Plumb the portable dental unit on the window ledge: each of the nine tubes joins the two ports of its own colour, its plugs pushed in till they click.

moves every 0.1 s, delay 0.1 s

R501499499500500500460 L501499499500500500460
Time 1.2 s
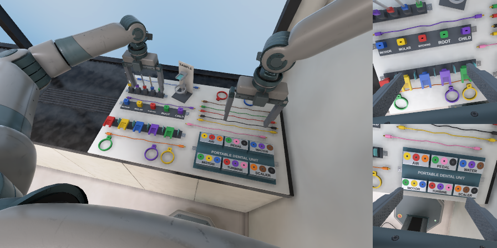C557 R553631336500600500597500478128e601501303 L455648394500600500598500478128e391580338

R496500504501498501460e504509504 L502499499500501500460
R489501512502494502460e509519508 L504499499500502500460
R478502523503488504460e515535513 L506500499500503500460
R467503534504483506460e520551518 L509501500500505500460
R460502541506480508473e515555520 L511502501501506500477
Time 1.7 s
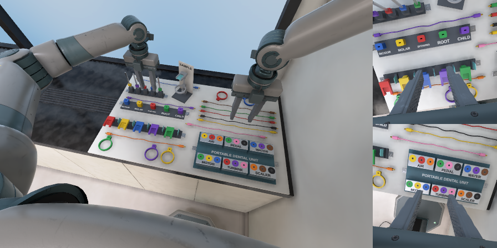C557 R548632341497600502599503486042e604506305 L456648394500600500597500476033e392581338

R455502545506479510500e504548521 L513502501501507500500
R453500545507479511500e495540520 L513502500501507500500
R451499544508479511500 L513502500500507500500
R452498543508480512500 L512503500500508500500
R453498543508480513500 L514503500500508500500
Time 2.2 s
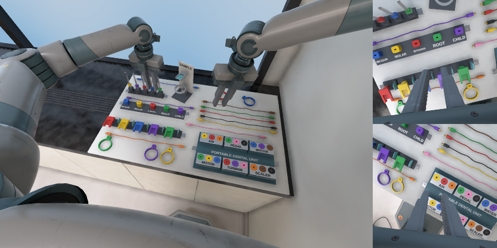C557 R530633358483598507597516516025e605523313 L461650395500600500594500467025e395581340

R457497543508481514500 L515503500501509500500
R460497543509481515500e493543513 L516503500501509500500
R465496542510481515500e494544511 L516503500501509500500
R469495541511482515500e495544509 L516502500500509499500
R474494541512482515500e496545507 L516502500500509499500
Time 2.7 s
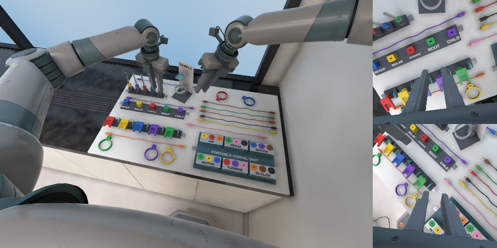C557 R513632376462592509585530543025e601539318 L467652395500600501589500455025e399582341

R479494540513483514500 L516502500500509500500
R484495539514483513500 L517503500501510500500
R488496538515484512500 L517503500501510500500
R493498537516484511500 L517503500501510500500
R497499535517484511500 L517503500501509500500
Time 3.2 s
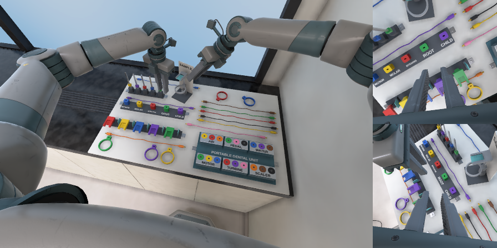C557 R505630392444582513565534568025e599557321 L473653396501600501582500443025e404583343

R503502534518485510500 L518503499501510500500
R509506534519485508500 L518503499501510500500
R515510533519486507500 L519503499501510500500
R519514530519487505500 L519503500501510499500
R520516524517489504500e487529499 L517503500500509499500
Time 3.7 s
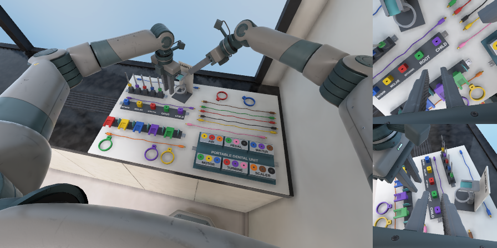C557 R507633407431570517544522587025e596573321 L480655396501600502574500433025e409584345

R518514518515492502500 L513502500500508500500
R513510511511495501500 L510501499
hold
hold
hold
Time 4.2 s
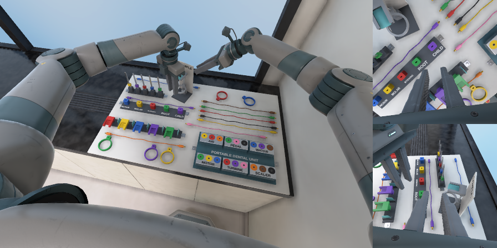C557 R512637413427565522535509593025e594581320 L484656397501600502568500427025e413585346

R501499499500500500500
hold
hold
hold
hold
hold
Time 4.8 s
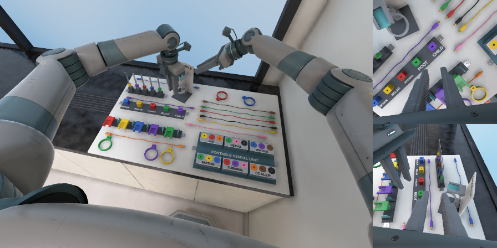C557 R512637414427565521535509593025e593581320 L484656397502600502568500427025e413585346

R501497497 L500498498
R501497496 L500498497
hold
hold
L501498498
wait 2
R504497498499499496500 L502497499501503500500
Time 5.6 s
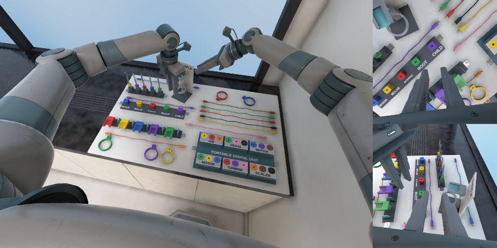C557 R513637413427565521535509593025e594581320 L484656396502600502568500427025e413585346

R509495498498498492500 L504495499501505500500
R518492497497497486500 L508491500502509500500
R527491496495497482500 L512487500503511500500
R534489495494497478500 L515485500504513500500
R538488494494497477500 L516484500504514500500
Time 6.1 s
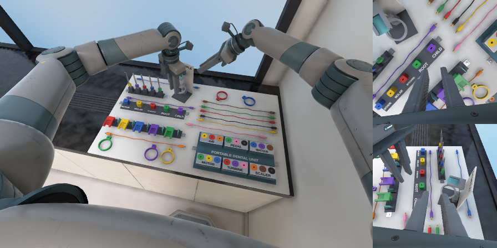C557 R519635413437576517534507594025e592572322 L487653397502600504560502420025e415583347

R540489494494497476500 L516484501504515501500
R542490493494497476500e476468509 L516484501503515501500
R543491492494496476500 L516485502502514501500e515489506
R543492491494496476500 L515487502502514501500
R543493490494497477500 L514487503502514501500
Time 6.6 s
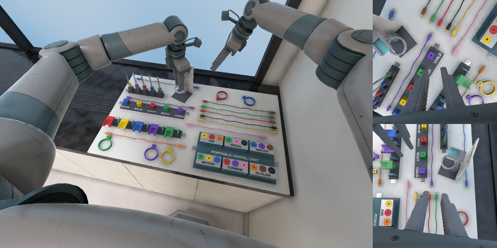C557 R535631411464593507531504595025e585558325 L493647398502600508543506410025e419579349

R540496489495498478500 L512490502501513500500
R535497490496498482500 L510492502500511500500
R527498492497498486500 L508494502500508500500
R517499494498499491500 L505496501500505500500
hold
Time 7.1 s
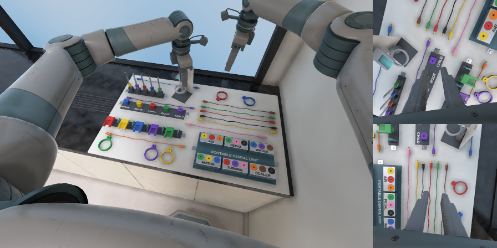C557 R548631409488599501529503596025e581554326 L497644399503600508529507405025e421578350

hold
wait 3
L501499498
R500500497
R500500496
hold
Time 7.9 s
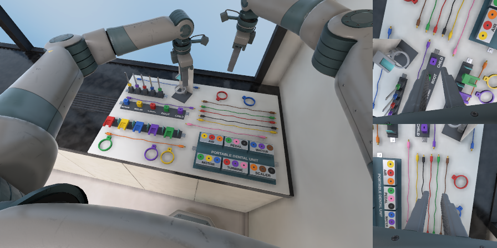C557 R550631408492600500529502596025e580554326 L498644399503600508527507404025e422577350

hold
hold
B501499500
B506493499
R501499498 B516483498
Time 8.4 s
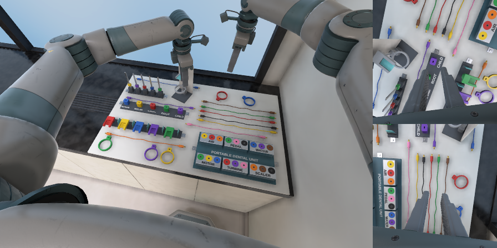C557 R550631408492600500529502596025e581554326 L498644399503600508527507404025e422577350

B527473498
B533467497
B532466497
B526472497
B516483498
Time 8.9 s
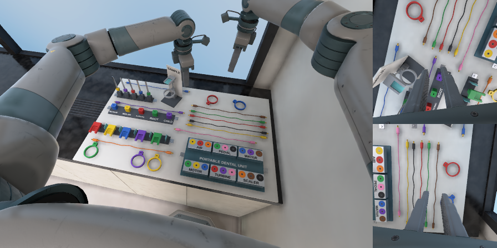C557 R550632408492600500529503596025e581554325 L498645399503600508527507404025e422577350

hold
hold
hold
hold
hold
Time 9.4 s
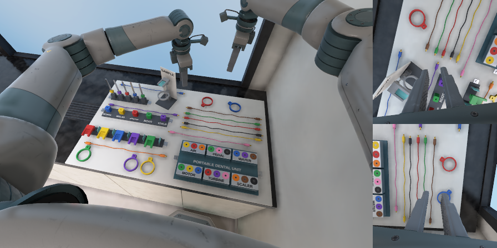C557 R550630408492600501528502596025e582553327 L498643399504600509527507404025e422577351

hold
hold
hold
hold
hold
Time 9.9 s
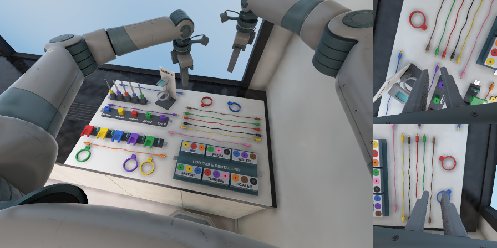C557 R550631408492600500529502596025e580554326 L498644399503600508527507404025e421577350

hold
hold
hold
hold
R500501497 L500501498
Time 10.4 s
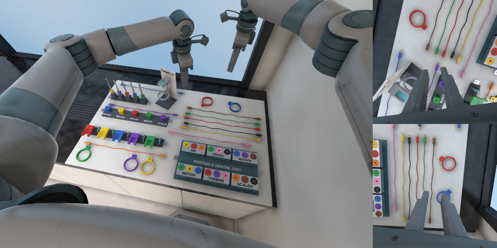C557 R550631408492600500529502596025e580554326 L498644399503600508527507404025e422577350

R500505497e493511501 L500505498e504507501
R501512497e493518501 L500512499e504515501
R501520498e493526501 L500520499e504523501
R501526498e493531501 L501526499e504528500
R500531498e493534502 L501531499e504530500
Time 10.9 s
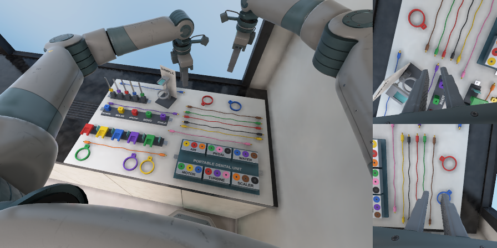C557 R550631408492600500529502596025e581554326 L498644399503600508527507404025e422577351

R500531497e493534502 L501531498e504531500
R500530497e493533501 L500529498e503530500
R501528497e493532501 L500527498e503529500
R501526497e493531501 L500525499e503528500
R501524498e493530501 L500524499e504527501
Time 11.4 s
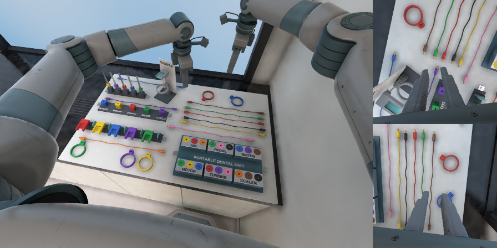C557 R550633408492600500529502596025e581555326 L498646399503600508527507404025e422578350

R501525498e493531501 L500525499e504528501
R500526498e493532501 L501526499e504529501
R500529497e493534501 L501529499e504530500
R500525497e493531501 L501526499e504527500
R501522497e493527501 L500522498e503524500
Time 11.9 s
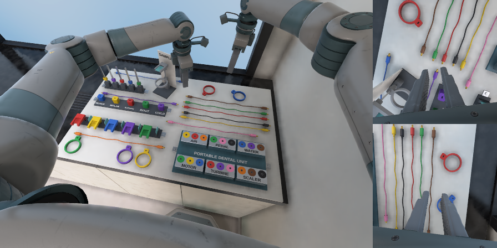C557 R550633408492600500529502596025e580555326 L498646399503600508527507404025e422578350

R501520498e493525501 L500520498e503522501
R501522498e493528501 L500522498e503525501
R500526498e493531501 L500526499e503528501
R500528498e493533501 L500528499e503531501
R500528498e494533501 L500528499e503531500
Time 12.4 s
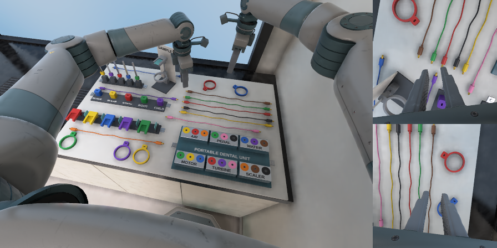C557 R550633408492600500529502596025e580556326 L498646399503600508527507404025e422579350

R500524498e494531501 L500525499e503528501
R501519497e494527501 L501519499e503524501
R501513497e494520501 L501512499e503517501
hold
R500501498
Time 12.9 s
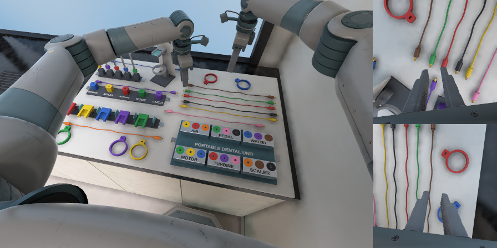C557 R550631408492600500529502596025e581554326 L498644399503600508527507404025e422577350

hold
hold
R509500496499499496500 L502499500500503500500
R518501493498499491500 L505498501500506500500
R531503490497498485500 L508497504499509501500
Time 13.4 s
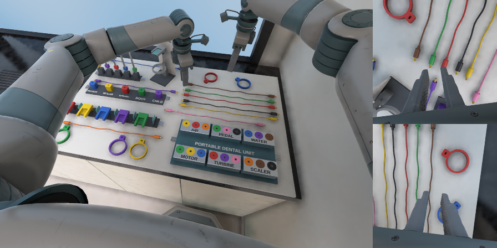C557 R550631408493600500528502596025e580554326 L498644399503600508526507404025e422577351

R541505487496498480500 L510497506499512501500
R548507484495498477500 L512498508499514501500
R551509483495498475500 L512499510499515500500
R553512482495497475500e492506502 L512501512498515500500
R554515482495497475500 L512502514498515500500
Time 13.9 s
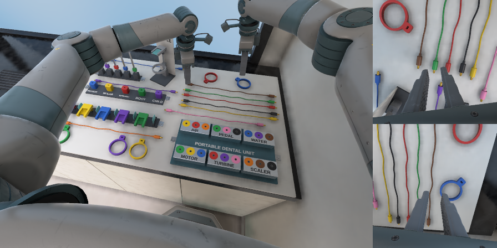C557 R568634403523597494526500597025e579553327 L502643403504600506508505400025e429576352

R556518482495497475500 L513504515498515501500
R557521481495498475500 L513506516498515501500
R556527481495498476500 L513510516498514500500
R553531482495498477500 L511513516498513500500
R542530486496498482500 L508514512499510500500
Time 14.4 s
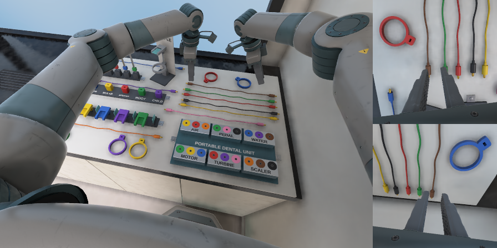C557 R588641397551585490522498597025e579557327 L507645409504600501489502401025e438575353

R529527490498499488500 L505512508499507500500
R516517494499499493500 L502508503
hold
hold
hold
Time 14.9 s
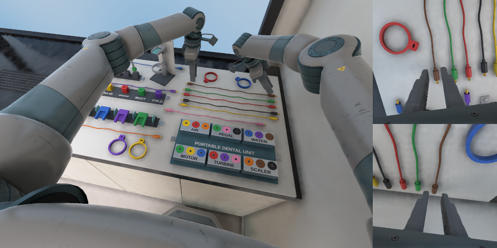C557 R600651394566575488520498598025e578566326 L509649413504600499480500402025e445577353

hold
hold
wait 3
R503504498e499515497
R506510497e501521496
R509515496
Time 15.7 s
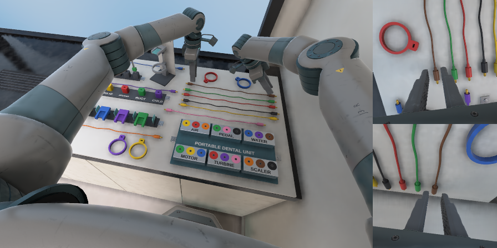C557 R600652394566574488520498598025e578567326 L509650413504600499480500402025e445577353

R511517495
R510514496
R508511496501500500500
R505506497
R502503497
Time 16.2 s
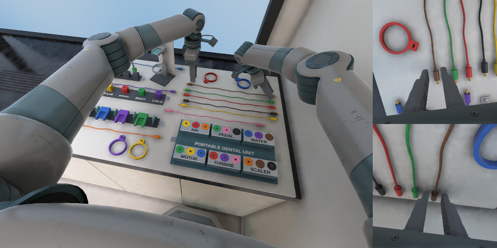C557 R604658393566574488520498598025e580574325 L509650413504600499480500402025e445577353

hold
R500500498500500501475
hold
hold
R500500498500500500500
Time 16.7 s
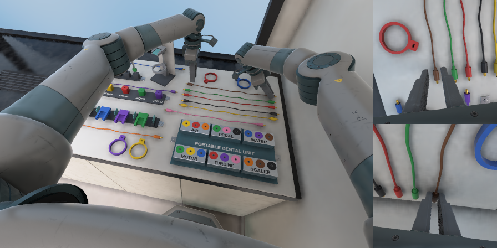C557 R604659393565575488520498598012e581574325 L509650413504600499480500402025e445577353

hold
hold
R500498499
R498491502500499502500 L499499499501500502500
R494481508500497503500 L496498501502499506500
R487469517500494506500 L491499503503497511500
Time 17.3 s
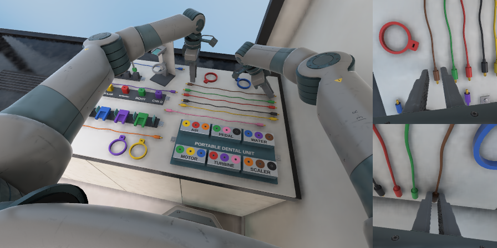C557 R603657394564576488519499598012e581573325 L508650413502600500480500402025e446577353

R481461525500491509500 L486499505503495515500
R478459528500489510500 L483500507504494517500
R477461526500489510500 L482501508504495518500
R481469519501491509500 L484501507504496516500
R486477513501493507500 L488500505503497512500
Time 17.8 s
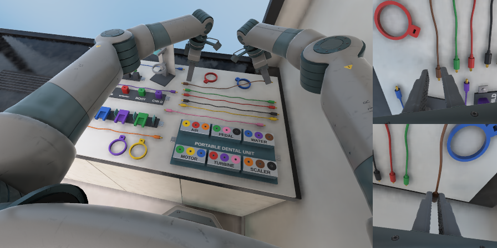C557 R595643405555583496506501600012e578564326 L502651416480598503486501401025e456575352

R492486506501495504500 L493499503502498508500
R496492502500497502500
R498496499
hold
hold
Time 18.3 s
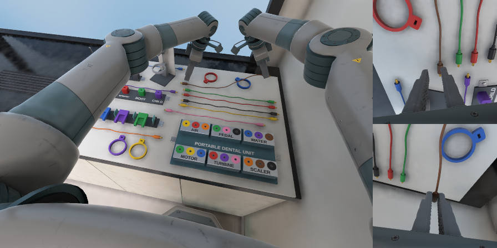C557 R593639407552585499502500600012e579562326 L500651417473596504488501401025e460575352

hold
hold
hold
L499499498
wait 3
B498504495
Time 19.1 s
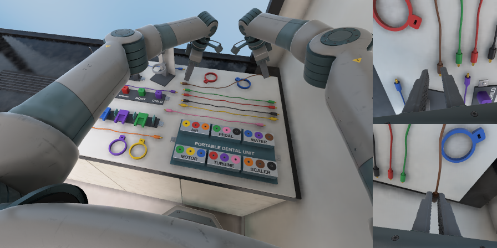C557 R593639407552585499502500600012e579562326 L500651417473596505488501401025e460575352

B494516481
B488531464
B485541452
L495497498 B484542451
B487534460
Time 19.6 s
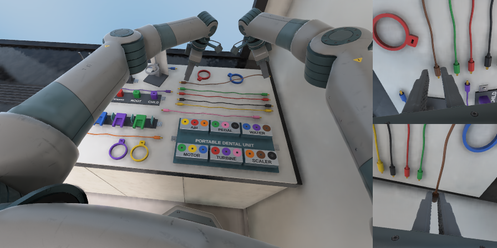C557 R593639407552585499502500600012e579562329 L500651417473596505488501401025e459575352

B492520476
hold
hold
hold
hold
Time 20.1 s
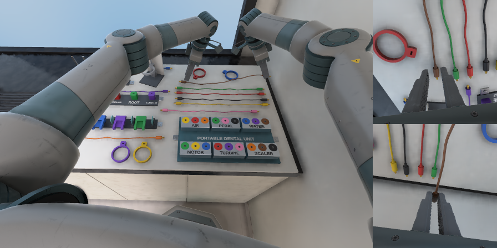C557 R593640407552585498502501600012e578562326 L500652417473596504488501401025e460575352

hold
hold
hold
hold
hold
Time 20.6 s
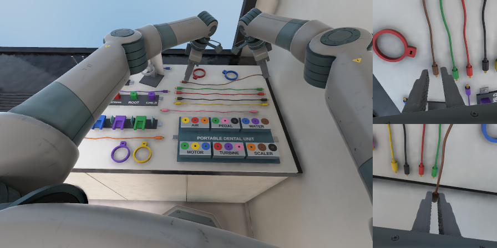C557 R593639407552585499502500600012e579562327 L500651417473596505488501401025e460575352

hold
hold
R495492500500498502500 L496498499501499504500
R490485504500495505500 L493497500502497508500
R483477507500492508500 L491494498503496513500
R480473508500491509500 L491491495504495516500
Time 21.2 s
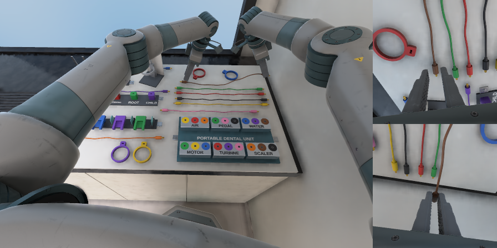C557 R592638407551586499500501600012e579561326 L499651417470595505489502401025e462575352

R480476507500491509500 L491495494504495515500
R485481505500493507500 L493500494503496512500
R491489502 L495503496
L497502497
R498497499
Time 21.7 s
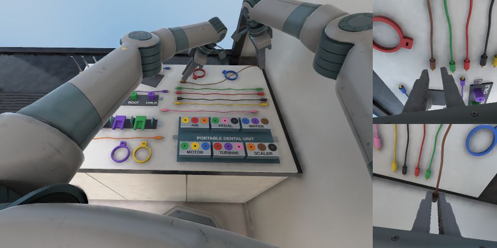C557 R585629411541591504489500599012e581555326 L496651416453588506495504400025e471575350

hold
hold
hold
L502502498500504500500
L504507499500507501500
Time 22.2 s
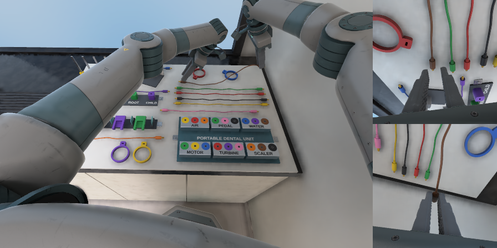C557 R585629411541591504489500599012e581555326 L496651416453588507494504400025e471576349

L502513500501509501500
L500517500501508500500
L496519500500506500500
L494518500
L495512500
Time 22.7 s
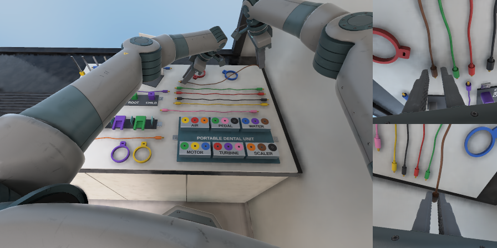C557 R585629411541591504489500599012e581555326 L496657417453587511484504401025e470578349

L497506499
hold
hold
L499500498501500500475
hold
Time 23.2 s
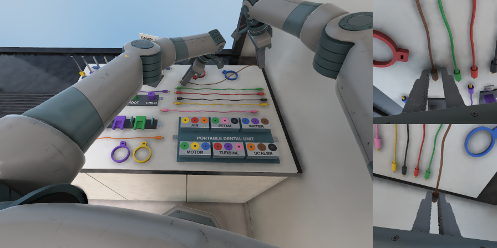C557 R585629411541591504489500599012e581555326 L496659417453587512484504401024e470580349

hold
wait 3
R497496498501501501500 L497496500500500498500
R493492498501502503500 L495487502500499494500
R485485498502505505500 L490478506500498489500
R474480498503508508500 L484470511499497484500
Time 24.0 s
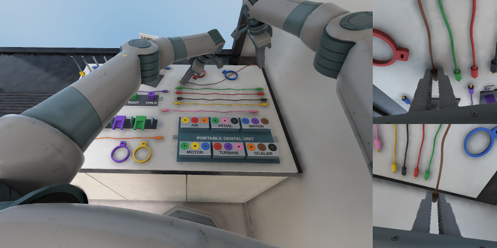C557 R584629411540592504490500599012e581554326 L495658418454588512484505401012e467580350

R465477498504510510500 L480469516499497480500
R461478499504511511500 L479470519499497478500e449483507
R461480499504512512500 L481475520499497477500
R464482498504512512500 L484477519499497478500
R468485498504511511500e493494500 L488481517500497479500
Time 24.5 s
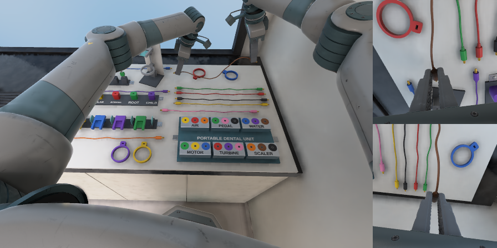C557 R572621411528596504503494600012e579550326 L489648424478597510489508401012e447573353

R474488497503509510500e496494499 L492485514500497482500
R481492497503507509500 L496489510500498485500
R486495497502505507500 L498492507500498489500
R492497498502504505500 L499494504500499492500
R495498498501502503500
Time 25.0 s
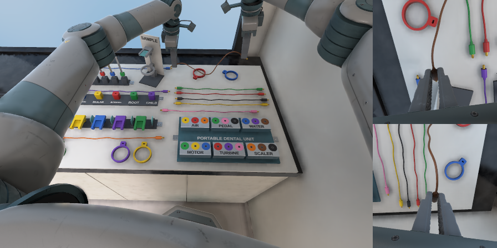C557 R561617411516599506517491598012e580547326 L485642430502600509495509401012e435572353

R498498498
hold
hold
hold
hold
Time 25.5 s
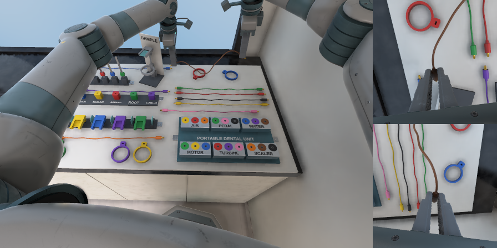C557 R560616411513599507519491598012e580547326 L485642431506599509496509400012e434572353

L501499499
R501499497
hold
L501498498
hold
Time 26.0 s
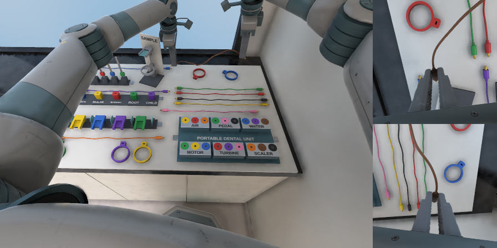C557 R560616411514599507519491598012e581547326 L485642431506599509496509400012e434572353

R501499498
hold
hold
hold
hold
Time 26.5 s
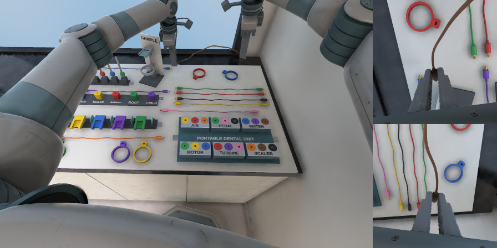C557 R560616411513599507519491598012e581547326 L485642431506599509496509400012e434572353

hold
hold
B498503495
B493510485
B486519473
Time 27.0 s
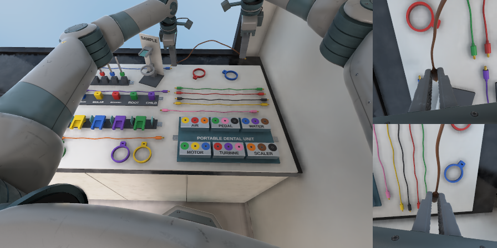C557 R560616411513599506519491598012e580547326 L485642431506599509496509400012e434572353

B480527462
L498497497 B475535452
B471542442
B468547435
B467551429
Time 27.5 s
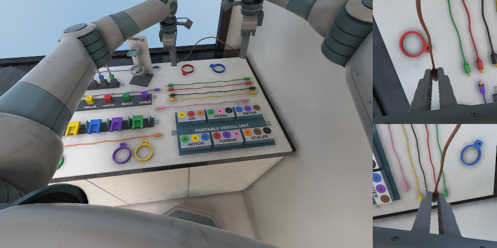C557 R560616411513599507519491598012e581547326 L485641431506599509496509400012e433572353

B465553425
B464555423
B464554424
B465553426
B467549431
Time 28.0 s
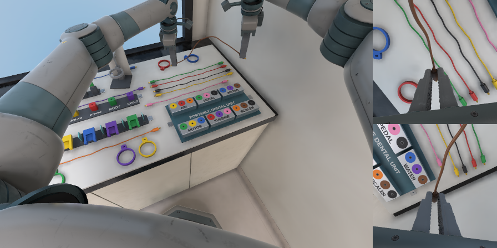C557 R560616411513599507519491598012e581547326 L485642431506599509496509400012e434572353

B470545437
B474539445
B478532454
B483524465
B488516476
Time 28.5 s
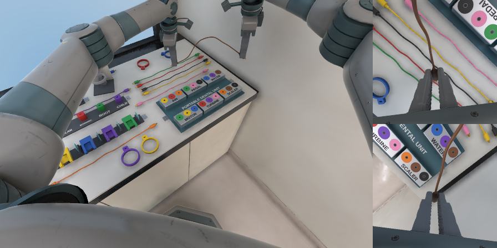C557 R560616411513599507519491598012e581547326 L485642431506599509496509400012e435572354

B494508488
hold
hold
hold
hold
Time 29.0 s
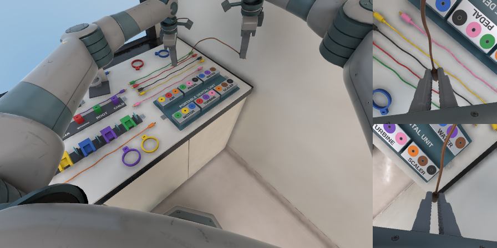C557 R560617411513599506519491598012e580547326 L485642431506599509496509400012e434572353

hold
hold
hold
hold
hold
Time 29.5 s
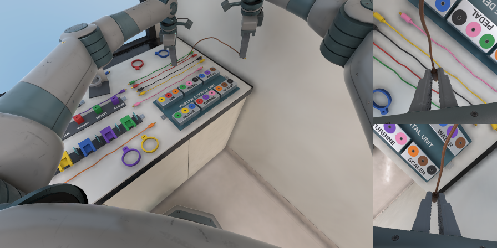C557 R560616411514599507519491598012e581547326 L485642431506599509496509400012e434572353

hold
R497498497501502503500 L501497501500499496500
R493498497502504506500 L502495504500499491500
R489499497504507511500 L506494507499498485500
R487501496505509514500 L511493508499497481500
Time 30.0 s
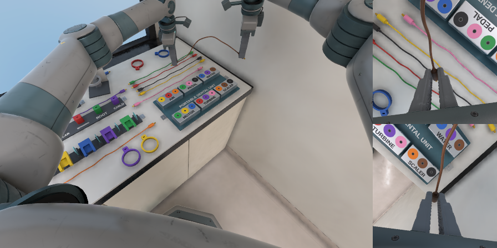C557 R559616411510599507522491597012e582547325 L486641432511599509497509400012e433572353

R488504495506510518500 L517494508499496478500
R490507493507511519500 L522495506500496476500
R494511491507511521500 L527496504500496476500
R496513490508510521500 L531497502500496476500
R498517488508510522500e552527477 L534498500500496476500
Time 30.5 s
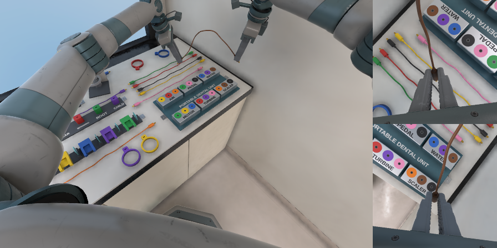C557 R555619409488598516538489592012e598551321 L493640435540591509505507400012e430577352

R500519487509510521500 L536499497500496477500
R500522484509510521500 L537499495500496477500
R500523483509510521500 L538499493501496478500
R500524482509510521500 L539500491501495478500e499529492
R499526482509510521500 L541501489500495479500e503530490
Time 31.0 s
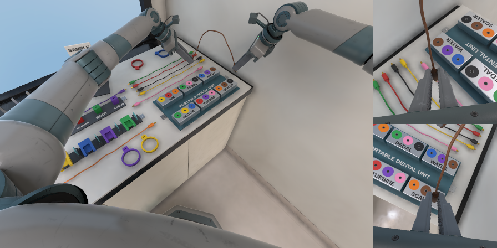C557 R554628404464588531553492584012e620562310 L508640434566574512512505401012e427588349

R496528483509510521500 L543502489500495479500e508531490
R493529486509509520500 L546503490500496480500
R489527493508508517500 L546505492501497483500
R486523499506506513500 L544506495501497486500
R485518505504505509500 L537506497501498491500
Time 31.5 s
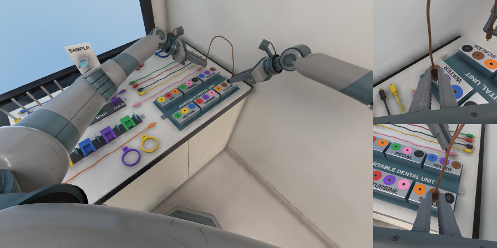C557 R552640399448571547565498576012e633579297 L526642431583554516518501402012e429600345

R486513507503503505500 L528506499500498494500
R490507506 L517503500500499497500
hold
R497500500
L501498498
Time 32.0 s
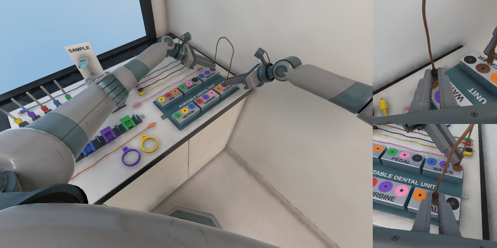C557 R548644402445566551568500574012e631586297 L535644431586548518520500402012e438605344

hold
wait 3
R498498500 L498498499
hold
hold
hold
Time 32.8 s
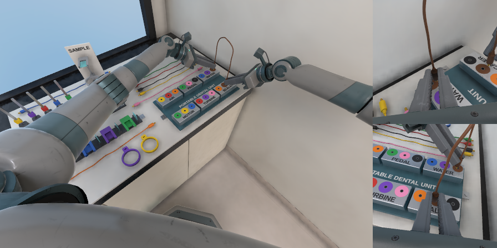C557 R547644402445567551568500574012e630586297 L535644432586548518520500402012e438605344

hold
R499501504 L499500504
R498504508 L498502509
R498506508 L499504508
R498507505 L499506505
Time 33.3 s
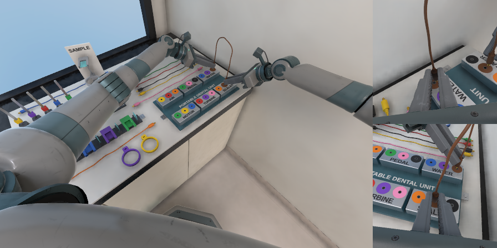C557 R547645404445567550568500574012e629587298 L535645434586548517520500402012e441603345

R499507501 L500506501
R500507499500500500500 L499507499500500501500
R500509499499500500500 L499508499
R500511499498500499500 L499510499500500502500
L499510499
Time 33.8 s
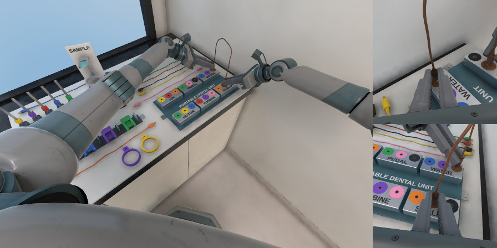C557 R547647405445566551568500574012e628588299 L535646435586548517520500402012e444603345

hold
hold
hold
hold
R500512499498500498500e495500505 L498511500499500503500
R501517499497500498500 L498516500499500504500
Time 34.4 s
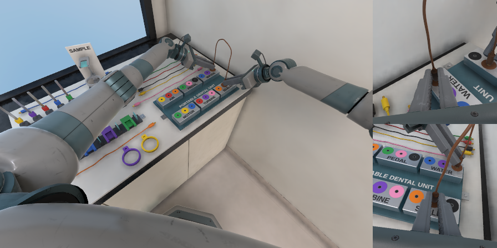C557 R547648406445566551568500574012e627589300 L535647435586548517520500402012e445603346

R501522499496500497500 L498521501498500505500
R502528499494500496500 L498527501498499506500
R502534499493500495500 L497533502498499507500
R503540498492500495500 L497539502498500508500
R503538498 L496539502
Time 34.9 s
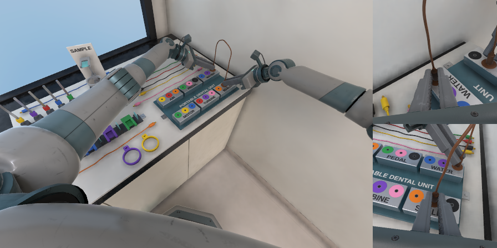C556 R547649408445567550568501574012e626589303 L536648437586549517519500402012e449601349

R503534498494500495500 L497532502
R502523498496500497500 L497522501498499505500
R500512498499500499500 L498511500499498502500
R500504498500500500500 L498504499500498500500
R499498498501500501500 L498498499500498499500
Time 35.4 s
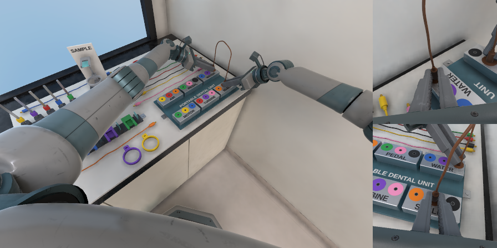C556 R547650408445567550567500574012e626590303 L536649437586549516519500402012e451601349

R499497498e503497498 L498497499
Re502497499
hold
hold
R499497499501500501500
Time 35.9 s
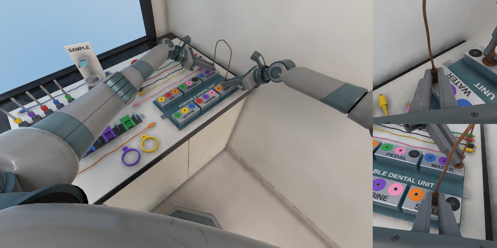C557 R547649405445567550567500574012e627588299 L535649434586548517520499402012e444604344

hold
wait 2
R499497499501500501513 L499496499501500499513
hold
L499497498
hold
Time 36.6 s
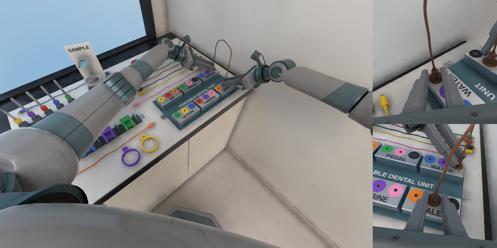C557 R546649405445566550567500574025e627588299 L535648434586548517520500402025e444604344

hold
R500500498
R504497494 L494496497e496496502
R511492488 L485491495500500501500
R517487482499500499500 L477486493
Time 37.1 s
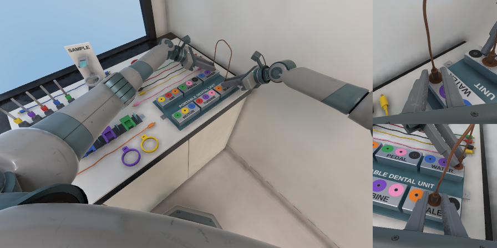C557 R547649404444566550567500574025e629588297 L534648434586548517520500402025e441604344

R518484479499499497500 L473484492499500502500
R514482478498496493500 L475483490499501504500
R507480477497493488500 L478482487499501507500
R502480477496491484500 L481481484499502510500
R497479477496490481500 L483481482499502512500
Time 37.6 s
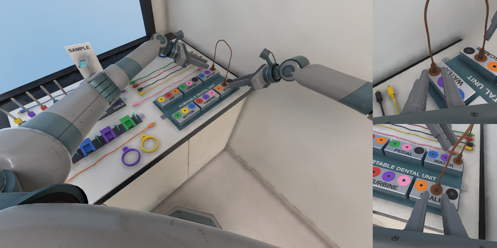C557 R553643397447570548565497576025e635582294 L525643432584551517519500402025e430603344

R495480478496489479500e491464517 L484482481498502513500
R494483479496489478500e486462521 L484485481498502513500
R495485482496488478500 L484487480498502513500
R496489484496488479500 L483489480498503513500
R498491487495489479500 L483491480499503513500
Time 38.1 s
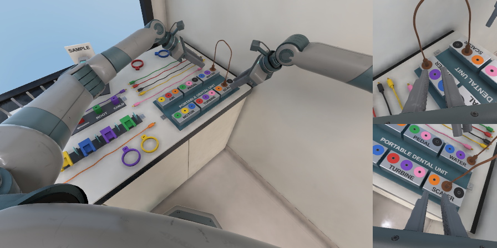C557 R551636389463585537550485585025e632568300 L519636425574565514517501401025e420596345

R500494490496489480500 L483493481499503513500
R501497493496491482500 L484496483499502511500
R501499495497492485500 L487497486499502509500
R501500497498495490500 L491499489
R501500499499497494500 L495499494499501503500
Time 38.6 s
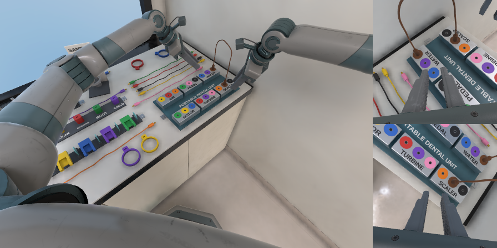C557 R551634385482594528533479592025e624559307 L513634418563577510514502401025e415589346

hold
L500499498
hold
hold
hold
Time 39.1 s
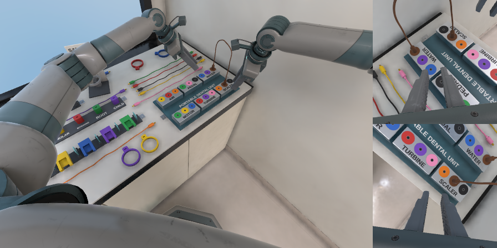C557 R551634385486595527529478593025e622557309 L511634416561579509513501401025e414588346

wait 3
R500497498 L501498499e503496501
R500492498e498494501 L501493498e503491501
R500485499e498486501 L500484499e503483501
R500476499e498479501 L500475498e504477501
R500468499e498473501 L500468499e504471501
R500464499e498469501 L500464499e504468502
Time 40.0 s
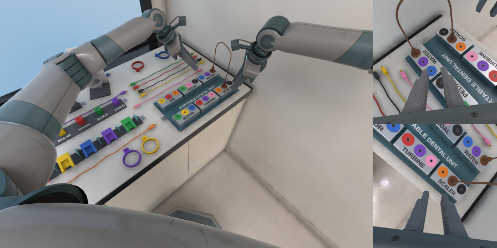C557 R551634385486595527529478593025e622557309 L512634416561579509513501401025e414588346

R501466499e498470501 L500466499e504469502
R500469499e498472501 L500469499e504472501
R500470499e498474501 L500470498e504473501
R500470499e498474501 L500470499e504472501
R500471499e498474501 L500470498e504472501
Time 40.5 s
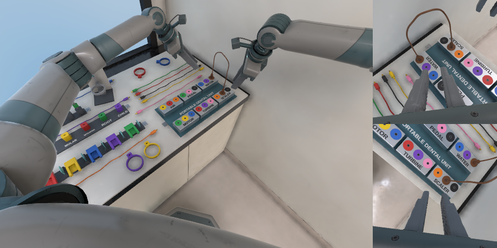C557 R551633385486595527529478593025e622556309 L511633416561579509513501401025e414587346

R500471498e498473501 L500470499e504472501
R500472498e498474501 L500472499e504473501
R500475499e498476501 L500476499e505475501
R500482499e498482502 L500482499e505480500
hold
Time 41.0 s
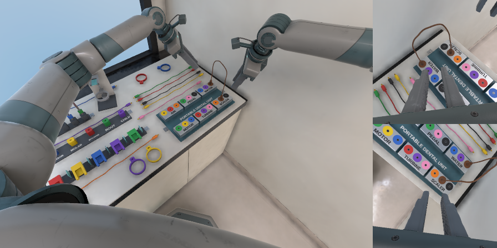C557 R551633385486595527529478593025e622556309 L511633416561579509513501401025e414587346

hold
hold
hold
hold
B500500505
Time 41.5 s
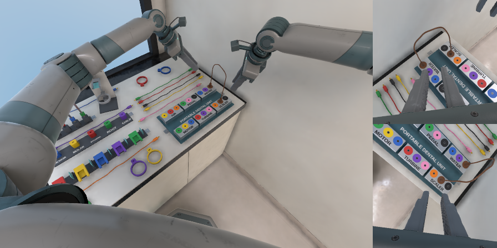C557 R551635385486595527529478593025e622557309 L511635416561579509513501401025e414588346

L500498498 B501501515
B502502527
B502503539
B502504549
B503504558
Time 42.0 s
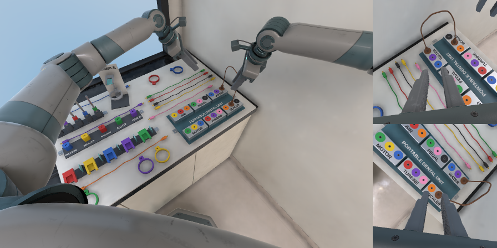C557 R551635385486595527529478593025e622558309 L511635416561579509513501401025e414588346

B503505566
B503505572
B503505575
B504505576
B504506575
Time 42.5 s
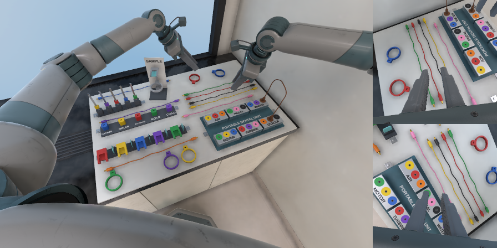C557 R551635385486595527529478593025e622557309 L511635416561579509513501401025e414588346

B503506572
B503505568
B503504561
B503503552
B502503542
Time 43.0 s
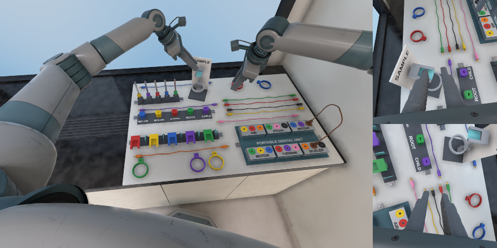C557 R551635385487595527529478593025e625557306 L512634416561579509513501401025e417588347

B501502532
B501502519
B500501507
hold
hold
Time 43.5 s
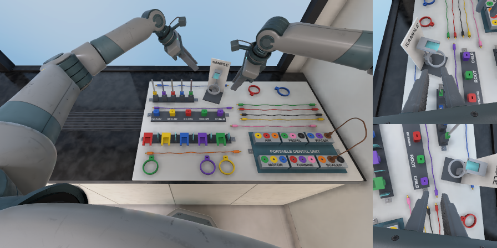C557 R552635385487595527529478593025e623557309 L512635416561579509513501401025e414588346

hold
L500499499
hold
hold
hold
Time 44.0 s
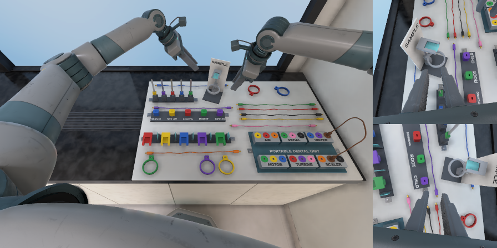C557 R551635385486595527529478593025e622557309 L512635416561579509513501401025e414588346

R501501499499498496500 L496499495500500502500
R502503499498496492500 L491500491500501505500
R503507501497493487500 L485503486499502508500
R503512503497490483500 L480505482499503510500
R504518506496489480500 L475509480499503512500
R504522508495488478500 L472511480499503513500
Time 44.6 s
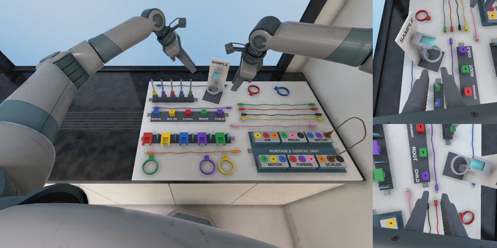C557 R552638386498597523518478596025e614556314 L507636412554584507511502401025e411586345

R504528511495489478500 L470513479499503513500
R503533513495489478500 L469516478499503513500
R503539515495489478500e441518523 L467519478498504512500
R502543517495488478500 L466522477498504512500
R501549518495488477500 L464525477498504512500
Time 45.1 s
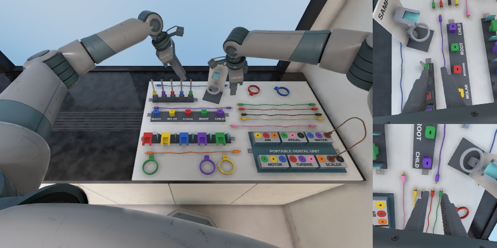C557 R554649390522596518498482598025e598559321 L496642405540591504507502400025e406585344

R500554519495489478500 L465527477499503511500
R501557518496490479500 L467529478499503511500
R502557516496491481500 L470529480499503509500
R502550512498492486500 L478525484499502507500
R503539507499495491500 L486519489499501505500e497502498
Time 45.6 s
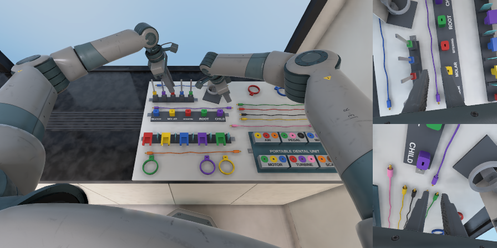C557 R554671398547587515480493598025e570576326 L482653396526596501502501400025e399587340

R503523503500497495500 L494511494500501503500e501501500
R503511500
hold
R501501499
hold
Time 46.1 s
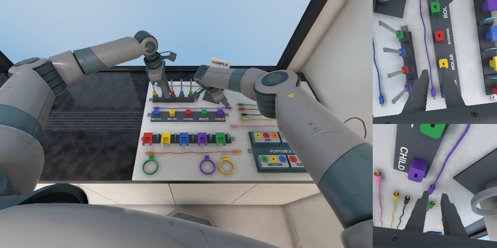C557 R555681400553583517475497597025e559587324 L479658394522598500500500400025e398587339

hold
hold
R504504496501500500506
R508509494
R511515494
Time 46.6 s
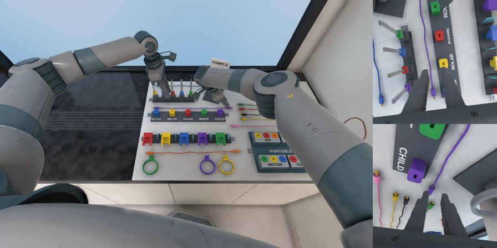C557 R555682401553583517475496597027e559587324 L479659394522598500500500400025e398587339

R511517496
R510516498500501500500
R508513499
R505508498
R503503498
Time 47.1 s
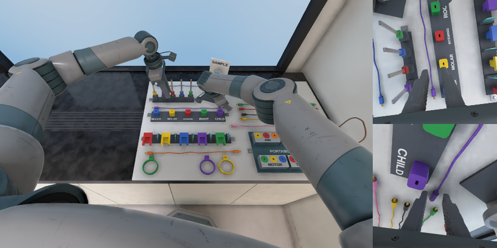C557 R559689400554583517476496597031e559592322 L479658394522598500500500400025e398587339

hold
hold
R501499498500500500469
hold
hold
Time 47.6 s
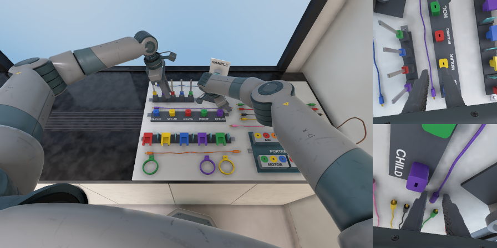C557 R559690400554583517476496597026e559593322 L479658394522598500500500400025e398587339

hold
hold
hold
R501498498500500501500
R504494498500501504500 L501500499500500503500
R507489498499502507500e519486504 L501502499500499507500
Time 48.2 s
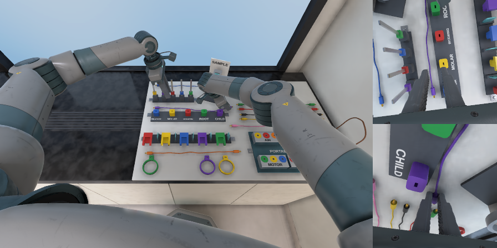C557 R559690400553583516476496597012e559593322 L479658394522598500500500400025e398587339

R514486498498503512500 L503506499500499512500
R519485498497505516500 L503510500499498517500
R520487499497506520500 L503514501499498520500
R519489500497506521500 L503516502500498521500
R515490500497506521500 L502516503500498521500
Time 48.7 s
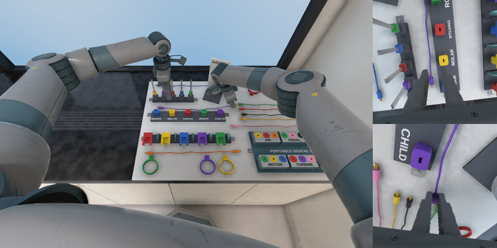C557 R566685400535593510483495598012e576585323 L479663394500600499503499400025e410587345

R511491500497505519500 L500516503500498519500
R507492500498504516500 L499513503500498516500
R505494500498503512500 L499510502500499512500
R503496499499502507500
L500502500501500504500
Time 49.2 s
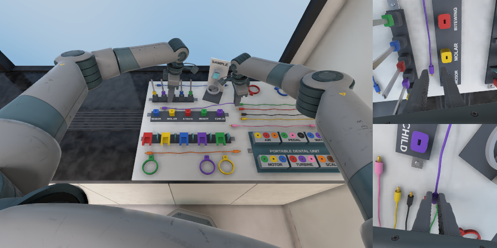C557 R568682401516599506489496599012e585584322 L479668396480598498505499400025e422587348

hold
hold
hold
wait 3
R500499497
hold
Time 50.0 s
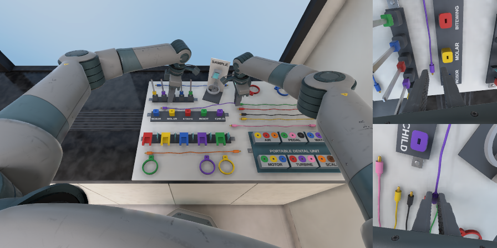C557 R569682400515599505490496599012e586584322 L479669396478598499505500400025e425587348

hold
hold
hold
B502493499
B505482496
B508469493
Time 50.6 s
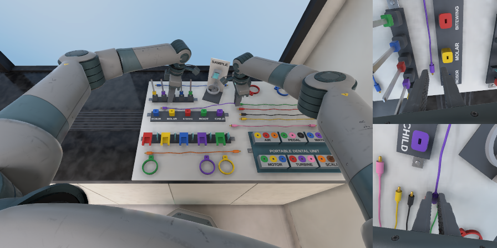C557 R569682400515599505490496599012e587584322 L479669396478598499505500400025e426588349

B510459490
B512449488
B514443487
B515440487
B515440486
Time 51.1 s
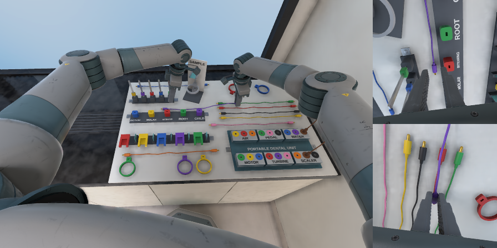C557 R569683400514599505490496599012e590584321 L479669396478598499505500400025e429587349

B514442486
B513448488
B511455490
B509464491
B506476494
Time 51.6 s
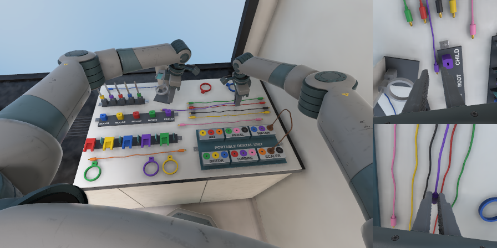C557 R568683400514599505490496599012e585584321 L478669396478597499505500400025e423587348

B503489497
hold
hold
hold
hold
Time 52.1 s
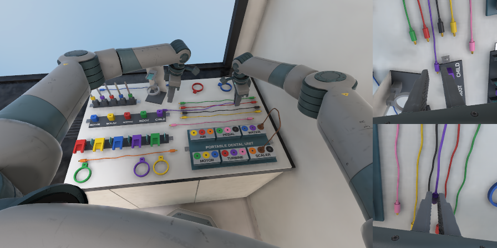C557 R569682400515599505490496599012e587584322 L479669396478598499505500400025e425587348

hold
hold
hold
hold
hold
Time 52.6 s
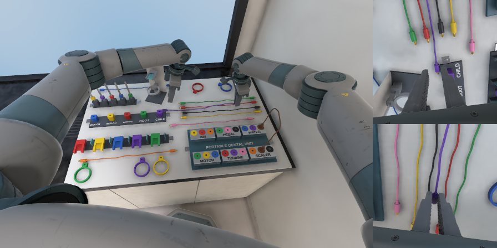C557 R569683400514599505490496599012e586584321 L479669396478598499505500400025e424588348

hold
hold
R501498498500501503500 L500502500500500503500
R501496499499502507500 L499506501500499507500
R500495499498503512500 L498512502500499512500
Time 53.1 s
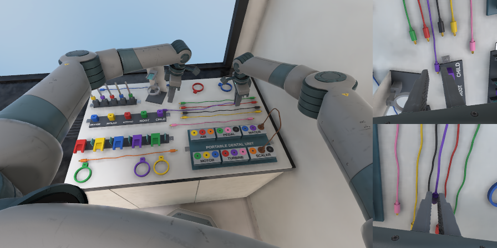C557 R569682400512599505491496599012e587584321 L479670396475597499505500400025e427588349

R500494500497504516500 L498516504500498516500
R499493499497505518500 L497519504499498518500
R498493498497505517500 L496521504500498517500
R497494497498504514500 L495520503500499514500
R497495497499503510500 L495519501500499510500
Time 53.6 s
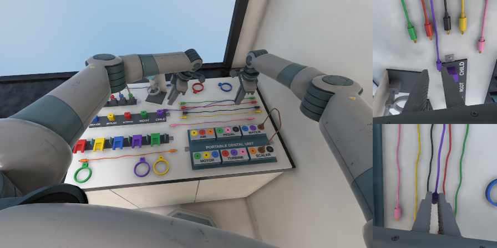C557 R568680401490600500497499600012e589586320 L477678398455589497508500400025e444592349

L496513500
hold
hold
hold
hold
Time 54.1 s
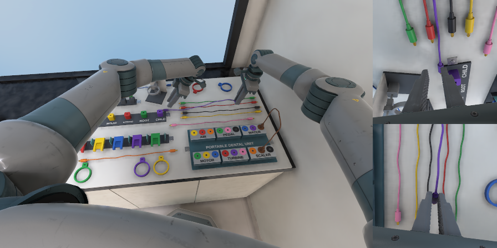C557 R568680401486599500499500600012e591587319 L476681399451587496508500400025e449594348

L495500493501501500500
L492501489501502501500
L489507489
L489513491
L490515495
L492514497
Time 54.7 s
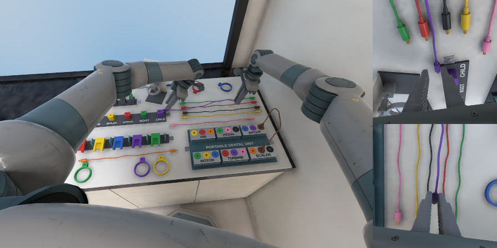C557 R568680401486599500499500600012e591587319 L474683396450587498506501400025e444595348

L495509500
L497504503
L499501504
L500501504
L500504502
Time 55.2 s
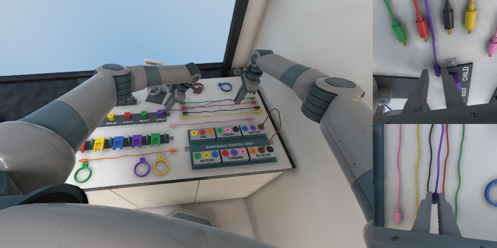C557 R568680401486599500499500600012e591587319 L471688397450586498506501400025e444597347

L499507501
hold
L500503499
hold
L500500498
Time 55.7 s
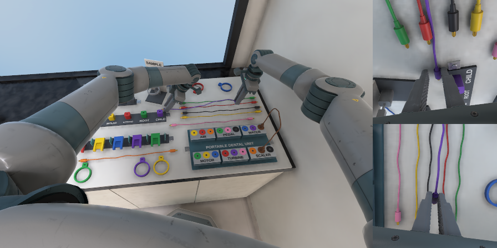C557 R568680401486599500499500600012e590587319 L471690398450586498506501400025e446599346

hold
hold
L500500498500500500475
hold
hold
hold
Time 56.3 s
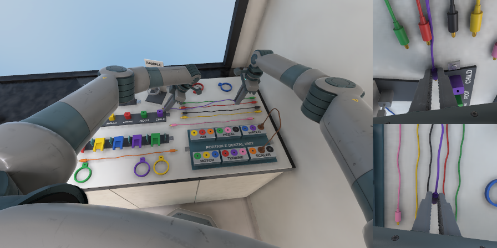C557 R568680401486599500499499600012e590587320 L471690398450586498506501400012e446599346

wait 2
R498494499500501501500 L499495499501500498500
R494486502500503501500 L498488500501500495500
R488474506500506502500 L496479501501500491500e473484507
R479461511501508503500 L494474503500500487500e463482506
R472451515501510503500 L493472504500501484500
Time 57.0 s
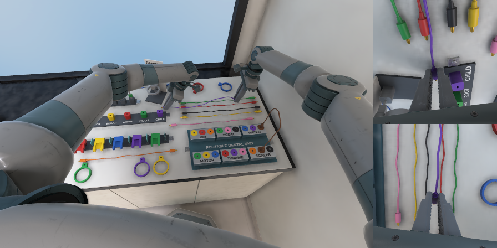C557 R565675402484599501503500600012e590585320 L471686398455589499506502400012e441597347

R468447516501511504500 L494473505500501482500
R465445517501512504500 L495473506500501481500
R464446515501513505500e481473510 L497474507501500480500
R464448512502514505500 L499476507501500479500
R467454508502514505500 L501478507501500479500
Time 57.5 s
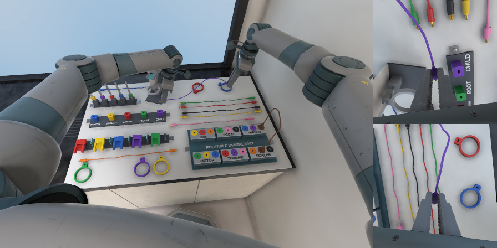C557 R551652410479598506521499598012e587573324 L469675401482598500506501400012e418589346

R470462503503513506500 L503480506500501481500
R476471499503512506500 L506483505500501483500
R482480496503510505500 L507486504501501486500
R488486495503508504500 L507489503501500489500
R492492495502505503500 L505493501501500493500
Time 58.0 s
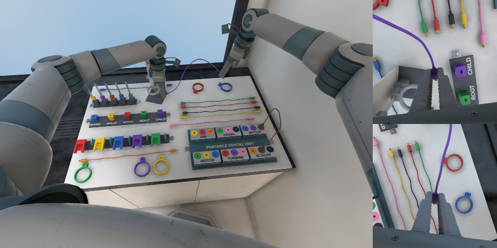C557 R542642411474596513536497593012e591568323 L471669403503600501505500400012e409589344

R496495496 L503496500500500496500
L502498499
hold
hold
hold
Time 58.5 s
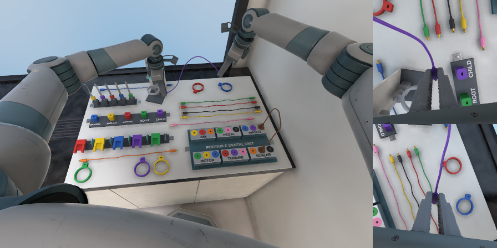C557 R540640410473595515539497592012e594567322 L471668404508600501505500400012e407589343

hold
hold
hold
R502499499
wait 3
B500500499
B498505492
B493514479
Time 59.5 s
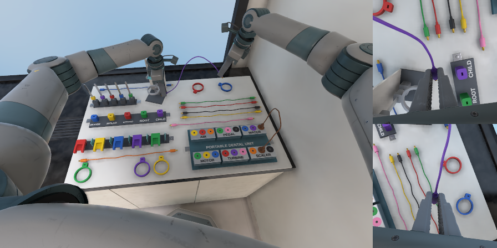C557 R540640411473595515539497592012e594567322 L472668404508600501505500400012e407589343

B489524463
B486533450
R498497497 B483540441
B481544434
B481546430
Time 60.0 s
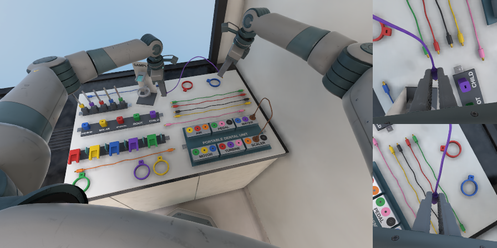C557 R540640410473595515539497592012e594567322 L471668404508600501505500400012e406589343

B481545430
B482543434
B484538441
B487531451
B490522464
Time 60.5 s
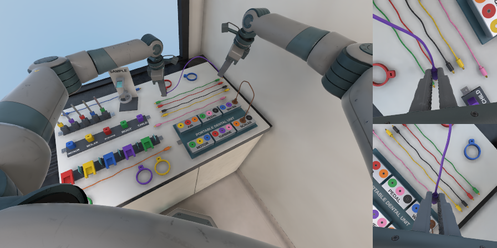C557 R540640411473595515539496592012e594567323 L472668404508600501505500400012e407589343

B494513479
hold
hold
hold
hold
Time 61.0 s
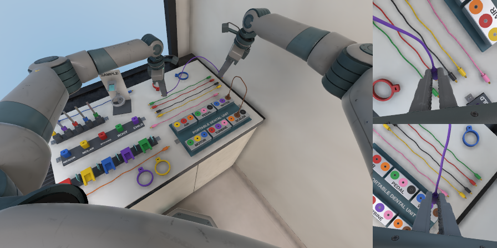C557 R541641410473595515539497592012e594567322 L472668404508600501505500400012e407589343

hold
hold
hold
hold
hold
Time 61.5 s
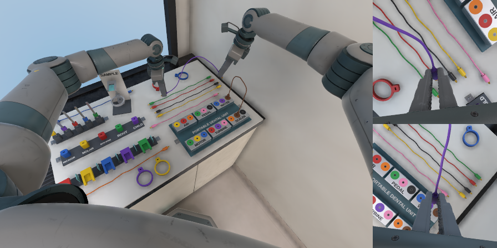C557 R540640410473595515539496592012e594567322 L472668404508600501505500400012e407589343

hold
hold
R497497494502504502500 L505495500500500496500
R493496490504508503500 L510492502500500491500
R490498481507513506500 L519490503501501484500
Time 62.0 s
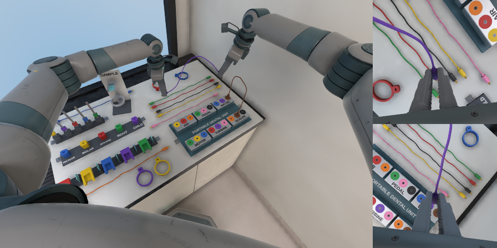C557 R540640409472595518542495590012e597567321 L473667404512599500504500400012e406589342

R488502472509516508500 L527488504501501480500
R489509463510519510500 L534488505501501477500
R491514457511519511500 L540490504501501477500
R495520453511520511500 L545493504501501477500
R497524450512519512500 L548496502501501477500
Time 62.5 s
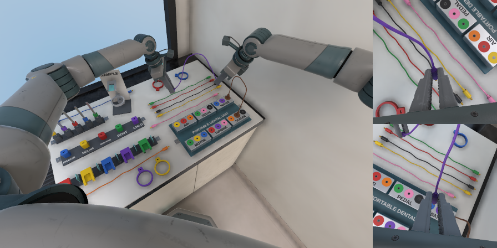C557 R536643398470588536562490578012e613569314 L484664406537593501503500400012e404593341

R500528448512519512500 L552498502501501478500
R502529447512519512500 L555501500501501478500e523525498
R504529447512520512500 L561503499500501479500
R506530448513520512500 L564505498500500479500
R508530451513520512500 L569509496500500479500
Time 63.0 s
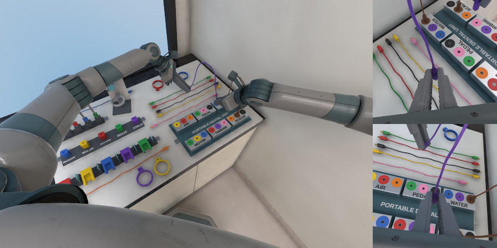C557 R537657376470574560584490553012e630593294 L509665407566576500501499400012e413604339

R509530454513520512500e508571443 L571511495501500479500
R508529460512519511500e502564447 L572513495501500480500
R507528468511517510500 L570515495501500482500
R504525481509513508500 L563515496501500485500
R502521492507510506500 L554514496501500489500
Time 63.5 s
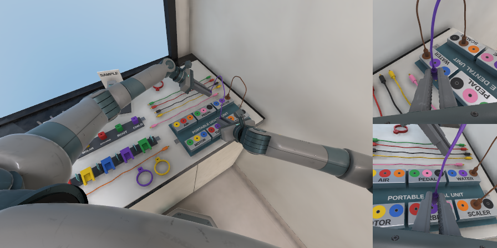C557 R540669361477560577595498530012e631618274 L537670406583555500500500400012e434617337

R499516503504507504500 L542511497501500493500
R497511508 L531508497500500496500
R497506508501502501500 L518504498
R498502504501501500500
L503499499
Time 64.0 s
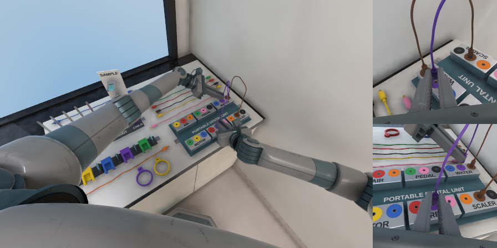C557 R539674363480556580597500524012e628624271 L549674406587550499500500400012e447619335

hold
hold
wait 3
R498499500 L498499499
hold
hold
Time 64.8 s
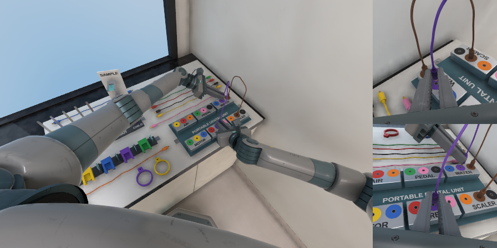C557 R539674363480556581597500524012e627624271 L549674406587550500500500400012e447619336

R499499500
L499498498
hold
hold
R499501500 L499502499
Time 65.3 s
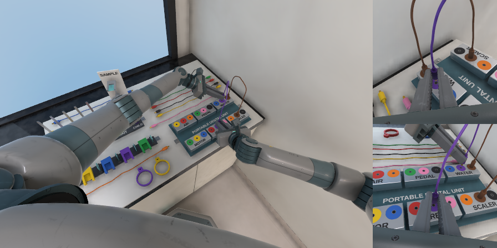C557 R539674363480556581597500524012e627624271 L549674406587550500500500400012e447619335

R499503501 L500505499501499499500
R499505501 L500507499
R500506500 L500507499
R500507499 L499507499500500500500
R500507499499500500500 L499507499500500501500
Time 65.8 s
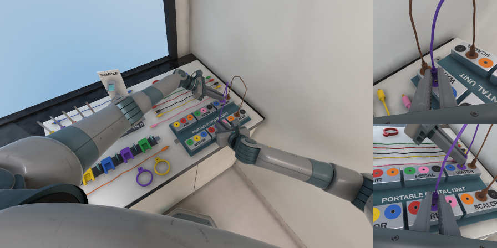C557 R539676364480556581597500524012e627625271 L549676406587549501500500400012e448620335

R500508499 L499508499
R500509499498500500500 L499509499500500502500
R500509499
R500509499
Re499497504
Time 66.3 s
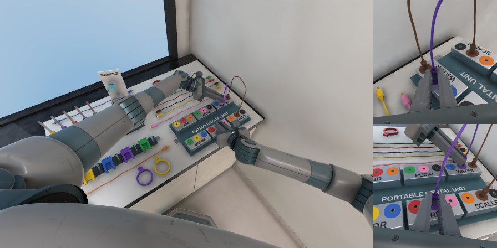C557 R539677365480555581597500524012e627626271 L549678407587549501500501400012e451620336

hold
hold
hold
hold
R500510499497500499500 L498509499499500503500
R501514499495500499500 L498513499499500504500
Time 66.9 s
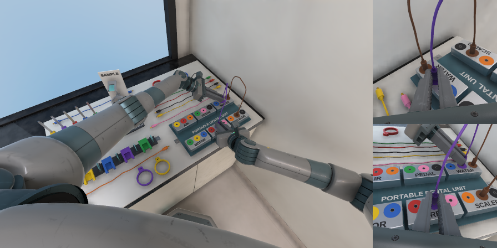C557 R539677365480555581597500524012e627626272 L549678407587549500500501400012e452620336

R501518499494500499500 L497518499499500505500
R502522499493500499500 L497522499499500506500
R502528499492501499500 L497527499499500507500
R503532498491501499500 L496529500
R503533497 L496531500499500507500
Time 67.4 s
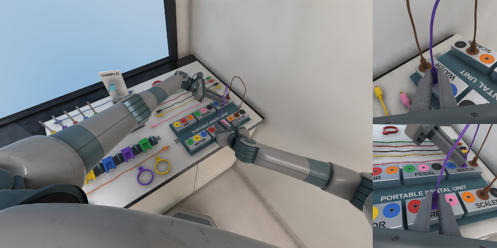C556 R540679367480556580597501524013e627626274 L550680409586551500500500400012e456618338

R503530497 L496530500
R501517498496500499500 L497520499499500505500
R500509498499500500500 L498510499499499502500e485508498
R499503498501500500500 L498503498500499500500e480509498
R498498498502500500500 L499498498500499499500e482507498
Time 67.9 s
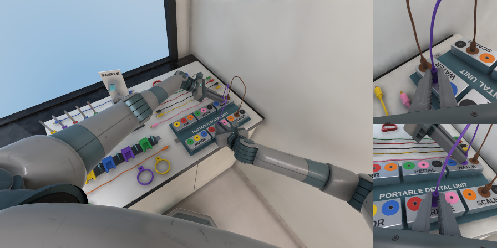C556 R540680366481557580597500523012e626626273 L550680409587550500500500400012e457617338

R498497498 L499497497
L499496497
hold
hold
hold
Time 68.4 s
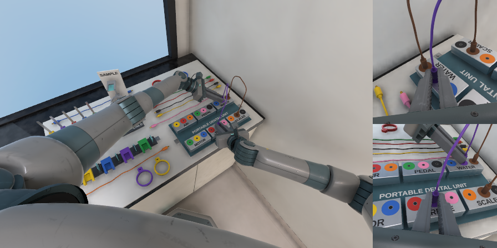C557 R539679364481556580597500523012e626627270 L549679406587550501500500400012e450620335

hold
R499497499501500500513 L499496498500500499513
hold
hold
hold
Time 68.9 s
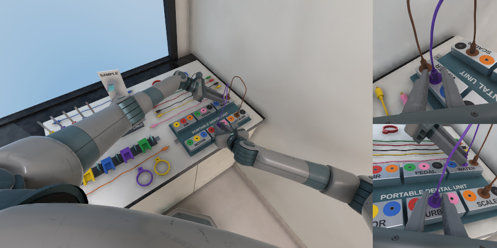C557 R539679364481556581597500523025e626627270 L549679406587549501501501400025e450620335

R500501500
hold
R500497494 L494497499
R503492485e509495495 L484491499
R506487477499499500500 L475486498500500501500
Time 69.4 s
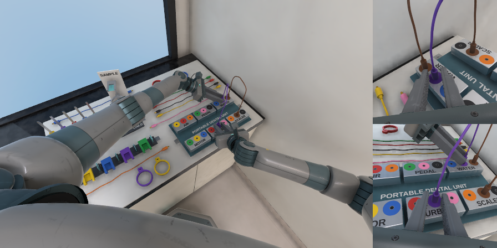C557 R539679363481556581597500523025e626627270 L548679406587549501501500400025e450620335

R509483473 L470481497500499502500
R514479474498497499500 L467475494498498506500
R522475478499494499500 L464467489495498510500
R530470482499491499500 L462458484492497513500
R536467483499489499500e546450482 L459453481490497515500
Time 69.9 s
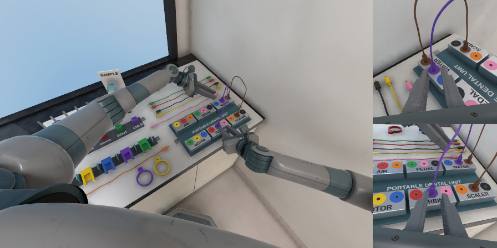C557 R546670353477557579596499529025e637619263 L535668404582557501503496400025e428616336

R538463484500488499500 L457450480489496517500
R540462485500488499500 L454449481489496518500e459452515
R541460486499488499500 L453448483489496518500e465449515
R543459487499488499500 L452448484490496518500
R544458487499488499500 L451448486490495519500
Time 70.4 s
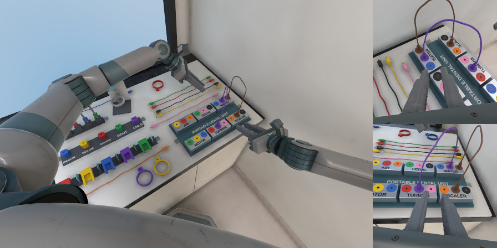C557 R561657348466558574590498543025e652600256 L519649398568573497511485402025e412602340

R546456487498488498500 L449448489490495519500
R545456488498489498500 L449450493491495519500
R543457489497490497500e518440470 L451455496492495518500
R540460490497490497500 L453460499494496517500
R538460492496491496500 L455465504495496517500
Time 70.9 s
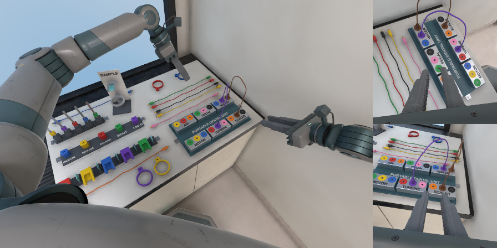C557 R581638343456562565582497558025e665570240 L497629394546588491524478406025e402580344

R537461493496492496500 L456470509497496517500
R532464494495493496500 L461476512498496515500
R526470495495495496500 L467482513499496512500
R515479496496496497500 L477488509500498508500
R507488497 L487494505500499505500
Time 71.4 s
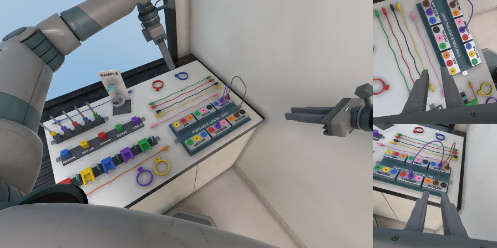C557 R593626342455568558576496564025e667558233 L483620398530595490533480408025e402571346

hold
hold
hold
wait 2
L499499499
hold
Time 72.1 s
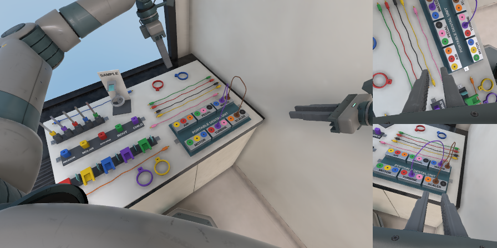C557 R594624341455569556575496566025e667557232 L481619399527596490534481408025e403569347

R498499499
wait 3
B499500502
L499499499 B497502512
B492504529
B488506545
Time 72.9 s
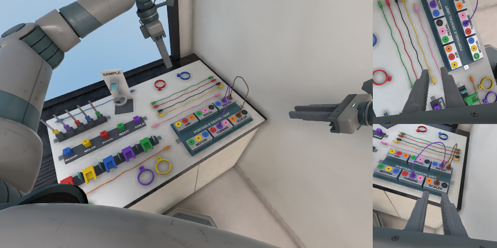C557 R594625341454569556575496566025e666557230 L481619399527596490534481408025e404569348

B485508557
B483509562
B483509562
B485507556
B488506545
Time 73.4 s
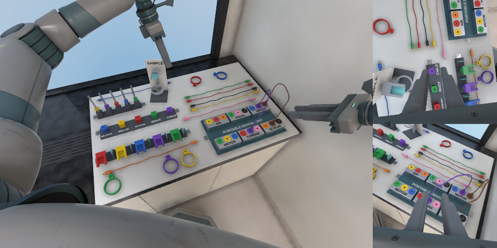C557 R594624341455569556575496566025e669557229 L481619399528596490534481408025e407569349

B492504529
hold
hold
B500500500
R500501499 L500500499
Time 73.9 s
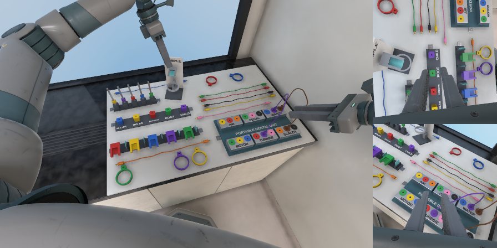C557 R594625341455569556575496566025e667557232 L481620399527596490534481408025e403569347

R498503498e500506503 L497504498e501506500
R497510498e500512503 L497510498e501513501
R498518499e500520503 L498519499e503521501
R499525500e500524504 L500525500e502526501
R500531500e500528504 L500531500e502530500
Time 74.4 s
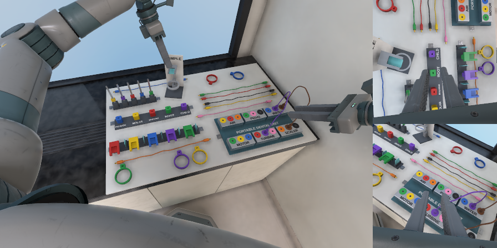C557 R594624341455569556575496566025e667556233 L481619399527596490534481408025e403568347

R500533499e500530504 L500533499e502532500
R499531498e500530503 L499531498e502531500
R499525499e500527503 L499525498e502527501
R499526499e500527503 L499526498e502528501
R499527499e500528503 L499527499e502529501
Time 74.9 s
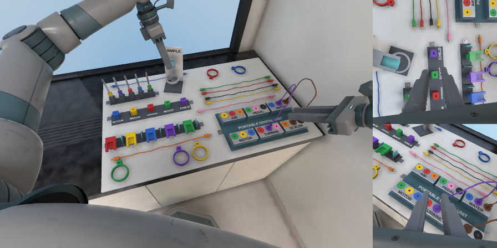C557 R594626341455569556575496566025e667557233 L481621399527596490534481408025e403570347

R499528499e500530503 L499529499e502530501
R499530499e500531503 L499530500e502531501
R499529499e500531503 L499530499e502531501
R499530499e500531503 L499530499e502532501
R499529499e500531503 L499529499e502531501
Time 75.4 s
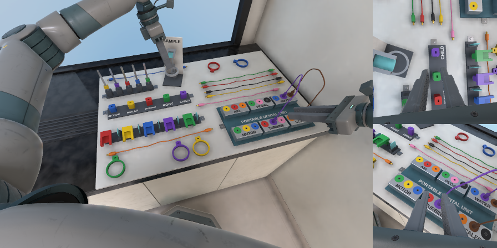C557 R594626341455569556575496566025e667556233 L481621399527596490534481408025e403569347

R499530499e500531503 L500530499e502532501
R499530499e500531503 L500530499e502531501
R499529499e500531503 L500529499e502531501
R499528499e500530503 L499528499e502531501
R499525499e500530502 L499525499e502529501
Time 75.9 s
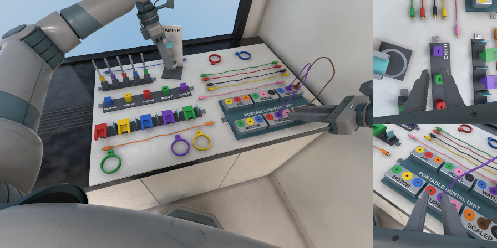C557 R594626341455569556575496566025e667557233 L481621399527596490534481408025e403570347

R499520499e500526502 L499520499e502525501
R499514499e500519502 L499513499e501518500
hold
hold
L499501499
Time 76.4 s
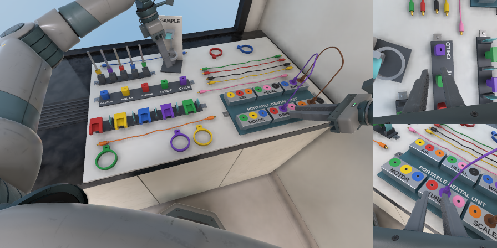C557 R594624341455569556575496566025e667556232 L481619399527596490534481408025e403569347

hold
hold
hold
R508490499498499497500 L489497508501499503500
R517480499495497495500 L477496517502498507500
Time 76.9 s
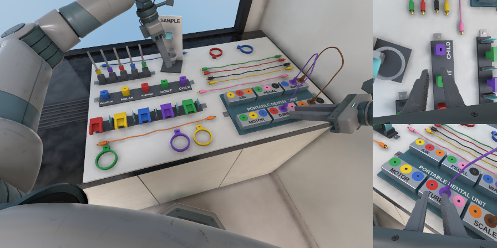C557 R594624341455569556575496566025e667557232 L481619399527596490534481408025e403569347

R528467500492496491500 L463496532504497513500
R534460499489496488500 L453499543506497516500
R536457501487496486500 L447505552508497518500
R536457503486497484500 L445509556509498518500
R535460505485497483500 L444514556510500518500e524490509
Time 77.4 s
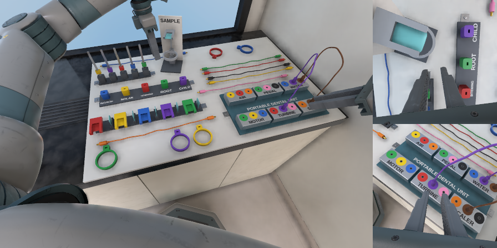C557 R606611342463581545571494570025e667551233 L465619415510599497540494409025e407564349

R535463506484498481500 L443516554509501518500e526492508
R535466508483498481500e485463547 L441517548507502518500e527495507
R536469510482498480500 L438516541505503518500e527499506
R538472511482497481500 L434513529502503518500e523500505
R540475512482497481500 L430510517499504518500e518500505
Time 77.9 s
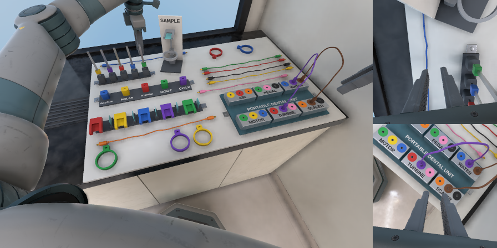C557 R622597345486597521566493575025e661536251 L440627435484598506537512408025e418561352

R543479512482496481500 L426506504495505519500
R543484513481495482500 L424503493492505519500
R542489513482495483500 L426503484489505518500
R539494512484495485500 L430505478488504516500
R530501509488496488500 L445511479490503513500
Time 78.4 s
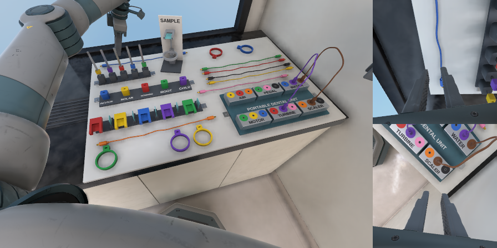C557 R639591351508600496560498580025e651527270 L410629433460592497528509404025e418562352

R521505505491497492500 L461514483493501509500
R512505502495498495500 L478511488
L490505493498500503500
L497501496
hold
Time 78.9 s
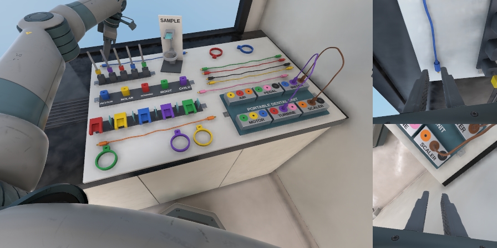C557 R644592352515598489558501582025e648527275 L400633429453588492526505404025e415565351

hold
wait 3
R500499499
L501500498
hold
hold
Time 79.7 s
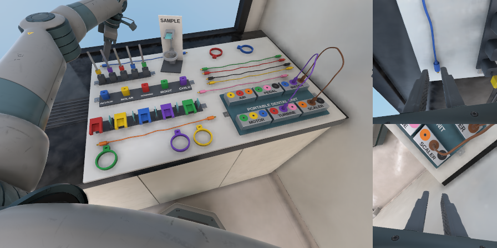C557 R645592352516598489558500582025e648527275 L401633429453588492526505404025e416565351

L500499498
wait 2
L497504496
L496510494
L494516493500499500500
L494517494
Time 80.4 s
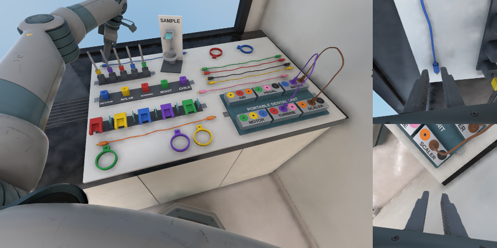C557 R645592352516598489558500582025e648527275 L400636428453588492526505404025e414567351

L494516495
L494512496
L496508497
R500499499
hold
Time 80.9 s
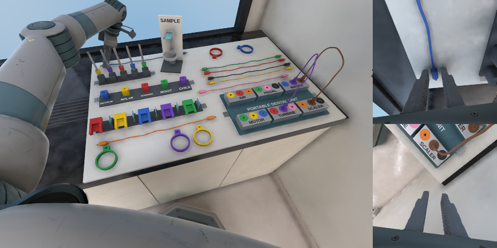C557 R645592352516598489558500582025e648527275 L398641427453588491527505404025e413569350

hold
L500499498501500500475
hold
hold
R499499499
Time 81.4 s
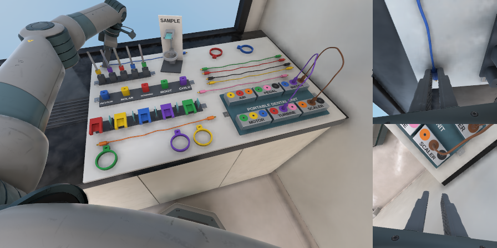C557 R645592353516598489558500582025e648527275 L398641427453588492527505404012e413569350

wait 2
L499497498
R499497501501500499500 L496489498503497498500
R498495505501499497500 L490478497507494497500e478486495
R496491510502498496500 L482465495512491495500e456478485
R494487515503497495500 L474456492516488493500
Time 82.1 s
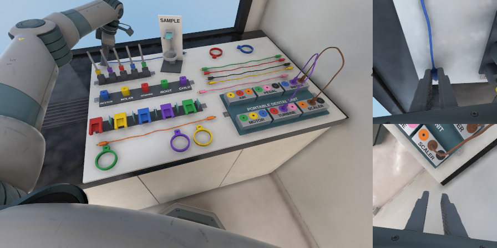C557 R644592354517598489557499582025e647527276 L396637427454589494531509405012e409568349

R494484519503497494500 L470451489519487493500
R494483522504497493500 L470451487520486493500
R495483523503497493500e481489520 L473455486520486494500
R496484524503497494500e480488520 L476459485521486494500
R498483525503498494500e480491520 L479464482521486495500
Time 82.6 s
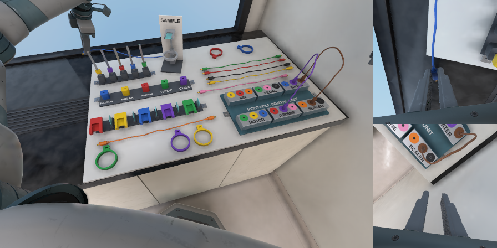C557 R642586362526596494553491584025e643524281 L385619423462592511548530418012e384559337

R499483525503498494500e479493522 L483469480522486496500
R500483525502498494500 L488474477522487497500
R500484525501498495500 L492479476522487497500
R502486524501498495500 L495485475522487497500
R503488524501499495500 L498489474522487497500
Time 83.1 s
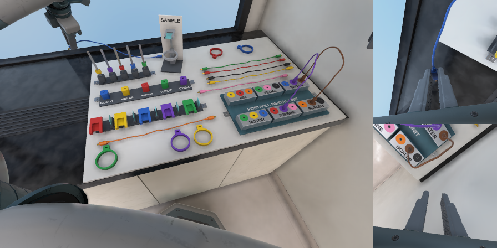C557 R642579373533594497550485585025e635520289 L379608415462587532564550441012e365557321

R505491523500499495500 L502494473522488496500
R506495522 L504498472522488496500
R508500519499500496500 L505502474521489494500
R509504516499500496500 L506504476520489494500
R508506512499500497500 L505505481517491493500
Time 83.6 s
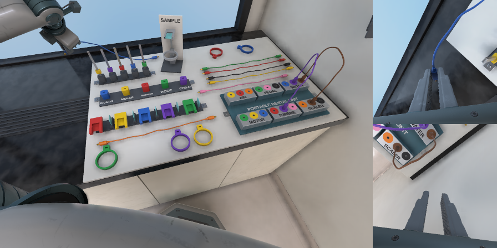C557 R644577383539592497548483586025e625521300 L380607404459575552575560473012e352560304

R507507508499500498500 L504505485513494494500
R505505504 L503503491508496496500
hold
R501500500500500499500
R501500499
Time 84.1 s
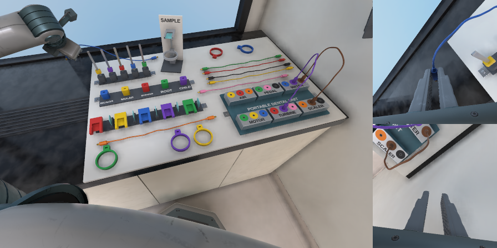C557 R646579385540591495548483586025e622523303 L381609401460570559580558485012e350561299

hold
hold
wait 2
R502499498 L501497499
hold
hold
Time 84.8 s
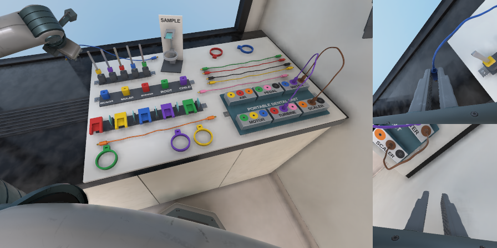C557 R646579385541591495548483586025e622523303 L381609401460570558580558485012e350561299

R501500498
hold
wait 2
L502499500
L503499500500501500500 B500500501
L505499501 B500500503
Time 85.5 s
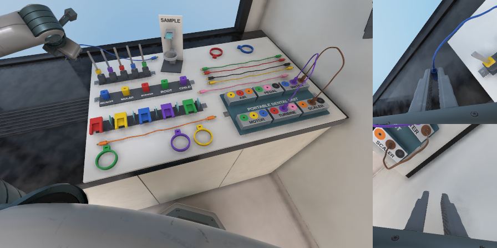C557 R646579385541591495548483586025e622523303 L382609401460570558580558485012e350561300

L507498502 B500501504
L509498503500501500500e504498508 B500501505
L510498504 B500501505
L512499505500502500500 B500501506
L515498506500502500500 B500501507
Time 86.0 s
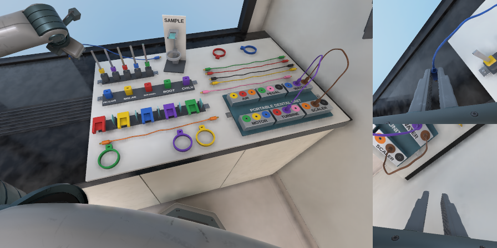C557 R646579385541591495548483586025e622523303 L385609402461571559580558483012e351560302

L516498507501503500500 B500501509
L518498508501503500500 B500501510
L520499509501503500500 B500502510
L522499509500503500500 B500502511
L524499510500503500500 B500502512
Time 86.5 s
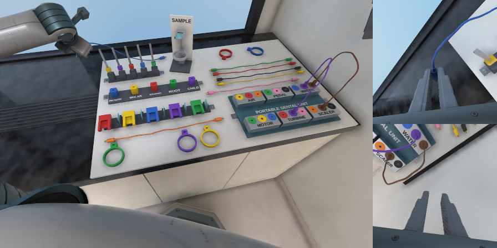C557 R646579385541591495548483586025e622523302 L391609406463570561579558481012e354561307

L526498510500504500500 B500502513
L528498511500504500500 B500502514
L530498511500504500500 B500502515
L531499512500504500500 B500502516
L533499512500504500500e519500523 B500502516
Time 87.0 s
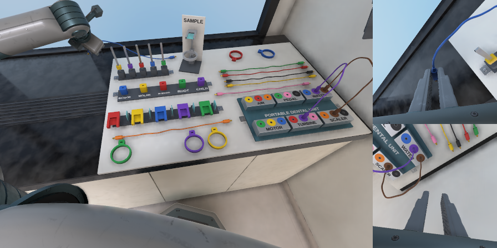C557 R646579385541591495548483586025e622523302 L402609411466571562578558476012e359562314

L535499512501505500500 B500502517
L537498512501505500500 B500503518
L538498512500505500500 B500503519
L539498513500505500500 B500503519
L541498513500505500500 B500503520
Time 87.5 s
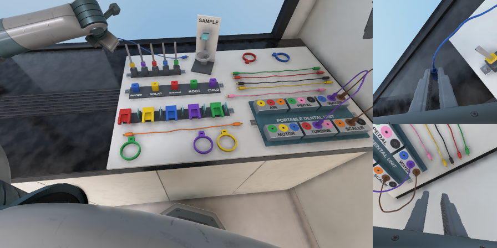C557 R646579385541591495548483586025e623523302 L416609416470571564576558472012e367562323

L543498512501506500500 B500503520
L544499511501506500500 B500503521
L546499511500506500500e528500523 B500503521
L547499511500506500500 B500503522
L548498511500506500500 B500503523
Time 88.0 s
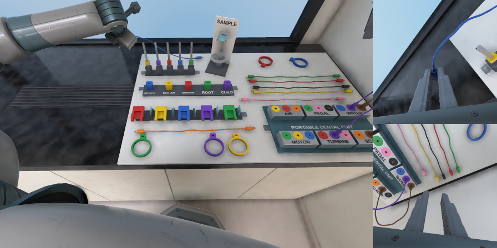C557 R646579385541591495548483586025e623523301 L433609421475570567574558466012e377563332

L549498509500506500500 B500504523
L550499508500507499500 B500504523
L551499508500507499500 B500503523
L552499507501507500500e536501520 B500503524
L553498507501507500500e538498520 B500504524
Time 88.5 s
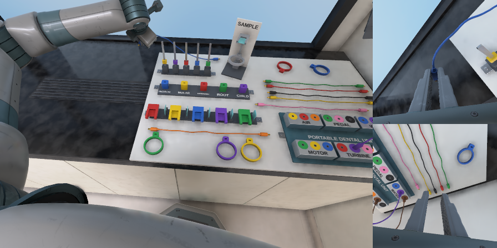C557 R646579385541591495548483586025e623523301 L453609426481571568571558459012e390564341

L553498506501507500500 B500504525
L553499505500507500500 B500503525
L554498503500507500500 B500503525
L555498502500507500500 B500504525
L555498501500507499500 B500504525
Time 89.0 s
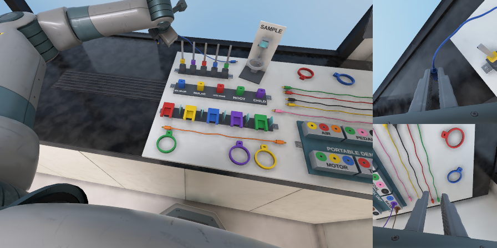C557 R646579385541591495548483586025e623523301 L475608428488570570566559453012e405563348

L554499501500507499500 B500504525
L555499500500507499500e541501511 B500504525
L555499499501507500500e542500510 B500504525
L555499497501507500500e543500509 B500503524
L554499496501507500500e543500508 B500503524
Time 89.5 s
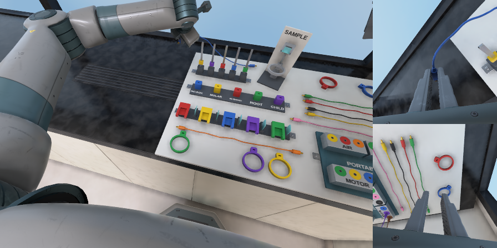C557 R646580385541591495548483586025e623523301 L497609429495570571561558447012e420564353

L554498495500507500500 B500504525
L553498495500507500500 B500504525
L551498494500507499500 B500503524
L551499493500506499500 B500503523
L551499491500506500500 B500504523
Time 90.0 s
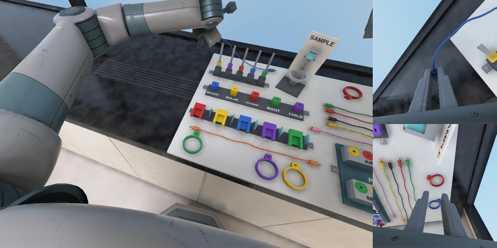C557 R646579385541591495548483586025e621523302 L521608428502571571556558441012e438563355

L550499491500506500500e541498500 B500504523
L548499491501506500500 B500503523
L546498490501506499500 B500503522
L546499489500506500500 B500503521
L544499488500506500500 B500503521
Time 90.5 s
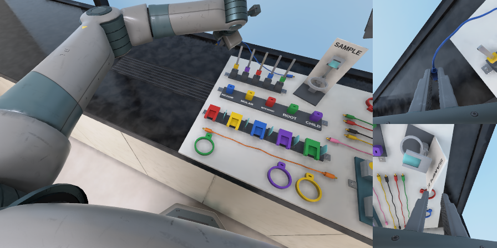C557 R646579385541591495548483586025e621523302 L540608424507570571551558437012e453563354

L543499488500506500500 B500503521
L542499488500506499500 B500503520
L540498488500506499500 B500503519
L538498487500505499500e531500493 B500503518
L537498487501505500500e532497493 B500503518
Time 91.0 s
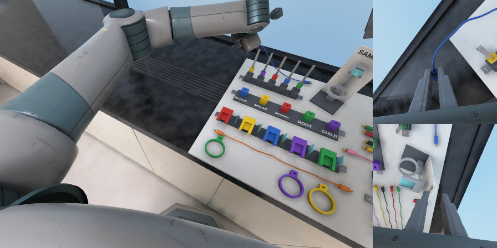C557 R646579385541591495548483586025e621523302 L558609420513571569545558432012e466564352

Re495501504 L536498487501505500500 B500502517
L533499487500505500500 B500502516
L532498488500505500500 B500502515
L530499488500504500500 B500502515
L528499488500504499500 B500502514
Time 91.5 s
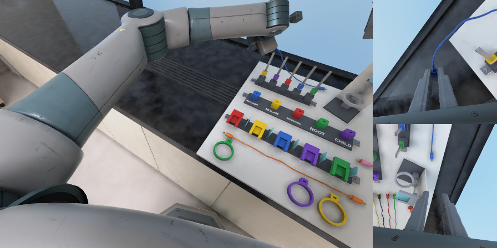C557 R646579385541591495548483586025e621522302 L572609415518571569541558430012e477562349

L526499488500503499500 B500502513
L524499488500503499500 B500502512
L522499489500503500500 B500502511
L520499490501503500500 B500502510
L518498491501503500500 B500501510
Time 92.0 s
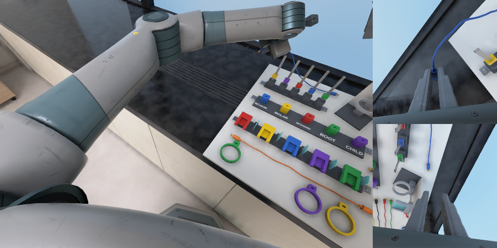C557 R646579385541591495548483586025e621522302 L582609411521571568538558428012e485563346

L517498491500503500500 B500501509
L514498492500502500500 B500501507
L513499493500502500500 B500501506
L510499494 B500501506
L508499495 B500501505
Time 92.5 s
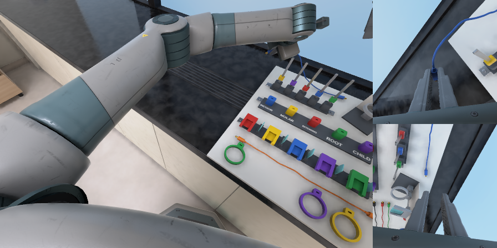C557 R646579385541591495548483586025e621522302 L588609409523570567535558427012e490563344

L506498495500501500500 B500500503
L505498496 B500500502
L504498497500501500500
hold
hold
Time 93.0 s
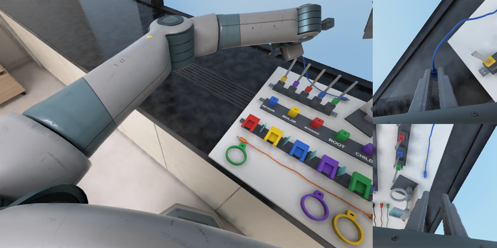C557 R646579385541591495548483586025e621522302 L591609408523571567534558427012e491563343

hold
R501503500 L497501497500499496500
R504510500499501499500 L496505495500497492500
R509521500497501498500 L496510493499496486500
R513532498495502498500 L497514493497496481500
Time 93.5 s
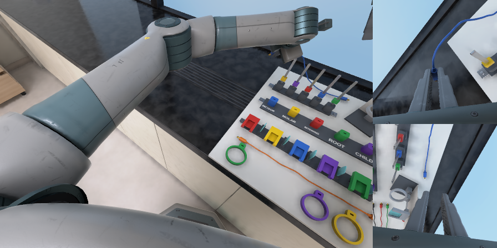C557 R647581385541591495548483586025e621523303 L590610407526569567539557427012e490564344

R517543493495503498500 L500517495494497478500
R519550488495504499500 L503518498492499477500
R521555483494504499500e504533506 L507519501490500477500
R522558480494504500500 L509519504489501478500
R521561478494504500500 L511518506489502479500
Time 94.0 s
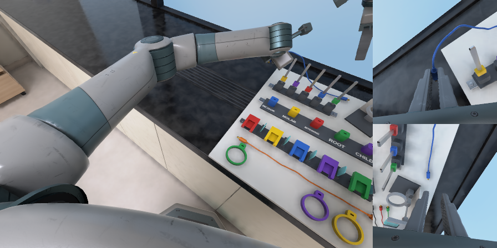C557 R655600382542590486552489585025e622534306 L592617406544565562555535424012e480576347

R521562477494504500500 L510517508489502479500
R520561477495504500500 L510516509489502481500
R518557478495503500500 L508514509490502482500e495520497
R513548482 L506510508492502486500
R509536487498501500500 L503506506494501489500
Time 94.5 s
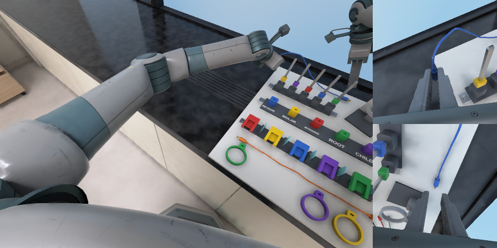C557 R663625374541588476556496582025e625548306 L596624409562560551559508419012e474587346

R505521491 L501502503
R502510495
hold
hold
L499499499
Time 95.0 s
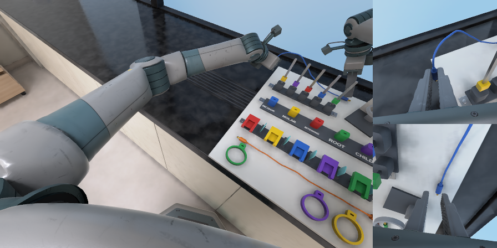C557 R665633371541588475557497582025e627554305 L597626411567557548558500419012e473590345

hold
hold
R498498498
R497497499e493501507 L498499499
R496497499
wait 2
L498499498
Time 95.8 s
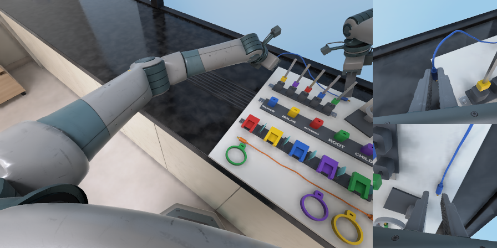C557 R665633371541588475557497582025e626553305 L597626411567557548558500419012e473590345

hold
hold
R500503503499501499500
R502508507499502499500
R503515506
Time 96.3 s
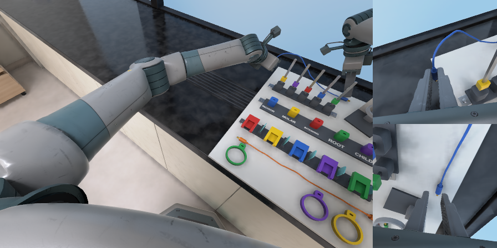C557 R665634373541588474558497582025e624555308 L597626411567557548558500419012e473590346

R504518502
R505518498
R505515496
R502509497 L499498499
R500504497
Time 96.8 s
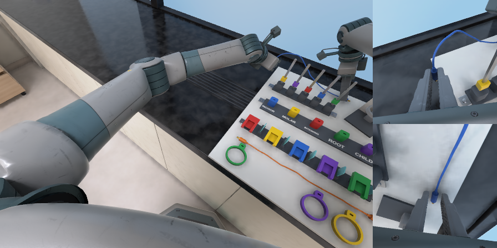C557 R667641373541587473559497581025e620561310 L597627411567557548558500419012e473590345

hold
hold
hold
R499498498500500500475
hold
hold
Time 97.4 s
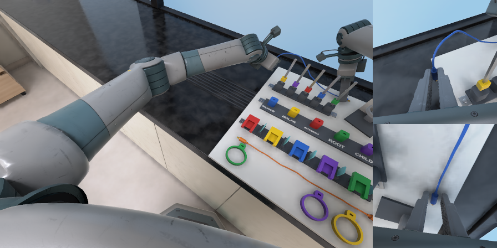C557 R668642373541587473558497581012e620562310 L597627411567557548558500419012e473590345

hold
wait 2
R497497498501500500500 L498498499
R494487499503501501500 L494494500500501500500
R488475500505502503500 L488488501500502500500
R478459502507503506500 L476480503500504500500
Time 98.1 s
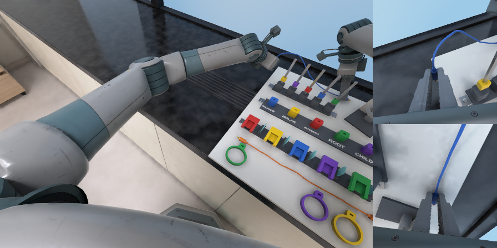C557 R667640373540588475559496581012e621561309 L596626411567557548558500419012e472590345

R468449504509504508500e517462484 L465475506500506499500
R459443506511505509500e516458483 L455472508500507499500
R453442506512505510500e515460483 L450471509499507499500
R449444506512506510500e512465483 L446470510499507500500
R447446505512506511500e510469484 L444469510499507500500
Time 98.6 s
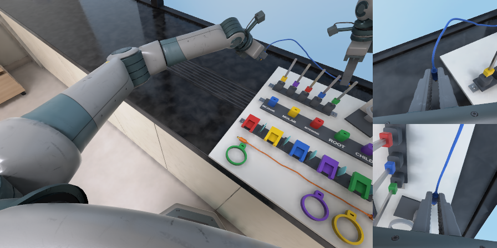C557 R653620376529595486564492577012e630545301 L581616414571557542552500414012e458586350

R444449505512506511500e508472485 L441469510500507500500
R441451505512506511500 L439469511500507500500
R438455503513506511500 L437468511500507500500
R436460502513506511500 L436468511500507499500
R434466500513505511500e506485488 L435469510500508499500
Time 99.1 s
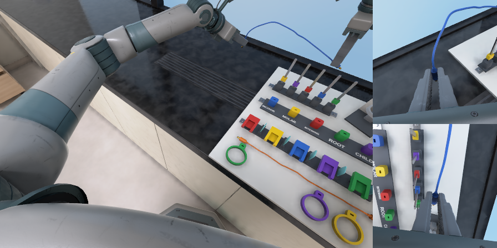C557 R631601378515599501571489569012e635532294 L557604419574557535543500410012e437579352

R433472498513505511500e506488489 L434470510500508499500
R430478496513506511500e505490490 L434471510500508500500
R428485494513506512500e506496491 L434473510500507500500
R426492492513506512500e506501493 L437476510500507499500
R425498492514506512500e505503495 L440480509500507499500
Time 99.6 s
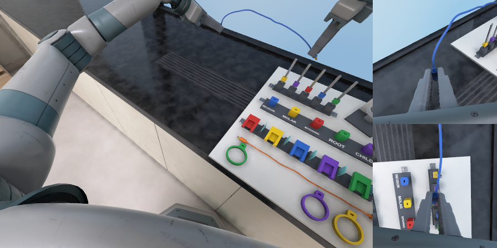C557 R603591377501598519578487561012e639527288 L531593423578557527534499406012e418575350

R427505491514505512500e504506498 L446485508501507499500
R430509491513505511500e501507502 L452491507501507499500
R438511491512504510500e500508504 L461496505501506499500
R446512492510503509500e498508506 L469499504500506499500
R458510493508503507500 L478501503
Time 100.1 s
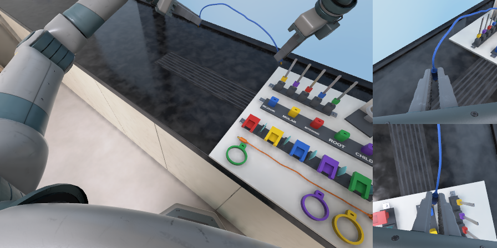C557 R574594374489592538585489552012e640528287 L510588427581555520524500403012e407574347

R469508495506502506500 L486502502500503500500
R481505496 L492502500
hold
hold
R499499499
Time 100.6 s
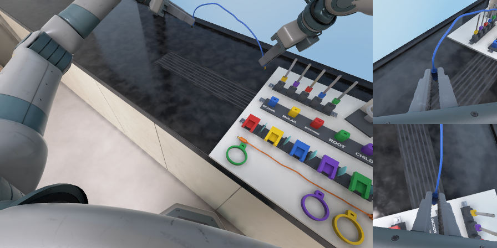C557 R566596373485589543586491550012e640530288 L506589428582555517521500402012e406575347

hold
hold
hold
hold
R502500499 L501498499
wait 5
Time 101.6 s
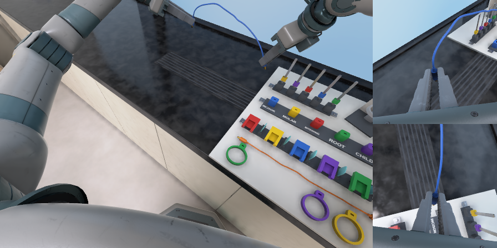C557 R566596373485589543586491550012e640530288 L506589428582555517521500402012e406575347

B500500496
B500500490
B500500483
B500500476
B500499469
B500499462
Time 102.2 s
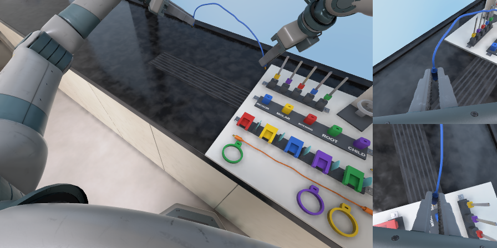C557 R566596373485589543586491550012e640530288 L506589428582555517521499402012e406575347

B500499455
B501500449
B501499444
B500499439
B500499435
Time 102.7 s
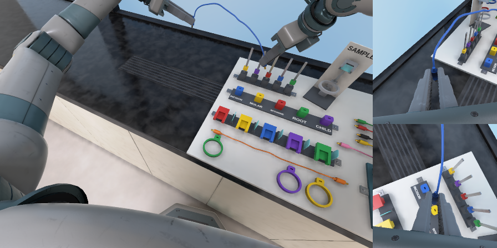C557 R566596373485589543586491550012e640530288 L506589428582555517521499402012e407575347

B500499430
B500499426
B500499423
B501499421
B501499419
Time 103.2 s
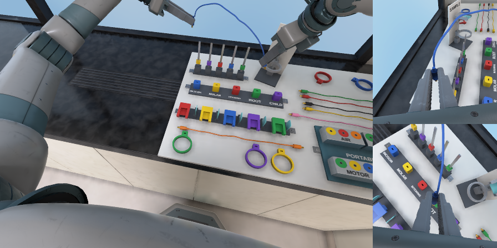C557 R566596373485589543586491550012e642530283 L506589428582555517521499402012e410575350

B500499417
B500499416
B500499417
B500499418
B501498419
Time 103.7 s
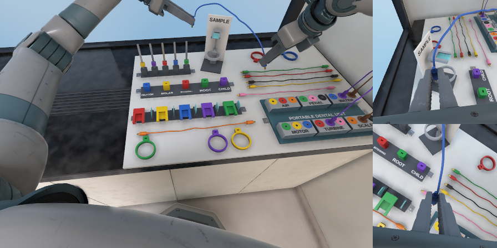C557 R566596373485589543586491550012e640530288 L506589428582555517521499402012e406574347

B501499420
B500499423
B500499426
B501499429
B500499433
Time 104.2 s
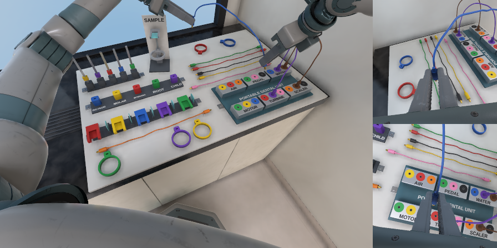C557 R566596373485589543586491550012e642530284 L506589428582555517521499402012e410574349

B500499439
B500499444
B501499449
B500499455
B500500462
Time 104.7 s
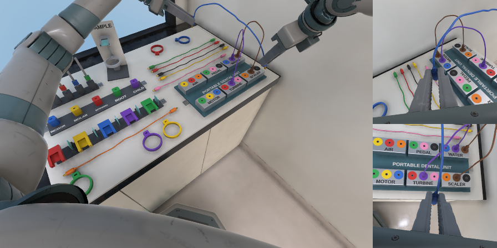C557 R566596373485589543586491550012e640530288 L506589428582555517521500402012e406575347

B500500468
B500500475
B500500482
B500500489
hold
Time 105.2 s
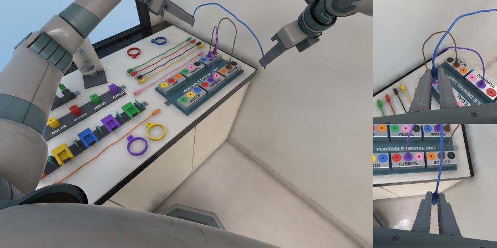C557 R566596373485589543586491550012e640530288 L506589428582555517521500402012e406575347

hold
R497500499 L499499499
R488503497503501502500 L496502499500501500500
R475508496506502504500 L492506500500503499500
R458516495511504507500 L489513501500505498500
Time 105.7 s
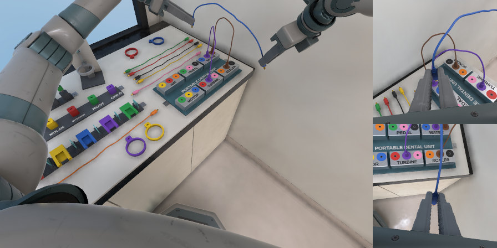C557 R565597373485589544586491549012e640530288 L506589428582555517521500402012e406575347

R444522493514504509500 L488520502501507498500
R435528493516505511500 L492529502501508498500
R433529493518505512500 L498535501501508497500
R432531494518505513500e474556535 L506541500500508497500
R433532496519505513500e468566536 L512545499500508497500
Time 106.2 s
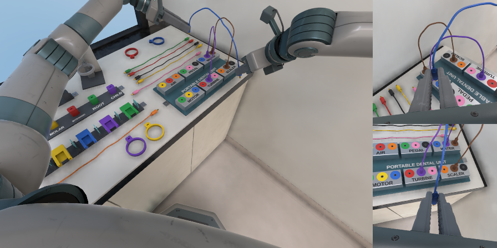C557 R545606371479577560590492542012e635541296 L503598429584553510512500401012e409580347

R435532500519505513500 L520547498501509497500
R438531504518505512500 L525548498501508497500
R446528509516504510500e459569524 L529544498501507498500e546511506
R455524513513503508500e462557517 L530538497500505499500
R468518515510502506500e471539511 L527528497500504499500
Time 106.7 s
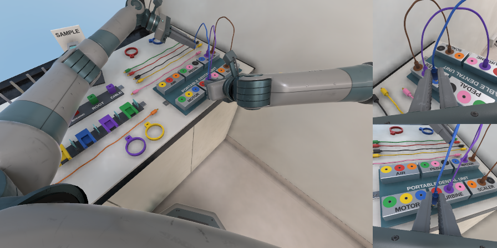C557 R517620372473555579594498534012e617572311 L511618429588548499499500400012e426588349

R479514514506502504500e479527507 L523520497
R489508510 L516511497
hold
R499500501501500500500
hold
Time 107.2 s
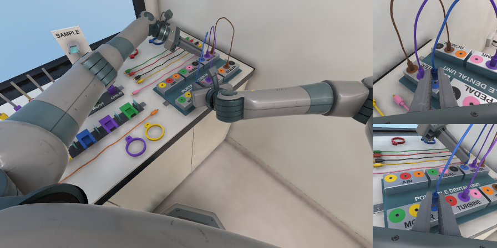C557 R510626377472548583595500532012e612579313 L519626428588548497496500400012e432590349

hold
hold
L500498499
hold
R501498500
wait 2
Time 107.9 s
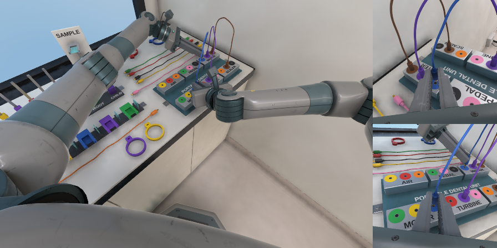C557 R510626377472548583595500532012e612579313 L519625429588548497497500400012e433590349

hold
R500501500 L500501499
R499503501 L500503500501501500500
R499505501 L501505500
R500506501 L501506500
R500507500 L500507499500500501500
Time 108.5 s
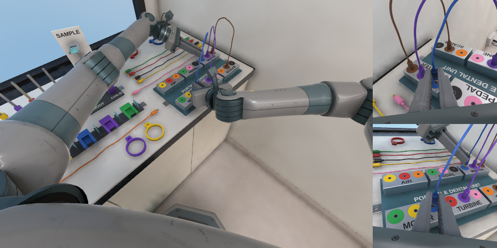C557 R510627378472548583595500532012e612580313 L519627429588548496496500400012e435589350

R500508499499500500500 L500507499
R501508499 L500508499500500502500
R501509499498500500500 L500510499
hold
R501507500
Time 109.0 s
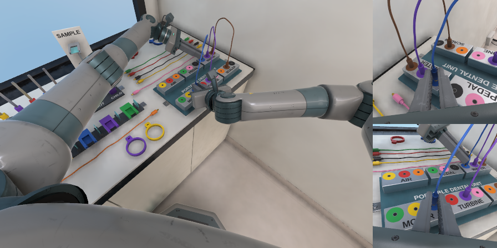C557 R510629378472548583595500532012e612582313 L519629430588548496495500400012e438589351

hold
hold
R501510500497500499500 L499511499500499503500
R501513500496500499500 L499515500499499504500
R502518500495500499500 L498520500499500505500
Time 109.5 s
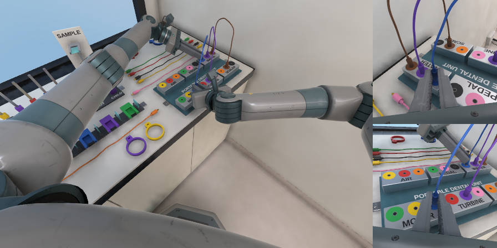C557 R510629379472548583595500532012e612583313 L519629431588548496496500400012e438589351

R502522501493500498500e497499502 L498525501499500506500
R503527501492501498500e496499503 L497531501499500508500
R503529501491501497500 L497534502499500508500
R503531501 L497534502
R503530502
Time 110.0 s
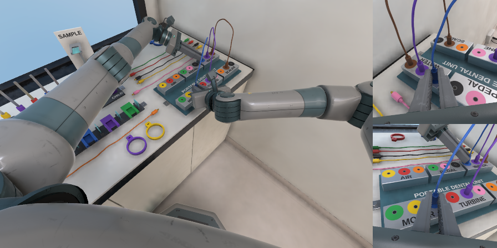C556 R510631381472549582595501532013e612583315 L519631432587549496495500400013e444587354

R502519501496500499500 L498521500499499505500
R501509500499500500500 L499511499500499501500
R500503499501500500500 L499504498500499500500
R500498499501500500500 L500498498500499499500
R500497499 L500497498500499499500
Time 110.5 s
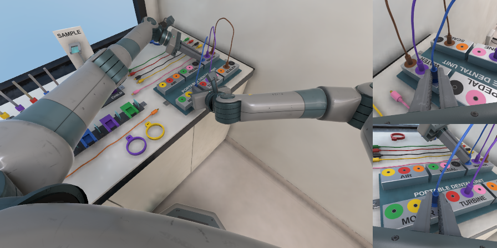C557 R510631379471548583595500533012e612583313 L519631431587548496495500400012e441588352

R500497499501500500500
hold
hold
hold
R500497499501501501513 L500497498501500499513
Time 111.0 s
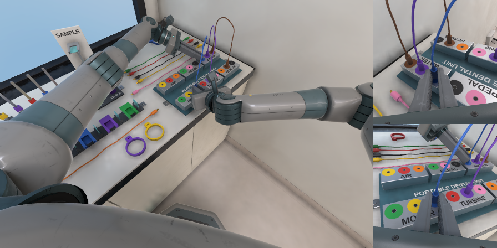C557 R510631378471549583595500533012e612583312 L519631429587548496496500400012e437590349

hold
hold
R500500498501500500500 L500499497
hold
hold
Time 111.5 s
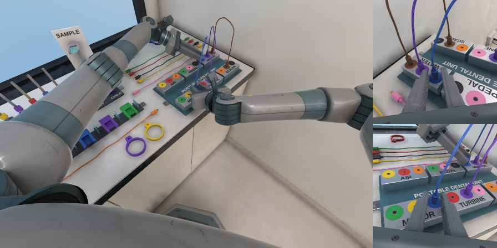C557 R510630378472548583595500532025e612584312 L519630429588548496495501400025e437590349

R501499497e501497500 L499498498
R504495490e505494499 L490494498
R507489481499500500500 L481489499500500501500
R509485475498499498500 L474486499500500502500
R509480475497498497500 L474484500500500503500
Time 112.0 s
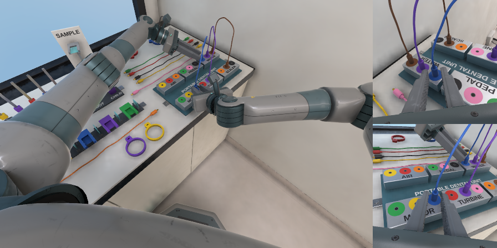C557 R511629374472548583595500532025e613582311 L515629429588548496496501400025e434590349

R510469481494496492500 L478486501499499505500
R511458488491494488500e507435506 L483489503499499508500
R513446496489492484500e504413506 L487492504499498511500e504485504
R513441500488491482500e501404501 L489494504499497512500e502477507
R514440503487491482500e498405496 L492495503498497513500e505477506
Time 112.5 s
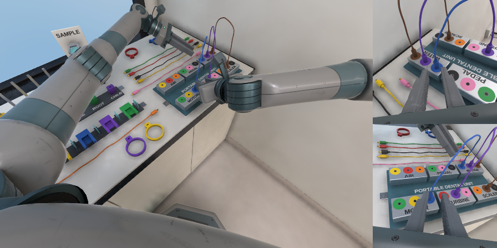C557 R516614369474560576591490539025e617564312 L507624431583556497497499400025e429586350

R514442506487491481500 L493497503498497513500e507476506
R514446508487491481500 L495498501498498513500e510482504
R515451511487491481500 L496500499499498513500e509485504
R516459513488490482500 L498501497499498513500
R516466515488490482500 L500502495499498513500
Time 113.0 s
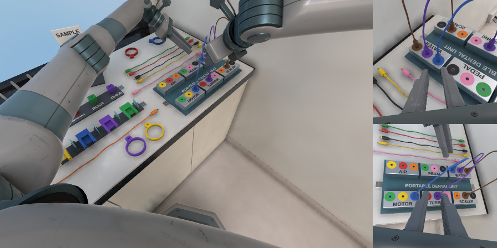C557 R521592373483577561581475553025e614529310 L505624432571570498501496400025e430578352

R516477516489490483500 L501504493499498512500
R516484517490490483500 L502505492499498511500
R514492515491491486500 L502505492499499509500
R511495512494493489500 L502504493499499507500
R507498506496496494500 L501502494
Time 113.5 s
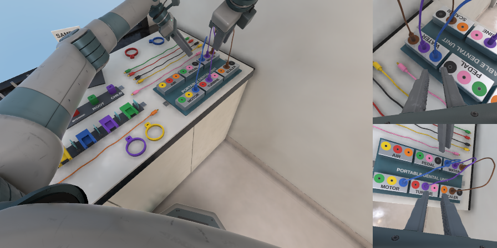C557 R528584380496588547565467569025e606517310 L505626430559581499504495400025e431575353

R504499502
hold
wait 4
L502499498
hold
L502499498
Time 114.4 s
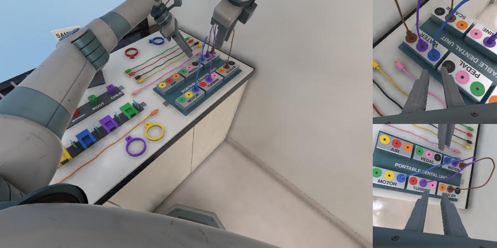C557 R529584381497589545563466570025e605517310 L505627429558582498505495400025e431575353

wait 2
R501498499 L501497498
R501493499e499496501 L500493498e506493501
R501486499e499489501 L500486498e506486501
R500479499e499481501 L500478498e506478501
R500472498e499476501 L500471498e506473501
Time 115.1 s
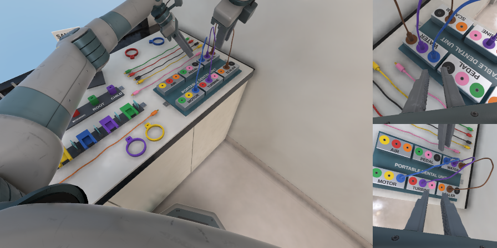C557 R529584381497589545563466570025e605516310 L506627429558582498505494400025e431575353

R500466498e499473501 L500465498e506469501
R500465498e499472501 L500465498e507468501
R501465499e499471501 L500465498e507468501
R501468499e499472501 L500468498e507469501
R501470499e499473501 L501469498e507469501
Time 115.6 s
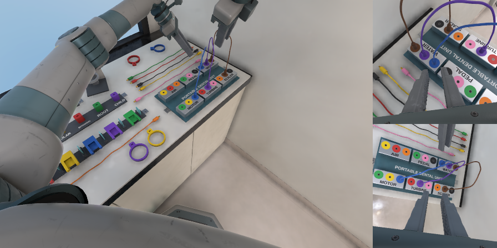C557 R529583381497589545563466570025e605516310 L506625429558582498505494400025e430574353

R500471499e499474502 L501470498e507470501
R500470499e499473501 L500469498e507470501
R500470499e499473502 L500470498e507470501
R501470498e499473502 L500470498e507470501
R501469498e499473502 L500469498e507470501
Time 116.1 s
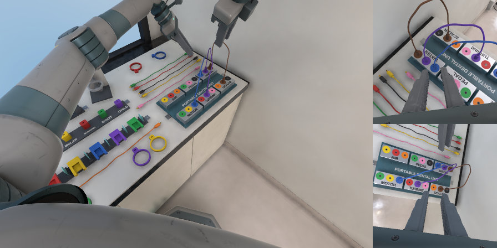C557 R529583381497589545563466570025e605516309 L506625429558582498505494400025e430574353

R501469498e499473501 L500469498e507469501
R500470499e499473501 L500469498e507470501
R500473499e499475502 L500473498e508472501
R500479499e499479503 L501478498e508476501
R500487498 L501487498
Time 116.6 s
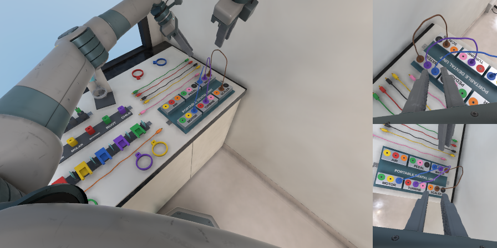C557 R529583381497589545563466570025e605515310 L506626429558582498505494400025e430573353

hold
R501497499
hold
L500497498
hold
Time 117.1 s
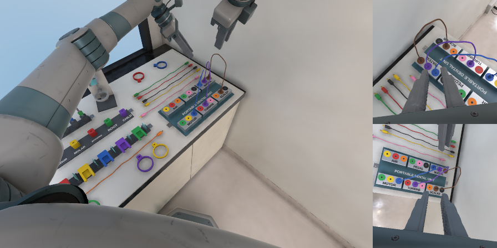C557 R529584381497589545563466570025e605516310 L506627429558582498505494400025e430575352

R500498498
B501499501
B503496507
B508490519
B513484531
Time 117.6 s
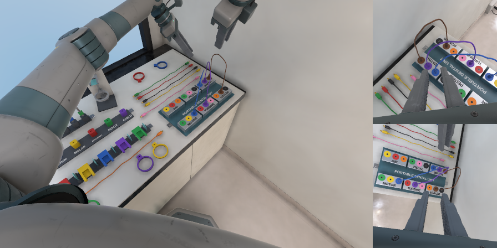C557 R529584381497589545563466570025e605516312 L506626429558582498505495400025e430575353

B519479542
B523474551
B527470560
B530467567
B532465572
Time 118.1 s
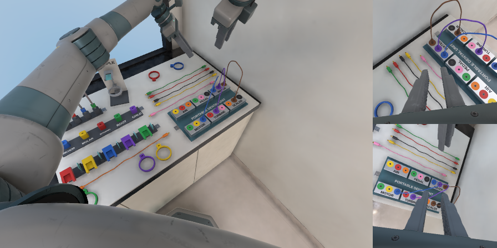C557 R529584382497589545563467570025e605517314 L506627429558582498505495400025e429575352

B533464576
B534463577
B534464576
B533465573
B530467568
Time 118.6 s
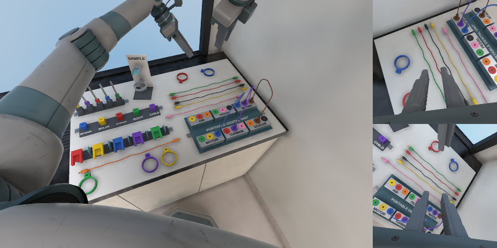C557 R529584381497589545563467570025e604516314 L505627429558582498505495400025e428575352

B527470561
B524474553
B519478544
B514483534
B509489522
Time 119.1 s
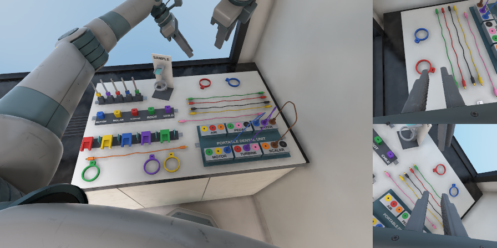C557 R529584381497589545563467570025e604516311 L505627429558582498505494400025e429575352

B504495510
hold
hold
hold
hold
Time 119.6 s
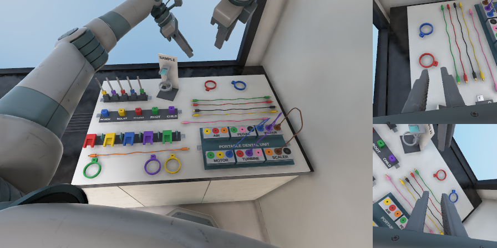C557 R529584381497589545563466570025e605516310 L506626429558581498505495400025e430575352

hold
hold
hold
hold
hold
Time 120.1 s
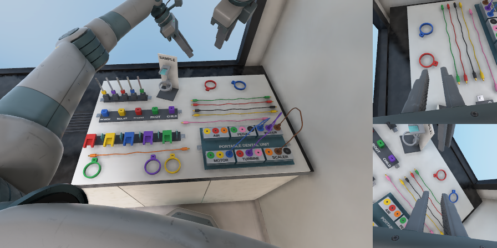C557 R529584381497589545563466570025e605516310 L506627429558582498505495400025e430575352

hold
R505501503498498497500 L501501495500500502500
R511504508496495493500 L503504492500500505500
R519511514493492488500 L505508488499499508500
R526518518491490484500 L506511485499499510500
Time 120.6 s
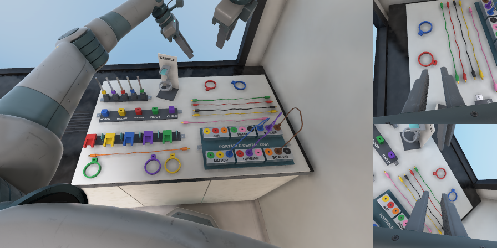C557 R531585384501591542558465574025e603517311 L506628428554584498505494400025e430575353

R532527520489489482500 L508515481499499511500
R538534521488488481500 L509517479500500512500
R543542518488488481500 L510519478500500512500
R548548516488488481500e485526515 L510521477500500512500
R551552512488489481500 L510522477500500511500
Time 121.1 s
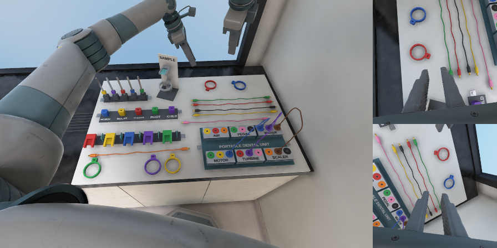C557 R546600392519594528535467588025e597525316 L510635420540591498507495400025e431575352

R552553510489490482500 L510522477500501510500
R552555507489491483500 L510522478500501509500
R552555505490492484500 L509522479500501509500
R553556502490492485500e494536510 L508522480501500508500
R553556501491493486500e494536509 L508521480501500508500
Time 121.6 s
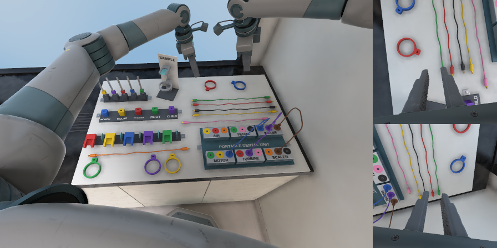C557 R565620396536592518518475595025e594535320 L513644413529596498507496400025e434577352

R552555499491493486500 L508521481501500508500
R551555498491493486500 L508521481501501507500
R551556498491494487500 L507522482501501507500
R550556498491494487500 L507522482501501507500e514506499
R550556497492494488500e495554502 L506522483501501506500
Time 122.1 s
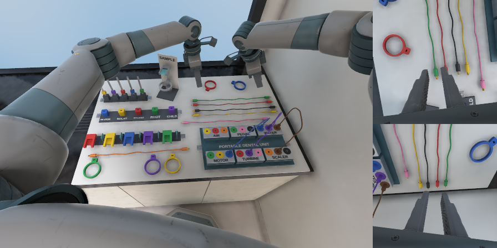C557 R588646396553584509504487599025e592553323 L516654405518598499507498400025e438581352

R549556496492494488500e492556501 L506522483501501506500
R547556496493494489500e490558500 L505522484501500506500
R543554496493495490500e487562497 L505522486501500505500
R534546496495496492500e486555497 L503519489501500504500
R524536496496497494500e486545496 L502515492500500503500
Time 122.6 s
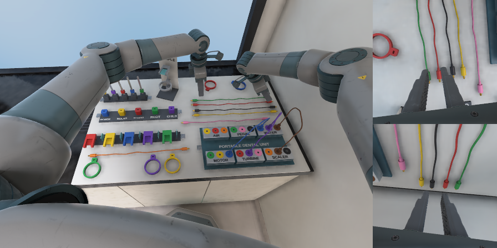C557 R606669395564576504496498600025e590575322 L518663399510599501506500400025e441584351

R514521498 L501509495500500502500
R506510498
hold
hold
hold
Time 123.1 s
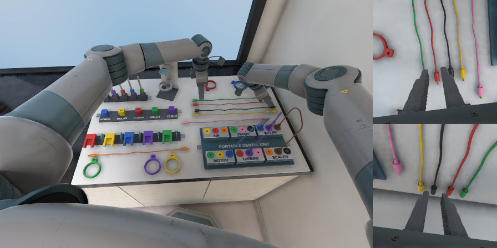C557 R610674395567574504494500600025e588581322 L519666398509600501506500400025e443585351

hold
hold
R499499498 L499499499
L498499499
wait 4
R506504499500500499500
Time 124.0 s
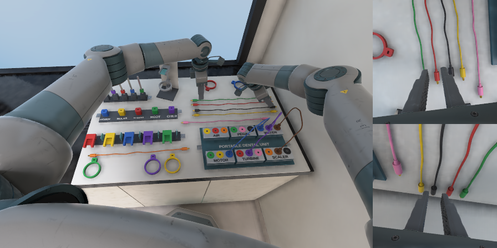C557 R609674395567574504494500600025e588581322 L518666399509600501506500400025e442585351

R513508499
R516512499
R514512499
R509508499
hold
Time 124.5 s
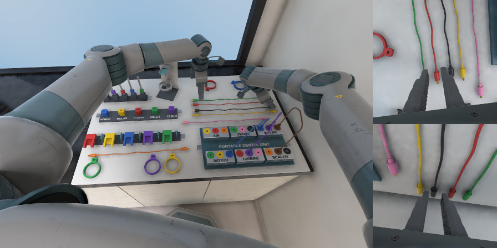C557 R614679395567574504494500600025e587585321 L518666399509600500506500400025e442585351

R501501499
R500501499
R500504498501500500500
R500506498
R500505498
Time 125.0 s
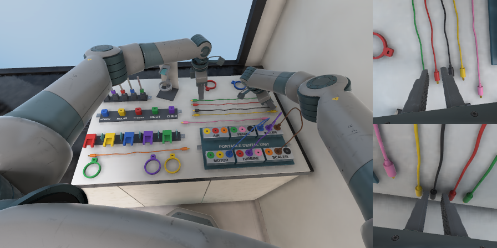C557 R615680395567574504494500600025e587587321 L518666399509600501506500400025e442585351

hold
hold
hold
hold
R499499498500500500475
hold
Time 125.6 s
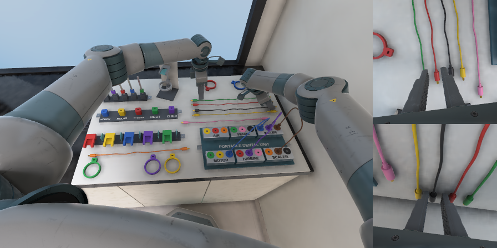C557 R615681396567574505494499600020e586588320 L518666399509600501506500400025e442585351

hold
hold
hold
hold
R500495498500500501500 L500499498500500502500
R500489497500501503500 L500500497500500505500
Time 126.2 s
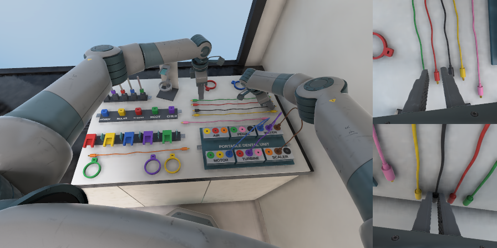C557 R615681396567574504494499600012e586588320 L518666399509600500506500400025e443585351

R500484496500501506500 L500502495500500510500
R499483495500502510500 L501504492499500515500
R499484494500502513500 L501506489499500519500
R497486494499502515500 L501507489499500522500
R497487495499502515500 L501507489499500523500
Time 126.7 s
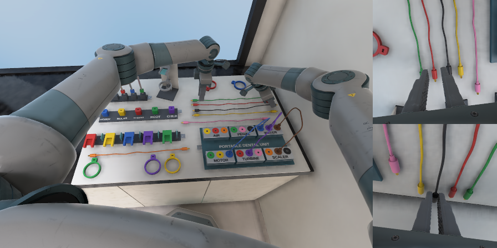C557 R614677395560580503496499600012e594582320 L519668397494600499506500400025e452584351

R496489495499502515500 L500506488499500523500
R497489495500502515500e518490496 L499504486499500523500
R496490495500502514500 L498503484500500521500
R497491495500502512500 L497504484500501518500
R497493496500502509500 L496508487500501514500
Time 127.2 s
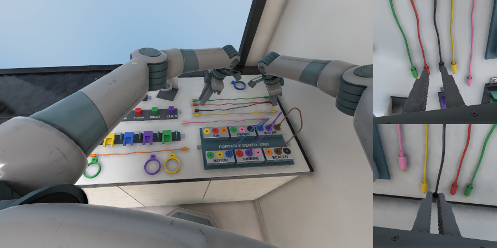C557 R613673393543590501499499600012e604576317 L519671392464593497506499400025e476585346

R497494497500501506500 L496509490500500509500
R498496498
hold
hold
hold
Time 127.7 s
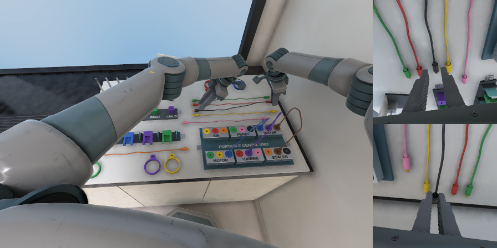C557 R612672392535594500500500600012e608574316 L518674389452588497506500400025e485588341

hold
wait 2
L497498498
R498498499
hold
hold
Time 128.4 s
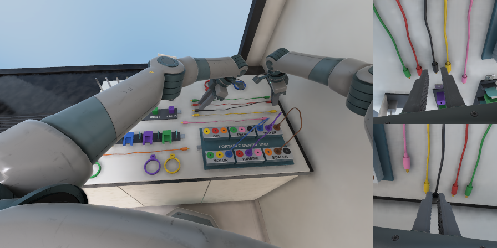C557 R612672392535594500500500600012e608574316 L517674389452588497506500400025e485588341

hold
hold
L496505499
L493512499
L491517499
L491518499
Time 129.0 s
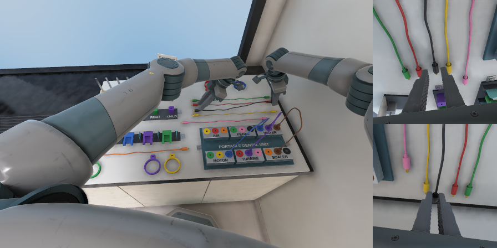C557 R612672393535594500500500600012e607574316 L516676389452588497506500400025e485589341

L492517499
L493514498
hold
L496503498
hold
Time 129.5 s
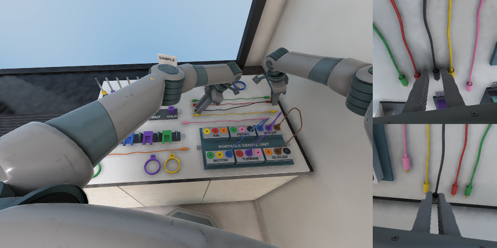C557 R612672392535594500500500600012e607574316 L514682389452588497506500400025e485593340

hold
hold
L498499499500500500475
hold
hold
L499499498
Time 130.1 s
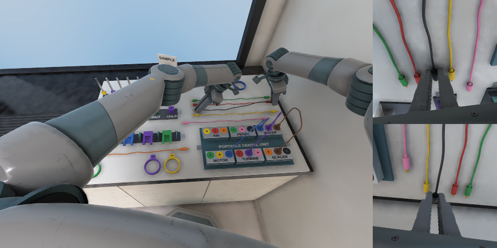C557 R612672393535594500500500600012e607574316 L514682389452588497506500400012e484593340

hold
hold
R499496499 L499498498500500499500
R495488502501502501500 L499491500500500497500
R490476507503504502500 L499483502500500493500
R483460513506507504500 L499477506500500489500e467482520
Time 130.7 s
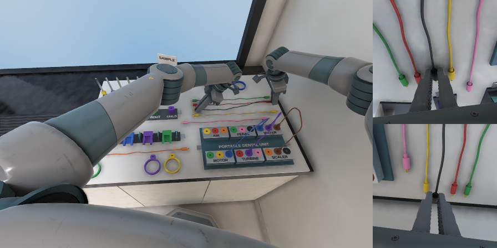C557 R611669393534594501502499600012e607573316 L514681389454589497506500400012e481592342

R476447519508510504500 L499475508499501486500
R472438522509511505500e491469508 L500476509499501484500
R470435524509512505500 L502477511499501483500
R470434524510513506500 L502479512499501482500
R470434524510513507500 L503480513499502481500
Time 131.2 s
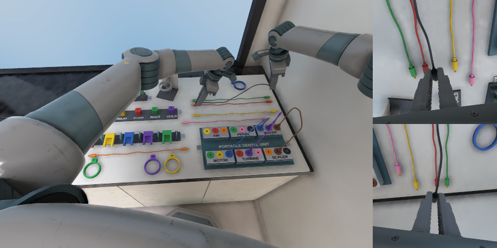C557 R602648401529596507515488598012e607563317 L515672393471596497505499400012e467585348

R472434523511514508500 L504481513500502480500
R473437521512514508500e491472503 L505481512500502479500
R478446516512514509500e497475501 L506483511500502480500
R483456511511512508500 L506485509499501481500
R490469506508509508500 L505488506499501485500
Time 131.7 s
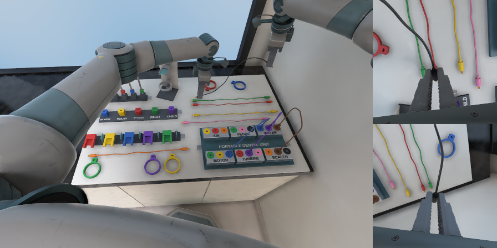C557 R592624410521596517536477590012e605550318 L517666399498600497501497400012e451583351

R494479502506507506500 L504492504500501489500
R497488500 L503494502500501493500
R498493499502502502500
hold
hold
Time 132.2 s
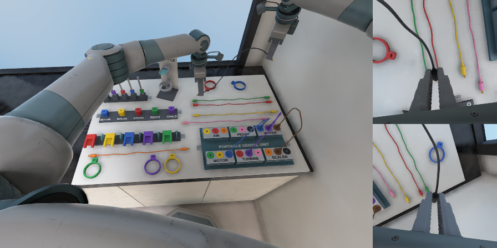C557 R590618412516596522544473586012e608546316 L519663400511599496500496400012e444584351

R500499499
hold
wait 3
L500500499
hold
hold
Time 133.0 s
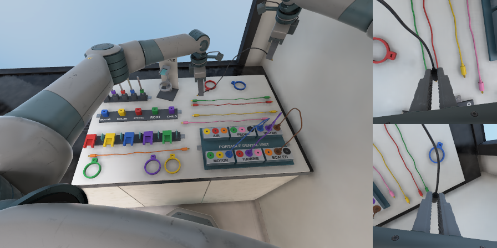C557 R590618412515596522544473586012e608546316 L519663400511599496500496400012e443584351

hold
hold
B498502496
B493509485
L500498498 B487518470
B480528456
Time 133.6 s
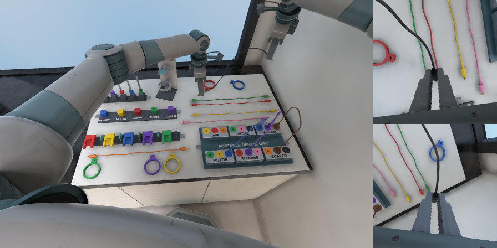C557 R590618411515596522544474586012e607546315 L518664400511599496500496400012e443584350

R497496496501500500500 B475535444
B472540436
B471543432
B471543431
B472541434
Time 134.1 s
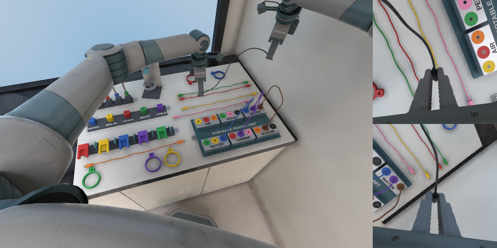C557 R590618412515596523544473585012e609546312 L519663401511599497500497400012e445584352

B475536442
B480529453
B486520466
B492510481
hold
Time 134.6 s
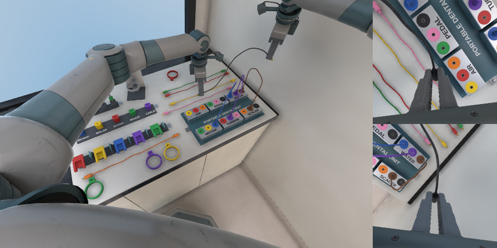C557 R590617412515596523544473585012e610547316 L519663401511599497500497400012e445584352

hold
hold
hold
hold
hold
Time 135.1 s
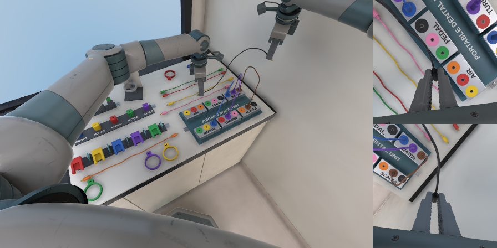C557 R590618412515596522544473585012e609546316 L519663400511599496500496400012e443584351

hold
hold
hold
hold
hold
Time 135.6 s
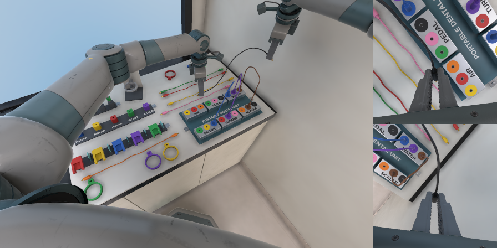C557 R590618412515596522544473585012e609546316 L519663400511599496500496400012e444584351

R499494497503503503500 L501496500500500496500
R499491496505505506500 L504494502500501491500
R502491493509509511500 L508492503500501484500
R504495488511510514500 L511490504499501479500
R508504483512511517500 L513490503499502476500
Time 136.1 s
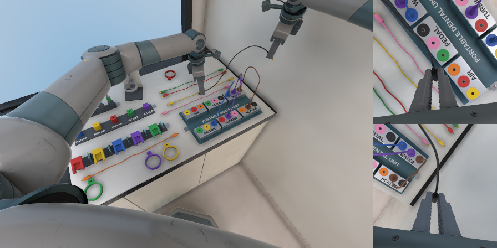C557 R590616410509595529554471579012e617546311 L521662401525597496498496400012e438587350

R510513478512511519500 L515491504500502475500
R511525474512510521500 L516494503500502475500
R510535471512510522500e552535454 L516496503500501474500
R508545470512509522500 L517498502500501474500
R505552469511508523500 L516501502500501474500
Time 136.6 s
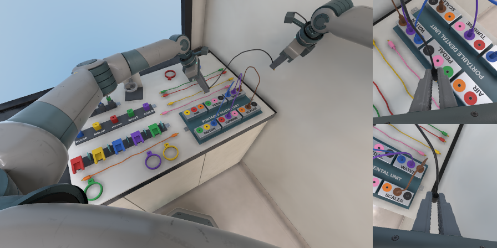C557 R594624402490590543570475567012e635554298 L527659403553584494495497400012e431594348

R502558470510506522500 L517503502500502475500e504530487
R499562472509505522500 L518505502500502476500
R494564476509504521500 L521507502500501478500
R491564482508504520500 L522509501500501480500
R487558490507503516500e498545486 L525511500500500482500
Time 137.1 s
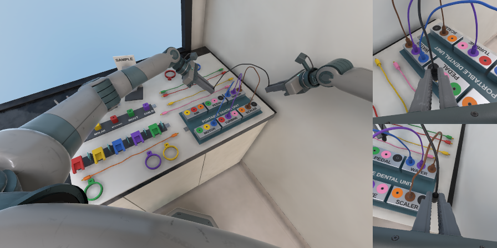C557 R594649392469577556581491558012e649573280 L535662404578562492491498400012e431607342

R485549499506503513500 L526511499500500486500
R484535506504502509500 L526510498500500490500
R486523510 L522508498500500494500
R490511508501501502500 L515505498
hold
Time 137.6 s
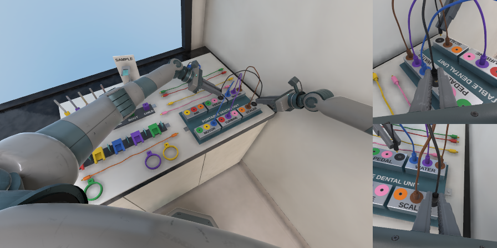C557 R589666392459568562583500555012e646588277 L545666404587549491490500400012e442614339

R497501500
hold
hold
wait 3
L498497499
hold
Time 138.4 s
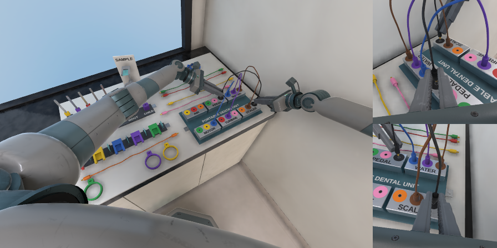C557 R588667393460567562584500555012e645589278 L546667404587548492490500400012e444614338

hold
hold
R498500500 L499501499
R498502500 L499504499
R498504500 L500506499
R498505500 L500507498
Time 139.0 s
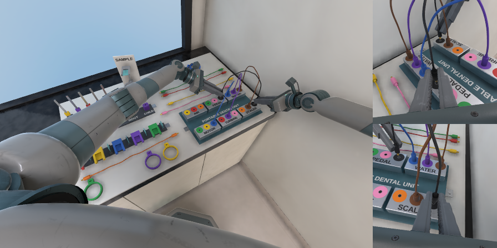C557 R588667393460567562584500555012e645589278 L546667405587548492490500400012e445614338

R498506499 L499507498
R499507499 L499508498
R499508499 L498508499500501501500
R499510499499500500500 L499510499
R499510499498500499500
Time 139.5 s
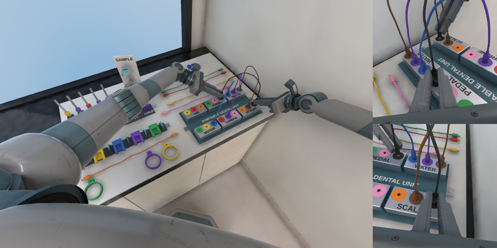C557 R588669394459567562584500555012e644591279 L546669405588548491490500400012e447615339

L499509499500500502500
L499507499
hold
hold
R500511498497500499500 L498510499500500503500
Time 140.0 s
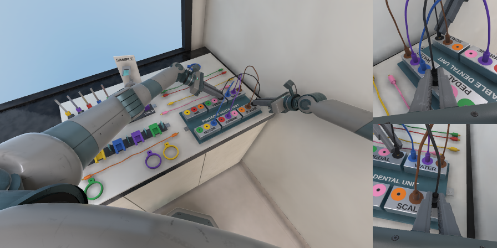C557 R588670395459567562584500555012e644592280 L546670406587548491490500401012e450614340

R500515498496500499500 L498514500500500504500
R500521497495500498500 L498519500500500505500
R501526497494500497500 L497524501500500506500
R501533496493500497500 L497530501499500507500
R502538496492499497500 L497535501499499508500
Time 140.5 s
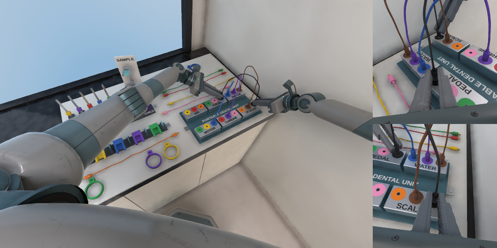C556 R589671397460568562584500555012e643593283 L547672407587549491489500401012e455613342

R502538495492499497500 L497532501
R502532496 L497530501
R501522497496500498500e497500504 L497519501500499504500
R500511498498500499500 L498510500500499501500
R499504498500500500500 L498503499500499500500
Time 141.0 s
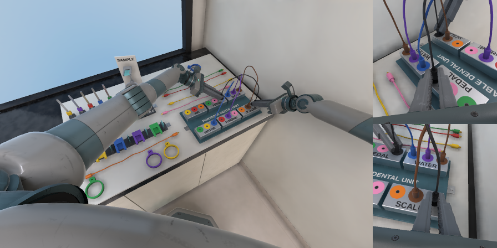C556 R589673397459568561583500555012e643595284 L547673408587549491490500401012e457612342

R499498498501501500500 L498498499500499499500
R499497499 L498497499
hold
hold
hold
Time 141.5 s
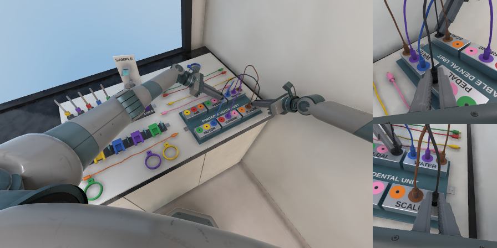C557 R588672394459567562584500555012e643592279 L546672405587548491490500401012e449615338

hold
R499496499501500500513 L499497499500500499513
hold
hold
R498500498
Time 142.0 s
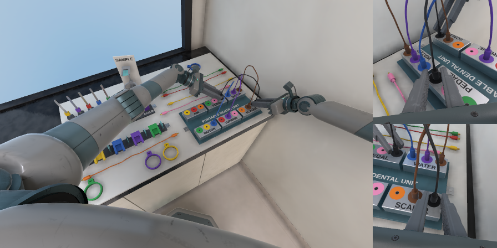C557 R588672394459567563584500555025e644592278 L546672405587548491490500401025e449615338

L499499498
hold
R501497494 L493496498
R507491485 L483490499e483497503
R511486478500500499500 L476485501
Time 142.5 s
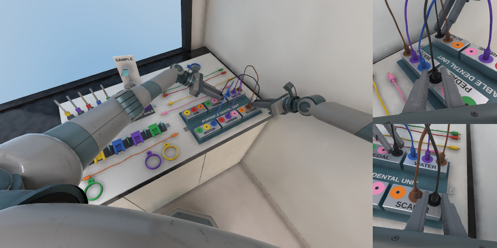C557 R589671392459567563584500555025e645592277 L544671405588548491490500401025e447615337

R512483476500499498500 L474482503498498501500
R508484478502499496500 L484481507495496501500
R503486481505499493500 L497481513490491501500
R497487483508499490500 L509480518485488500500
R494486485510500488500 L517480520483485499500
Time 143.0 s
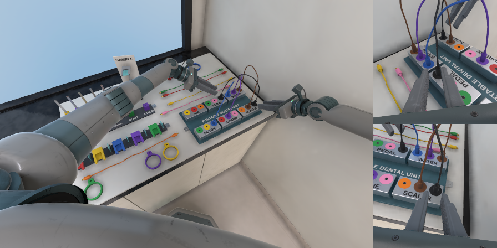C557 R593666385463567564583493555025e650588270 L539665408587548493496493400025e440613339

R491485487511500487500 L521479522482484499500
R491483489512501487500 L521479521482483499500
R490482490512501487500 L522478522482482499500
R490482490512501486500 L521479522482482499500
R489481491512501485500 L522480521482482499500
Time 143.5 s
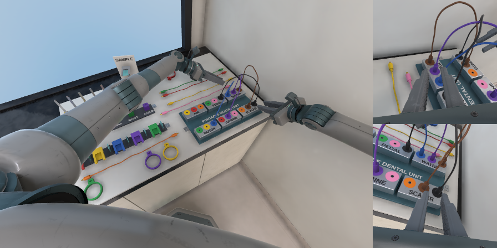C557 R589660380474562574580471552025e652595262 L548657417589546501518468407025e448608342

R489480492511500485500 L521480521482482500500
R487478492511500485500 L520480519483481501500
R486475493510500484500 L518479519484481502500
R483472494509500482500 L516480516485481504500
R482468496507500481500 L513480514485481506500e508476508
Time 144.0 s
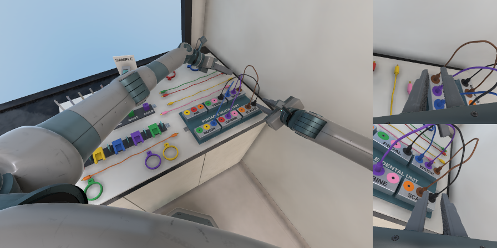C557 R585652377487555583571447546025e650602258 L556649426587549512540447425025e455602344

R480464499504500479500 L507483510488482510500e500472510
R479459502501500477500e486487542 L499486504491483514500e492467513
R477456506496499477500 L490490495494487518500
R477455509492498477500 L480495488498491521500
R477457512488498479500 L472499482500495523500
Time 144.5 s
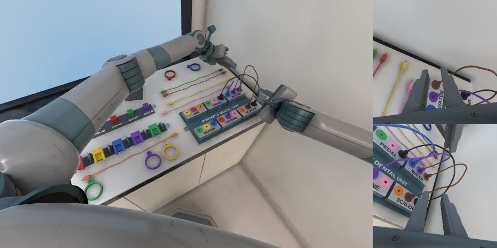C557 R577637377502554584552427545025e645600270 L558644429573565523565448444025e453591349

R478460513486497480500 L466503478502498524500
R479464515484497482500 L462506475503501525500
R481468516484496483500 L459508473503503525500
R481471517483496485500 L457509472503506525500e488475505
R482475518483495485500 L456510471502507524500e490478504
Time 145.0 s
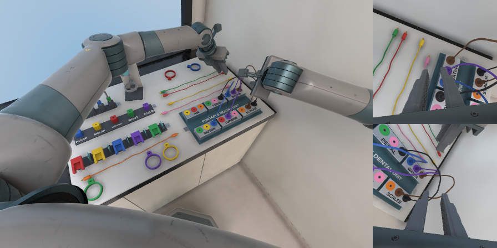C557 R569623384515567573530427561025e635585293 L544646420547584526578474444025e444578353

R482478519482494486500 L454511471501508524500e491479503
R482482520482492487500 L453512471499509524500
R481486521482491488500 L451514471497510524500
R481490522482490489500 L450514471495510524500
R481494522482489489500 L449515471493511523500
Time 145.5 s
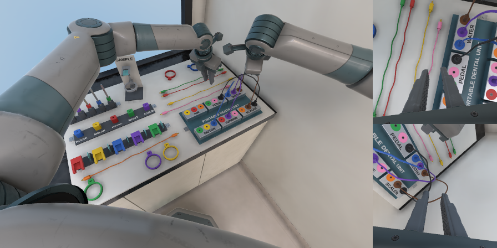C557 R561615393523581554508443582025e617569311 L524652407517596522574502433025e438569354

R481498523482487490500 L448514472491511522500
R481503523482486491500 L448515473489510521500
R481508523482484492500 L448515474488510520500e501499500
R481512523483483492500 L448516476486509519500e504501500
R481515522484483493500 L448516477485509518500
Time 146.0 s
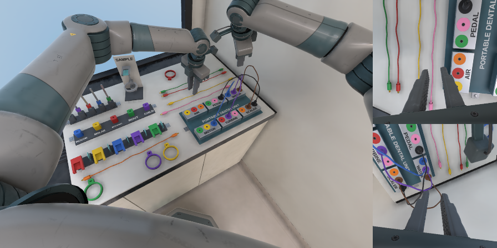C557 R554616402525589538486464592025e603563319 L505658398494599509563511423025e437567354

R481518522484482493500 L449517478484508518500
R482521522484482494500 L450518479483507517500
R483524521485482494500 L452520480482506517500
R484527520486482495500 L453523481482505516500
R486526517488484495500 L460524484484504514500
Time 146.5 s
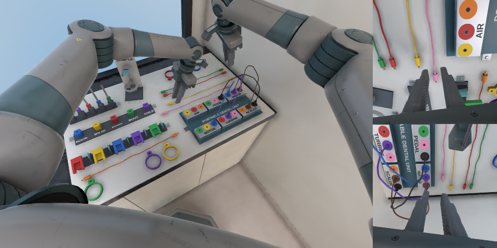C557 R546626412526594521459491591025e577562327 L483667389468594486552505415025e439572353

R490524512492487496500 L469524487488503511500
R494517506495491497500 L480519491493502507500
R498510502 L490512494
hold
hold
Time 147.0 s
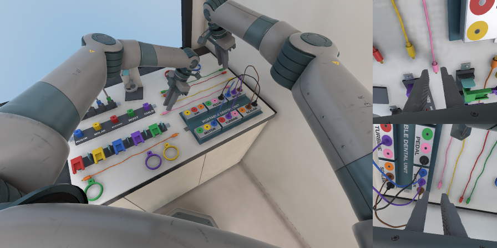C557 R543633416527595517448500585025e564565328 L475674386459588477549500413025e442578352

hold
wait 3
R502499497
L502499498
hold
hold
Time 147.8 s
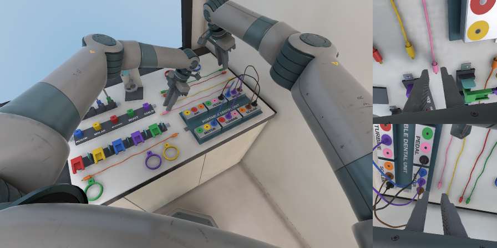C557 R543633416528595517448500585025e564565328 L475674386459588477549500413025e442579352

hold
hold
L498505498
L496511496499500501500e506507497
L493516495e505510497
L493517495
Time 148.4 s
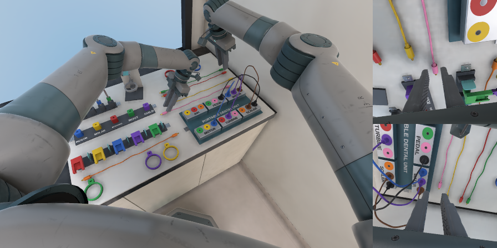C557 R543633416528595517448500585025e564565328 L474676385458588477549500413025e442580352

L494515496
L495513496
R501498497
hold
hold
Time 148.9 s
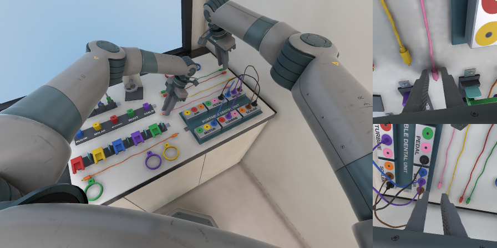C557 R544633416528595517448500585025e564565328 L472682384458588476549500413025e442583351

hold
L500499498500500500475
hold
hold
hold
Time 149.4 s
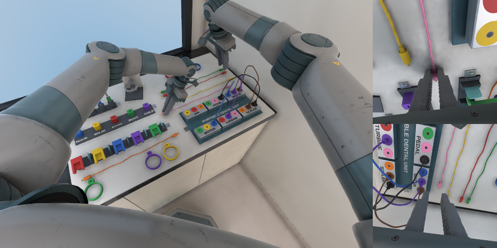C557 R544633416528595517448500585025e564565328 L472683384458588476549500413012e442583351

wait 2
L500498499500501500500
R500502497501499500500 L499495498500505499500
R499505497502498499500 L498491498500509498500
R497511496503496498500 L496489496500515496500
R495516497504494497500 L495490494500520495500
R493521497504493497500 L493493493499523494500
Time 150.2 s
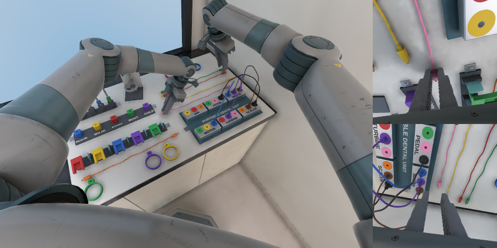C557 R543635415528594520445499584025e566566328 L471680383458589481539499408012e439581352

R492523499504493496500 L492494493499525494500e478488501
R490524501505493497500 L491496493498525494500
R489524503505493496500 L491497492498525494500
R487525504505493497500 L492497492499525493500
R487525505505493496500e482514499 L492498492499525493500
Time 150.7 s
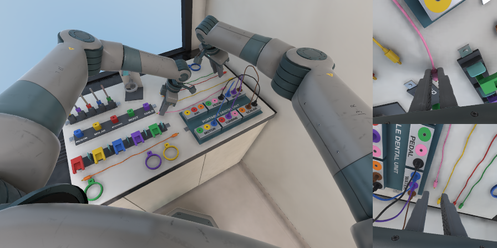C557 R539645416531591528437497578025e567572327 L467679381461592494505495400012e428576352

R487526505505493497500 L492497492499525494500
R487526505505493497500 L493497493499525494500
R490526503504493497500 L495496494499525494500
R491527500504492496500 L496496495499525494500e477491495
R494527496505492496500 L497496495499525493500e478491495
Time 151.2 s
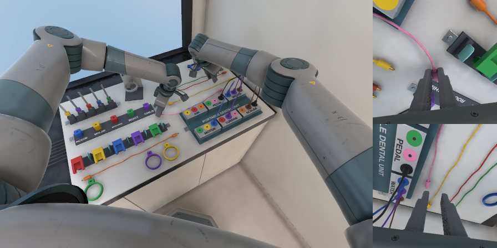C557 R534658419532587537429496570025e561580326 L465678379471595506466496406012e414572349

R496527494505493496500 L498496496499525493500
R500529491505493497500 L499496497499524494500
R501529490504493497500 L501495497499523494500
R503528490503494498500 L501496498499519495500
R504525493503496498500 L502497498500514496500
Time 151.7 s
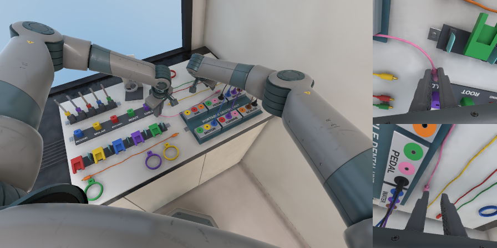C557 R533669416532583546422496563025e565587324 L464677378482598512437499422012e406568347

R504516496 L501498499500509498500
R502509497
R501502498
hold
hold
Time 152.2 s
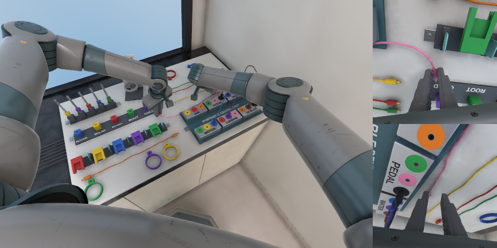C557 R534674415532582548421495561025e566590323 L464677378485598514431500428012e404568346

R492491500500502502500
R485484501500504503500 L500498498
R484480500500506504500
R488481498500507503500
R495486498500506502500
hold
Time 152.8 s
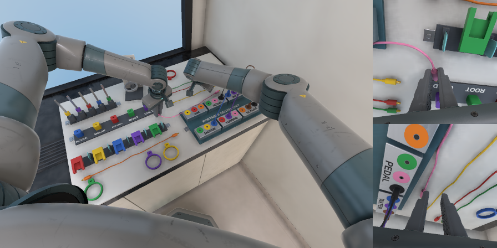C557 R529669416532583546425493566025e562587324 L464676378485598514431500428012e404568346

R500496498
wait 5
R501499499
hold
R501499499
R501498499
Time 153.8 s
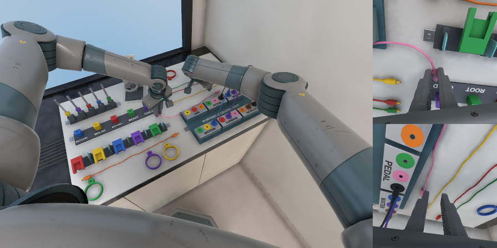C557 R529667416533583545427492568025e561587324 L464676378485598514431500428012e404568346

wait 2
L501499498 B501500500
L503499496 B503502501
L505499492 B506504502
L507499489500501500500 B508505503
L509500486 B510505503
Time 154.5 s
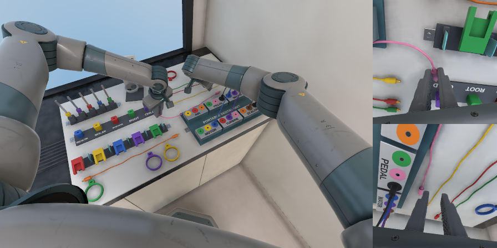C557 R529667416533583545427492568025e561587324 L465676376485598514431500428012e404568347

L510499484 B511506503
L511498484500501500500 B511506503
L510498485 B510506503
L508499487 B508504502
L505499491 B505502501
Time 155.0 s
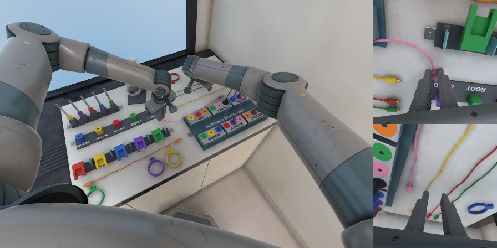C557 R529667416533583545427492568025e561587323 L469676371486598514430500429012e406569346

hold
L502498496
hold
hold
hold
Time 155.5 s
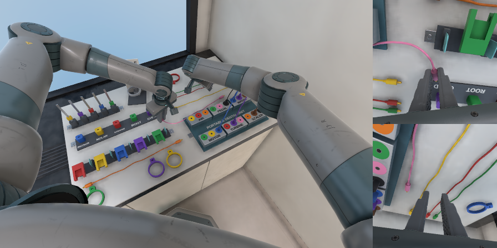C557 R529667416533583545427492568025e561587324 L470676369486598514430500429012e406569347

hold
hold
hold
R508497495500503499500
R516497492500506498500
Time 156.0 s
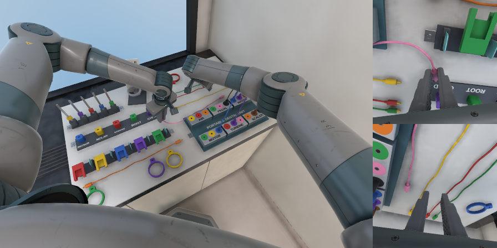C557 R529667416533583545427492568025e561587324 L469676369486598514430500429012e406569347

R529498486499509495500
R539501482499511494500 L500499499
R541507483499511493500
R537514486499509494500
R526518492499506496500
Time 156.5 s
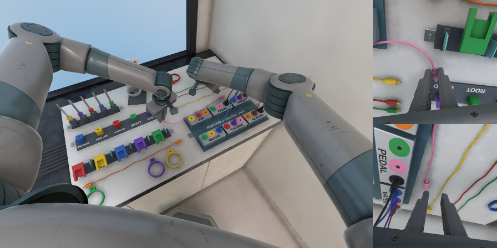C557 R541668411544581539436497577025e566587324 L469676369486598514430500429012e406569347

R517518496500504497500
R508512498
hold
R501501498500500500500
hold
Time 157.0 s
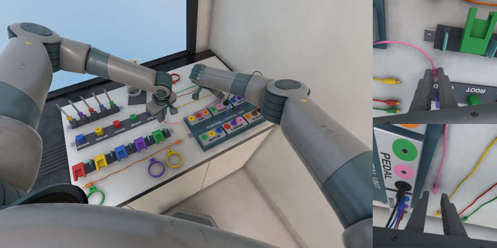C557 R546674410548579537439500579025e565591323 L469677369486598514430500429012e406569347

R501499499
hold
hold
R503505502
R505511506
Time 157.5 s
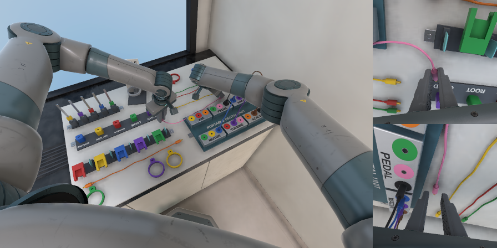C557 R547675410548580537439500579025e565592323 L469677369486598514430500429012e406569347

R507515507500501500500
R508514506
R505510504
hold
R501502501
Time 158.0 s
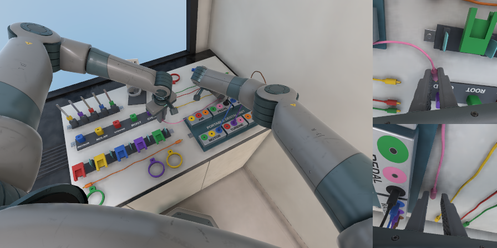C557 R548680413548580536440500580025e560595321 L469677369486598514430500429012e406569347

R500501500
R500504499
R500506499
hold
hold
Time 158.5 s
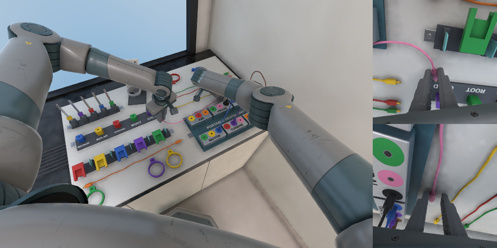C557 R548682414548580536440500580025e557596321 L469677369486598514430500429012e406569347

hold
hold
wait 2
R501500497500500500475
hold
hold
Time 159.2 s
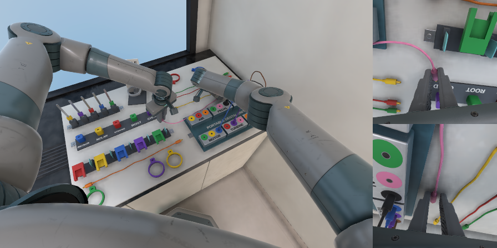C557 R548682414548579537440500580012e556596321 L469677369486598514430500429012e406569347

hold
R501500498500500501500
hold
R501493498500501502500 L502497499499500499500
R502481498500503504500 L504493500498499497500
R502463498500505508500e525476509 L508489501497497494500
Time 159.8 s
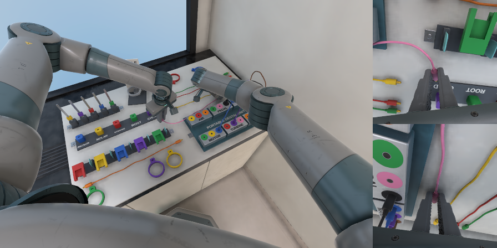C557 R548681414547580536441499580012e559595321 L470676369487598513430500428012e405569347

R502446497499507512500 L514485502496495491500
R503434495499510515500 L519483503495494489500
R505428493498511517500 L522483504494494487500
R506426492498512518500 L525483506493493486500
R507425490498512519500 L527484506493493485500
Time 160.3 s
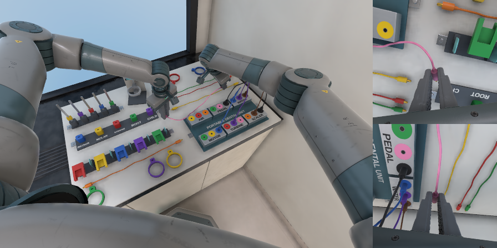C557 R549660413537588531451490586012e572584324 L475671371499600506435504424012e402568346

R509426486499512520500e545464498 L529484507493493485500
R512427482499513521500 L530484507493492484500
R515430477498513521500 L532484508493492484500
R517434472498513522500 L533485508493491484500
R520440467498513523500 L534486509493492484500
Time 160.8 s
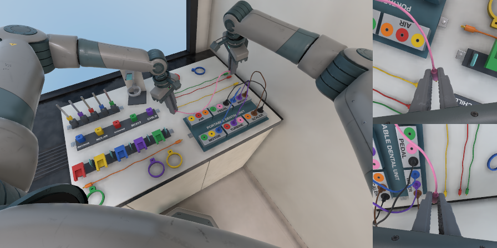C557 R553631407516596525471481594012e592570323 L487665374520598497445508417012e400569345

R523448463499513523500 L534488509493492484500
R526458459499513523500 L535489510493492484500e507513501
R527468456499513523500 L534491510493491484500
R527479453498512523500e560513458 L534492510493491484500
R526490453498512524500e558519453 L534494510493492484500
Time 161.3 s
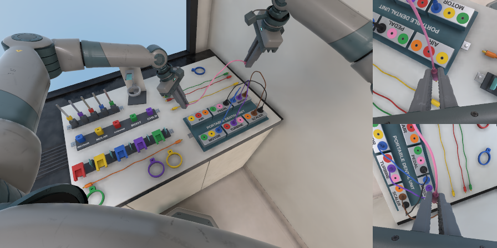C557 R563613390487596523497476597012e622569308 L502660379544590490459510409012e402575345

R525501454499512524500 L534496510493492484500
R523513457499512524500 L533497511494492484500
R520525460499512524500 L532499511494492484500
R516536464499512523500 L531500511493492484500
R512547469499512523500 L531502510493492484500
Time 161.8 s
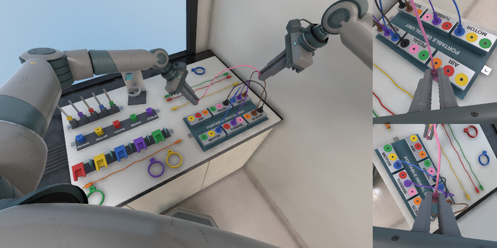C557 R572617375463589526519479596012e639578291 L514660383561578488470509405012e404583344

R508555474500512523500 L531503510493492484500
R504562479500512523500 L530504510494492485500
R501566484500512521500 L530505509494493485500e521532495
R496568489500511520500 L530506509494493486500
R492567494500510518500 L532508507494494487500
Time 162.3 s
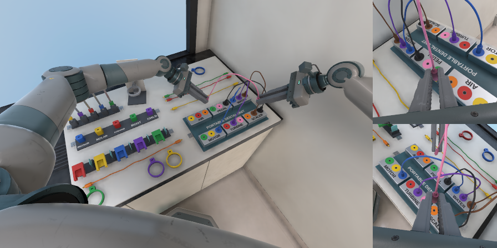C557 R574640366442575533539490591012e648597268 L526661388578562488481505402012e410596342

R488563498500509516500e486541480 L532508506495494488500
R484554503500508513500 L532509504496495490500
R483543505500506510500 L529509502497496493500
R482530507500504506500 L525508500498498495500
R485518506500503503500 L519505499
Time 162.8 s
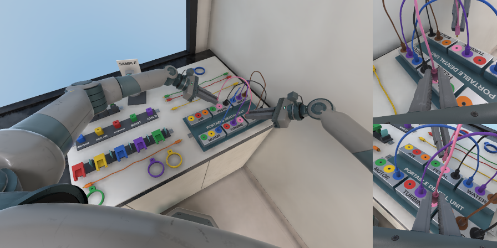C557 R569664367432562540550499587012e643613260 L539666390586550490488500401012e421607340

R490508504
hold
hold
hold
hold
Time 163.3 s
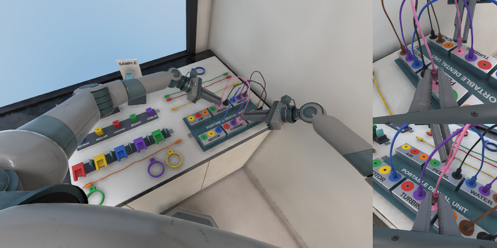C557 R566667368432561541552500585012e640617261 L543667390587548490489500401012e425610340

L500499499
R498499500
hold
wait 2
R498501499501499501500 L498500499500499500500
R498503499 L498502499
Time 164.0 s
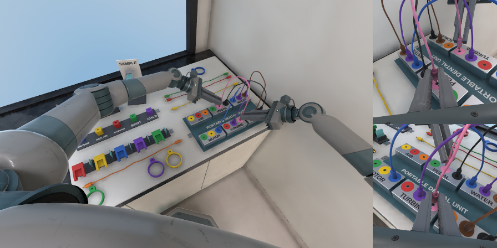C557 R566667369432561541552500586012e640617261 L543667390587548490489500401012e426610339

R498506498 L498504499
R499506499 L498505499
R499507499 L499507499
R499507499499500499500 L499508498
R499508499 L499508498500500501500
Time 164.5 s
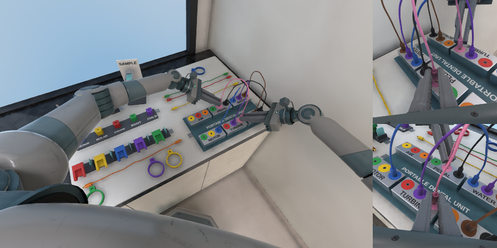C557 R565670369431560541551500586012e639619261 L543669390587548491489500401012e426611339

R499509499 L499509499
R499509499 L499509499
hold
L499508499
hold
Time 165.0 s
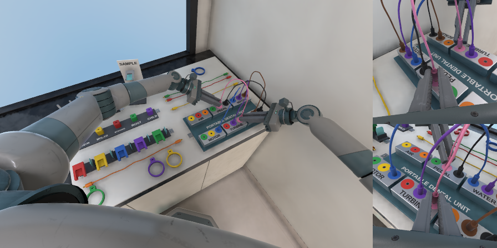C557 R566671370431560541551500586012e638619262 L543670391588547491490500401012e427613339

hold
R499510498498500498500 L499510499500500503500
R499514498497500497500 L499514499500500504500e506497503
R500518498496499496500 L498518499500500505500
R500523497496499496500 L498523499500500506500
R500528497495499495500 L498529499499500507500
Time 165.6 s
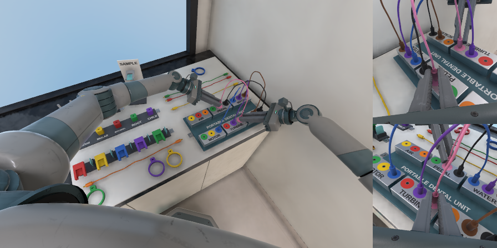C556 R566671370431560541551500586012e639620263 L543670392587548491489500401012e428612341

R500533497494499495500 L497533500499501508500
R500534497 L497534500
R500530496
R500519497497500497500 L498519499500499504500
R499509497499500499500 L498509499500499501500
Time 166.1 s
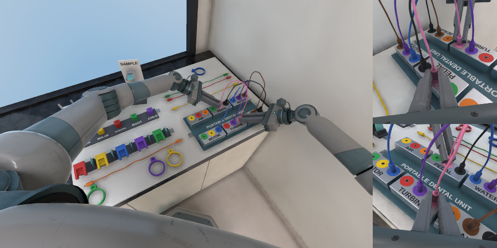C556 R566673372432561540551500586012e637620266 L544673393586549490488500401012e432613342

R499503498500501501500 L499503499500499500500
R499499498501501501500 L499498499500499499500
R499498498 L499497499
R499497498 L499497499500499499500
hold
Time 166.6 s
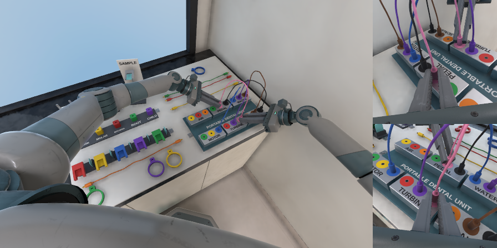C557 R565672369431560541551500586012e638620261 L543672390587548490489500401012e427613338

hold
hold
R499498499
R498499499500499501510
R498499499500499501508
hold
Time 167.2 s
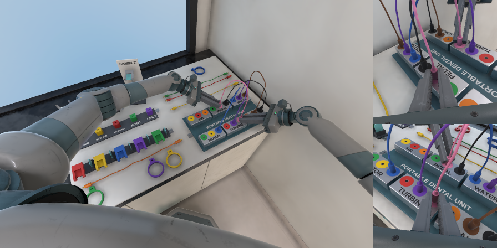C557 R565672368431560541551500586014e638620260 L543672390587548491489500401012e427613338

hold
hold
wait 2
R498497500
R496495500
R496494500
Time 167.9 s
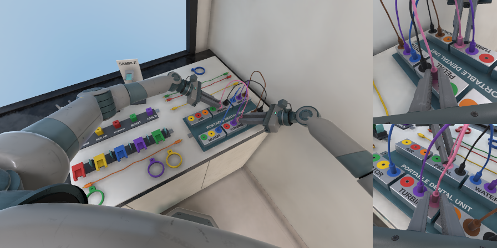C557 R565672369431560540551501586020e637620261 L543672390587548491490500401012e427613338

hold
hold
hold
R500499499500501499480
hold
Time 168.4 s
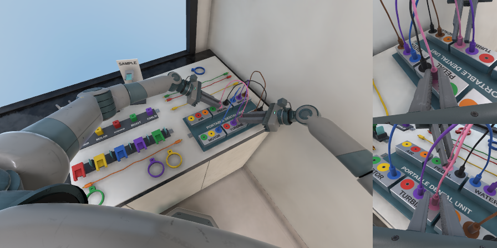C557 R564671369431560540550501586020e637620261 L543672390587548491490500401012e427613338

hold
R499499498500500500500
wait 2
R499501498
R499506497499499499500e498499505 L499499499
R499512496498499498500 L499502500500500500500
R499517496496499497500 L500504500
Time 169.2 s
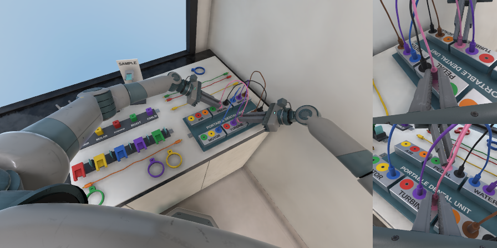C557 R564671369431560541551500586012e638620261 L543672390587548491490500401012e427613338

R499522495495499496500 L500505501500500501500
R499527494494499495500 L500507501
R500532493494499495500 L500508502
R499532493
R499531494
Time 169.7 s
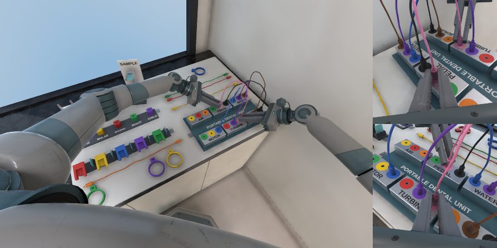C556 R565672371432561540551500586012e638620264 L544673392587548491489500401012e430614340

R499522495496499497500 L500505501
R499512497498500499500 L499502500500499501500
R498506498499500500500 L499499499500499500500
R498501498500500500500 L499497499e493497501
R498500498 Le496497501
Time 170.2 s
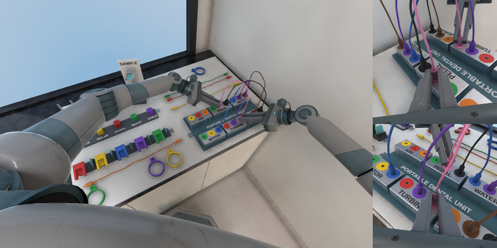C557 R565672370431559541551500586012e638620263 L543672392587548491489500401012e429613339

hold
hold
hold
R498500499500500499513 L499497499500500499513
hold
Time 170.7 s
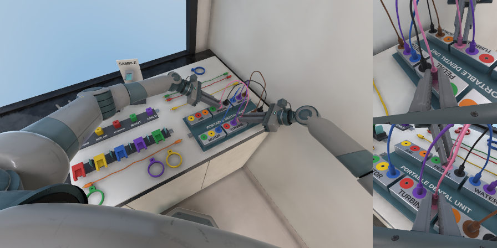C557 R564672369431560541551500586012e637620261 L543672390587548491490500401012e427612338

hold
hold
hold
hold
R504496496 L494496499
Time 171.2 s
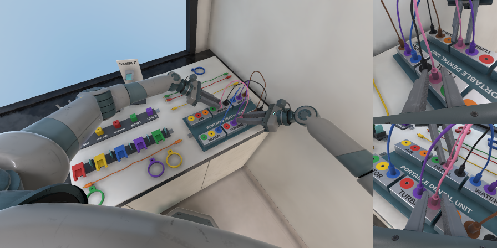C557 R564672369431560541551500586025e637620261 L543672390587548491490500401025e427613338

R512490491500500501500 L485491500
R520484487500500500500 L476486502500500501500
R525479485500499499500 L471484502500500503500e475484503
R525470484499498495500 L470483503501500507500e476475508
R525459484497496490500 L470484505501499512500e480465514
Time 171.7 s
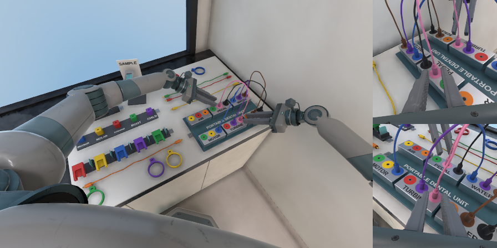C557 R572666365432561540550500586025e643615257 L534667391586550491490500400025e419608339

R523448486495495486500 L471483507501499516500
R520440489493494482500 L472484508501499519500
R516436495493494480500 L472484508501499522500
R510434502492493478500e503451543 L471485509501499523500
R503436512493493478500e492452556 L471486509501499524500
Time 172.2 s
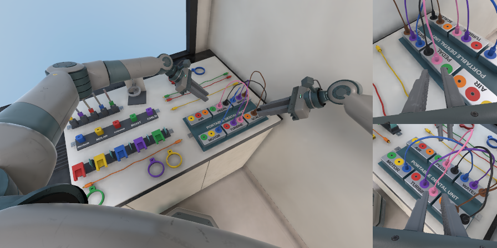C557 R579646361443576531544496590025e650601261 L524662394572569493492499400025e413594344

R494440522493493478500 L472488509501499524500
R485447532493493478500 L474489509501499524500
R477455540494493478500 L475491508501498523500e521460513
R471463546494493479500 L477493507501498523500
R468471550495493480500 L478495506501498522500
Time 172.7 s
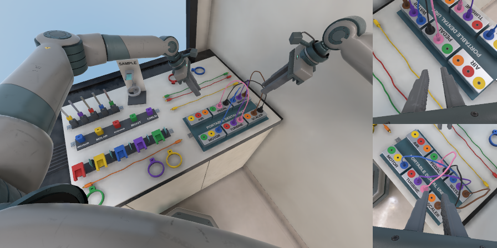C557 R575624373467592518533493594025e642583286 L514658397547588495494497400025e417575350

R466479553495493481500 L480497506501498522500
R465487555496493481500 L480499506501498522500
R466495555496492481500 L481501505501498523500
R470504555497492481500 L480502506501498524500
R477513549497491481500 L480504506502498524500
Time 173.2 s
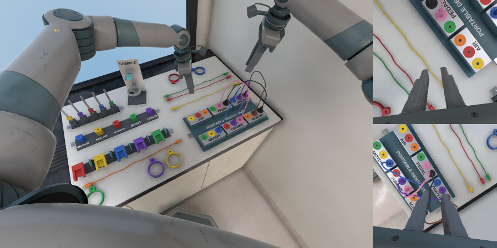C557 R562618394491599509521493598025e613569313 L506657400518598497498497400025e427564353

R486522541497491482500 L481505506502498523500e546494504
R495526529498492485500 L483506504501498521500e545497502
R502525518499494488500 L487505503501498517500e539501501
R506519510500496492500 L491503502501499512500
hold
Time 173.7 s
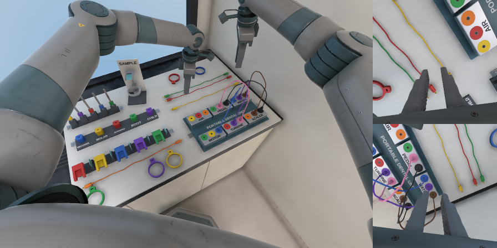C557 R558627409512599504508495600025e580563326 L499660402488599498502498400025e445561354

hold
R501502499
hold
R500500498
hold
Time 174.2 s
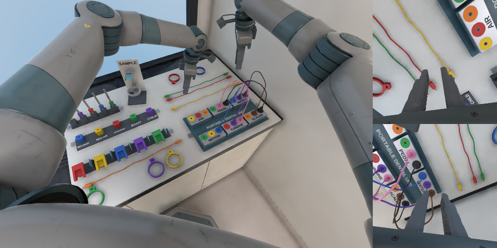C557 R558629410514599505507494600025e579564326 L498661403486599498502499400025e446561355

hold
R501499497
hold
hold
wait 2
R500499497 B503494505
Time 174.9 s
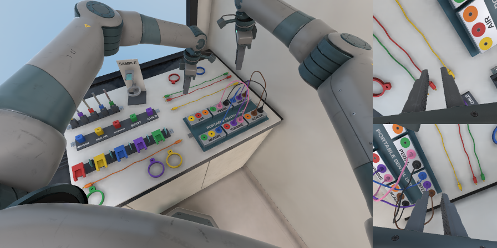C557 R558629410514599505507494600025e580564326 L498661403486599498502499400025e446561354

B508485515
B514474525
L503500499500500501500 B519465534
R504501499 L503499499 B524457541
B527450548
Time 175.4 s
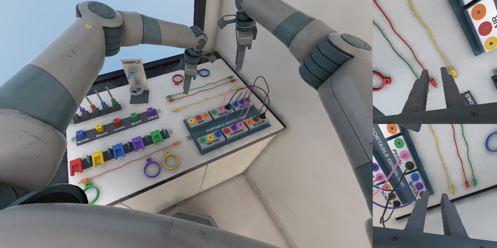C557 R559629410514599505507494600025e580564324 L499661403486599498502499400025e447561355

B530446552
B531445555
B532445555
B531446554
B529449550
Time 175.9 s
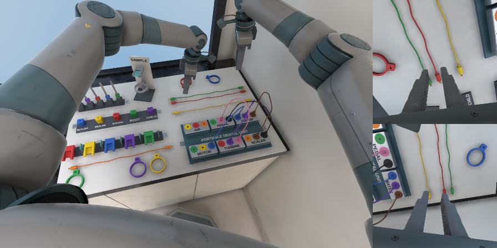C557 R558629409514599505507494600025e580564326 L498661403485599498502499400025e446561355

B525455544
B520462537
B515471529
B510481519
B505492508
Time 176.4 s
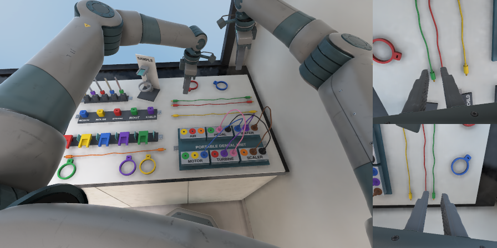C557 R558629409513599505507494600025e579564325 L498660402485599498502499400025e445561354

hold
hold
hold
hold
hold
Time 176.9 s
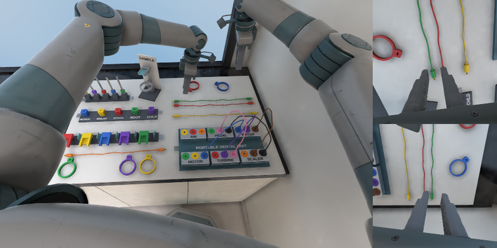C557 R559628409514599505507494600025e581564326 L499660403485599498502499400025e446561355

R504506499500499498500 L498501500500500503500
R507514500499498496500 L494503501500499507500
R514527499498496493500 L490507502501499512500
R521537499497494491500 L487511504501498516500
R528545496497494490500 L486514505501498518500
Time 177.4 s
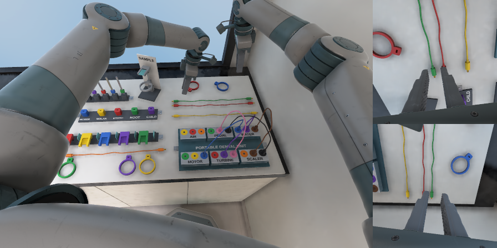C557 R561634410518598504504496600025e578566326 L497662403477597498503499400025e450562354

R532548494497494490500 L486516506500498518500
R531547491498495491500 L486518505500498516500
R528543490498495492500 L488520503501499514500
R521534491499496494500 L489520501501499510500
R514525493499497495500 L492519499501500507500
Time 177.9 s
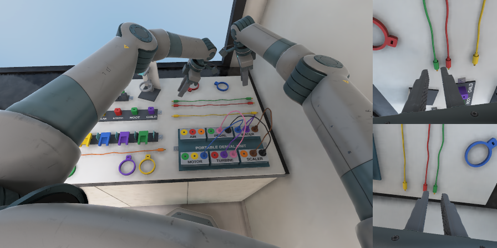C557 R573653408530595502496499600025e576576325 L491670406456590497505499400025e465572351

R507514494 L494512500
hold
hold
hold
hold
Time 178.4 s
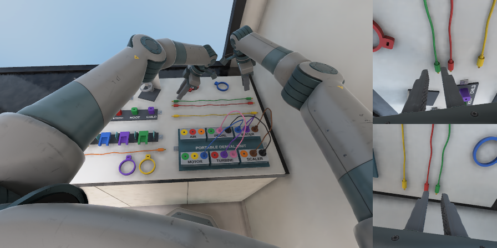C557 R575658407534594502494500600025e576580324 L489674406452588498505500400025e471578349

hold
hold
L499499497
R499498497 L498499497
hold
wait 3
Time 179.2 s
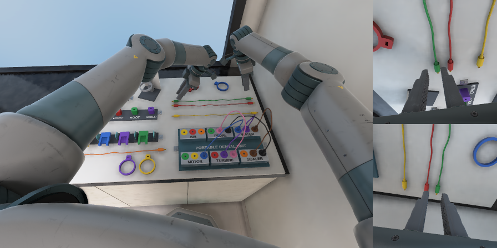C557 R575658407533594502494500600025e576580324 L489674406452588498505500400025e470578349

L497504497
L495511496
L493516496500499500500
L492517497
L493515497
L494513497
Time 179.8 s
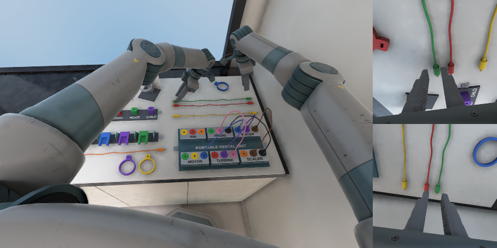C557 R575658407533594502494500600025e576580324 L487679406452588497506500400025e470581348

hold
hold
L499500497
L499499497500500500475
hold
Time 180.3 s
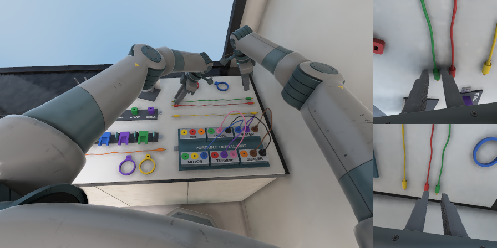C557 R575658407533594502494500600025e576580324 L486682405452588497506500400023e470584348

L499499498
hold
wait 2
R499499498 L499498498
R497500498501499499500 L499492496500502497500
R495502497501497497500 L498485493500503494500
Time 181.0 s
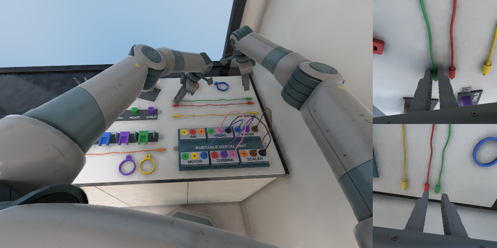C557 R575658407534594502494500600025e576580324 L486682405453588497506500400012e469583348

R491506496502494495500 L496479489499506489500
R487509495502492493500 L494476483498507484500
R484511494502491491500 L492476478497509481500
R482511494502490491500e489508500 L490476475497509480500
R482512495503490491500 L489478473497510480500
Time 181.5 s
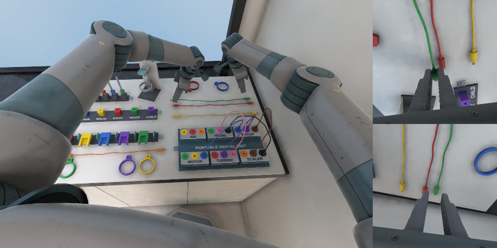C557 R570662406542590508484499599025e576583324 L484674399471596500495499400012e443569354

R482512495503490491500 L488478471497510479500
R482513495503490491500 L488479469497510479500
R481513495502490491500 L487479468497509479500
R482514495502491491500 L487481469497509481500
R485515496502492492500 L488483470497508482500
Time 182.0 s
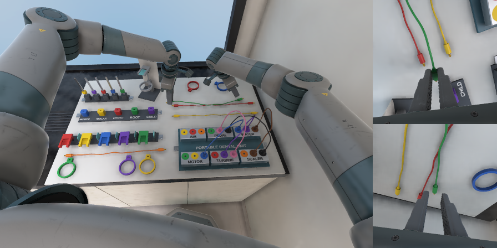C557 R563668405552584518470498595025e572587323 L479666388498600499481499402012e412562350

R490517497502493494500 L492487476498507486500
R495517498502495496500 L495490482498505490500
R499513498501497497500
hold
R500502498
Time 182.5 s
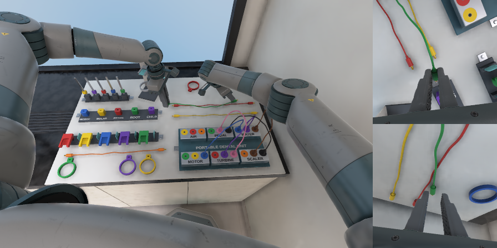C557 R560674404556580523464499593025e569591323 L477663381512599496475500403012e400563345

hold
hold
hold
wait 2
R502499499 L501499499
hold
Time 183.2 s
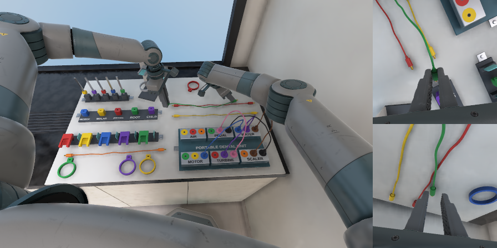C557 R560674404556580523464499593025e568591322 L476663381512599496475499403012e400563345

hold
hold
hold
R507504500500499501500
R513509502500497501500
R516514503
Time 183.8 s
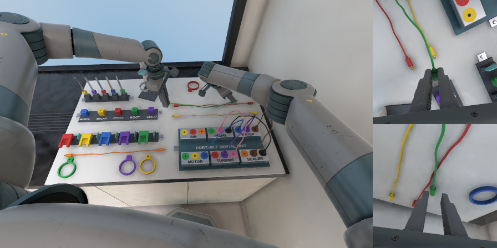C557 R562676405555580523463499593025e569592322 L477663381512599496475499403012e400563345

R514514504
R508510506
R501505508
R497502509
R497502507
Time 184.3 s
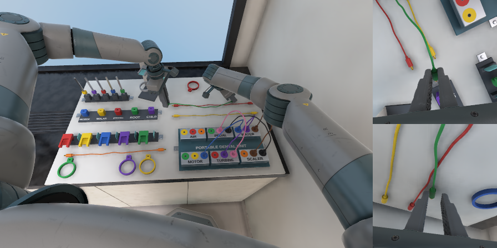C557 R565680408555580524461499592025e567594322 L476663381512599496475499403012e400563345

R498504504
R500506501
hold
hold
hold
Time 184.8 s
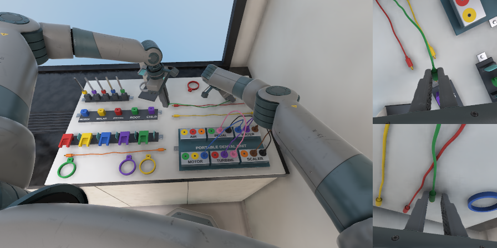C557 R564682410555580524461499592025e560596321 L476663381512599496475499403012e400563345

hold
R500499498500500500475
hold
hold
hold
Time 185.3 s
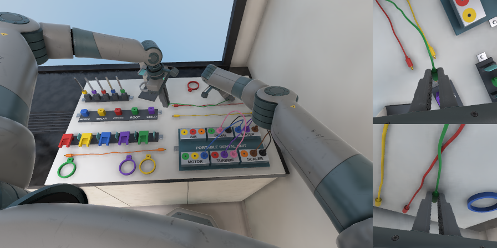C557 R564682410555580524461499592012e560596321 L476663381512599496475499403012e400563345

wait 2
R501497497 L500498499500500499500
R497487498501502503500 L499495499500501498500
R492475499503505507500 L497490498499502496500
R482462501505509512500 L494485496498503493500
R474453501506512517500e519471510 L490482495496503491500
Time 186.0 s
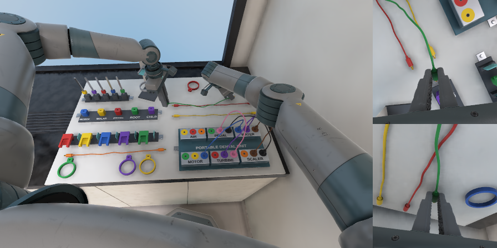C557 R562678410552582524464496593012e562594322 L476661381515599495473500404012e398563344

R468450500506514519500 L487482495496503489500
R464450498506515520500 L487483495496503489500
R464454495506515520500 L488484495496504489500
R465457493506514520500 L490485495496504490500
R469463491505512518500 L492487495496503491500
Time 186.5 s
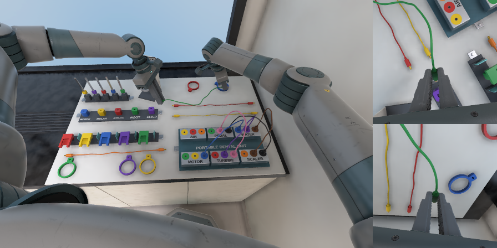C557 R549659410534591523486481597012e572583324 L471655380528595489469499405012e388563339

R474469490504511516500 L494489496497503492500
R479476490503509512500 L496492496497502493500
R485483491503507509500 L497494497498502495500
R491490494502504506500
R496495496
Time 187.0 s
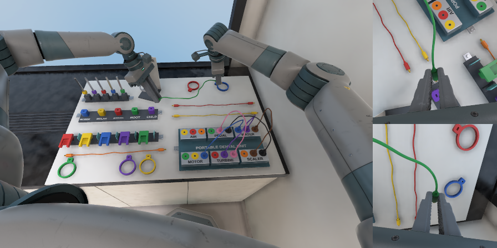C557 R539649407519595525504474596012e581580324 L468652379538591484465498406012e382565335

hold
hold
hold
hold
B498504497
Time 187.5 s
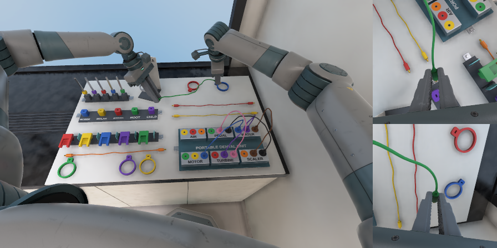C557 R538648406518595525505474596012e581580324 L468652378538591484465498406012e382565335

B493512488
B486525474
B480537462
B476546454
B473550449
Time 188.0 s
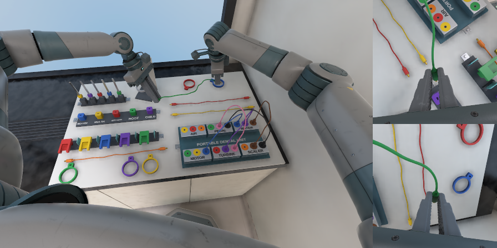C557 R538648406518595525505474596012e581580326 L468651378537591484465498406012e381565333

B473552447
B474549449
L502499500 B478543455
B482534464
B488522476
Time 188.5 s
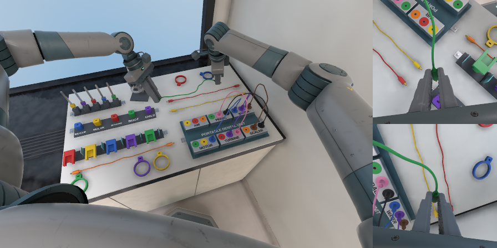C557 R539648407518595525505474596012e582580324 L469652379538591484465498406012e383565335

R502499499 B495509489
hold
hold
hold
hold
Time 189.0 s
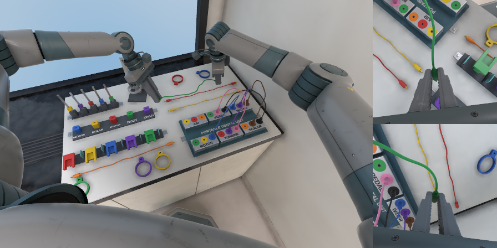C557 R539649407518595525505474596012e581580323 L468652378537591484465498406012e382565335

hold
hold
hold
hold
hold
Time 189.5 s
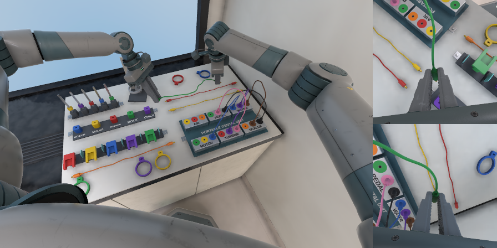C557 R538648407518595525505474596012e581580324 L468652378538591484465498406012e382565335

hold
hold
R495494495501502503500 L500497498500501498500
R490489490502505507500 L500495497499501497500
R483482482504508512500 L500494497497502494500
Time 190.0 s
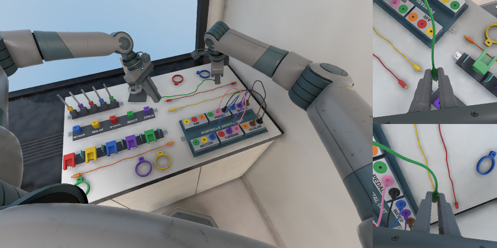C557 R538648406517595525506473596012e581580324 L468651378538591483464498407012e382565334

R477478475505510515500 L501492496496502492500
R474477468506512518500 L502492496496503491500
R473479463506513519500 L504492495496503491500
R475482459506513519500 L507494496496503490500
R476485455506513519500 L510495496496503490500
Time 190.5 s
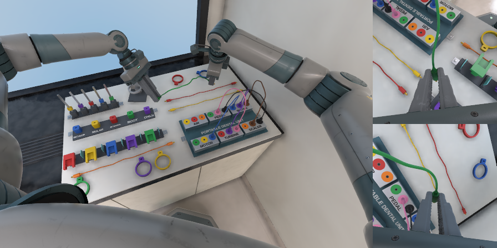C557 R528640395500595532527469591012e592583320 L469649377547585477461497408012e380568333

R478489452506513519500 L514496497496503490500
R480493449506513519500 L518498497496504490500
R482498447506514519500e526535474 L522500498496504491500
R483501446507514519500e524537472 L526502499496504491500
R485506445507514519500 L530504500495505491500
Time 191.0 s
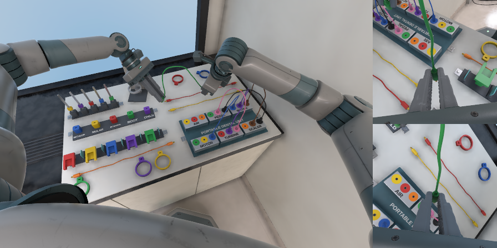C557 R519637376483589542551472581012e604595312 L475648377557576470456498410012e382573334

R487510444507514518500 L534506501495505490500e532519516
R489515445507514518500 L539509502495505490500
R492520446507515518500 L544511503496505490500
R494525447507515517500 L550514504496505491500
R495530449507516517500 L554516503495506491500
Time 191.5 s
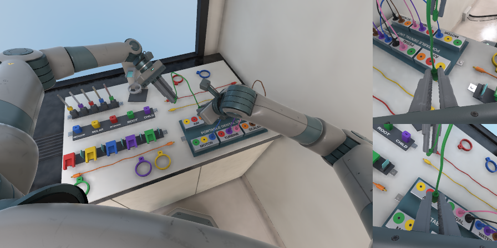C557 R515642355472578555573480566012e611613298 L489652378564566460449498414012e394581340

R497534452507516516500 L559518503495506491500e569532517
R498537457507516516500 L562520503495506491500e577531514
R498537464506515515500 L563521500496506491500e580530510
R498536473506513513500 L561521498496505492500e582528505
R496532484505511510500 L554520494497504494500e574524501
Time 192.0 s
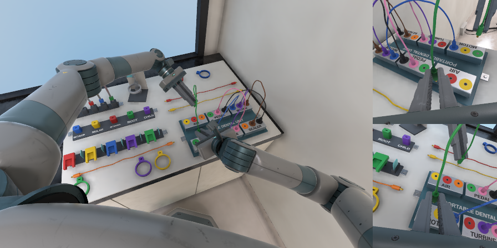C557 R513657338469566568588493547012e612636273 L513660380568554450441499419012e420593346

R495527494504508508500 L545516492498503495500e563519499
R494520502502505505500 L534513490499502497500
R494514507501503503500 L525509490
R496507507501502502500 L515505492
hold
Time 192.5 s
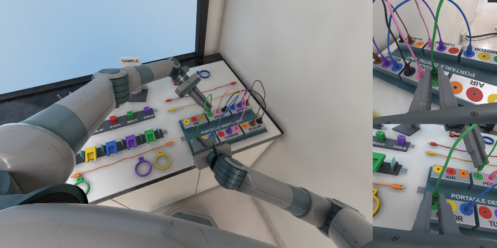C557 R511666337470561574593500538012e609645259 L529666378569548446438500422012e442601346

hold
hold
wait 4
R499499500
hold
hold
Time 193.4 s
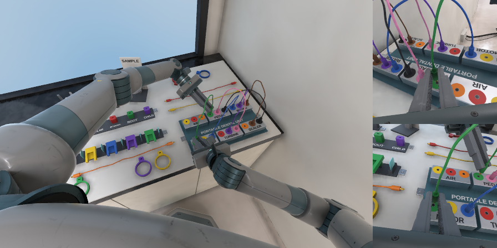C557 R511667338470560574593500537012e608646259 L530667377569548446438500422012e443601346

hold
hold
R500504499 L500501497499501499500
R501507499500499500500 L500503496
R501509498 L500505496
R501508499 L500506498e512508495
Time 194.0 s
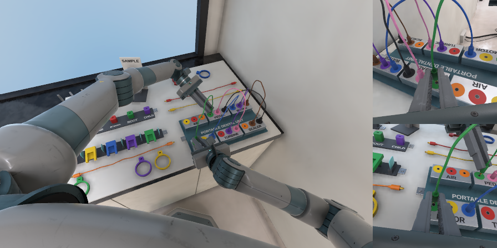C557 R511668338470560574593500537012e608646258 L530668376569547445437500422012e444602345

R500508499 L499506498
R500508499499500499500 L499507498500500501500
R500508499 L499507498
R501509499 L499509498501500502500
R501509500 L499509498
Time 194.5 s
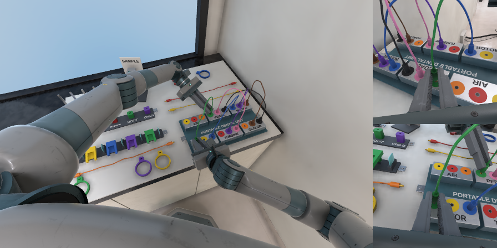C557 R511671338470560574593500538012e608646258 L530670377569547445437500422012e447604345

hold
hold
hold
R501509500497501499500 L499509499
R501512500496501498500 L498512499501500503500
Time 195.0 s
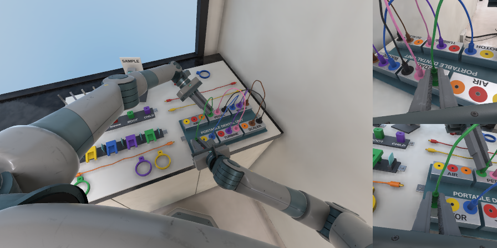C557 R511671338469560574592500538012e609647257 L530670377569547445437500422012e448604345

R502516500494501498500 L497517499502500504500
R502520500493500498500e500497507 L497521500502500506500
R503525499493500497500e500498507 L496526500503500507500
R503529499492500497500 L496530500
R503530499 L496531500503500507500
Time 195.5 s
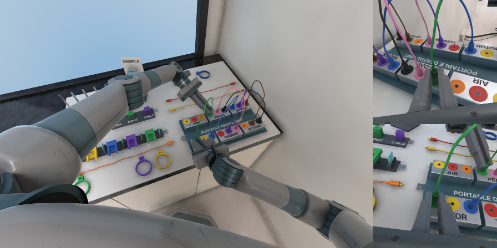C556 R511673340470561573593500538012e609646260 L530672379568548445437500422013e453605346

R503525499 L496527500
R502517499495501498500 L497516500501500504500
R501509499498501499500 L498508499500500501500
R500503499500501500500 L499502498499500499500
R500499499501500500500 L500498498499500499500
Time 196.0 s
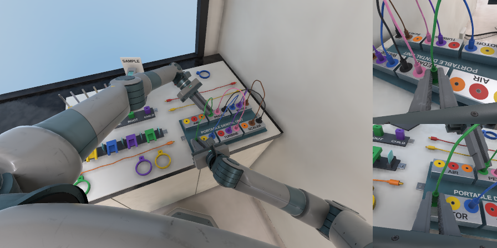C556 R511673339470561573593500538012e609646259 L530672378568548445437500422012e454605345

R500498499 L500497498
R500498499501500500500
hold
hold
hold
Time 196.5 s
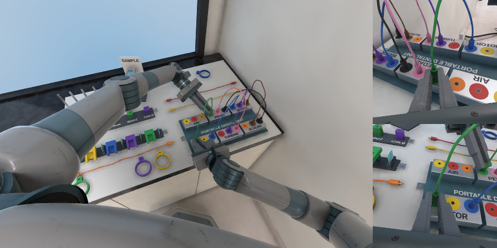C557 R511672338470561573593500538012e609646257 L530672377568548445437500422012e449605344

L500498498
L499498498499500499510
L499498498499500499508
hold
L499500497
hold
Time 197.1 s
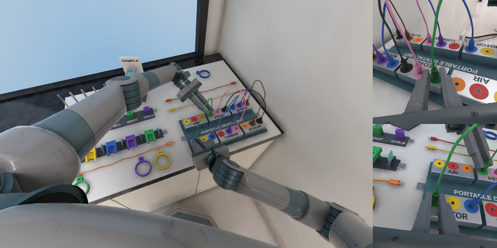C557 R511673338470561573593500538012e608646256 L530672377569547444437499422020e450605343

hold
L500499497
L502497496501500501500
L503495495
L503495496
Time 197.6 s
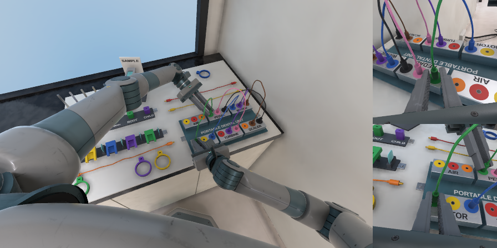C557 R511673337470561573593500538012e608647256 L530672376568547444437499422020e449605344

hold
hold
hold
L500499497500500500480
hold
hold
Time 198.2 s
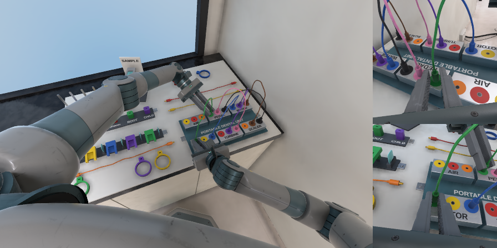C557 R511673338470561574593500538012e608646256 L531671376568548444437499422013e448605344

hold
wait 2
R500499499 L499502498501500500500
R500501500500501500500 L498507498501500502500
R500503500 L498511498502500503500
R501504501499501500500 L497516498502500504500
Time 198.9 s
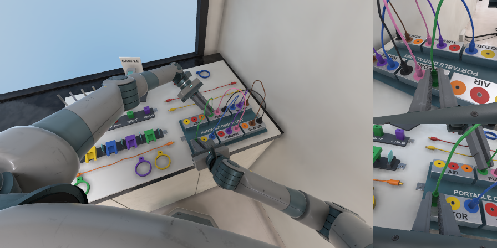C557 R511673338470561574593500538012e608647257 L531671376568548445437500422012e448605344

R501506501 L497520498502500505500
R501507501 L496524498502500506500
L496525498
R501508501498500499500
R501506501 L496522498502500505500
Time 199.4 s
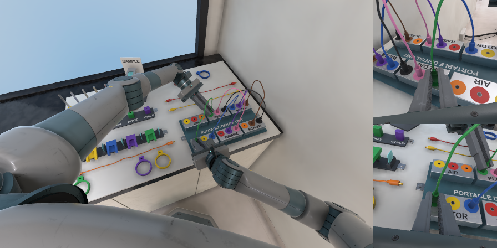C556 R511673340470560574593500538012e608647259 L531672378568548445437500422012e452606345

R501503500499500499500 L498514498501500503500
R500501500500500500500 L499508498500500502500
R500499499501500500500 L499503498500500501500
L500501498500500500500
R500498499
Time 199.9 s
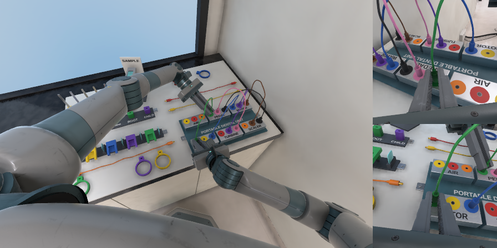C557 R511672339470560574593500538012e608647257 L531671377568547444437500422012e451606344

Re501497502
hold
hold
hold
R500498499501500500513 L500500498500500500513
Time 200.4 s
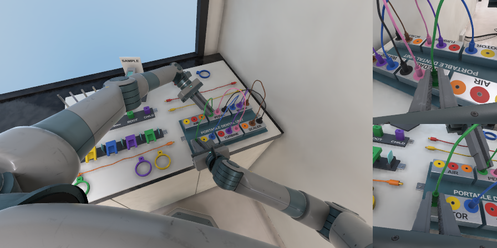C557 R511673338470560574593500538012e609646257 L531671376568547444437500422012e449606344

hold
L500500498
hold
hold
hold
R500499497 L498498499
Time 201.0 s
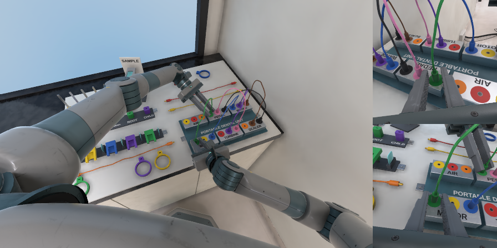C557 R511672338470560574593500538025e609646256 L531672376568547444437500422025e450606343

R503495490 L492493504
R507490482499500500500 L485487510
R509486476499499499500 L479482514
R508483476499497498500 L477481514500499502500e493485507
R501482482498493496500 L476483508501497504500e468485508
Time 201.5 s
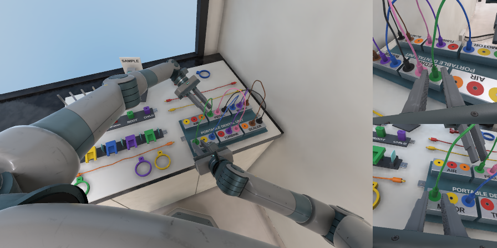C557 R513669332470560574592500538025e610646254 L526668379568547444437500422025e449604344

R494481489498489494500 L475486501501495507500
R486479495498485492500 L472487495502493509500
R481477499497482490500 L468487489502492511500
R478475501497479489500e499471556 L465487486502491512500
R477475503497478489500e498466559 L464487484502490512500
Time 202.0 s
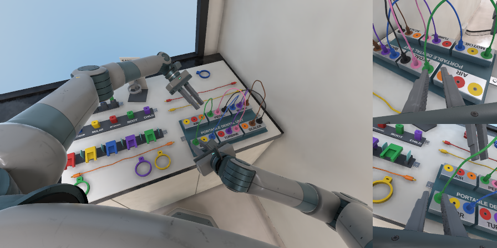C557 R509660329463567565582491557025e613639267 L514663379566558452445494417025e422596346

R477475504497478489500 L463487483503490513500
R479477506497479488500 L463488482503490513500
R479478507496479488500 L463488482503490513500e451469491
R481480508496479487500 L462489482502490513500
R483482510496480486500 L462490482502490513500
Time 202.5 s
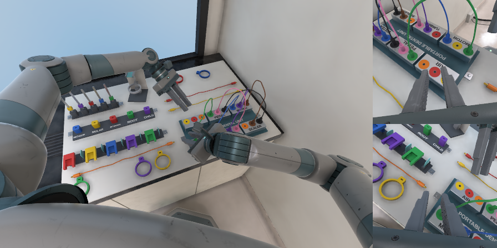C557 R501652331457575551562483577025e610628285 L501659373561570463458489410025e403587342

R486484511497481485500 L461491482502490514500
R489487512497482484500 L462492482502490513500
R492489513498483484500 L463493483502491513500
R494492513498486485500 L468495485502492511500
R497495511498489487500 L474496488501493509500e482483491
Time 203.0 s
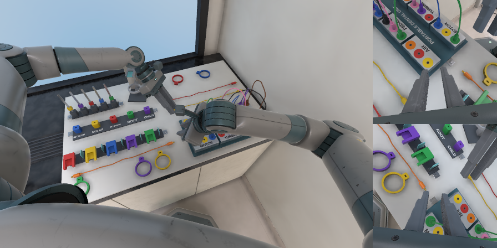C557 R495646337464586536533475591025e601608307 L484655366551582474475485404025e384574335

R499498507499493491500 L483497491501495506500
hold
R501499501500498498500 L497499496500499502500
hold
L500499499
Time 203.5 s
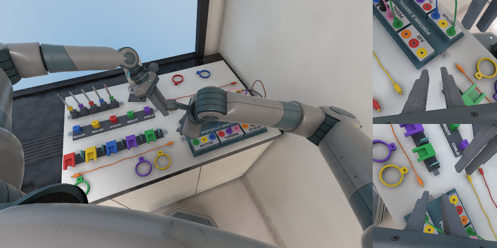C557 R495646339469589533525474593025e598604311 L480655364548585477480485403025e381571334

hold
hold
hold
R502499498
hold
L501499499
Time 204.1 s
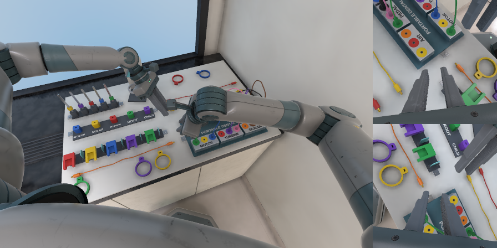C557 R495646339469589533525474593025e598603311 L480655364547585477480485403025e381571334

hold
hold
B497502501
B488508503
B475516506
R497498496 B463523508
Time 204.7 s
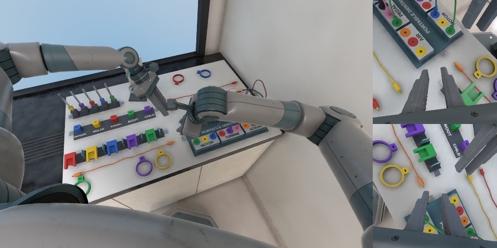C557 R494646339469589533525474593025e597603309 L479655363547585476480484403025e380570332

B455527510
B451530512
B452530512
B457527510
B466521508
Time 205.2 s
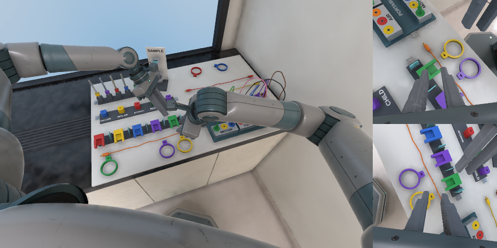C557 R495646339469589533525474593025e599603311 L480655364548585477480485403025e382571334

B477514506
B489507503
hold
hold
hold
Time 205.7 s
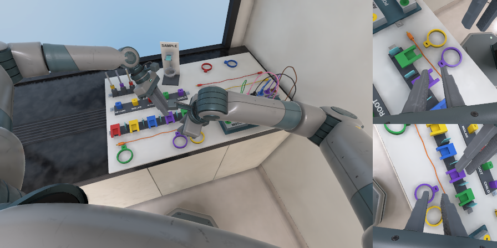C557 R496646340469589533525474593025e599603311 L480655365547585477480485403025e382571335

hold
hold
hold
hold
hold
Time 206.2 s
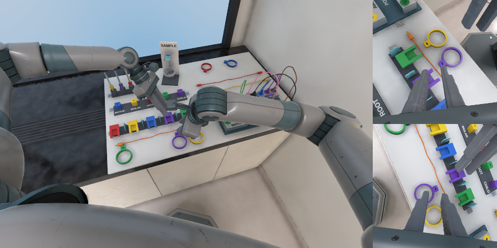C557 R495646339469589533525474593025e598603311 L480655364548585477480485403025e381571334

hold
hold
hold
R501499502500497497500 L494498496501498502500
R501500507499495493500 L486498493501496505500
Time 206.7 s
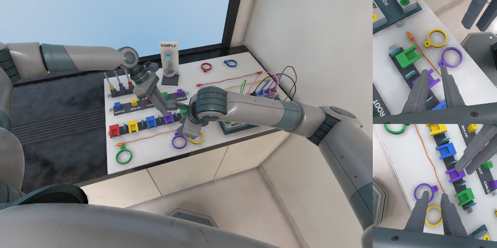C557 R495646339469589533525474593025e598603311 L480655364547585477480485403025e381571334

R503502513499491487500 L475499489502493509500
R504503517498489483500 L467499485502491511500
R507506519498488480500 L463500483502490513500
R510508521498488478500 L461501482502490513500
R513511521498488478500 L461502481503490513500
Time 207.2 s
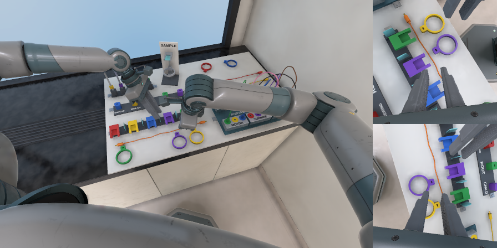C557 R496648345484595528507473596025e592596316 L469655359538591484493485401025e375567329

R515513522498488477500 L460504481503490513500e482489484
R517515522497488477500 L460505481503489514500
R518516522497489477500 L459506481503489514500
R521518523497489477500 L460506481503490513500
R522520522497489477500 L460507481503490513500
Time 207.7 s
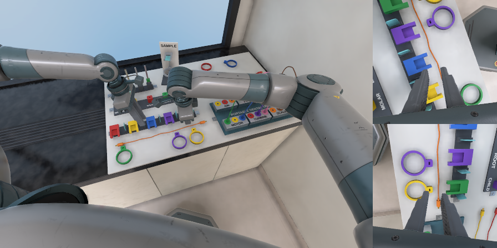C557 R502655355510597524483478596025e580587323 L452658352522597492510490401025e367563322

R523523522496489477500 L460509480503490513500
R524525522496490478500 L461510481503490513500
R525529522496490478500 L462512481503490513500
R525532521497490480500 L465513482502491512500
R521532516498492484500 L473514486502493510500
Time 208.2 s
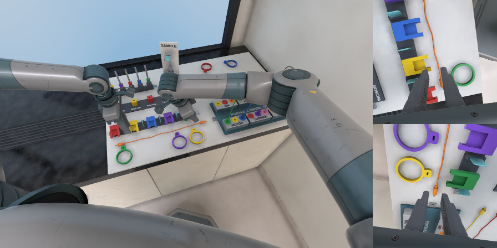C557 R512665364537590521464493593025e567585325 L436662345506600498525497403025e361563315

R516528511498494488500 L481512491501495507500
R510519506 L490508494501497504500
R506510503500498497500
R503503500 L499501497
hold
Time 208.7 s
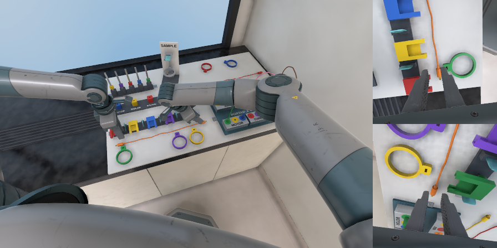C557 R517674369547585522457500590025e560589324 L430666342498600500531500405025e359565312

hold
hold
R503505500500500500503
R506511500500501500500
R508517500
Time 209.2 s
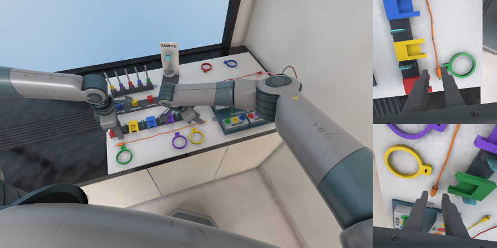C557 R517675369547585522457500590028e560589324 L430666342498600500531500405025e359565313

R509518501
R508516501
R507513501
R504508500
hold
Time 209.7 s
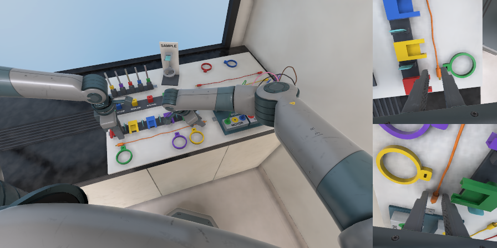C557 R520682369548585522458500591028e561593322 L430666342498600500531500405025e359565313

hold
hold
R501500499501500500472
hold
hold
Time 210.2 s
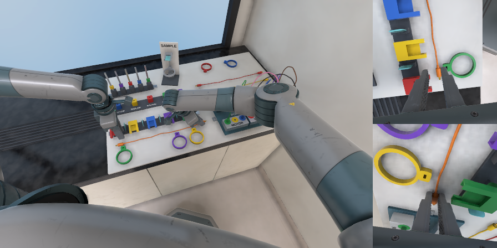C557 R520683370548585522458500591013e561594322 L430666342498600500531500405025e359565313

hold
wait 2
R502495496499502503500 L503499499500501502500
R505487492499504506500 L506500499500502504500e512499515
R509478484498507510500e534487503 L512501498499505507500
R514471474498510515500 L518501497499507511500
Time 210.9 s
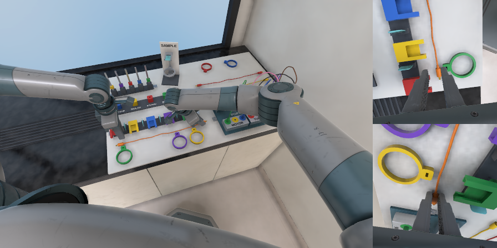C557 R521680368545587521460499592012e563593322 L431666341496600499530501404025e361564314

R517467466497513518500 L523502496498509514500
R519465462496515520500 L526503495498510515500
R519465460495516520500 L527504495498511516500
R519465460495516521500 L526504495498511516500
R519466459496515521500 L527504495498511516500
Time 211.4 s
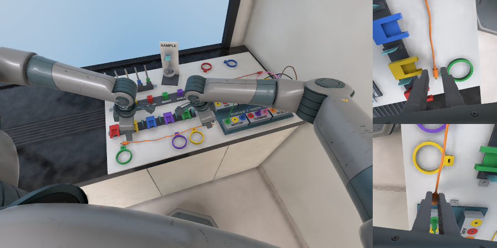C557 R528666354522597510480495598012e592588319 L440668340474597498515502401025e381566334

R519466458496515521500 L527504494498511515500
R520468457496515520500 L527504494498511515500
R520470457495515519500 L526506494498510515500
R517475461496513517500 L522509495499509514500
R513481469496511513500 L516513496499507511500
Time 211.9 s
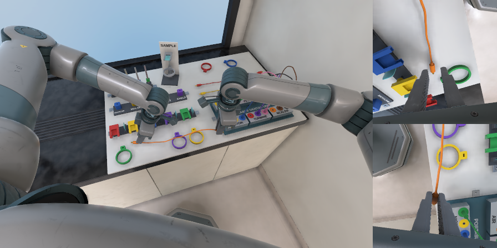C557 R535655339498600504500496600012e613588309 L450670339456590500501501400025e401570346

R508487479497507509500 L510513497499505507500
hold
L501504499
hold
hold
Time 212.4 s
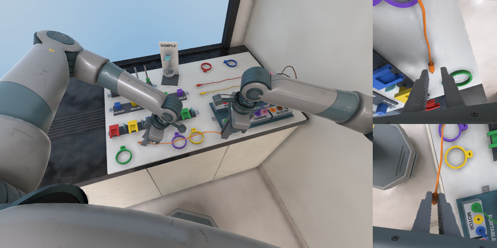C557 R537651333488599501508500600012e624589301 L453674338449586502496500400025e414575349

hold
L498505501501502500500
L496511504501503500500
L494516505501504500500e500506499
L493518505e500506499
L493516503500503500500
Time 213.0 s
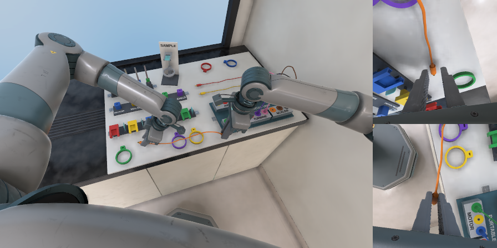C557 R537651333488599501508500600012e624589302 L452678339449586504493500400025e414577349

L494513501
L496508500
hold
hold
hold
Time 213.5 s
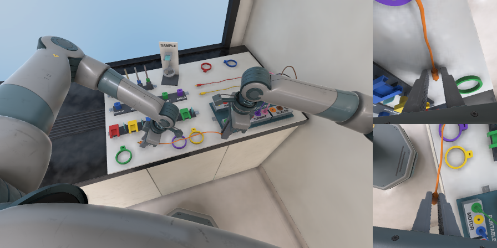C557 R537651333488599501508500600012e624589301 L450682340449586505491500400025e414578349

L500500499500500500475
hold
hold
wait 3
R501498499 L501498500500500499500
R505493502502502502500 L506489503500500496500
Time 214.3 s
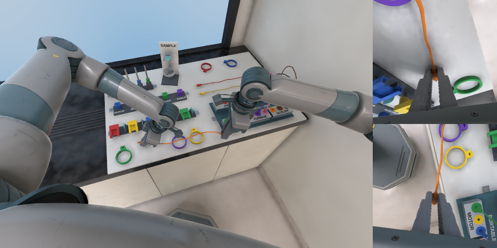C557 R537651333488599501508500600012e624589302 L450682340449586505491500400012e414579349

R511486505503504505500 L514479508499500491500
R522478511504507508500 L530469516498500485500
R532473517505509511500 L543464525498499480500
R539471522506510513500 L555463531497499477500
R544472524506511513500e542488458 L560464535497500475500
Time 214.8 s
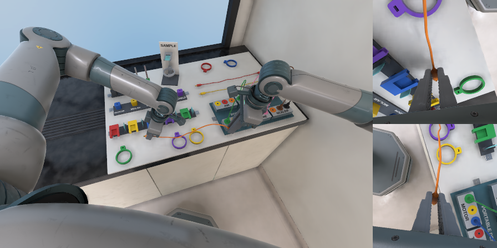C557 R546643338478597508518496598012e635586293 L462672347468595502491499400012e408570348

R545474525507511513500e539489457 L562466536497500475500
R546477526507511513500 L563467537497500474500
R545481526507512513500 L564468537498500474500e498494500
R545486526507512514500 L564468537498500473500e502496501
R545491526507512514500 L564470537498500473500
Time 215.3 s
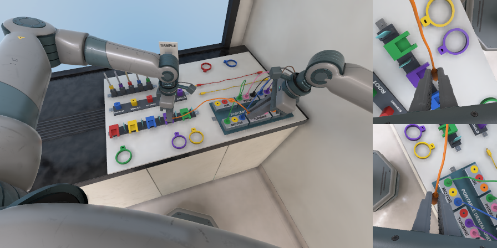C557 R562635348464591519532493594012e647583279 L485660361499600498491498400012e406566348

R546497526507512513500 L564472537498500473500
R546502526507512513500 L563476536498500474500
R545508525507512513500 L561480536498500474500
R545514525508512513500 L560486535498500473500
R545519525508513513500 L559492535498500473500
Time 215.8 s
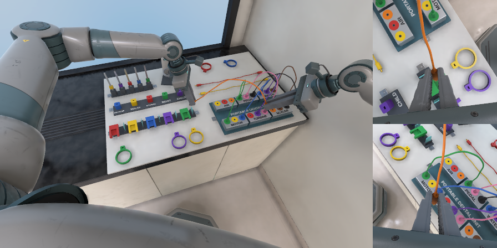C557 R582636359450579535550493586012e656586261 L513649378537593494489498401012e410571349

R546525525508513513500 L557501534498499473500e522539499
R547531524508513513500 L556508533498499473500
R547536525508513513500 L555517533499499474500
R546541526508513513500 L555524532499499474500
R542543528507513512500 L555530530499499475500
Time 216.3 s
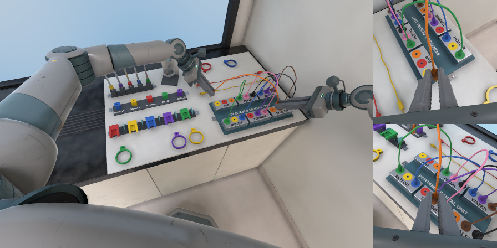C557 R599647369444566550564495577012e656593253 L533651391565575492489499401012e418584349

R536544529507512511500 L554533527499498476500
R525539529506510509500e478535513 L550533520499498480500
R513533526504508507500 L545530512499498485500
R502524523503506504500 L537523505499499490500
R495515518 L528517500
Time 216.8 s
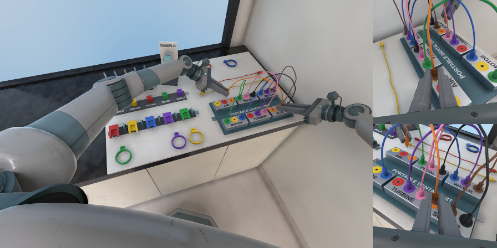C557 R611664380444554563574500567012e649607254 L554663401584554491490500401012e441606343

R494508512501502501500 L517510497
L508504497500500499500
hold
hold
hold
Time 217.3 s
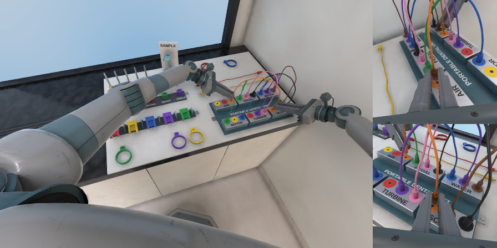C557 R610667385444552565576500565012e645611258 L560667401586551491490500400012e452609341

hold
hold
R498498499 L498498498
R497497499 L497498498
hold
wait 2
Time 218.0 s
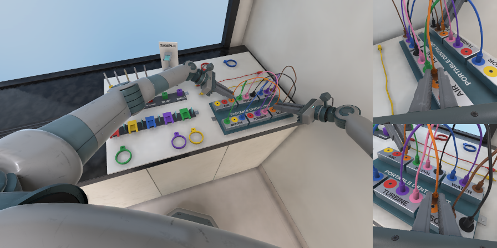C557 R609667385444552565576500565012e645611258 L559667401586551491490500401012e451609341

hold
R499500499 L500500498
R499502499500499500500 L501502497
R499504499 L501504497
R499505499 L500505498
R499507499499500499500 L499506499
R499508499 L498507499
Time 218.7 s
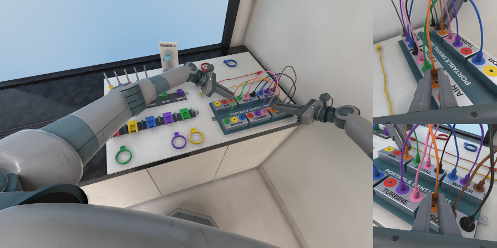C557 R609668385444552564575500566012e645612258 L560668400586551491490500401012e452610341

R499508499 L498508499501500501500
R499509499499500499500 L498509499
L498509499
hold
hold
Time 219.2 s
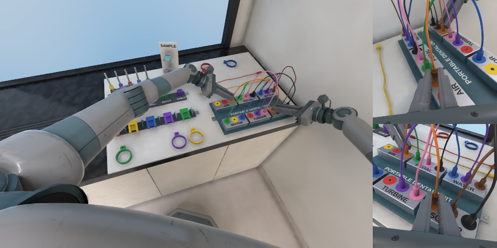C557 R610670385444552564575500566012e644613260 L560670401586550491490501401012e455611341

hold
hold
R499510499498500498500 L498510499500500503500
R499514499497499498500 L497514500500500504500
R499519499496499497500 L497519500500500505500
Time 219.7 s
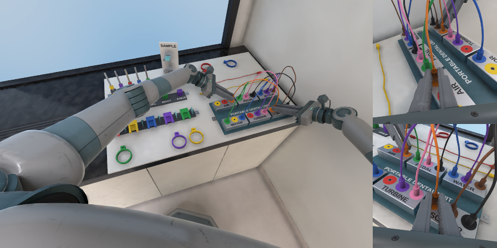C557 R610670386444552564575500566012e644613260 L561670402586550491490500401012e456611341

R499523499495499497500 L497524500499500506500
R499529499494499497500 L497530501499500507500
R500531498493499497500 L497535501500500508500
R500533498 L497536501
R499532498494500496500 L497533501
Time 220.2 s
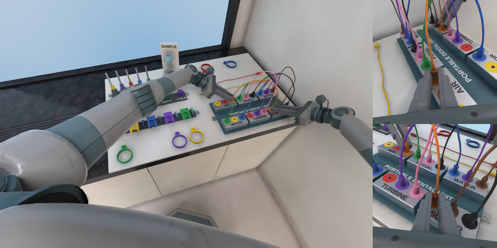C556 R611673388443553563574501567013e642615266 L561673404585551491489500401013e464610343

R499520499496500497500 L498519500500499505500
R499510499499501499500 L498510500500499502500e483505501
R499503499500501500500 L498503499500499500500e478505502
R499498499501501501500 L498498499500499499500
R499497499 L498497498
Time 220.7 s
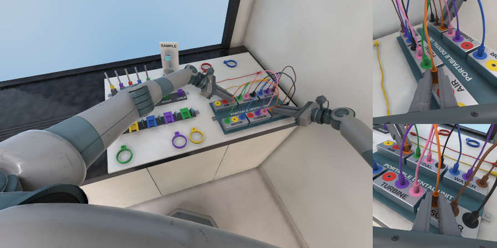C557 R610672386444553564575500566012e643614261 L561672402586551491490500401012e458611341

hold
hold
hold
hold
R499497499501500500513 L498497499500500499513
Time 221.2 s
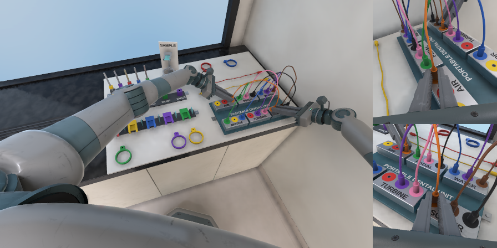C557 R609672384444553564575500566012e643614259 L560672400586551492490500400012e454611340

hold
hold
L499499498
hold
hold
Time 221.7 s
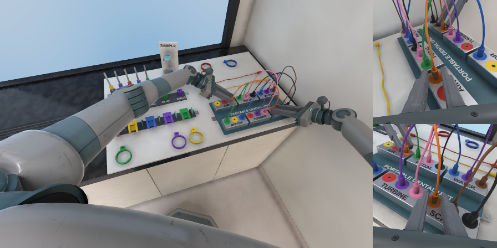C557 R609672385444552564575500566025e643614259 L560672401586550491490500400025e454611340

R500498498 L497498498
R505493492 L488493499
R512488484e512489489 L478488501
R517484477499499498500e517484483 L472485502500500502500
R518482471499498496500 L471484502500499504500
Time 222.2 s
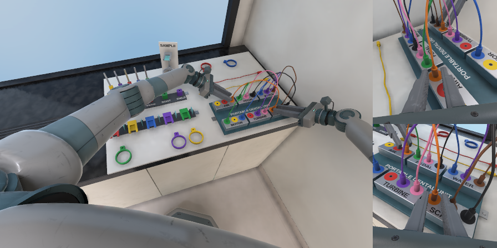C557 R613669381444553564575500566025e646611255 L555669401586551492490500400025e448611341

R520478462500496491500 L473485501500499507500
R521475452501494486500 L474486500500498509500
R523471445501492482500 L475487500499498512500
R522468442501491479500 L474487499499498513500e480471512
R521466443501491478500 L474487500499497514500
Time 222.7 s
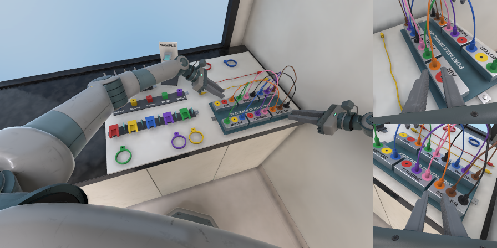C557 R622659363450563560568485571025e658597239 L545664402579561493493498400025e435603345

R520464447502490477500 L473489500499497515500
R518464452502490477500 L473489499499497515500
R515463459501490477500 L473489498499498515500
R512463468501491477500 L472490498499497515500
R509462478501491477500 L473490498499497515500
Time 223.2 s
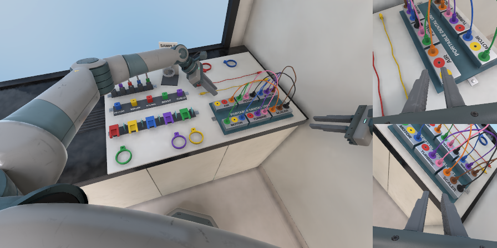C557 R629647346464574557552466578025e664581225 L536660402566575495497496400025e429593348

R504462491500492477500 L472491498500497516500
R500462503500492477500 L472491497500497516500e497469508
R495462518499492476500 L472492496499497516500
R491462531499493476500e495509551 L472492496499497516500
R487463543498493476500 L472493496499497517500
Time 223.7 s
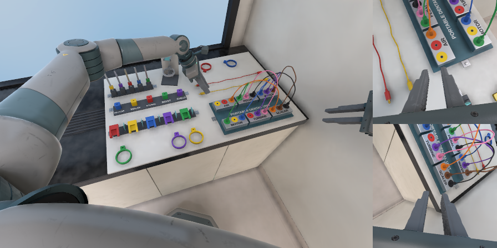C557 R630632345483583554529452583025e666575225 L525657401549587497503495400025e426581352

R483465551498494477500 L472494496499497517500
R480468557497495479500 L473495496499497516500
R477472560497495480500 L474496495499497515500
R475475562497495481500 L476497495500497514500
R474479562496496482500 L477499495500497514500
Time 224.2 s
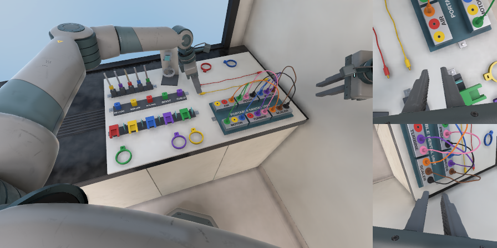C557 R623620366504587550507450586025e660579255 L514655399528596498508495400025e427572353

R473482562496496483500 L477499496500497514500
R471486562495496484500 L478500497499497515500
R470490561495496484500 L478501498499497515500e521489504
R468495561494496484500 L477503498499497516500
R466501559492496484500 L476505499499497517500
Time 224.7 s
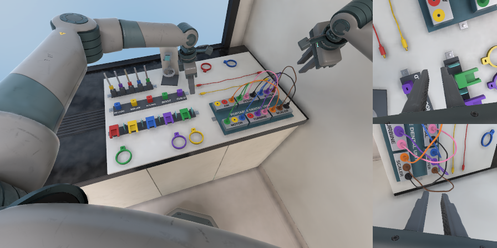C557 R611614394522587544489458590025e638575293 L505656398506600497514497401025e432565354

R464508556491496484500 L474507501499496519500
R463516549489496484500 L473510502498496520500
R464523541488496485500 L474511503498496520500
R469525529489497488500 L478511503498496518500
R477522518492497491500 L483509503499497514500
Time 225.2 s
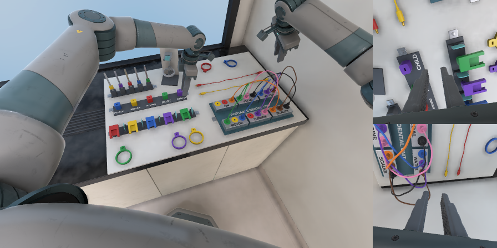C557 R597620414538587532477476594025e609570316 L495660399481598494520498402025e443566354

R486516508495498494500 L489505501500498509500
hold
hold
L500499499
hold
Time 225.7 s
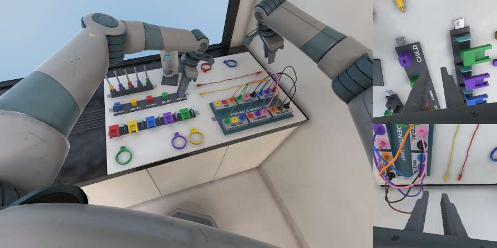C557 R593624416542586528474481595025e601571319 L492662399473596494522500402025e447567354

hold
hold
hold
R501499498 L501499499
R501500498
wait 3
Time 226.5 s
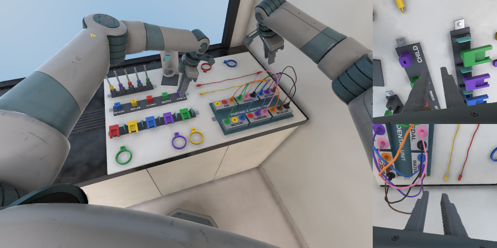C557 R594625416542586528474481595025e601571319 L493662400473596494522500402025e448567354

hold
B505497500
B513492500
B522486500
B530480500
B536476500
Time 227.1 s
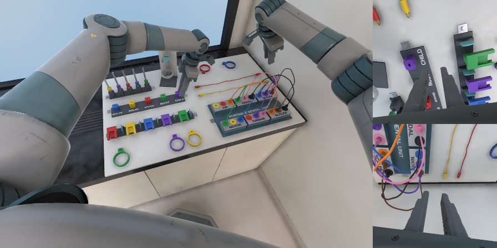C557 R594624417543586529474481595025e602571321 L493662401473596494522500402025e449568355

B540474500
B542472500
B543472500
B541474500
B537476500
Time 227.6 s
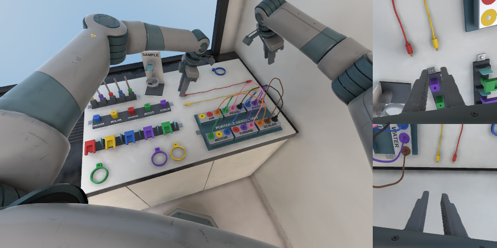C557 R594625416542586528474481595025e601571319 L493662400473596494522500402025e448567354

B532479500
B525484500
B516490500
B507495500
hold
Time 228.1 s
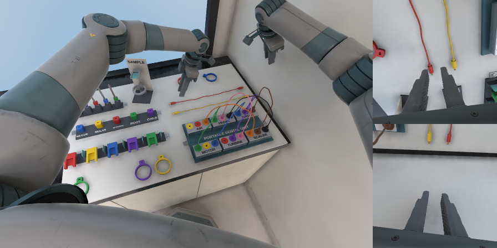C557 R593625415542586528474481595025e601571318 L492662399473596493522500402025e446567353

hold
hold
hold
hold
hold
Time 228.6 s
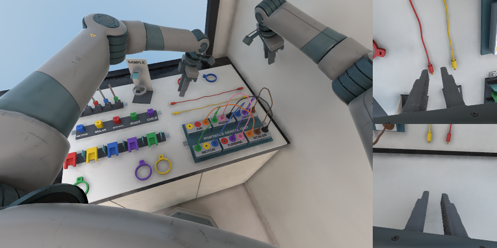C557 R594625416542586528474481595025e601571319 L493662400473596494522500402025e448567354

hold
hold
hold
hold
R494508500497499498500 L495504500500499504500
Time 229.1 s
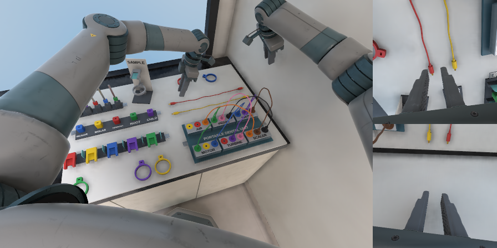C557 R594625416542586528474481595025e601571319 L493662400473596494522500402025e448567354

R487519502494499495500 L490509502499498508500
R479534500490498493500 L483518503498497514500
R475543498488498492500 L479525505498496516500
R478542496489498493500 L481529503498497515500
R485532495493499494500 L485526501499498511500
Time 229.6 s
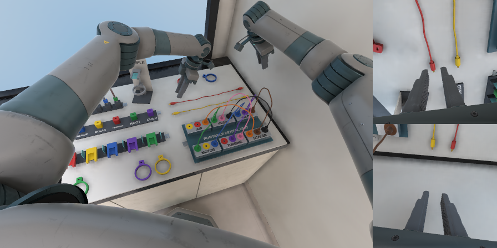C557 R589634417547586521472492596025e589574323 L489667401462592491525500403025e456573353

R492519495 L491517499
L495508498501500503500
L498502498
hold
hold
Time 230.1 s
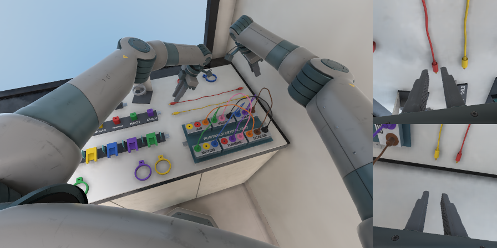C557 R585643416551584516471499596025e579578324 L485674402454588489526502404025e464580350

hold
L498505498
L496511497
L494516496
L493517496
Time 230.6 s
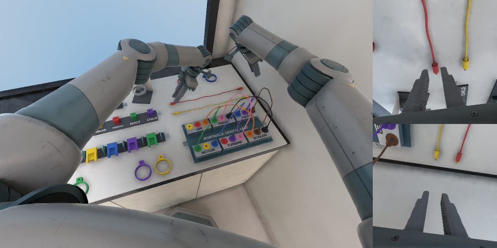C557 R585643416551584516471499596025e579578324 L484676402453588489526502403025e464581350

L493516496
L494513496
L496508497
hold
hold
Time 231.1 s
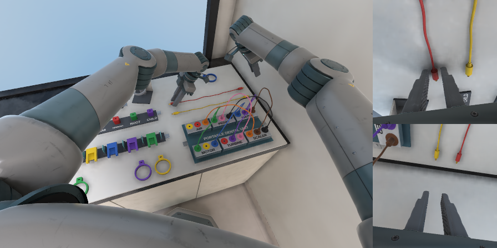C557 R585643416551584516471499596025e579578324 L482682401453588489526502404025e463586349

L499499498500500501475
hold
hold
hold
hold
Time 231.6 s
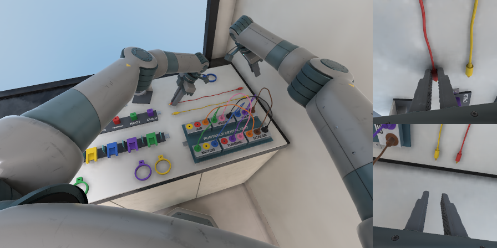C557 R585643416551584516471499596025e579578324 L482683401453587489526502404012e464586349

hold
R499499498499499500500 L499498498500501499500
R496502498500498500500 L497495498500504498500
R492505498500496500500 L496490496500507497500e484486508
R484510497501494499500 L493488493499512496500
R476515496501492499500 L490488489498517495500
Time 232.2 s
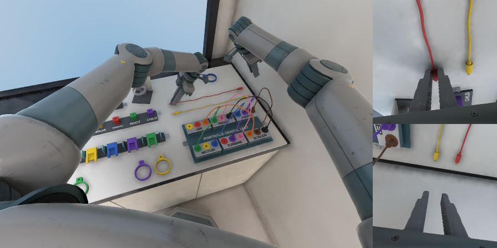C557 R583644416551584518467500594025e580579324 L481681400454589493519502402012e458582351

R470520495501491499500 L488491487497520493500
R468522496501491500500 L486493487497521493500
R467521497501490500500 L486494487497521492500
R467522496501490500500 L487495487497522492500
R468521496500490499500 L488495488498522493500
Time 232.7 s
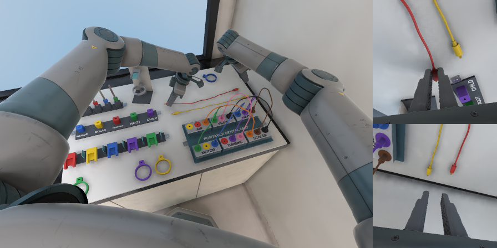C557 R572652415549583525457499590025e578584323 L476679396461592501493498400012e443575353

R468521496501490499500 L489495488498522493500e465486499
R468521496501490499500 L489495487498522493500e466488498
R468522496501490500500 L489495486497522493500
R467522496501490500500 L489495484497522493500
R466523496501490500500 L489496483497522493500
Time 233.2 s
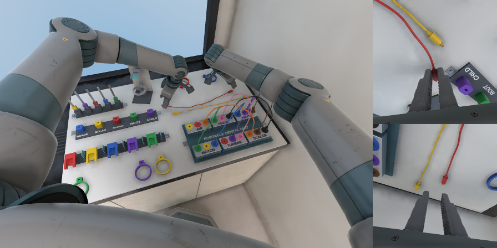C557 R558662414546583532444499583025e574590322 L472677391472596509463497407012e427569353

R468523496501490499500 L489495483498521493500
R470525497501491499500 L490496483498519493500
R477524498501493499500 L493496485498515494500
R485522499500495500500 L495497488499511496500
R492515499 L498498493499507498500
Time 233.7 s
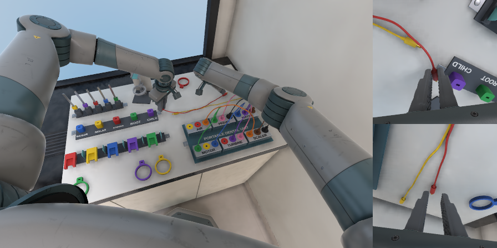C557 R547672413543582538435499576025e568596321 L468676385484598512439500420012e412566350

hold
hold
hold
hold
hold
R501499498
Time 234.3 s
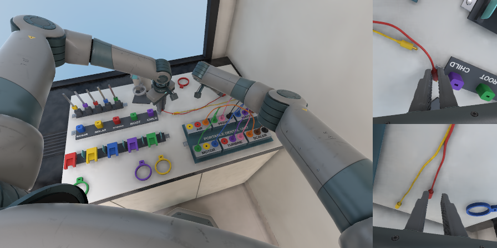C557 R545675414542582539433499575025e565598320 L468676384486598512436500423012e409566349

R502499498
hold
hold
hold
R508501500501503500500
R515504503501506500500
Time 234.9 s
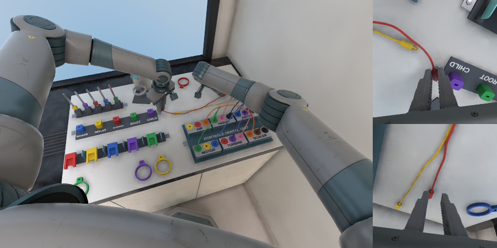C557 R546675414543582539434499575025e566598320 L467676384486598512436500423012e409566349

R520510505501507501500
R519515506501506501500
R516518506
R512516505501502500500
R508511503
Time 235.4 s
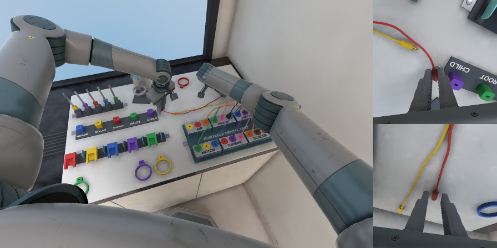C557 R553681417545582536440498580025e560600319 L467676384486598512436500423012e409566349

hold
hold
hold
hold
R501499498500500500475
hold
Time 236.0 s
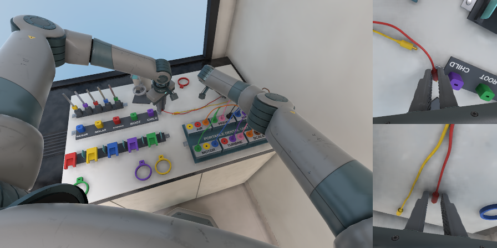C557 R553683417545582536440498580025e558600319 L468676384486598512436500423012e409566349

hold
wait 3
R500497497 L500498498
R497487497501502504500 L499495497499500498500
R493474496501504508500e519488507 L497491495498499496500
R486459494501507514500e530480508 L493488491495498492500
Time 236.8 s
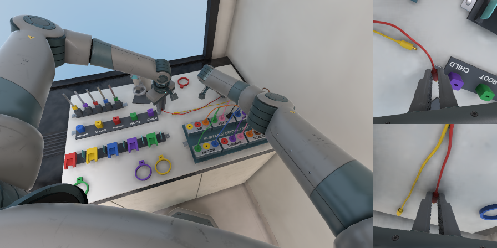C557 R553681417544582536441496580012e561599320 L467675384487598511436500423012e408565348

R479448490501509518500 L490486487494498490500
R474444486500511521500 L488486484493498489500
R471442483500512522500 L488486483493498489500
R470444480499512523500 L488487483492498489500
R470445477499511523500 L489488484492498488500
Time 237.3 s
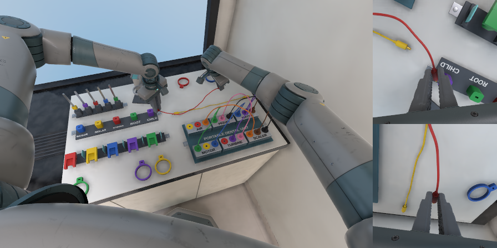C557 R545663414529590533453483587012e574592322 L464671380499600504438502422012e397564344

R470447473498511523500 L491489484492498488500e472500484
R471449470498511523500 L492490485493497489500e475500485
R472451466497511523500 L494490486493497489500
R473453461497511524500 L496491487493497489500
R474455457496511524500e526506490 L498491488493498489500
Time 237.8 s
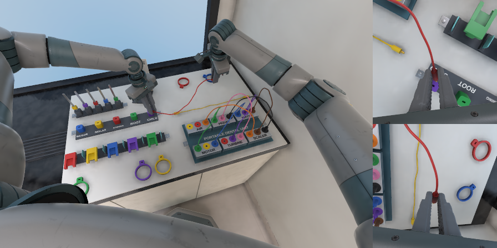C557 R531641402501596529476472593012e588590320 L459667373516598493441504419012e383564335

R475458452495511524500 L500492489494498490500
R477460448494510523500 L502493490494498490500
R478463444494510523500 L504493491494497490500
R480466440493509523500 L507493492494497490500
R482469437493509524500 L509494493494497490500
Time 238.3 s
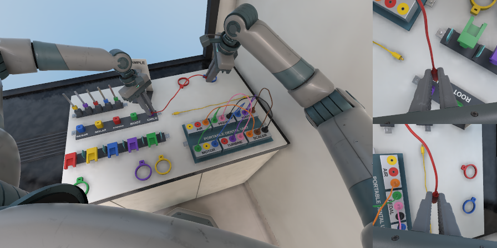C557 R521625383474593525499474597012e599596314 L460664370531594485445505417012e377566331

R484472434493509524500 L512495494494497490500
R487476432493510523500 L514495495494497490500
R489480430493510523500 L517495495494497490500
R493485430493510523500 L520495496494497489500
R498492429493511523500 L524497496494497489500
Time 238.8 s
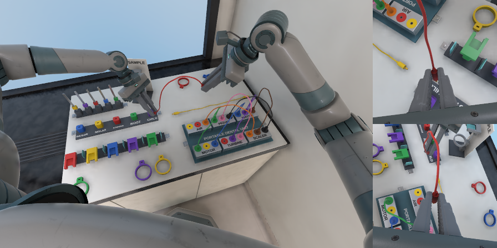C557 R516615359452584523517484597012e606607305 L464663368543588479448505414012e376570330

R503500430494512523500 L528497497493497488500e510516505
R511512435495513521500 L533498497492497487500e514519507
R519524442496514519500e528556415 L538498497492497486500e517521508
R527537455498515516500 L541499497492497486500e519523509
R533547468500515512500 L542500497492497486500
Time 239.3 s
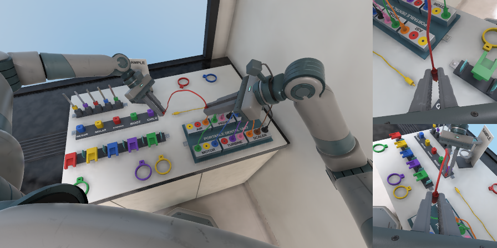C557 R519618331432567529539500592012e619631273 L477662367559575472453504412012e381578332

R538554482501515508500 L542501497492497487500
R540558493502514505500 L541502496492498488500
R540561503502514503500 L541503496493498489500
R538562510503513501500 L540504495493498490500
R535562515503513500500e497511445 L540504494494498491500e526524506
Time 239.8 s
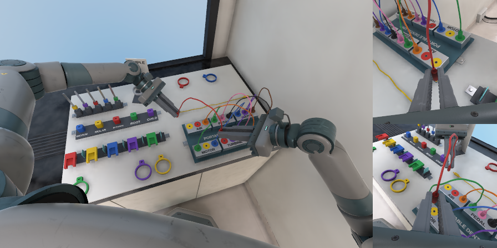C557 R532637327432560542555504584012e627639243 L492663367571562467456502410012e388586335

R531560519503512499500e491512458 L540505493495499491500e526522506
R524554522503510498500e486513473 L537506492496499492500
R516546522502509498500 L535507491496499494500
R506534521502506499500 L530506491497499496500
R499523517501504499500 L524505492
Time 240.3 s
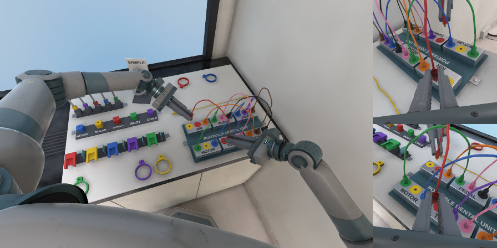C557 R544662336440558555567500574012e623645226 L509666364579550463458500409012e399597337

R497513511 L515504493
R497505505 L508501496500500499500
R499501501500501500500 L503500497
hold
hold
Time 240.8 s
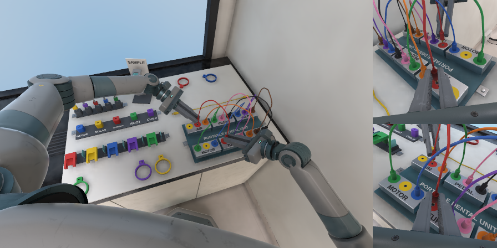C557 R543667339442558557569499572012e620646227 L514667362579548463458500409012e401599337

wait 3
R499499500
R498499501
hold
hold
R500499499
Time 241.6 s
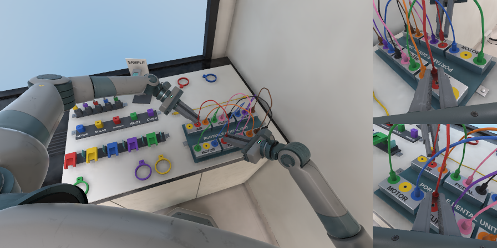C557 R543667340442558557570500572012e619647227 L514667362580548463458500409012e401599337

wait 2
R500503499 L500501499
R501506498501499501500 L500503499
R501508498 L500505499
R501508499 L500506499
R500507499500500500500 L500506499
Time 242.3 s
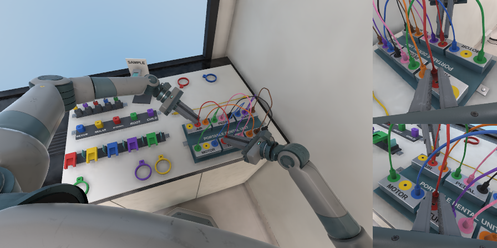C557 R543669340441557557569500572012e620647226 L514669362580548463458500409012e401600337

R500507499499500499500 L500507499
R500507499 L499507499500500501500
R500509499 L499508499
hold
R500507499498500499500
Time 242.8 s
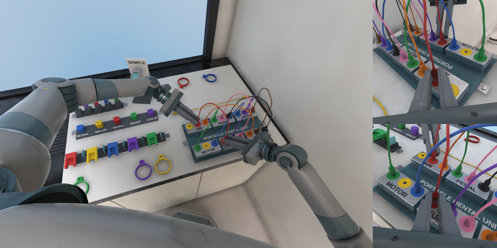C557 R543671340441557557569500572012e620647226 L514670363580548463458500409012e402602337

L500506499
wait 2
R500509499498500498500 L499508499501500503500
R500512499497500497500 L499512499
R500515499496499497500 L498515500501500505500e505498503
R501519499494499496500 L498519500501500505500e506499503
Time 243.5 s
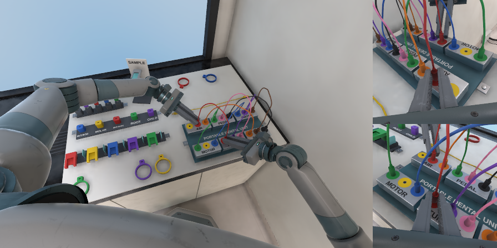C557 R543671341441557557569500572012e620647227 L514671363579548463458500409012e403602338

R501524499494499496500 L497524500502500506500
R501526498493500495500 L497525500502500506500
R501526498 L497526500
R501525498494500496500 L497525500
R501517499496500498500 L498517500501499504500
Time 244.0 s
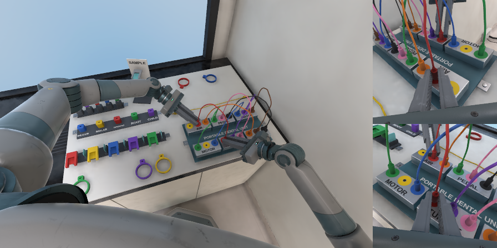C556 R544673342441559556569500573013e620647230 L514673365579549463457500410013e405603340

R501508499499500500500 L499508499500499502500
R500503499500500501500 L500503499500499500500
R500499499501500501500 L500499499500499499500
R500498499 L500498499
hold
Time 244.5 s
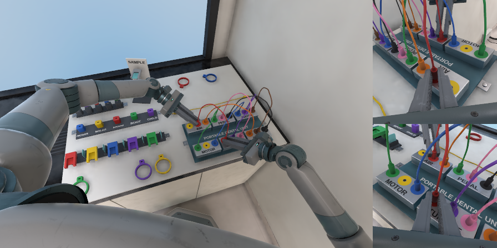C557 R543673340440558556569500573012e620647227 L514672363579548463458500409012e403602337

R500498499501501500500
hold
hold
hold
R500498499501500501513 L500498499500500500513
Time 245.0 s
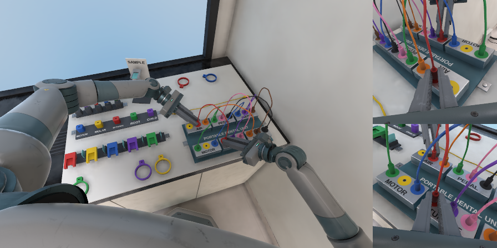C557 R543673339441558556569500572012e620647226 L514672362580548463458500409012e402602336

hold
R500498499 L500498499
R500500499500500500500
hold
hold
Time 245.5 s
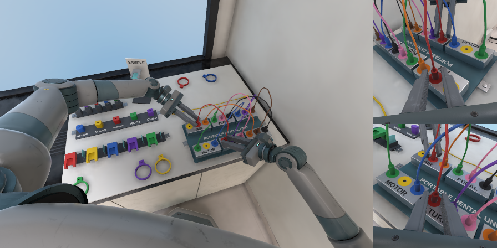C557 R543672340441557557569500572025e620647226 L514672362580548463458500409025e402602336

R503497495 L495497501
R511491488 L486491505
R518485482500500499500e517489485 L478486509500500501500
R523481480501500499500e521485483 L473483511501500502500
R528474484503502498500e521483481 L470482510501499506500
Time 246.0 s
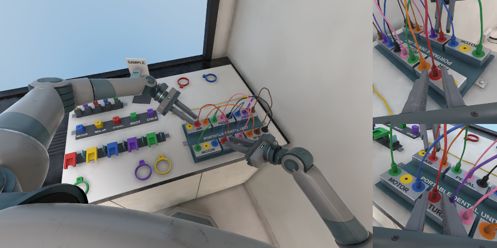C557 R547669336441557557569500572025e623645223 L509669364579549463458500409025e400601336

R534464491508505496500e521482479 L467480508502498511500
R540453498512508495500e518484478 L465479506504497515500
R542444505515511495500e513488480 L463478504505496518500
R541439512516512495500e507493488 L463478504505496519500
R537436518516513494500e500499499 L463479504505496521500
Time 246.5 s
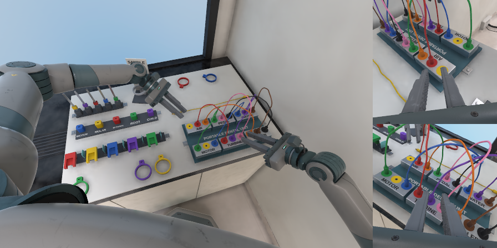C557 R561653335450552569575487565025e630638214 L496662367571563469462497408025e390587336

R530436525515513493500e494506515 L466481505505496522500
R522436532514512492500e489511534 L469483506505495522500
R511439539511510490500e486513555 L474486506505494522500
R500443544508508489500e482510574 L480489507505493522500
R489450549505505489500e480504588 L486492508504493522500
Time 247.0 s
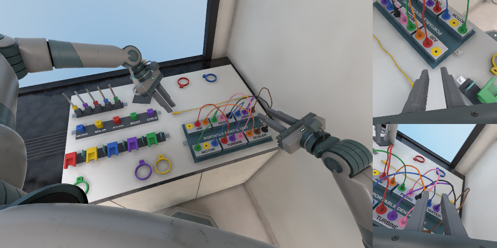C557 R571628347467542584581467548025e629640222 L483655370551583478470493405025e385569338

R481457552502503488500e479496596 L491495509504493522500
R475464554499500487500e478487600 L495498509503493521500
R471470555496498486500 L498500509503492521500
R468476556493495485500 L501502509503491521500
R467483556490492484500 L504503510503491521500
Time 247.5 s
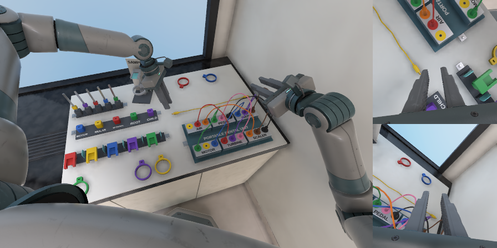C557 R563613369476547585575453547025e620638258 L480654373526596486483490402025e393556343

R471491554488490484500 L507505510503491521500
R476499549487489484500 L508506510503491520500
R482506543486488485500 L509507509503492519500
R488512536486487485500 L509507508502492518500
R495517530486486486500 L509507507502493517500
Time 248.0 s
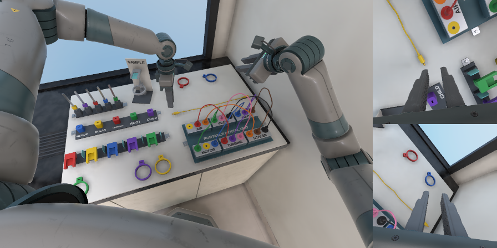C557 R552611389478566572556448565025e613621290 L483657377500600491498491400025e412551350

R500521525485485486500 L509507507501493516500
R506524521485485487500 L508507506501493515500
R509527518485485487500 L508507506501493514500e548506506
R513529515486485488500 L507508506501494513500e548509505
R515530512486485488500 L507508506500494513500e547512503
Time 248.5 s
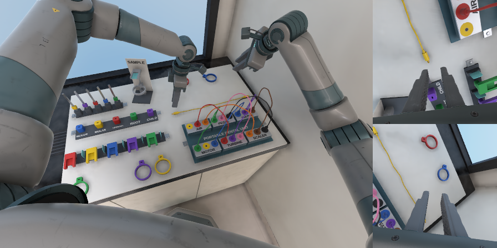C557 R553621400480583552531455584025e609607302 L486660380479597490510492401025e431551354

R518532510486485488500 L507508505500494513500e545518502
R520533508485485487500 L507508505500494513500
R522535507485485487500 L507509505501495512500e538529499
R523535505485484487500 L506510504500495512500
R524537504486484488500 L505511504500495512500
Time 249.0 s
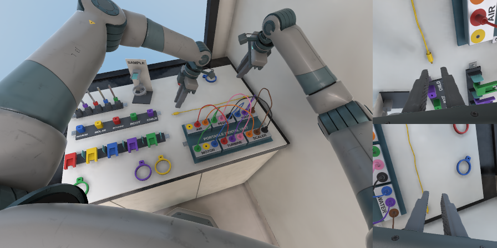C557 R560635404486595529504471596025e604598310 L489664383463592488519495402025e448558355

R526538503486484488500 L504511504500495512500
R526539502486485488500 L504513504500495512500
R527539501487485488500 L503515504501495511500
R524535500489487489500 L502517502501496510500
R519530499492490491500 L500519501501497508500e530536488
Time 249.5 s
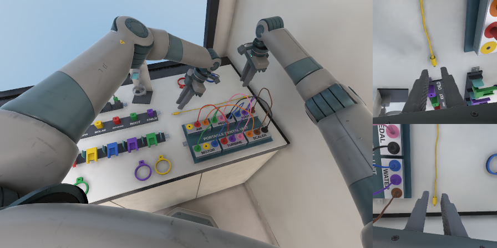C557 R572653406499600506478494597025e592590318 L491671385449584484528498404025e466571351

R513521498495493494500 L499516500500498505500e521532490
R507512497497496496500 L498510499500499503500e513524493
hold
L499500498
hold
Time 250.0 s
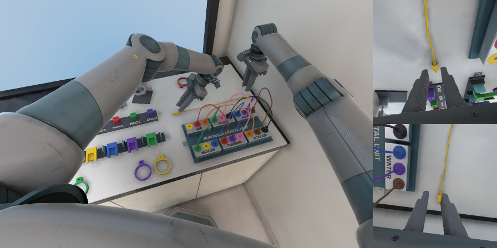C557 R575658406505600501472500596025e586588320 L490675385445581482530499404025e470578349

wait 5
R499498497
hold
hold
R499499498
hold
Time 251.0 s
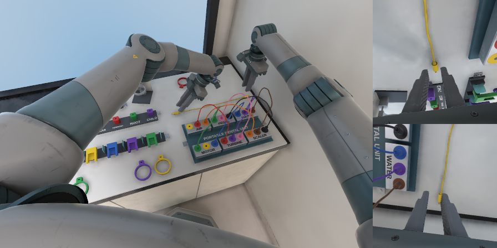C557 R575658406505600501472500596025e586588320 L490675385445582483529500404025e470578349

L499500498
L497505497
L494511496
L491515495
L490516495501500500500
L491515496
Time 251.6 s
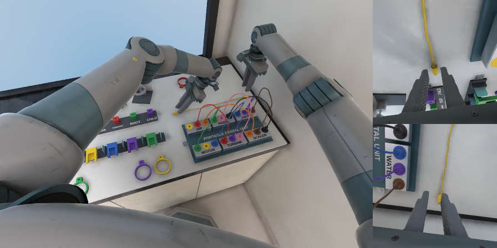C557 R575659406505600501472500596025e586588320 L489678385445582483529500404025e469580349

L493512497
L495508497
hold
hold
hold
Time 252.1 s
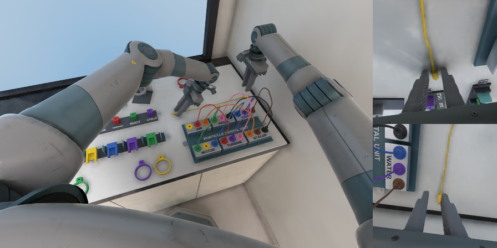C557 R575659406505600501472500596025e586588320 L487682384445582483529500404025e467582349

L499499499500500500475
hold
hold
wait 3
R498499498501500499500 L498497498501500498500
R494501497502499497500 L495492496502501494500
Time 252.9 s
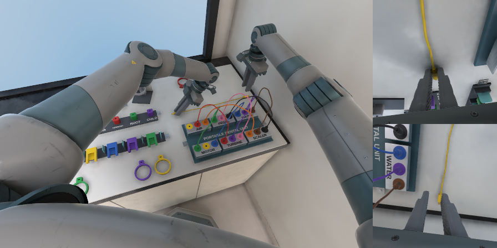C557 R575659406505600501472500596025e586588320 L487682384445582483529500404012e467582349

R488504496502499495500 L490489494503502488500
R480506495503498492500 L485487490504502482500e435467515
R474508494503498490500 L481489488504502478500e422467511
R471510494504498489500 L479490486504502476500
R471510493504498489500 L479492485505502475500
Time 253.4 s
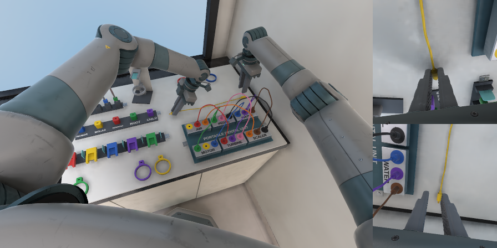C557 R570661405513599504470500595025e585592319 L483679382458590489527501404012e448572353

R472511493504498489500 L479492485505502474500
R472510493504497489500 L479493485505503474500
R471510493504497489500 L477493485505503474500
R472509493504497489500 L477493486505503475500
R471510493504498489500 L476492486506503475500
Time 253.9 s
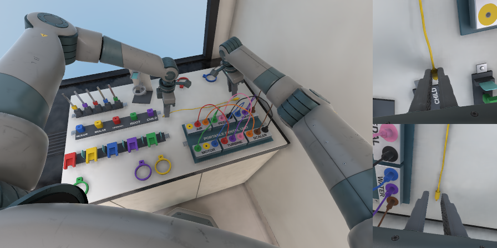C557 R559665403528595510467499594025e578596319 L474677377492600497523499403012e412565350

R472511493504498489500 L476492485506503475500e424503462
R473512493504498490500 L476492485505503476500
R478514494504498491500 L479493487505502479500
R484517495503498493500 L484495490504501483500
R491515497 L490496493503501489500
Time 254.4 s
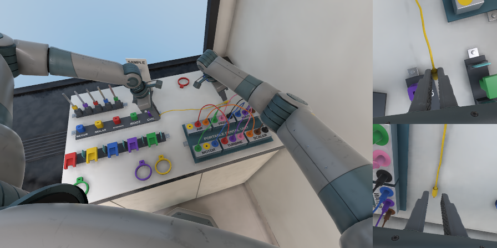C557 R547671400542589517463499593025e566601319 L464674371528596505519500402012e379567332

R496509498501499498500
hold
L500498499500500499500
hold
hold
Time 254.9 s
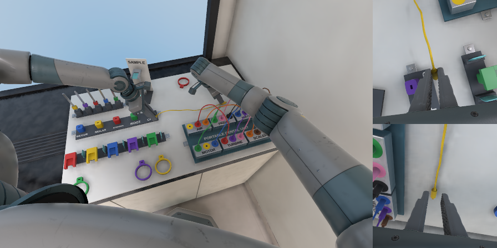C557 R545674400545588519462500593025e564602318 L462674370535594506518500402012e375568329

hold
hold
L501499498
R502499499
hold
R502499499
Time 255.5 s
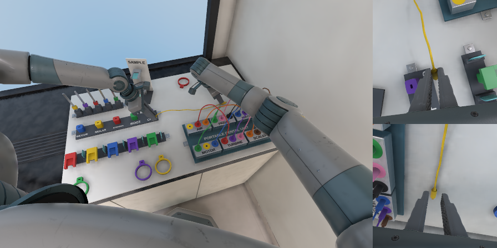C557 R545674400545588519462499593025e564602318 L462674370535593506518500402012e375568329

hold
hold
R506505500
R510510501
R513516501500500499500
R512518502
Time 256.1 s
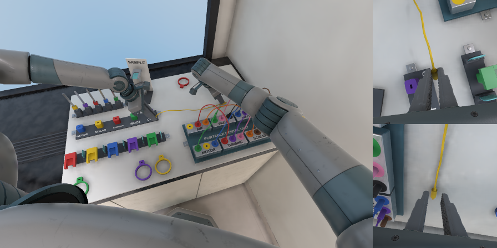C557 R547676401545588519462500593025e564603318 L462674370535593506518500402012e375568329

R510517501
R508514501
hold
hold
R502500499
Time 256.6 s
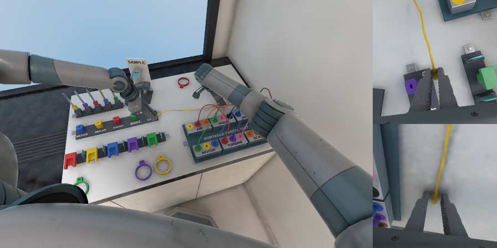C557 R550683402545587518462500593025e562605317 L462674370535593506518500402012e375568329

hold
R501500498500500500475
hold
R501500499
hold
hold
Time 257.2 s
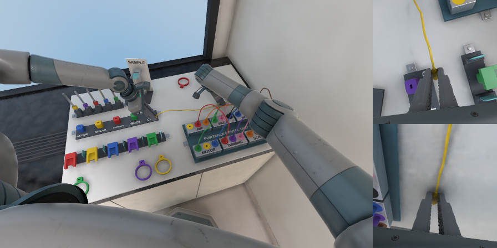C557 R550683402545587518462500593012e562605318 L462674370535593506518500402012e375568329

hold
R499493499501501502500 L502497499
R494482501502502506500 L503493499500501498500
R486465503503503511500 L505489499500503497500
R477449504505504517500 L508485498500504495500
R469439504506505521500 L511484498499504495500
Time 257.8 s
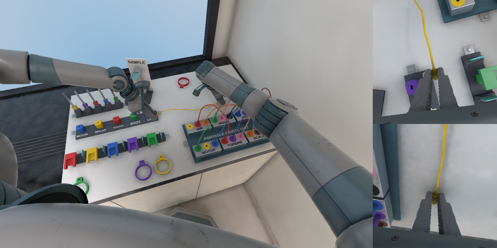C557 R549679402541589519464497593012e565604318 L462672370537593506517499401012e374567328

R466435503507505523500 L513484498499504494500
R466434501507505524500 L514485498499504494500
R467435499508505524500e524490501 L514485498499505493500
R469437495507506524500 L514486497499505493500
R471438491507506525500 L515486497499505493500
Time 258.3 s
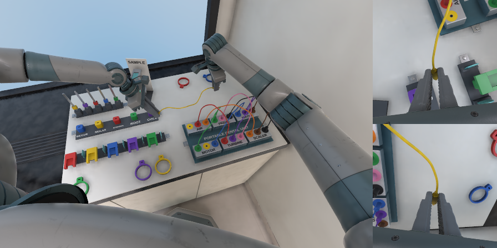C557 R535654404514596526474478594012e577599318 L467667370544590502511497401012e373567327

R475440485506506525500 L515487497500505494500
R480442480506506525500 L515488496500505494500
R485445472505506525500 L516489496500505493500
R492447465504506525500 L516489495499505493500
R498452455503506525500 L516490495499505493500e504504503
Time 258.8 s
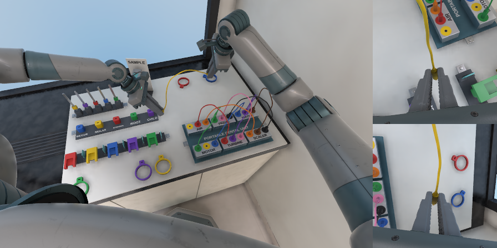C557 R525630398484592535493463593012e588601315 L473662369552585498503496400012e373568327

R505456447502506525500 L517490495500505493500
R511462439501506524500 L517492494500505493500
R517469434500506523500 L516493494500504494500
R520477431500506522500 L515494494500504494500
R522485430499506521500 L515495495501504494500
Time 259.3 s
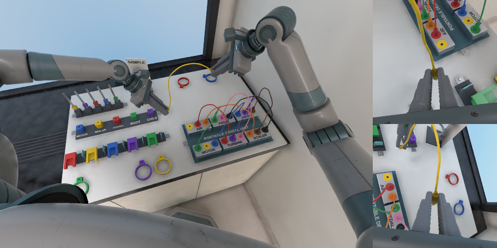C557 R527611375455579542517462591012e604616300 L480659367560579493495495400012e374571328

R523492429498506520500e530541444 L514497494501505493500
R524500429497506519500e528542437 L514498494500505493500
R523510430496507518500e524544428 L514499494500505493500
R521521432496507518500e521545418 L515500494500505493500
R516533438495508517500e514548408 L515502494501505493500
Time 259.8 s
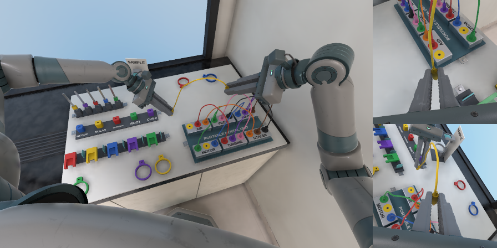C557 R536610350441567545533470589012e614629281 L484658366566574490489496401012e375574328

R510545446495509516500e502548401 L515504494500506492500
R502555456495509515500e489545401 L514505494500506492500
R495563467495509513500e477541405 L514506494500506492500
R489568479495509512500e468535415 L514508494500505493500
R483570488495509510500e460530427 L515508494500505493500
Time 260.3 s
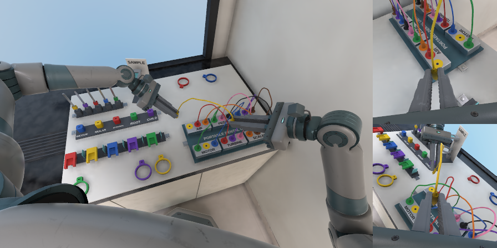C557 R539630329432555549550486585012e611651236 L491660364573566484480498402012e378583329

R479569496496509508500e456525442 L516509494500505493500
R475567502496509507500e455521456 L518510494500504494500
R473561507497507506500e456517470 L519510493500504495500
R473552511497506505500 L521510492500503496500
R476540512498504503500 L521509492500502497500
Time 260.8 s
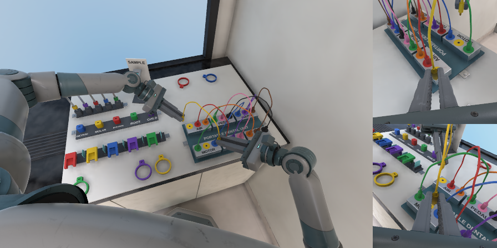C557 R531655329432550553560497580012e598658219 L497664362577560479474500403012e382589330

R480528512499503502500 L521508493
R485516509 L516506495
R491508506
R496502502500501500500
L502499498
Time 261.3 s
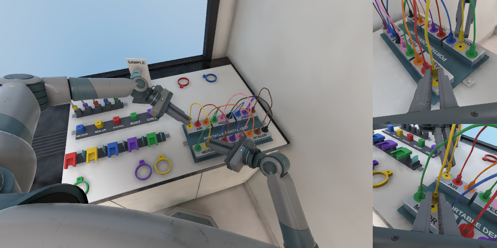C557 R523667334432549555563500578012e588661218 L504667360578558477472500404012e387594331

hold
hold
R501502499 L500501498500501500500
R500505499 L500503498
R500508499 L500505498
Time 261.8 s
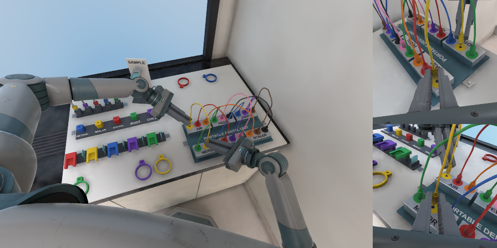C557 R523667334433549555563500577012e587661218 L504667359578558477472500404012e387594331

R500508499 L500505498
R501508499 L500506498e504502502
R501507499 L500507498
R500507499 L500507499500500501500
R500509499499500499500 L500508499
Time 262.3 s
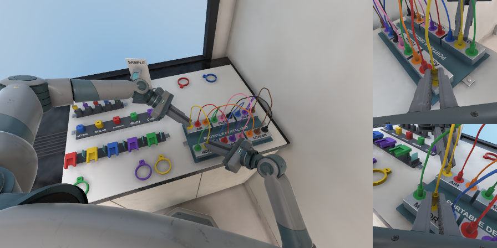C557 R522670334432548556563500577012e587661217 L504670359578558477471500404012e388595332

hold
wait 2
L500505498
hold
hold
R501509500497499498500 L499508498500501502500
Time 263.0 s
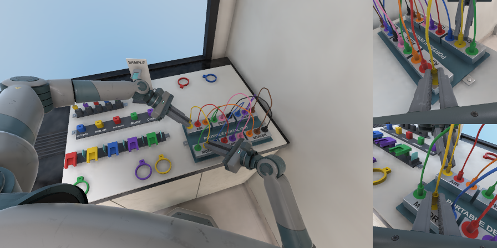C557 R523671334432548556563500577012e587661218 L504670360578557477471500404012e388596332

R501512500 L499511498500501503500
R501515500496499496500 L499514498500501504500
R501519500495500495500 L498518498500500505500
R501524500494500494500e494502505 L498522498500500506500
R502528500494500494500e494502504 L497523498500501506500
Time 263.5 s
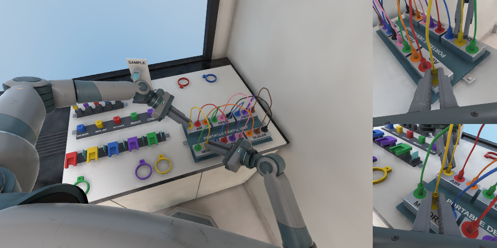C556 R523671335432549555563500578012e588661220 L505672361578558476471500404012e389597333

R502528500 L497524498
L497523498
R502516499497500497500 L498516498500500504500
R501508499499500499500 L499508498500500501500
R501503499500501500500 L500503499500499500500
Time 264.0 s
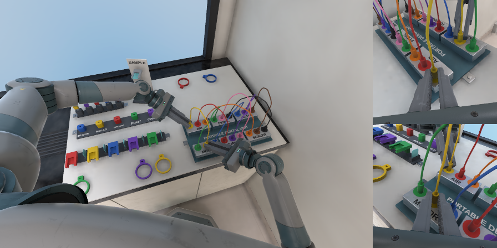C556 R523673336432549555563500578012e587661220 L505673361578558476471500404012e390597334

R501499499500501501500 L500499499500500500500
L501498499500500500500
R500498499
hold
hold
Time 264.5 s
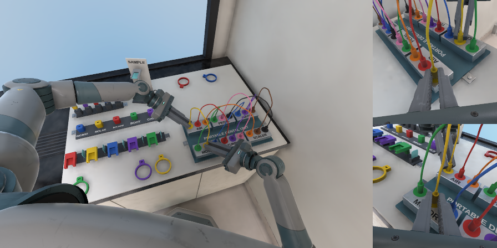C557 R523672334432548555563500578012e587661216 L504672359578558476471500404012e389597331

hold
hold
R500498499501500500513 L501498499500499499513
hold
L500499498500500500500
hold
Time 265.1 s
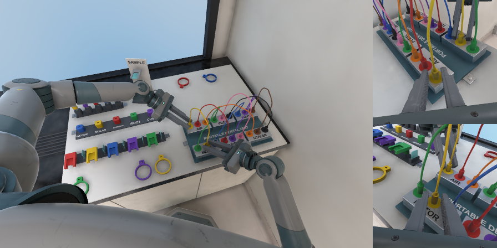C557 R522672334432548555563500577025e587661216 L505672359578558477471500404025e388597331

R501501499
hold
R505497496 L495497500500500500496
R512492490 L487492503e493493499
R518487485 L479486506500501500500
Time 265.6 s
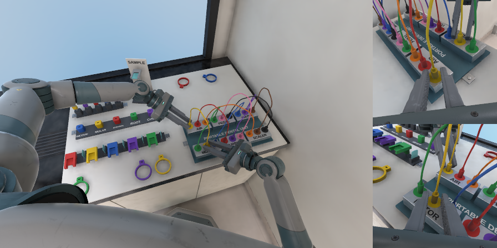C557 R523672333432548556563500577025e587661216 L504672359578558476471500404021e388597331

R522484482e519494488 L475483508501503500500
R522482483499499501500e519493490 L481481509501506502500
R520482487 L493482510503510503500
R516481491500498502500 L507483511504514504500
R515480495 L519484512504518505500
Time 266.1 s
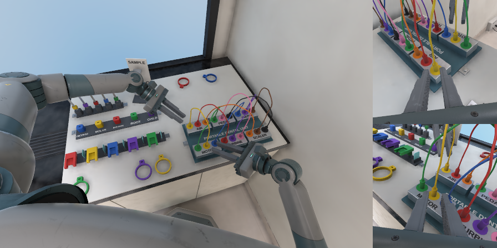C557 R531665328432548555563501578025e595659212 L497665363575560472464501407021e386592331

R513478496500498502500 L525486514504521505500
R512477495 L528489515503523504500
R512475493 L527493517501523502500e571498531
R510471489500500500500 L526497519498523500500
R509470488 L525500519497522498500
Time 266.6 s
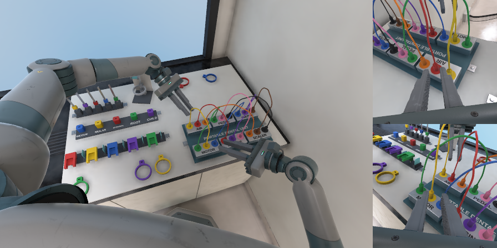C557 R536657326430547553561502579025e601656212 L506661370561564453438502421021e405590343

R507470486500501499500e509496501 L524502516495520497500
R505474487500501499500 L522504509495516497500
R503480489501501499500 L520507500496512498500
R502487493501501499500 L515508495498507498500
L509505494
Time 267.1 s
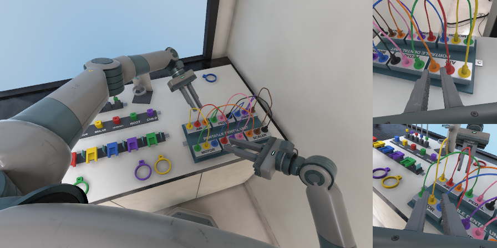C557 R538646321431548555563501578025e605654212 L515663374550558436421500439021e438593349

R499497498
hold
R499499499
hold
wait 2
R499499499
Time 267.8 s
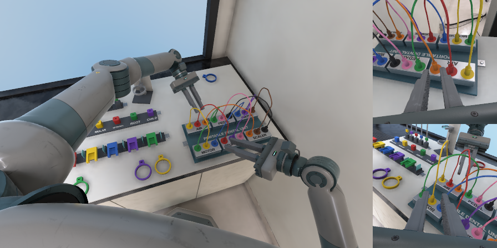C557 R539645320432548555563500578025e605654212 L517664374549558435420500440021e443595349

R498499500
hold
hold
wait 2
L503503494
L506506490
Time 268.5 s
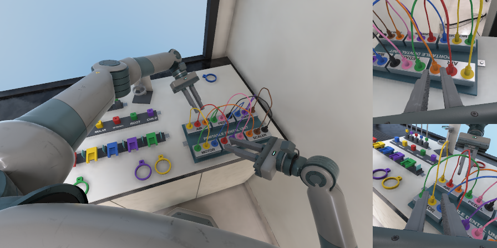C557 R538645321432548555563500578025e605654212 L517664374549558435420501440021e443595349

L509509485
L510510484500500501500
L511511483
L511511483
L510511483
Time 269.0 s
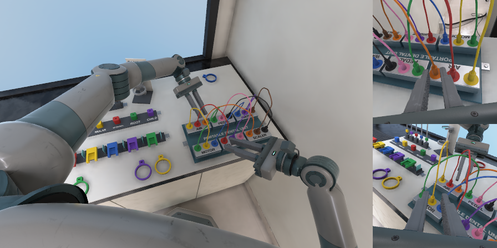C557 R538645321432548555563500578025e605654212 L521669368549558435420500440021e442597348

L509509485
L506506489
hold
hold
hold
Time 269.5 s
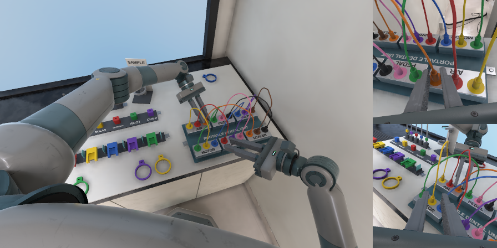C557 R538645321432548555563500578025e605654212 L524672364548558435420500440021e441600347

hold
L499499499500500500479
hold
hold
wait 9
L498505499501500501500e505498501
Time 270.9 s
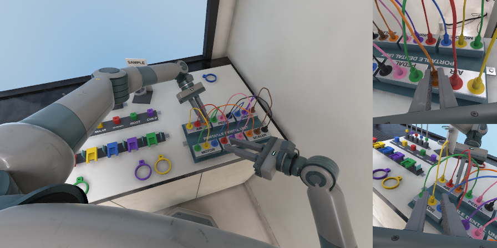C557 R538645321432548555563500578025e605654212 L524672364549558435420500440012e441600347

L497509500502500502500
L496514500502500503500
L496517500503500504500
L495521500
L494524500504500505500
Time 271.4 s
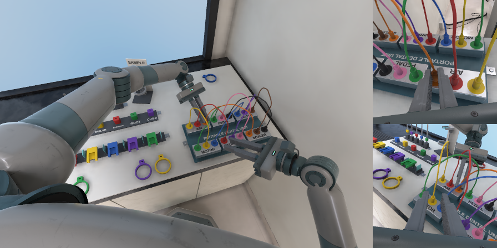C557 R538645321432548555563500578025e605655214 L524672365548558435420500440012e443600348

L494525499
L495524499
L496518499503499504500
L497511499501499502500
L498506499501499501500
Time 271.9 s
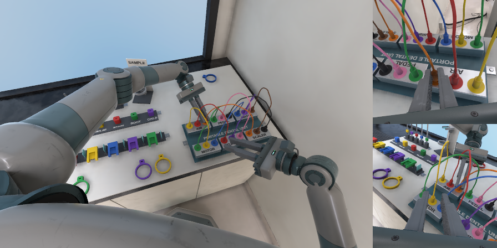C556 R538645322432548555563500578025e605655214 L524672366548558435420500440012e444600348

L499503499500500500500
L499502499
hold
hold
hold
L499502499501500500510
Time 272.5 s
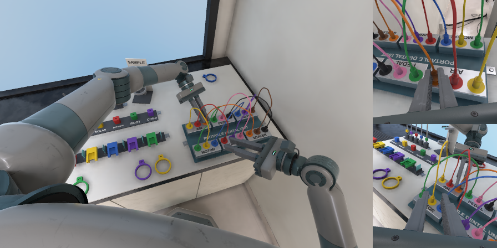C557 R538645321432548555563500578025e605654213 L524672364549558434420500440012e443600347

L499502499501500500509
hold
hold
hold
hold
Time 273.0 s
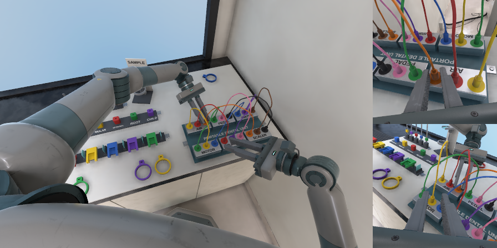C557 R538645321432548555563500578025e605654212 L524673364549558435420500440021e442600346

L496495503
L490489511
R500501500 L483483519500500501500
R500502501 L478478523501501502500
R502505505500498501500 L471475521504501503500e487477508
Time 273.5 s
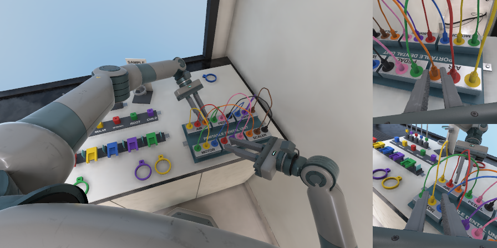C557 R538645321432548555563500578025e605654212 L520669368548559435420500440021e442598347

R504510511500497503500 L462472514509502506500e461467509
R504510511500497503500 L454469508512503507500e444462507
R501503504500499501500 L451466504511503506500e443462504
R497495495500501499500 L455466503508502504500
R496490489500503497500 L463470502505501503500
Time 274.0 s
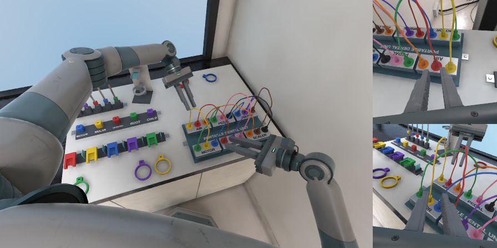C557 R539648324429546553561502579025e606654214 L504658373542570441418501443021e427586350

R496490488 L474478501
R497493492500502498500 L485487500
L494494500500500500500
hold
hold
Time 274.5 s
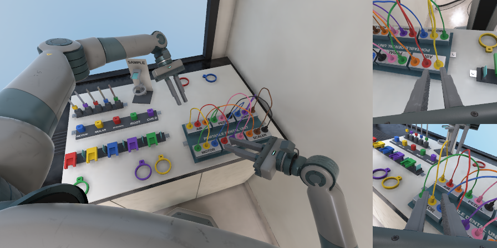C557 R538645321432548555563500578025e606654213 L496651374540572444418501443021e416579350

R500499498
hold
hold
hold
hold
hold
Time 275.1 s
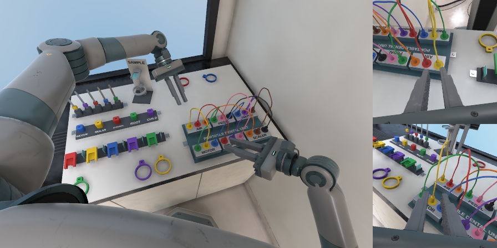C557 R538645321432548555563500578025e606654212 L496651374540572443418501443021e416579349

hold
hold
hold
hold
hold
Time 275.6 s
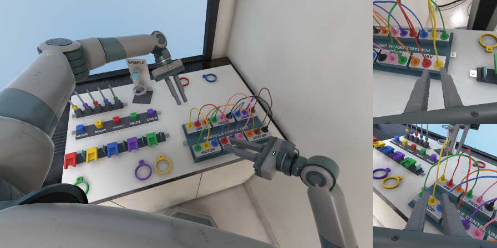C557 R538645321432548555563500578025e606654212 L496651374540572443418501443021e416579349

done
